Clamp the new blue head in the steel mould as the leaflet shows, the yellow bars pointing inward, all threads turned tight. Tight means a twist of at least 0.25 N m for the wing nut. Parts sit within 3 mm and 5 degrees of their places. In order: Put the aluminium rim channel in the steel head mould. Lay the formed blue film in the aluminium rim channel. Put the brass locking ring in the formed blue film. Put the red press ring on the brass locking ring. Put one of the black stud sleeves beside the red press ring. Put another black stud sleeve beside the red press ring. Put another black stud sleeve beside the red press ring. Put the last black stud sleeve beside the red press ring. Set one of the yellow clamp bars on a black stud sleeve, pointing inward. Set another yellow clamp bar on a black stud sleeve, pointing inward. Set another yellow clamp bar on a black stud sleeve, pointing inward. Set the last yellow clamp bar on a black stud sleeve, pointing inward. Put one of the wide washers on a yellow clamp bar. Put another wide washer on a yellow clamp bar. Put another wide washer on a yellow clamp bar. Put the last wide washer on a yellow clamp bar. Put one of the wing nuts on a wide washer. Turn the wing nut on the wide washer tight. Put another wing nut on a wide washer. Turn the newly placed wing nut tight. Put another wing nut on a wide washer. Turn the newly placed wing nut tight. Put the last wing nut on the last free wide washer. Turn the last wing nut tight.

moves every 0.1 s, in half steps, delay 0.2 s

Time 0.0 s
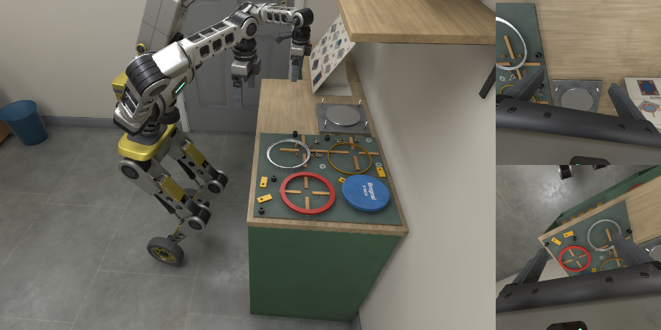C545 R496640463500600500530500595110e438598422 L547664542500600500530500595110e497623592

hold
R493506493500510500500 L498504496500490500500
R483516483500526500500 L494510489500474500500
R471528470500546500500 L490516479500456500500
R461536460500560500500e452498466 L487522473500440500500
R456540456500568500500e451506456 L485524472500432500500
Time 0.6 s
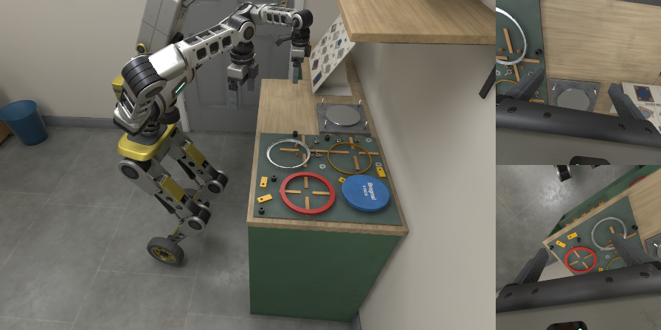C545 R492643459500600500548500588110e434598418 L546666540500600500511500599110e497623591

R455540455500570500500e458520449 L485524472499432501474
R456542453500570500500e459528447 L486524471499432501500
R455542455500570500500e463536446 L485526472500430500460
R455540457501568501500e465542444 L485524472500430500460
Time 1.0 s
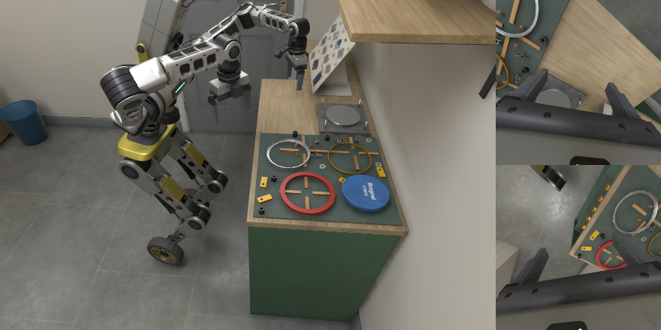C545 R481654448500600500589500545110e423602407 L542672533499600500454500589070e498623589

R455542455501568501500e463546449 L486524471499430501460
R455542455499570501500e462552450 L486526471499432501472
R455542455499570501500e459552456 L485526472500432500500
R456542456500570500500e456556459 L485524472499430499500
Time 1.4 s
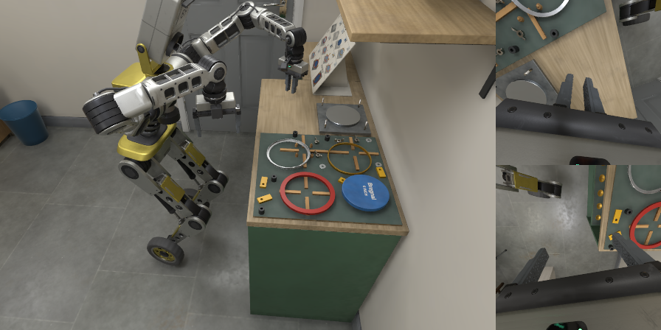C545 R472662439500600500600500500110e415612395 L539677527499600499419500558016e498621586

R455540455500570500500e452558463 L485524472499430499500
R455540455499570501500e451560467 L486524471500430500500
R456542456499570501500e454568470 L485524469499430501500
R455542455500570500500 L484524471499430501500
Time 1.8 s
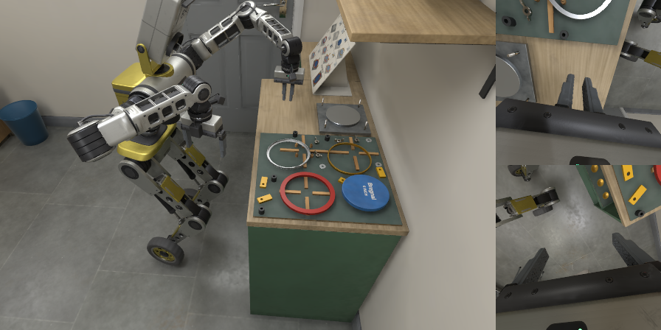C545 R461672428500600500582500443110e404625387 L536684520500600499400500502016e499620582

R455542455500570500500 L485526472500432500500e499486475
R456542456500570500500 L485526472499432499500e504496479
R456542456499568501500 L486524471499430499500e508506483
R456540456500568503500 L486524471500430500500
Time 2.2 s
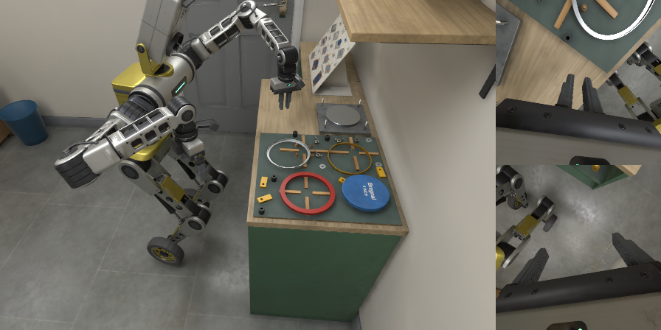C545 R452681419501600500547500412110e391643383 L532689514501600498410500457016e499618577

R455540455500570500500 L485524472500430500500
R455542455500570500500e440576520 L485526472499430499500e508506477
R456542456499568501500e437554526 L485524472499430499500e508508477
R462536461499558501500e441534527 L485526472500430500500
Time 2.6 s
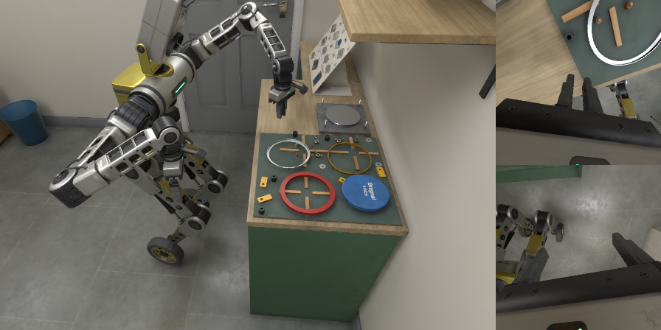C545 R440691408500600501488501401110e379662385 L529695507502600499450500413016e501618572

R472526471499544501500e458520521 L486524471500432500500
R483514483499526501500e476508513 L486524471500432500500e508508472
R493504493 L485526472500430500500e508512472
L485526472500430500500e502502466
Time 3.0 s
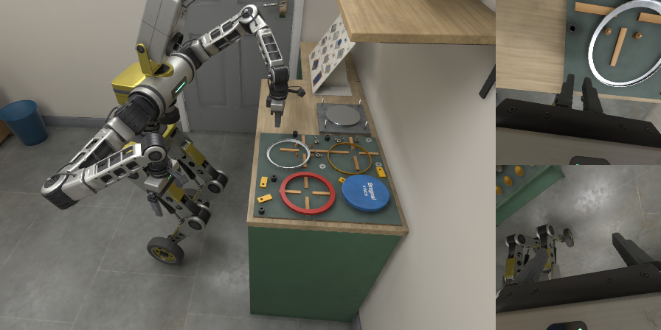C545 R435696403500600500460500408110e369667390 L525701501502600500501500400016e502619565

R501500499500500500500 L486524471500430497500e503506467
L486524471500430497500e506514470
R501500501 L485524472500432500500
L488520475500442500500
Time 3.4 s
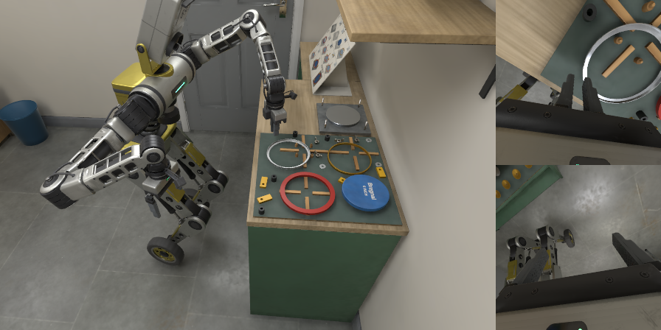C545 R435696403500600500460500408110e369667390 L523705495503600502546500411016e503621558

L490516482500456500500
L494510489500472500500
L498504496
hold
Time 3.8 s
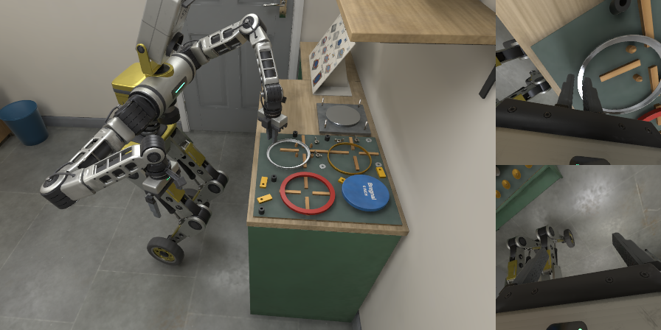C545 R435696403500600500460500408110e369667390 L520709491502600503574500433016e502621551

hold
L500502500
L500508500
L500518500e509516503
L500522500e511522505
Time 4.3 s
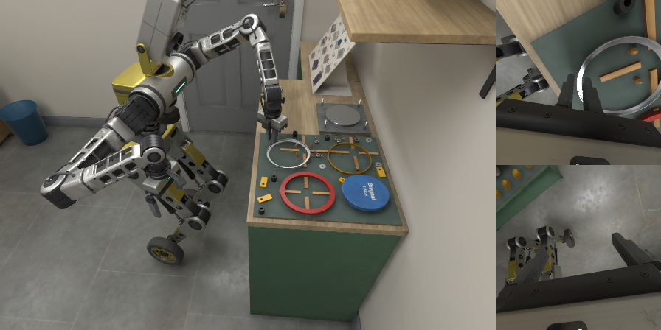C545 R435696403500600500461500408110e369667390 L520709491502600503574500433016e503622551

L503520500e510520504
L501516501
L500510500
L500506500
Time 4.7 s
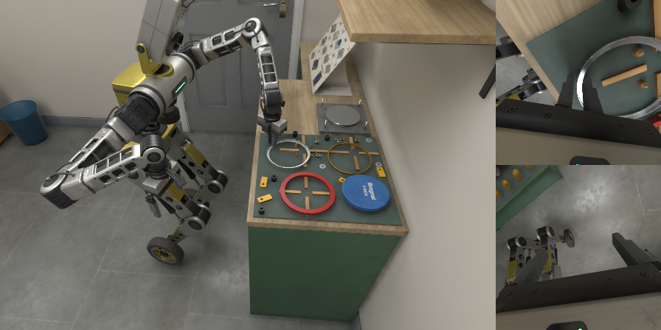C545 R435696403500600500460500408110e369667390 L521714491502600503574500433016e505626552

hold
hold
L500500500500500500484
hold
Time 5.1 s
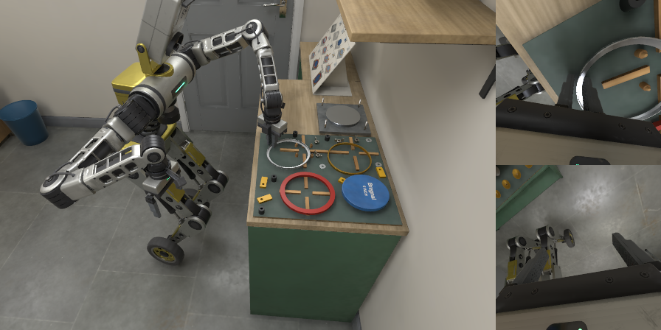C545 R435696403500600500460500408110e369667390 L521715491502600503574500433016e505626552

hold
hold
L500496500
L500474500
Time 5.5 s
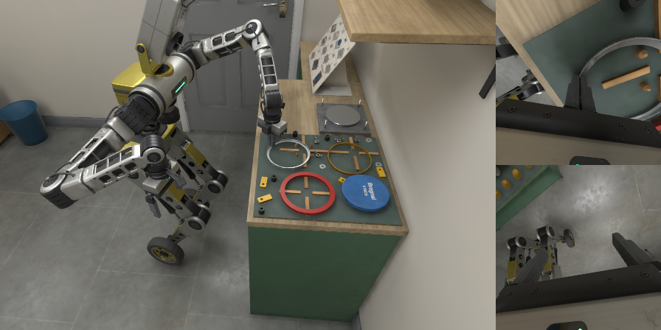C545 R435696403500600500460500408110e369667390 L521715491502600503574500433001e505626552

L502454507
L512454539499494501500
L525460573499488501500
L528464590500484500500e492490589
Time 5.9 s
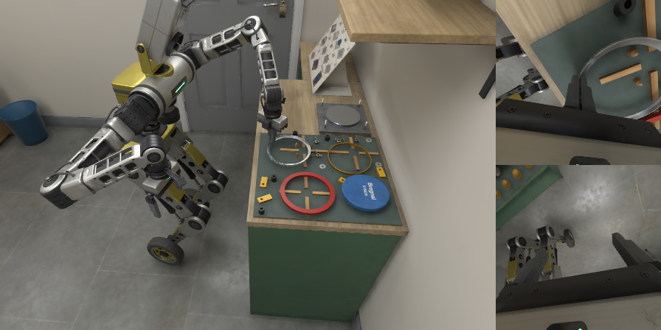C545 R435696403500600500460500408110e369667390 L522707494502600502575500434001e504622557

L526466588500484500500e492502589
L522474570500488500500
L515482548500492500500
L508490524
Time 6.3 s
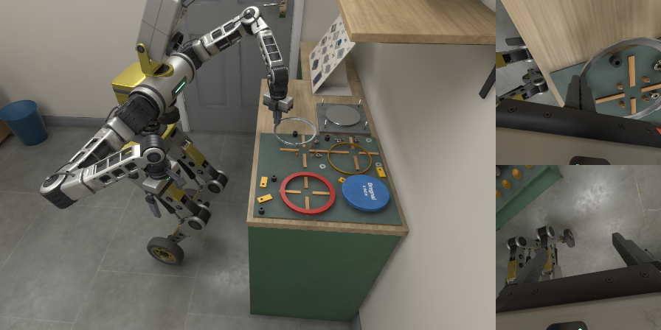C545 R435696403500600500460500408110e369667390 L528700513502600502582500443001e502621575

hold
hold
hold
B500500496
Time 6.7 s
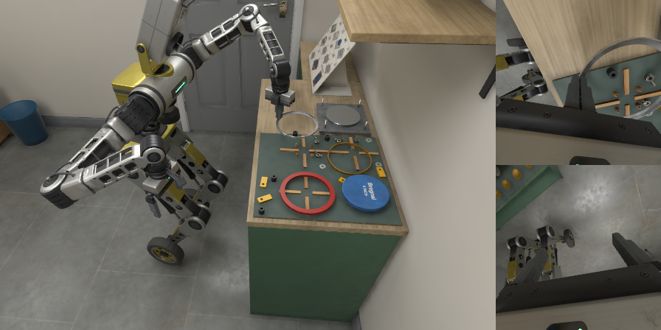C545 R435696403500600500460500408110e369667390 L529699516501600502583500444001e501621578

B500500486
B500500471
R499500499 L500500497 B500500456
R497500500 B500500444
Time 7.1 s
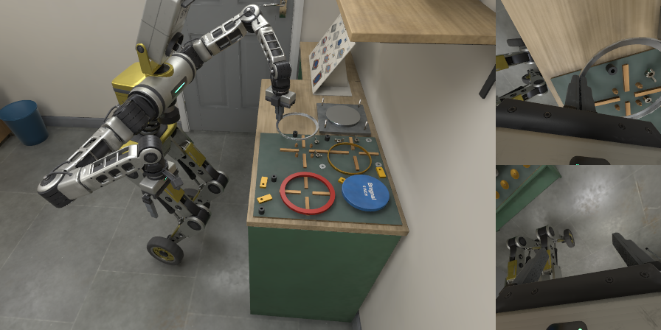C545 R430696402500600500456500410110e363667392 L529699510501600502581500441001e504621573

R497500500 B500500436
L499500499 B500500432
B500500431
B500500434
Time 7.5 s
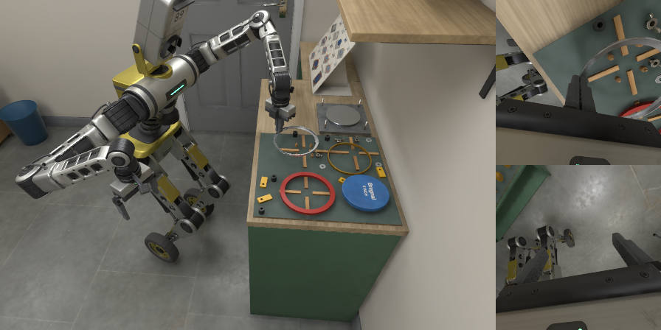C545 R405696400500600500438500422110e341667403 L525699484502600502566500425001e514621554

B500500441
B500500451
B500500463
L501500501 B500500478
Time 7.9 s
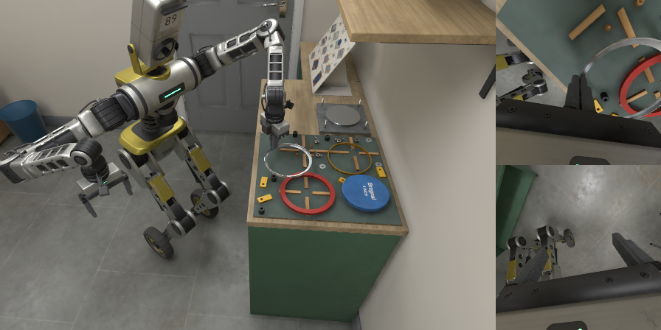C545 R388696401500600500426500432110e322667417 L519699466502600501553500415001e520621533

R501500499 B502500492
R503500500 L503500503 B512500500
B527500501
B541500500
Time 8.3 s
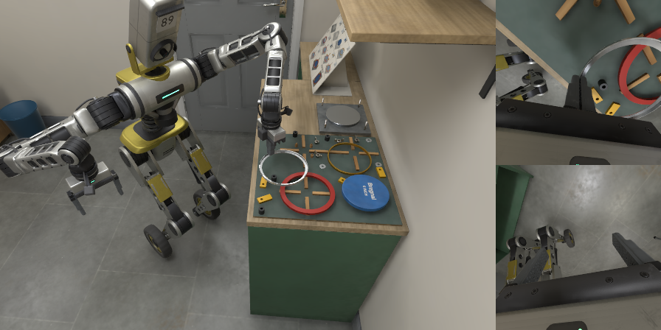C545 R386696400500600500424500435110e320667419 L520699460502600501550500413001e522621528

B548500500
B545500500
B535500500
B520500499
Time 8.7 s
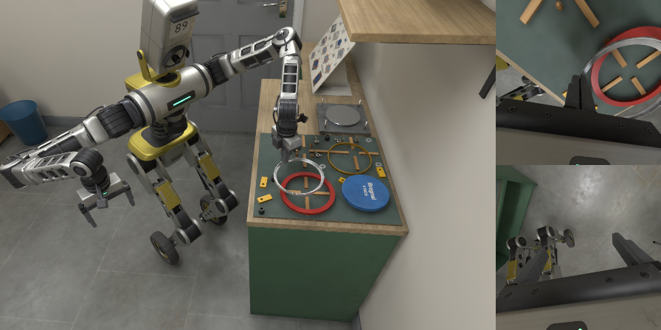C545 R400696386500600500424500435110e334667406 L535699445502600501550500413001e536621515

B505500504
B498500517
B498500535
R504500498 L501500501 B499500550
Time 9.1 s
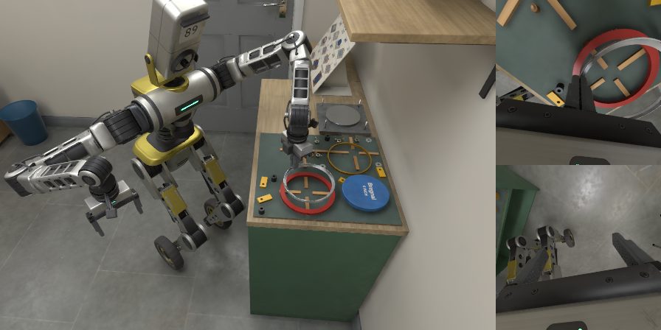C545 R405696384500600500425500434110e340667401 L537699446502600501552500414001e539621514

B500500559
B501500561
L500500500 B501500557
B500500547
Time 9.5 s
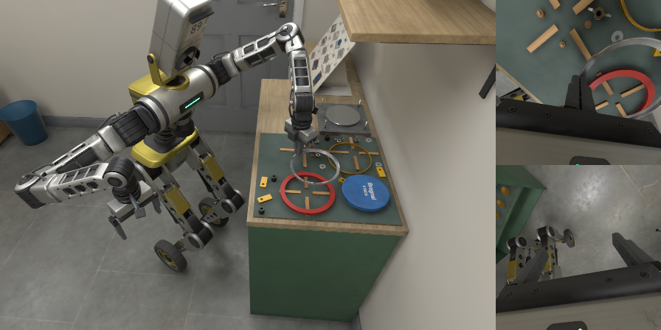C545 R424696382500600500438500422110e357666387 L544699466502600501565500424001e534621533

B500500532
B500500514
R497500500 L500500497
R497500500
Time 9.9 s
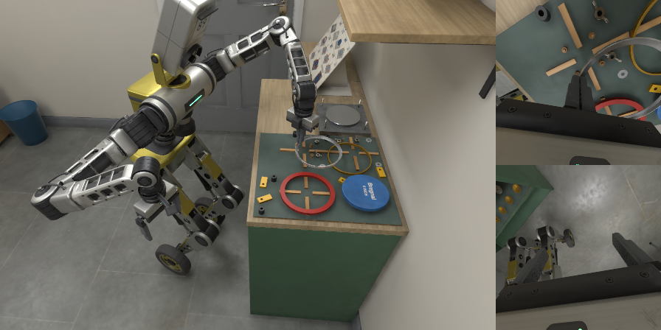C545 R436696382500600500446500416110e369666380 L546699478502600501573500432001e529621544

hold
hold
L510496521500496500500e502510524
L522492543500492500500e504520548
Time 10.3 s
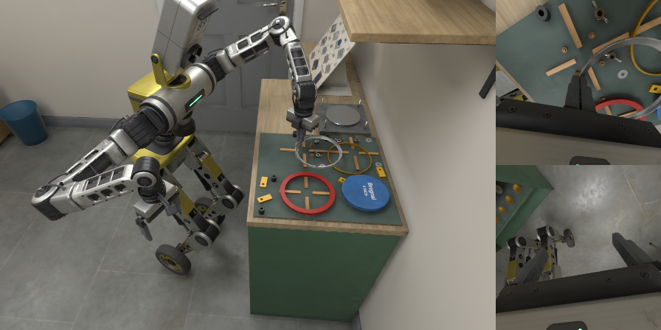C545 R435696382500600500446500416110e368667381 L546699478502600502573500431001e529621543

L536490567499488501500
L543490582499486501500e492524575
L546490591500484500500e489530578
L546492591500484500500
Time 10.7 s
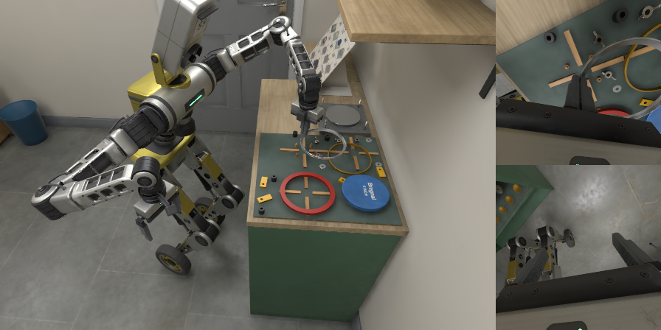C545 R435696382500600500446500416110e368667381 L555697494501600501579500439001e529626557

L546494591500484500500
L548496592500484500500e482532560
L549500591500484500500e483536553
L549504591500482500500e483524541
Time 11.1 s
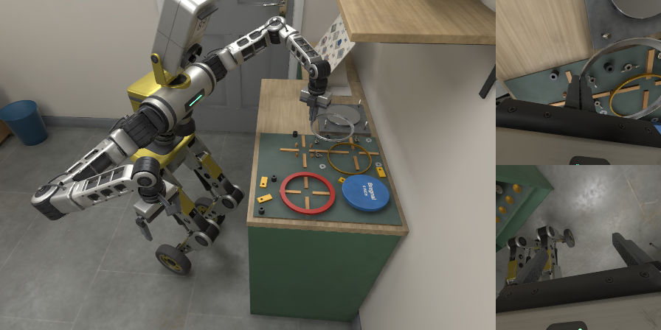C545 R435696382500600500446500416110e368667381 L564695512501600500585500448001e526632572

L548508589500482500500
L545514589500484500500
L543530585500486500500e491536527
L539542575500486500500e496536518
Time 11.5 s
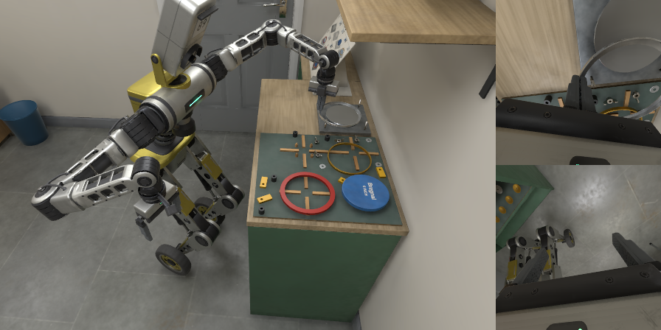C545 R435696382500600500446500416110e368667381 L575697532500600500592500460001e522637580

L527546550e497520509
L513542524500496497500
L506524508
L500508503
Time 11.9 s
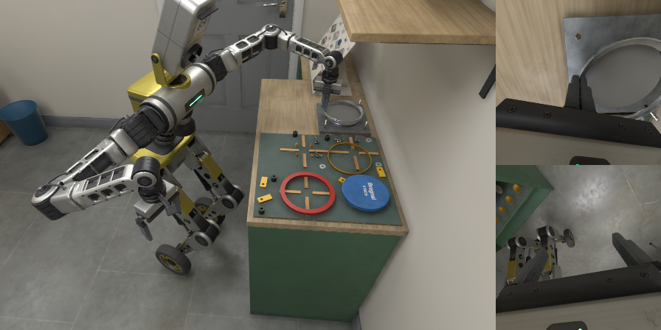C545 R435696382500600500446500416110e368667381 L581708543500600500594500466001e522643583

hold
hold
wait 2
L504504498
L506508500
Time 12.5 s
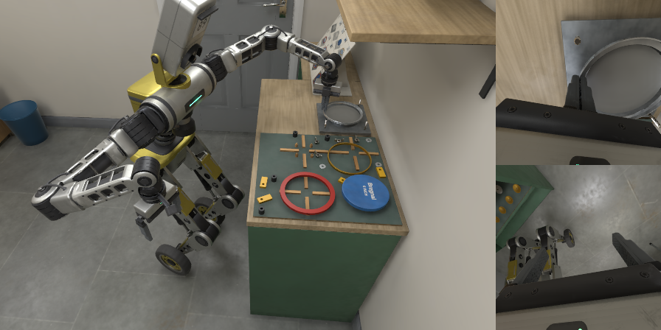C545 R435696382500600500446500416110e368667381 L581708544500600500594500466001e521643583

L503510500
L500508500
L500506500
L500506500500500500512
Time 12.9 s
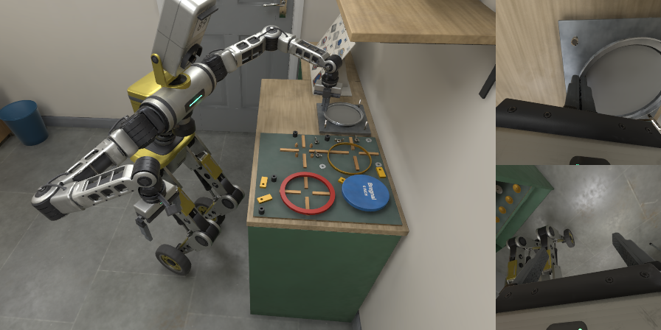C545 R435696382500600500446500416110e368667381 L582710543500600500594500466001e522644583

hold
hold
hold
hold
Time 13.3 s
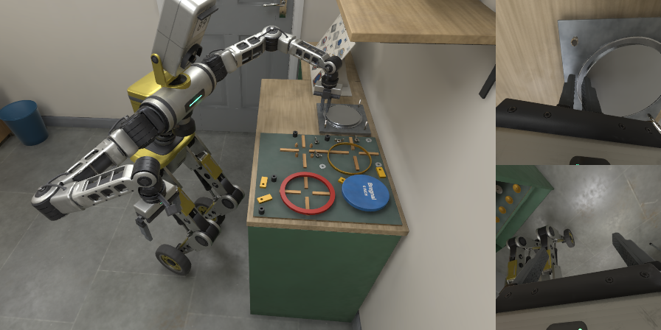C545 R435696382500600500446500416110e368667381 L582711543500600500594500466013e522644582

hold
R521502507499496499500 L500484500
R548504513497490494500 L500468494501504501500
R574504518496486493500 L505462469504522498500
R591506523495484490500 L510462440510544495500
R598508524495482487500 L511470422513558493500
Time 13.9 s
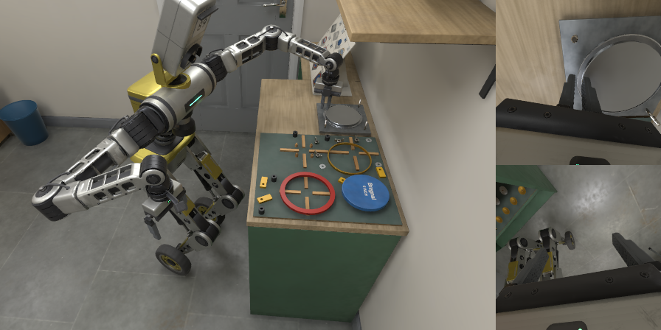C545 R445697384503600498452500413110e375660375 L582705541501600501591500460013e523642581

R601506524495480487492 L510480413512566490540
R600504526495480487500 L512488409511568488540
R600506526497482486500 L512492409510568487540e523482444
R601506524497482486500 L510494411507568487540
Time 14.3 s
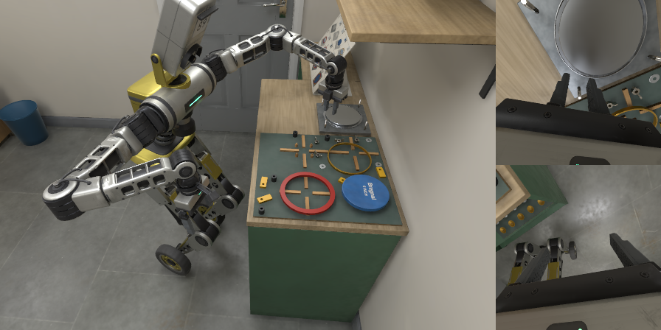C545 R470698390513599495466499406102e393648367 L585700519512599508557500418067e529638569

R601506524497480486500 L513494411505568486532
R603504526497480486500 L513498411504566484500
R601506524498482487500 L513498411501566484500
R601506524500482486500 L510500411498568484500
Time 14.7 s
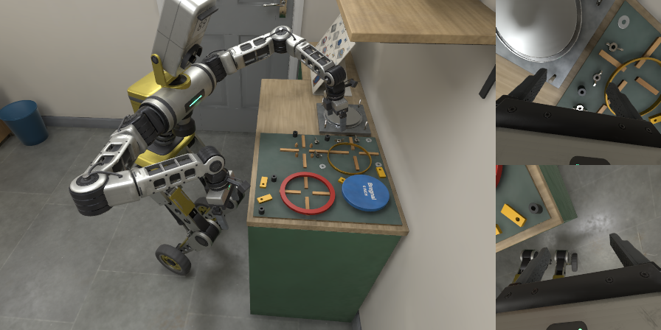C545 R492700396523597495481500402102e413641366 L587699499526597502508500400102e532636558

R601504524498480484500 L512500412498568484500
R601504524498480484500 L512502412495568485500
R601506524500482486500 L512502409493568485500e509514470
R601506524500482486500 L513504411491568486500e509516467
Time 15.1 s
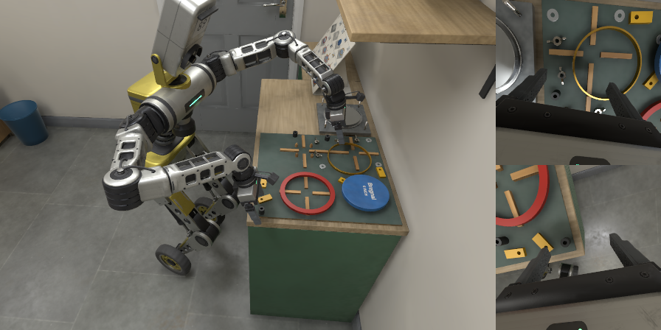C545 R512701400532595498493500400102e431640368 L589699482533593486462500407102e535638551

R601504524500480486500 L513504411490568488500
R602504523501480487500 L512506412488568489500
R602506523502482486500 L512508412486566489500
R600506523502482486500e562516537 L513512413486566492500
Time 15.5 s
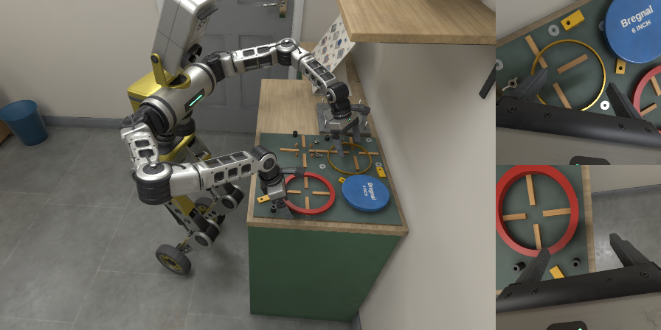C545 R534703406540592503508500400102e447642374 L592700462528588463421500439102e537644542

R597504523502482486500 L512514418487564493500
R598504521502482486500 L508518433489552495500
R598504521502482486500 L506520453490536496500
R600504523502482486500 L504514476494518497500
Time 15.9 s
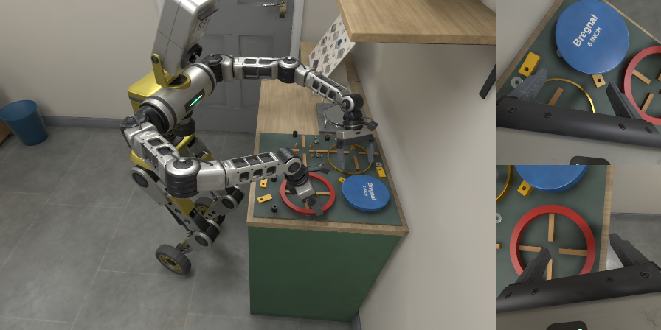C545 R556704411548587511522501403102e461647383 L594703444511583445402500480102e536655525

R598504521504482487500 L501506493499506499500
R578504516504484490500
R554504510501490493500
R530502503500496494500
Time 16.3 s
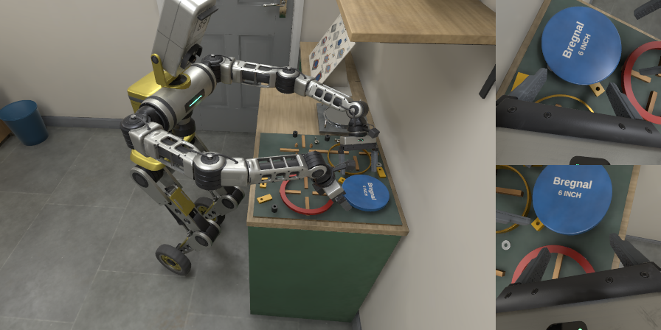C545 R577705416553582521536501407102e475655399 L594705441506581442401500489102e535657519

hold
hold
hold
hold
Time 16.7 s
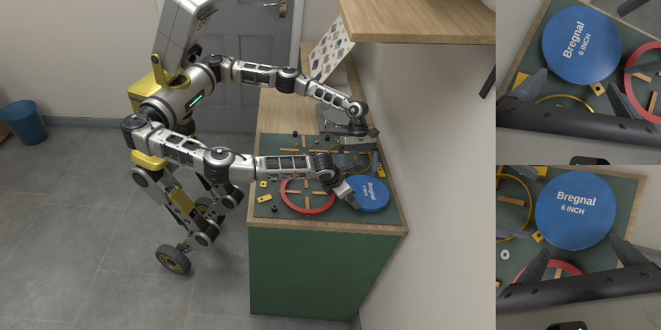C545 R580705416554581522537500407102e478657403 L594705441507581442401500489102e535657519

hold
R499508499 L501510501
R497516497 L501520501
R499522499 L500524500
R501520499 L500520500
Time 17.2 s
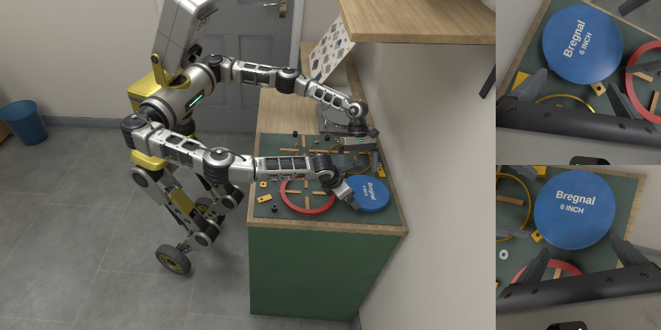C545 R579708416554581522537500407102e478658403 L594708441507581442401500489102e535658518

R503514500 L500516497
R501508501 L501510496
R503504503 L501504493
R507502504 L500500492
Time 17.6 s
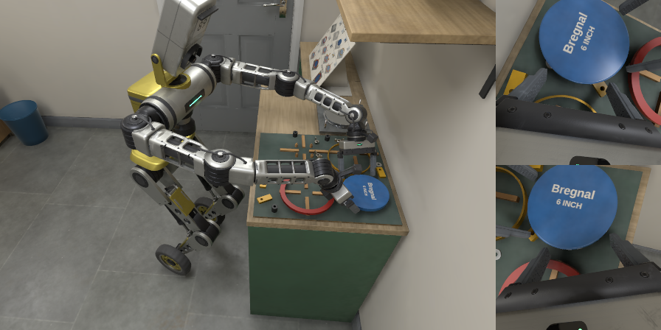C545 R580710416554581522537500407102e478660404 L594711441507581442401500489102e534660517

R507500504 L500500492
R506500503 L500500494
R504500504 L497500494
R504498507 L497498494
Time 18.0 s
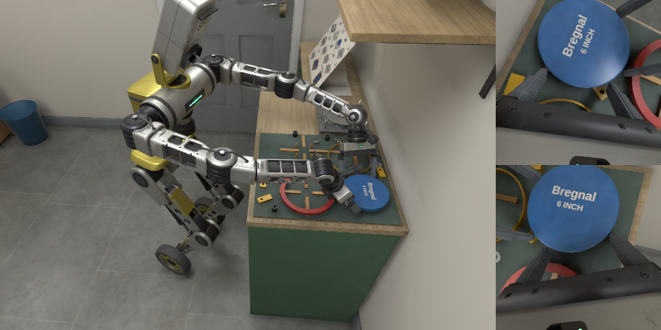C545 R581711417554581521537500407102e479660406 L594711439507581442401500489102e533660514

R503494506 L497494494
R500486506 L497486494
R500474506 L496474496
R502464510 L497464500499502501497
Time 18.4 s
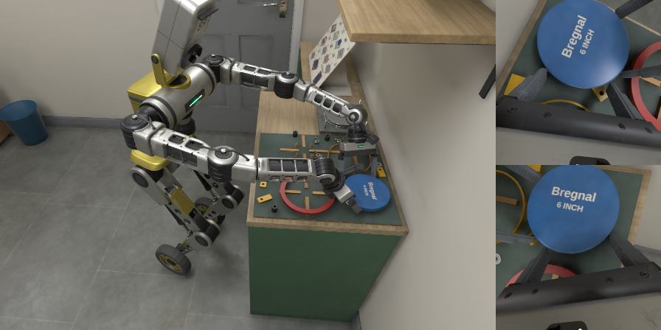C545 R581709417554582521536500407103e480659407 L595709439507582443401500488103e534660514

R505464538 L501466525499504501509
R509470566500500500500 L506470552
R512474577500502500500 L507474565500506500500
R510476573 L507476562
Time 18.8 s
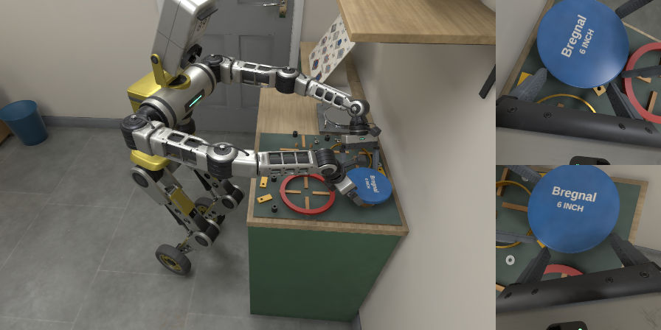C545 R582703423554582520535500406103e481655409 L596702445507581442401500489102e536656522

R506482558 L504480545
R504486542501500499500 L501486531499504501500
R503492525 L499492513
L499498501
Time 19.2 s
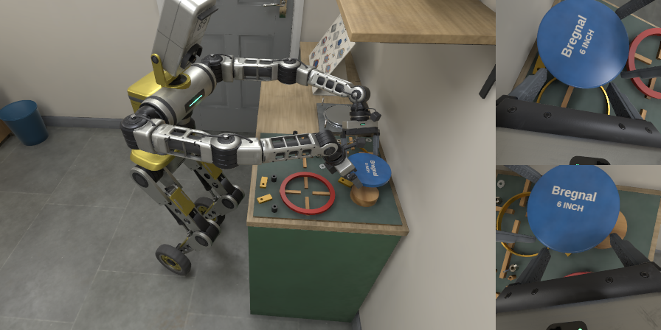C545 R584698435555582519533500406103e483652414 L598698457506582443400500490102e537654532

L496500496
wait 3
B500500501
B500500504
B500500506
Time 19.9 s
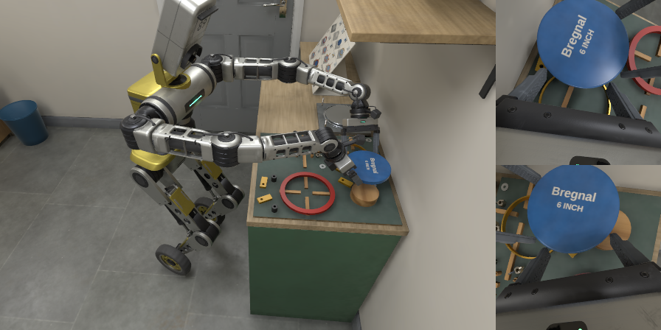C545 R584698436555582519533500406103e483652414 L598698457506582443400500490102e537654532

B500500509
B500500511
B500500513
B500500514
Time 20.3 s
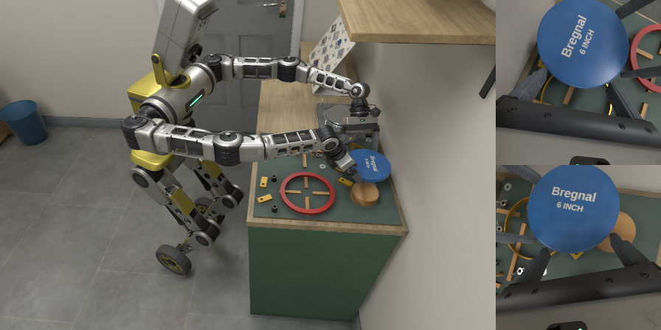C545 R586698439554582520535500406103e485652416 L599698461507582443401500488102e536654535

B500500515
B500500516
B500500517
B500500516
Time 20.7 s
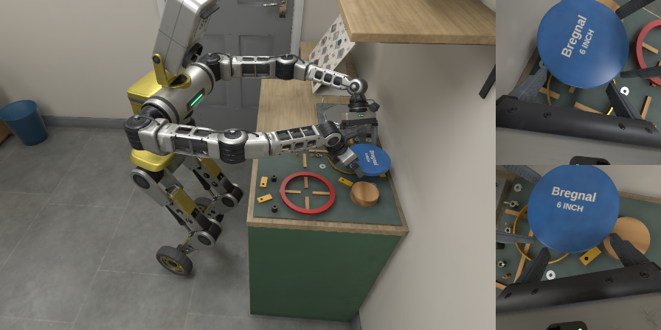C545 R588698446553582523539500408103e489652419 L600698469509582443401500484102e534654540

B500500515
B500500514
B500500513
B500500511
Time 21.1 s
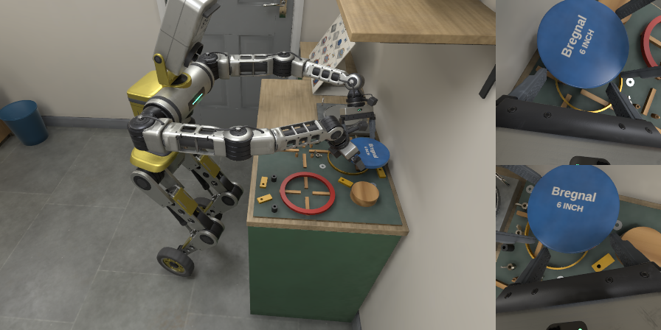C545 R590698454552582525544500410103e492652422 L601698477512582444402500479102e532654545

B500500509
B500500506
B500500503
hold
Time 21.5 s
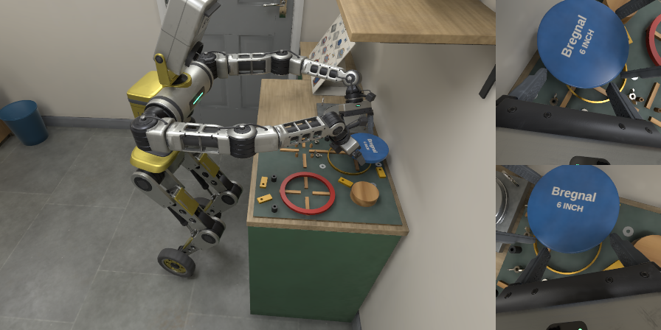C545 R591698460551582527547500412103e494652424 L602698483514582444403500476102e530654548

B500500502
B500500505
B500500507
B500500509
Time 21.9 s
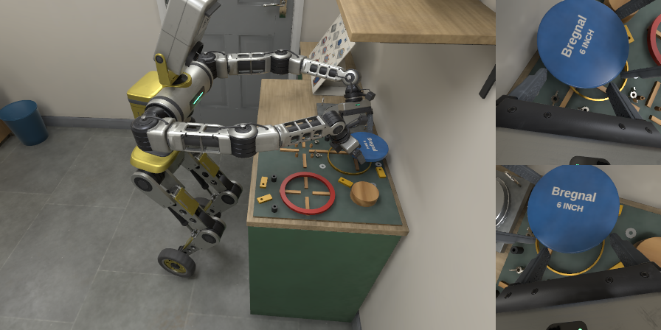C545 R592698461551582527548500412103e495652424 L602698485515582444403500475102e530654549

B500500511
B500500513
B500500515
B500500516
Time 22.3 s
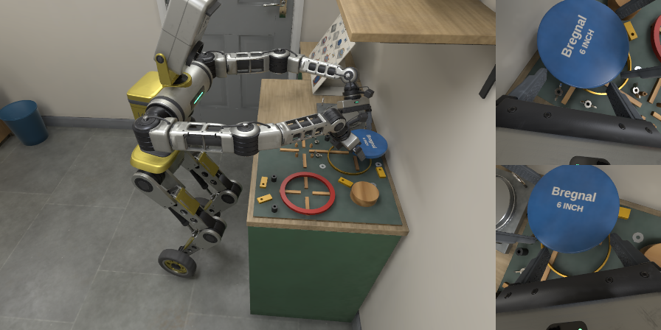C545 R592698466550582529550500413103e497652427 L602698490516582445404500472102e528654553

B500500516
B500500516
B500500516
B500500515
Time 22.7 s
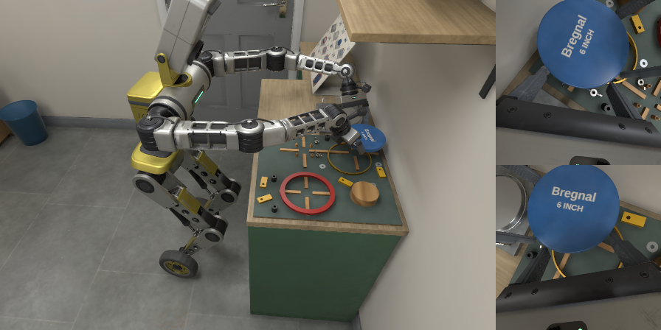C545 R594698474549582531554500416103e500652430 L602698498519582445405500467102e525654558

B500500514
B500500513
B500500511
B500500508
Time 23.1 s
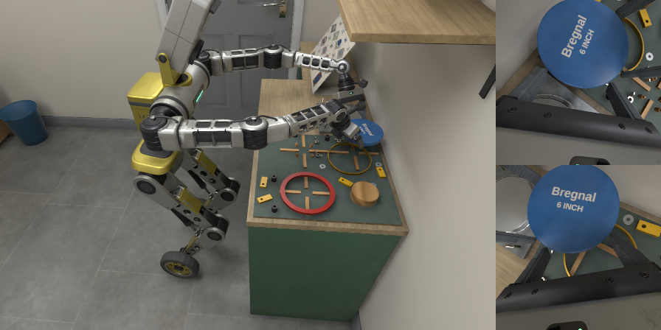C545 R594698482547582533558500418103e503652434 L602698506521582446407500463102e522654562

B500500506
hold
B500500502
B500500502
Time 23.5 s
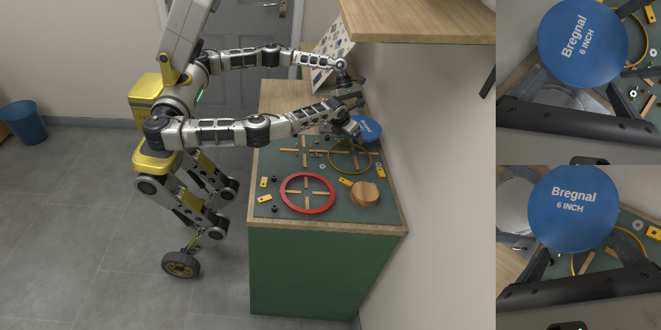C545 R595698486546582534560500420103e504652435 L601698511523582447408500461102e521654564

B500500504
B500500507
B500500510
B500500512
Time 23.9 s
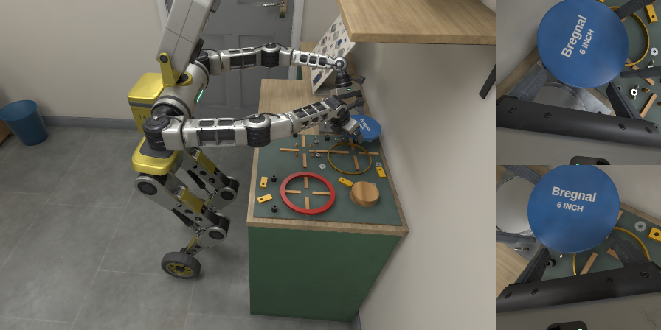C545 R595698487546582535561500420103e505652436 L601698512523582447408500460102e520654565

B500500513
B500500515
B500500516
B500500516
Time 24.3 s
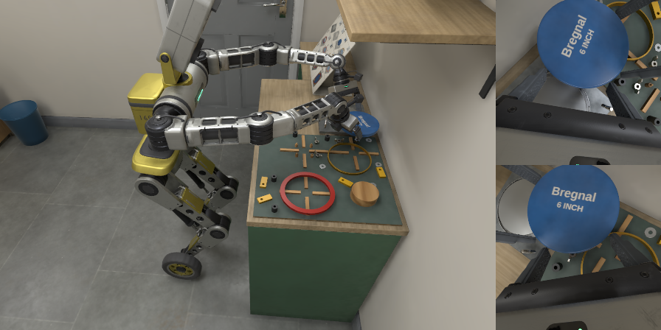C545 R595698494545582537564500423103e507652439 L600698519525582448410500457102e517654569

B500500516
B500500516
B500500515
B500500514
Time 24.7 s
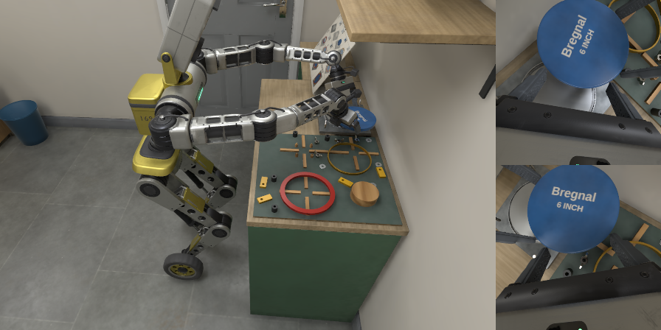C545 R595698502543582539567500426103e510652443 L599698527528582449412500452102e513654573

B500500512
B500500510
B500500508
B500500506
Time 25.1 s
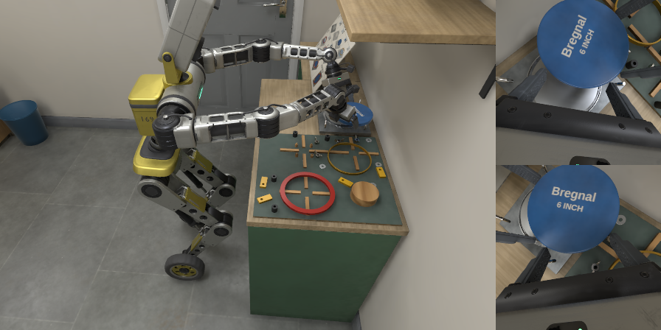C545 R594698509541582541570500429103e512652447 L597698535530582450414500448102e510654576

hold
B500500502
B500500505
B500500509
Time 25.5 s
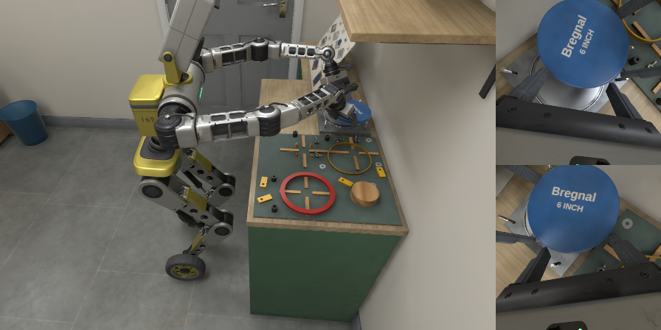C545 R594698511541582541571500430103e512652448 L597698537530582451415500447102e509654577

B500500512
B500500513
B500500511
B500500506
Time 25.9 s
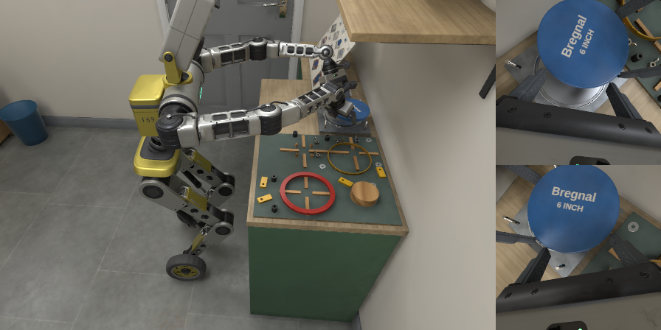C545 R593698516539582542573500432103e514652451 L595698542532582452417500445102e506654580

hold
hold
hold
R495510511 L497510500499504499500
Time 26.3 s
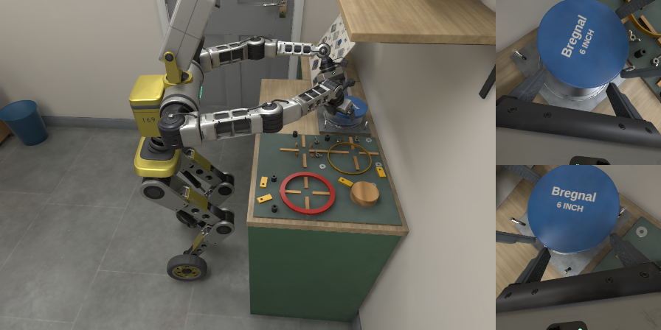C545 R593698519539582543575500433103e514652452 L595698545533582452418500443102e505654581

R492522517 L493522507
R491532524500498500500 L493532513500504500500
R489536526500500500500 L492536514
R489530523 L492532512499504501500
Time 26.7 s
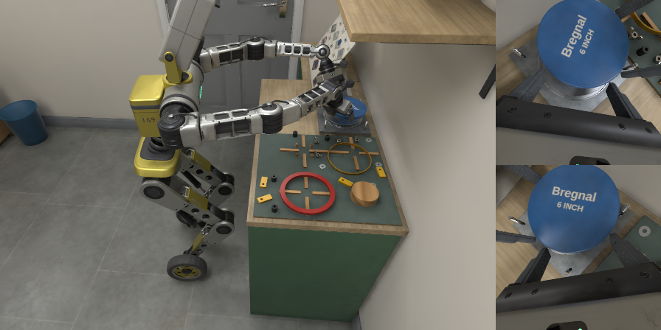C545 R592702521539582543575500433103e514654453 L594702547533582452417501444102e504656583

R491522519 L493522507
R495512511 L496512499
L498504496
L500500494499504499500
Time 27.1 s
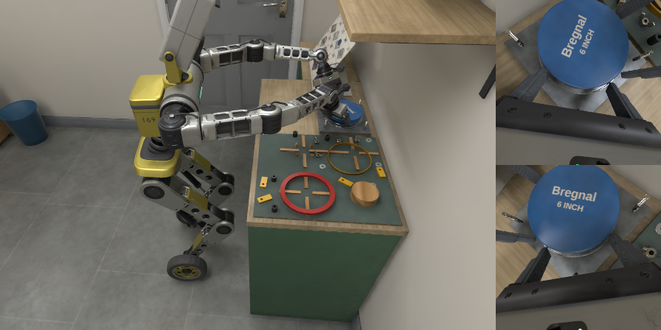C545 R591707524539582542574500433103e514657455 L593707550532582452417500445102e504659584

hold
hold
R494506506 L496506493
R494512506 L494512494
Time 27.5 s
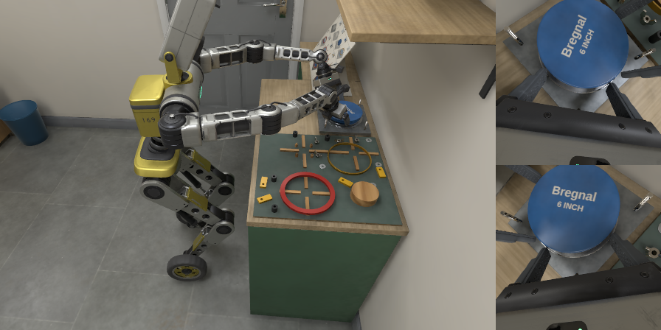C545 R591708524539582542574500433103e514657456 L593708550532581452416500445102e504659584

R494514506 L496514493
R497512506 L498512493
R499510504 L498510493
R499508504 L497510494
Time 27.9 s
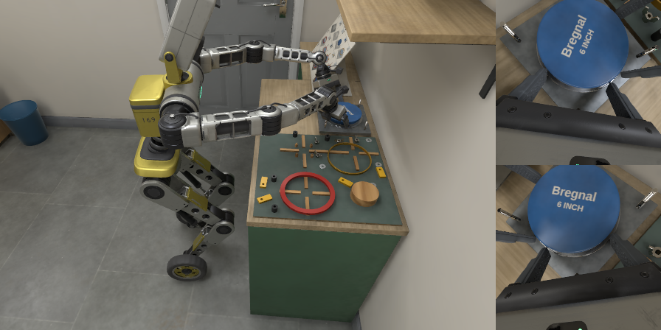C545 R590710524539582542574500433103e514658455 L592710550532581452416500445102e503660585

R496504502 L497506497
R493500499 L496502502
R493498493 L494498506
R493498490 L495498509
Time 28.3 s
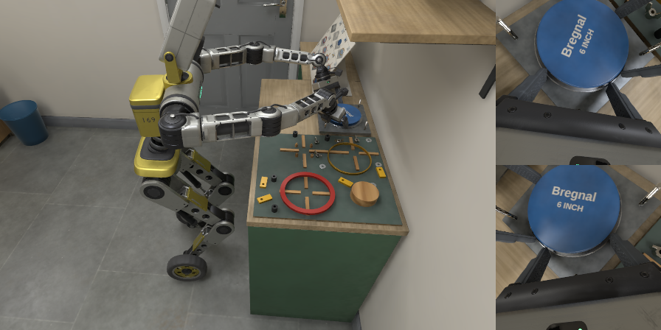C545 R590711524539582543574500433102e514658454 L592711550532581451416500445102e503661585

L497498509
R500500497
hold
hold
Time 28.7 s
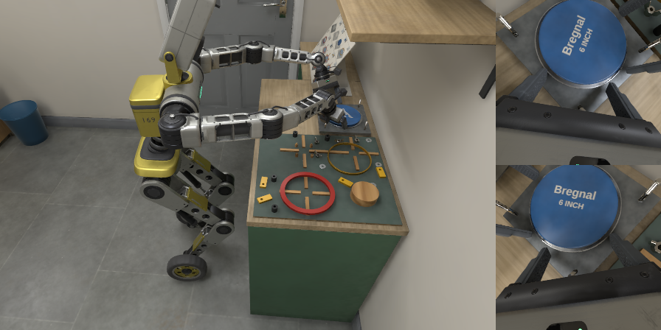C545 R589711523539582543575500433102e515658451 L591711552531581451416500446102e503661586

R500484500 L500484500
R497470494500502500500 L499468501501498501500
R478474471497506503500 L490454513503492503500
R456488442494512506500 L482446527506484506500
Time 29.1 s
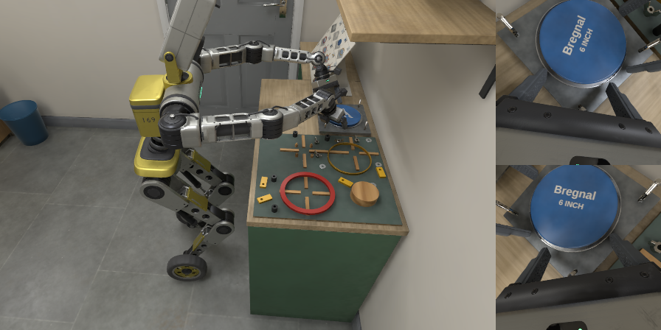C545 R589708523539582543574500433102e515656450 L591708552531582451416500446102e502659586

R440494424493516507500 L474448542509478505500
R434494418492518509500 L469456548510474507500
R433494417490518510500 L465468552510472510500
R431494416492516512500 L466474550509472511500
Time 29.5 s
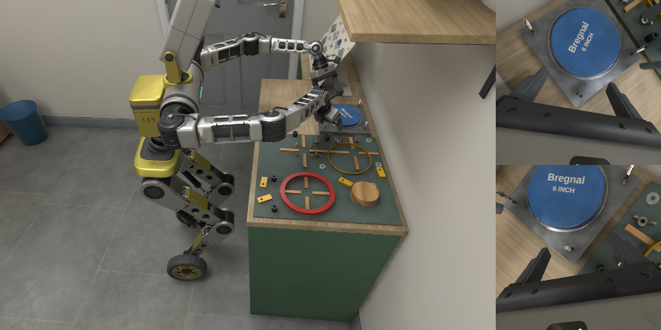C545 R577705508539585535566500425102e515647430 L586697560535585462426500433102e496652596

R433494414492516512500 L473486543506476508500
R433494414492518512500 L480498533504482507500
R433492417492518512500e469470434 L491502519503490506500
R433494414492518512500e463470434 L496502504501496501500
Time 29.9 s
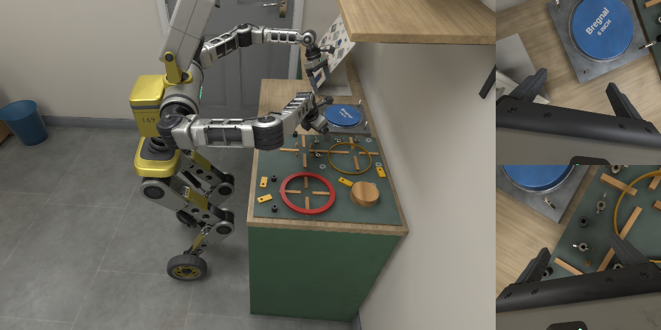C545 R563704491537589526557500418102e509640413 L580693569536589472438500421102e491648602

R433494414493518513500
R433494417493518513500
R434492415493518513500
R433494414493518513500
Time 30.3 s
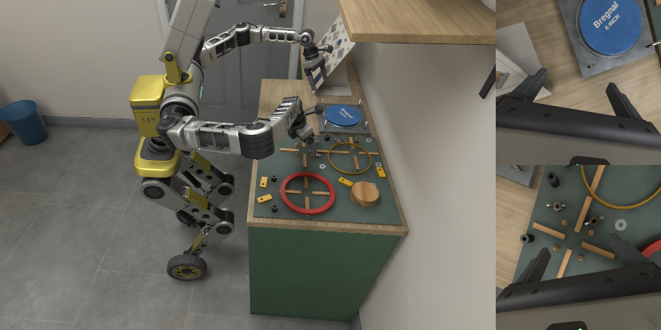C545 R548702473532593517545500411102e500635398 L579694570535590474441500419102e490647602

R431494416495518511500
R431492416495518511500
R433492414496518513500
R433494414495518514500e425514443
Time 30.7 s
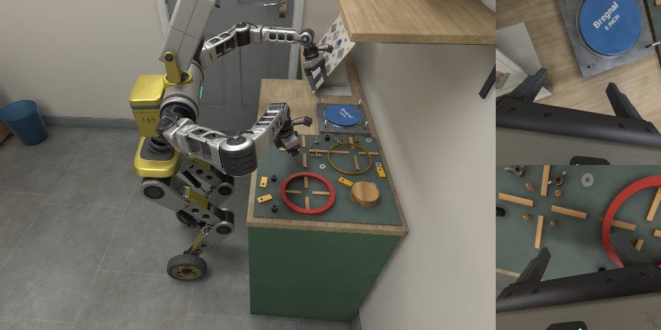C545 R533701455527596509533500405102e487636383 L580694570535590474441500419102e490647602

R434494415495516514500e421520447
R434492415496516513500e412536447
R433494414498518514500e408544454
R433494414498518514500
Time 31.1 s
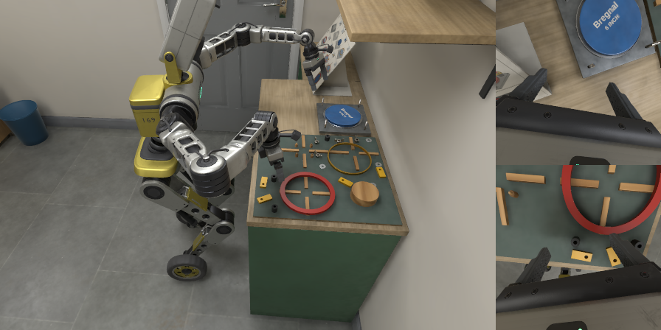C545 R516699434517598503518500402102e468641371 L580694570535590474441500419102e490647602

R431492416498518514500
R431492416498518514500
R434492415498518514500
R437492418499516513500
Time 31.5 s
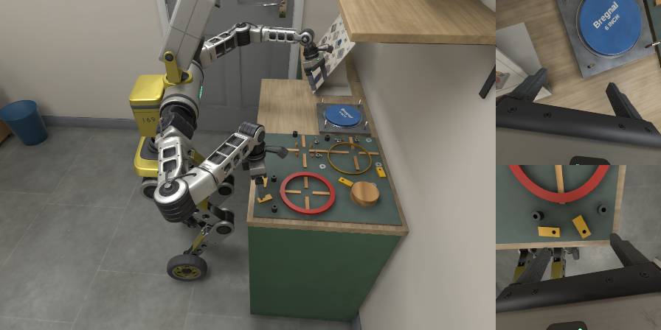C545 R501697415508600501505501400102e446655365 L580694570535590474441500420102e490647602

R447496433499514510500
R461498452497510509500
R479498472
R494498489500502503500
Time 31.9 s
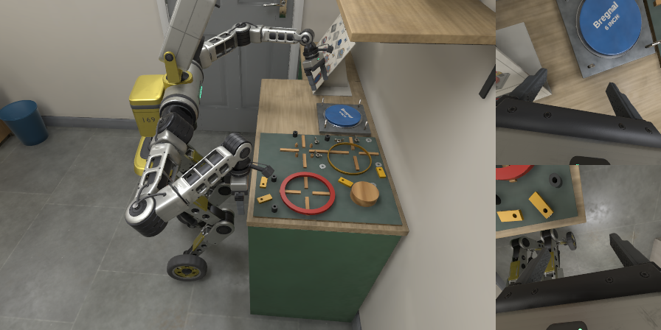C545 R490696402502600500495501400102e431666366 L579693570535590474441500419102e490647602

hold
R500500500
hold
B500500496
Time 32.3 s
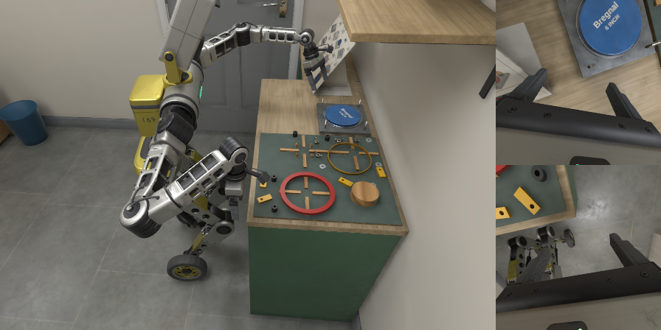C545 R488696400500600500493500400102e430667366 L580694570535590474441500419102e490647602

B500500487
B500500475
R499500499 L501500499 B500500465
B500500456
L500500497 B500500448
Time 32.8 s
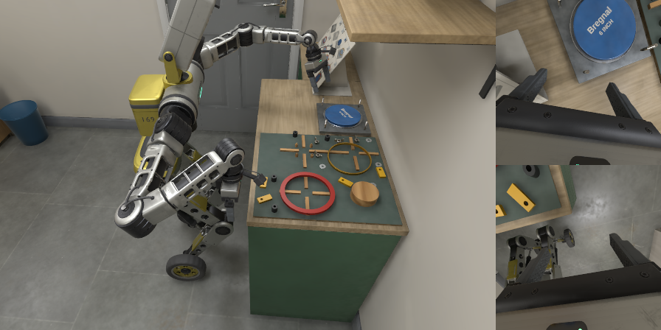C545 R482696396500600500486500401102e421667367 L585694560534590472435500424102e498647598

B500500440
L501500499 B500500433
R499500499 B500500429
L500500497500502500500 B500500426
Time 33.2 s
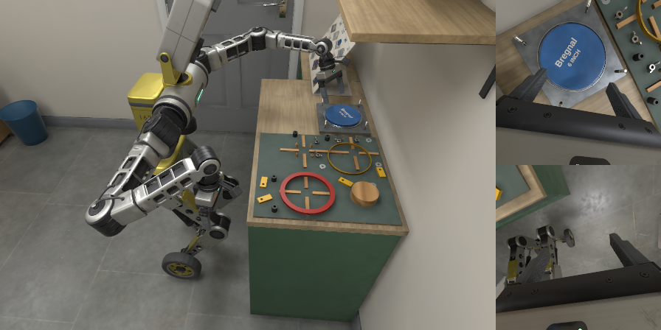C545 R466696389500600500471500404102e398667370 L593694534529590467424500435102e515647583

B500500423
B500500422
B500500423
B500500426
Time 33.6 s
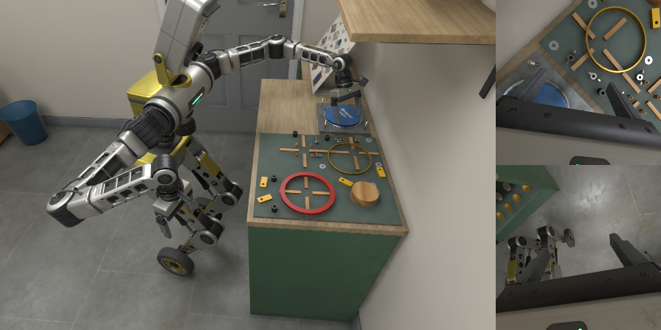C545 R440696382500600500450500414102e369667380 L598694494520590461411500455102e534647559

B500500429
B500500434
L501498501 B500500440
B500500448
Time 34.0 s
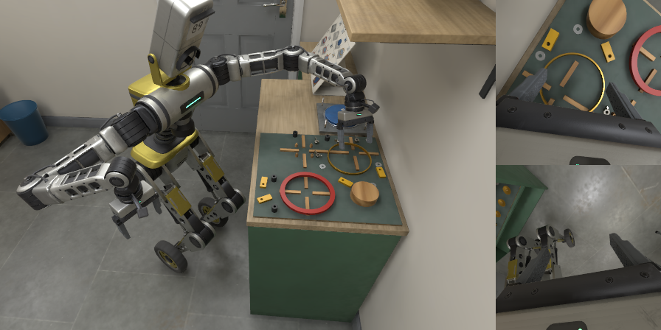C545 R414696382500600500431500427102e345667396 L593694455510590458403500476102e545647534

R501500501 L500500503 B500500457
B500500466
B500500476
R501500499 L501500501500498500500 B500500486
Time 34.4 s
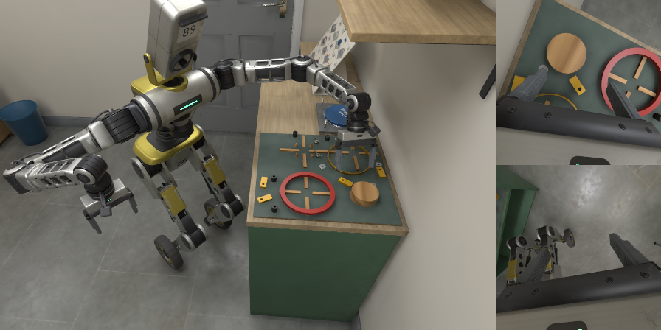C545 R396696386500600500420500439102e333667408 L584693429503590456400500492102e550647517

L503500503
hold
hold
hold
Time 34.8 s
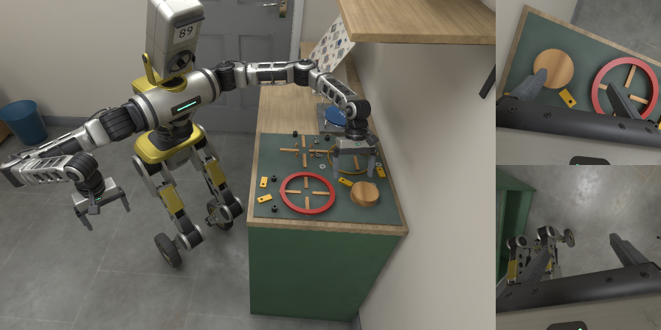C545 R394696386500600500419500441102e331667410 L583694426503590456400500494102e550647514

L506504520504490501500
L514510543510478501460
L522514567514468502460
L525516584518460504460
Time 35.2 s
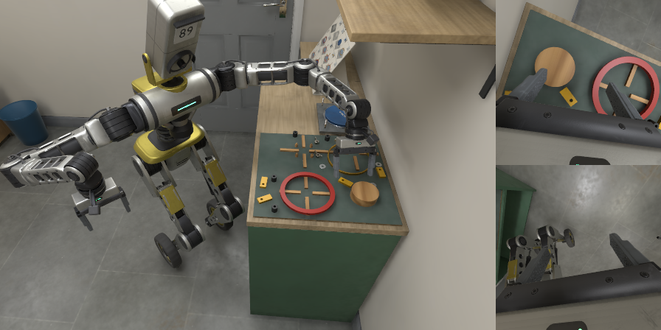C545 R394696386500600500419500441102e331667410 L584694429505591459401500488101e550647517

L528518590520456508460
L529520591520454508461
L528520593519454509500
L528520593517454511500
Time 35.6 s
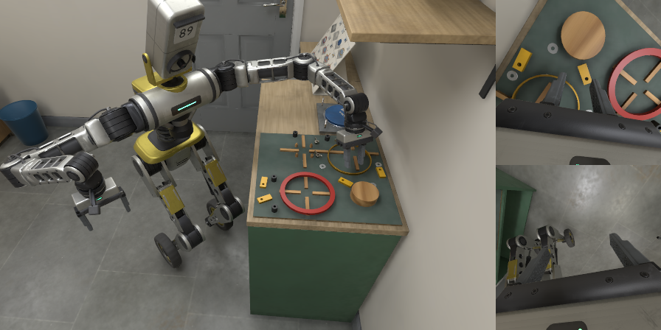C545 R394696386500600500419500441102e331667410 L590698447511596474409500459018e550646526

L531520593517454514500
L529520591516456515500
L528520590515456517500
L526518586513458515500
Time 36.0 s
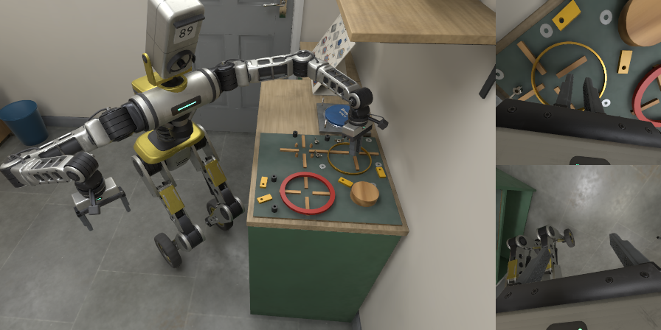C545 R394696386500600500419500441102e331667410 L597702468509599491429500429018e550647532

L520514566509468511500
L514510546506478508500
L508504524503488506500
hold
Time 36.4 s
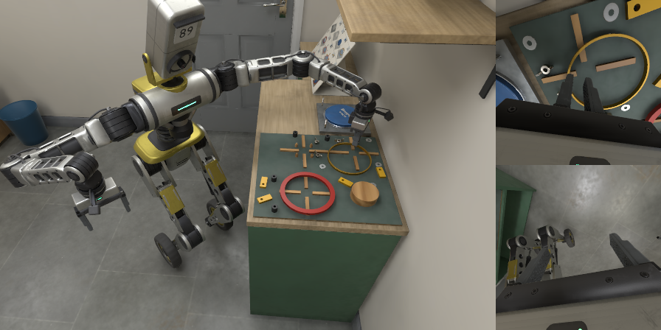C545 R394696386500600500419500441102e331667410 L602706484500600500452500412018e550649533

L500500500
hold
L500502500
L499510501e501494499
L499518501e501496499
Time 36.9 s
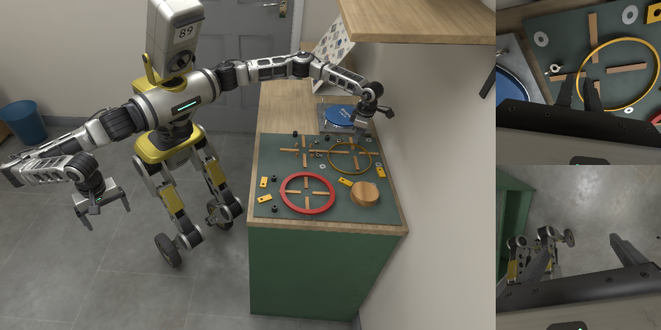C545 R394696386500600500419500441102e331667410 L603706486498600501455500411018e550649533

L500518500e500504500
L500520500
L499516501
L500510500
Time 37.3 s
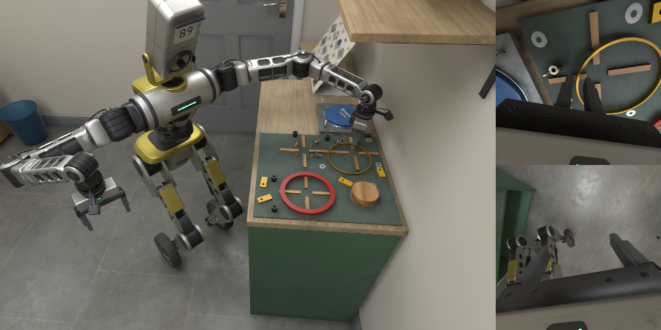C545 R394696386500600500419500441102e331667410 L603710486498600501455500411018e550649533

L500506500
hold
hold
L500500500500500500481
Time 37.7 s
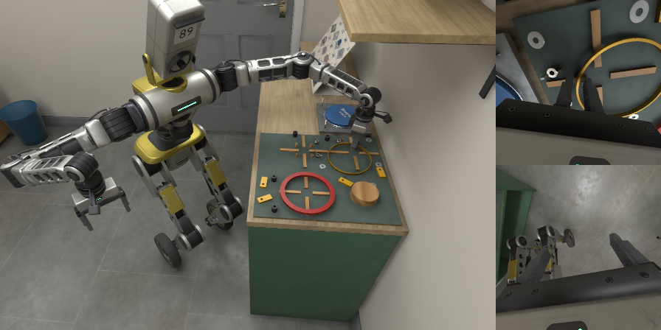C545 R394696386500600500419500441102e331667410 L603712486498600501455500411018e550650533

hold
hold
hold
L500494500
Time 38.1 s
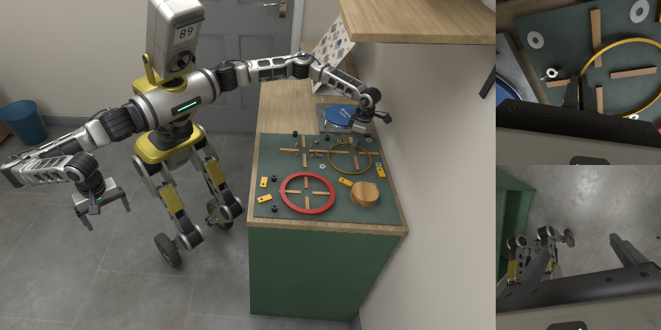C545 R394696386500600500419500441102e331667410 L603712486498600501455500411004e550650533

L500474500
L499454504500500500500
L485448530500498500500
L472454562500496500500
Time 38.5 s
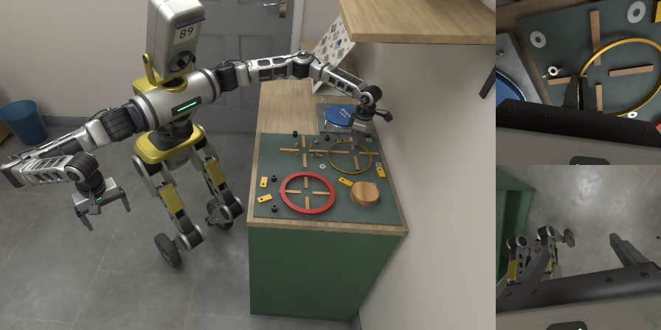C545 R394696386500600500419500441102e331667410 L603707487498600502455501411005e550648534

L470460584500494500500
L473466590
L480472591499496501500
L488476594497494500500
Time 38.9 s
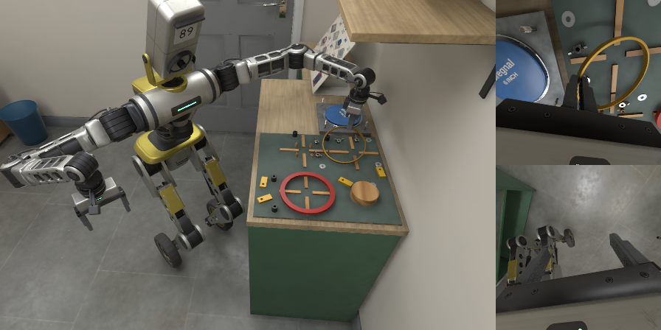C545 R394696386500600500419500441102e331667410 L597698503499600502457501410006e545648551

L500480596499494499500
L508484596500494500500
L517492596500494500500
L516498573
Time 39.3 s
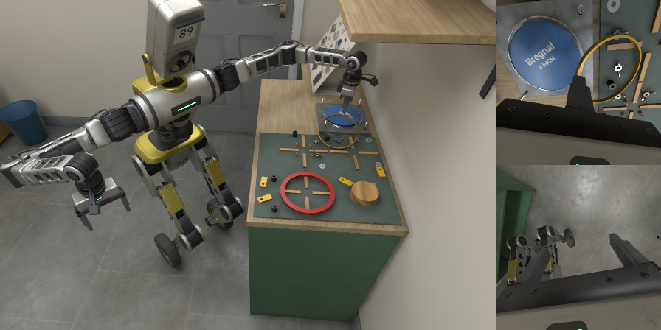C545 R394696386500600500419500441102e331667410 L596693524499600500461500408000e538652564

L508500532
hold
hold
L491492495499486499500
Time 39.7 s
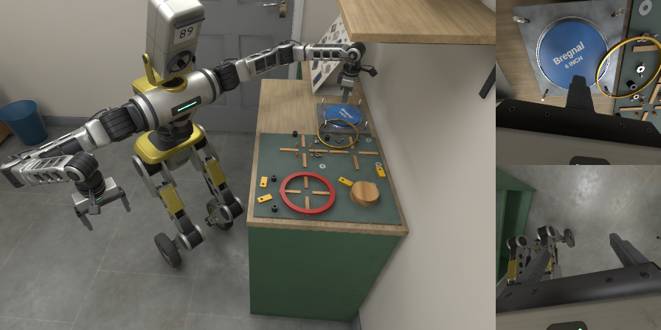C545 R394696386500600500419500441102e331667410 L599693534500600500463500407000e536653566

L480486486500470497518
L470490477500454494500
L462502470500440494500
L460510467500434494500
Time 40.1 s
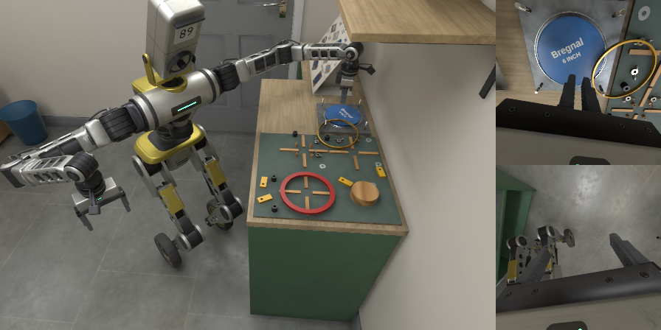C545 R394696386500600500419500441102e331667410 L595691531502600500483500401018e535654569

L460514467501434493500
L458518469501434493500
L457520467501434496500
L457524467501432496500
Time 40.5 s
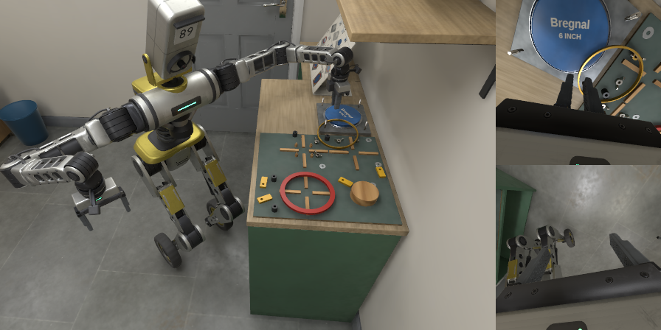C545 R394696386500600500419500441102e331667410 L585694524507600503533500406018e532656572

L460526467503432494500
L460530467504434496500
L461534468506438497500
L470536477504452498500
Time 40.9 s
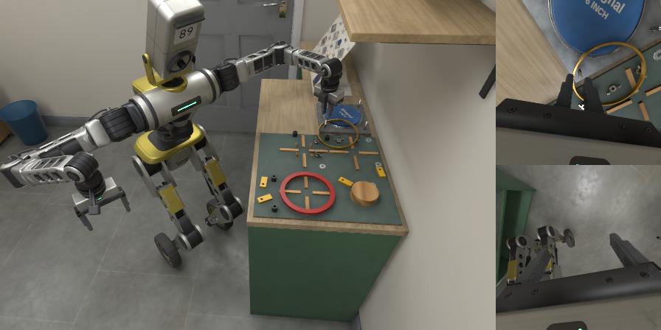C545 R394696386500600500419500441102e331667410 L575701516508599511579500438018e532656571

L480534486501468499500
L490520493500484500500
hold
hold
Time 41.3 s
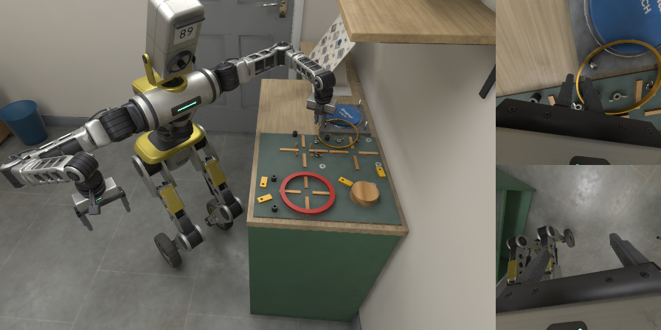C545 R394696386500600500419500441102e331667410 L571707513506599514590500456018e534655570

hold
L503510500
L504520501
L503522500
L500520500
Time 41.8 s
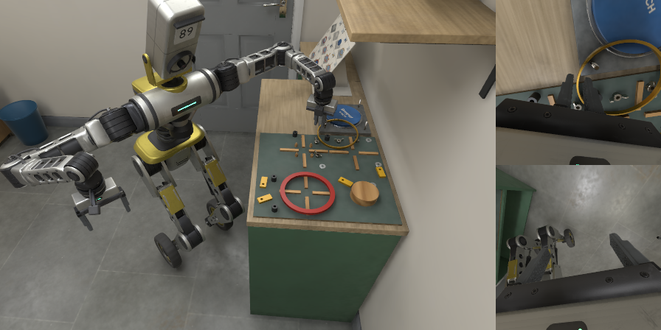C545 R394696386500600500419500441102e331667410 L571709513506599514590500455018e534655569

L500516500
L500512500
hold
L500502500
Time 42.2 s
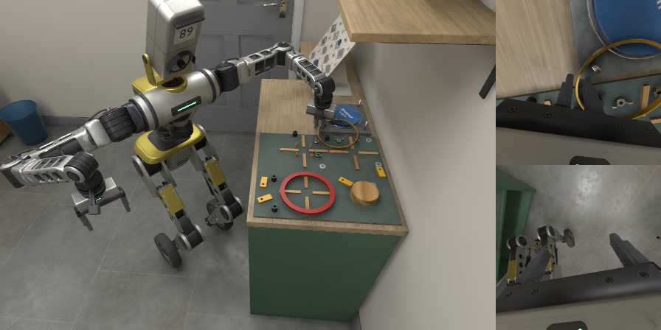C545 R394696386500600500419500441102e331667410 L572712513506599513590500455018e534656569

L500500500499500499482
hold
L500500500500500500500
hold
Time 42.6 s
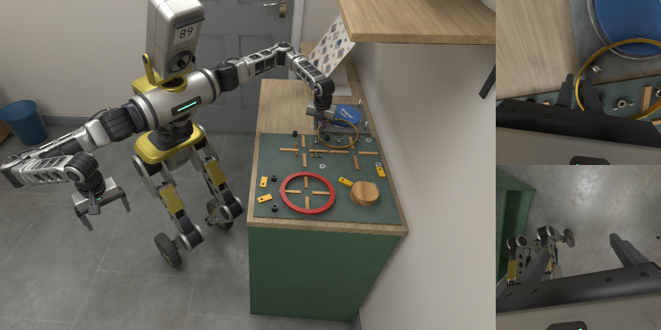C545 R394696386500600500419500441102e331667410 L572713513507599513590500456004e534656570

L500498500
L500494500
L500488500
L500478500
L500472500
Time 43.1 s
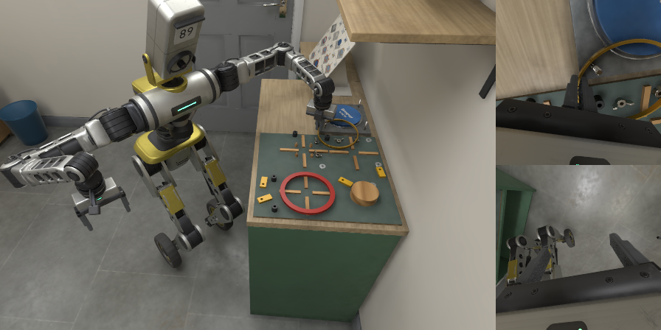C545 R394696386500600500419500441102e331667410 L572712513507599513590500455004e534656570

L500480500
hold
hold
L501480499492500503500
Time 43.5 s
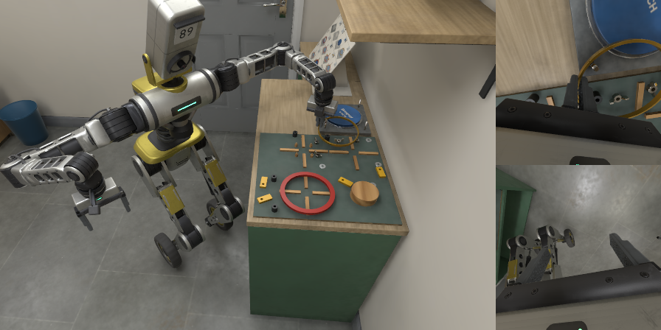C545 R394696386500600500419500441102e331667410 L571708513506599513590500455004e534655570

L500460500483500506500
L502452507480500506500
L505452515483498506500
L512462534492496503500
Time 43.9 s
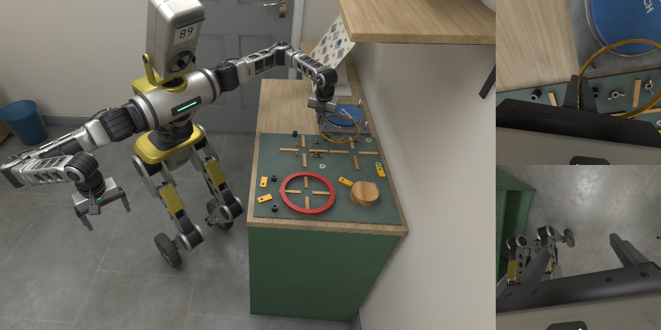C545 R394696386500600500419500441102e331667410 L571702513503600505589500455004e532656572

L521478553499494501500
L524492562500492500500
L524502564501492499500
L523508563501492499500
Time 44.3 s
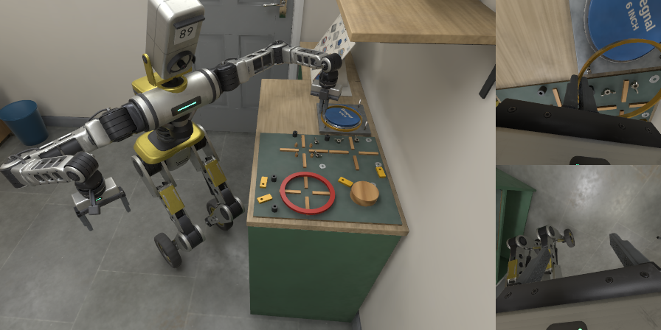C545 R394696386500600500419500441102e331667410 L575695522500600500591500459004e528657576

L521516562500492500500
L521526559500492497500e481512515
L520534552500494497500e482514513
L514538535
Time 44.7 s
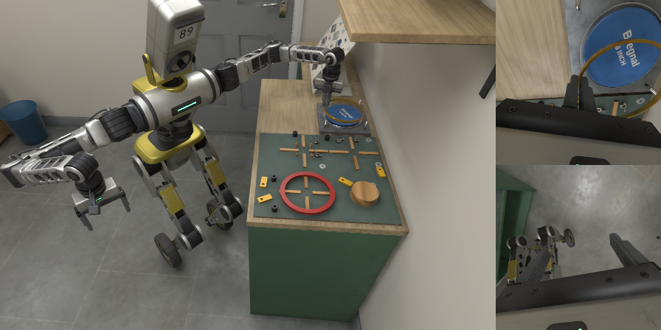C545 R394696386500600500419500441102e331667410 L580698536500600500593500464004e524659580

L506536520500498500500
L503522508
hold
hold
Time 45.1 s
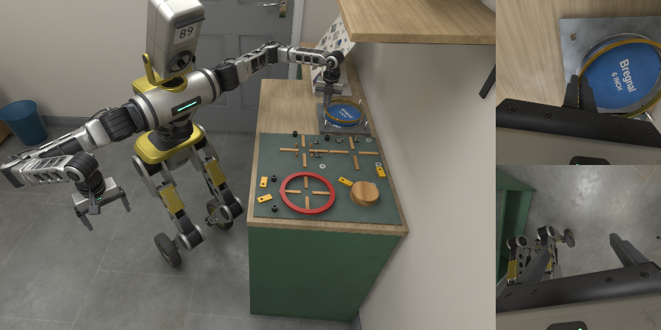C545 R394696386500600500419500441102e331667410 L583706543500600500594500467004e522660581

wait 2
L499500499
L499504499
L499512499
L500518500
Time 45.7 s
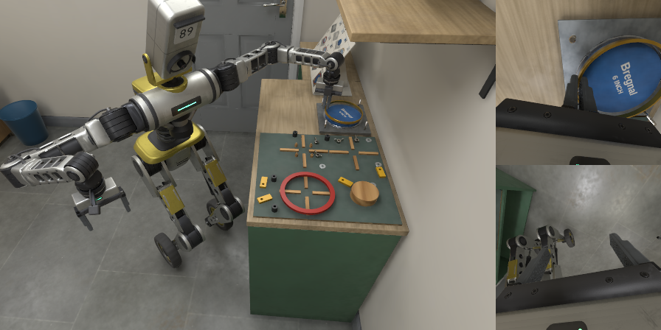C545 R394696386500600500419500441102e331667410 L583707543500600500594500467004e522660581

L501514499
L503508500500500500511
L501504499
hold
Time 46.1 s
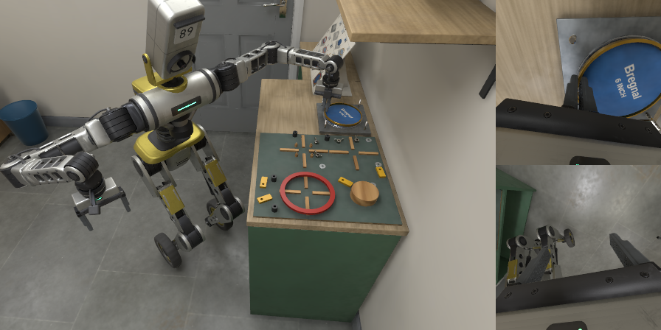C545 R394696386500600500419500441102e331667410 L583710543500600500594500467005e522659581

L500500500
hold
hold
L500484500
L498468496500502500500
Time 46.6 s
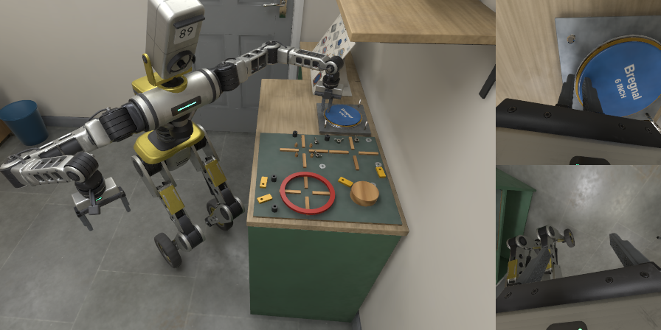C545 R394696386500600500419500441102e331667410 L583710543500600500594500467015e522659581

L494458472500514500500
L487458444500528500500
L481468421500538500500
L476480409500544500515
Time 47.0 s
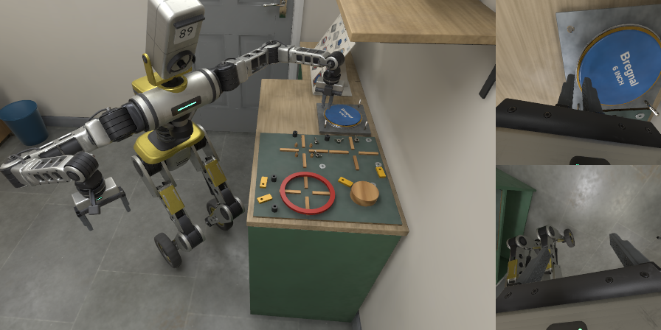C545 R394696386500600500419500441102e331667410 L581702536500600500590500457015e524658579

L476490403500548500500
L478496402500550500500
L478500402500548500500
L475504402500548500500
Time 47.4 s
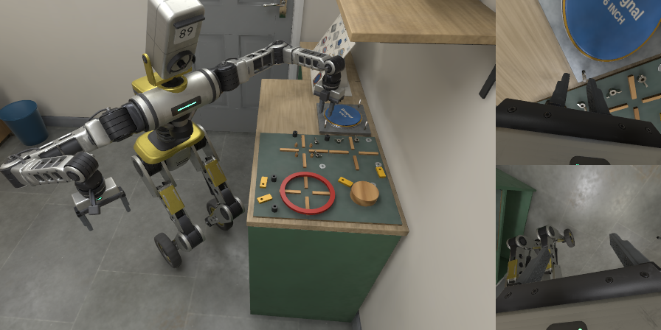C545 R394696386500600500419500441102e331667410 L575699513500600500565500424030e532655572

L475504402500550500500
L476506403499550501500
L476508403499548501500e535482437
L476508403499548499500e534478430
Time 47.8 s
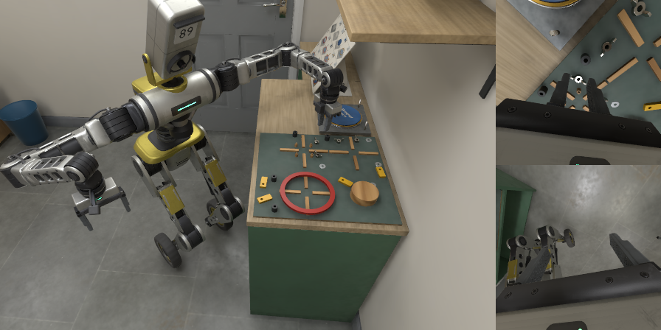C545 R394696386500600500419500441102e331667410 L570700491500600500532500405030e541652559

L478508402499548499500
L476510403500548500500
L476512403500548500500
L476514403500548500500
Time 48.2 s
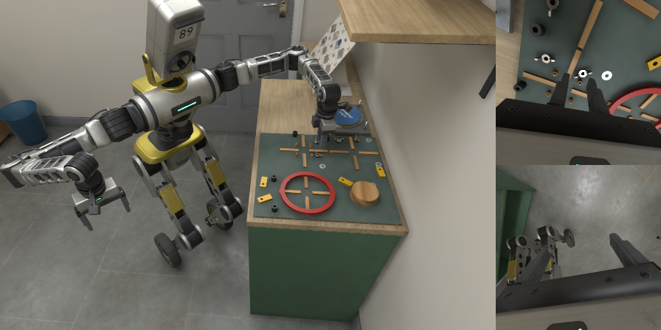C545 R394696386500600500419500441102e331667410 L565702472500600501500501400030e548649542

L478516404499546501500
L479518411497544500500
L483518431499534499500
L489514454499524499500
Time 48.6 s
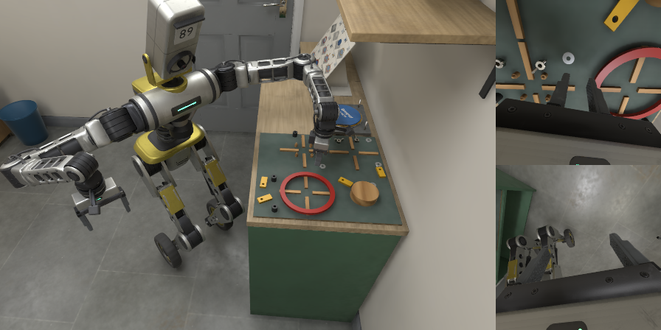C545 R394696386500600500419500441102e331667410 L559706451500600500465500406030e551649522

L495508476
L498502493
L500500500500500500500
hold
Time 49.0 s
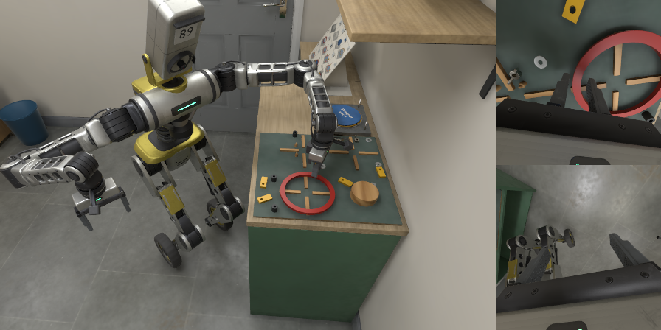C545 R394696386500600500419500441102e331667410 L558708445500600500455500411030e551649516

hold
L500508503
L499518504
L500522503
L499520501
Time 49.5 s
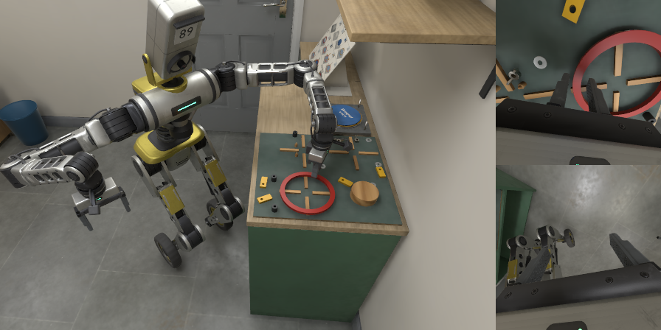C545 R394696386500600500419500441102e331667410 L558710445500600500455500411030e551650517

L500516500
L500510500
hold
hold
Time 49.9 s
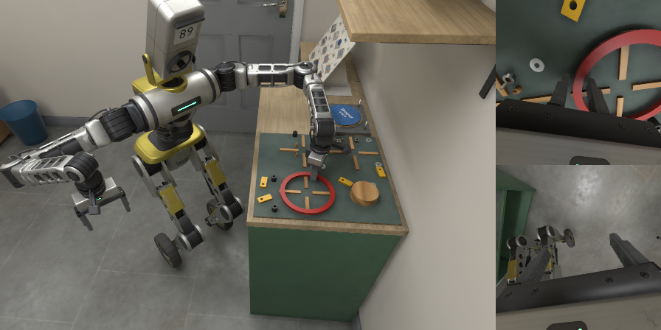C545 R394696386500600500419500441102e331667410 L558713445500600500455500411030e551652517

L500500500500500500470
hold
hold
hold
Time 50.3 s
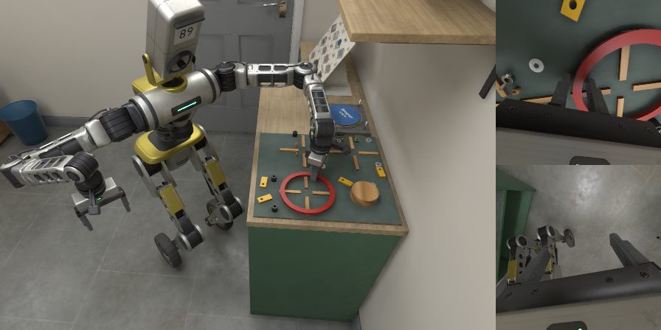C545 R394696386500600500419500441102e331667410 L558713445500600500455500411016e551652517

L500496500
L500476500
L503454506
L515452534
L530462567499498501500e499486565
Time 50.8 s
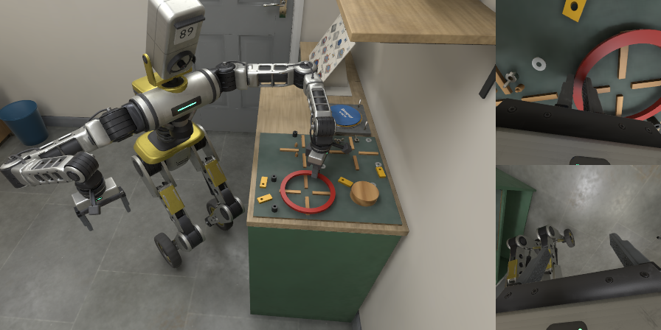C545 R394696386500600500419500441102e331667410 L558709446501600501455501411016e551650517

L539470587499496501500e495490581
L539476590499496501500e491496579
L539480590500496500500e487502578
L541480591500496500500e482504577
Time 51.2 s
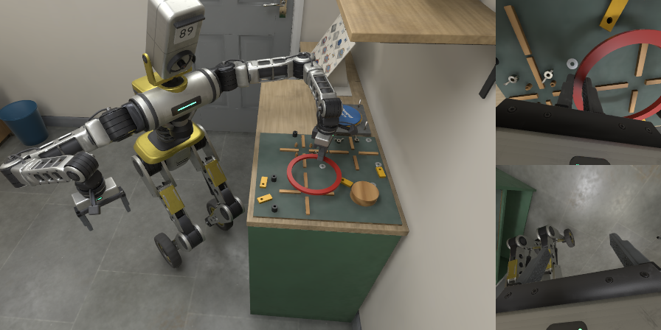C545 R394696386500600500419500441102e331667410 L566702463500600500456500410016e550648533

L539480592
L541482591500496500500
L541484591
L542486592500496500500
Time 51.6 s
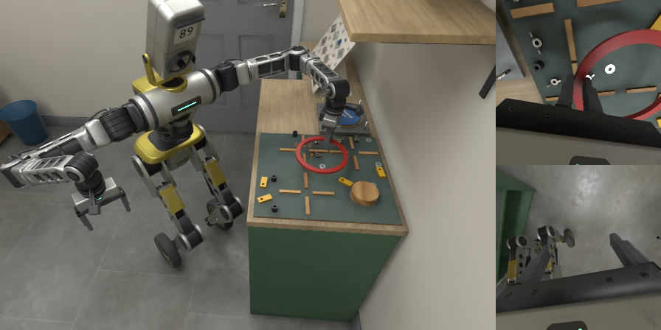C545 R394696386500600500419500441102e331667410 L576697486500600501459501409016e546649549

L542488592
L541488591499496501500
L541490591
L539492592499496499500
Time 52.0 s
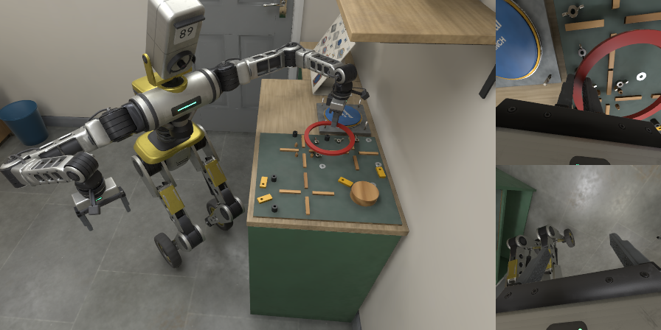C545 R394696386500600500419500441102e331667410 L585695504500600500461500408016e541652560

L542496592
L542498592500496500500
L541500591
L541502591500496500500
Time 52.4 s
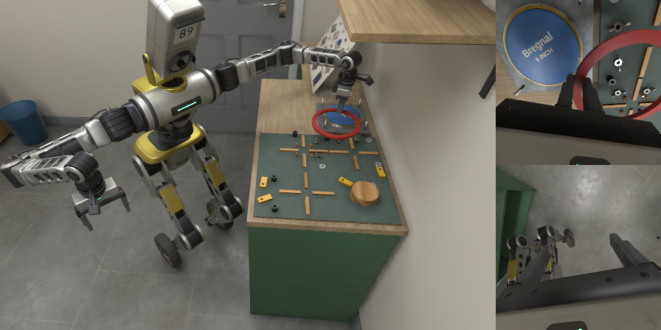C545 R394696386500600500419500441102e331667410 L594694525500600500463500407016e537653566

L541510591
L539518590499496499500
L538530585
L533540576500498500500
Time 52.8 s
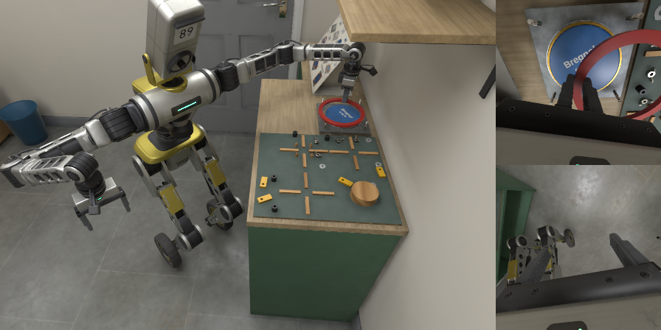C545 R394696386500600500419500441102e331667410 L604698547500600500466500406016e536654567

L524546550500498500500
L513542524
L504524507
hold
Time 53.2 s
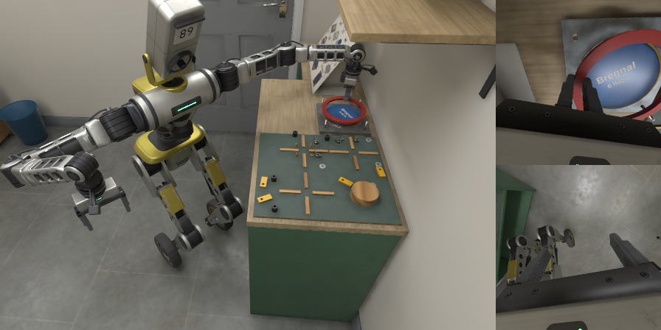C545 R394696386500600500419500441102e331667410 L609707557500600500467500406016e537654565

hold
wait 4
L500498497
hold
hold
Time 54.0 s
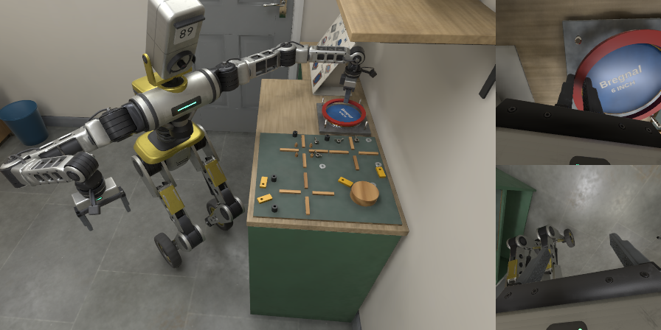C545 R394696386500600500419500441102e331667410 L609707557500600500467500406016e537654565

hold
L499504499
L497508497
L497510500
L500510500
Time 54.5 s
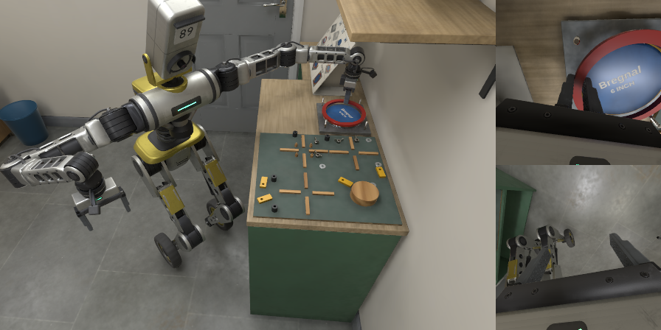C545 R394696386500600500419500441102e331667410 L609708556500600500467500406016e537655566

L500506500
L500506500500500500511
L500504500
hold
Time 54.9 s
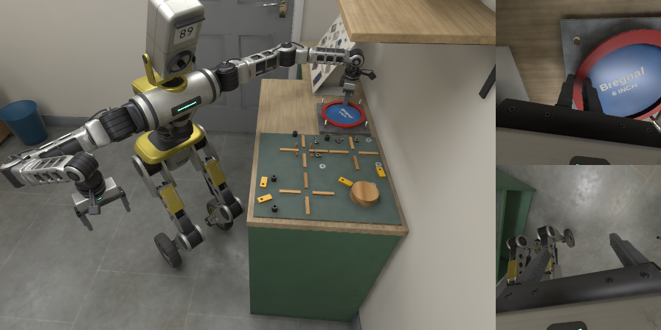C545 R394696386500600500419500441102e331667410 L609710557500600500467500406027e537655566

hold
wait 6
L500484500
L497470497
L482470469500496500500
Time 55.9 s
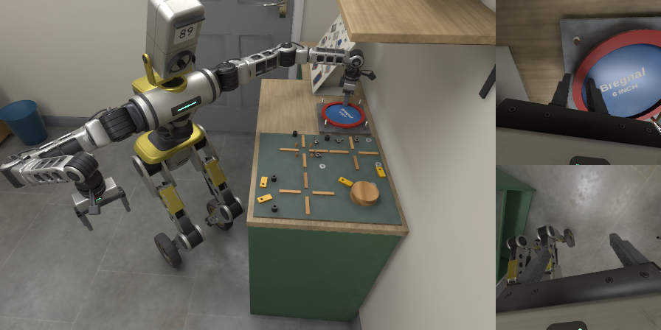C545 R394696386500600500419500441102e331667410 L609708556500600500467500406027e537655566

L469478440500492500507
L460480423500490500500
L455480416499488501500
L455482413499488501500
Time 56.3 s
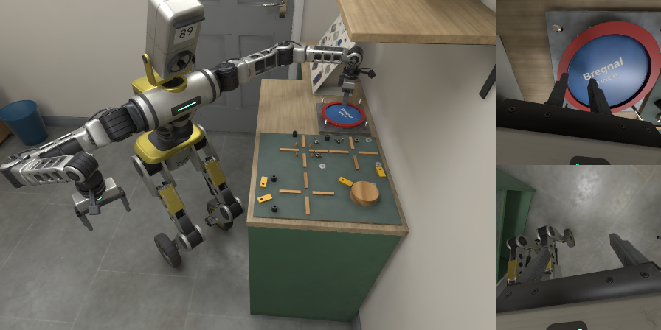C545 R394696386500600500419500441102e331667410 L602703545501600500471500404034e534655569

L454484412500488500500
L454488412500488500500
L454492412499488501500
L454496412499488501500
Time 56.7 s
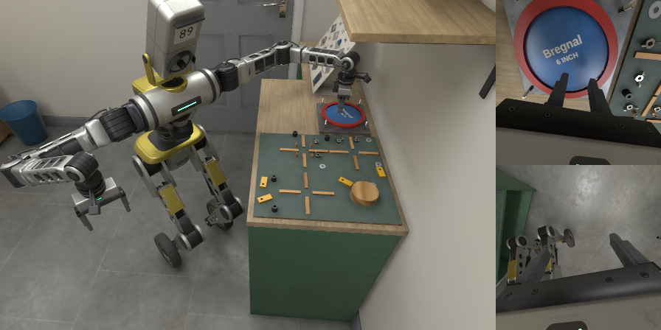C545 R394696386500600500419500441102e331667410 L592700526501600500480501402034e534654569

L454502412499490501500
L457514415499490501500
L461528425499490501500
L473538450500492500500
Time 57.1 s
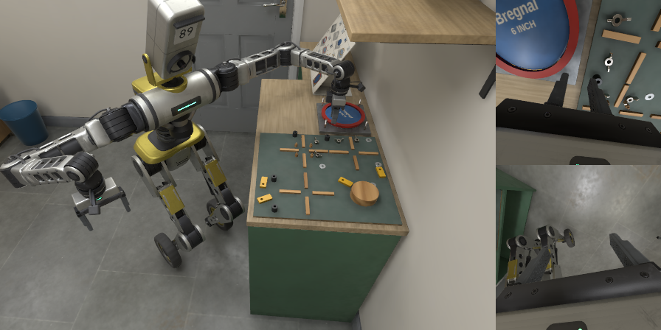C545 R394696386500600500419500441102e331667410 L582700507501600500489500401034e538654564

L485538475
L495522490499500501500
L500508497
hold
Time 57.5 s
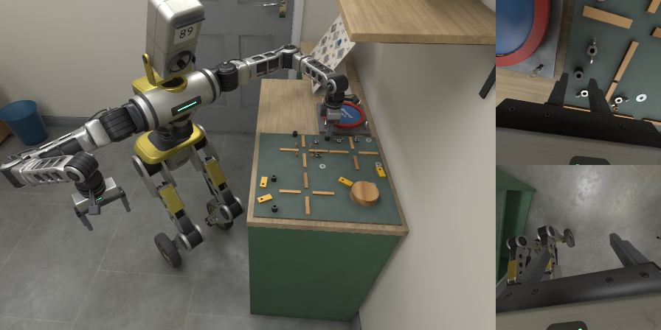C545 R394696386500600500419500441102e331667410 L578707500500600500492500400034e540655561

hold
L501508501
L503516503
L501520501
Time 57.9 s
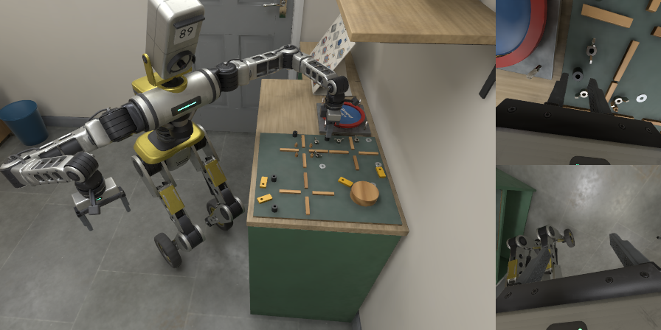C545 R394696386500600500419500441102e331667410 L578709500500600500492500400034e540655561

L499518501
L499514501
L500510500500500500466
hold
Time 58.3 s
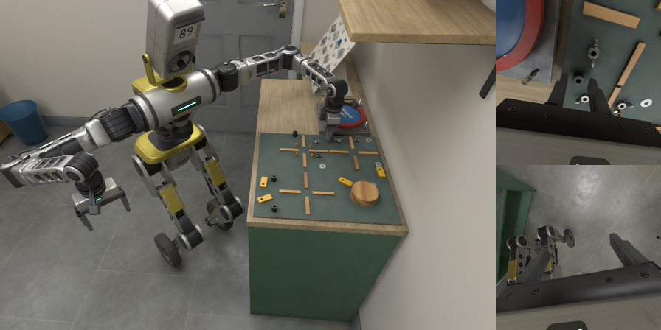C545 R394696386500600500419500441102e331667410 L578712500500600500492500400034e540655561

hold
hold
hold
L500488500
L502472504500496500500
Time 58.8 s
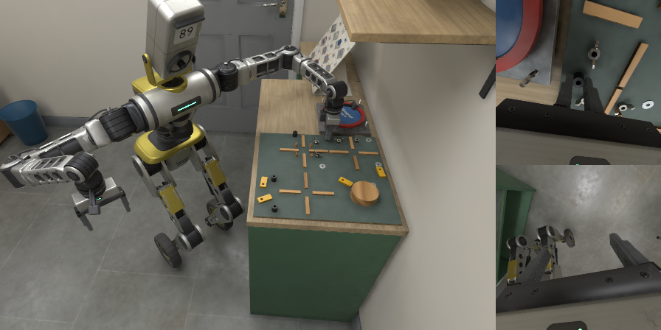C545 R394696386500600500419500441102e331667410 L578713500500600500492500400018e540655561

L502454524500478500500
L501440548500460500500
L500436566500446500500
L502444571500440500500
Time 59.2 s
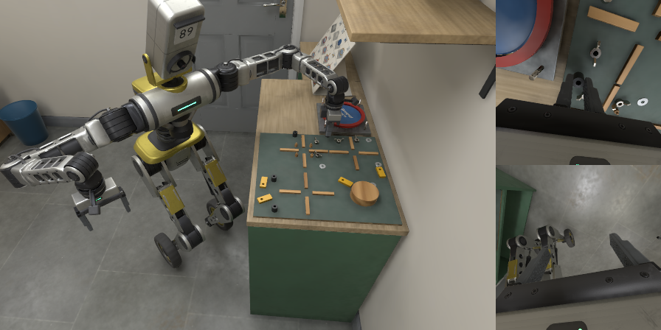C545 R394696386500600500419500441102e331667410 L578703505500600500508500400018e537654565

L503480555501454501500
L501514534501472501500
L500518514
hold
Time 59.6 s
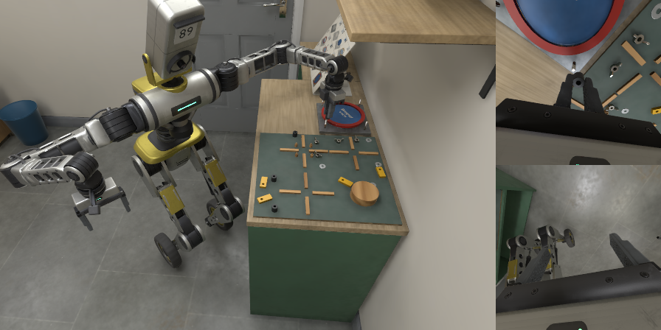C545 R394696386500600500419500441102e331667410 L579697517500600500540500408018e532654571

L500500500500500500500
hold
hold
L501504499
L501510499
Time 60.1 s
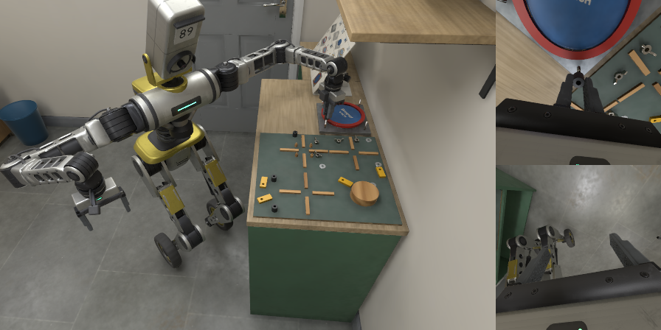C545 R394696386500600500419500441102e331667410 L579699518500600500543500410018e532654572

L501512499
L500516500
L500526500
L500534500
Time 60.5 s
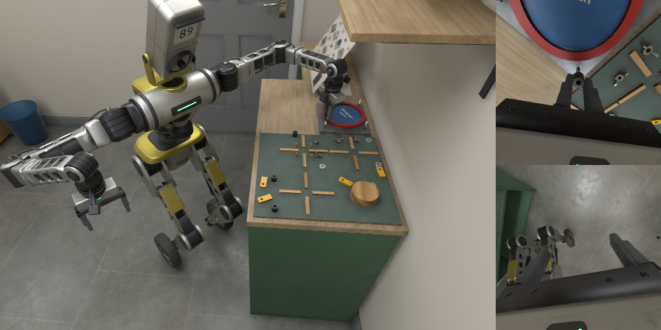C545 R394696386500600500419500441102e331667410 L579702517500600500543500410018e532654572

L500536500
L500534500
L500524500
L500514500500500500516
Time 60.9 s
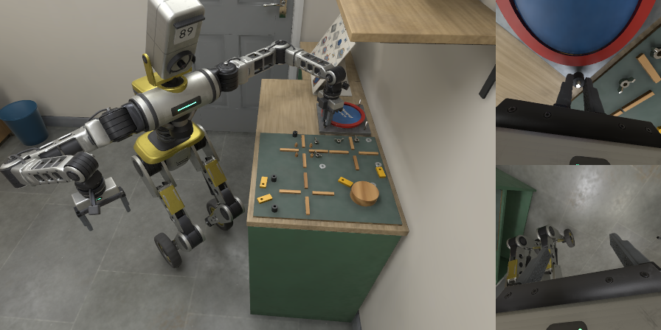C545 R394696386500600500419500441102e331667410 L579709517500600500543500410018e532655572

hold
hold
hold
L500496500
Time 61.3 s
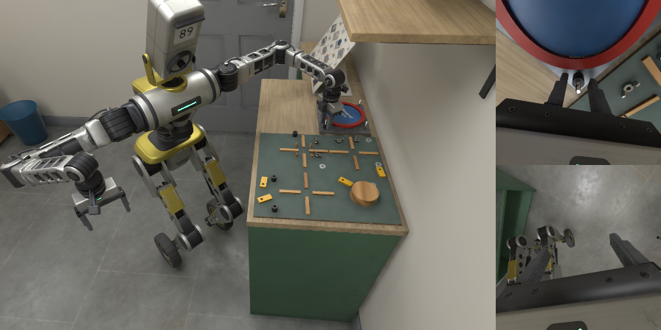C545 R394696386500600500419500441102e331667410 L579711518500600500543500410034e532655572

L500472500
L496450499500504500500
L471464489500526500500
L444494480500550500500
L433508478500560500500
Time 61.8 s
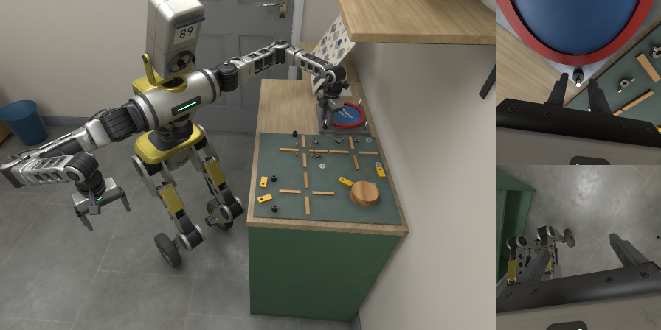C545 R394696386500600500419500441102e331667410 L578704517500600500539500408034e531654573

L431508476500562500500
L433508475500562500500
L433508475500560500500
L434508476501560501500
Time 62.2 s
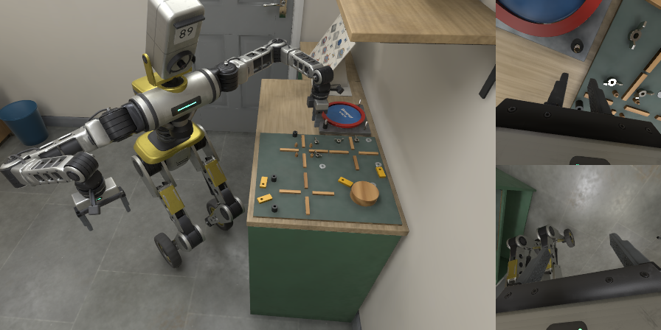C545 R394696386500600500419500441102e331667410 L563705512501600500494500400034e528654576

L437506479501556501500
L450506483499544501500
L467504488499530501500
L484502493499516501500
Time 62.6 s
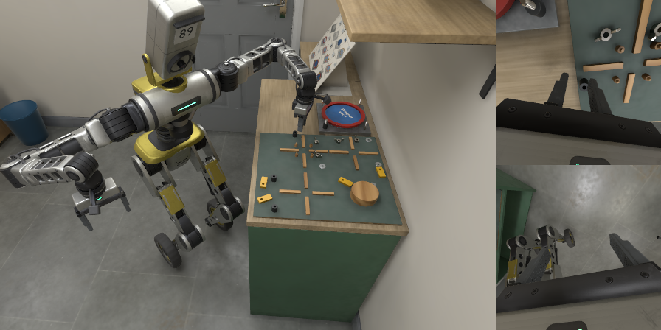C545 R394696386500600500419500441102e331667410 L548707507501600500449500414034e528654576

hold
hold
L499508501
L497518503e500506503
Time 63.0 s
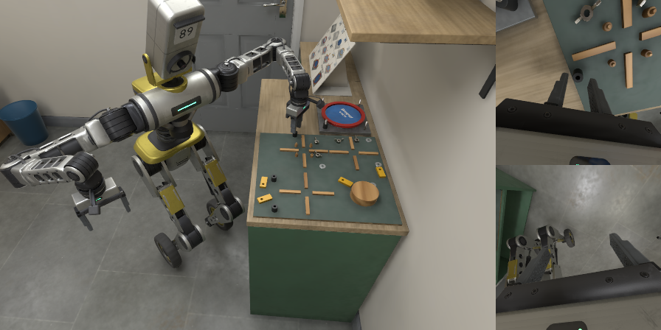C545 R394696386500600500419500441102e331667410 L546707506500600500443500418034e528653576

L497522503e500506503
L500518500e500504500
L500514500
L500510500
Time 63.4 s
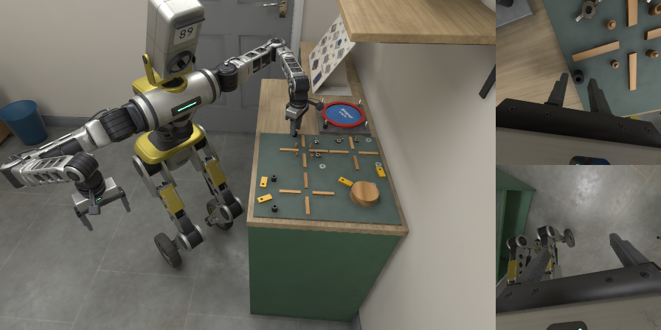C545 R394696386500600500419500441102e331667410 L545711506500600500443500418034e527654576

L500506500
hold
hold
L500500500500500500466
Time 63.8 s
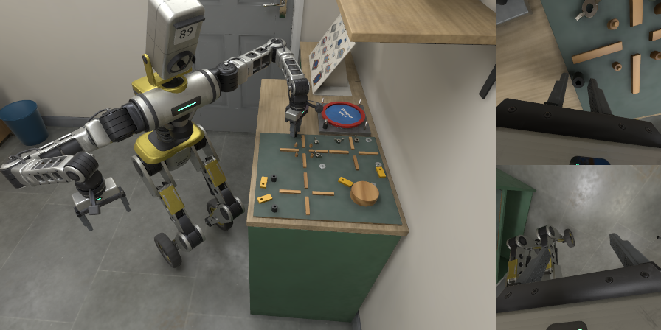C545 R394696386500600500419500441102e331667410 L545713506500600500443500418034e527654576

hold
hold
hold
L500498500
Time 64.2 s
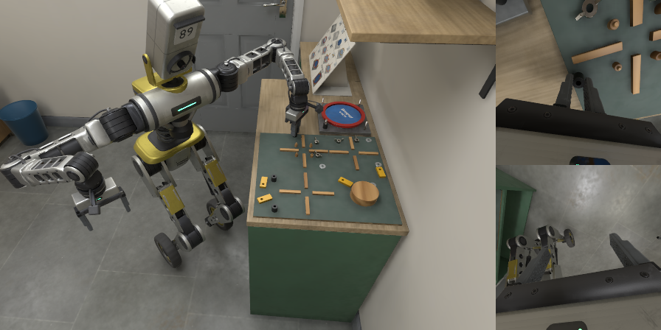C545 R394696386500600500419500441102e331667410 L545713506500600500443500418019e527654576

L500486500
L503476506
L518474528
L537476551
L547476567
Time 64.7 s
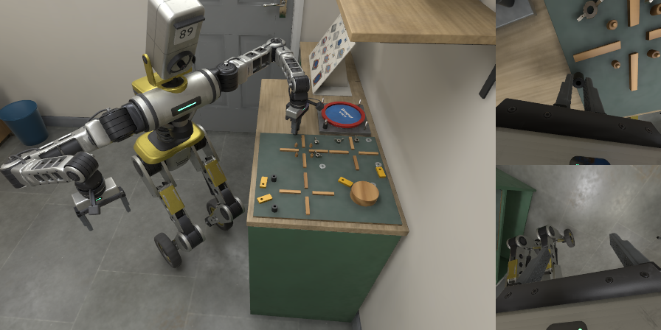C545 R394696386500600500419500441102e331667410 L547709509500600500443500418019e525654578

L550474575
L553474578e469506523
L553476578
L553478578
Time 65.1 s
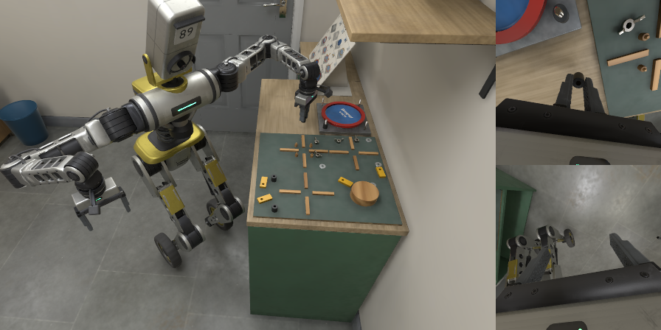C545 R394696386500600500419500441102e331667410 L558703525500600499443499418019e517654584

L553480578
L553482578
L553482578e499502501
L554488576e506504497
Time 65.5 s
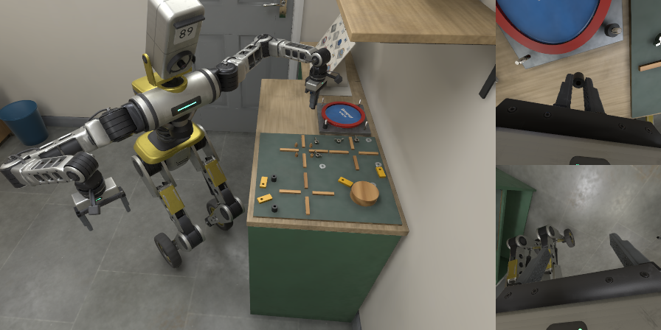C545 R394696386500600500419500441102e331667410 L570699542500600499443499418019e514654586

L551494571e511502494
L538506556
L525514535
L512510514
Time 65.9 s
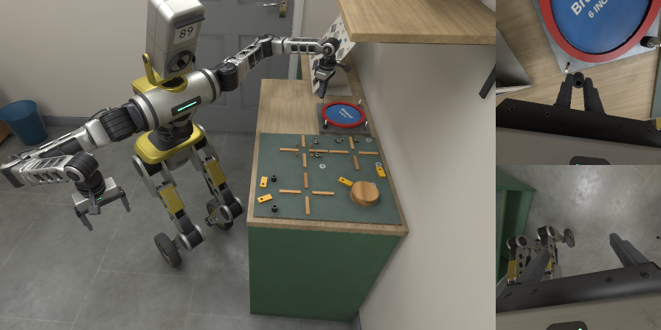C545 R394696386500600500419500441102e331667410 L581698557500600499443499418019e516654585

L503504503
L500500500501500499500
hold
hold
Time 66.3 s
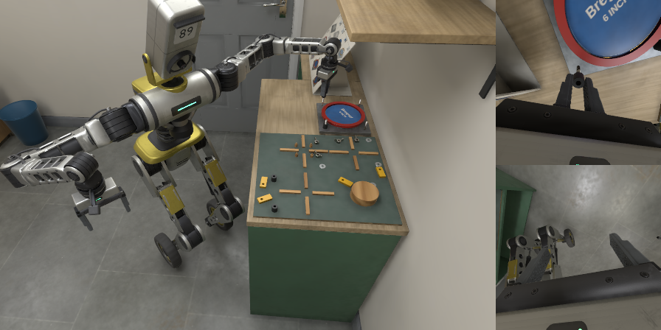C545 R394696386500600500419500441102e331667410 L582699559500600500443500418019e516654585

L501504499
L501508499
L501512499
L500516500
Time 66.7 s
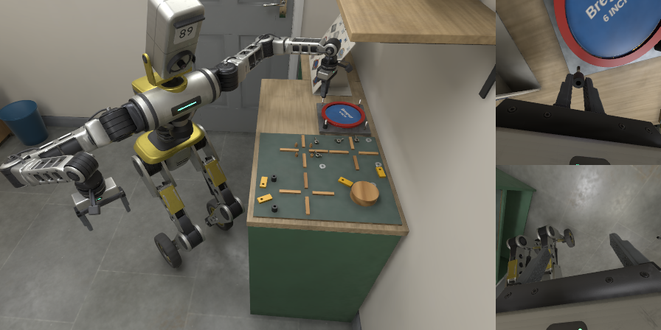C545 R394696386500600500419500441102e331667410 L583700559500600500443500418019e516654585

L500524500
L500532500
L500536500
L500536500
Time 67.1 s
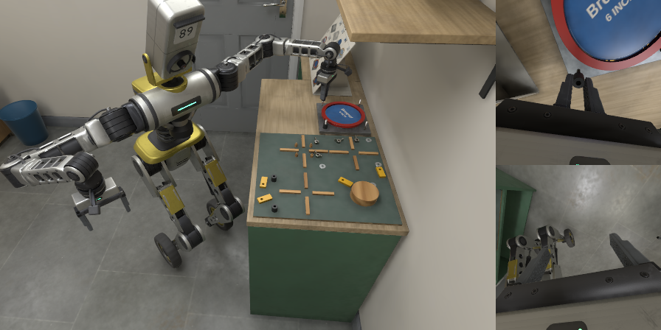C545 R394696386500600500419500441102e331667410 L583705559500600500443500418019e515654585

L500526500
L500514500500500500515
hold
hold
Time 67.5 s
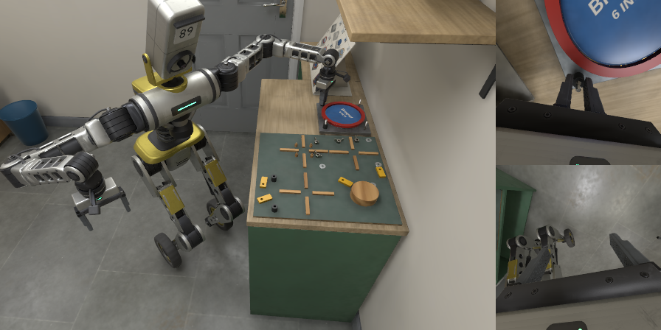C545 R394696386500600500419500441102e331667410 L583711559500600500443500418030e515654586

hold
L500494500
L500470500
L498448493e500504500
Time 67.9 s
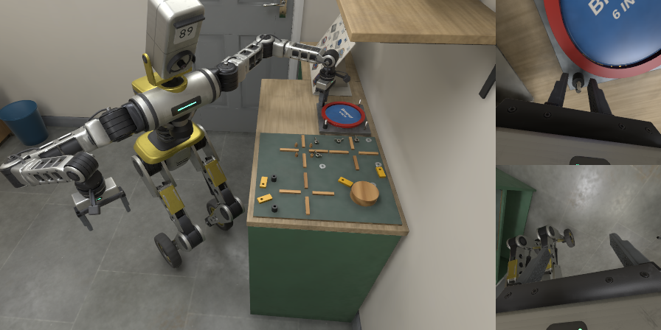C545 R394696386500600500419500441102e331667410 L583711559500600500443500418034e515654586

L488444464497498497500e500506500
L480452428496496493500e501504499
L474468409494494492500e504502498
L468484400494494492500e507502496
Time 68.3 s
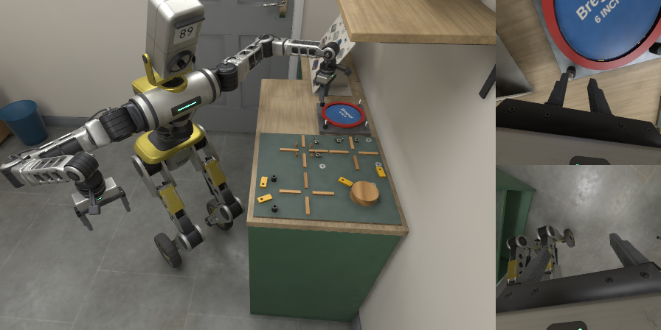C545 R394696386500600500419500441102e331667410 L579699548504600498445501416034e515654586

L466494399493494490500e511502494
L463498399493494490500e515502490
L461500399493494490500
L459502401493494490500
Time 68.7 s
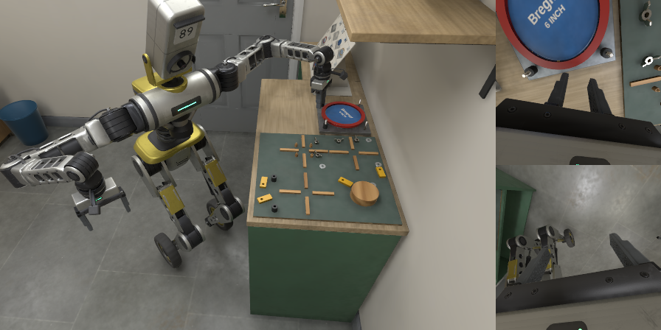C545 R394696386500600500419500441102e331667410 L572697529511599494449500414034e518655584

L458504402493494490500
L455506402494494489500
L454506404494494489500
L452506405493494490500
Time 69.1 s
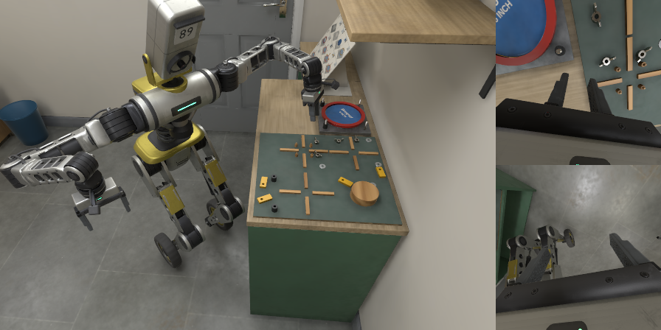C545 R394696386500600500419500441102e331667410 L561698504521597490453501412034e525654579

L448508407494494492500
L447510408495494490500
L447510408494494489500
Re499500501 L445510409494494489500e557500402
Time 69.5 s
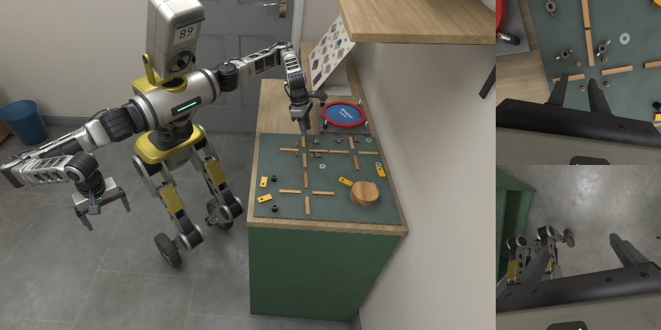C545 R394696386500600500419500441102e331667410 L549700484529595487457501410034e537655565

L443510412494494489500e552496390
L441510414495494490500
L438514414495494490500
L438516414494494489500
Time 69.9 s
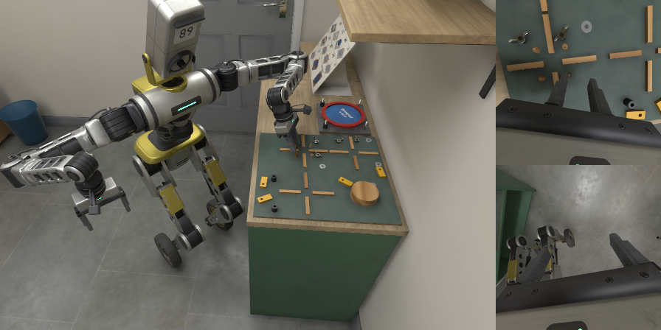C545 R394696386500600500419500441102e331667410 L538702467536592485461501408034e549655540

L438516417494494489500
L439516422495494490500e492494369
L450516439497496494500e485480397
L465512458497498494500e485482431
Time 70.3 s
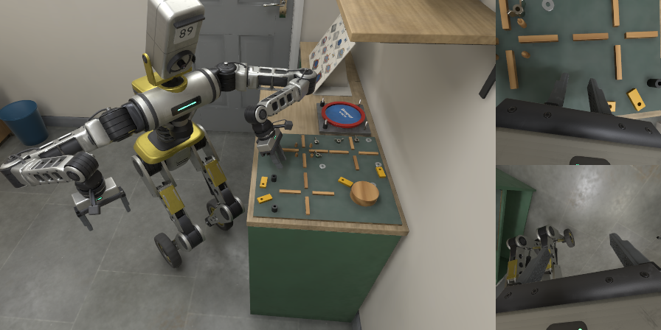C545 R394696386500600500419500441102e331667410 L523706447546588484466500406034e550657509

L483508481e491488466
hold
L500500500
hold
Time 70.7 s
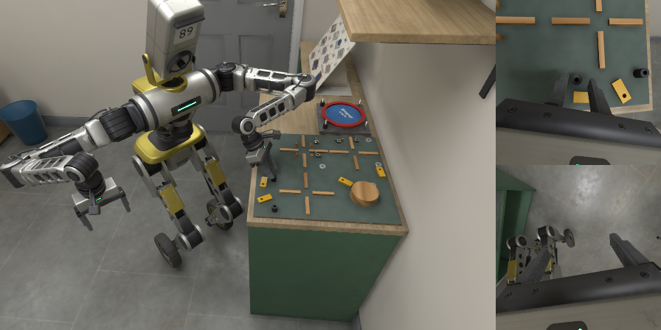C545 R394696386500600500419500441102e331667410 L519708443547587483467500406034e548654499

L500502500
L501510501
L503518503
L501520501
L500520500
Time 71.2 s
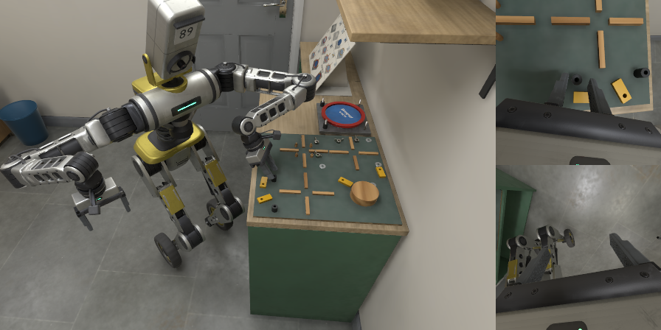C545 R394696386500600500419500441102e331667410 L520709443547587483466500406034e548655500

L500516500
L500510500
hold
L500502500
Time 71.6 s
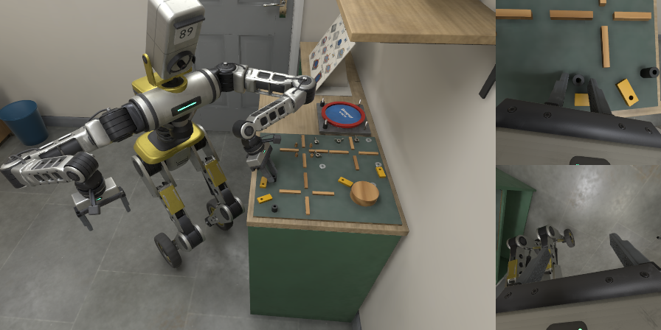C545 R394696386500600500419500441102e331667410 L520713443547587483466500406034e548657500

L500500500500500500466
L500500500
hold
hold
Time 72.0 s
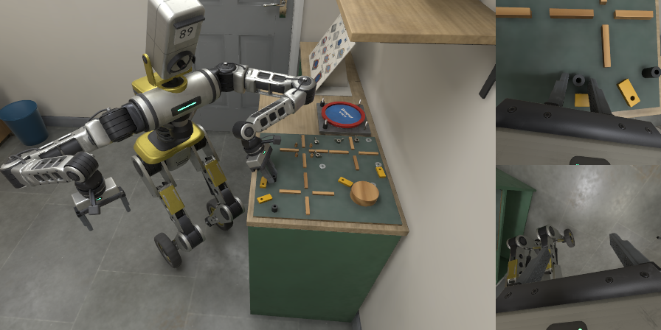C545 R394696386500600500419500441102e331667410 L520713443547587483466500406019e548657500

L500498500
L500488500
L504476504
L530476523500504500500
L561482544500508500500
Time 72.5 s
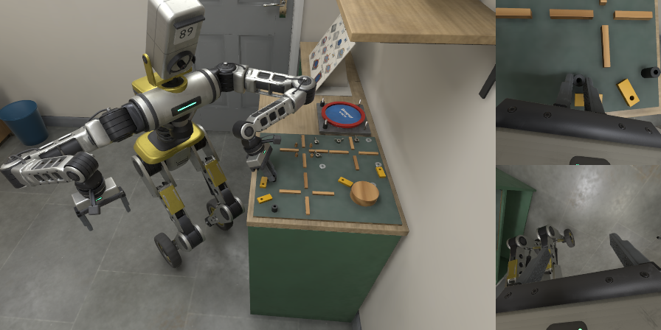C545 R394696386500600500419500441102e331667410 L520711443547587483466500406019e548656500

L579486556500512500500
L585484561500514500500e502486637
L587484563500512500500e490486639
L587484563500512500500
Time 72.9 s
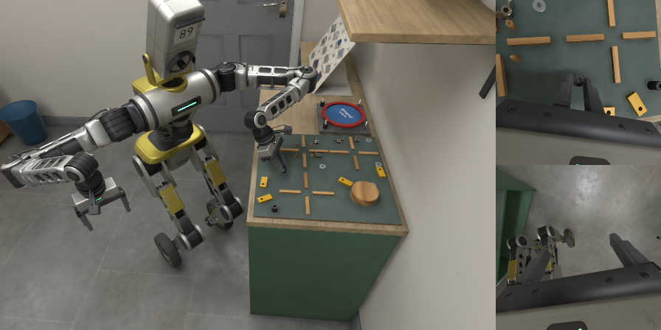C545 R394696386500600500419500441102e331667410 L536707455545587479459500409019e551653526

L587484563501514499500
L588484564501514499500
L588486564500512500500
L587486563500512500500
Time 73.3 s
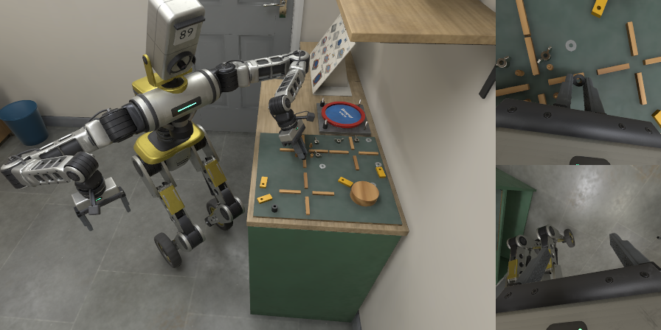C545 R394696386500600500419500441102e331667409 L553704467543587476451500413019e544654553

L587486563501514499500
L587488563501514499500
L587488563500514500500
L587488563500514500500
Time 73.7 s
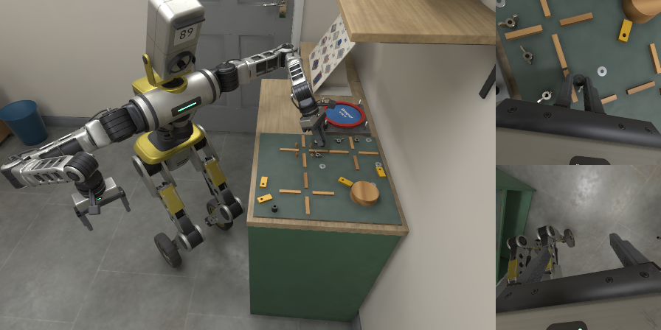C545 R394696386500600500419500441102e331667409 L575700482540587471441500419019e535655568

L588488561500512497500
L588490564500512497500
L588490564501514499500
L587492563500514500500
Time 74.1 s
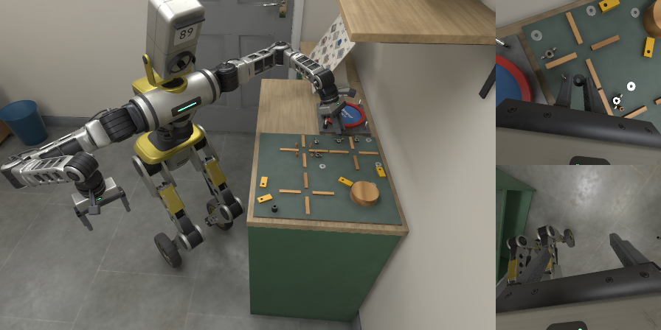C545 R394696386500600500419500441102e331668409 L595698496537587467434500425019e532656572

L585496561500514500500
L582500559501512499500
L565508548501510499500
L545514531501506499500
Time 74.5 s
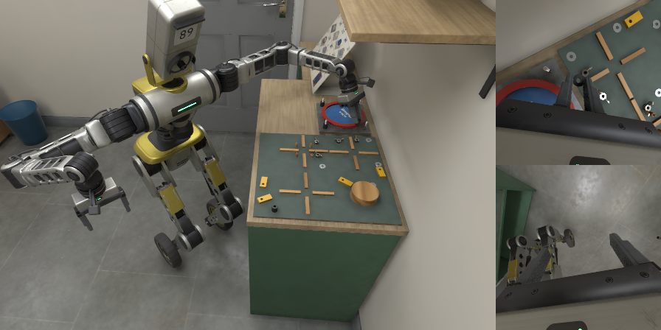C545 R394696386500600500419500441102e331668409 L614697510533587463426499433019e535655568

L523510516
hold
hold
hold
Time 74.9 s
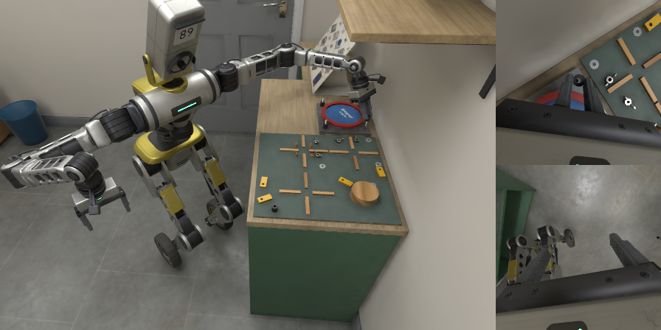C545 R394696386500600500419500441102e331668409 L620699514532587462424500435019e537655565

L500506500
L500510500500502500500
L500514500
L500516500
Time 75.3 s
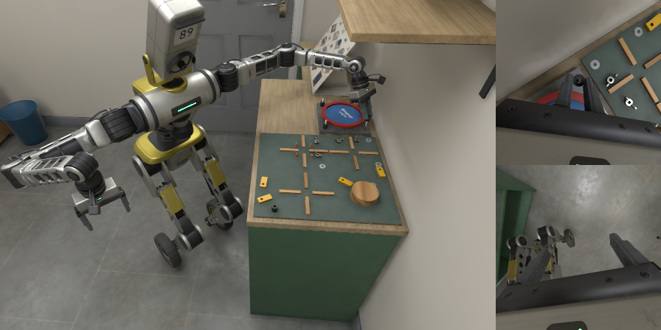C545 R394696386500600500419500441102e331667409 L620700514533587463424500435019e537655565

L500524500
L500532500
L500536500
L500536500
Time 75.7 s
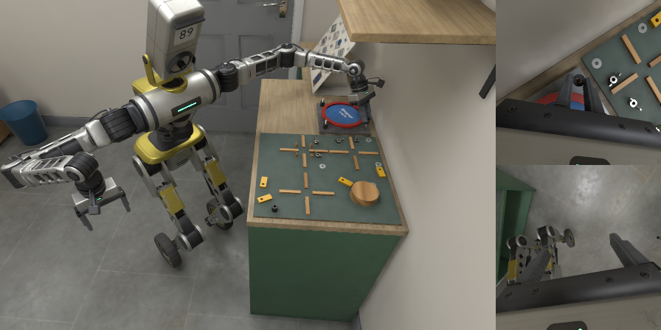C545 R394696386500600500419500441102e331667409 L620704514532587462424500435019e537656565

L500524500
L500514500500500500515
hold
hold
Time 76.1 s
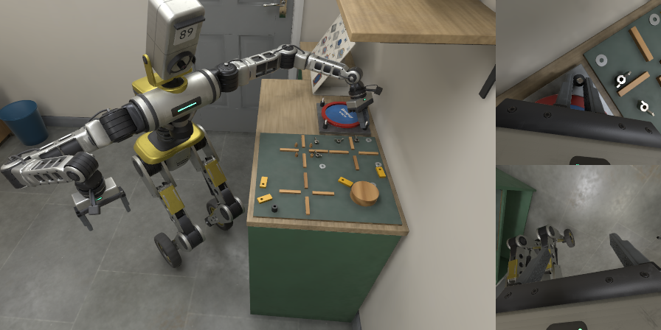C545 R394696386500600500419500441102e331667409 L620711514532587462424500435019e538656565

hold
L500496500
L500470500
L496444496
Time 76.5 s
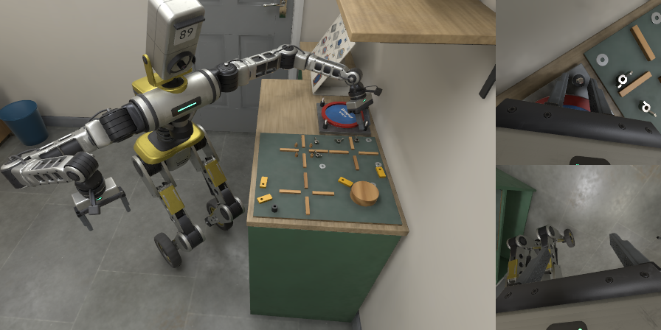C545 R394696386500600500419500441102e331667409 L620711514532587462424500435034e538656565

L474438475500498500500
L453446450500496500500
L437462432500494500500
L430480425500494500500
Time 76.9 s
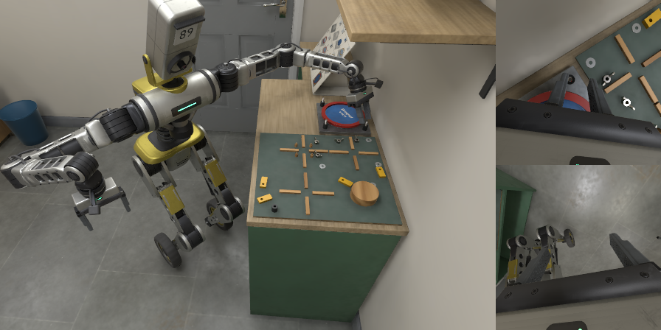C545 R394696386500600500419500441102e331667409 L615699508533587463425500434034e536655567

L427492423500496500500
L426498421499496501500
L424500420499494501500
L426502421499494501500
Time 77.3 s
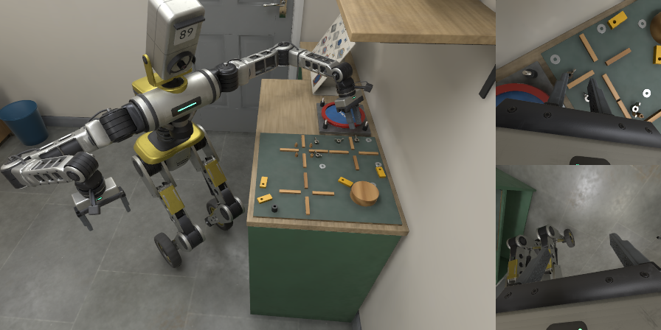C545 R394696386500600500419500441102e331667409 L597696489535587464428500431034e535655568

L426506421500494503500
L426506421500494500500
Re500498500 L426506421500496500500e530494454
L426508421500496500500
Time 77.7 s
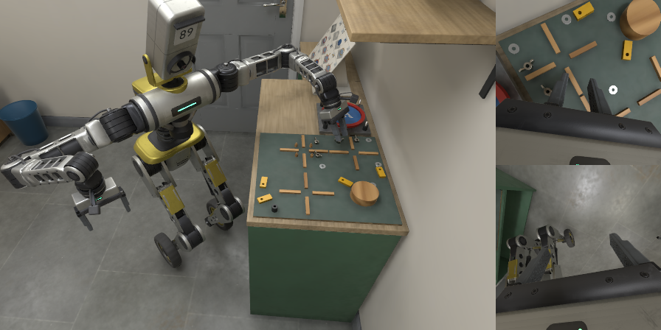C545 R394696386500600500419500441102e331667409 L582697474536587466431500428034e540655561

L429508421500494500500
L427512423500494503500
L426512421499494501500
L426512421500494500500
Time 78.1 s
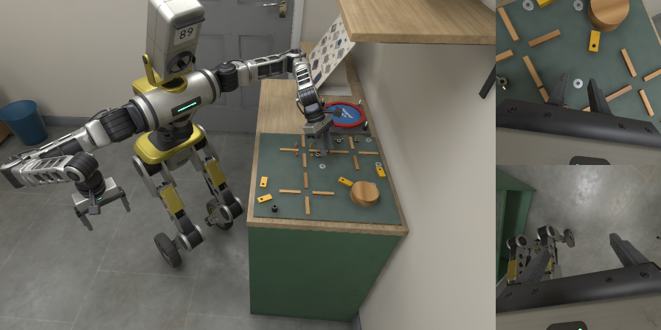C545 R394696386500600500419500441102e331667409 L565699457537587467434500425034e547655547

L426512424500494500500e519498402
L427512423e511492398
L427512423500496500500
L427514423500494500500
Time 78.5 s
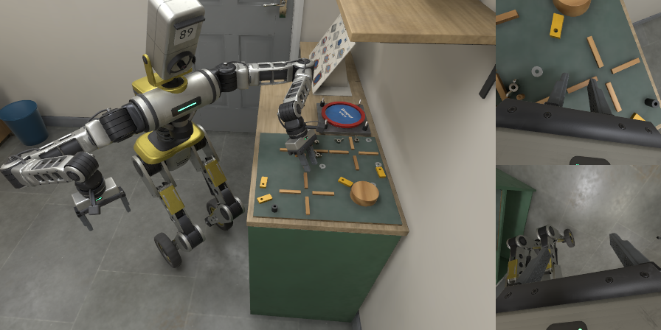C545 R394696386500600500419500441102e331667409 L546702437539587469437500422034e551654525

L426514421499494501500
L426514421499494501500
L427516423500494500500
L430516428500496500500
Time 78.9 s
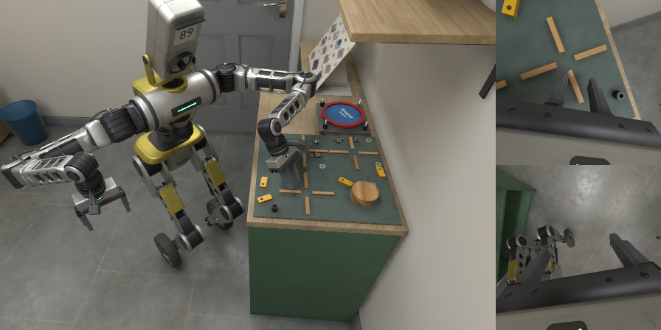C545 R394696386500600500419500441102e331667409 L532705422540587471441500419034e548656500

L443512443500498500500
L461508460500498500500
L481504479
hold
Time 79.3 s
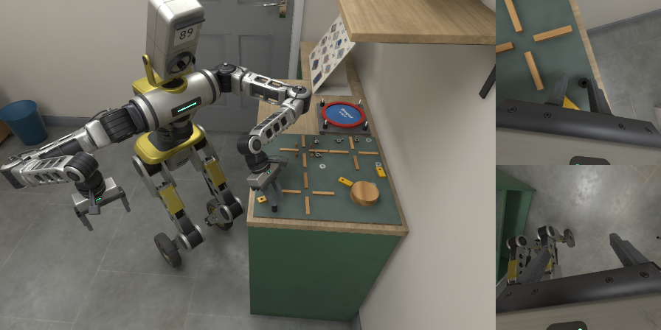C545 R394696386500600500419500441102e331667409 L519707410541587472443501418034e540658483

L500500500
hold
hold
L500508500
L500518500e500500500
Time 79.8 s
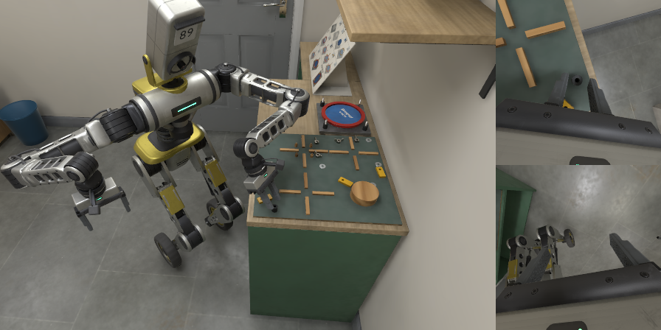C545 R394696386500600500419500441102e331667409 L518708409541587472443500418034e539658482

L500522500
L500518500
L500516500
L500510500
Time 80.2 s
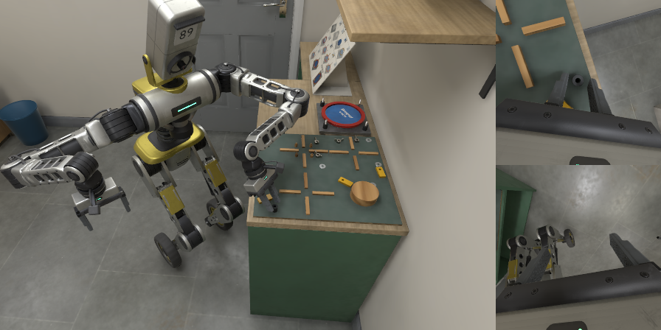C545 R394696386500600500419500441102e331667409 L518712409541587472443500418034e539659482

L500506500
hold
hold
L500500500500500500466
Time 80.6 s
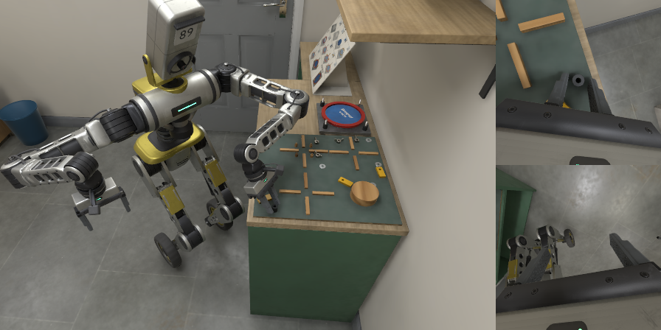C545 R394696386500600500419500441102e331667409 L518713409541587472443500418034e539660482

hold
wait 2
L500498500
L500486500
L503474506500498500500
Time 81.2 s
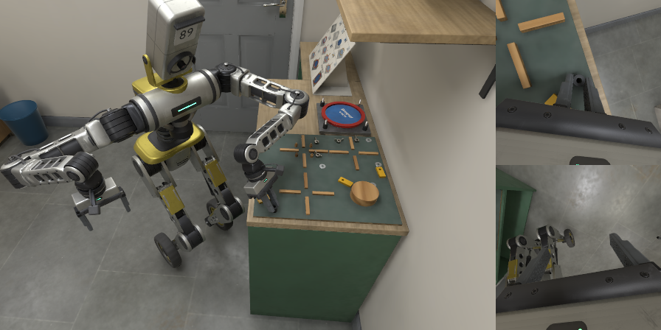C545 R394696386500600500419500441102e331667409 L518713409541587472443500418019e539660482

L522474532500492500500
L541478558500486500500
L554482576500480500500
L559486583500478500500
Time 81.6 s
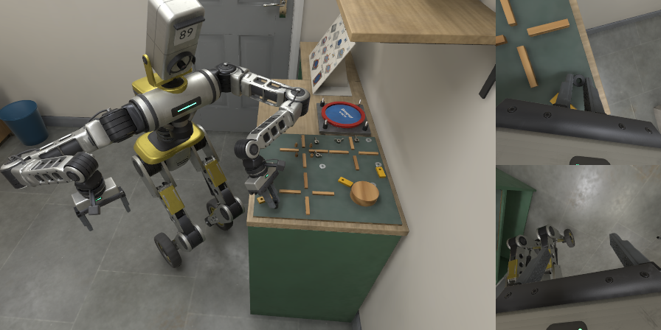C545 R394696386500600500419500441102e331667409 L522708413542587474447500415019e543658488

L562488586500478500500
L562488586500478500500
L560488588501476499500
L560490588501476499500e512490586
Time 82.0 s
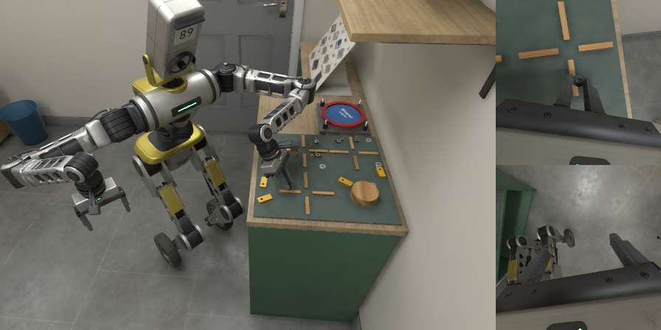C545 R394696386500600500419500441102e331667409 L535705432546587480461499408019e549657506

L562490586501478501500e507490589
L562490586501478501500e500492593
L562490586501478499500
L560490588501478499500
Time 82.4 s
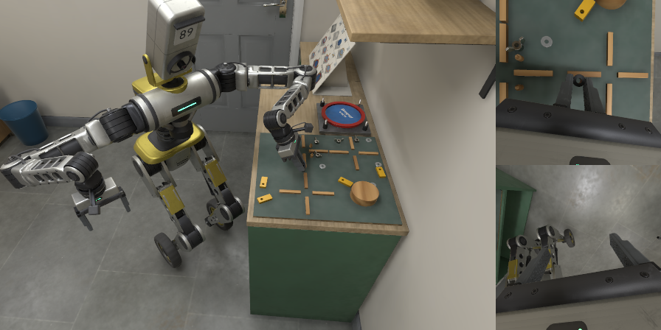C545 R394696386500600500419500441102e331667410 L549703451548587489478500403019e551655526

L560492588500478500500
L562492586500478500500
L562492586500478500500
L560492588500476500500
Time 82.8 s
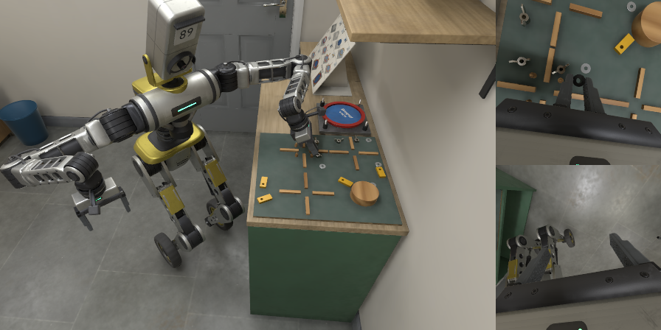C545 R394696386500600500419500441102e331667410 L563701471549587497494500400019e547655545

L560492588501476499500
L562492586501478499500
L562492586500478500500
L562492586500478500500
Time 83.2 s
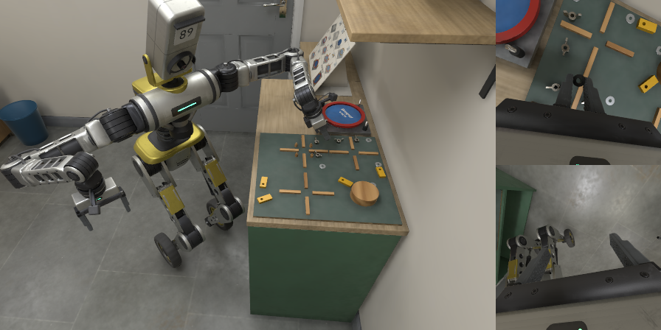C545 R394696386500600500419500441102e331667409 L577699490549587506512500401019e541655560

L562492586501478499500
L560494588501478499500
L560494588500478500500
L560494588500478500500
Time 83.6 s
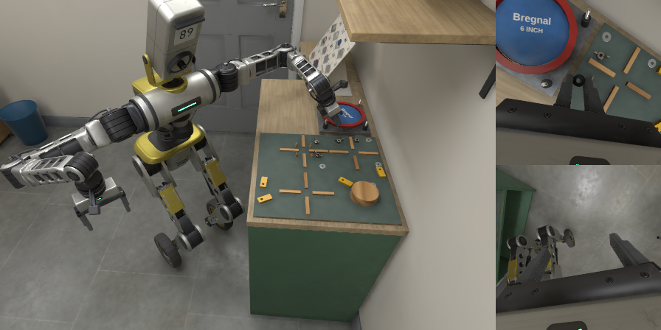C545 R394696386500600500419500441102e331667409 L591698509547587514529500404019e535655568

L562496586501478499500
L562496586501478499500
L560498588500478500500
L560500585499478499500
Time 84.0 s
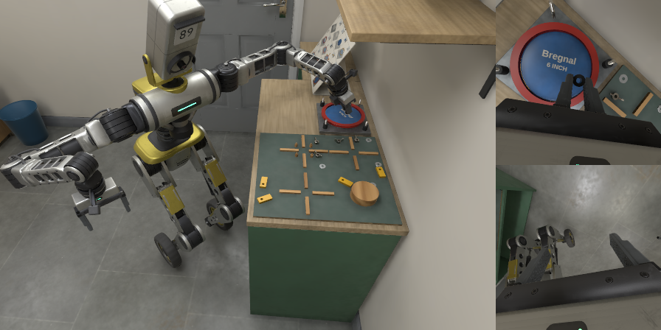C545 R394696386500600500419500441102e331667409 L606697531544587523547500412019e533655570

L560502585501478499500
L557504579501480499500
L546510562501484499500
L529514542501488499500
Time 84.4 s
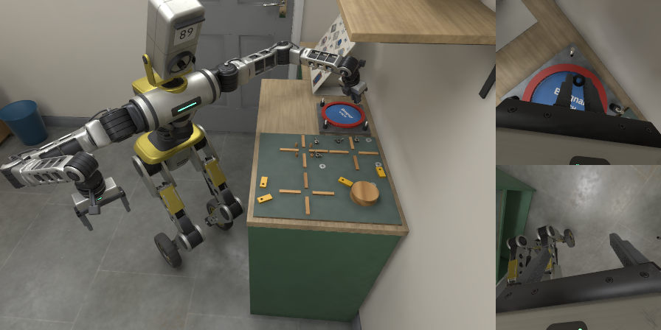C545 R394696386500600500419500441102e331667409 L618697548539587529559500419019e535655568

L515508519
L504502504
hold
hold
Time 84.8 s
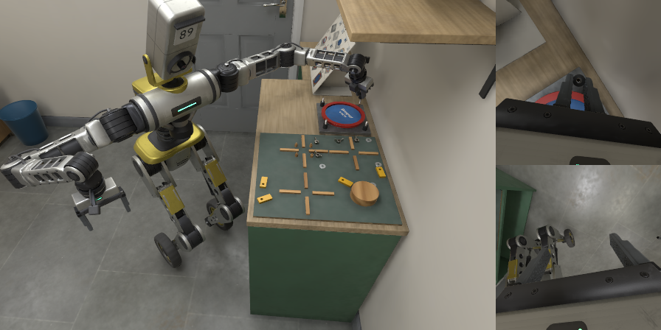C545 R394696386500600500419500441102e331667409 L624699556538587532565500424019e537655566

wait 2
L503504497
L503508497
L501512499
L500516500
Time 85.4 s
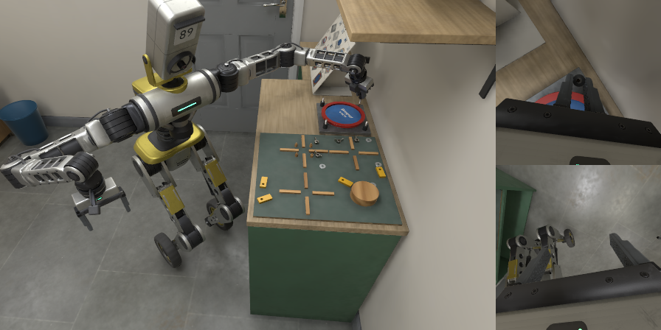C545 R394696386500600500419500441102e331667409 L624700555538587532565500424019e537656565

L500524500
L500534500
L500538500
L500534500
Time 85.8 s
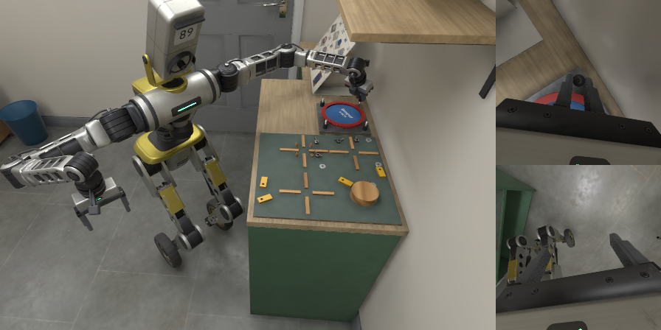C545 R394696386500600500419500441102e331667409 L624705555538587533565500424019e537656565

L500524500
L500514500500500500515
hold
L500502500
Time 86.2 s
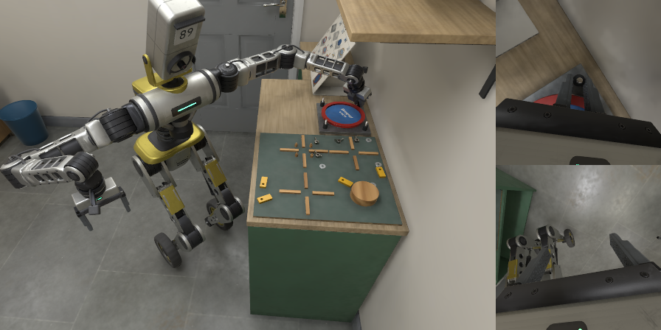C545 R394696386500600500419500441102e331667409 L624711555538587533565500424021e537657565

hold
L500496500
L500470500
L497446494499502501500
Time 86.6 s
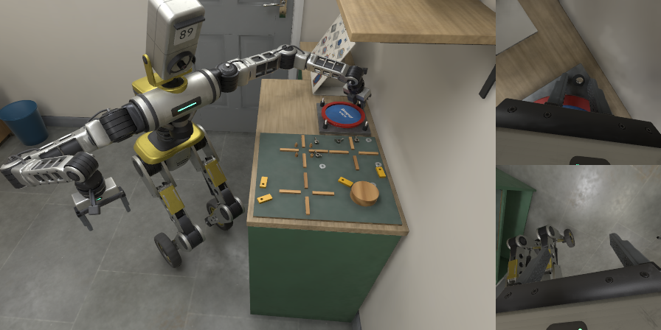C545 R394696386500600500419500441102e331667409 L624711555538587533565500424034e537657565

L486448462496512504500
L474464426494526506500
L468480406495532509500
L466492402493534513503
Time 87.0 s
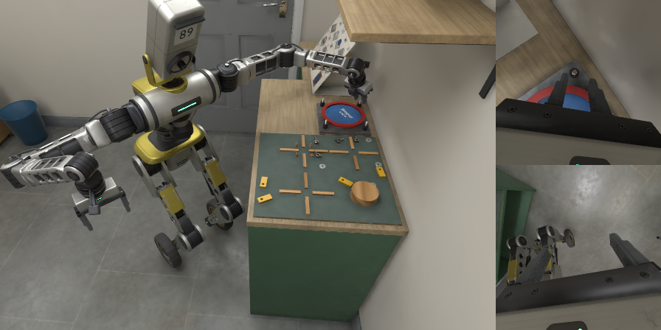C545 R394696386500600500419500441102e331667409 L621701547539588526557500418034e536656566

L466500399493534513500
L465504398495534511500
L463506399496534513500
L465508400496534513500
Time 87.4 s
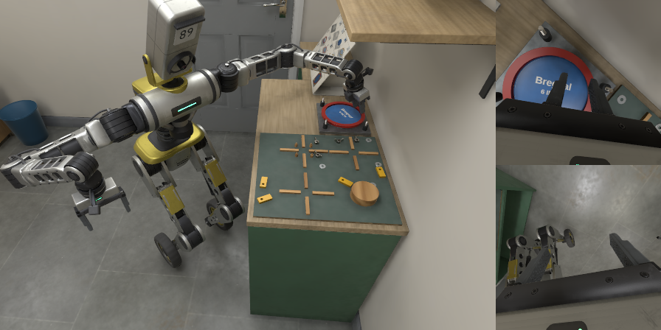C545 R394696386500600500419500441102e331667409 L613700525536593513534500406037e538656563

L465508400496534513500
L465508400498534514500e526500458
L466508399498534514500e527498451
L466508399499534513500
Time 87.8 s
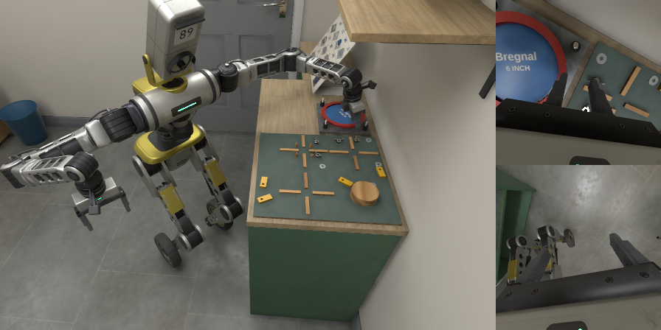C545 R394696386500600500419500441102e331667410 L605702502528596502508500400037e543657556

L465510400502534513500
L465512400502534513500
L463512399502534513500
L463512399502534513500
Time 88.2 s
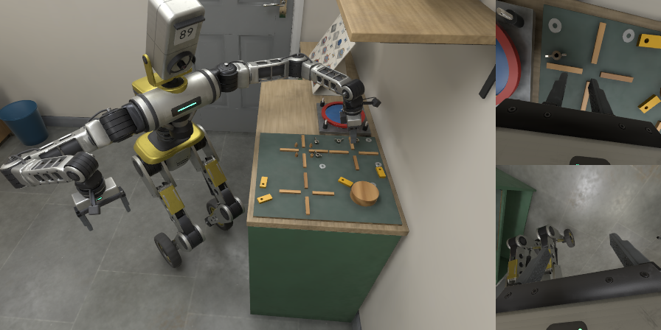C545 R394696386500600500419500441102e331667409 L597704480518598497481500402037e548658542

L465512400503534514500
L465512400505534513500
L465512400506534511500
L466512405505534510500
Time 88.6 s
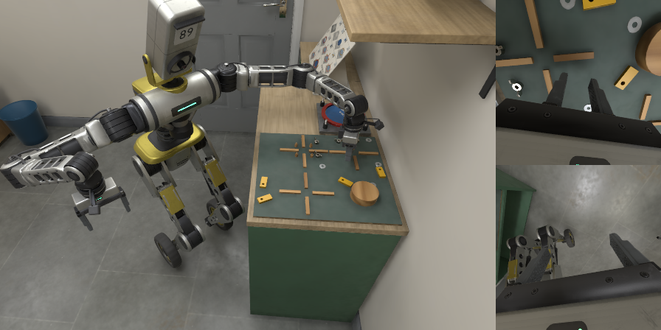C545 R394696386500600500419500441102e331667409 L589707458507600497456500410037e551659523

L474510426504526507500
L483506448504518504500
L491502472
L497500492500502500500
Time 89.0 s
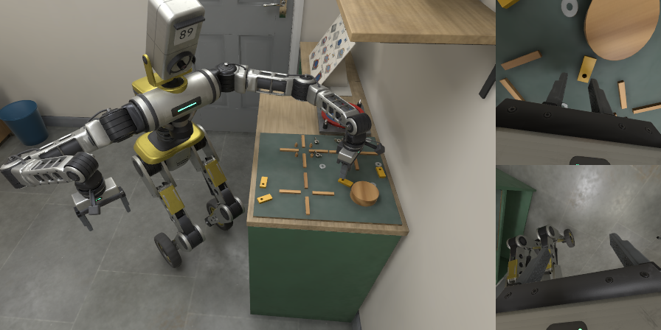C545 R394696386500600500419500441102e331667409 L582709440500600500438500422037e549659504

hold
hold
L503512503
L503524506
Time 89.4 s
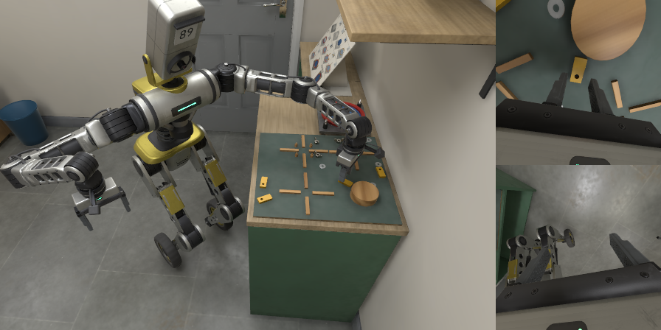C545 R394696386500600500419500441102e331667409 L582709440500600500438500422037e549659503

L502528504
L500524500
L500518500
L500512500500500500463
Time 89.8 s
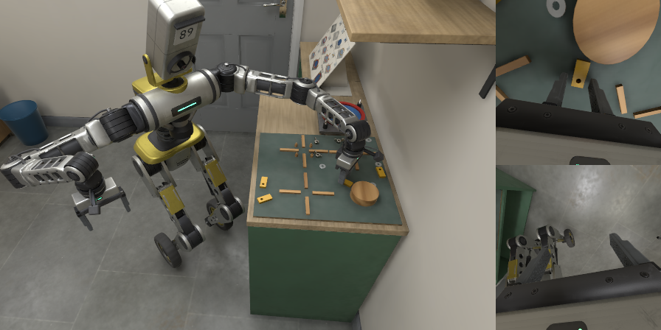C545 R394696386500600500419500441102e331667409 L583714440500600500438500422037e549662504

L500506500
hold
hold
L500500500
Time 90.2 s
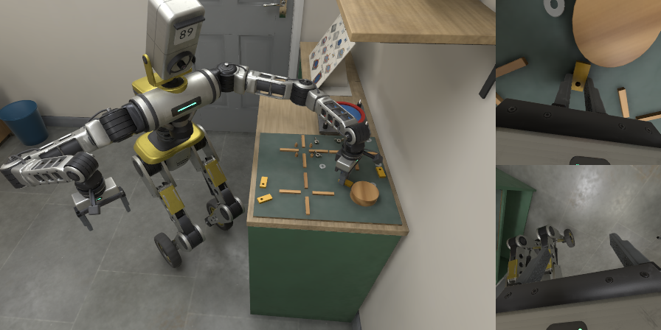C545 R394696386500600500419500441102e331667409 L583716440500600500438500422022e549662504

L500488500
L500476506500496500500
L498474534500482500500
L496478565500468500500
L495478586499458501500
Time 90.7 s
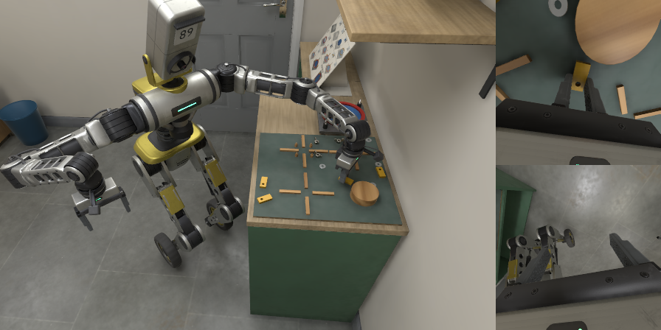C545 R394696386500600500419500441102e331667409 L582712443500600500443501418022e549661508

L494478594499452501500
L494478596501450501500
L496478598501450501500
L496480598500452500500
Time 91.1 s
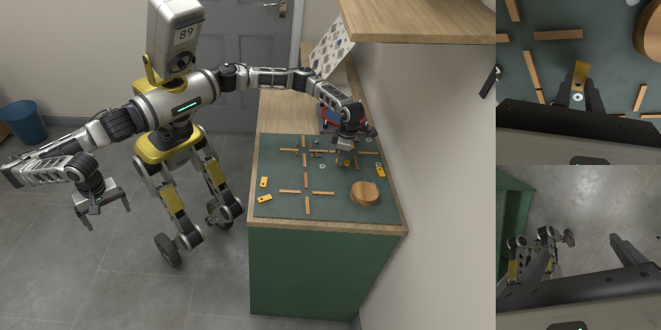C545 R394696386500600500419500441102e331667409 L582707464501600500474500403022e551660529

L496482598500452500500
L496480598500450503500
L494482596500450503500
L494484596500452500500
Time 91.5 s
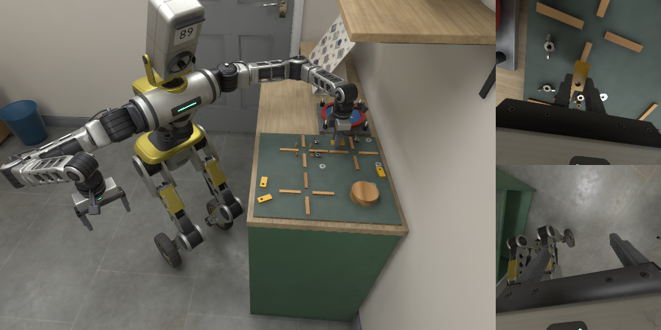C545 R394696386500600500419500441102e331667409 L581703485500600500512500401022e546658548

L496486598500452500500
L497490596501452501500
L497498591501454501500
L496506568500464500500
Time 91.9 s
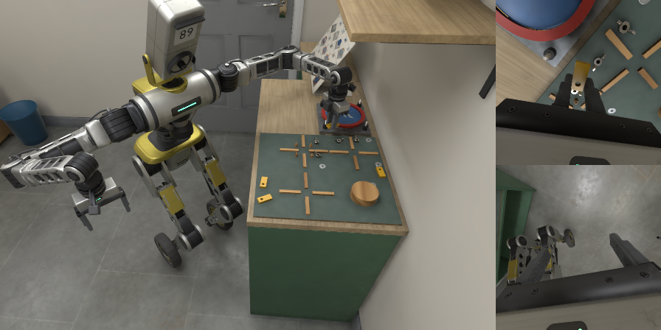C545 R394696386500600500419500441102e331667409 L580700507500600500548500412022e538655565

L497514544500478500500
L499510521501490501500
L500502506
hold
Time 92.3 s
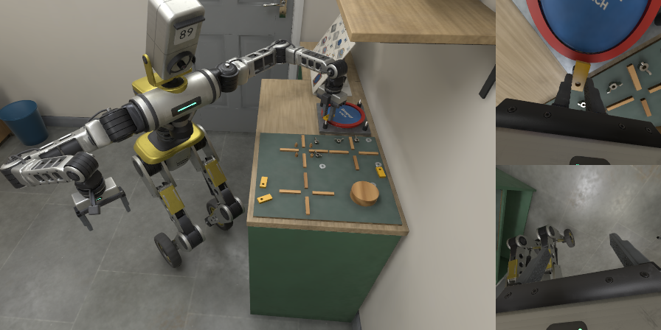C545 R394696386500600500419500441102e331667409 L580702518500600500564500423022e532654572

hold
L500504500
L500508500
L500512500
L500516500
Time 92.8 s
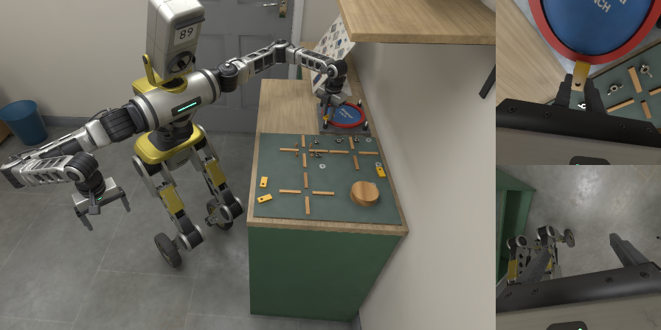C545 R394696386500600500419500441102e331667409 L579702518500600500564500423022e532654572

L500520500
L500522500
L500518500
L500512500500500500514
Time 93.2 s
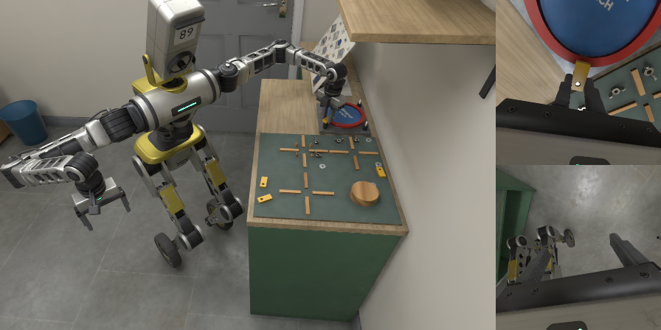C545 R394696386500600500419500441102e331667409 L579706518500600500564500423022e532654572

hold
hold
hold
L500496500
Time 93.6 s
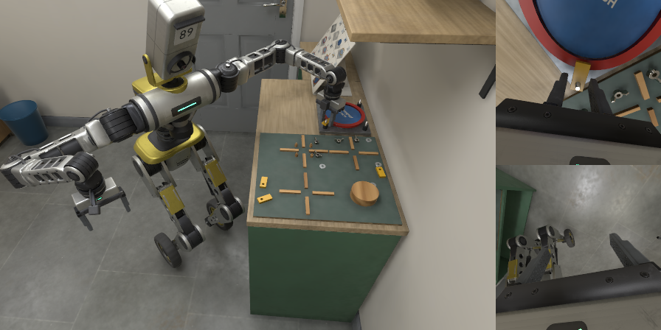C545 R394696386500600500419500441102e331667409 L579708518500600500564500423036e532654572

L500478500
L503458494501502499500
L518458470504510493500
L537468441508518488527
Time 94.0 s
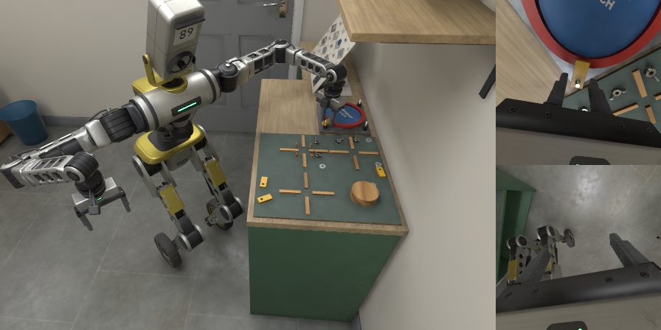C545 R394696386500600500419500441102e331667409 L580704518500600500564500423036e532654571

L546482422510522487500
L549492417511524486500e552506422
L550498415509524484500e545500421
L552502417509524481500e536500424
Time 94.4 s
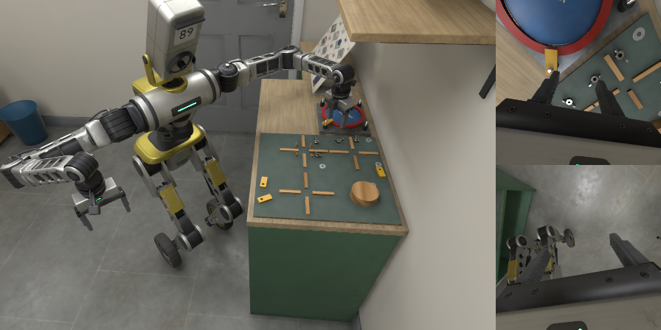C545 R394696386500600500419500441102e331667410 L589699502510599506550500414063e542656557

L552504417508524480500
L552506417507524481500
L552508417507526481500
L550510415505526480500
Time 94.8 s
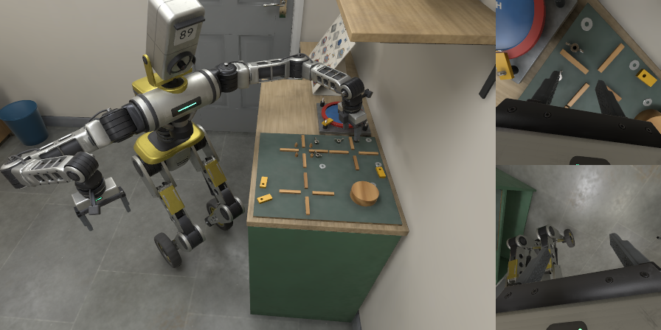C545 R394696386500600500419500441102e331667409 L600699483525596509534500406063e549657539

L550512415502524480500
L552516417502524480500
L552520419502524480500
L546524425502522483500
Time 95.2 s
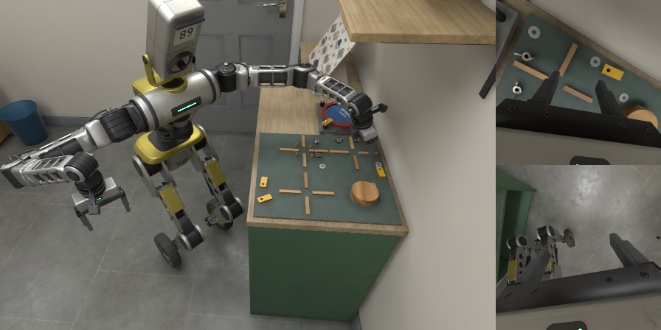C545 R394696386500600500419500441102e331667409 L612702462541591505513500401063e551658522

L535526442501518487500
L523524464498512490500
L511516486
L504506498500502497500
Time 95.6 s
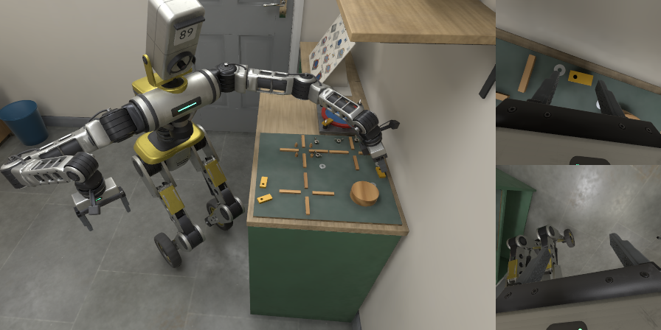C545 R394696386500600500419500441102e331667409 L618707451549587501502500400063e550660509

hold
hold
L500512500
L500524500
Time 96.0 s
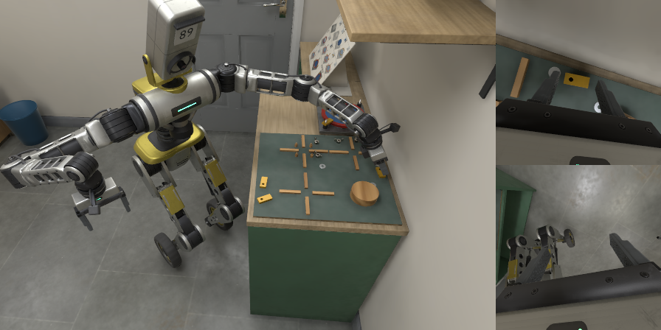C545 R394696386500600500419500441102e331667409 L619708451550587501501500400063e550661509

L500528500
L500526500
L500518500
L500510500
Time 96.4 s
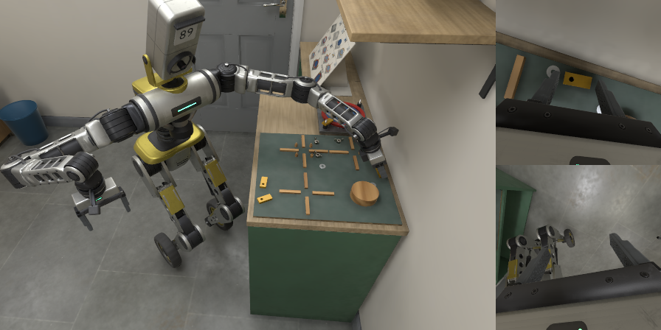C545 R394696386500600500419500441102e331667409 L619713451550587501501500400063e550663509

L500506500
hold
L500500500
L500498500500500500460
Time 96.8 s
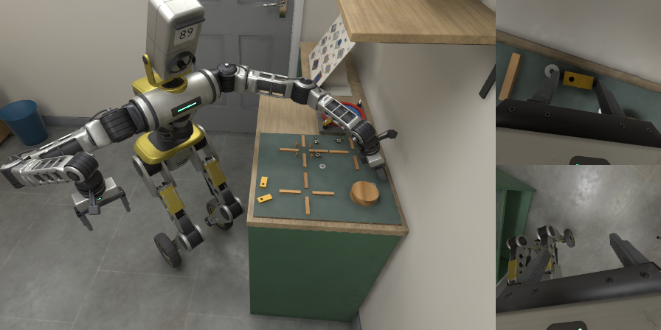C545 R394696386500600500419500441102e331667409 L619715451550587501501500400063e549664509

L500498500500500500460
L500500500500500500460
L500500500500500500490
L500498500500500500490
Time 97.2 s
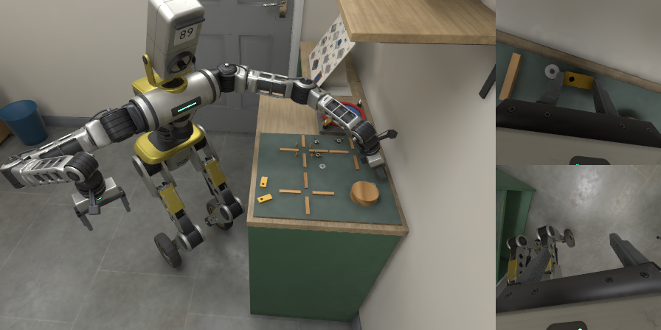C545 R394696386500600500419500441102e331667409 L619715451550587501501500400048e549664509

L500488500500500500490
L497476506
L487476537500492500500
L476480571500486500500
L470482593500484500500
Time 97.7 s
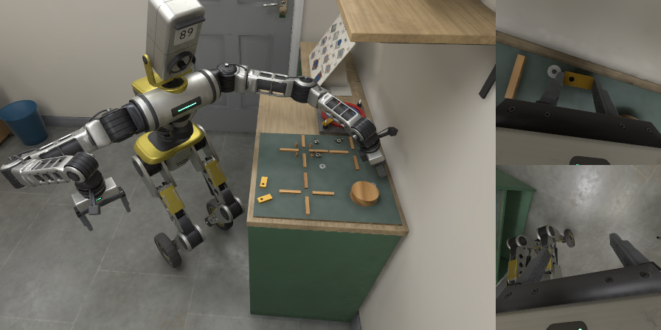C545 R394696386500600500419500441102e331667409 L617710456550587503505500400048e550662513

L467482601499482501500
L466484603500480503500
L465486604501480501500
L465484604501480501500
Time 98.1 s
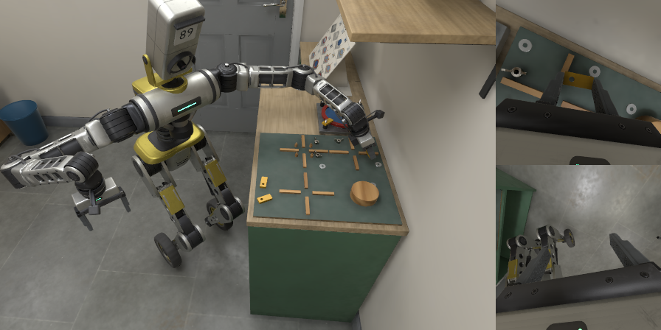C545 R394696386500600500419500441102e331667409 L611707475549587508517499401048e550660535

L465484604500480500500
L465486604500480500500
L465486604501480501500
L465486604500480503500
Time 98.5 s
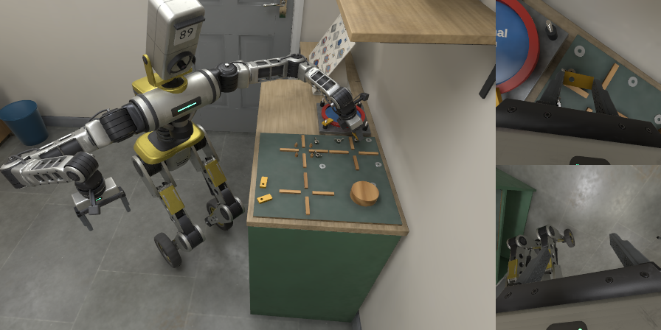C545 R394696386500600500419500441102e331667409 L604703498548586515531499405048e544658554

L463486606501480501500
L463488606501480501500
L466488603500480500500
L466490603500480500500e439490561
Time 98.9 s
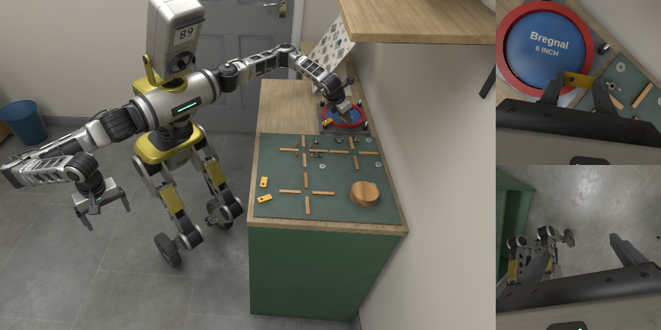C545 R394696386500600500419500441102e331667409 L595700524544587523547500411048e533655570

L465492604500480500500e435496557
L466494603500480500500e431494553
L466498597501482501500e433490544
L472508576501486501500e448496531
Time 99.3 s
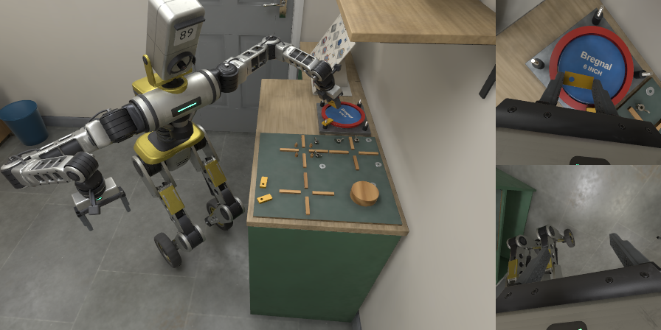C545 R394696386500600500419500441102e331667409 L589698545541587528558499419048e519653583

L483514550500490500500
L494510524
hold
L500500500
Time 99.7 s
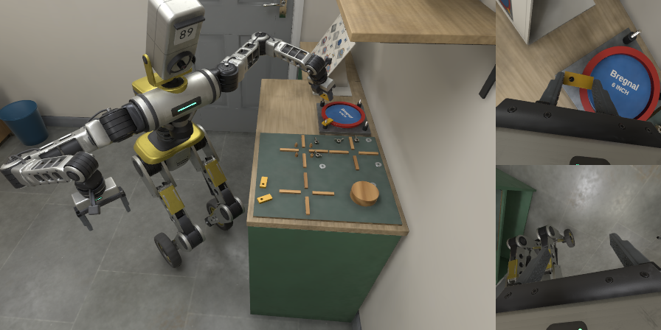C545 R394696386500600500419500441102e331667409 L584701557538587532564500423048e510652588

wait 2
L500504500
L503508500
L503512500
L500514500
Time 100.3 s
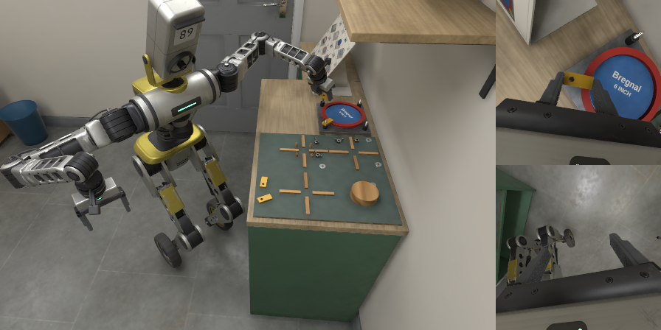C545 R394696386500600500419500441102e331667409 L584701557538587532564500423048e510652588

L499518501
L500522500
L499518499
L499512499500498500515
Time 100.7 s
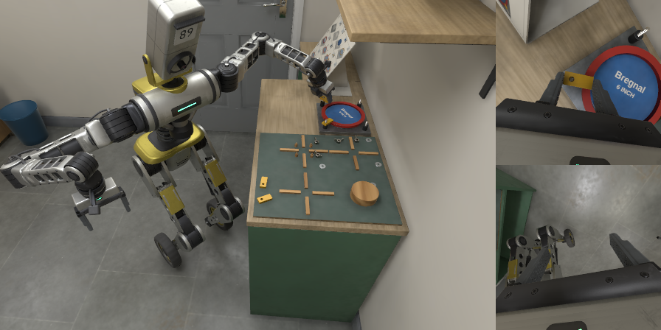C545 R394696386500600500419500441102e331667409 L585705557538587532564500423048e511652588

hold
hold
hold
L500498500
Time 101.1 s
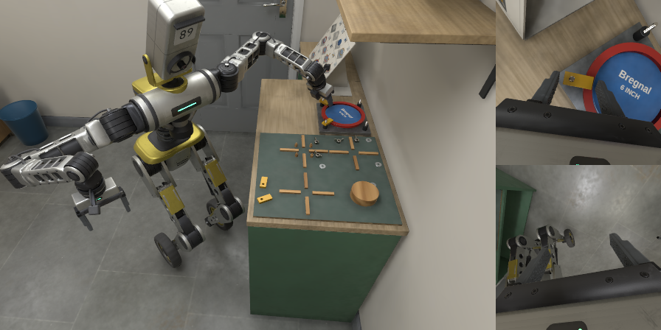C545 R394696386500600500419500441102e331667409 L584707557538587532565500424063e511652588

L500482500
L498466493500504500500
L488472461499522501500
L473486424497542503500
L462496406497552503500e500508500
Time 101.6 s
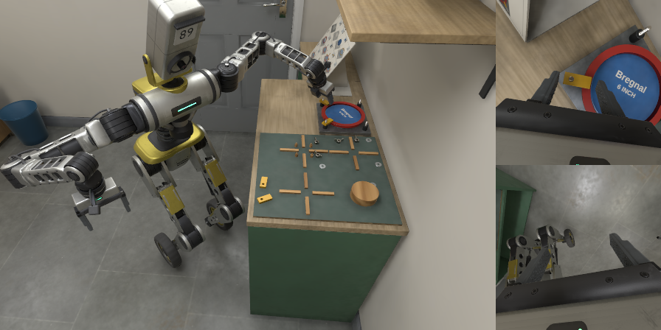C545 R394696386500600500419500441102e331667409 L584703555539587531562500422063e510651588

L459500401499554504473
L459504401499556504500
L456506401499556504500
L452504402500556503500
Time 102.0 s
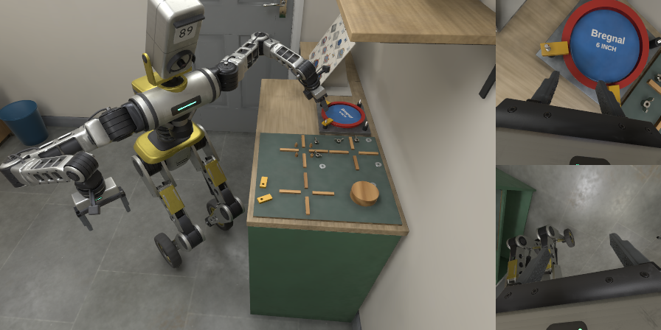C545 R394696386500600500419500441102e331667410 L575702534545588513527500404038e511652588

L449506402500556503500e528508482
L451506404499556504500
L449504405499556504500
L447504405502556504500
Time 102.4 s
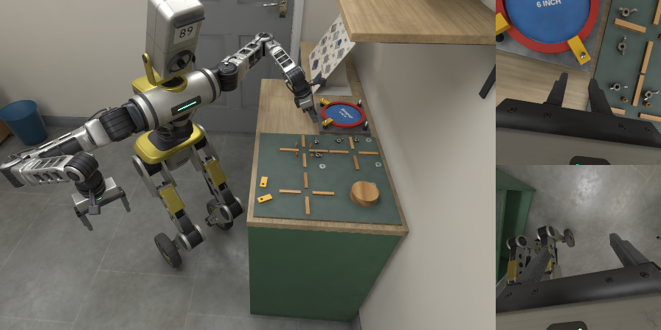C545 R394696386500600500419500441102e331667409 L564703513545589493484501401036e518653584

L445506407502556504500
L442508407502556504500
L440506410502556504500
L438506411502556504500
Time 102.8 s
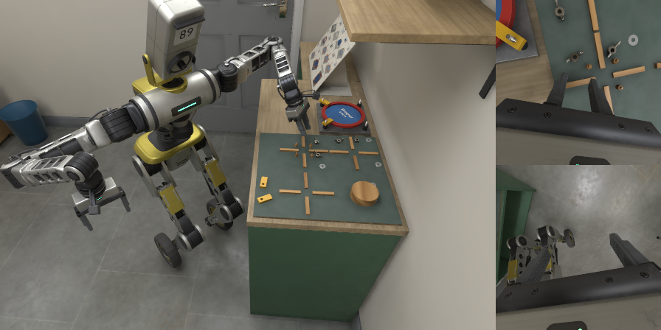C545 R394696386500600500419500441102e331667409 L552704492535591476443501418036e529654575

L437506413501556501500
L435506414501556501500
L435506414503556503500e551508411
L433506414503554503500
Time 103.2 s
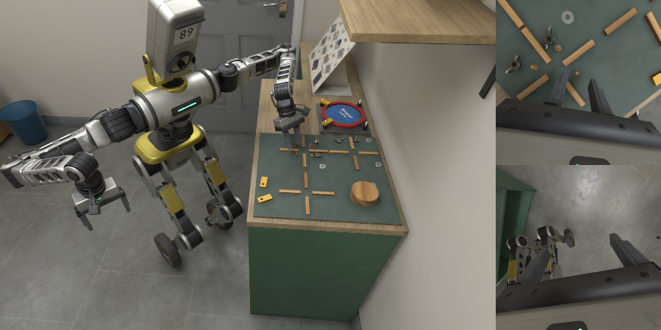C545 R394696386500600500419500441102e331667409 L538706472521592466414501449036e541657559

L431506416501554501500
L430508420503556500500
L432506424503552500500
L445504439501542501500
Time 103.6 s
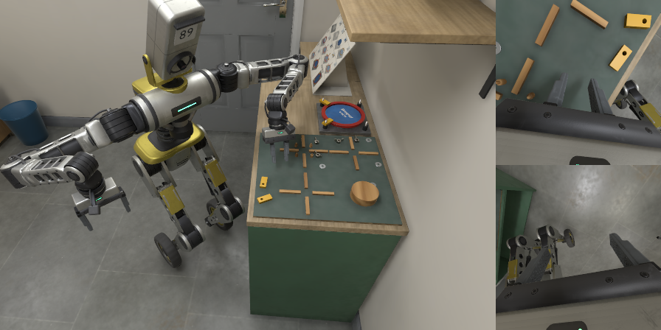C545 R394696386500600500419500441102e331667409 L523707453504593463401500490036e549659537

L459504459501530501500e504500440
L478502479500514500500
hold
L501500501500500500500
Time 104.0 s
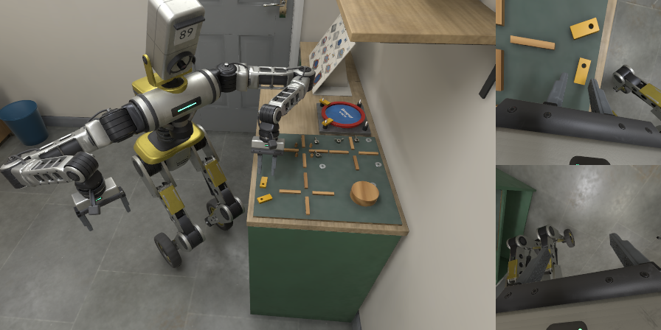C545 R394696386500600500419500441102e331667409 L511708442494594466402500519036e551660523

hold
hold
L501510501
L500522503
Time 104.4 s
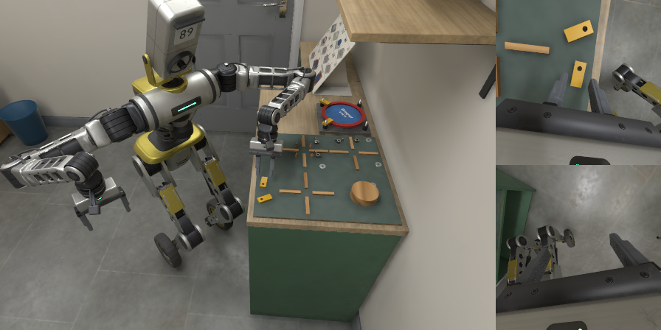C545 R394696386500600500419500441102e331667410 L511708442494594465402500519036e551660523

L500528503
L500526500
L501518499
L500510500
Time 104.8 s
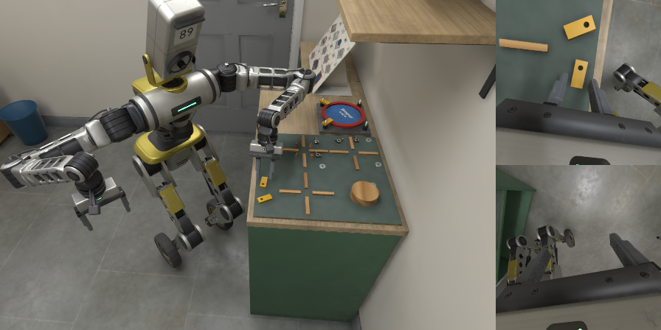C545 R394696386500600500419500441102e331667410 L511713442494594466402500519036e551662523

L500504500
L500502500
hold
L500500500500500500464
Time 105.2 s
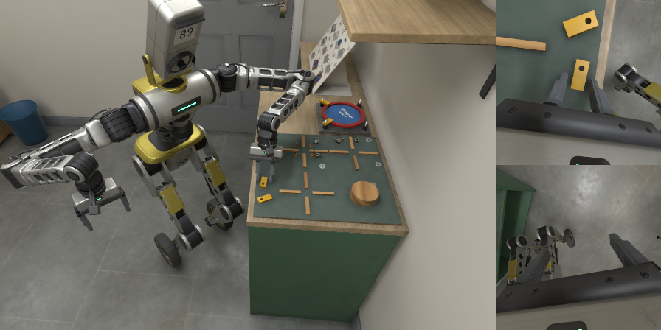C545 R394696386500600500419500441102e331667410 L511715442494594465402500519036e551663523

hold
hold
hold
L500498500
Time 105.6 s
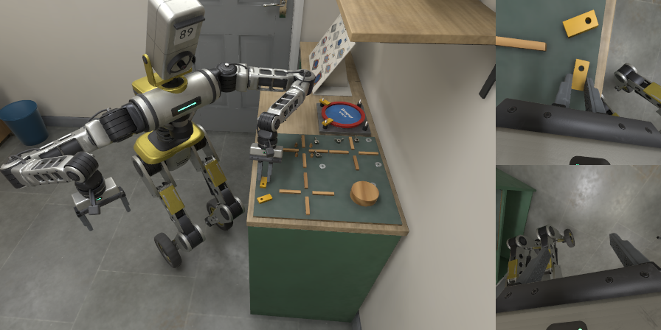C545 R394696386500600500419500441102e331667410 L511715442494594465402500519021e551663523

L500486500
L504476504500498500500
L530478523500492500500
L559484542500486500500
L575486555499482501500
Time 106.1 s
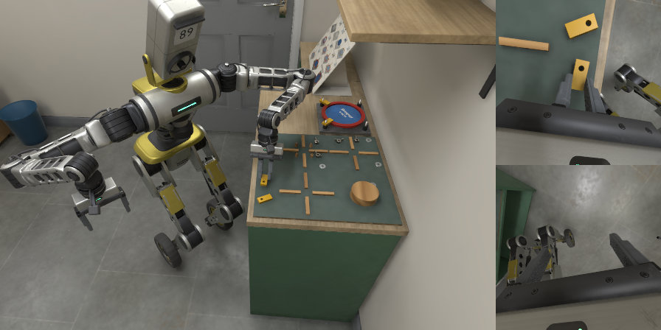C545 R394696386500600500419500441102e331667410 L514711444495594465401500516021e551661527

L579486559500480500500
L582486561500480500500
L584486563500480500500
L585486561500480500500
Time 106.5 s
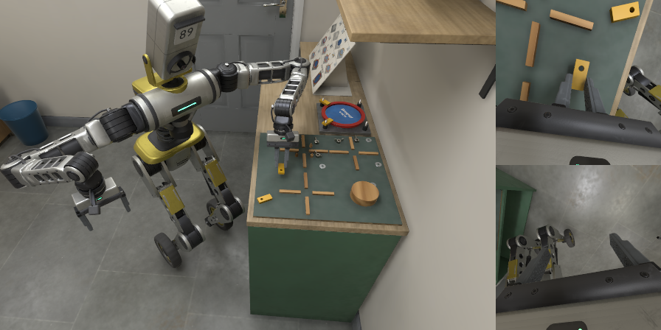C545 R394696386500600500419500441102e331667410 L532708457499593464400500501021e547659547

L584486560501480499500
L584486560501480499500
L582488561500480500500
L584488563500480500500
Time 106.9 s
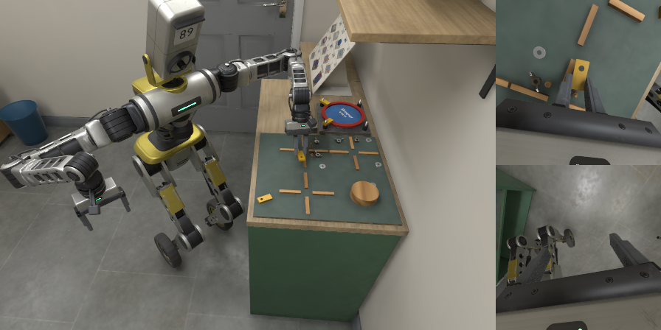C545 R394696386500600500419500441102e331667410 L553705472506593465401500484021e540656561

L585486561501480499500
L584488560501480499500
L582490561500478500500
L584488563500478500500
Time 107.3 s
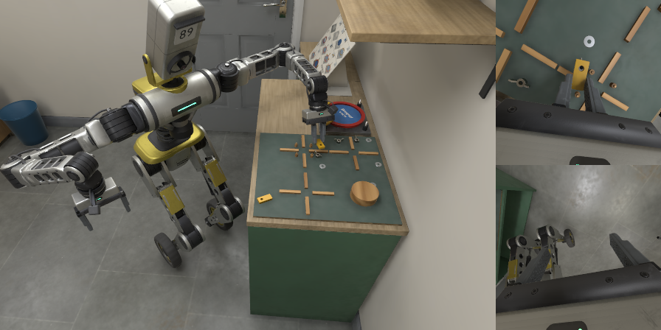C545 R394696386500600500419500441102e331667410 L569702484510594466404500471021e535655568

L585488561500480500500
L584490560500480500500
L582492561501480499500
L582494561501480499500
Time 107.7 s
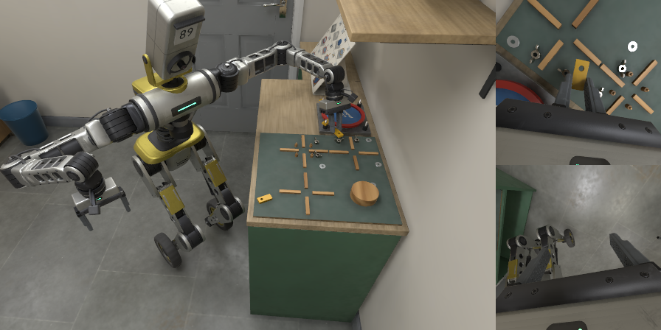C545 R394696386500600500419500441102e331667410 L591700499515594468411499454021e534654570

L585494561501480499500
L585496561501480499500
L579502556500480500500
L561510544500484500500
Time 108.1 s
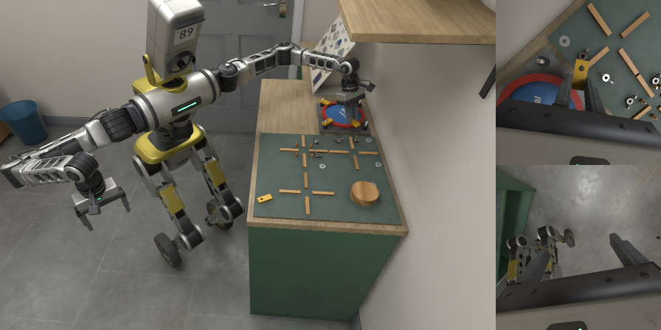C545 R394696386500600500419500441102e331667410 L607699511520594471418500443021e537655566

L540514530500490497500
L522508515
L507502504501498499500
hold
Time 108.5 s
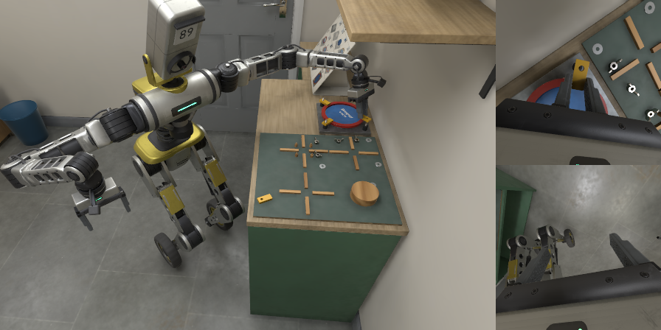C545 R394696386500600500419500441102e331667410 L617701518522594473423500436021e539656562

hold
L499500499
hold
L500502500
L500506500
L499510499
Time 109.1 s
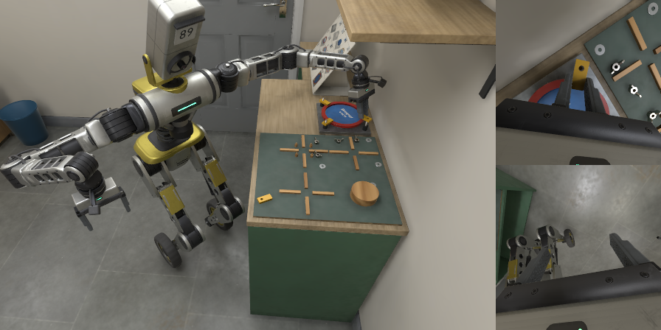C545 R394696386500600500419500441102e331667410 L617701518523594473423500436021e539656562

L499512499
L500516500
L500522500
L500520500
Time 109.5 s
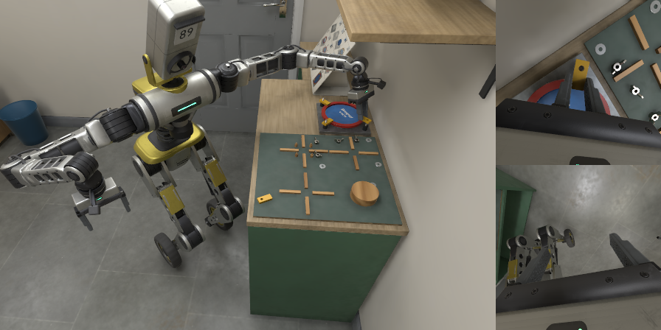C545 R394696386500600500419500441102e331667410 L617703518523594473423500436021e539657563

L500514500
L500508500500500500515
hold
hold
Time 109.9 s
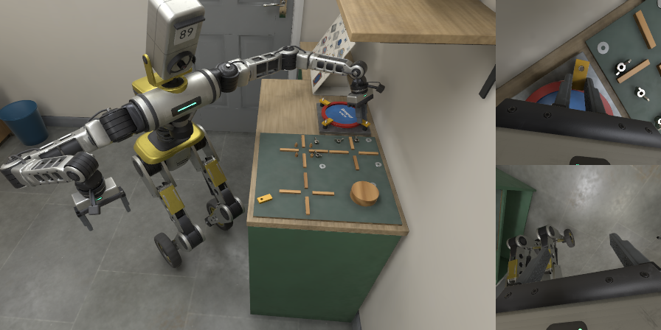C545 R394696386500600500419500441102e331667410 L617707518523594473423500436022e539657563

hold
L500490500
L499472501
L485464486500508500500
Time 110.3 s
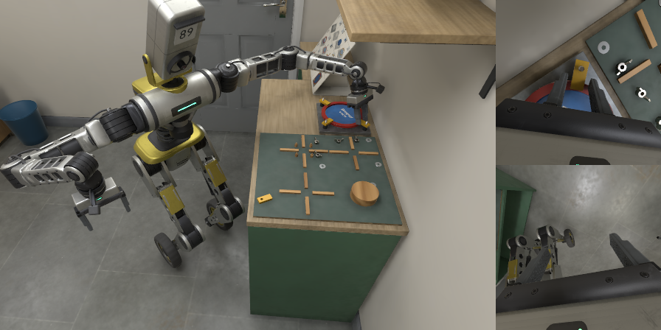C545 R394696386500600500419500441102e331667410 L617706518523594473423500436036e539657563

L459468461500520500500
L442480445500530500500
L435490438500534500500
L430496434500536500500
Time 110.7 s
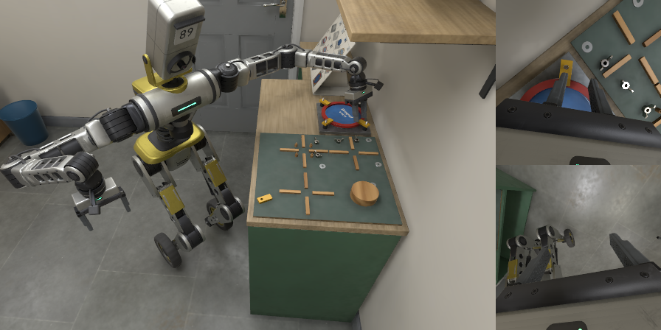C545 R394696386500600500419500441102e331667410 L609700511519594470415500447036e538656565

L430498434499536501500
L432500435499536501500
L430502434500538500500
L430504434501536501500
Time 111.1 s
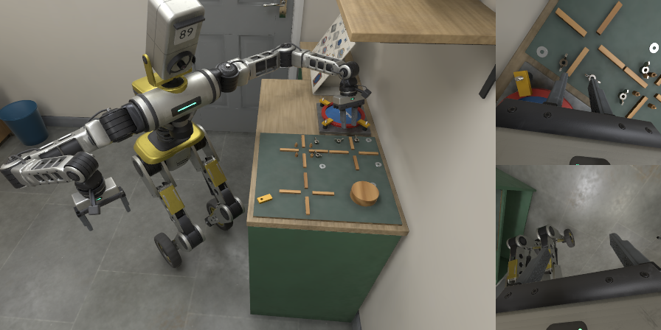C545 R394696386500600500419500441102e331667409 L594700496510593466404500472036e537656565

L432504435500536503500
L432502435499536501500
L432502435500536500500
L430504434500536500500
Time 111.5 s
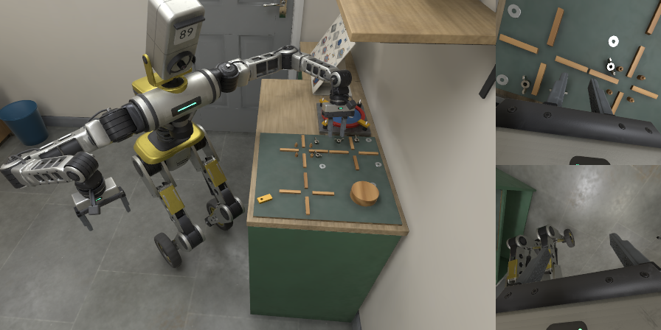C545 R394696386500600500419500441102e331667409 L578700482500594465400500500036e540657562

L430506434499536501500e522506463
L432504435499536501500e521506457
L432504435500536500500e523504453
L430506434500536500500e523508444
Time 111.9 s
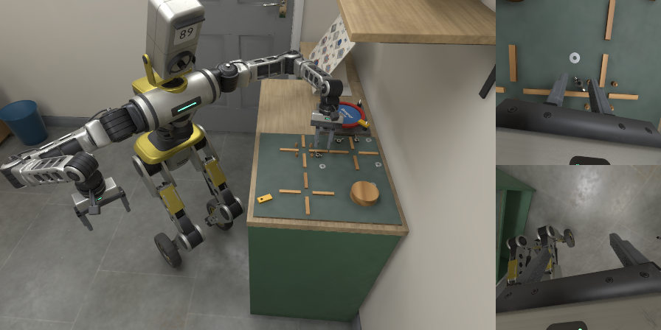C545 R394696386500600500419500441102e331667410 L561701466489594467405500531036e544659553

L432506435500536500500
L432508435500536500500
L432506435499536501500
L432506435499536501500
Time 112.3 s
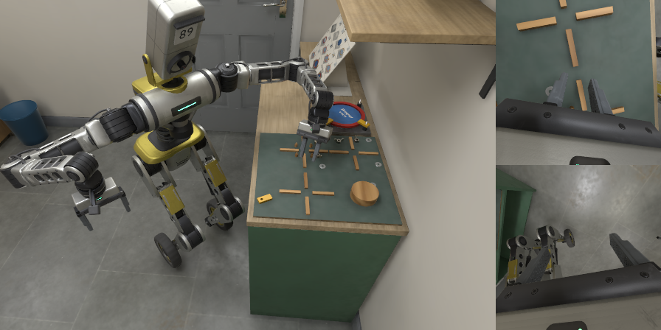C545 R394696386500600500419500441102e331667410 L547703453482594471415500553036e549661540

L432508435500536500500
L430508434500536500500
L430508434500534500500
L432510435500534500500
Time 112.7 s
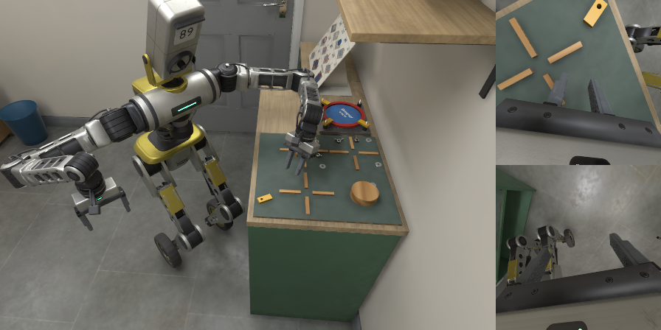C545 R394696386500600500419500441102e331667410 L529704437473594478436500577036e550664522

L432512435500536500500e489500413
L441512444499532501500e485502423
L455512457497524500500
L472510474499514499500
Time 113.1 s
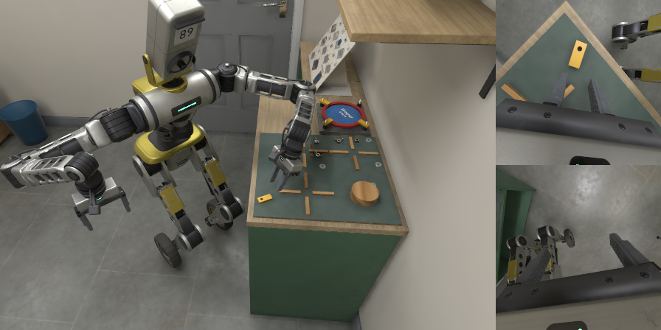C545 R394696386500600500419500441102e331667409 L516707425468594485456499590036e548665503

L488504489
hold
hold
hold
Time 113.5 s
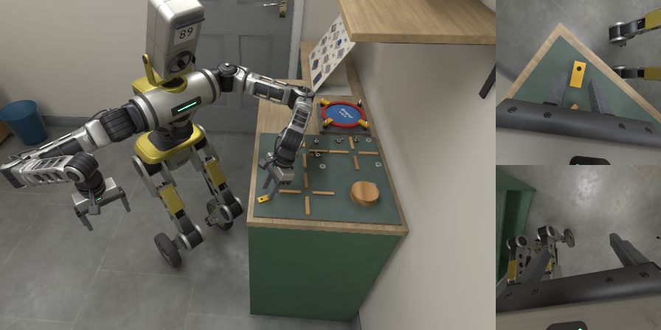C545 R394696386500600500419500441102e331667410 L513708421468594486461500592036e546666499

L503512500
L504524498
L503526500
L500524500
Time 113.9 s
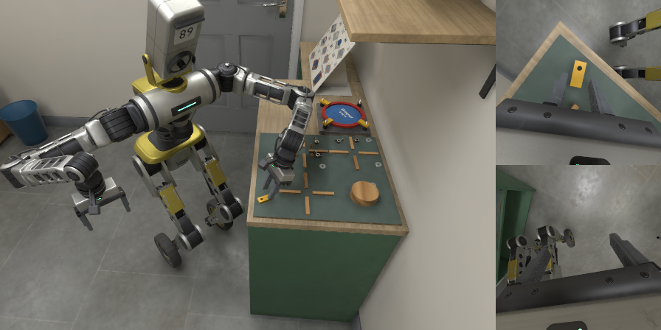C545 R394696386500600500419500441102e331667410 L513711421468594486461500592036e546667499

L500518500
L500512500500500500464
L500506500
hold
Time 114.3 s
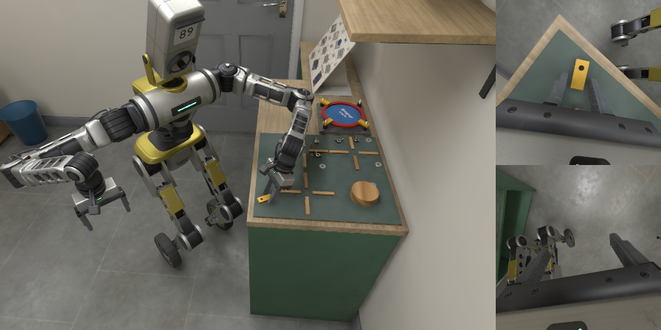C545 R394696386500600500419500441102e331667410 L513715421468594486461500592036e546669499

hold
hold
hold
hold
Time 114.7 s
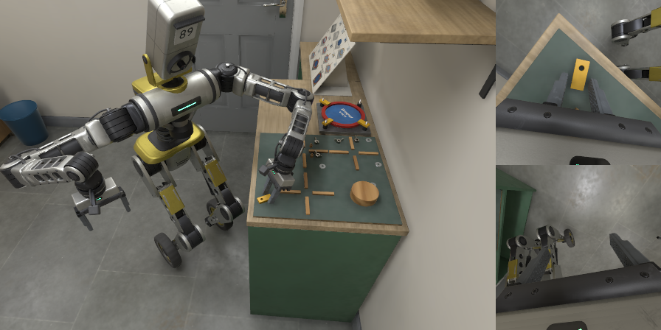C545 R394696386500600500419500441102e331667410 L513715421468594486461500592021e546669499

hold
L500498500
L500486500
L504476504500496500500
L523474528500478500500
L544476555500460500500
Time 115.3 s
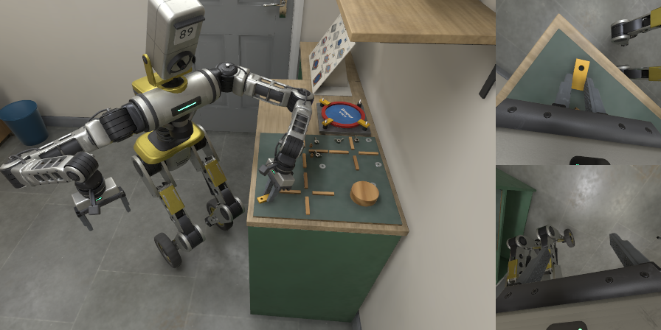C545 R394696386500600500419500441102e331667410 L514712422468594486460500592021e546668500

L557480573499448501500
L563486579500440503500
L566488582501438501500
L564488583501438501500
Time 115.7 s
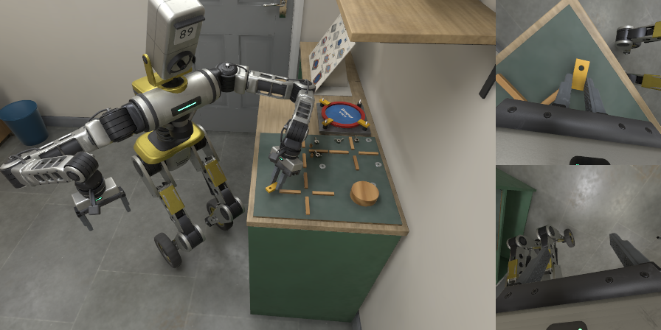C545 R394696386500600500419500441102e331667410 L526708436475593474429500570021e550666521

L564488583500438500500
L567488583500438500500
L567488583501438501500
L567490583501438501500
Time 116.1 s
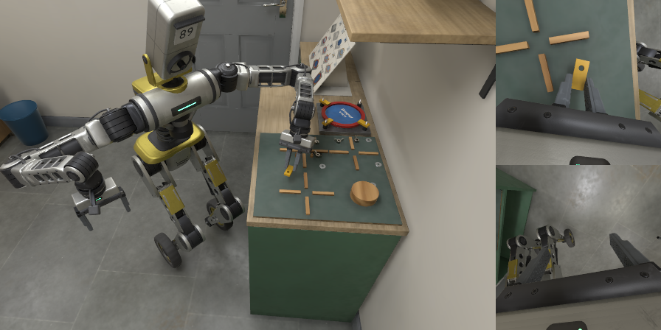C545 R394696386500600500419500441102e331667410 L541705455490593466404500529021e547662545

L566490582501438499500
L566490582501438499500
L567490583500438500500
L567492583500438500500
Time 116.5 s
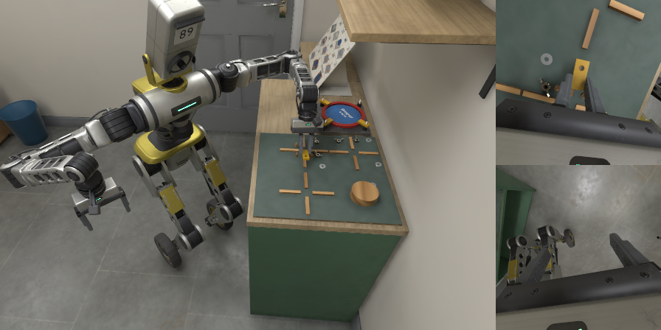C545 R394696386500600500419500441102e331667410 L554703471505593465401500487021e539657563

L566492585500438500500
L567492583500438500500
L567492583501438499500e475494529
L566492582503438500500
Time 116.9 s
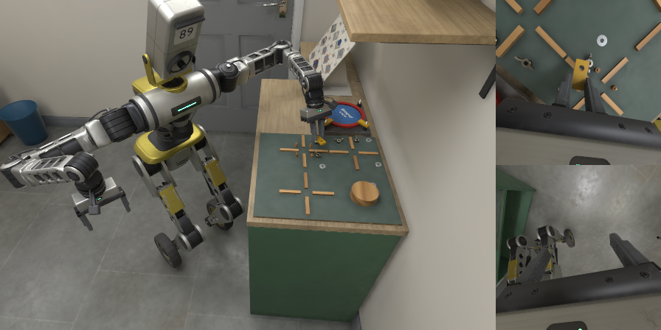C545 R394696386500600500419500441102e331667410 L569701489520593471418499442021e530652573

L566492582500438500500
L566494585500438500500
L566492585500438500500
L567494583501438499500
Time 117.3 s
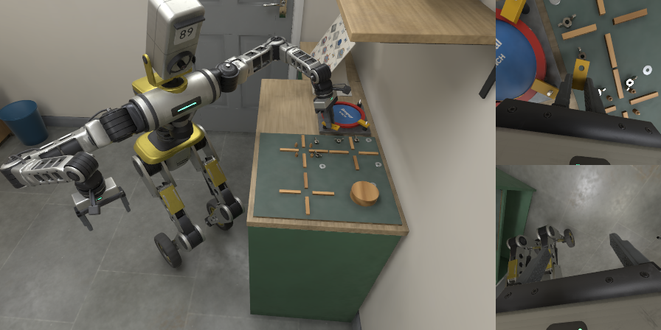C545 R394696386500600500419500441102e331667410 L584700508531594484455499411021e527652577

L567496583501438499500
L567496583501438499500
L566496582500438500500
L566498582500438500500
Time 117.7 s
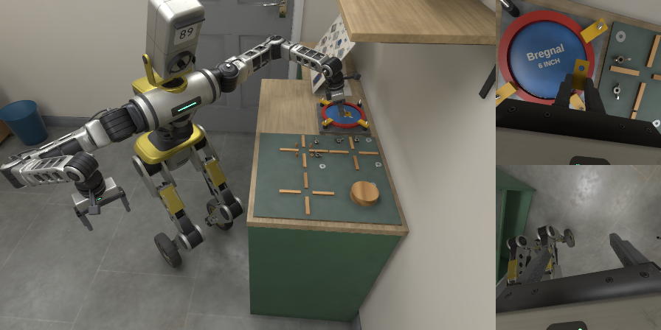C545 R394696386500600500419500441102e331667410 L599699526535594500501499400021e528652576

L566502582501438499500
L564506578503442500500
L550510561503454500500
L532514539501470499500
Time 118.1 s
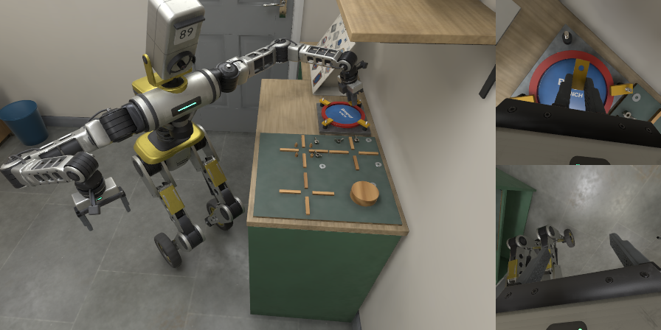C545 R394696386500600500419500441102e331667410 L614699545531594516548500412021e535655568

L516508518501486499500
L506502506
L501498499500500500500
hold
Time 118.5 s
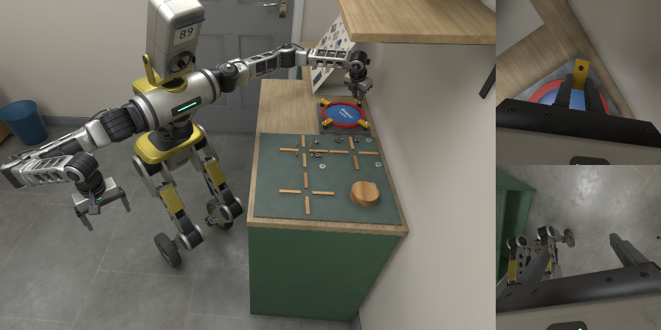C545 R394696386500600500419500441102e331667410 L620701552527594523564500423021e538656564

L500500497
L500504497
L500508497
L500512497
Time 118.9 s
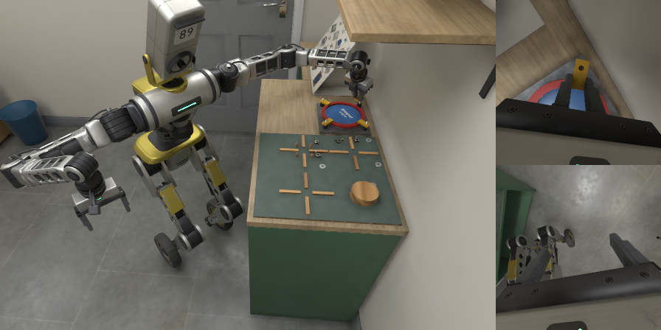C545 R394696386500600500419500441102e331667410 L620701552527594523564500423021e538656564

L500516500
L500520500
L500522500
L499518499
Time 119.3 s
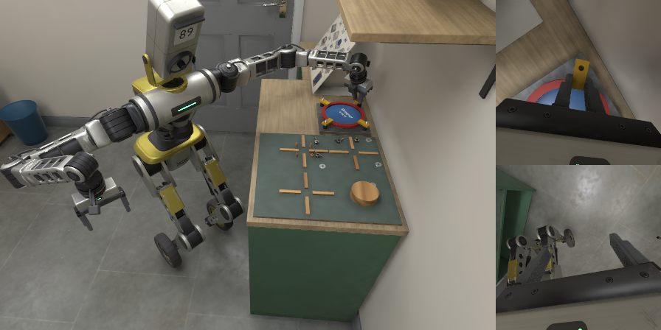C545 R394696386500600500419500441102e331667410 L620705552527594523564500423021e538657564

L500512500500500500515
hold
hold
L500500500
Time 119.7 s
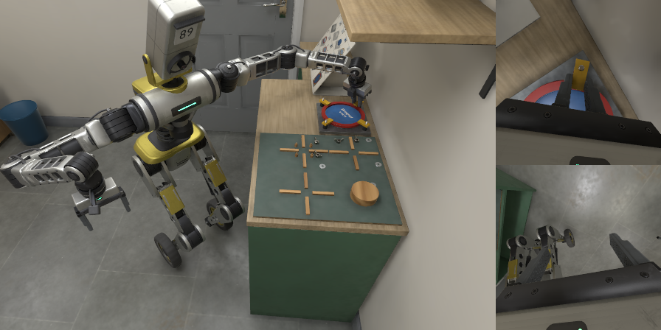C545 R394696386500600500419500441102e331667410 L620708552527594523564500423034e538657564

L500498500
L500480500
L497464494500502500500
L479476464497514503500
L460494432494528506500
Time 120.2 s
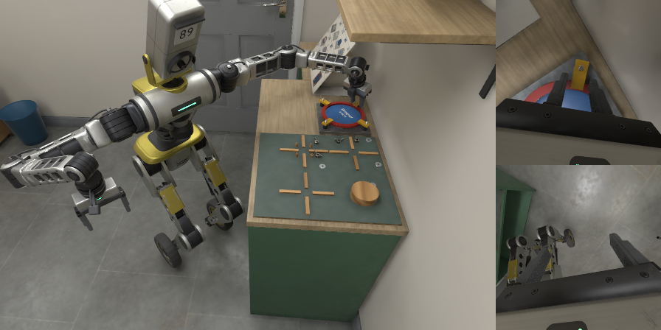C545 R394696386500600500419500441102e331667410 L620703551527594522563500423036e538656564

L453502416496534507500
L451504412495534509500
L451504412496536510500
L450504414496536510500
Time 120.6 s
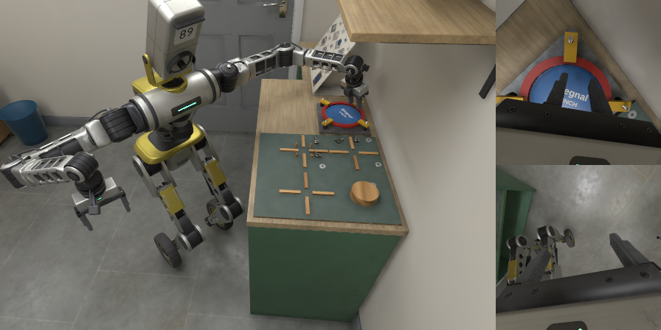C545 R394696386500600500419500441102e331667410 L611703537527595514546500411036e536655567

L448504412496536510500
L450504411497536511500
L451506412497536511500
L451506412497534511500e520506473
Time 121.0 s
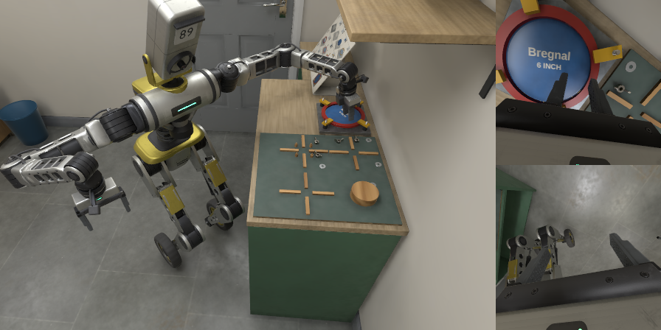C545 R394696386500600500419500441102e331667410 L600704517522597505520500402036e538656565

L450504414499534510500e523504467
L451504412499536510500e524508460
L451506412500536511500e526512453
L451506412502536510500
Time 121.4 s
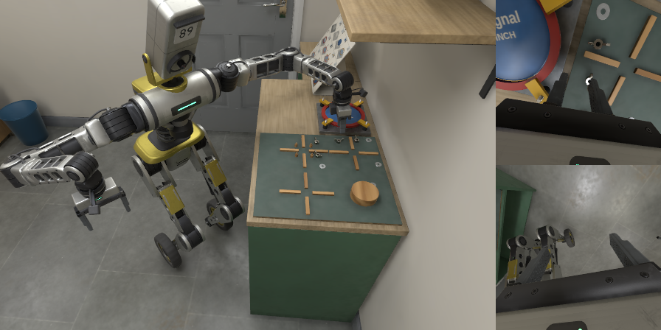C545 R394696386500600500419500441102e331667410 L589705498515599499493500400036e542658557

L451506412502536510500
L450506414502534510500
L450508414503534508500
L453510416505534510500
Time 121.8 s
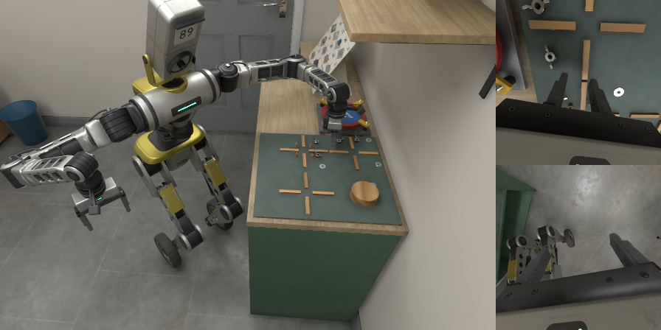C545 R394696386500600500419500441102e331667409 L576706476506600498463500407036e547661544

L463512432504528507500
L473512453502518504500
L485506478500510503500
hold
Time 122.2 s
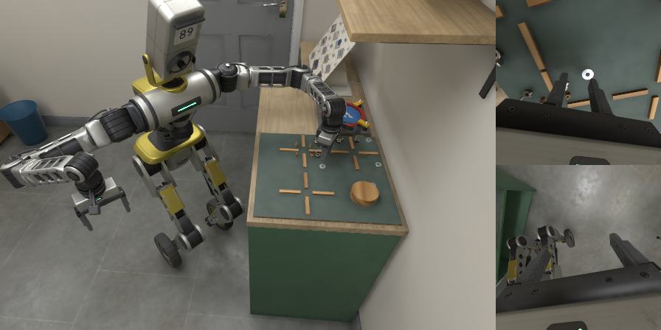C545 R394696386500600500419500441102e331667409 L568708462501600500445500416036e550664530

L500500500
hold
L500502500
L503510500
L504516501
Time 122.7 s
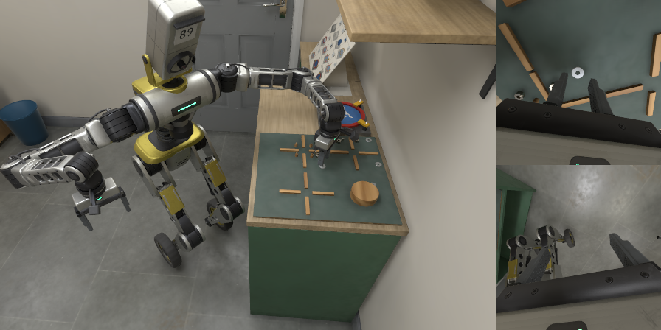C545 R394696386500600500419500441102e331667410 L567709460500600500443500418036e550664530

L501520501
L500520500
L500520500
L500518500
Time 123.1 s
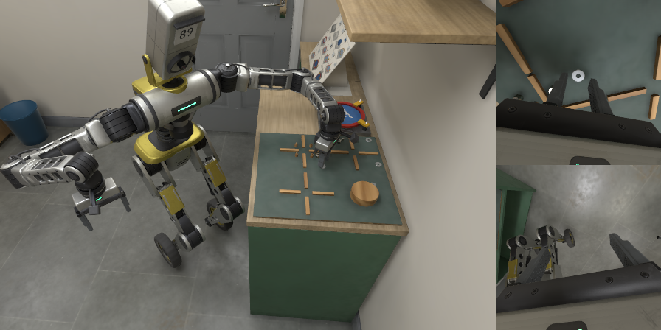C545 R394696386500600500419500441102e331667410 L567712460500600500443500418036e550665530

L500514500
L500510500
hold
L500504500500500500464
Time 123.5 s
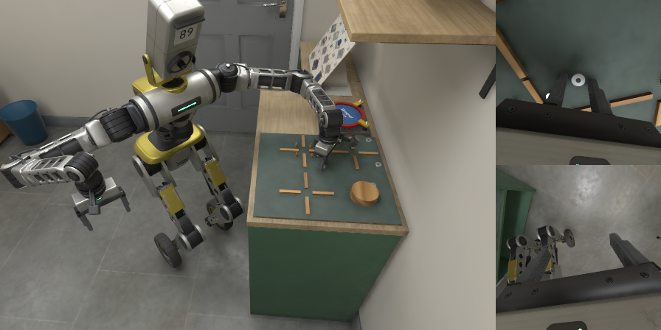C545 R394696386500600500419500441102e331667410 L567716460500600500443500418036e550666530

hold
hold
hold
L500500500
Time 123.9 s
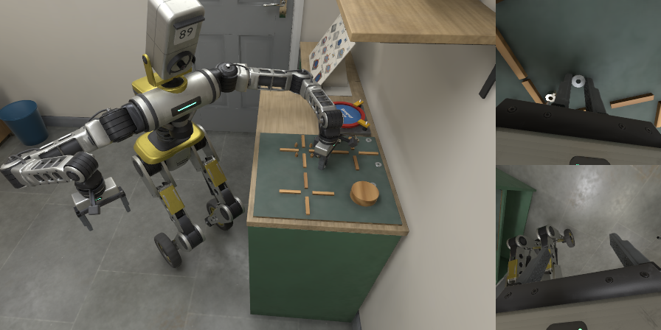C545 R394696386500600500419500441102e331667410 L567716460500600500443500418022e550666530

L500486500
L502468504
L505454530500498500500
L509454558500494500500
L512462580500494500500
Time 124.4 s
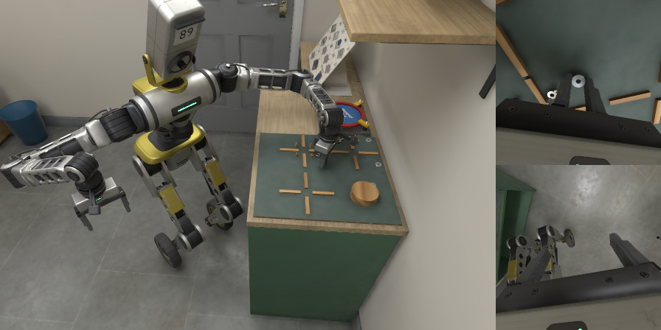C545 R394696386500600500419500441102e331667410 L567711461500600500443500418022e550664532

L512472592500494500500
L512478597501492501500
L515482597501492501500
L515486597500492500500
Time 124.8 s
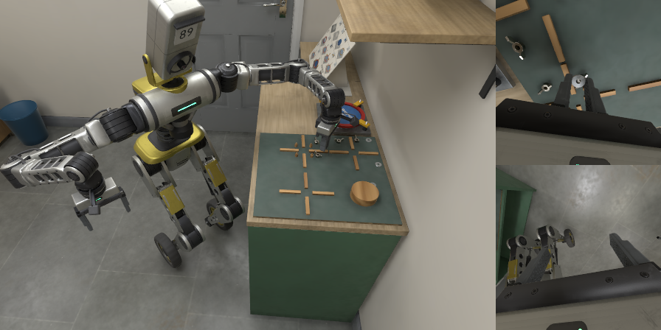C545 R394696386500600500419500441102e331667410 L570704480500600500447500415022e546660549

L512488597500492500500
L512488597500492500500
L515490597501494501500
L517492599501494501500
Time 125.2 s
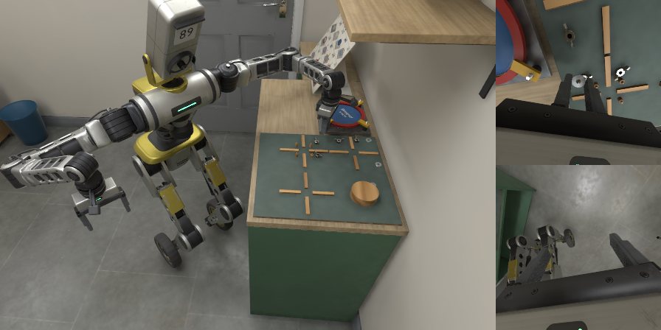C545 R394696386500600500419500441102e331667410 L574700504500600499454500411022e537655566

L514494599500492500500
L514496599501492499500e453488547
L514496599501492499500
L514498599500492500500
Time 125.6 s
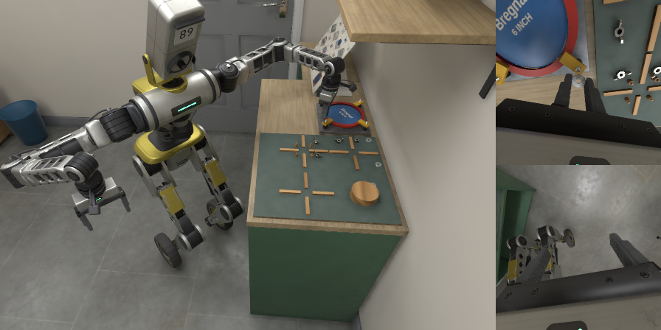C545 R394696386500600500419500441102e331667410 L578699526500600500458500409022e527651577

L514500599501492501500
L515506597501492501500
L514512590500494500500
L509516569501496499500
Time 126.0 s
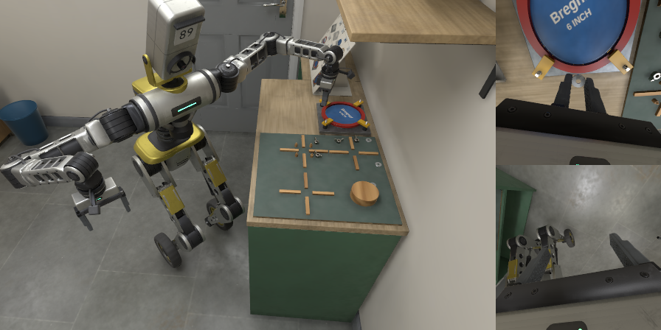C545 R394696386500600500419500441102e331667409 L581699548499600500464500407022e518649583

L507518545501496499500e486504509
L505512521
hold
hold
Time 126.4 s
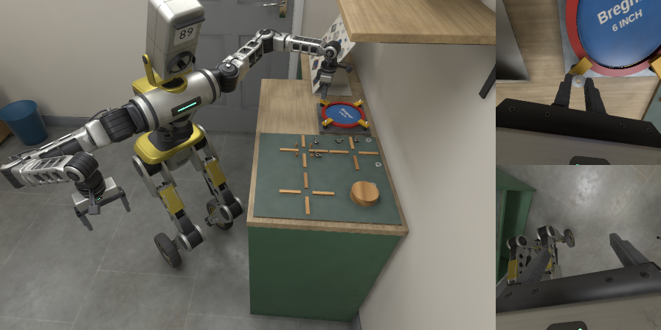C545 R394696386500600500419500441102e331667410 L583702559500600500467500406022e515649585

hold
L500504500
L500508500
L499510499
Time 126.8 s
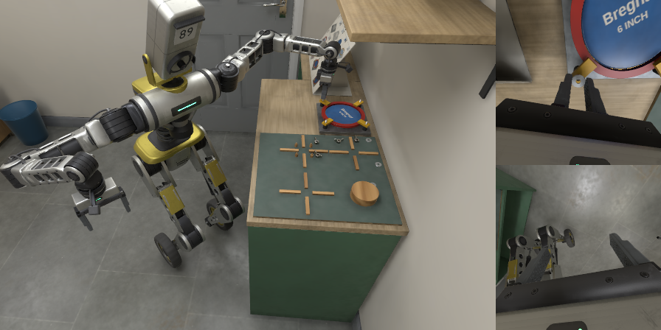C545 R394696386500600500419500441102e331667410 L583702559500600500467500406022e516649585

L499512499
L500514500
L500514500500500500516
L500508500
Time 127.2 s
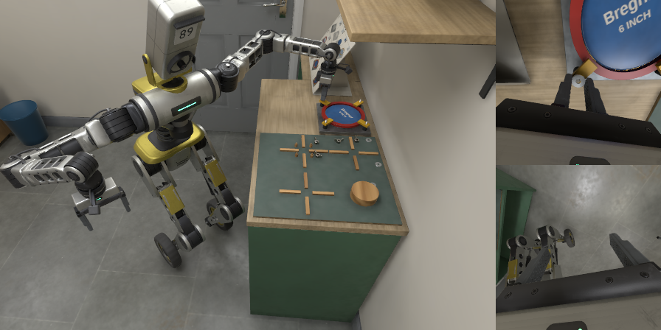C545 R394696386500600500419500441102e331667410 L583705559500600500467500406022e516649585

hold
hold
L500496500
L500484500
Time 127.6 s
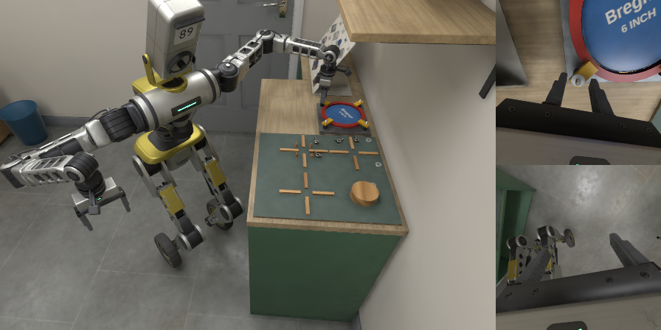C545 R394696386500600500419500441102e331667410 L583706559500600500467500406038e516649585

L501474501500502500500
L504474501500510500500
L509480503499520501500
L509484503499522501500
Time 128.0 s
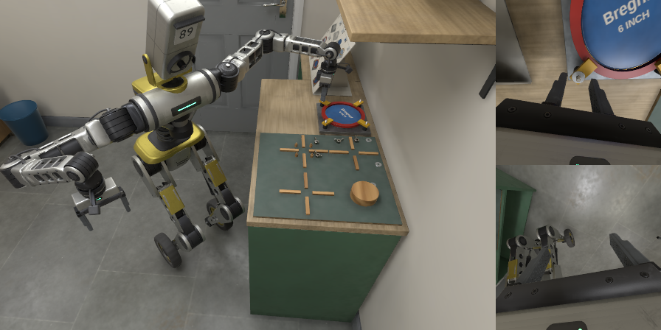C545 R394696386500600500419500441102e331667410 L583702559500600500464500407038e516648585

L506488503500518500500
L504494501
L501498501500504500500
L500500500
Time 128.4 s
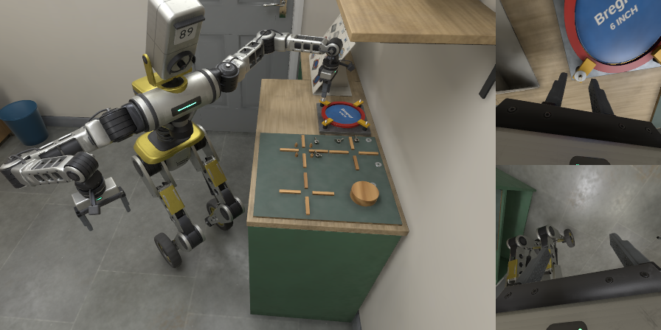C545 R394696386500600500419500441102e331667410 L584699560500600500452500412038e517648584

hold
B500500499
B500500491
B500500476
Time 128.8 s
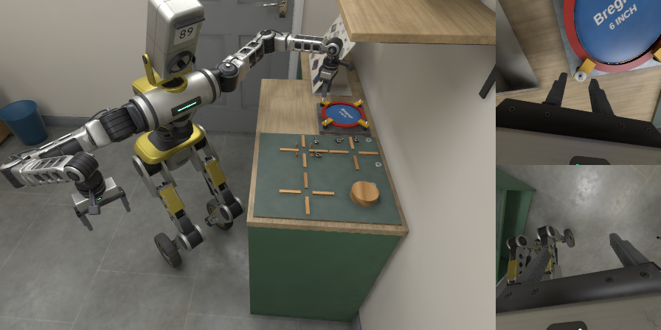C545 R394696386500600500419500441102e331667410 L585699560500600500451500413038e517648584

L500498497 B500500459
R497500500 B500500446
L500500497 B500500438
L501500499 B500500435
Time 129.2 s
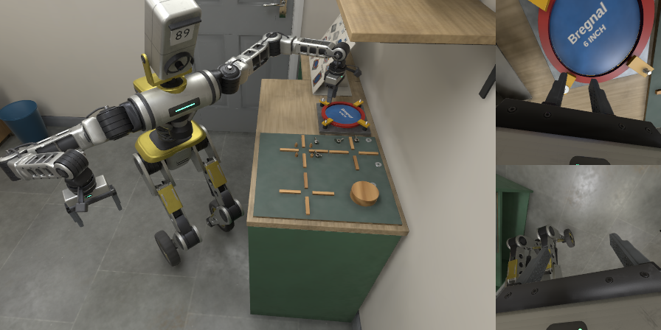C545 R381696391500600500413500451102e322667421 L591699541500600500442500419038e527648573

B500500436
L500500500 B500500442
B500500453
B500500467
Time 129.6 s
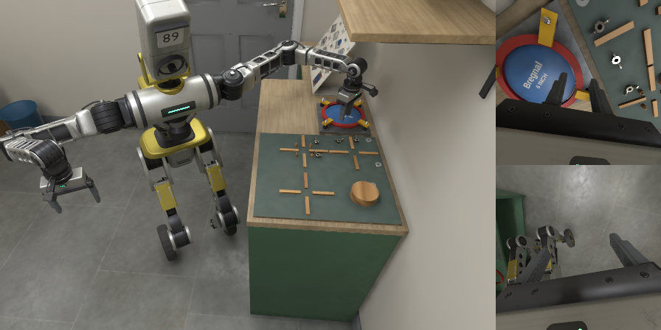C545 R362696402500600500405500469102e309667443 L597699508499600500427500432038e540649552

L500500503 B500500484
R503500500 L500500506
hold
hold
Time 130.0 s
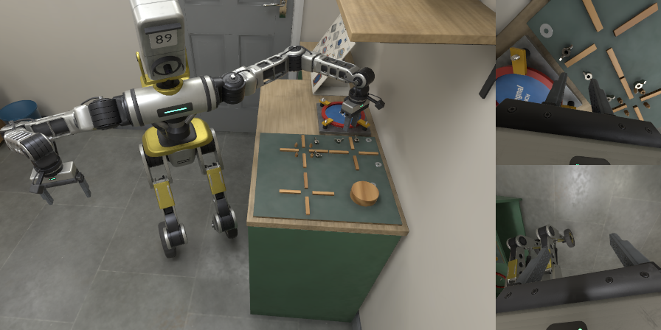C545 R357696406500600500403500475102e306667451 L597699498500600500423500436038e544648545

hold
L506502500500516500500
L514506500500534500500
L521508501501550501500
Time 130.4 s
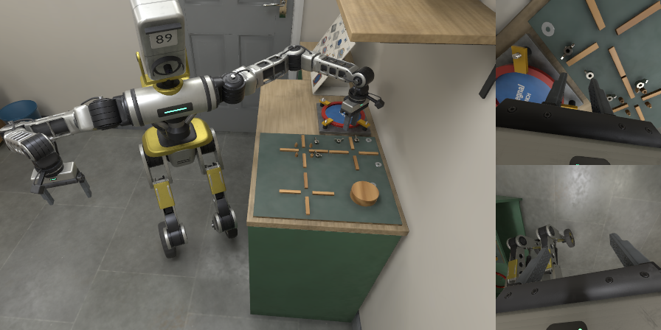C545 R357696406500600500403500475102e306667450 L598699498500600500418500443038e544648545

L524510501503560500500
L525512499503566500500
L527512501503568500500
L527512501501568499500
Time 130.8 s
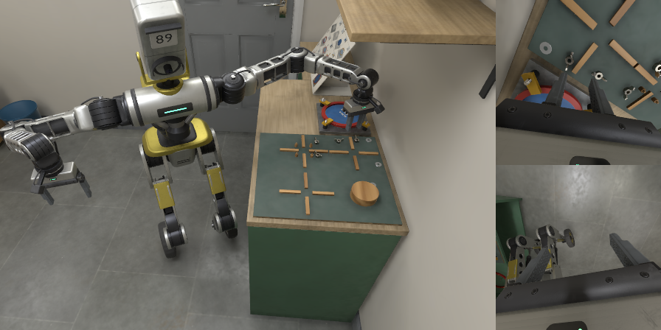C545 R357696406500600500403500475102e306667450 L603701498499600502402500480038e546649541

L527510501501568499500
L527510501503568500500
L527510501503568500500
L528512499501568499500
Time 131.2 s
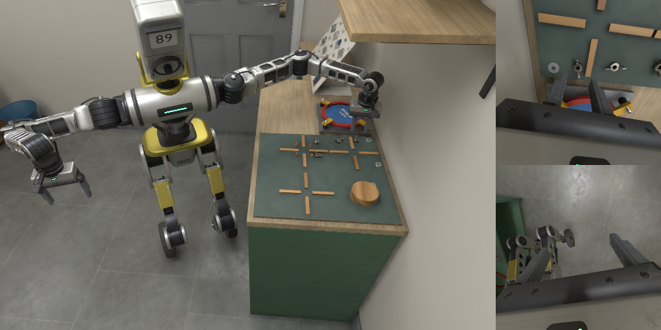C545 R357696406500600500403500475102e306667450 L610704498501600503407500538038e549650537

L528512499500568497500
L525510499501568499500
L527510501503566497500
L527512501501566496500
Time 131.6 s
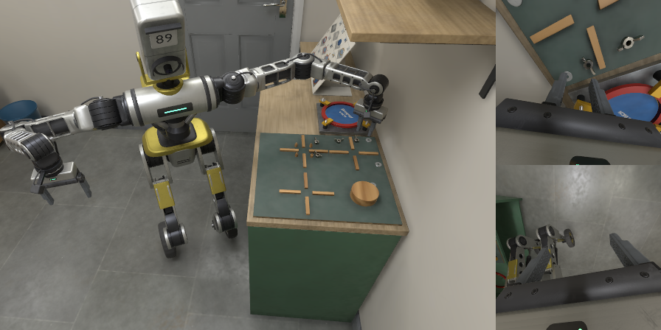C545 R357696406500600500403500475102e306667450 L615706498503600503434500575038e551651533

L524510501500564497500
L520508499501552499500
L514506500501536499500
L508502500500518500500
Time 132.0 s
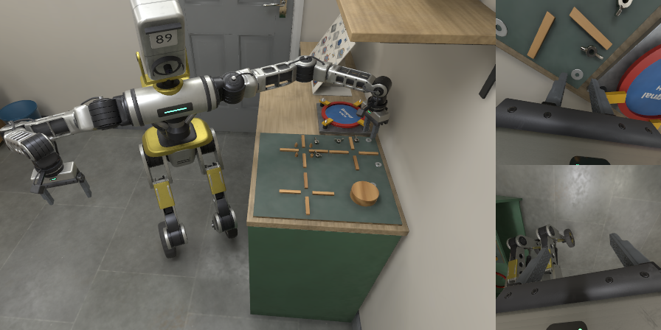C545 R357696406500600500403500475102e306667450 L621709498507600501477500597038e552653529

L503500500500506500500
hold
hold
hold
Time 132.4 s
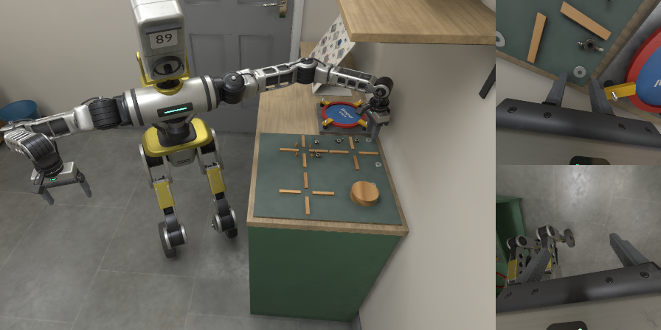C545 R357696406500600500403500475102e306667450 L621709498507600501482500598038e553653529

hold
L500512503
L502524504
L503530503
L501528499
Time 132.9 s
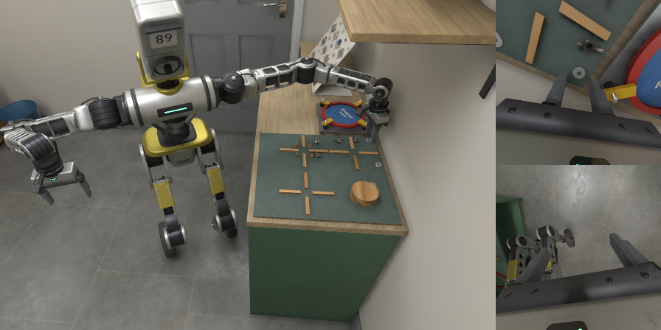C545 R357696406500600500403500475102e306667450 L622711499507600501482500598038e553653529

L500520500
L500510500
L500504500
hold
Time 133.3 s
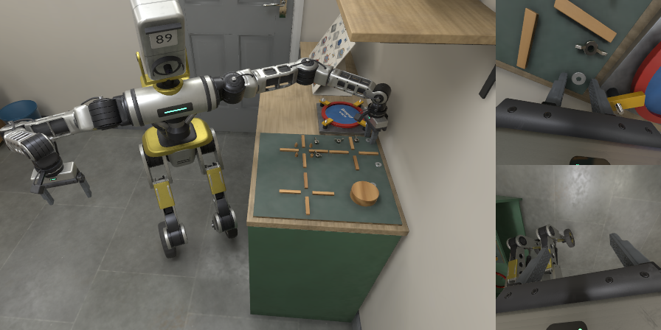C545 R357696406500600500403500475102e306667450 L622716498507600501482500598038e553654528

L500502500500500500462
hold
hold
hold
L500500500
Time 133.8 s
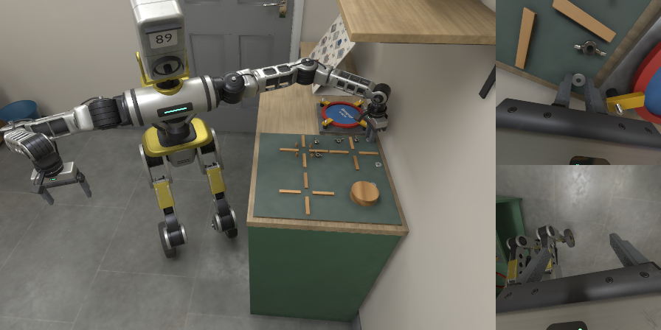C545 R357696406500600500403500475102e306667450 L622716498507600501482500598022e553654528

L500484500
L496468502500498500500
L473462511500494500500e483488539
L453462524500488500500e469482562
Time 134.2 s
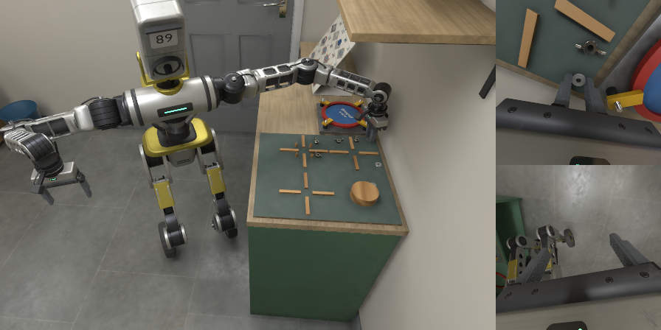C545 R357696406500600500403500475102e306667450 L621712498507600501482500598022e553653529

L454458539500480500500e468482560
L472454550499474501500e476486543
L511462552499476501500
L541476547501480501500
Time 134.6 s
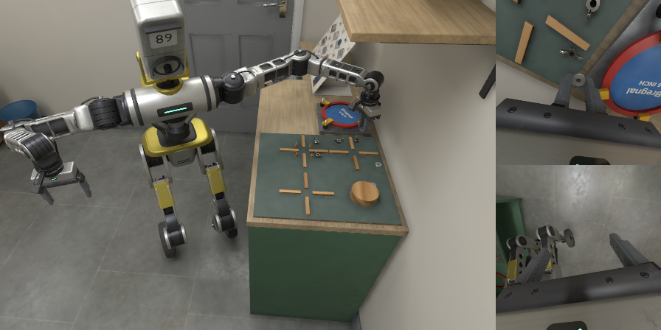C545 R357696406500600500403500475102e306667450 L613702508507600502466501594022e546649541

L542500531501486501500
L527514518500492500500
L514510508
L504504501
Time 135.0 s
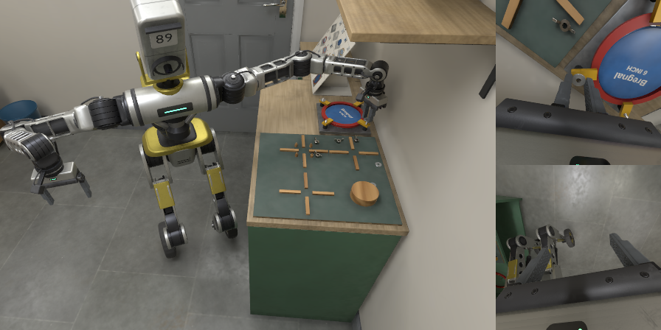C545 R357696406500600500403500475102e306667450 L621702514506600502457500590022e549651536

L501500499501500499500
L500500500
hold
hold
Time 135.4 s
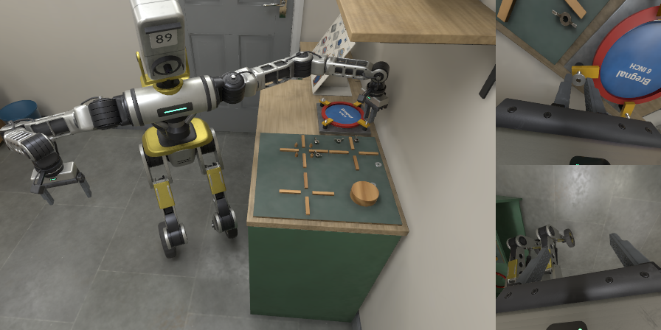C545 R357696406500600500403500475102e306667450 L621702514506600503457500590022e549651536

L499504499
L499510499
L499514499
L500514500
L500512500
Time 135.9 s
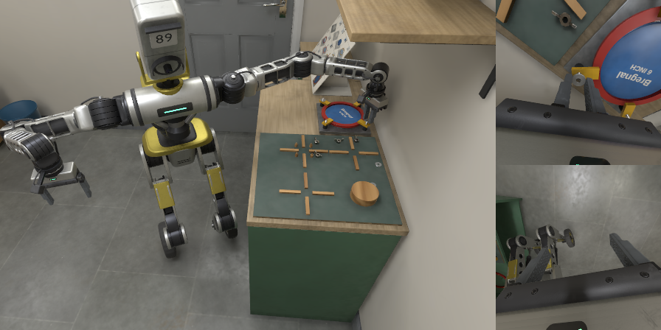C545 R357696406500600500403500475102e306667450 L621704514506600503457500590022e549651536

L500510500500500500516
L500506500
hold
hold
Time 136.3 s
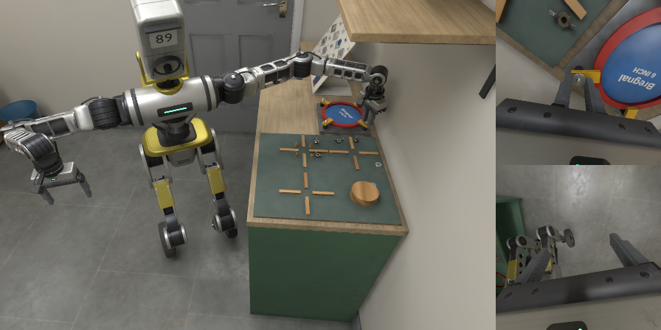C545 R357696406500600500403500475102e306667450 L621706514506600503457500590038e549651536

L500498500
L500486500
L497474494
L481474471499492501500
L465480444499482501500
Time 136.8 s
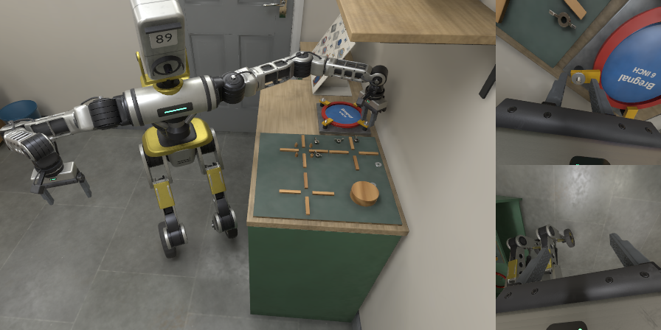C545 R357696406500600500403500475102e306667450 L621704514506600503457500590038e549650536

L456490425499476501500
L454500412500474503500
L458506405499472504500
L465510403497472503500
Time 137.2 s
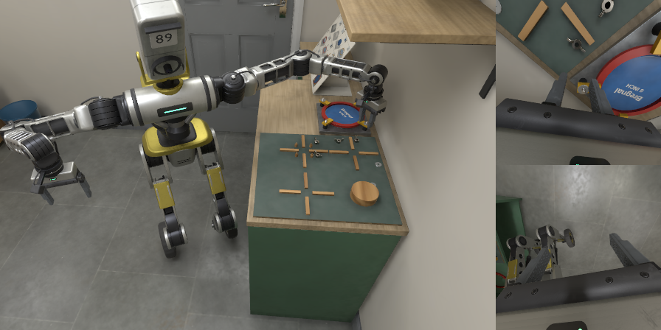C545 R357696406500600500403500475102e306667450 L613700501505600503445501583038e549650536

L472510402497472503500
L476512400497470503500
L485514400499470501500
L492514398497470500500
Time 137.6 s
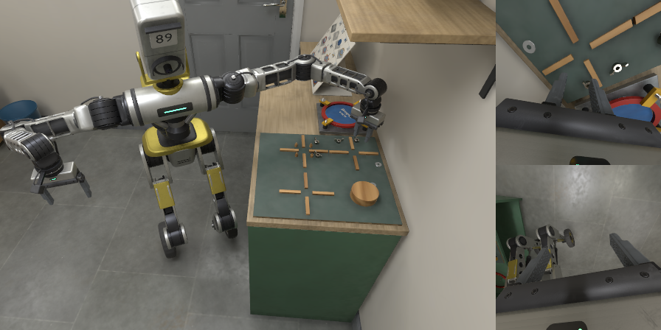C545 R357696406500600500403500475102e306667450 L605702479502600503428500570038e553653527

L500514398496470502500
L509514398497472503500
L513516399499474501500e507514397
L517514406499474499500
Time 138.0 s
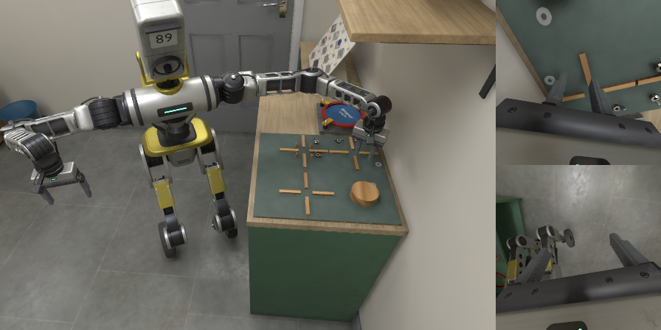C545 R357696406500600500403500475102e306667450 L604706457500600501414500551038e557659507

L519510427499480499500
L514510450499486499500
L509504476
L504500493499498499500
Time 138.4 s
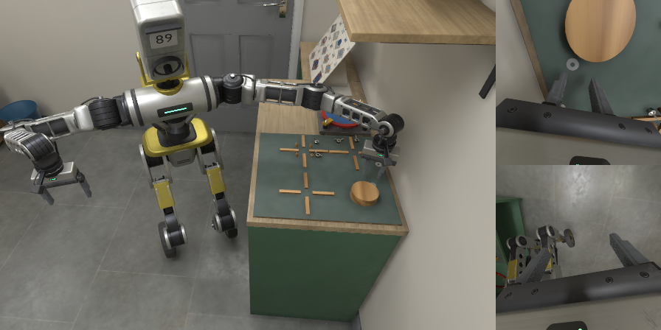C545 R357696406500600500403500475102e306667450 L607708438499600500407499536038e556660487

hold
hold
L501508501
L504516501
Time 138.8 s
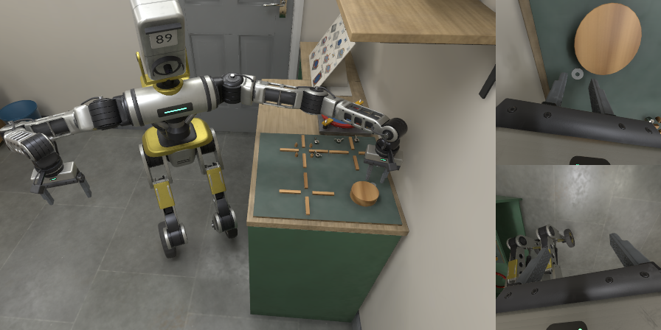C545 R357696406500600500403500475102e306667450 L608709436500600500406500533038e556660486

L504520501
L500520500
L500520500
L501518501
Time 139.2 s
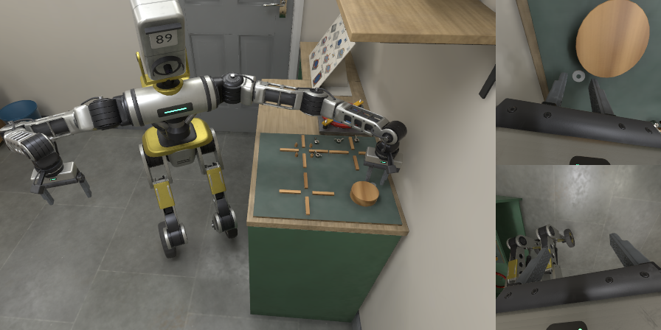C545 R357696406500600500403500475102e306667450 L608713436500600500406500534038e556661486

L500516500
L500512500500500500462
hold
hold
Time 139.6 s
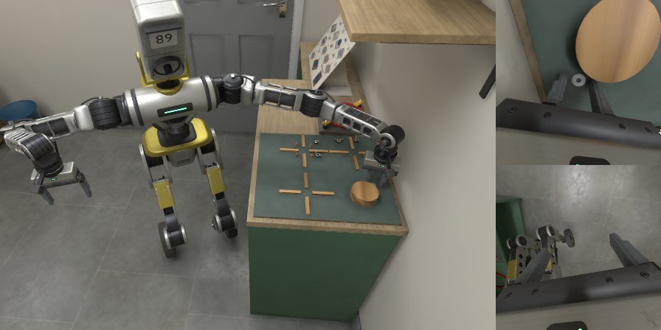C545 R357696406500600500403500475102e306667450 L608716436500600500406500534024e556663486

hold
L500500500
L500484500
L499468507500498500500
L487468537500482500500
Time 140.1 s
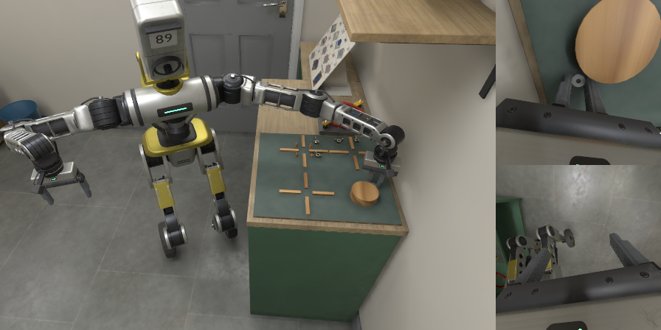C545 R357696406500600500403500475102e306667450 L608716436500600500406500534022e556662486

L472476573500466500500
L466480594499458501500
L463480600500454503500
L460480600500452503500
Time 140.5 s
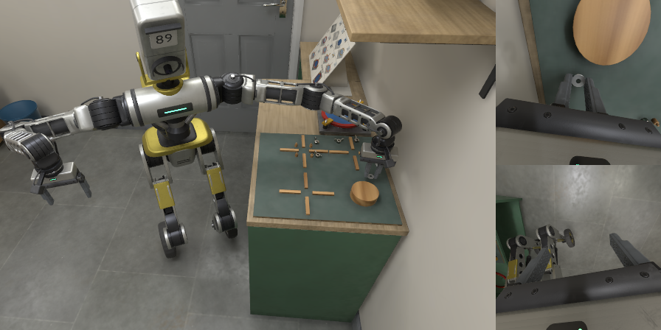C545 R357696406500600500403500475102e306667450 L604709447501600499401501517022e557660506

L460480600500452503500
L462482601500454503500
L462484601501454501500
L462484601501452501500e449468592
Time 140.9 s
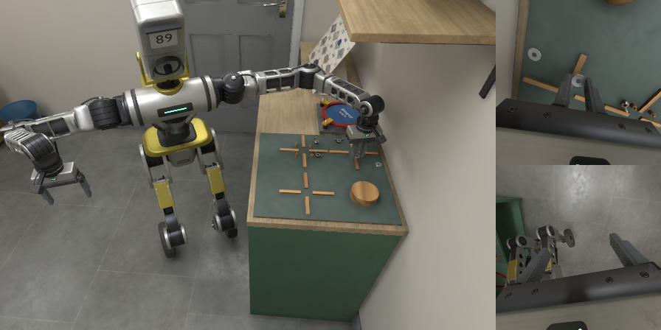C545 R357696406500600500403500475102e306667450 L595704472500600499403500477022e552652530

L463484600499452501500e443468584
L463486600499454501500e438470577
L462488601501454501500e434472570
L463492600501454501500e431478564
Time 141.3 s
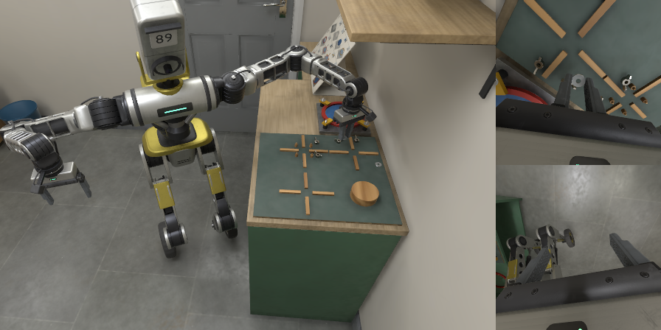C545 R357696406500600500403500475102e306667450 L588702492501600499415500448022e540644549

L466498594500456500500
L474508574499466501500
L481514549500478503500
L492510523501488501500
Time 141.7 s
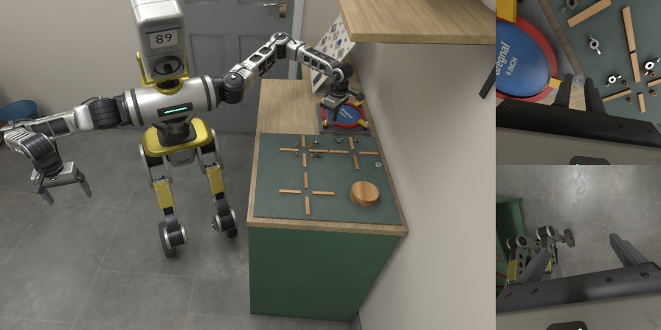C545 R357696406500600500403500475102e306667450 L581700513501600499437500422022e525640562

L499504507
hold
hold
L499502499
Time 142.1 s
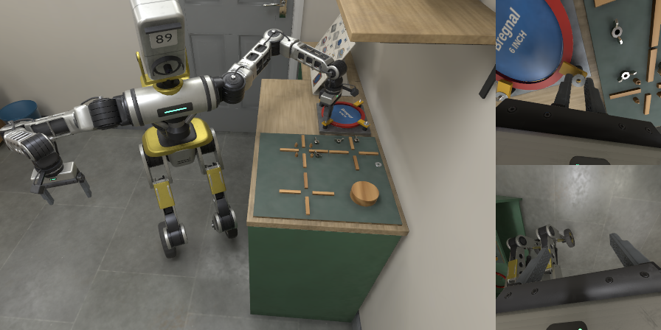C545 R357696406500600500403500475102e306667450 L579702518500600500443500418022e523640563

L499506499
L500512500
L500514500
L500514500
L500512500500500500516
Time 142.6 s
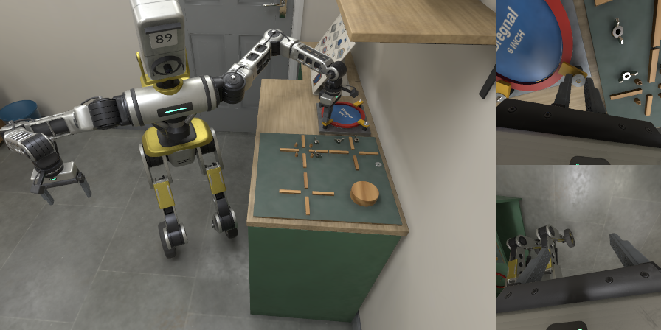C545 R357696406500600500403500475102e306667450 L579705518500600500443500418022e523640563

L500508500
hold
hold
L500496500
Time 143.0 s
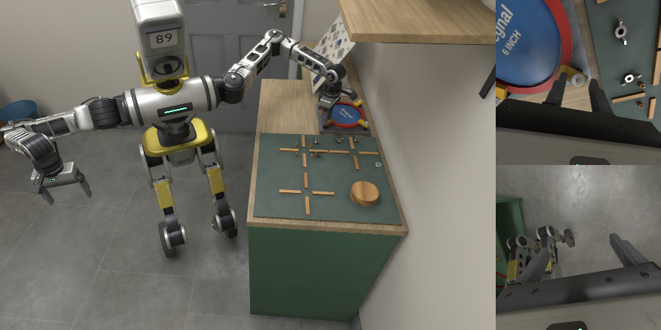C545 R357696406500600500403500475102e306667450 L579706518500600500443500418038e524640563

L500484500
L503476497500504500500
L518484478501526501500e525510485
L533498457503550503500
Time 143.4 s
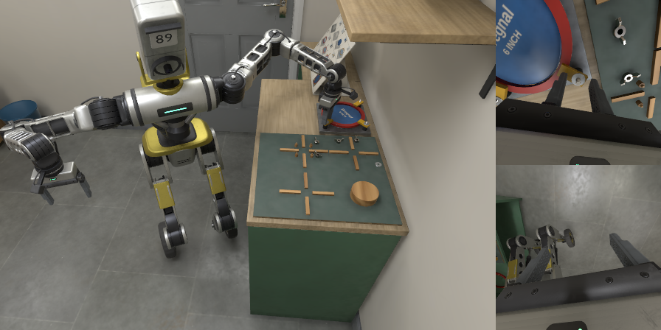C545 R357696406500600500403500475102e306667450 L579704518500600500443500418038e524640563

L544506445504562504500
L547508442506568503500
L547508442506570503500
L547506442506568503500
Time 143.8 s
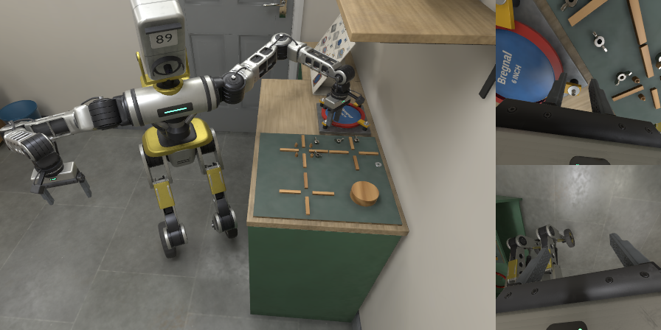C545 R357696406500600500403500475102e306667450 L588704506498600503413500451038e536643553

L547506442506568500500
L548506441506570500500
L547506442507570498500
L547508442506568497500
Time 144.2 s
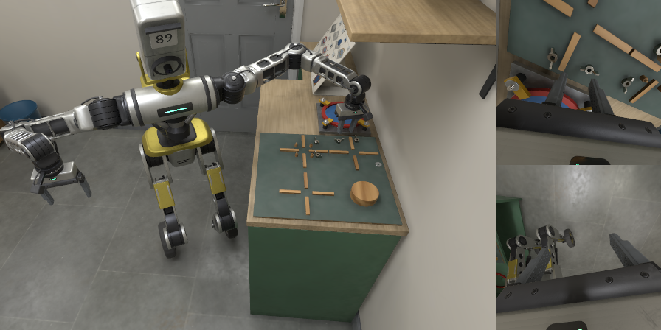C545 R357696406500600500403500475102e306667450 L598705493500600509400499503038e547648539

L547506442506568497500
L548506441506570497500
L548506441504570496500
L547506442504570493500
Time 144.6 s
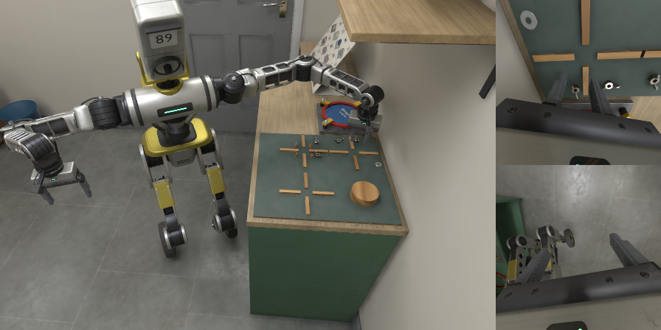C545 R357696406500600500403500475102e306667450 L607706482505599511412499547038e554654525

L547506442504568493500
L545506444503566494500
L537504455503554494500e509506453
L526502470501538496500e503498470
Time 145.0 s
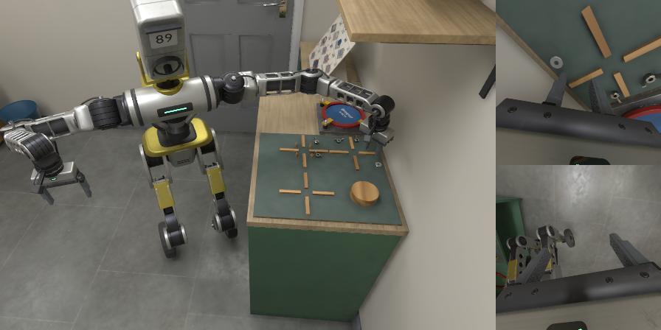C545 R357696406500600500403500475102e306667450 L618708467515598508453500588038e557659511

L514500483500520497500
hold
hold
hold
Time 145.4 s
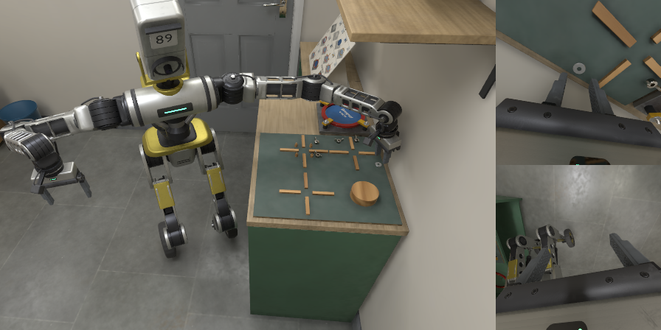C545 R357696406500600500403500475102e306667450 L622708462519598506470500595038e557659507

hold
L501512501
L503524503
L501530501
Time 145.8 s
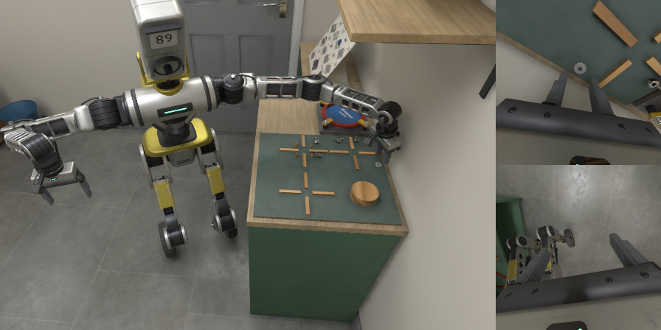C545 R357696406500600500403500475102e306667450 L622709462519598506470500595038e557659507

L500528500
L500520500
L500512500
hold
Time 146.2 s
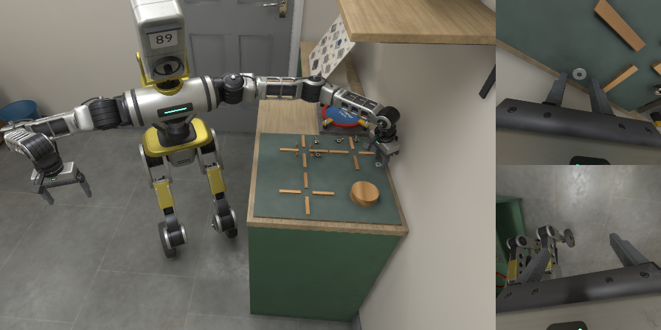C545 R357696406500600500403500475102e306667450 L622715463519598506469500595038e557661507

hold
L500502500500500500462
hold
hold
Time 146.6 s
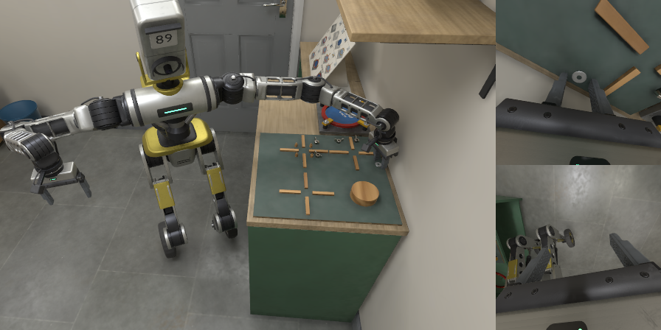C545 R357696406500600500403500475102e306667450 L622716463519598506469500595037e557661507

hold
L499500499
L500484500
L499468507
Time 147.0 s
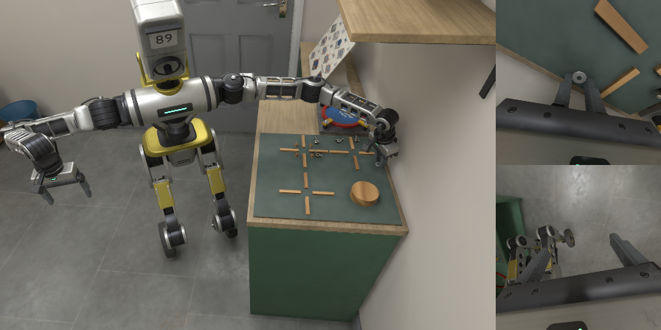C545 R357696406500600500403500475102e306667450 L622716463519598506469500595022e557661507

L488462536500498500500
L476466569500496500500
L471472591
L473476598500496503500
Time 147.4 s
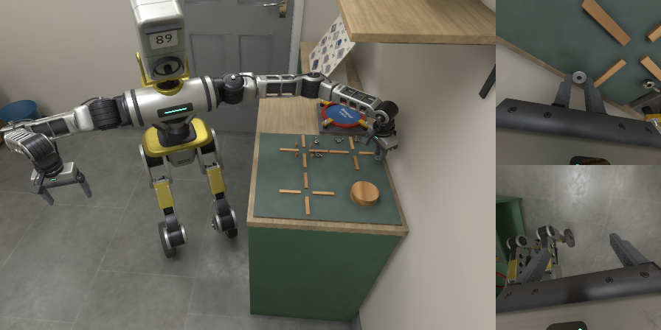C545 R357696406500600500403500475102e306667450 L619708473519598506468501595022e556657516

L476478601
L482480604500496500500
L489480605500494500500
L494482605
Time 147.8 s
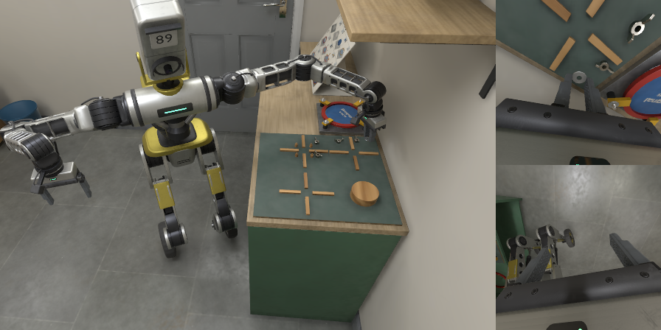C545 R357696406500600500403500475102e306667450 L615703493519598506465501594022e549650536

L500484605500496500500
L506484605500496500500e471490539
L511486604501496501500e474498530
L517490604501494501500e481498520
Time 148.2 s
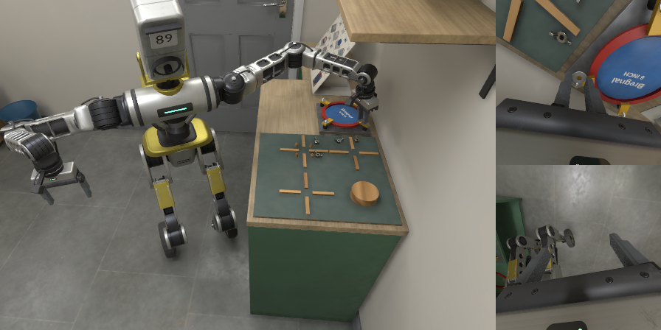C545 R357696406500600500403500475102e306667450 L615699516519598507462501593022e541645547

L523492604e490500510
L527496603500496500500e499506501
L531502601501496499500
L534508592501496499500
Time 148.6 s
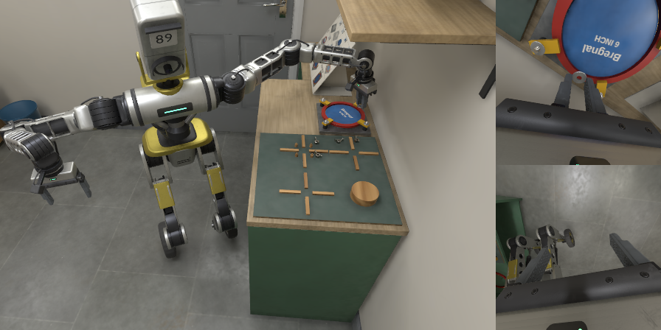C545 R357696406500600500403500475102e306667450 L620698543517598507459500591022e539645550

L527518570
L518524542501498499500
L510516518
hold
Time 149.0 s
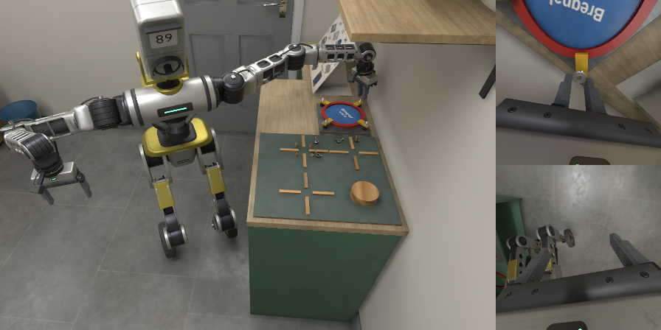C545 R357696406500600500403500475102e306667450 L625701555518598508457501590022e544648545

L500500500
hold
hold
L500504500
L499508501
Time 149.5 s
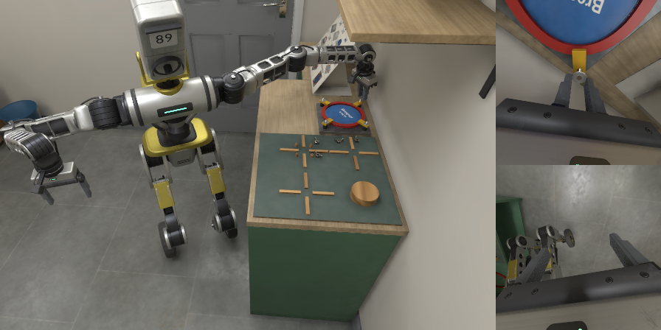C545 R357696406500600500403500475102e306667450 L626702556518598508457500590022e544649544

L499512499
L499514499
L500514500
L500512500500500500516
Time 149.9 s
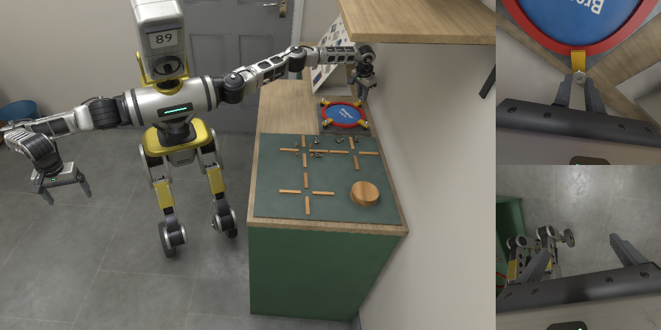C545 R357696406500600500403500475102e306667450 L626704556518598508457500590022e544649545

hold
hold
hold
L500498500
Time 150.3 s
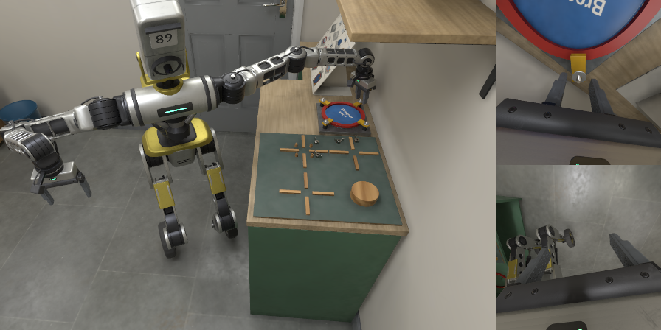C545 R357696406500600500403500475102e306667450 L626706556518598508457500590038e544650545

L500488500
L498476496
L484472474499492501500
L466474446497484503500
L454480426499480504500
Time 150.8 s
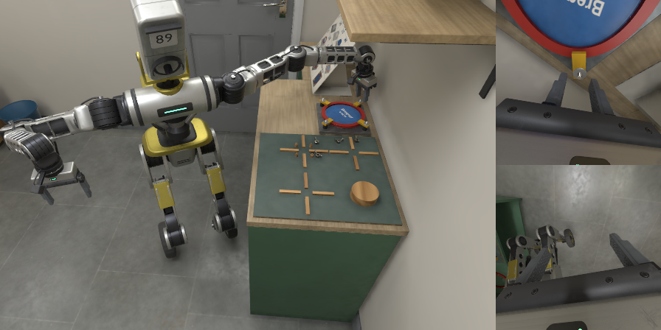C545 R357696406500600500403500475102e306667450 L623701552517598508453500588038e542647547

L452488414499478504500e481488520
L455494408496474504500
L459496406496472504500
L463498402496474504500
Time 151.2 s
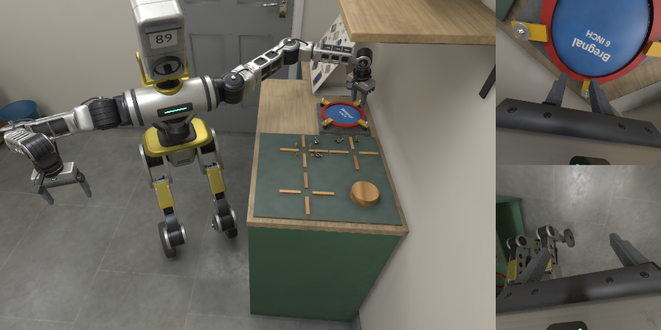C545 R357696406500600500403500475102e306667450 L613698533513599510438500578038e538644552

L469500399494474506500
L478500399494472506500
L485502397496470504500
L492502398494470503500e538526454
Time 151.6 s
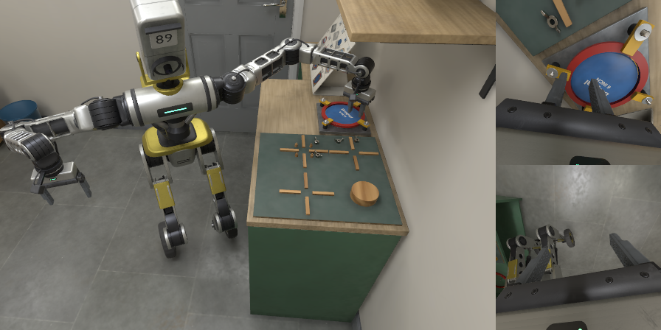C545 R357696406500600500403500475102e306667450 L607698514508599509425500566038e541643547

L497502398494470503500
L507504399494470503500
L513506405494472503500
L515504426496478502500
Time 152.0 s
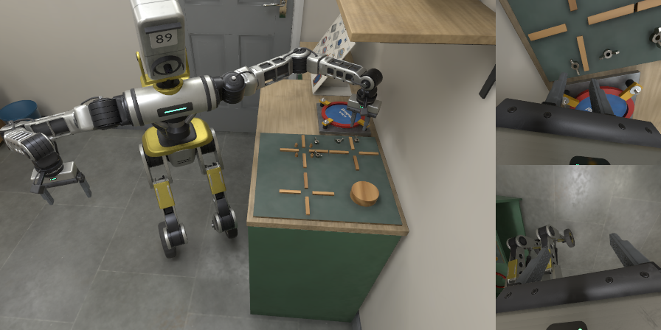C545 R357696406500600500403500475102e306667450 L607699488503600506410500544038e550649535

L513502449497484500500
L508500474497492500500
hold
L501500501500500500500
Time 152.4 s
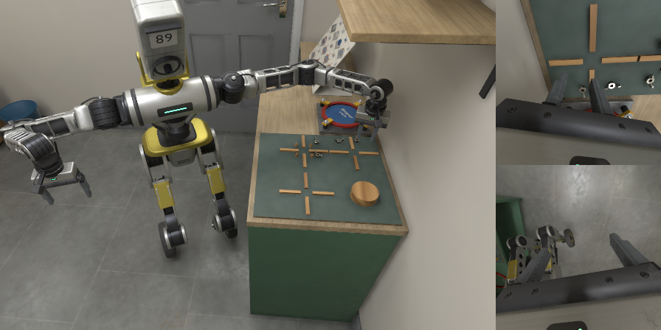C545 R357696406500600500403500475102e306667450 L609699479502600505406500535038e554654524

hold
hold
B500500501
B500500511
B500500527
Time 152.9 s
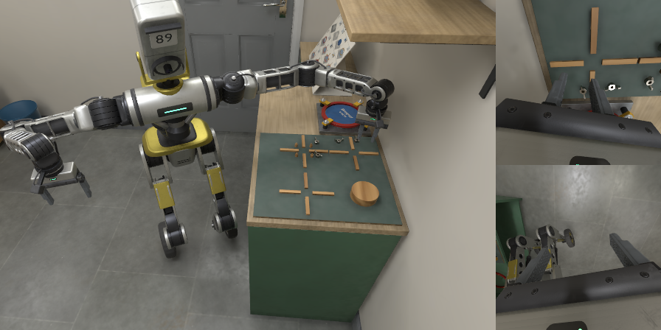C545 R357696406500600500403500475102e306667450 L609699479502600505406500535038e554654524

L500500503 B500500544
R503500500 B500500555
L500500503 B500500558
B500500553
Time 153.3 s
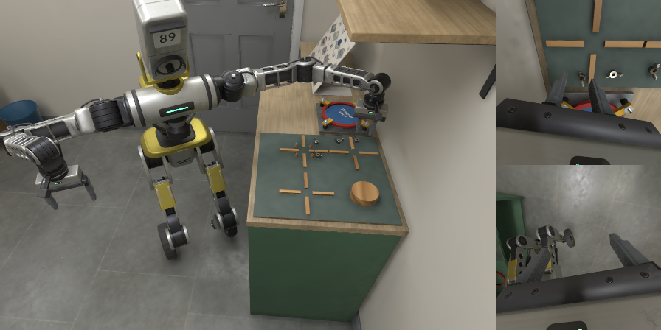C545 R368696398500600500407500463102e313667436 L609699502501600505403500523038e550654539

B500500541
R499500499 B500500523
L500500497
R497500500 L500500494
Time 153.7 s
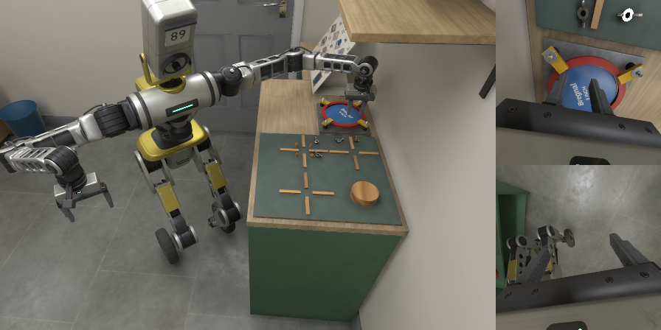C545 R381696391500600500413500452102e321667422 L607699525500600505401500511038e543654555

L500500497
hold
hold
L499504480500494500500
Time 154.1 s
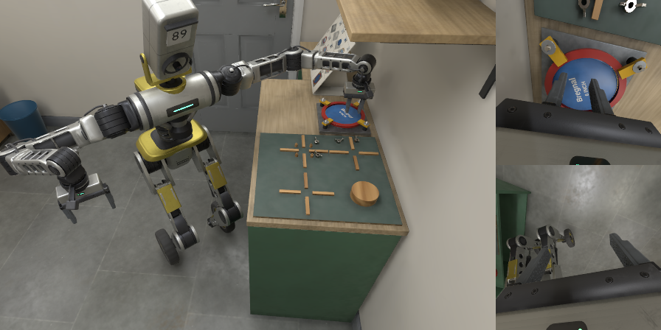C545 R381696391500600500412500452102e321667422 L607699524500600505401500511038e543654554

L502510458497488500494
L504516435497482500500
L504520421496478499500
L503526415494476500500
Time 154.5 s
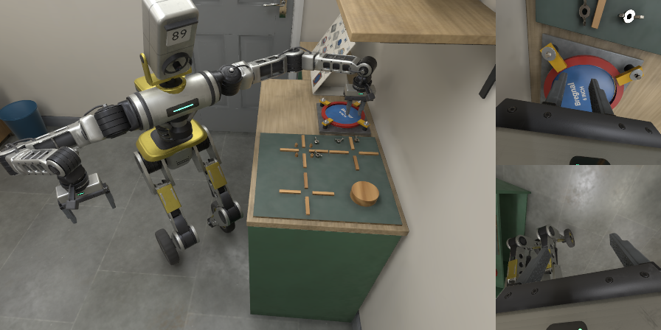C545 R381696391500600500412500452102e321667422 L607700518500600504400500505032e546656550

L504528421494476500500
L503526439497482500500
L502522463499490499500
L501514484499496499500
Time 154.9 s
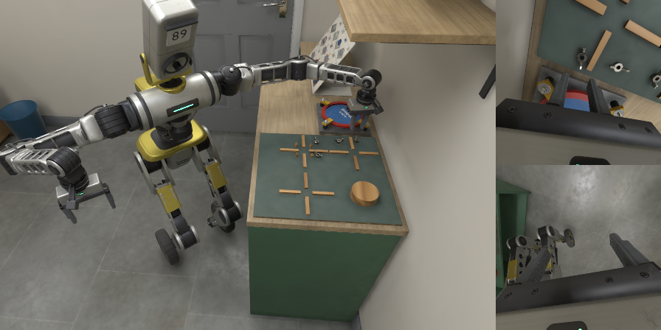C545 R381696391500600500412500452102e321667422 L607706500500600500401500487032e550660540

hold
hold
L500498500
hold
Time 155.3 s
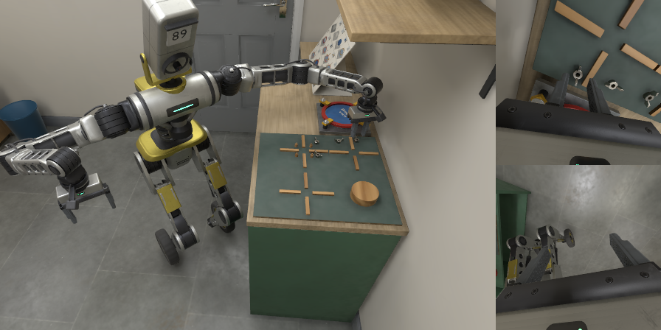C545 R381696391500600500412500452102e321667422 L608708497500600500401500484032e550661540

hold
L501508499
L503518500
L501522499
L500520500
L500516500
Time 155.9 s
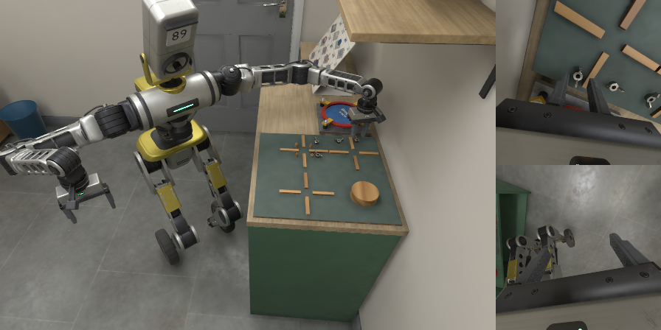C545 R381696391500600500412500452102e321667422 L608711497500600500401500484032e550662539

L500510500500498500468
hold
L500502500
hold
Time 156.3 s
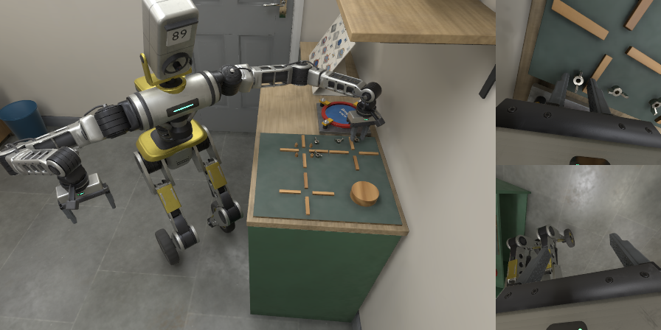C545 R381696391500600500412500452102e321667422 L608714496500600500401500483012e550662539

L500502500
L500490500
L496478504500498500500
L472466521500478500500
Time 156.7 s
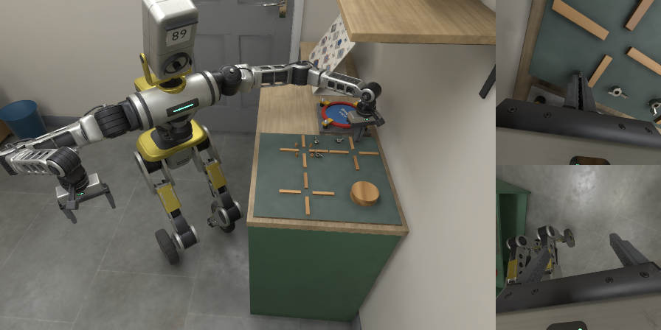C545 R381696391500600500412500452102e321667422 L608713497500600500401500483003e550662539

L446458540500456500500
L429456551499444501500
L419456556499438501500
L415462557500436503500
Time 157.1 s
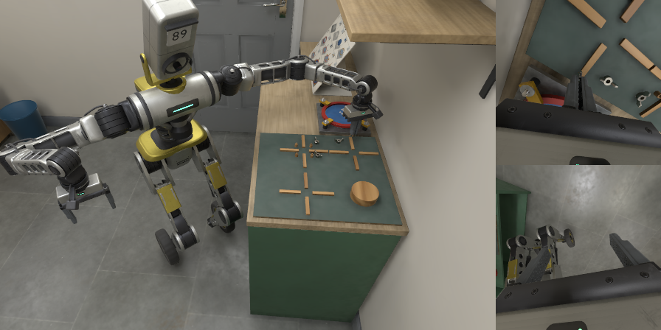C545 R381696391500600500412500452102e321667422 L600706503501600500408501462003e544655553

L419470556500438503500e438458571
L437492543500450503500e449472551
L460510528500466503500e464480532
L481510515500484503500
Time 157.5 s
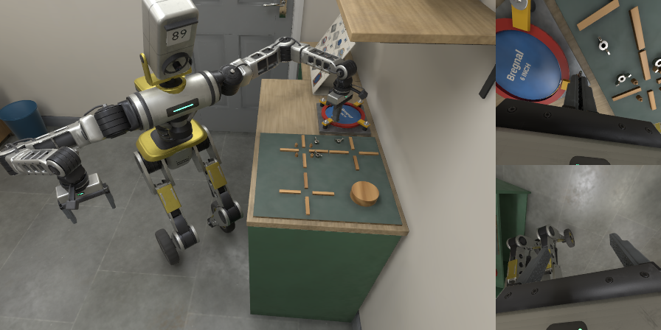C545 R381696391500600500412500452102e321667422 L583698515501600500435500424003e532646568

L493502504
hold
hold
L503502500
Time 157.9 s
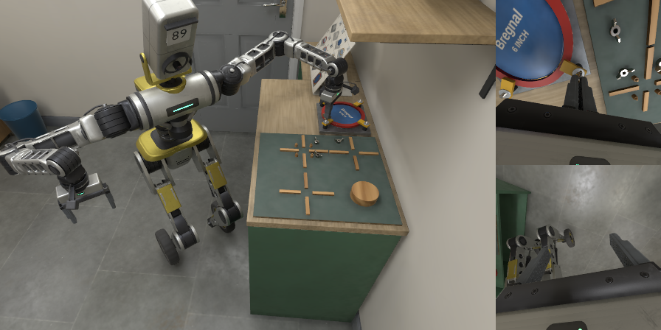C545 R381696391500600500412500452102e321667422 L579700518499600500443499418003e529644570

L503506500501500499500
L501514499
L500518500
hold
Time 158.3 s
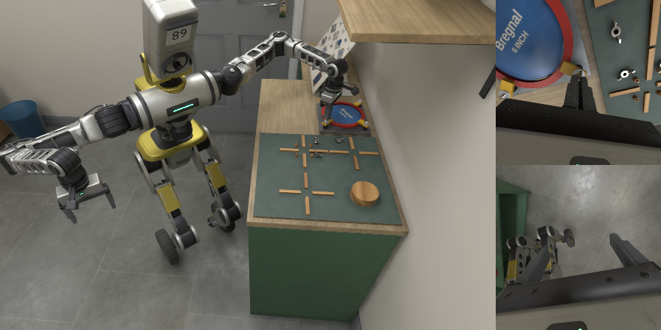C545 R381696391500600500412500452102e321667422 L579701517500600500443500418003e530644570

L500504500
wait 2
L500504500500546500500
L500504500500592500500
L500504500500608500500
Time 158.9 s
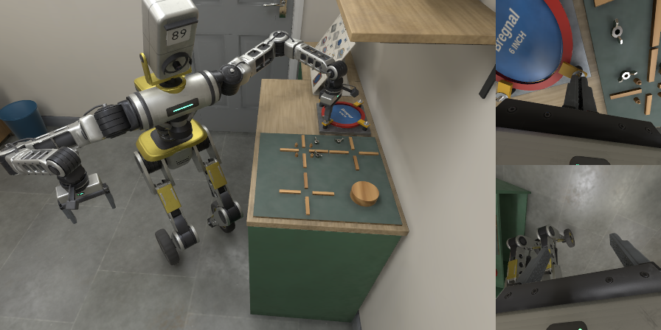C545 R381696391500600500412500452102e321667422 L579702517500600500439500421003e530644570

L501504501500602500539
L501504501500564500500
hold
hold
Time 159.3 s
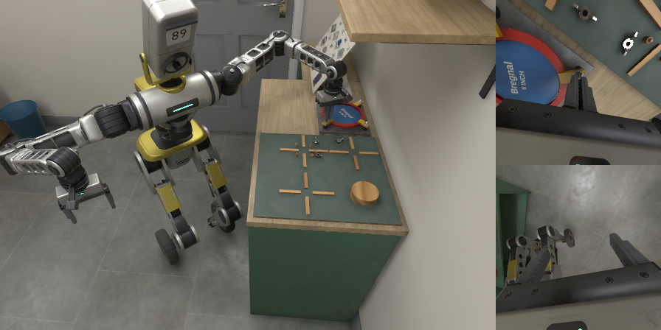C545 R381696391500600500412500452102e321667422 L579703517501600500402501482023e530644570

L498500496
L489506476500492500500
L479510458499484501500
L468508464499480501500e506512497
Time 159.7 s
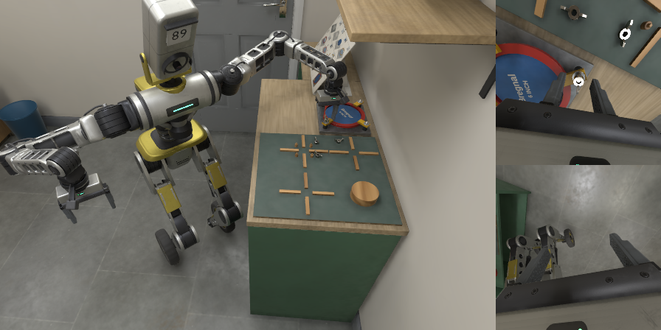C545 R381696391500600500412500452102e321667422 L578704515500600500401500484042e530644569

L461502483500480500500e490504510
L461500507500480500500
L465500528500480500500
L481500540500480500500
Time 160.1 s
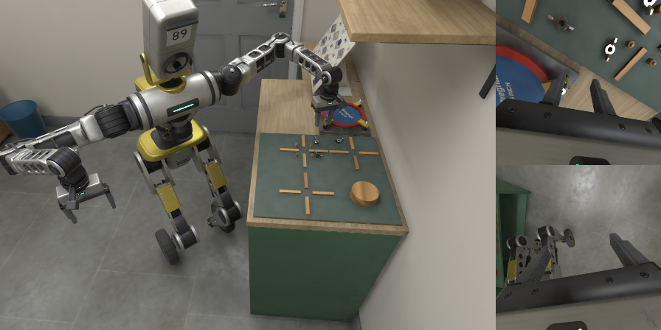C545 R381696391500600500412500452102e321667422 L572705511500600500404500471043e529645570

L497500544500480503500
L519500535500480503500
L537500519500480500500
L545500493501480499500
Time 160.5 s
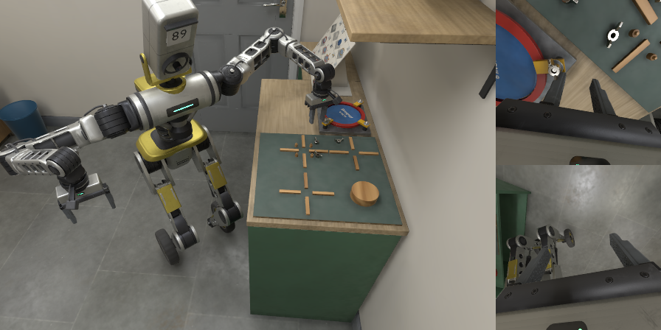C545 R381696391500600500412500452102e321667422 L569705518500600499410500457042e524642574

L544500471501480499500
L531500455500480500500
L514500450499482499500
L492500459499482499500
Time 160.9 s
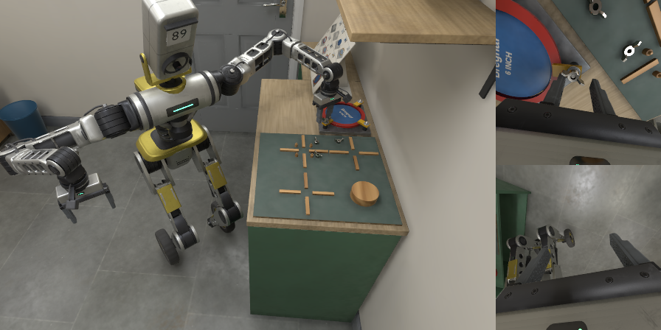C545 R381696391500600500412500452102e321667422 L578705516499600500417500444042e531645568

L472500471500482500500
L459500491500482500500
L455500515500480500500
L468500533500480500500
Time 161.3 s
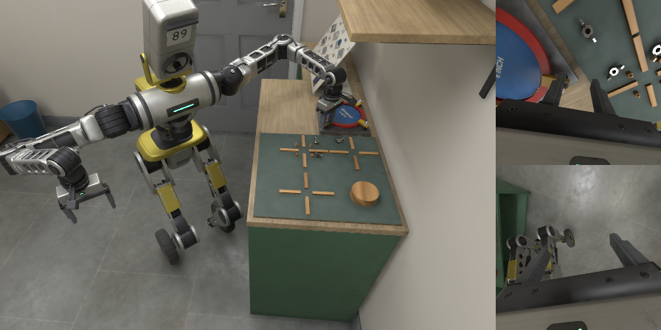C545 R381696391500600500412500452102e321667422 L575705508500600500426500432043e532645567

L485500539500480500500
L509500537499480501500e482494513
L530500529500480503500e500504500
L546500510501480501500e521516487
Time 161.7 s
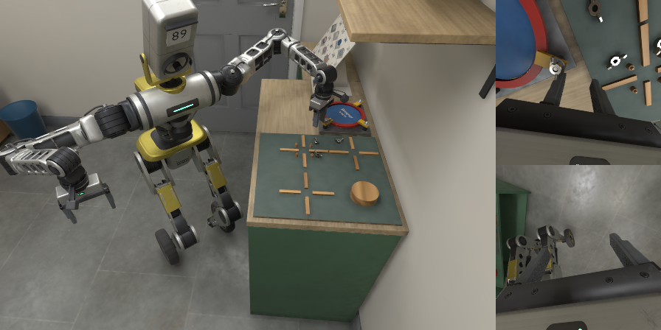C545 R380696391500600500412500452102e321667422 L571705515500600499439499421041e526642572

L555500486501480499500
L546500469501480499500
L529500461500482500500
L502500460499482499500
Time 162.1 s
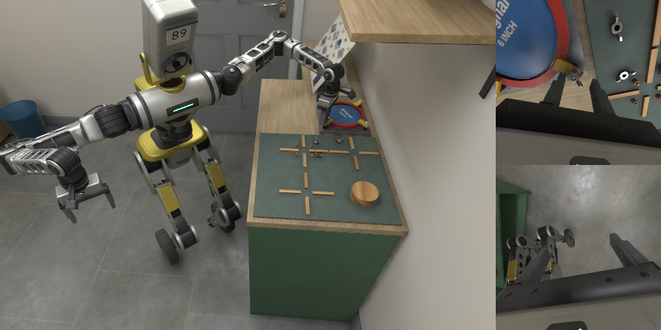C545 R381696391500600500412500452102e321667422 L579705515500600500450500413042e533646567

L481500465500480497500
L461500480500482500500
L450500500500482500500
L459500519500480500500
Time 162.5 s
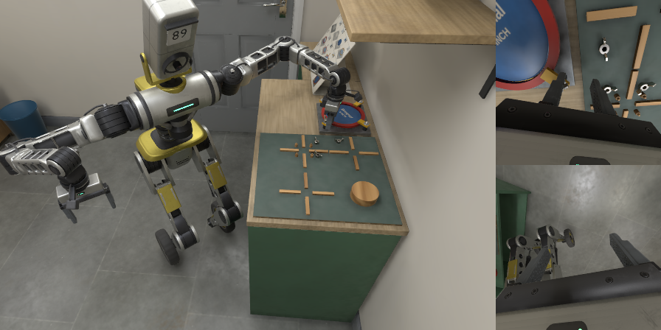C545 R381696391500600500412500452102e321667422 L578705507500600500465500406043e535647565

L475500532500480503500
L501500537500480503500
L521500536500480500500
L542500526501480501500
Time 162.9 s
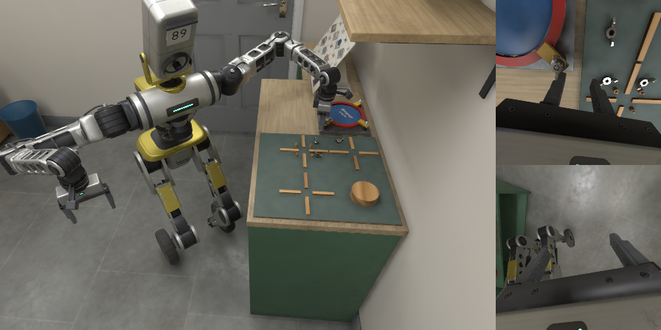C545 R381696391500600500412500452102e321667422 L572705511500600499477499403041e529643570

L560500507501480499500
L553502487501480499500
L536500474500480500500
L513498466500482500500
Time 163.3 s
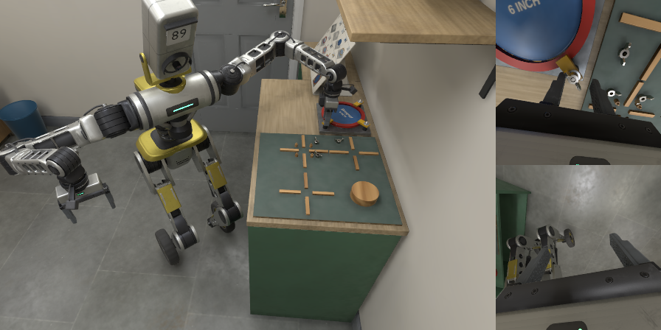C545 R381696391500600500412500452102e321667422 L582705515500600500493500400042e533646566

L495500462500482497500
L469500468499482499500
L453500483500482500500
L455500504500480500500
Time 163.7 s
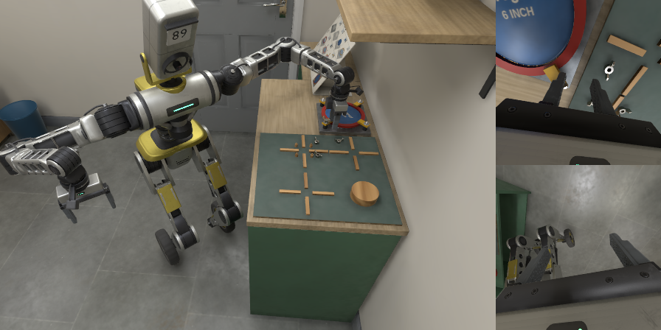C545 R381696391500600500412500452102e321667422 L582705507500600500509500400043e536648564

L468500522500480500500
L490500537500480500500e474492525
L508500541500480503500e482496516
L532500539500480503500
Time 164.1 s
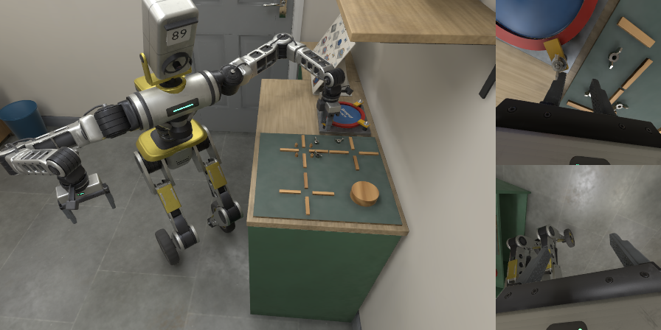C545 R381696391500600500412500452102e321667422 L575705510501600500522499403041e531645568

L553500528500480500500
L555500508501480499500
L539500490501482499500
L501500499
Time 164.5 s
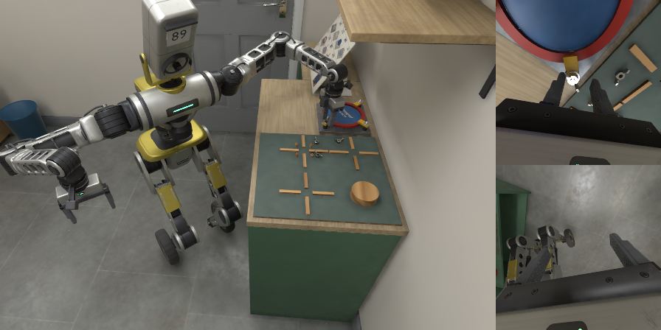C545 R381696391500600500412500452102e321667422 L584705516500600499539499408043e533646567

L468500516500498500500
L461502518
L472504506
L487504499500500500500
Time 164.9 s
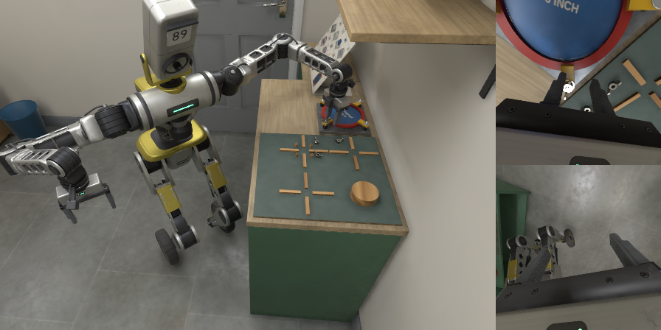C545 R381696391500600500412500452102e321667422 L581705517500600500543500410042e530644569

hold
hold
L500500500500500500460
L500500500500500500460
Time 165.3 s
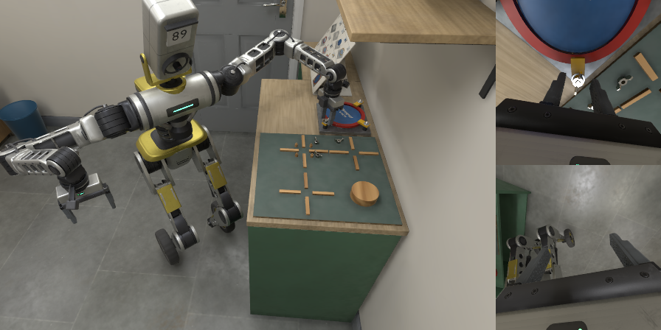C545 R381696391500600500412500452102e321667422 L579705517500600500543500410042e529643570

L500500500500500500465
hold
L500500500500506500500
L500500500500542500500
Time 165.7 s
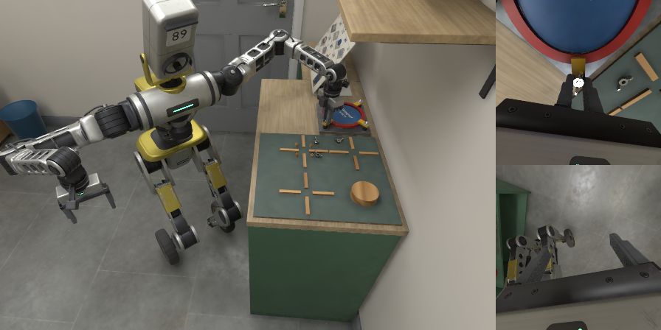C545 R381696391500600500412500452102e321667422 L579705518500600500543500410017e529643570

L500500500500580500500
L501500499500596500500e501510501
L501500499500598500500
L501498499500600500500
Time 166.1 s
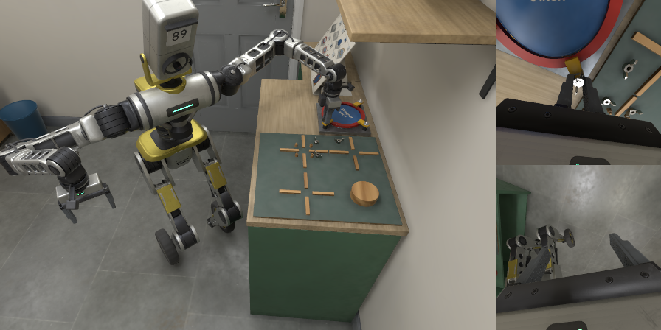C545 R381696391500600500412500452102e321667422 L579705518500600500485500401017e529644570

L501498499499600499500
L500498500499600499500
L499500501500600500500
L500500500500598500500
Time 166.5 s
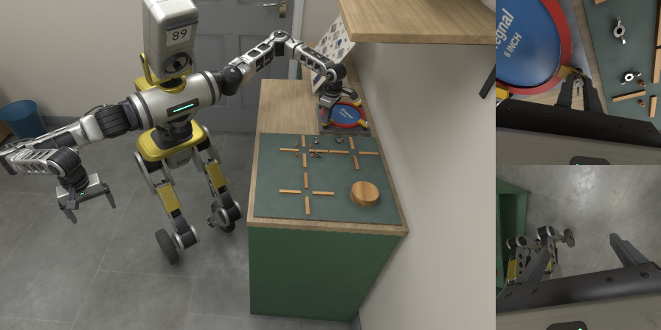C545 R381696391500600500412500452102e321667422 L579705517500600500427500432016e529644570

L500500500500596500500e500506500
L500500500500580500500
L500500500500558500500
L500500500500534500500
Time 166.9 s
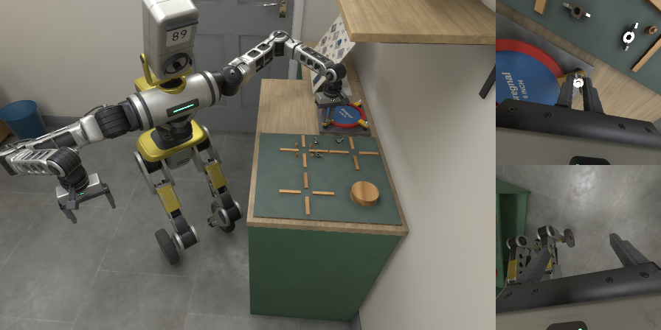C545 R381696391500600500412500452102e321667422 L579705518500600500400500493017e529644570

hold
hold
L500500500500522500500
L500500500500540500500
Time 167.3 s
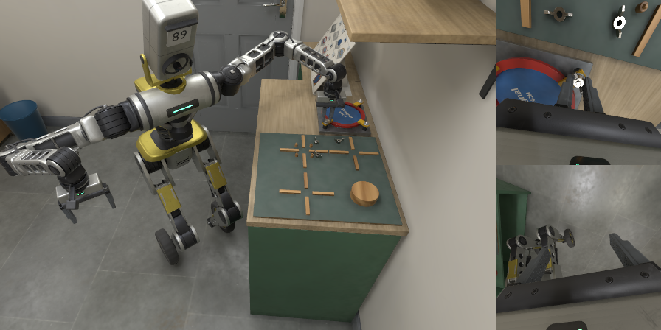C545 R381696391500600500412500452102e321667422 L579705518500600500400500507017e529644570

L500500500500530500500
hold
hold
L500500500500486500500
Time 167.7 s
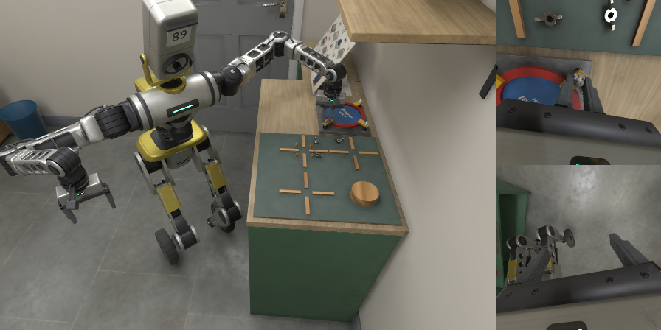C545 R381696391500600500412500452102e321667422 L579705518500600500403500524017e529644570

L500500500500470500525
L500500500500476500500
hold
L500500500500498500500
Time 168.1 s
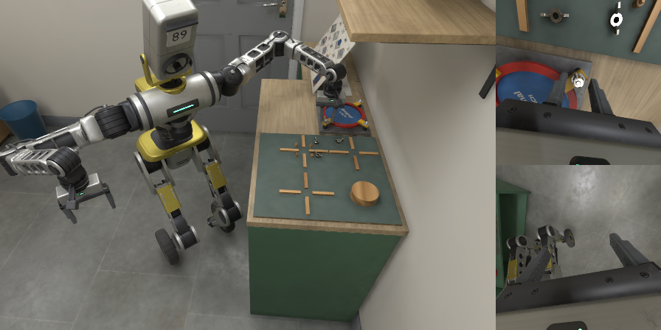C545 R381696391500600500412500452102e321667422 L579705517500600500400500510042e529644570

L500496500
L500478500
L501460499499496499500e499508504
L507462490490476499500
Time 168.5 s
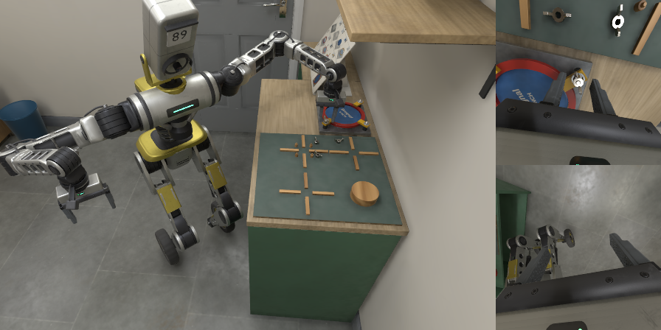C545 R381696391500600500412500452102e321667422 L579703517500600500400500509042e529644570

L511472480482454499490
L513486474477444498500
L515494473477440495500
L515502473477438492500
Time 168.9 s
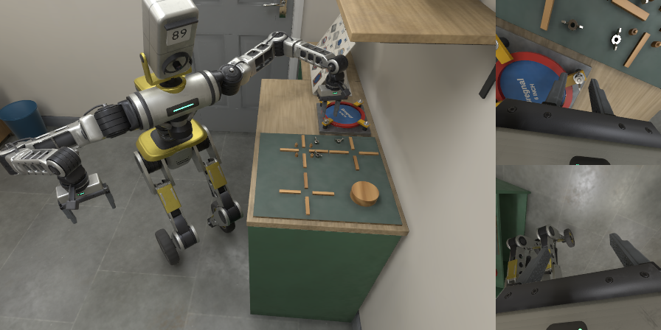C545 R381696391500600500412500452102e321667422 L581697514503599488402501480032e528645571

L513504471477438489500
L513506474478438485500
L513508474480440484500
L515508473483440481500e493498504
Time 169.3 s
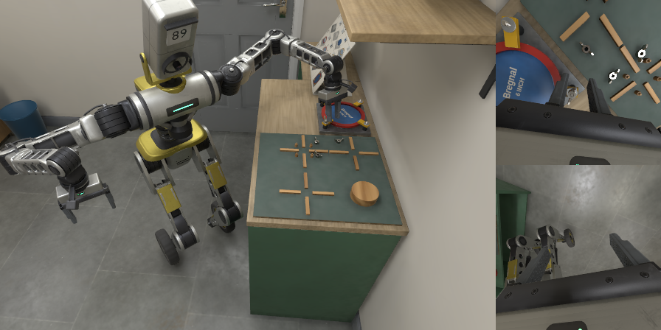C545 R381696391500600500412500452102e321667422 L584698508520595477423500437032e525643574

L515512473485438481500e504500496
L515514473487438479500e515506490
L513516474491438478500
L515518473492438476500
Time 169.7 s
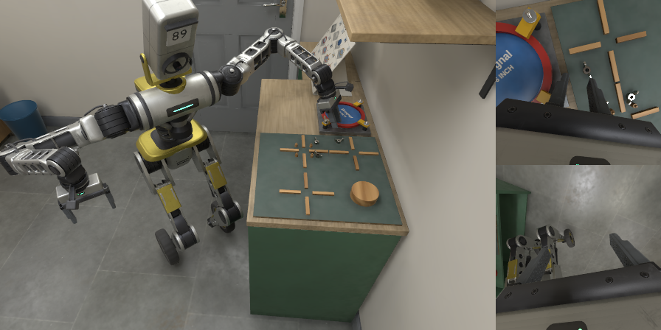C545 R381695391500600500412500452102e321667422 L588701501547587483465500406032e525643573

L513522474495440476500
L511524480497452480500
L508524486498468487500
L504516496501484493500
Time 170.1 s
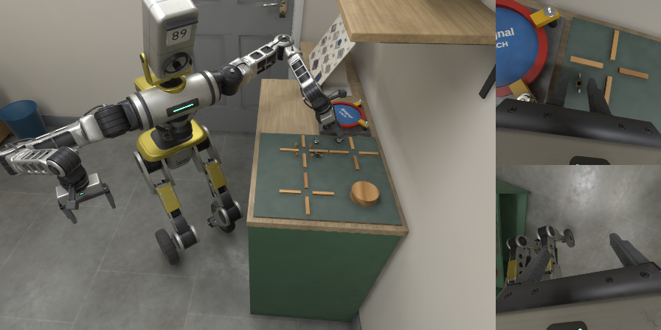C545 R381696391500600500412500452102e321667422 L590706496563578502503500400032e536649564

L501506499
hold
hold
L500512503
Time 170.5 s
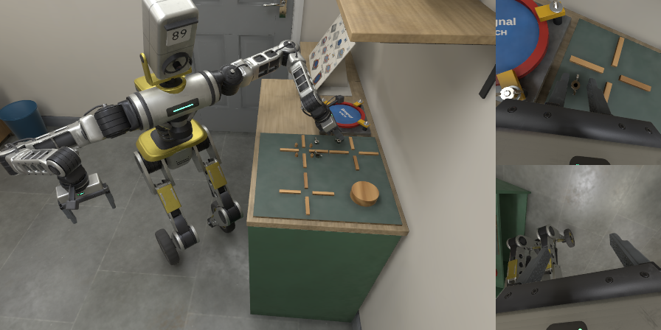C545 R381696391500600500412500452102e321667422 L590707495565576505508500400032e538651561

L500522503
L499526501
L499526499
L501520499
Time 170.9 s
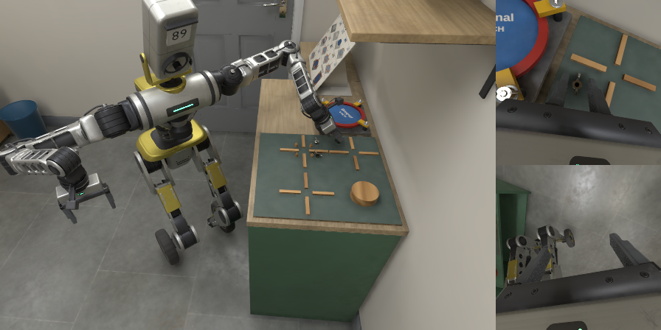C545 R381696391500600500412500452102e321667422 L590711496564576505508500400032e539651561

L500512500
hold
hold
L500500500499500501468
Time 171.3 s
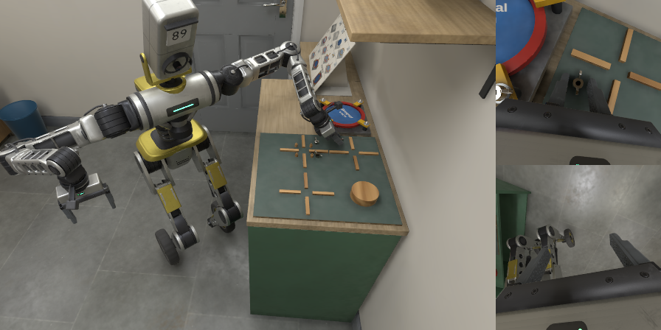C545 R381696391500600500412500452102e321667422 L590714496564576505508500400032e539652560

hold
hold
hold
L500498500
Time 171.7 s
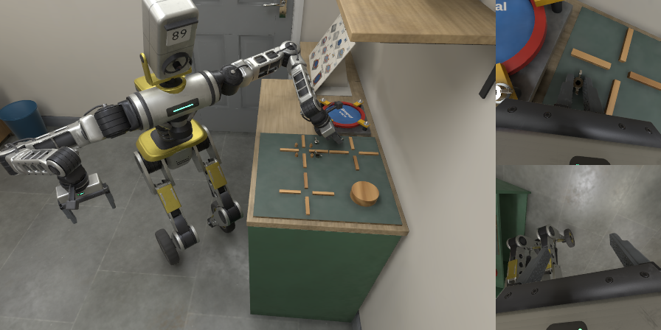C545 R381696391500600500412500452102e321667422 L590714496564577505508500400017e539651560

L500488500
L506476503
L530466518
L558460535501502499500
L575458546
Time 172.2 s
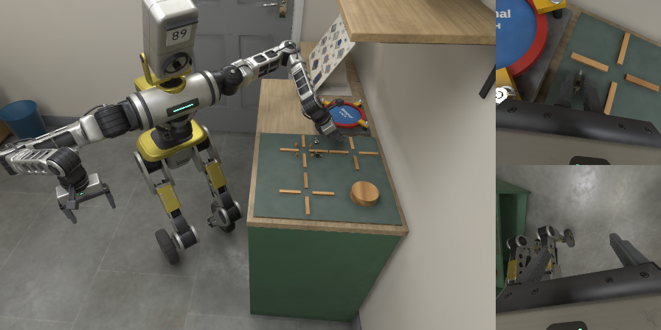C545 R381696391500600500412500452102e321667422 L595708498564577505507500400017e538650562

L583456549499502499500
L586462551
L583470552500502500500
L566490541
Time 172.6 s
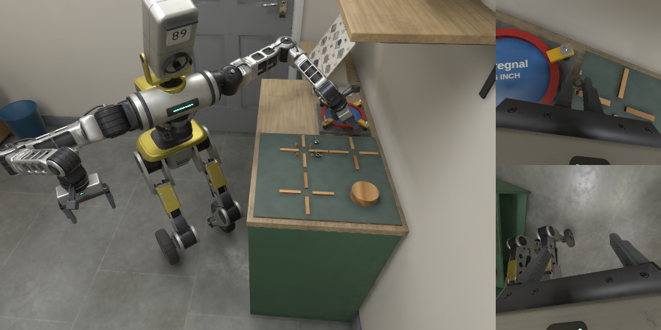C545 R381696391500600500412500452102e321667422 L614700509564577504506500400017e535648564

L542508526
L519512512
hold
hold
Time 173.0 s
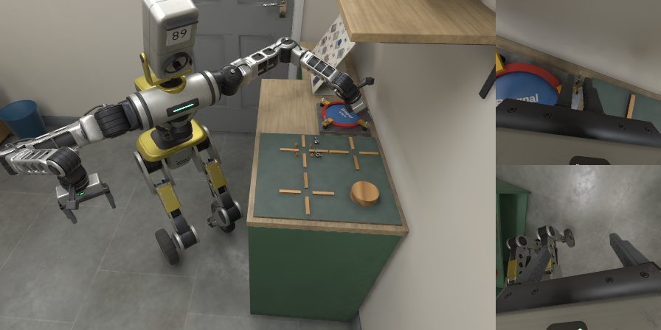C545 R381696391500600500412500452102e321667422 L622700514564577503505500400017e536649563

hold
L500500500
hold
L500502500
L499506499
L500512497
L500514497
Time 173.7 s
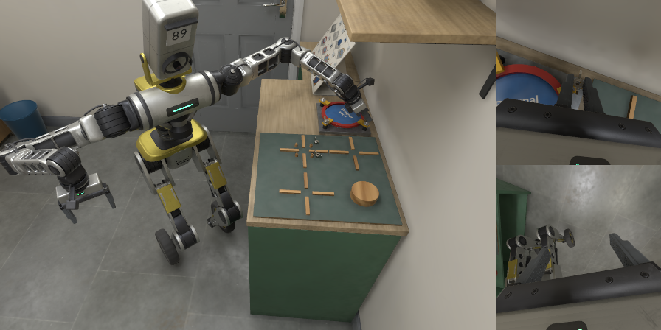C545 R381696391500600500412500452102e321667422 L621701514564577503505500400017e536649563

L500512500
hold
hold
hold
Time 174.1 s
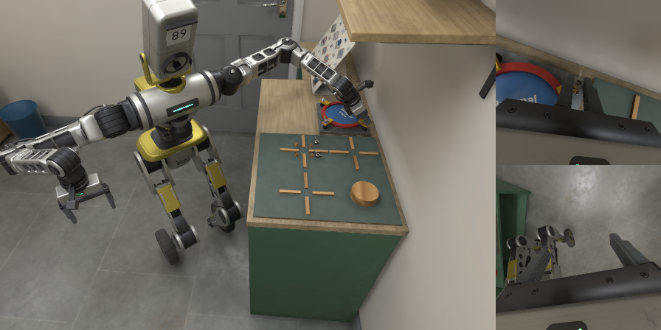C545 R381696391500600500412500452102e321667422 L621703514564577503506500400017e537649563

L501500499500514500500
L501500499500528500500e483494517
L500500497500534500500
L500502497500532500500
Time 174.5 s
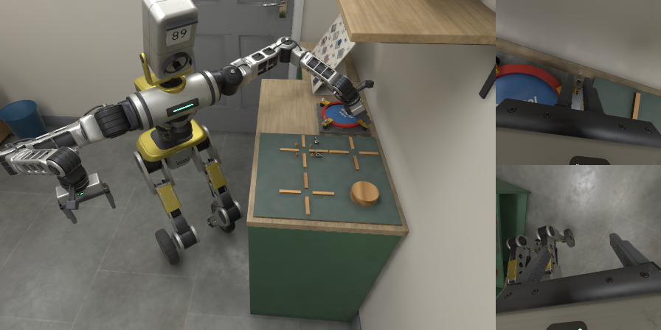C545 R381696391500600500412500452102e321667422 L621703514564577494492500400017e535648565

L500502497500532500500
L500502497500532500500
L500502497500532500500
L500502497500530500525
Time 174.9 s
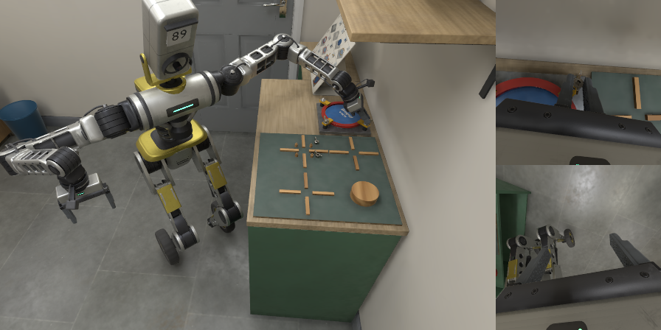C545 R381696391500600500412500452102e321667422 L621703513561577481470500404017e532646568

L500502497500520500500
hold
hold
hold
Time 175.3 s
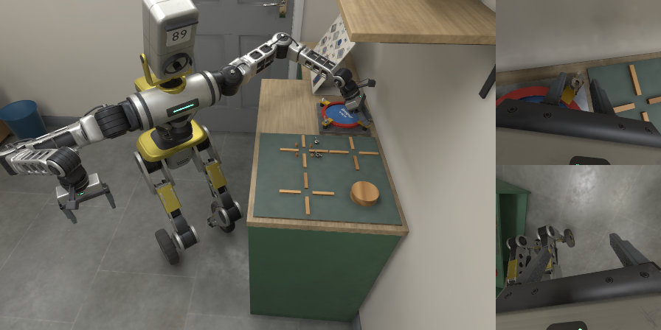C545 R381696391500600500412500452102e321667422 L621703513558577471456499410042e531646568

hold
L485502524501494499500
L473506546500488500500
L484504551500488500500e475492520
L510502542500488500500e493504507
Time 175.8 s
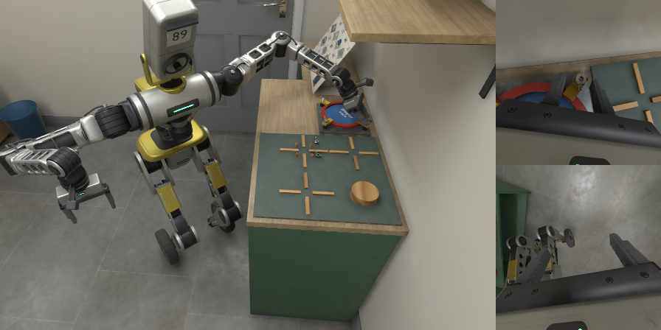C545 R381696391500600500412500452102e321667422 L618704518559576474461500408042e528643571

L535500527500488500500
L551500510500488500500
L552502489500488500500
L543502475501486499500
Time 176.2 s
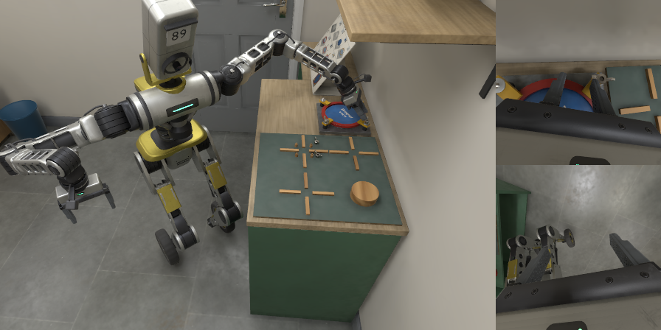C545 R380696391500600500412500452102e321667422 L624704524561576479468499405042e530645570

L517502461500486500500
L490500458500488500500
L464498468499488499500
L441498480499490499500
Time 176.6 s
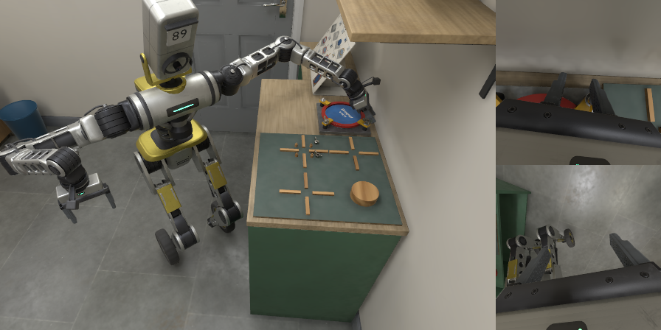C545 R381696392500600500412500452102e321667422 L628704518563577486478500402040e535648565

L432506499500490503500
L443508520502490504500
L477500539501488501500
L504502542501488501500
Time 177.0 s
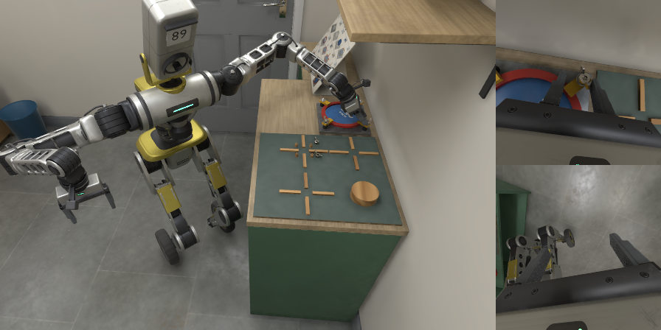C545 R381696391500600500412500452102e321667422 L617704518564576491487500401042e530644569

L531502535500488500500
L551500521500488500500
L554500496500488500500
L541502481500486500500
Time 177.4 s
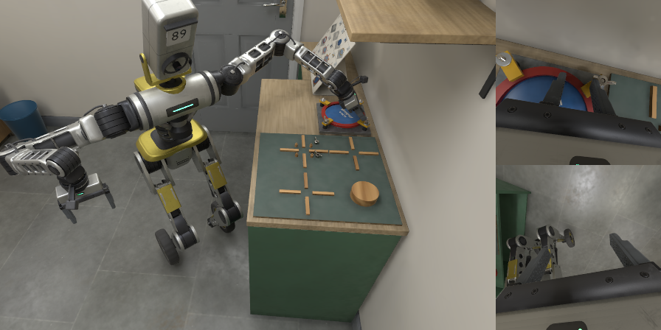C545 R380696391500600500412500452102e321667422 L622704524565576497495500400042e531645568

L517500464500488500500
L495498459500488500500
L468498461499488499500
L444498469499490499500
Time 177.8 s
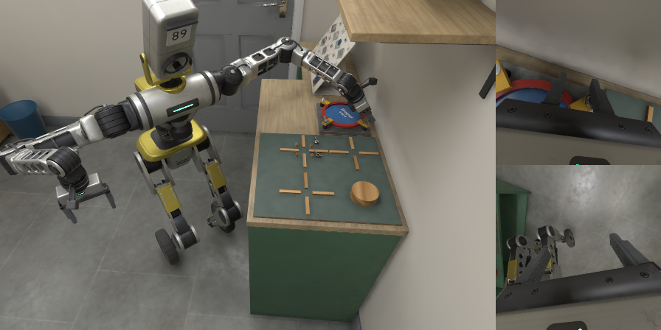C545 R381696392500600500412500452102e321667422 L627704520564577504506501400040e537649563

L433506483500492503500
L445510509500490503500
L474502533500488500500
L495502543501488501500
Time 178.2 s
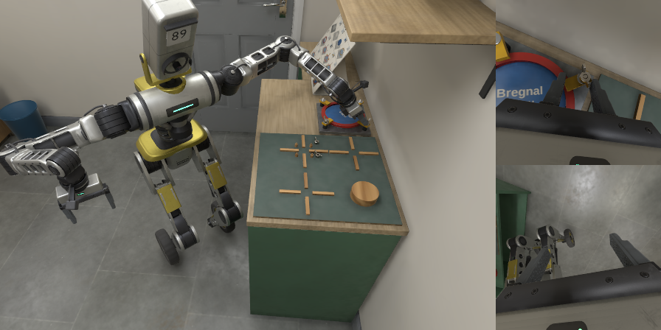C545 R380696391500600500412500452102e321667422 L616704517564576509514499401042e534647565

L525500540501488501500
L549500530501486501500
L552500506500488500500
L542502488500488500500
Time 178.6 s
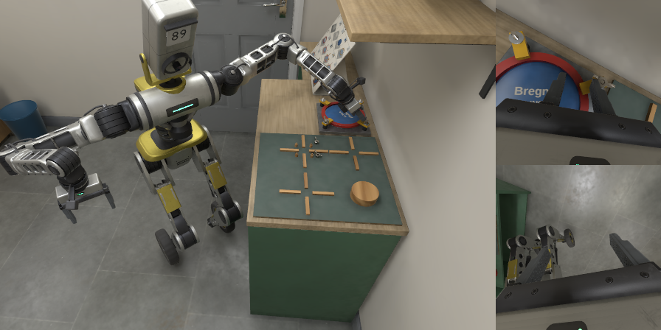C545 R380696391500600500412500452102e321667422 L620704525563576515523500403042e535647565

L520500470500488500500
L499498458499488499500
L472498454499488499500
L449498457499490499500
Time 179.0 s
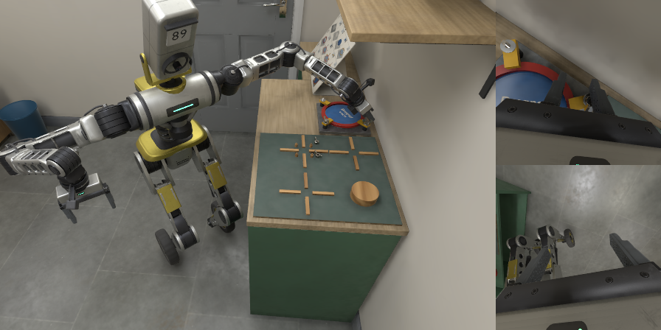C545 R381696392500600500412500452102e321667422 L624704520561576523534501406040e540652559

L437504471499492501500
L446506499500490503500
L471502530500488503500
L493502543499488501500
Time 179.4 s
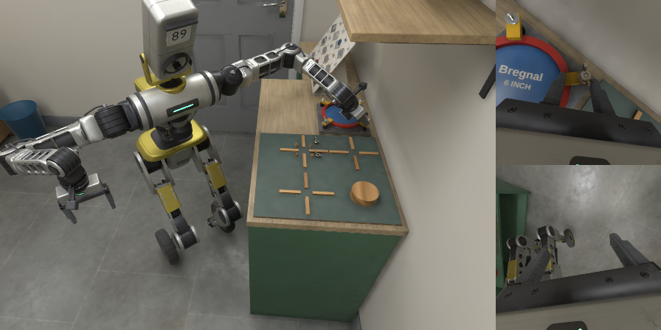C545 R381696391500600500412500452102e321667422 L614704516559576526541500409042e540651559

L521500548500488500500
L545500540501488501500
L551500518501486501500
L542502493500486500500
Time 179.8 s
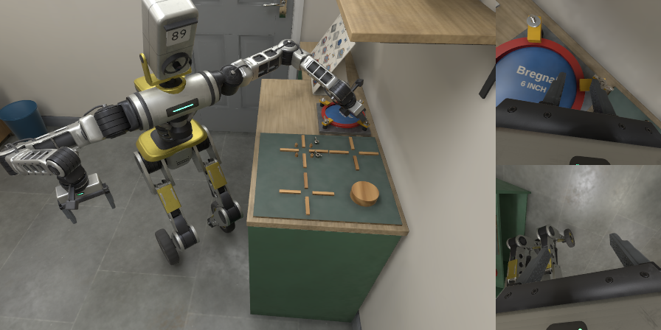C545 R381696391500600500412500452102e321667422 L619704525556577532550500413042e539651560

L523500470500488497500
L505500457500488497500
L480500451499488499500
L459500450499490499500
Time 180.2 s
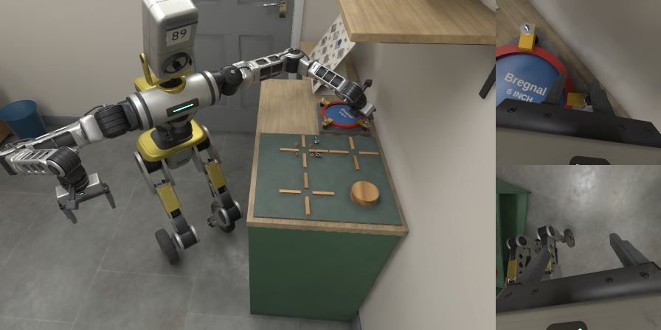C545 R381696392500600500412500452102e321667422 L623704521552576537558500418039e544657552

L444504466499492501500
L453502489500492503500
L500500503
L540500496499498501500
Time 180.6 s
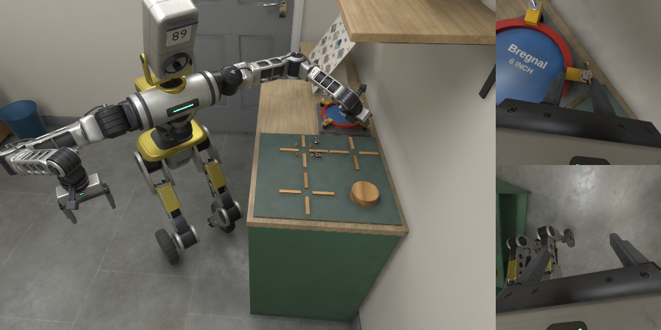C545 R380696391500600500412500452102e321667422 L614704514550576541564500423042e545657551

L541500495
L527500501
L513500504
hold
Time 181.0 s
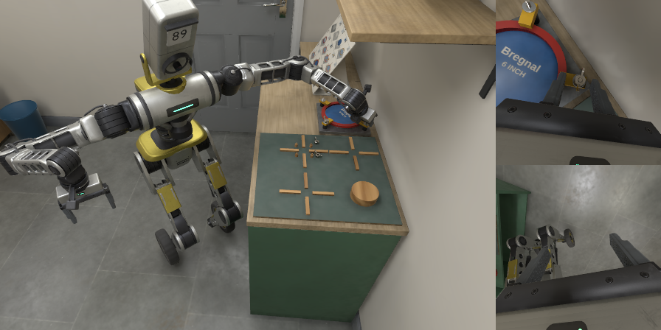C545 R381696391500600500412500452102e321667422 L621704514549577541565500424042e547660546

hold
L500500500501500499460
L500500500501500499460
L500500500500500500460
hold
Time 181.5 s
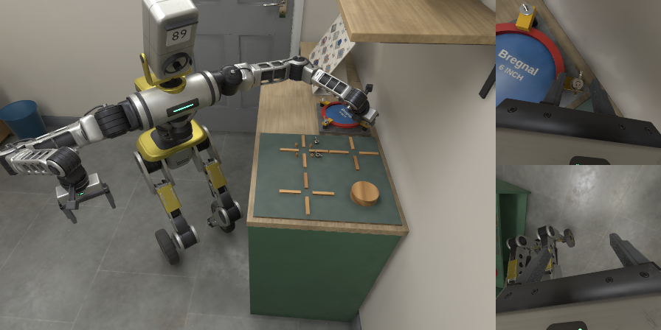C545 R381696391500600500412500452102e321667422 L621704514549576542565500424042e547660546

hold
L500500500500500500460
hold
hold
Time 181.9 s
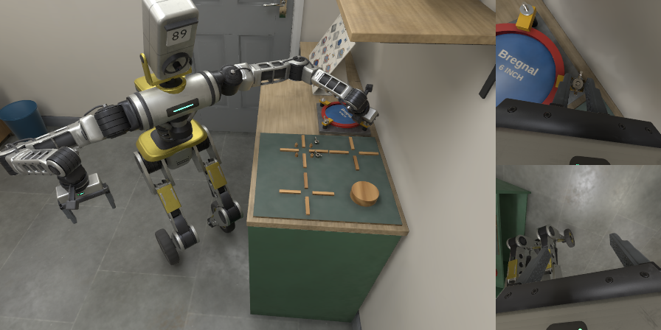C545 R381696391500600500412500452102e321667422 L621704515549577542565500424017e547660546

L500500500500504500500
L501500499500524500500
L501500499500546500500
L501500499500556500500
L500500497500556500500
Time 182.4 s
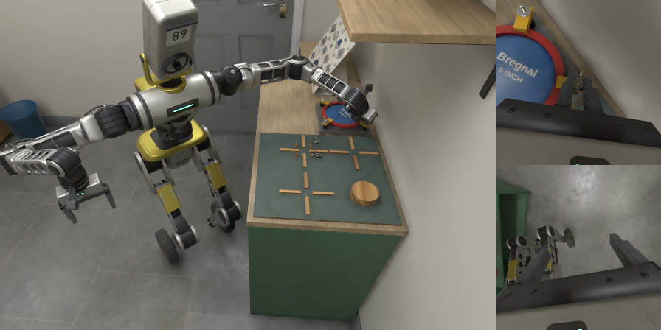C545 R381696391500600500412500452102e321667422 L621704514556577532550500413017e545657552

L500500497500556500500e467468546
L500500497500558500500
L500500497500558500500
L500500497503556500500
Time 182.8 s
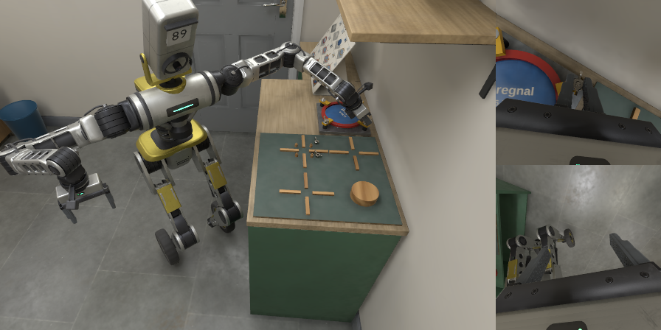C545 R381696391500600500412500452102e321667422 L622704514564576508514499401017e537649563

L499500499501556501500e475486523
L499500499500556500500
L499500499501554499500
L499500499501554499500
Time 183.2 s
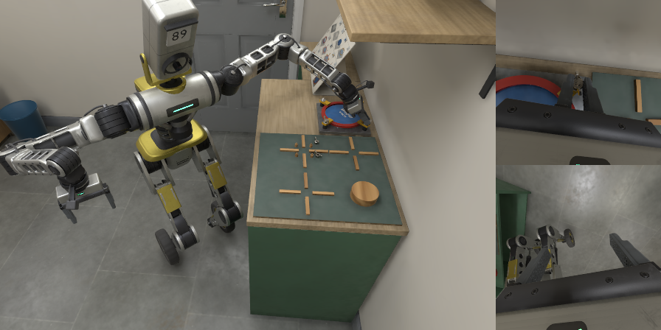C545 R381696391500600500412500452102e321667422 L621704513560577477465499406016e532645568

L499500499501554499500
L499500499501552499500
L500498500500534500500
L500498500
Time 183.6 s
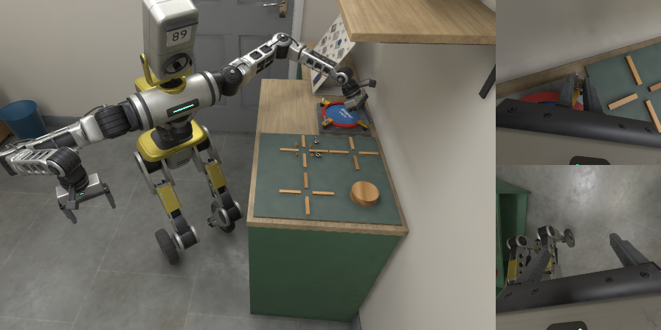C545 R381696391500600500412500452102e321667422 L621704513549576458435500424016e532648568

hold
hold
L499500501500520500500
L499500501500538500500
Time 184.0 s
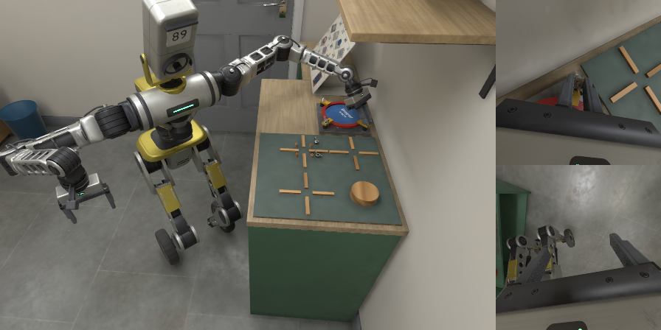C545 R381696391500600500412500452102e321667422 L621704513545576453428500430016e532648568

L499500501500542500500
L499498501501540499500
L499498501501528499500
hold
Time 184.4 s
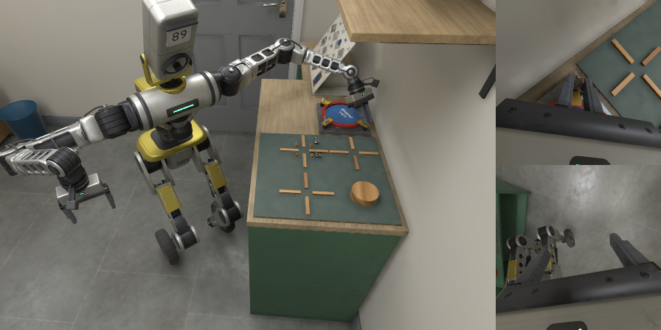C545 R381696391500600500412500452102e321667422 L621704512531576443412500452017e536652564

hold
L502500504500486500500
L502500504500470500524
L500500503500478500500
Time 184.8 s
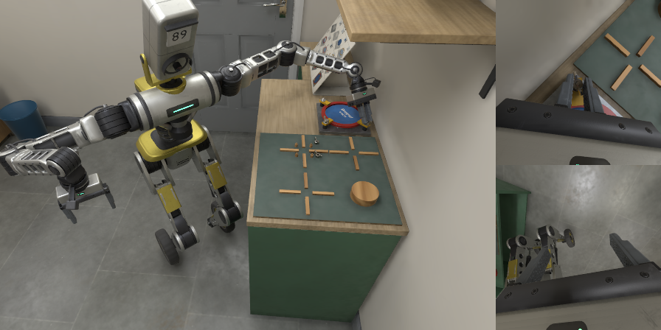C545 R381696391500600500412500452102e321667422 L621704512530576443411500454017e535652565

hold
hold
hold
hold
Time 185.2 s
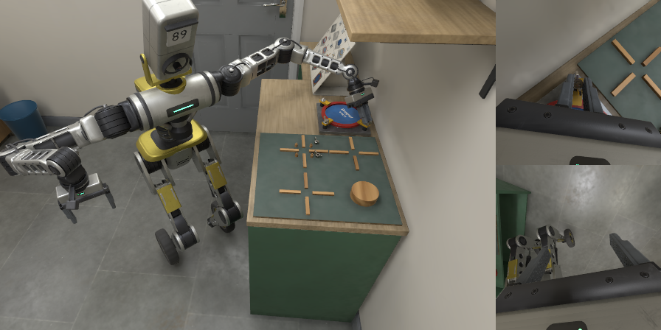C545 R381696391500600500412500452102e321667422 L621704513537576447418500443016e534650566

hold
L500502500500498500500
L500498500
L500480500
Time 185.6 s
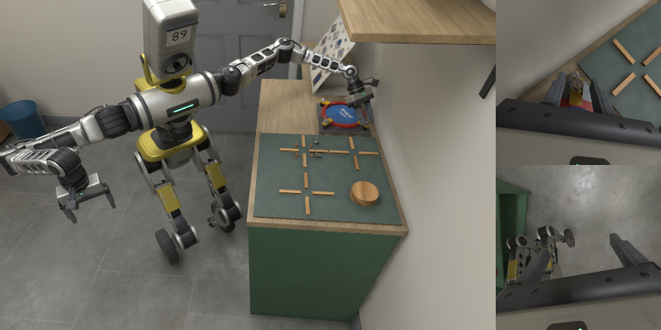C545 R381696391500600500412500452102e321667422 L621704513538576447418500442042e534650566

L494460497501502501500
L469462490509506508500e492498509
L441474480516512512484
L430488475523514514500
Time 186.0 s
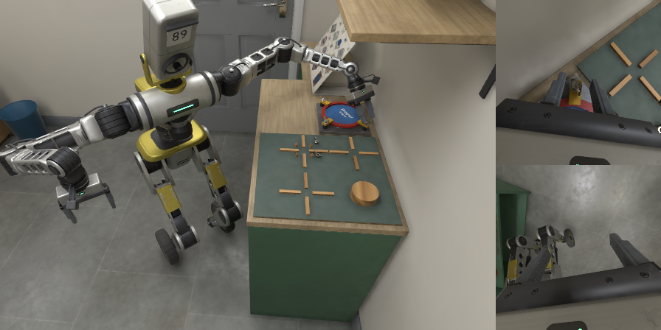C545 R381696391500600500412500452102e321667422 L620699512536577448418500443042e533650568

L423500474526516516500
L421508472524516515500
L421512472526516513500
L421514472526516513500
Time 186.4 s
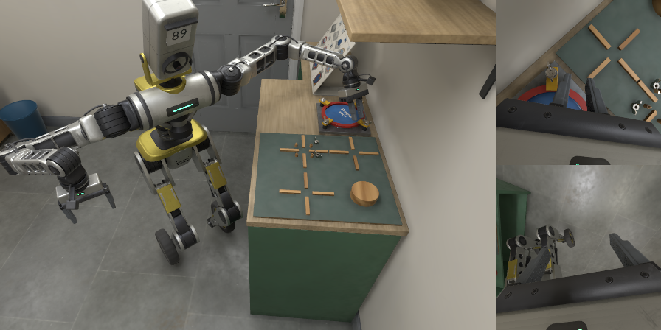C545 R381696391500600500412500452102e321667422 L604696507522589459412500452026e531647569

L421516472526516513500
L421518472527516512500
L421522472527516512500
L421526472529516511500
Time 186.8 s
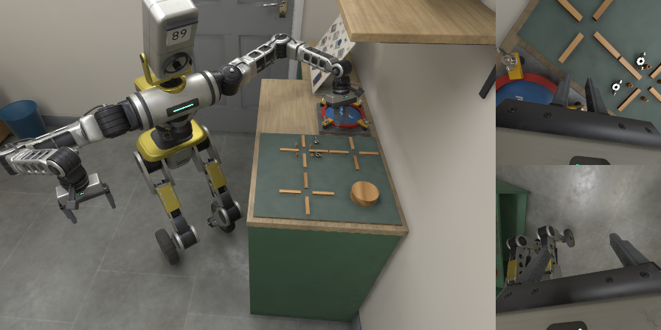C545 R381696391500600500412500452102e321667422 L586700501510597477407500463026e533646567

L427530472526516508500
L446532479519512507500
L467528488511506505500
L484516496506502503500
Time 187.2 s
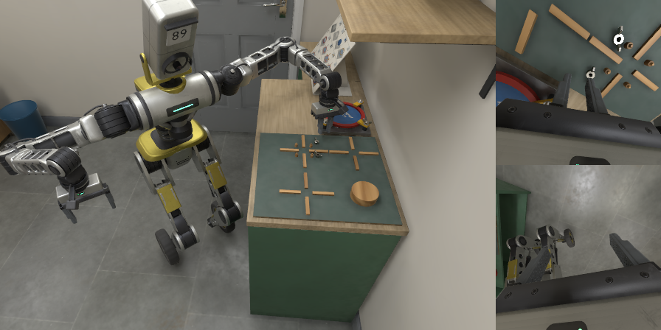C545 R381696391500600500412500452102e321667422 L570706495502600496403501475026e537649562

hold
L500500500
hold
hold
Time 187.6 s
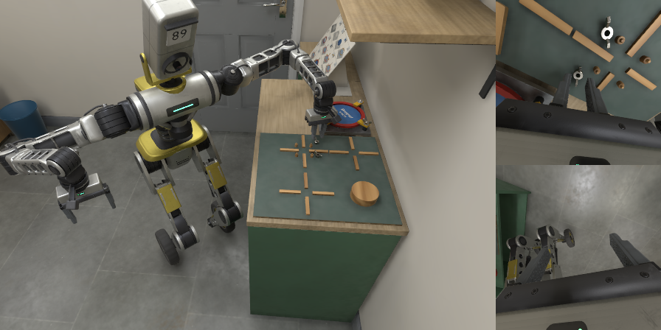C545 R381696391500600500412500452102e321667422 L567709495500600500403500476026e538650561

L500500500
L500506500
L500516500500496500500
L500524500
L500526500
L500520500
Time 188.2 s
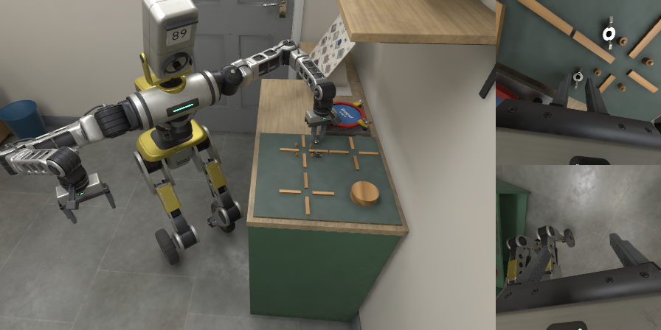C545 R381696391500600500412500452102e321667422 L567713495500600500403500475026e539650561

L500514500
L500508500
hold
hold
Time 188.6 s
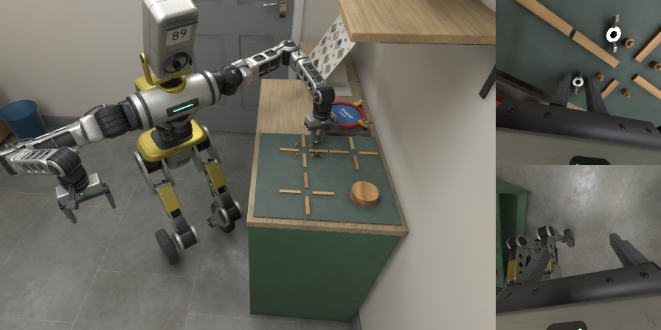C545 R381696391500600500412500452102e321667422 L567715495500600500403500475026e539650560

L500500500500500500474
hold
hold
hold
L500494500
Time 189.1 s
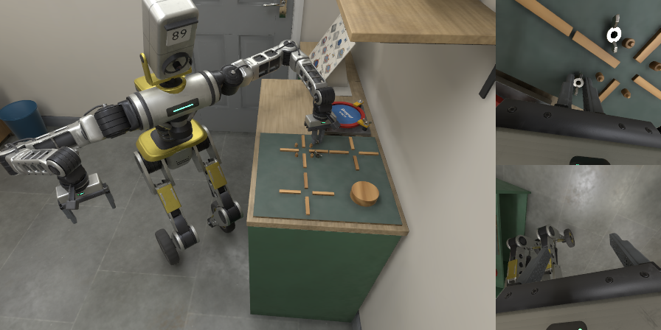C545 R381696391500600500412500452102e321667422 L567715495500600500403500475017e539650560

L500482500
L502462507500496500500
L505444521500492500500e486496517
L510438542500488500500
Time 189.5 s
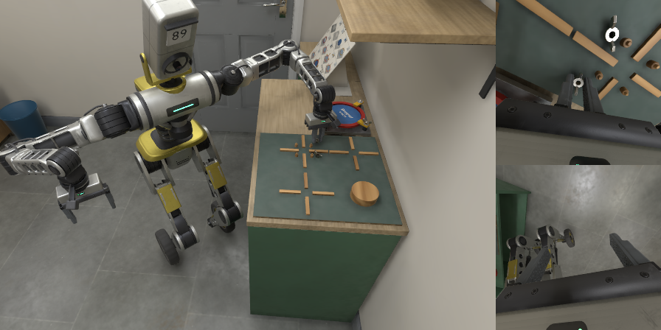C545 R381696391500600500412500452102e321667422 L567711495500600500404500474017e538649561

L514442563500482500500
L519452579501476501500
L521462586501472501500
L521472589500472500500
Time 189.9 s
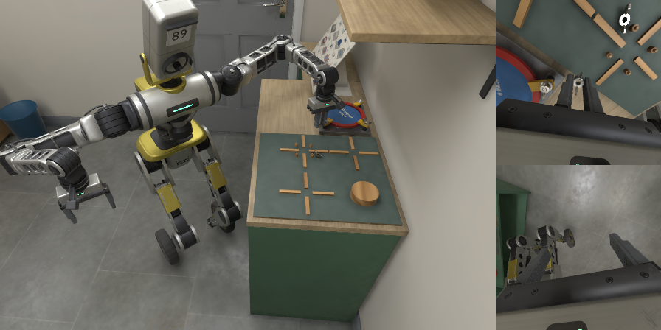C545 R381696391500600500412500452102e321667422 L570698508500600500408500461017e531645569

L521478591500472500500
L522484593500470500500
L522490593500470500500
L522496593500472500500e469494518
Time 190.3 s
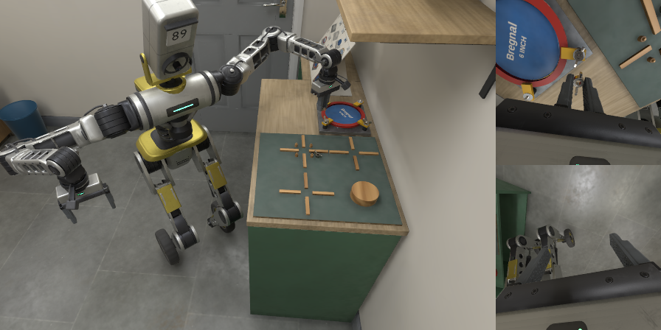C545 R381696391500600500412500452102e321667422 L575693528500600499419500441017e521640576

L522502593500472500500e475500515
L521514591503470500500
L521526586503472500500
L516534567501480499500
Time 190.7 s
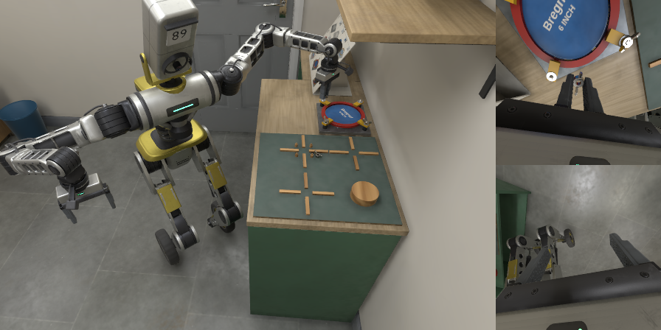C545 R381696391500600500412500452102e321667422 L580694549500600499435499424017e515639579

L511538541500488500500
L505528518500494500500
L502512504
hold
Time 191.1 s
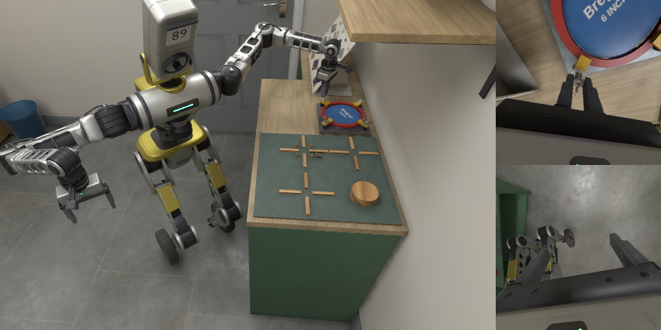C545 R381696391500600500412500452102e321667422 L583701559500600499443499418017e514640580

L500500500
hold
L500502500
L499504499
L499510499
L500514500
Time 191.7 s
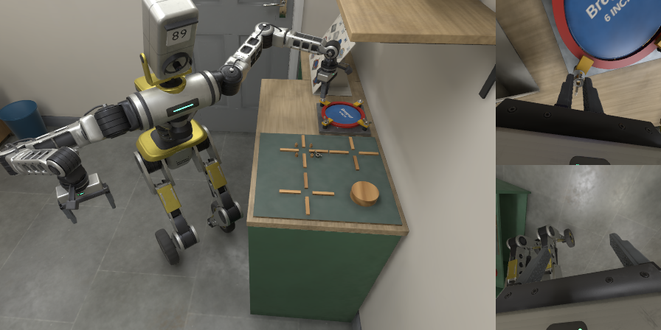C545 R381696391500600500412500452102e321667422 L583702559500600500443500418017e514640580

L500512500
hold
hold
L499500499500546500500e497508503
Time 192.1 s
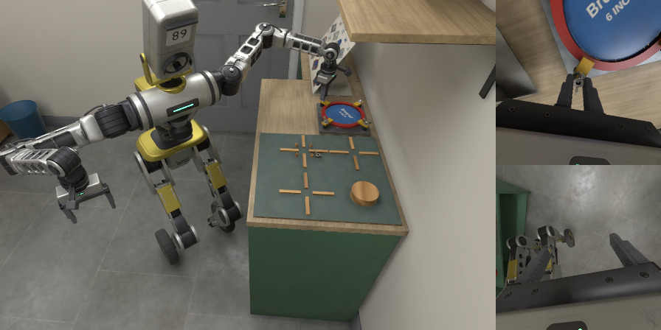C545 R381696391500600500412500452102e321667422 L583704559500600500443500418017e514640580

L499500499500592500500
L499500499500608500500
L499500499500602500525e500514503
L499500499500562500500
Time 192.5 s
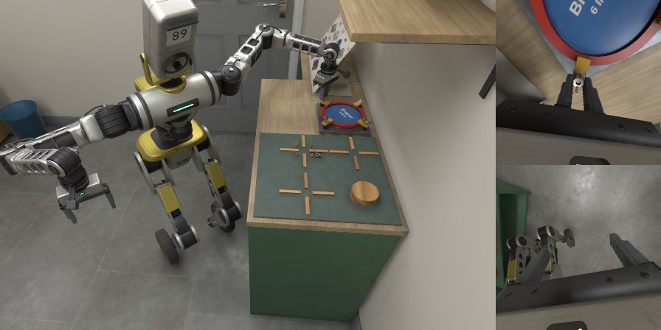C545 R381696391500600500412500452102e321667422 L583704559500600500413500450017e514641580

L500500500500522500500
hold
L498500496500498500500
L492502476500490500500
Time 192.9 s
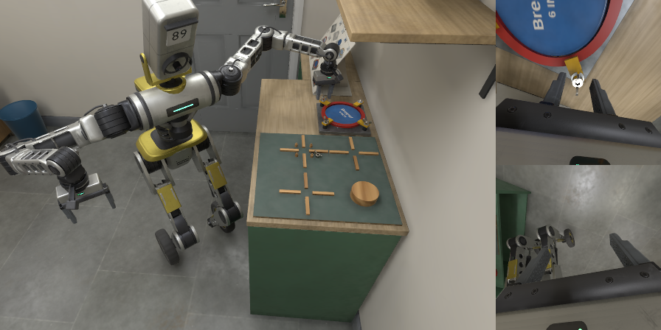C545 R381696391500600500412500452102e321667422 L582704559500600500401500486042e514643581

L481502459500484500500
L468502464500482500500
L461500483500480500500
L461500507499480501500
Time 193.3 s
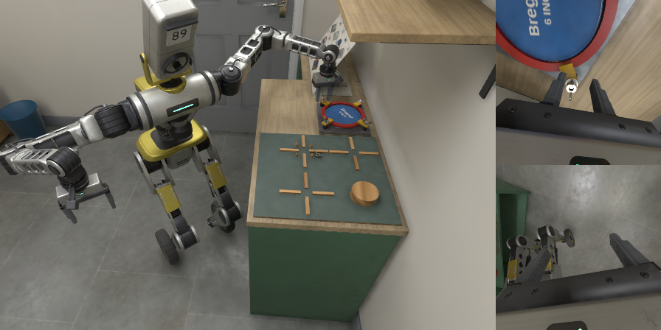C545 R381696391500600500412500452102e321667422 L579705553500600500403500476043e512642581

L465500528500480500500
L481500540500480500500
L497500544500480503500
L521500533500480500500
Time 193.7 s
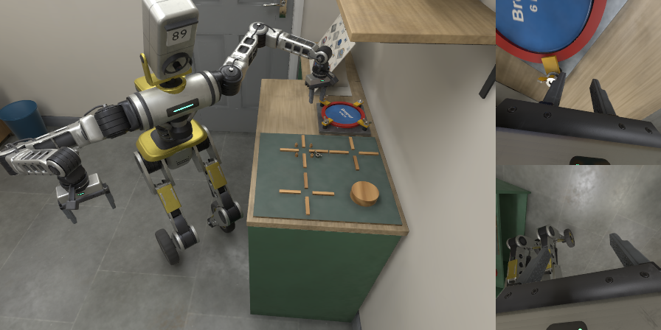C545 R381696391500600500412500452102e321667422 L572705556501600500407501464042e506640584

L539500517500480500500
L545500493500480500500e542512485
L544500471501480499500e545512482
L531500455501480499500e534508485
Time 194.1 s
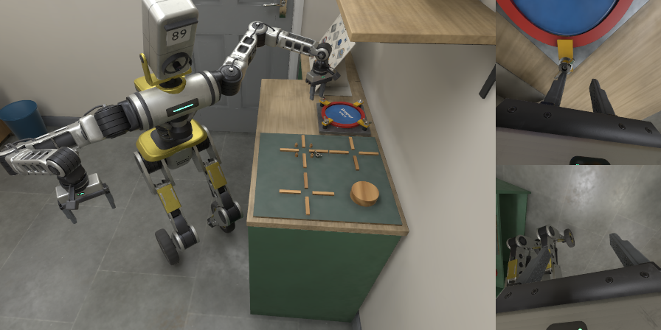C545 R381696391500600500412500452102e321667422 L577705561499600499413499450041e510641582

L516500449500482497500
L492500456499482499500
L472500471500482500500
L460500493500482500500
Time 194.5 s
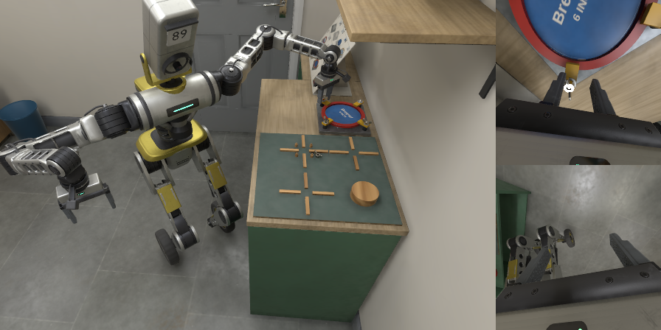C545 R381696391500600500412500452102e321667422 L581705551500600500423500436043e515641579

L457500517500480500500
L468498533499480501500
L483498539499480501500
L509500537500480500500
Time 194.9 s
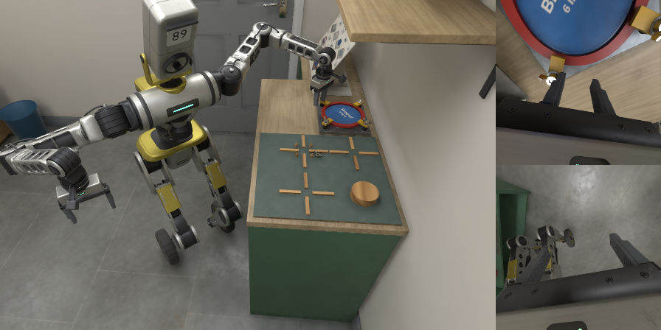C545 R381696391500600500412500452102e321667422 L574705552500600500432500427042e509639582

L532502527500480500500
L547502509500480500500
L553500487500480500500e549516480
L546500469501480499500
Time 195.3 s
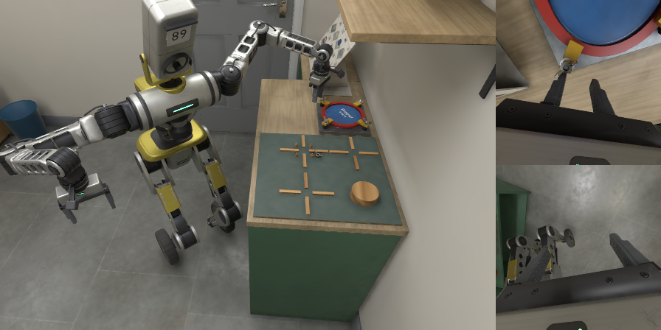C545 R381696391500600500412500452102e321667422 L579705558500600499445499416041e511639581

L529500458501482499500
L502500460500482500500
L481500465499482499500
L463500478499482499500
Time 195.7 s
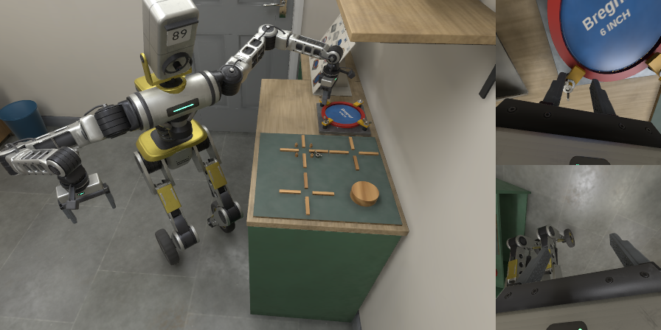C545 R381696391500600500412500452102e321667422 L585705552500600500457500410043e518641578

L453500500500480500500
L459500519500480503500
L473500532500480503500
L498500537500480500500e485502507
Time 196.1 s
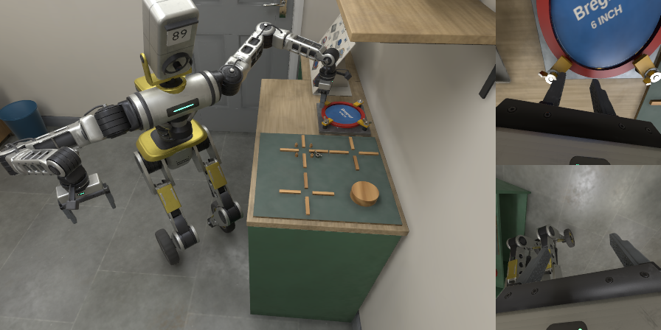C545 R381696391500600500412500452102e321667422 L578705549501600500470500404042e512638580

L521500536500480500500e506510500
L542500526501480501500
L557500507500480500500
L553500487501480499500
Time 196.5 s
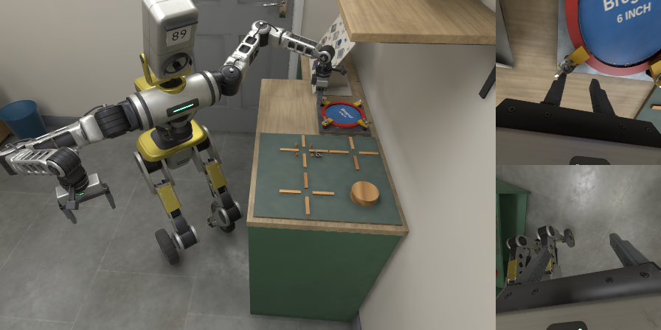C545 R380696391500600500412500452102e321667422 L579705556500600500485500401041e513639580

L539500474501482499500
L515500464500482500500
L493500461499480499500
L469500468499482499500
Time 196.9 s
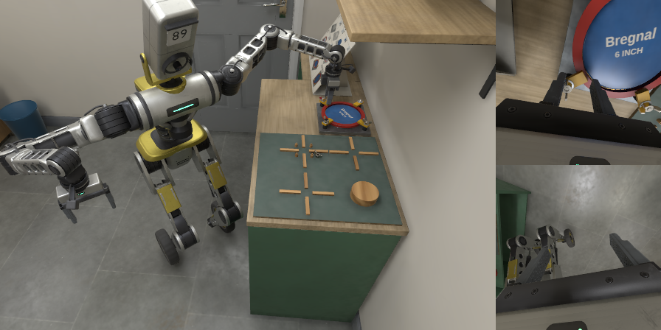C545 R381696391500600500412500452102e321667422 L588705553500600500503500400043e521641576

L451500484500482500500
L455498507500480500500
L468498522499480501500e468496516
L488500536500480503500
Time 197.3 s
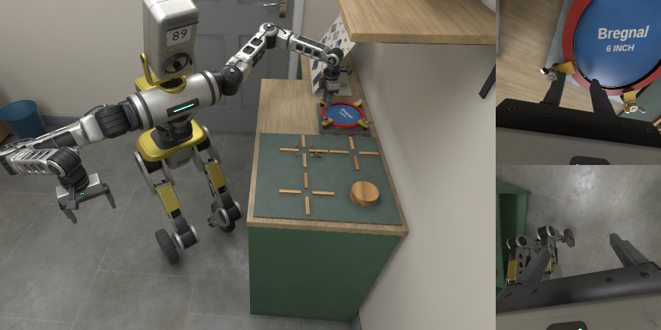C545 R381696391500600500412500452102e321667422 L580705549501600500517500401042e515638579

L507502542501480501500
L532502539501480501500
L552500527500480500500
L555500506500480500500
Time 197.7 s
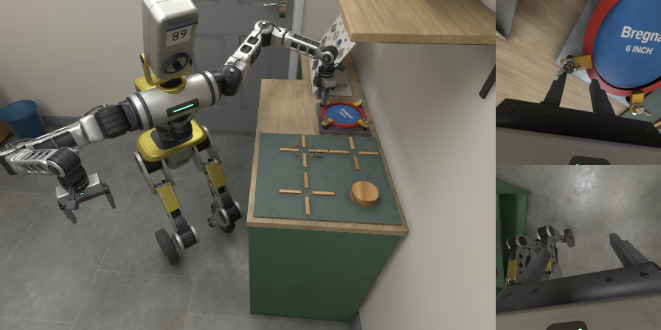C545 R381696391500600500412500452102e321667422 L581705556500600500530500405041e515638579

L541500489501482499500
L501500499501490499500
L468500516
L461502518
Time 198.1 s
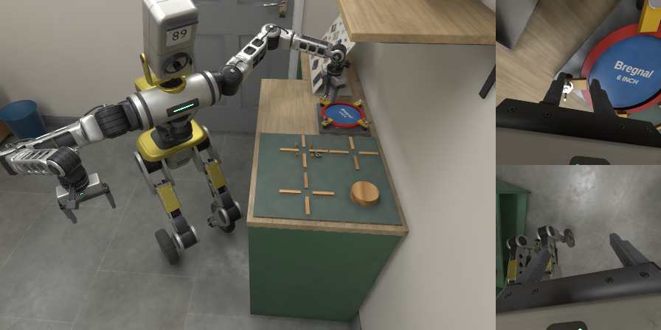C545 R381696391500600500412500452102e321667422 L589705557500600500543500410042e520639576

L470504505
L487504499
hold
L500500500
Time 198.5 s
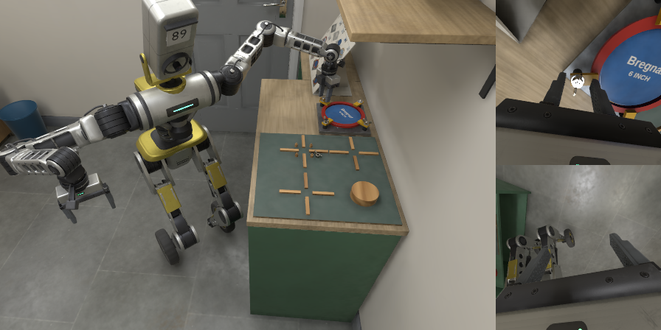C545 R381696391500600500412500452102e321667422 L583705559500600500543500410042e515637579

hold
L500500500500500500460
L500500500500500500460
L500500500500500500460
L500500500500500500483
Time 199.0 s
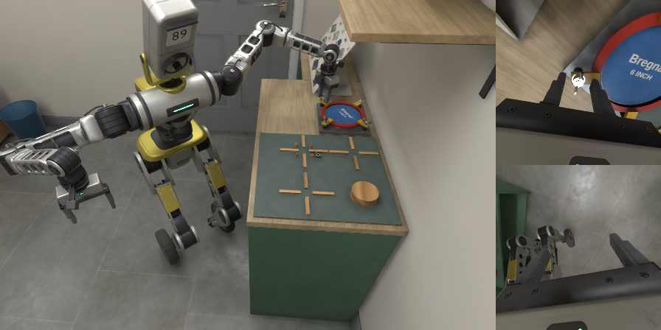C545 R381696391500600500412500452102e321667422 L583705559500600500543500410017e515637579

L500500500500506500500e497508503
L500500500500542500500e499512504
L500500500500580500500
L500500500500596500500
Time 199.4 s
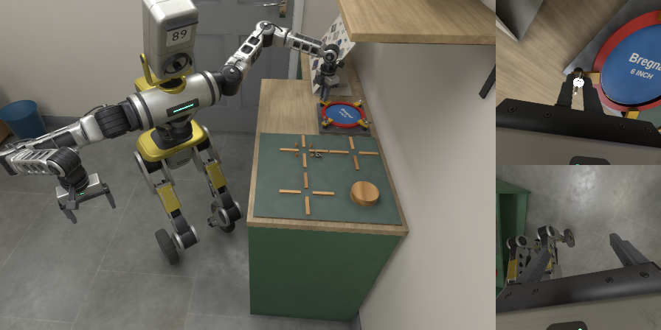C545 R381696391500600500412500452102e321667422 L583705559500600500531500405017e514639579

L500500500500598500500
L500500500500600500500e499516504
L500500500500600500500
L500500500500600500500
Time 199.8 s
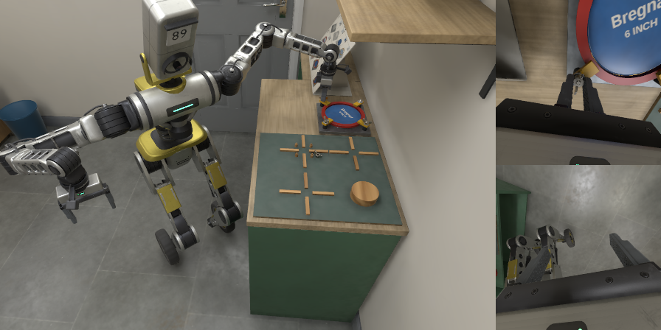C545 R381696391500600500412500452102e321667422 L583705559500600500449500414017e514641580

L500500500500600500500
L500500500500598500500e501510501
L499500499500596500500
L499500499500580500500
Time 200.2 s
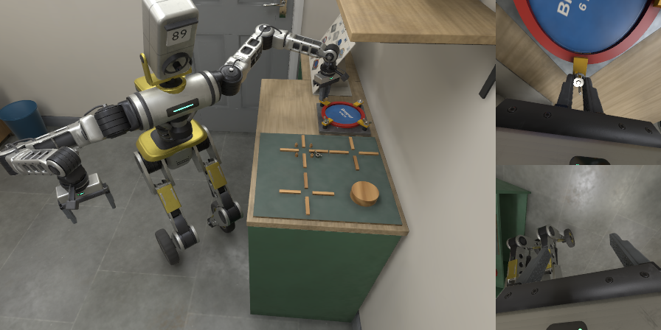C545 R381696391500600500412500452102e321667422 L583705559500600500407500463016e514642580

L499500499499560501500
L500500500499534501500
hold
hold
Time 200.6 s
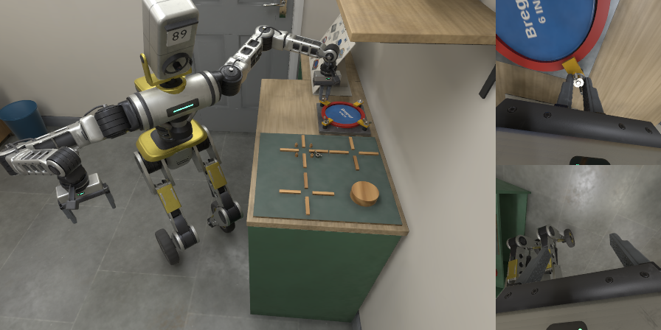C545 R381696391500600500412500452102e321667422 L583705559500600500400500507017e514643580

L500500500500522500500
L500500500500536500500e497510503
L500500500500526500500
hold
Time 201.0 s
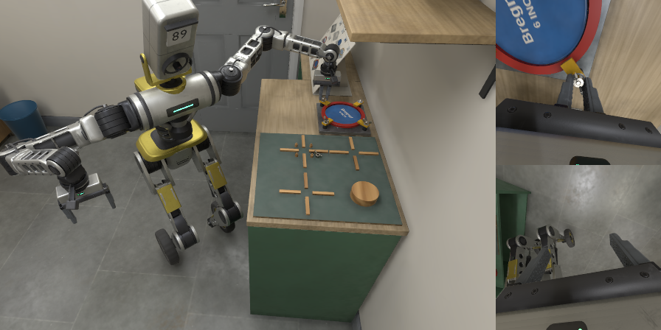C545 R381696391500600500412500452102e321667422 L583705559500600500402500519017e514644581

hold
L500500500500486500500
L500500500500470500525
L500500500500476500500
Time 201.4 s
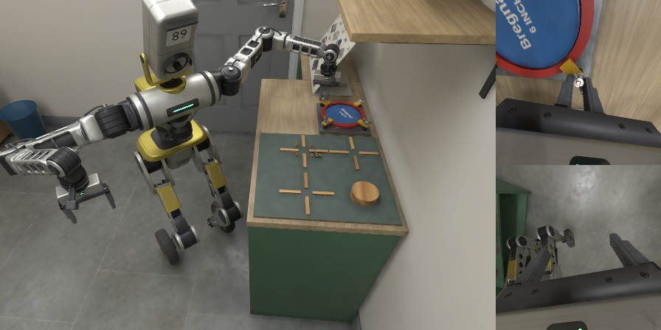C545 R381696391500600500412500452102e321667422 L583705559500600500401500515017e514644581

hold
L500500500500498500500
L500496500
L500478500
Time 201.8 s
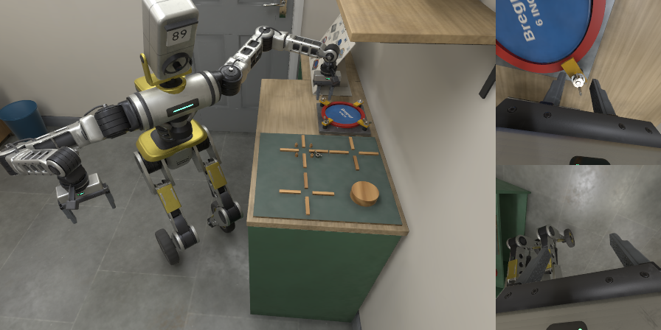C545 R381696391500600500412500452102e321667422 L583705559500600500400500507042e514643581

L498460496
L494452472494492500500
L489454442489482500500
L484468418486476500500
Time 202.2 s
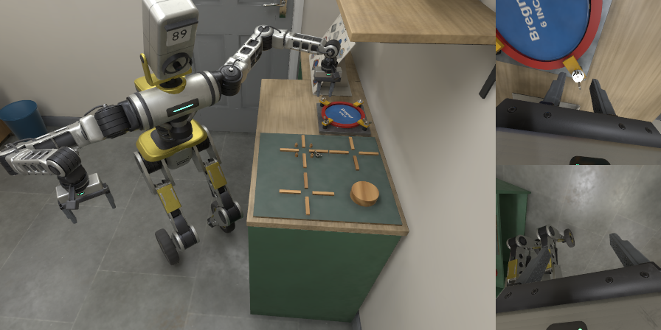C545 R381696391500600500412500452102e321667422 L582698556500600498400500505042e514642581

L482486406484474499481e507510498
L483498401482474499500
L483502401480472498500
L483504401482472496500
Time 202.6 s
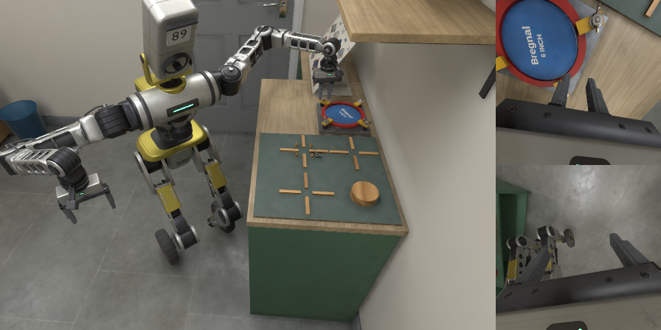C545 R381696391500600500412500452102e321667422 L578694537502599486401500485023e515643580

L483508401483472495500
L482512403481472493500
L482514403481472493500
L483516404483472492500e522512488
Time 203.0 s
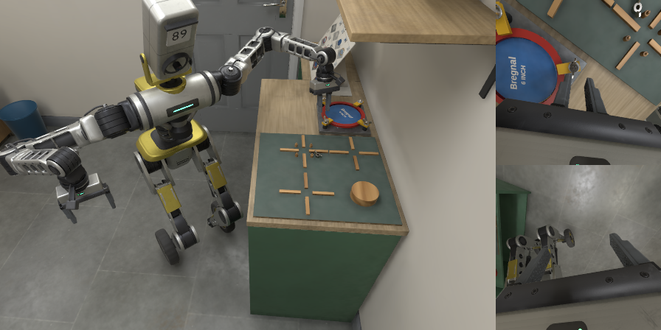C545 R381696391500600500412500452102e321667422 L573696512512596473408500462023e517644579

L483518404483474492500
L482518403483474492500
L482522406484472491500
L483526407486472489500
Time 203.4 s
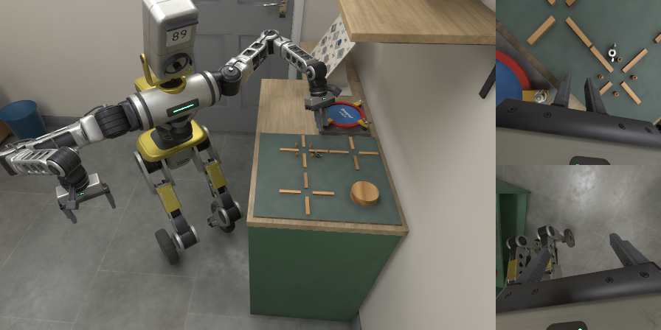C545 R381696391500600500412500452102e321667422 L569700491524591465417500444023e523646575

L484528416487476490500
L488528437490482493500
L493526461494488494500
L497516480497494497500
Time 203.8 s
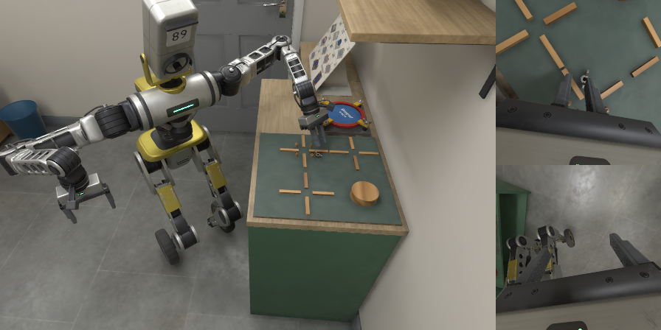C545 R381696391500600500412500452102e321667422 L566706474535586462427500431023e534649566

hold
hold
hold
L500510503
L502522504500502500500
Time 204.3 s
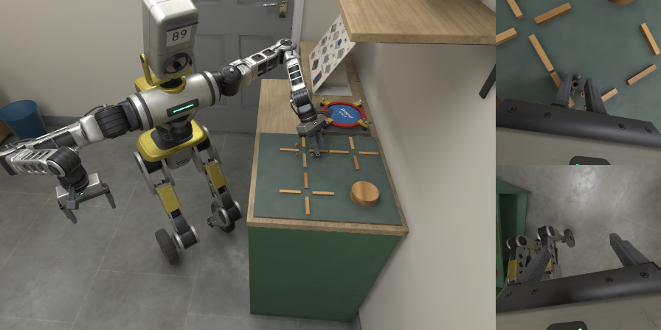C545 R381696391500600500412500452102e321667422 L566708473537585462428500430023e536650564

L500526503
L500526500500502500500
L500520500
L500510500
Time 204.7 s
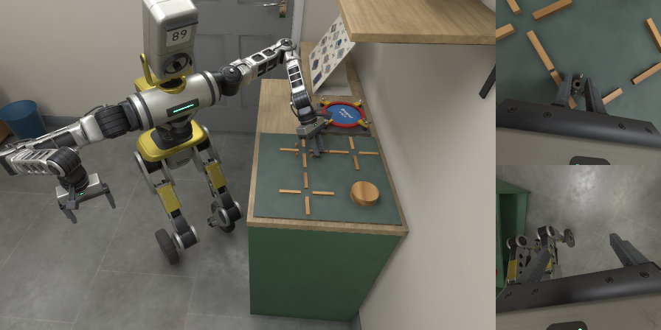C545 R381696391500600500412500452102e321667422 L566712473536585462428500431023e536650564

L500504500
hold
hold
L499500501500500500477
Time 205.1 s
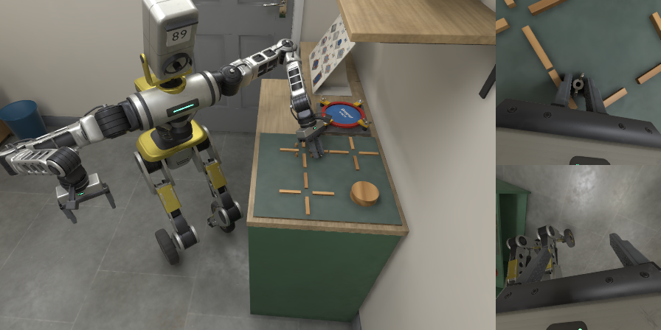C545 R381696391500600500412500452102e321667422 L566714473536585462427500431023e536650564

hold
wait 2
L501498499
L501488499
L503478506500498500500
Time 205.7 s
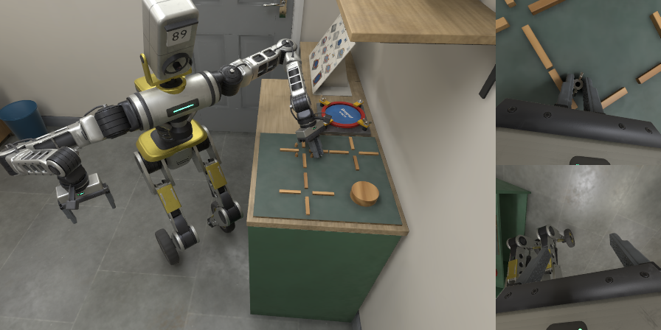C545 R381696391500600500412500452102e321667422 L566714473536585462427500431017e536650564

L519476529500486500500
L540480554500476500500
L551484574500470500500e467486529
L556484581500466500500e464486532
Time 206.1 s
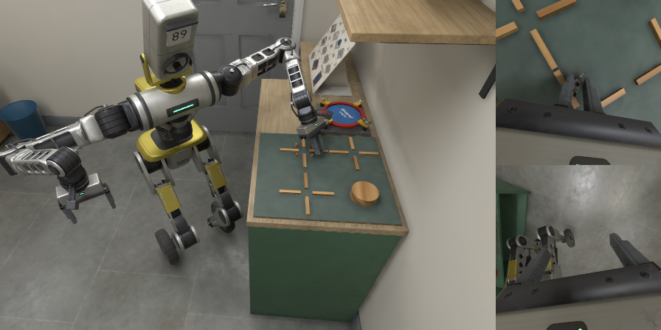C545 R381696391500600500412500452102e321667422 L569710478539585464432500426017e533648567

L557482582500464500500e469488523
L557484582501464499500e474490519
L557484582500464500500e479492513
L557484582500464500500e482496513
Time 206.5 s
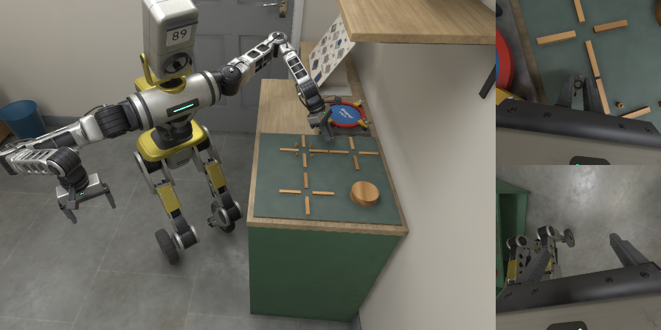C545 R381696391500600500412500452102e321667422 L582706495546585475454500411017e526645573

L556484581500464500500
L556486581501466499500
L559484581501466499500
L557486582500464500500
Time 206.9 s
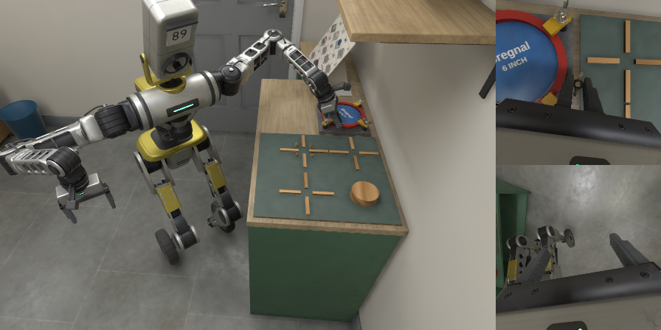C545 R381696391500600500412500452102e321667422 L595703513551585489480499402017e522644576

L556488581500464500500
L557488579500466500500
L557490579500466500500
L556492581501464499500e521514487
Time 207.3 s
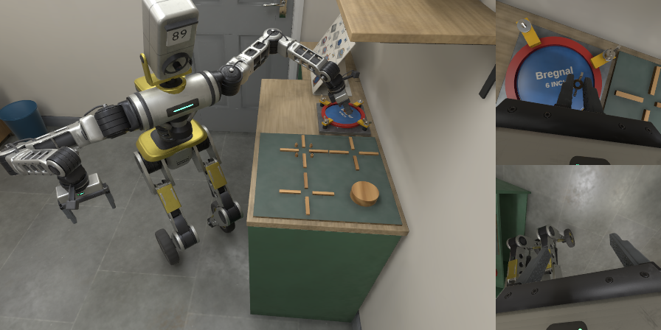C545 R381696391500600500412500452102e321667422 L608700531552585503507499400017e524644574

L556494581501464499500
L554498576501466499500
L541508558503474500500
L528514537501484499500
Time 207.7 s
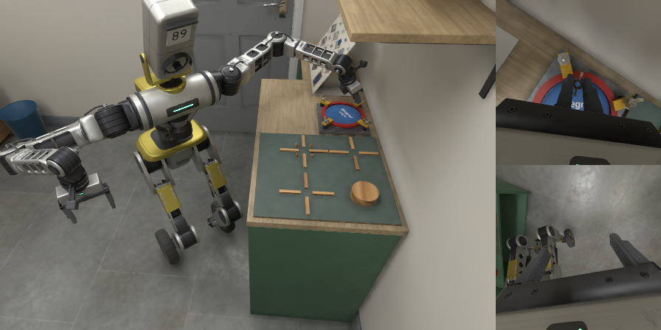C545 R381696391500600500412500452102e321667422 L622699551549585518536499407017e529647570

L513510518501492499500
L503502506500498500500
hold
hold
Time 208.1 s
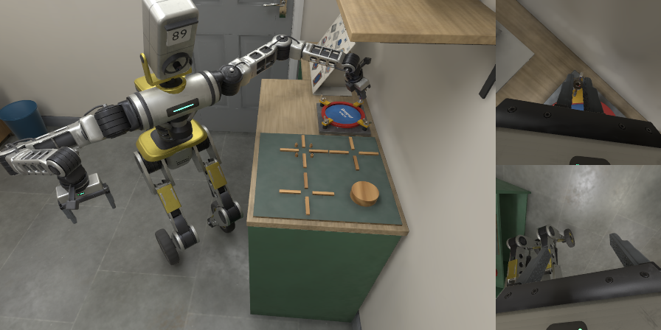C545 R381696391500600500412500452102e321667422 L626701556547585523543500410017e532648568

L501504499
L503508497
L503512497
L500514500
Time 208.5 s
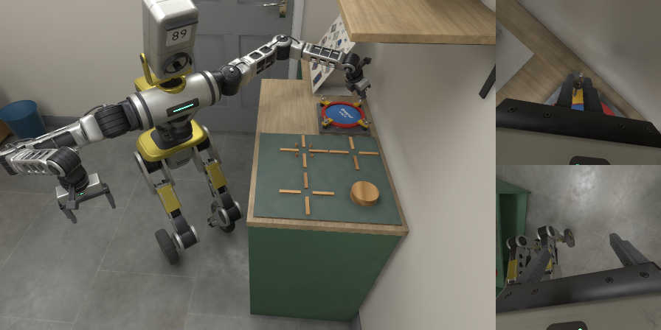C545 R381696391500600500412500452102e321667422 L626701556547585522543500410017e532648568

L500510500
hold
L500500500
hold
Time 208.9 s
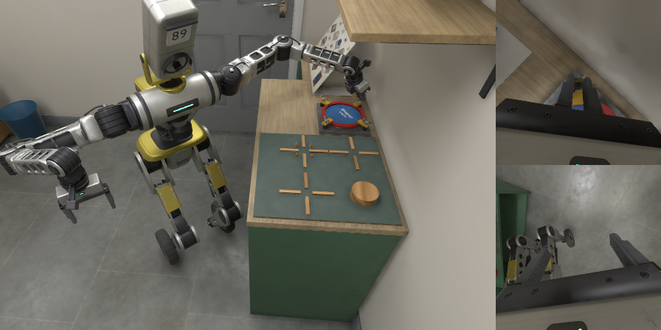C545 R381696391500600500412500452102e321667422 L626703556547585523543500410016e532648568

L500500500500502500500
L501500499500514500500
L501500499499526499500
L501500499499532499500
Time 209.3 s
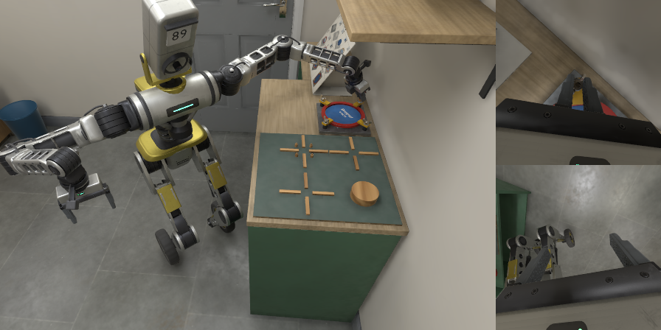C545 R381696391500600500412500452102e321667422 L626703556548585520539500408016e532648568

L501500499500532500500
L501500499500532500500
L501500499501532499500
L501500499501532499500
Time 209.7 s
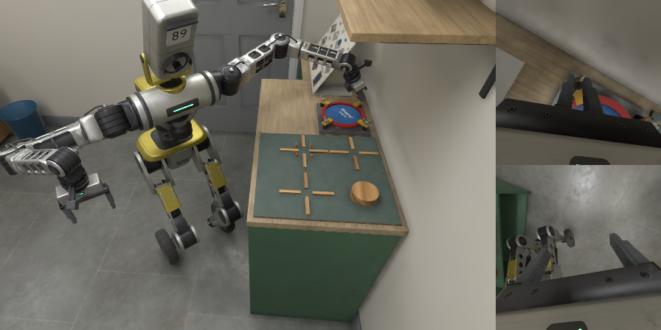C545 R381696391500600500412500452102e321667422 L626703555552585506512499401016e529647571

L500500500500530500526
L500500500500518500500
hold
hold
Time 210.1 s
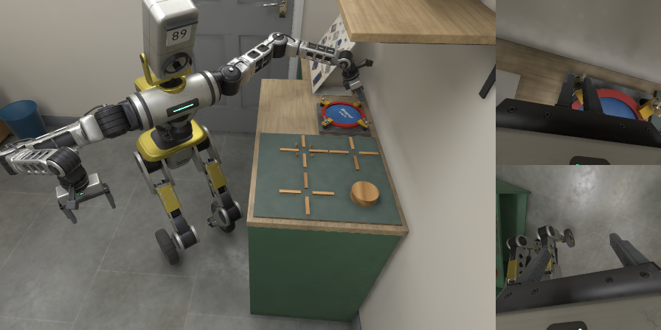C545 R381696391500600500412500452102e321667422 L626703555552585497495499400042e527647572

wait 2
L475504515500496500500e478498518
L453508530500490500500e457492531
L463504539500488500500
L490502543501488501500
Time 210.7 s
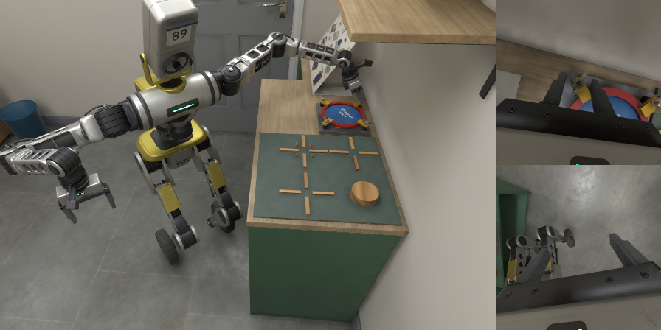C545 R381696391500600500412500452102e321667422 L621704559553585499499499400042e522646576

L521502536500488503500
L543502530500488500500
L552500506500488500500
L548500490501486499500
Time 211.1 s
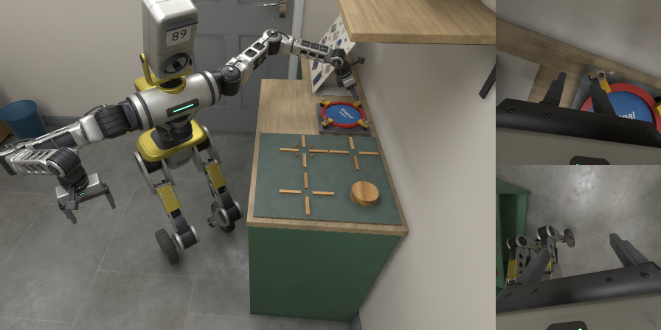C545 R380696391500600500412500452102e321667422 L622704566552586503506500400042e524647574

L529500470501488499500
L506500459500488500500
L478500457499488499500
L455500460499488499500
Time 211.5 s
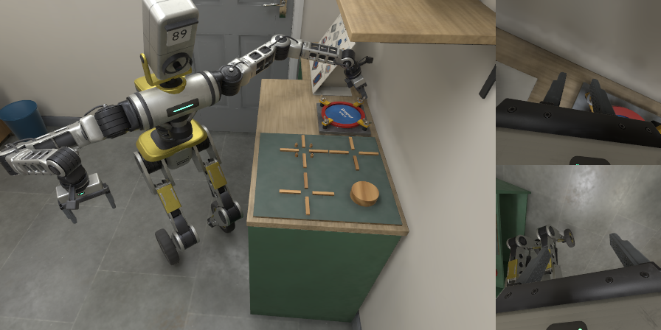C545 R381696391500600500412500452102e321667422 L630704563551585509516501401040e531648569

L437504476499490504500e467486526
L442504497499490504500
L465500525500488500500
L484502540501488501500
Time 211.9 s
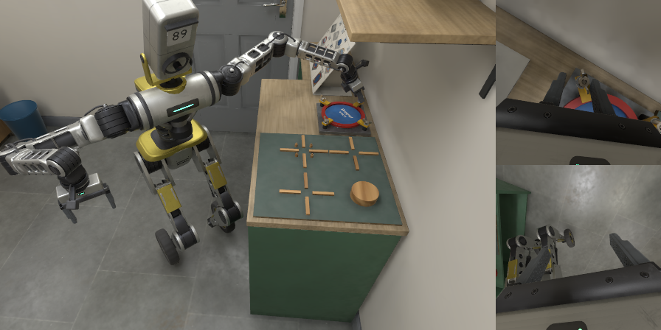C545 R380696391500600500412500452102e321667422 L619704558551585513526499403042e524645574

L514502543500488503500
L539500540501488501500
L551500518500488500500
L547502500500488500500
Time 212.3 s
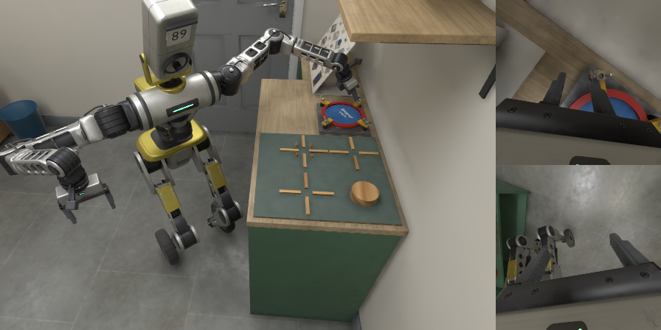C545 R380696391500600500412500452102e321667422 L620704565549585517533500406042e526645573

L530500474501488499500
L512500459501488499500
L483500451499488499500
L461500452499488499500
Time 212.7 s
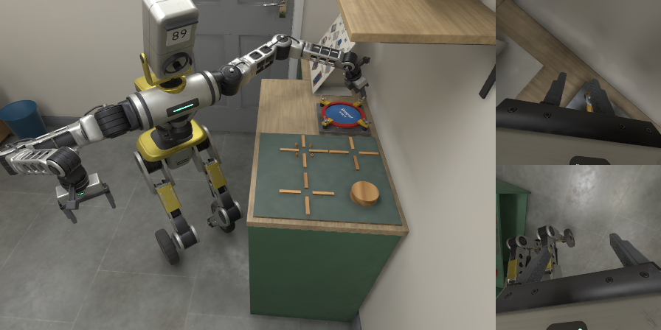C545 R381696391500600500412500452102e321667422 L628704564547585523542501409040e533648568

L444504463499490501500
L447504489499490501500e472494523
L464500524499488501500e476492519
L481502537499488501500e483490512
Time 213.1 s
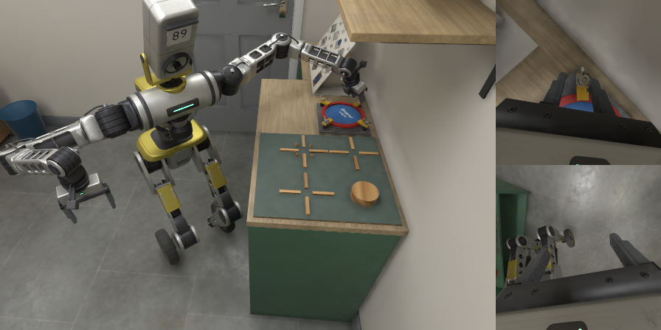C545 R380696391500600500412500452102e321667422 L618704556546585527551500414042e528646571

L508500546501488501500e501502499
L532500547501488501500
L546502527501488501500
L544502503500486500500
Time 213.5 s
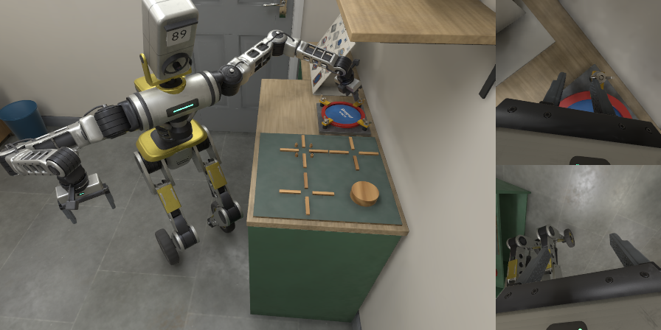C545 R380696391500600500412500452102e321667422 L618704563543585529557499418042e529646571

L531500477501488499500
L515500461501488499500
L493500449499488499500
L470500444499490499500
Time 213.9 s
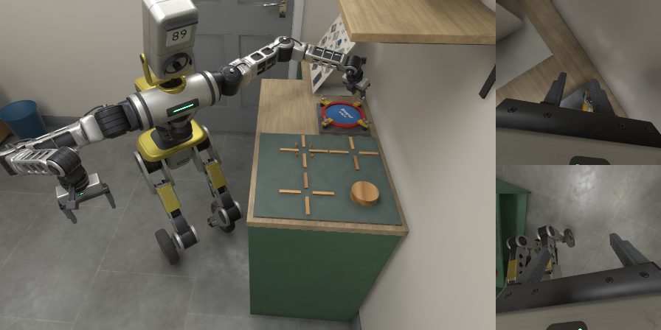C545 R381696391500600500412500452102e321667422 L625704563539585535566501425040e536650564

L452504455499490501500
L451502479499490501500
L462500517500488500500
L477500536500488500500
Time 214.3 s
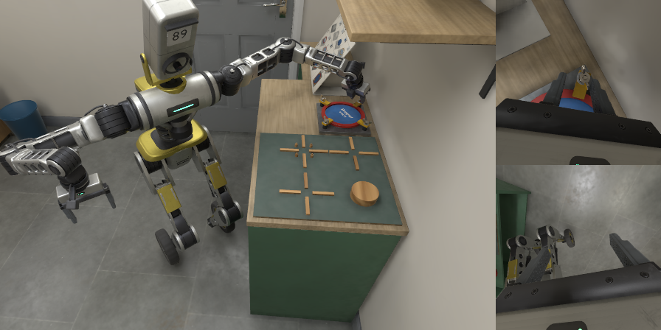C545 R381696391500600500412500452102e321667422 L619704555537585537572499431042e534648566

L503500549500488503500
L527500553501488501500
L541500536500488500500
L540502510500486500500
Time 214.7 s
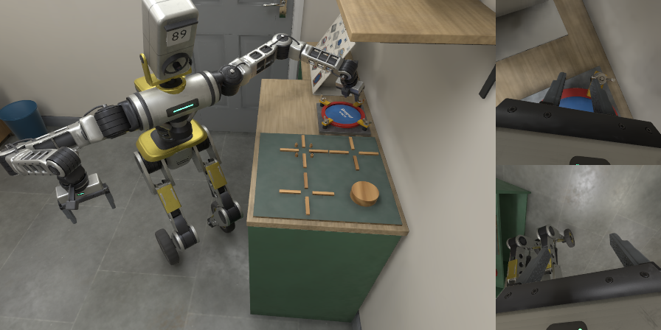C545 R380696391500600500412500452102e321667422 L618704563532585541578500438042e533647567

L532500481500488500500
L522500463501488499500
L500500448501488499500
L479502438499490499500
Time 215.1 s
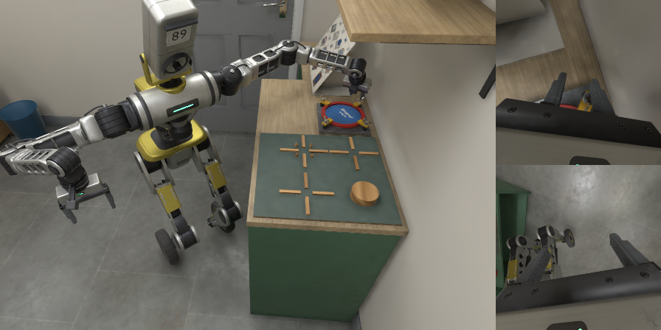C545 R381696391500600500412500452102e321667422 L624704562528585544584500446041e540652559

L461504452497490500500
L461502480500490500500
L500500503500494500500
L538500509
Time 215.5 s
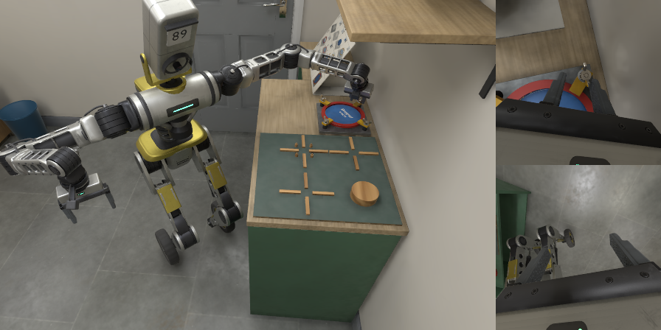C545 R381696391500600500412500452102e321667422 L617704553525585546588499453043e539652560

L543500513
L526500516
L512498511
hold
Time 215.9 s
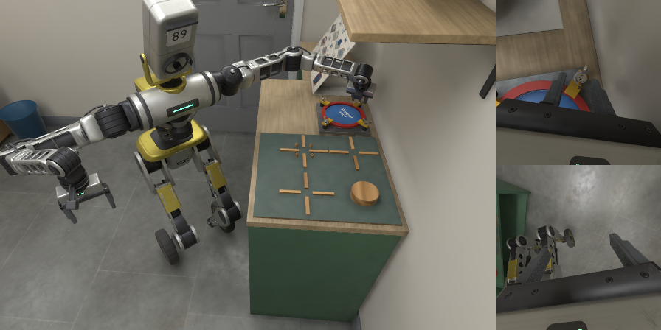C545 R381696391500600500412500452102e321667422 L624704555524586546589500454042e543655554

hold
hold
L500500500500498500460
L500500500500498500460
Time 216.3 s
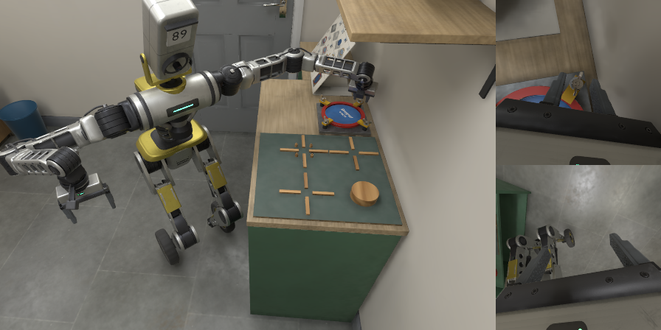C545 R381696391500600500412500452102e321667422 L625704556524585546589500454042e543655554

L500500500500500500462
hold
L501500499500504500500
L501500499500526500500
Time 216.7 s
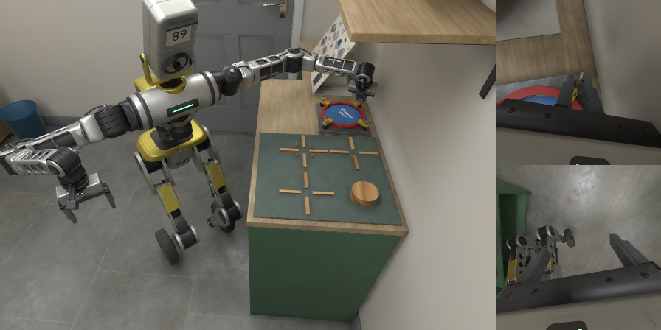C545 R381696391500600500412500452102e321667422 L625704556524585546589500455017e543655554

L503500497500548500500
L503500497500558500500
L503500497500560500500e464478543
L503500497500558500500
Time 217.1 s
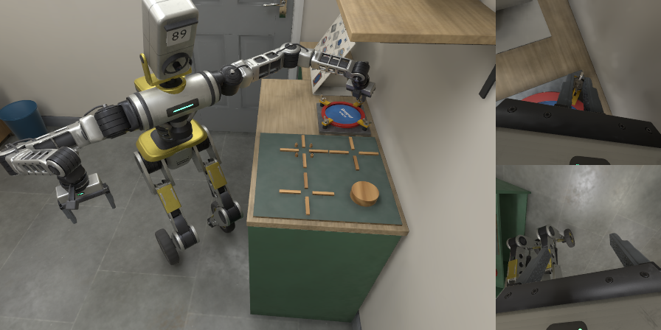C545 R381696391500600500412500452102e321667422 L625704556537585537571500430017e538650561

L503500497500558500500
L501500496501558499500
L501500496501558499500
L501500496501560501500e475502520
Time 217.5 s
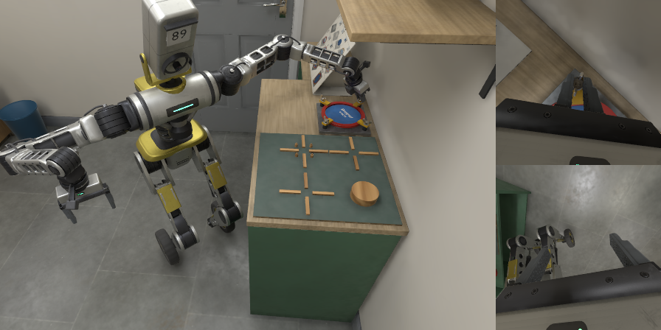C545 R381696391500600500412500452102e321667422 L626704556551585515529500404017e531647569

L501500496501560501500
L501500496500560500500
L500500497500558500500
L498500496501556499500
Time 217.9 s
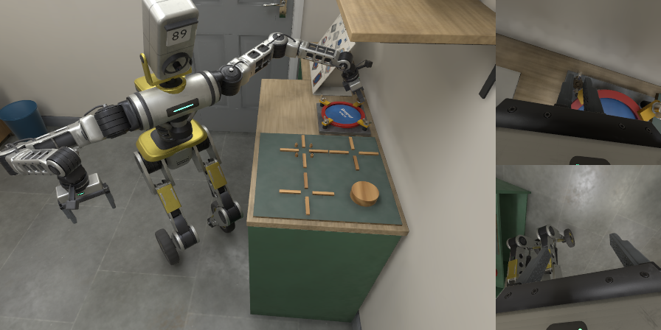C545 R381696391500600500412500452102e321667422 L626704555552585494489499401017e527648573

L498500496501550499500
L500500497500530500500
hold
hold
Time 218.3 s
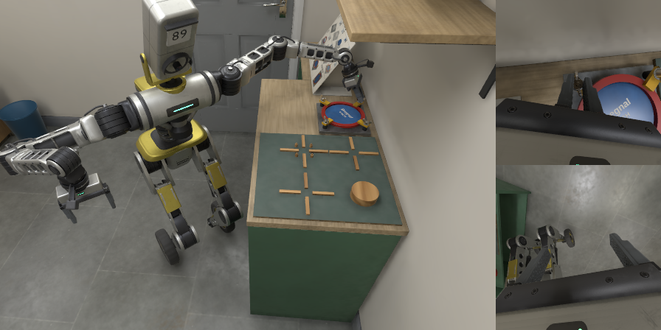C545 R381696391500600500412500452102e321667422 L626704555547585476456499410016e528651572

hold
L499500499503520500500
L499500499503538500500
L500500497500544500500
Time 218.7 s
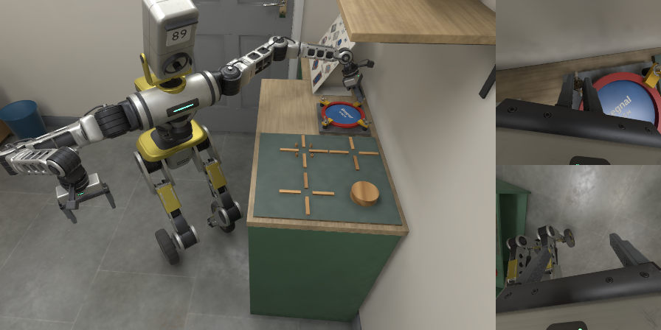C545 R381696391500600500412500452102e321667422 L625704554546585474451500413016e528651572

L500500497500540500500
L500500497501526499500
hold
hold
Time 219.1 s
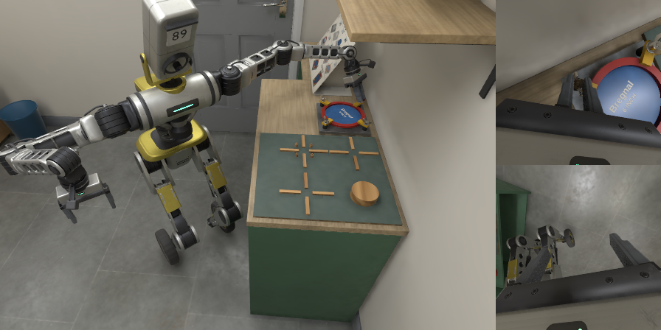C545 R381696391500600500412500452102e321667422 L625704554537585463430499428016e533654567

L500500500500484500500
L501500501500468500526e477494522
L500500500500474500500
hold
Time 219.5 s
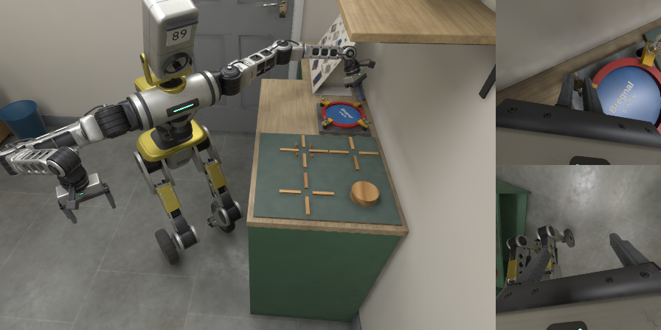C545 R381696391500600500412500452102e321667422 L625704554542585468440500420042e531653570

hold
L500496503
L500478503
L496462496501502501500
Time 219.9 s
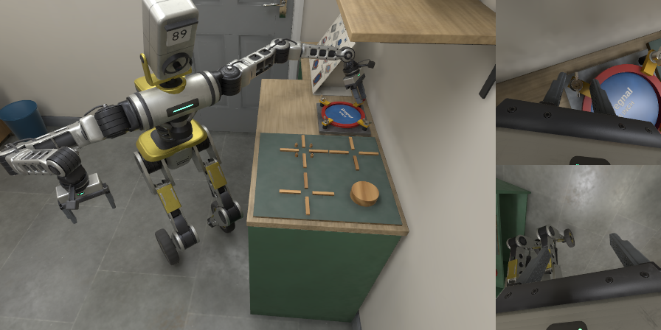C545 R381696391500600500412500452102e321667422 L625703554542585469442500419042e530652570

L475464471506512506500
L453472445509524511540
L443474429512532514540e492496506
L444474422515536514540
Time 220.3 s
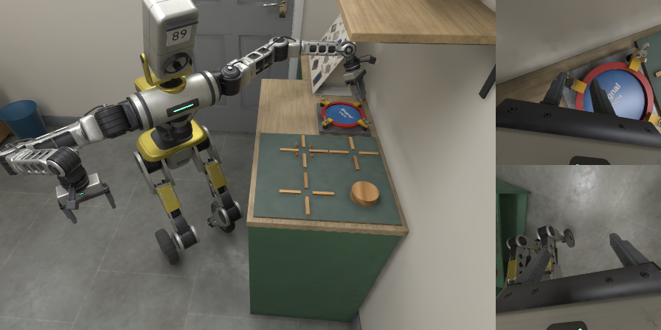C545 R381696391500600500412500452102e321667422 L620696548536588469434500424043e528650572

L450472419515538514535
L454470415517540514500
L461468413519542512500
L468468415522542512500
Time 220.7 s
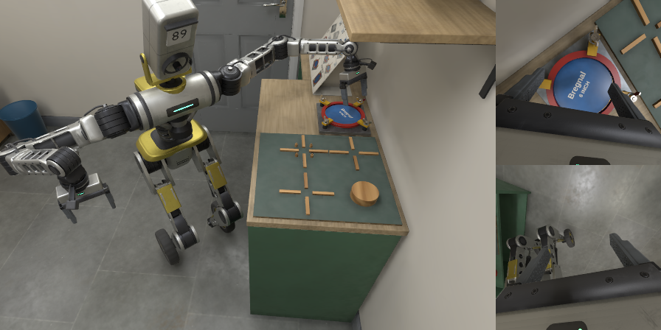C545 R381696391500600500412500452102e321667422 L607689528516595473414501450109e531649569

L479468414523544511500
L489468413521544509500
L499468414521544507500
Re500498500 L506468421524542504500e554508394
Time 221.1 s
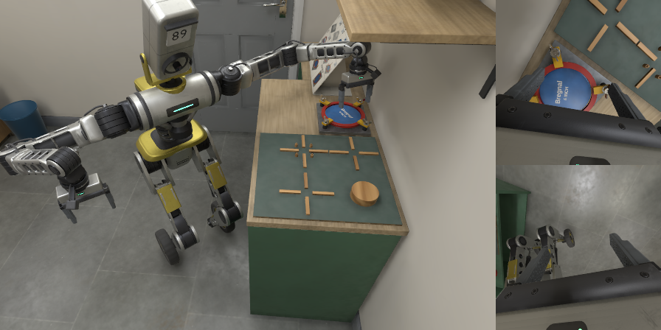C545 R381696391500600500412500452102e321667422 L603683511504599485403500477109e543653555

Re500500500 L510474437520534502500e535488414
Re501500499 L510480457513524501500e518476446
L507490481507512498500
L503498494
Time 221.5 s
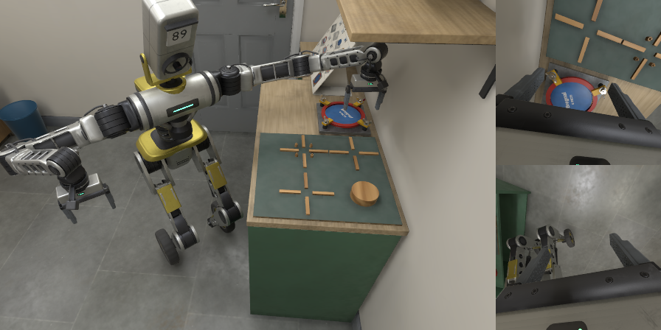C545 R381696391500600500412500452102e321667422 L605677497499600499400499503109e551652536

L500502500500500500500
hold
hold
hold
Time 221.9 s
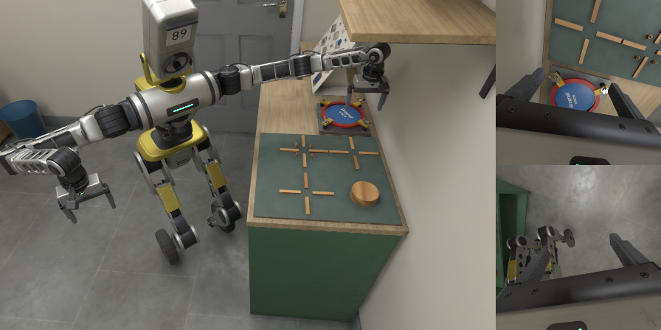C545 R381696391500600500412500452102e321667422 L605676497500600500400500505109e551651535

hold
hold
hold
hold
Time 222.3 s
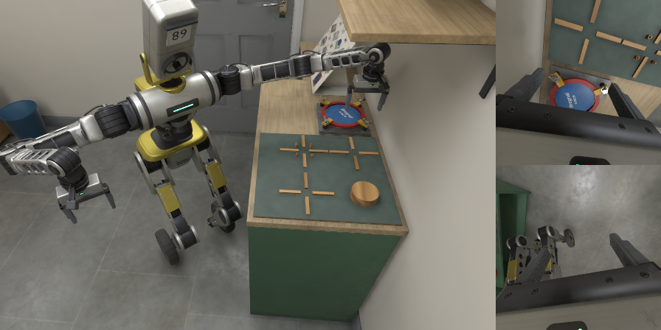C545 R381696391500600500412500452102e321667422 L605676497500600500400500505109e551651535

hold
hold
hold
hold
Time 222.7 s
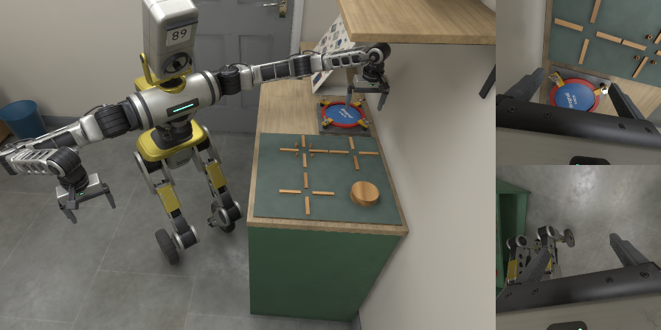C545 R381696391500600500412500452102e321667422 L605676497500600500400500505109e551651535

done
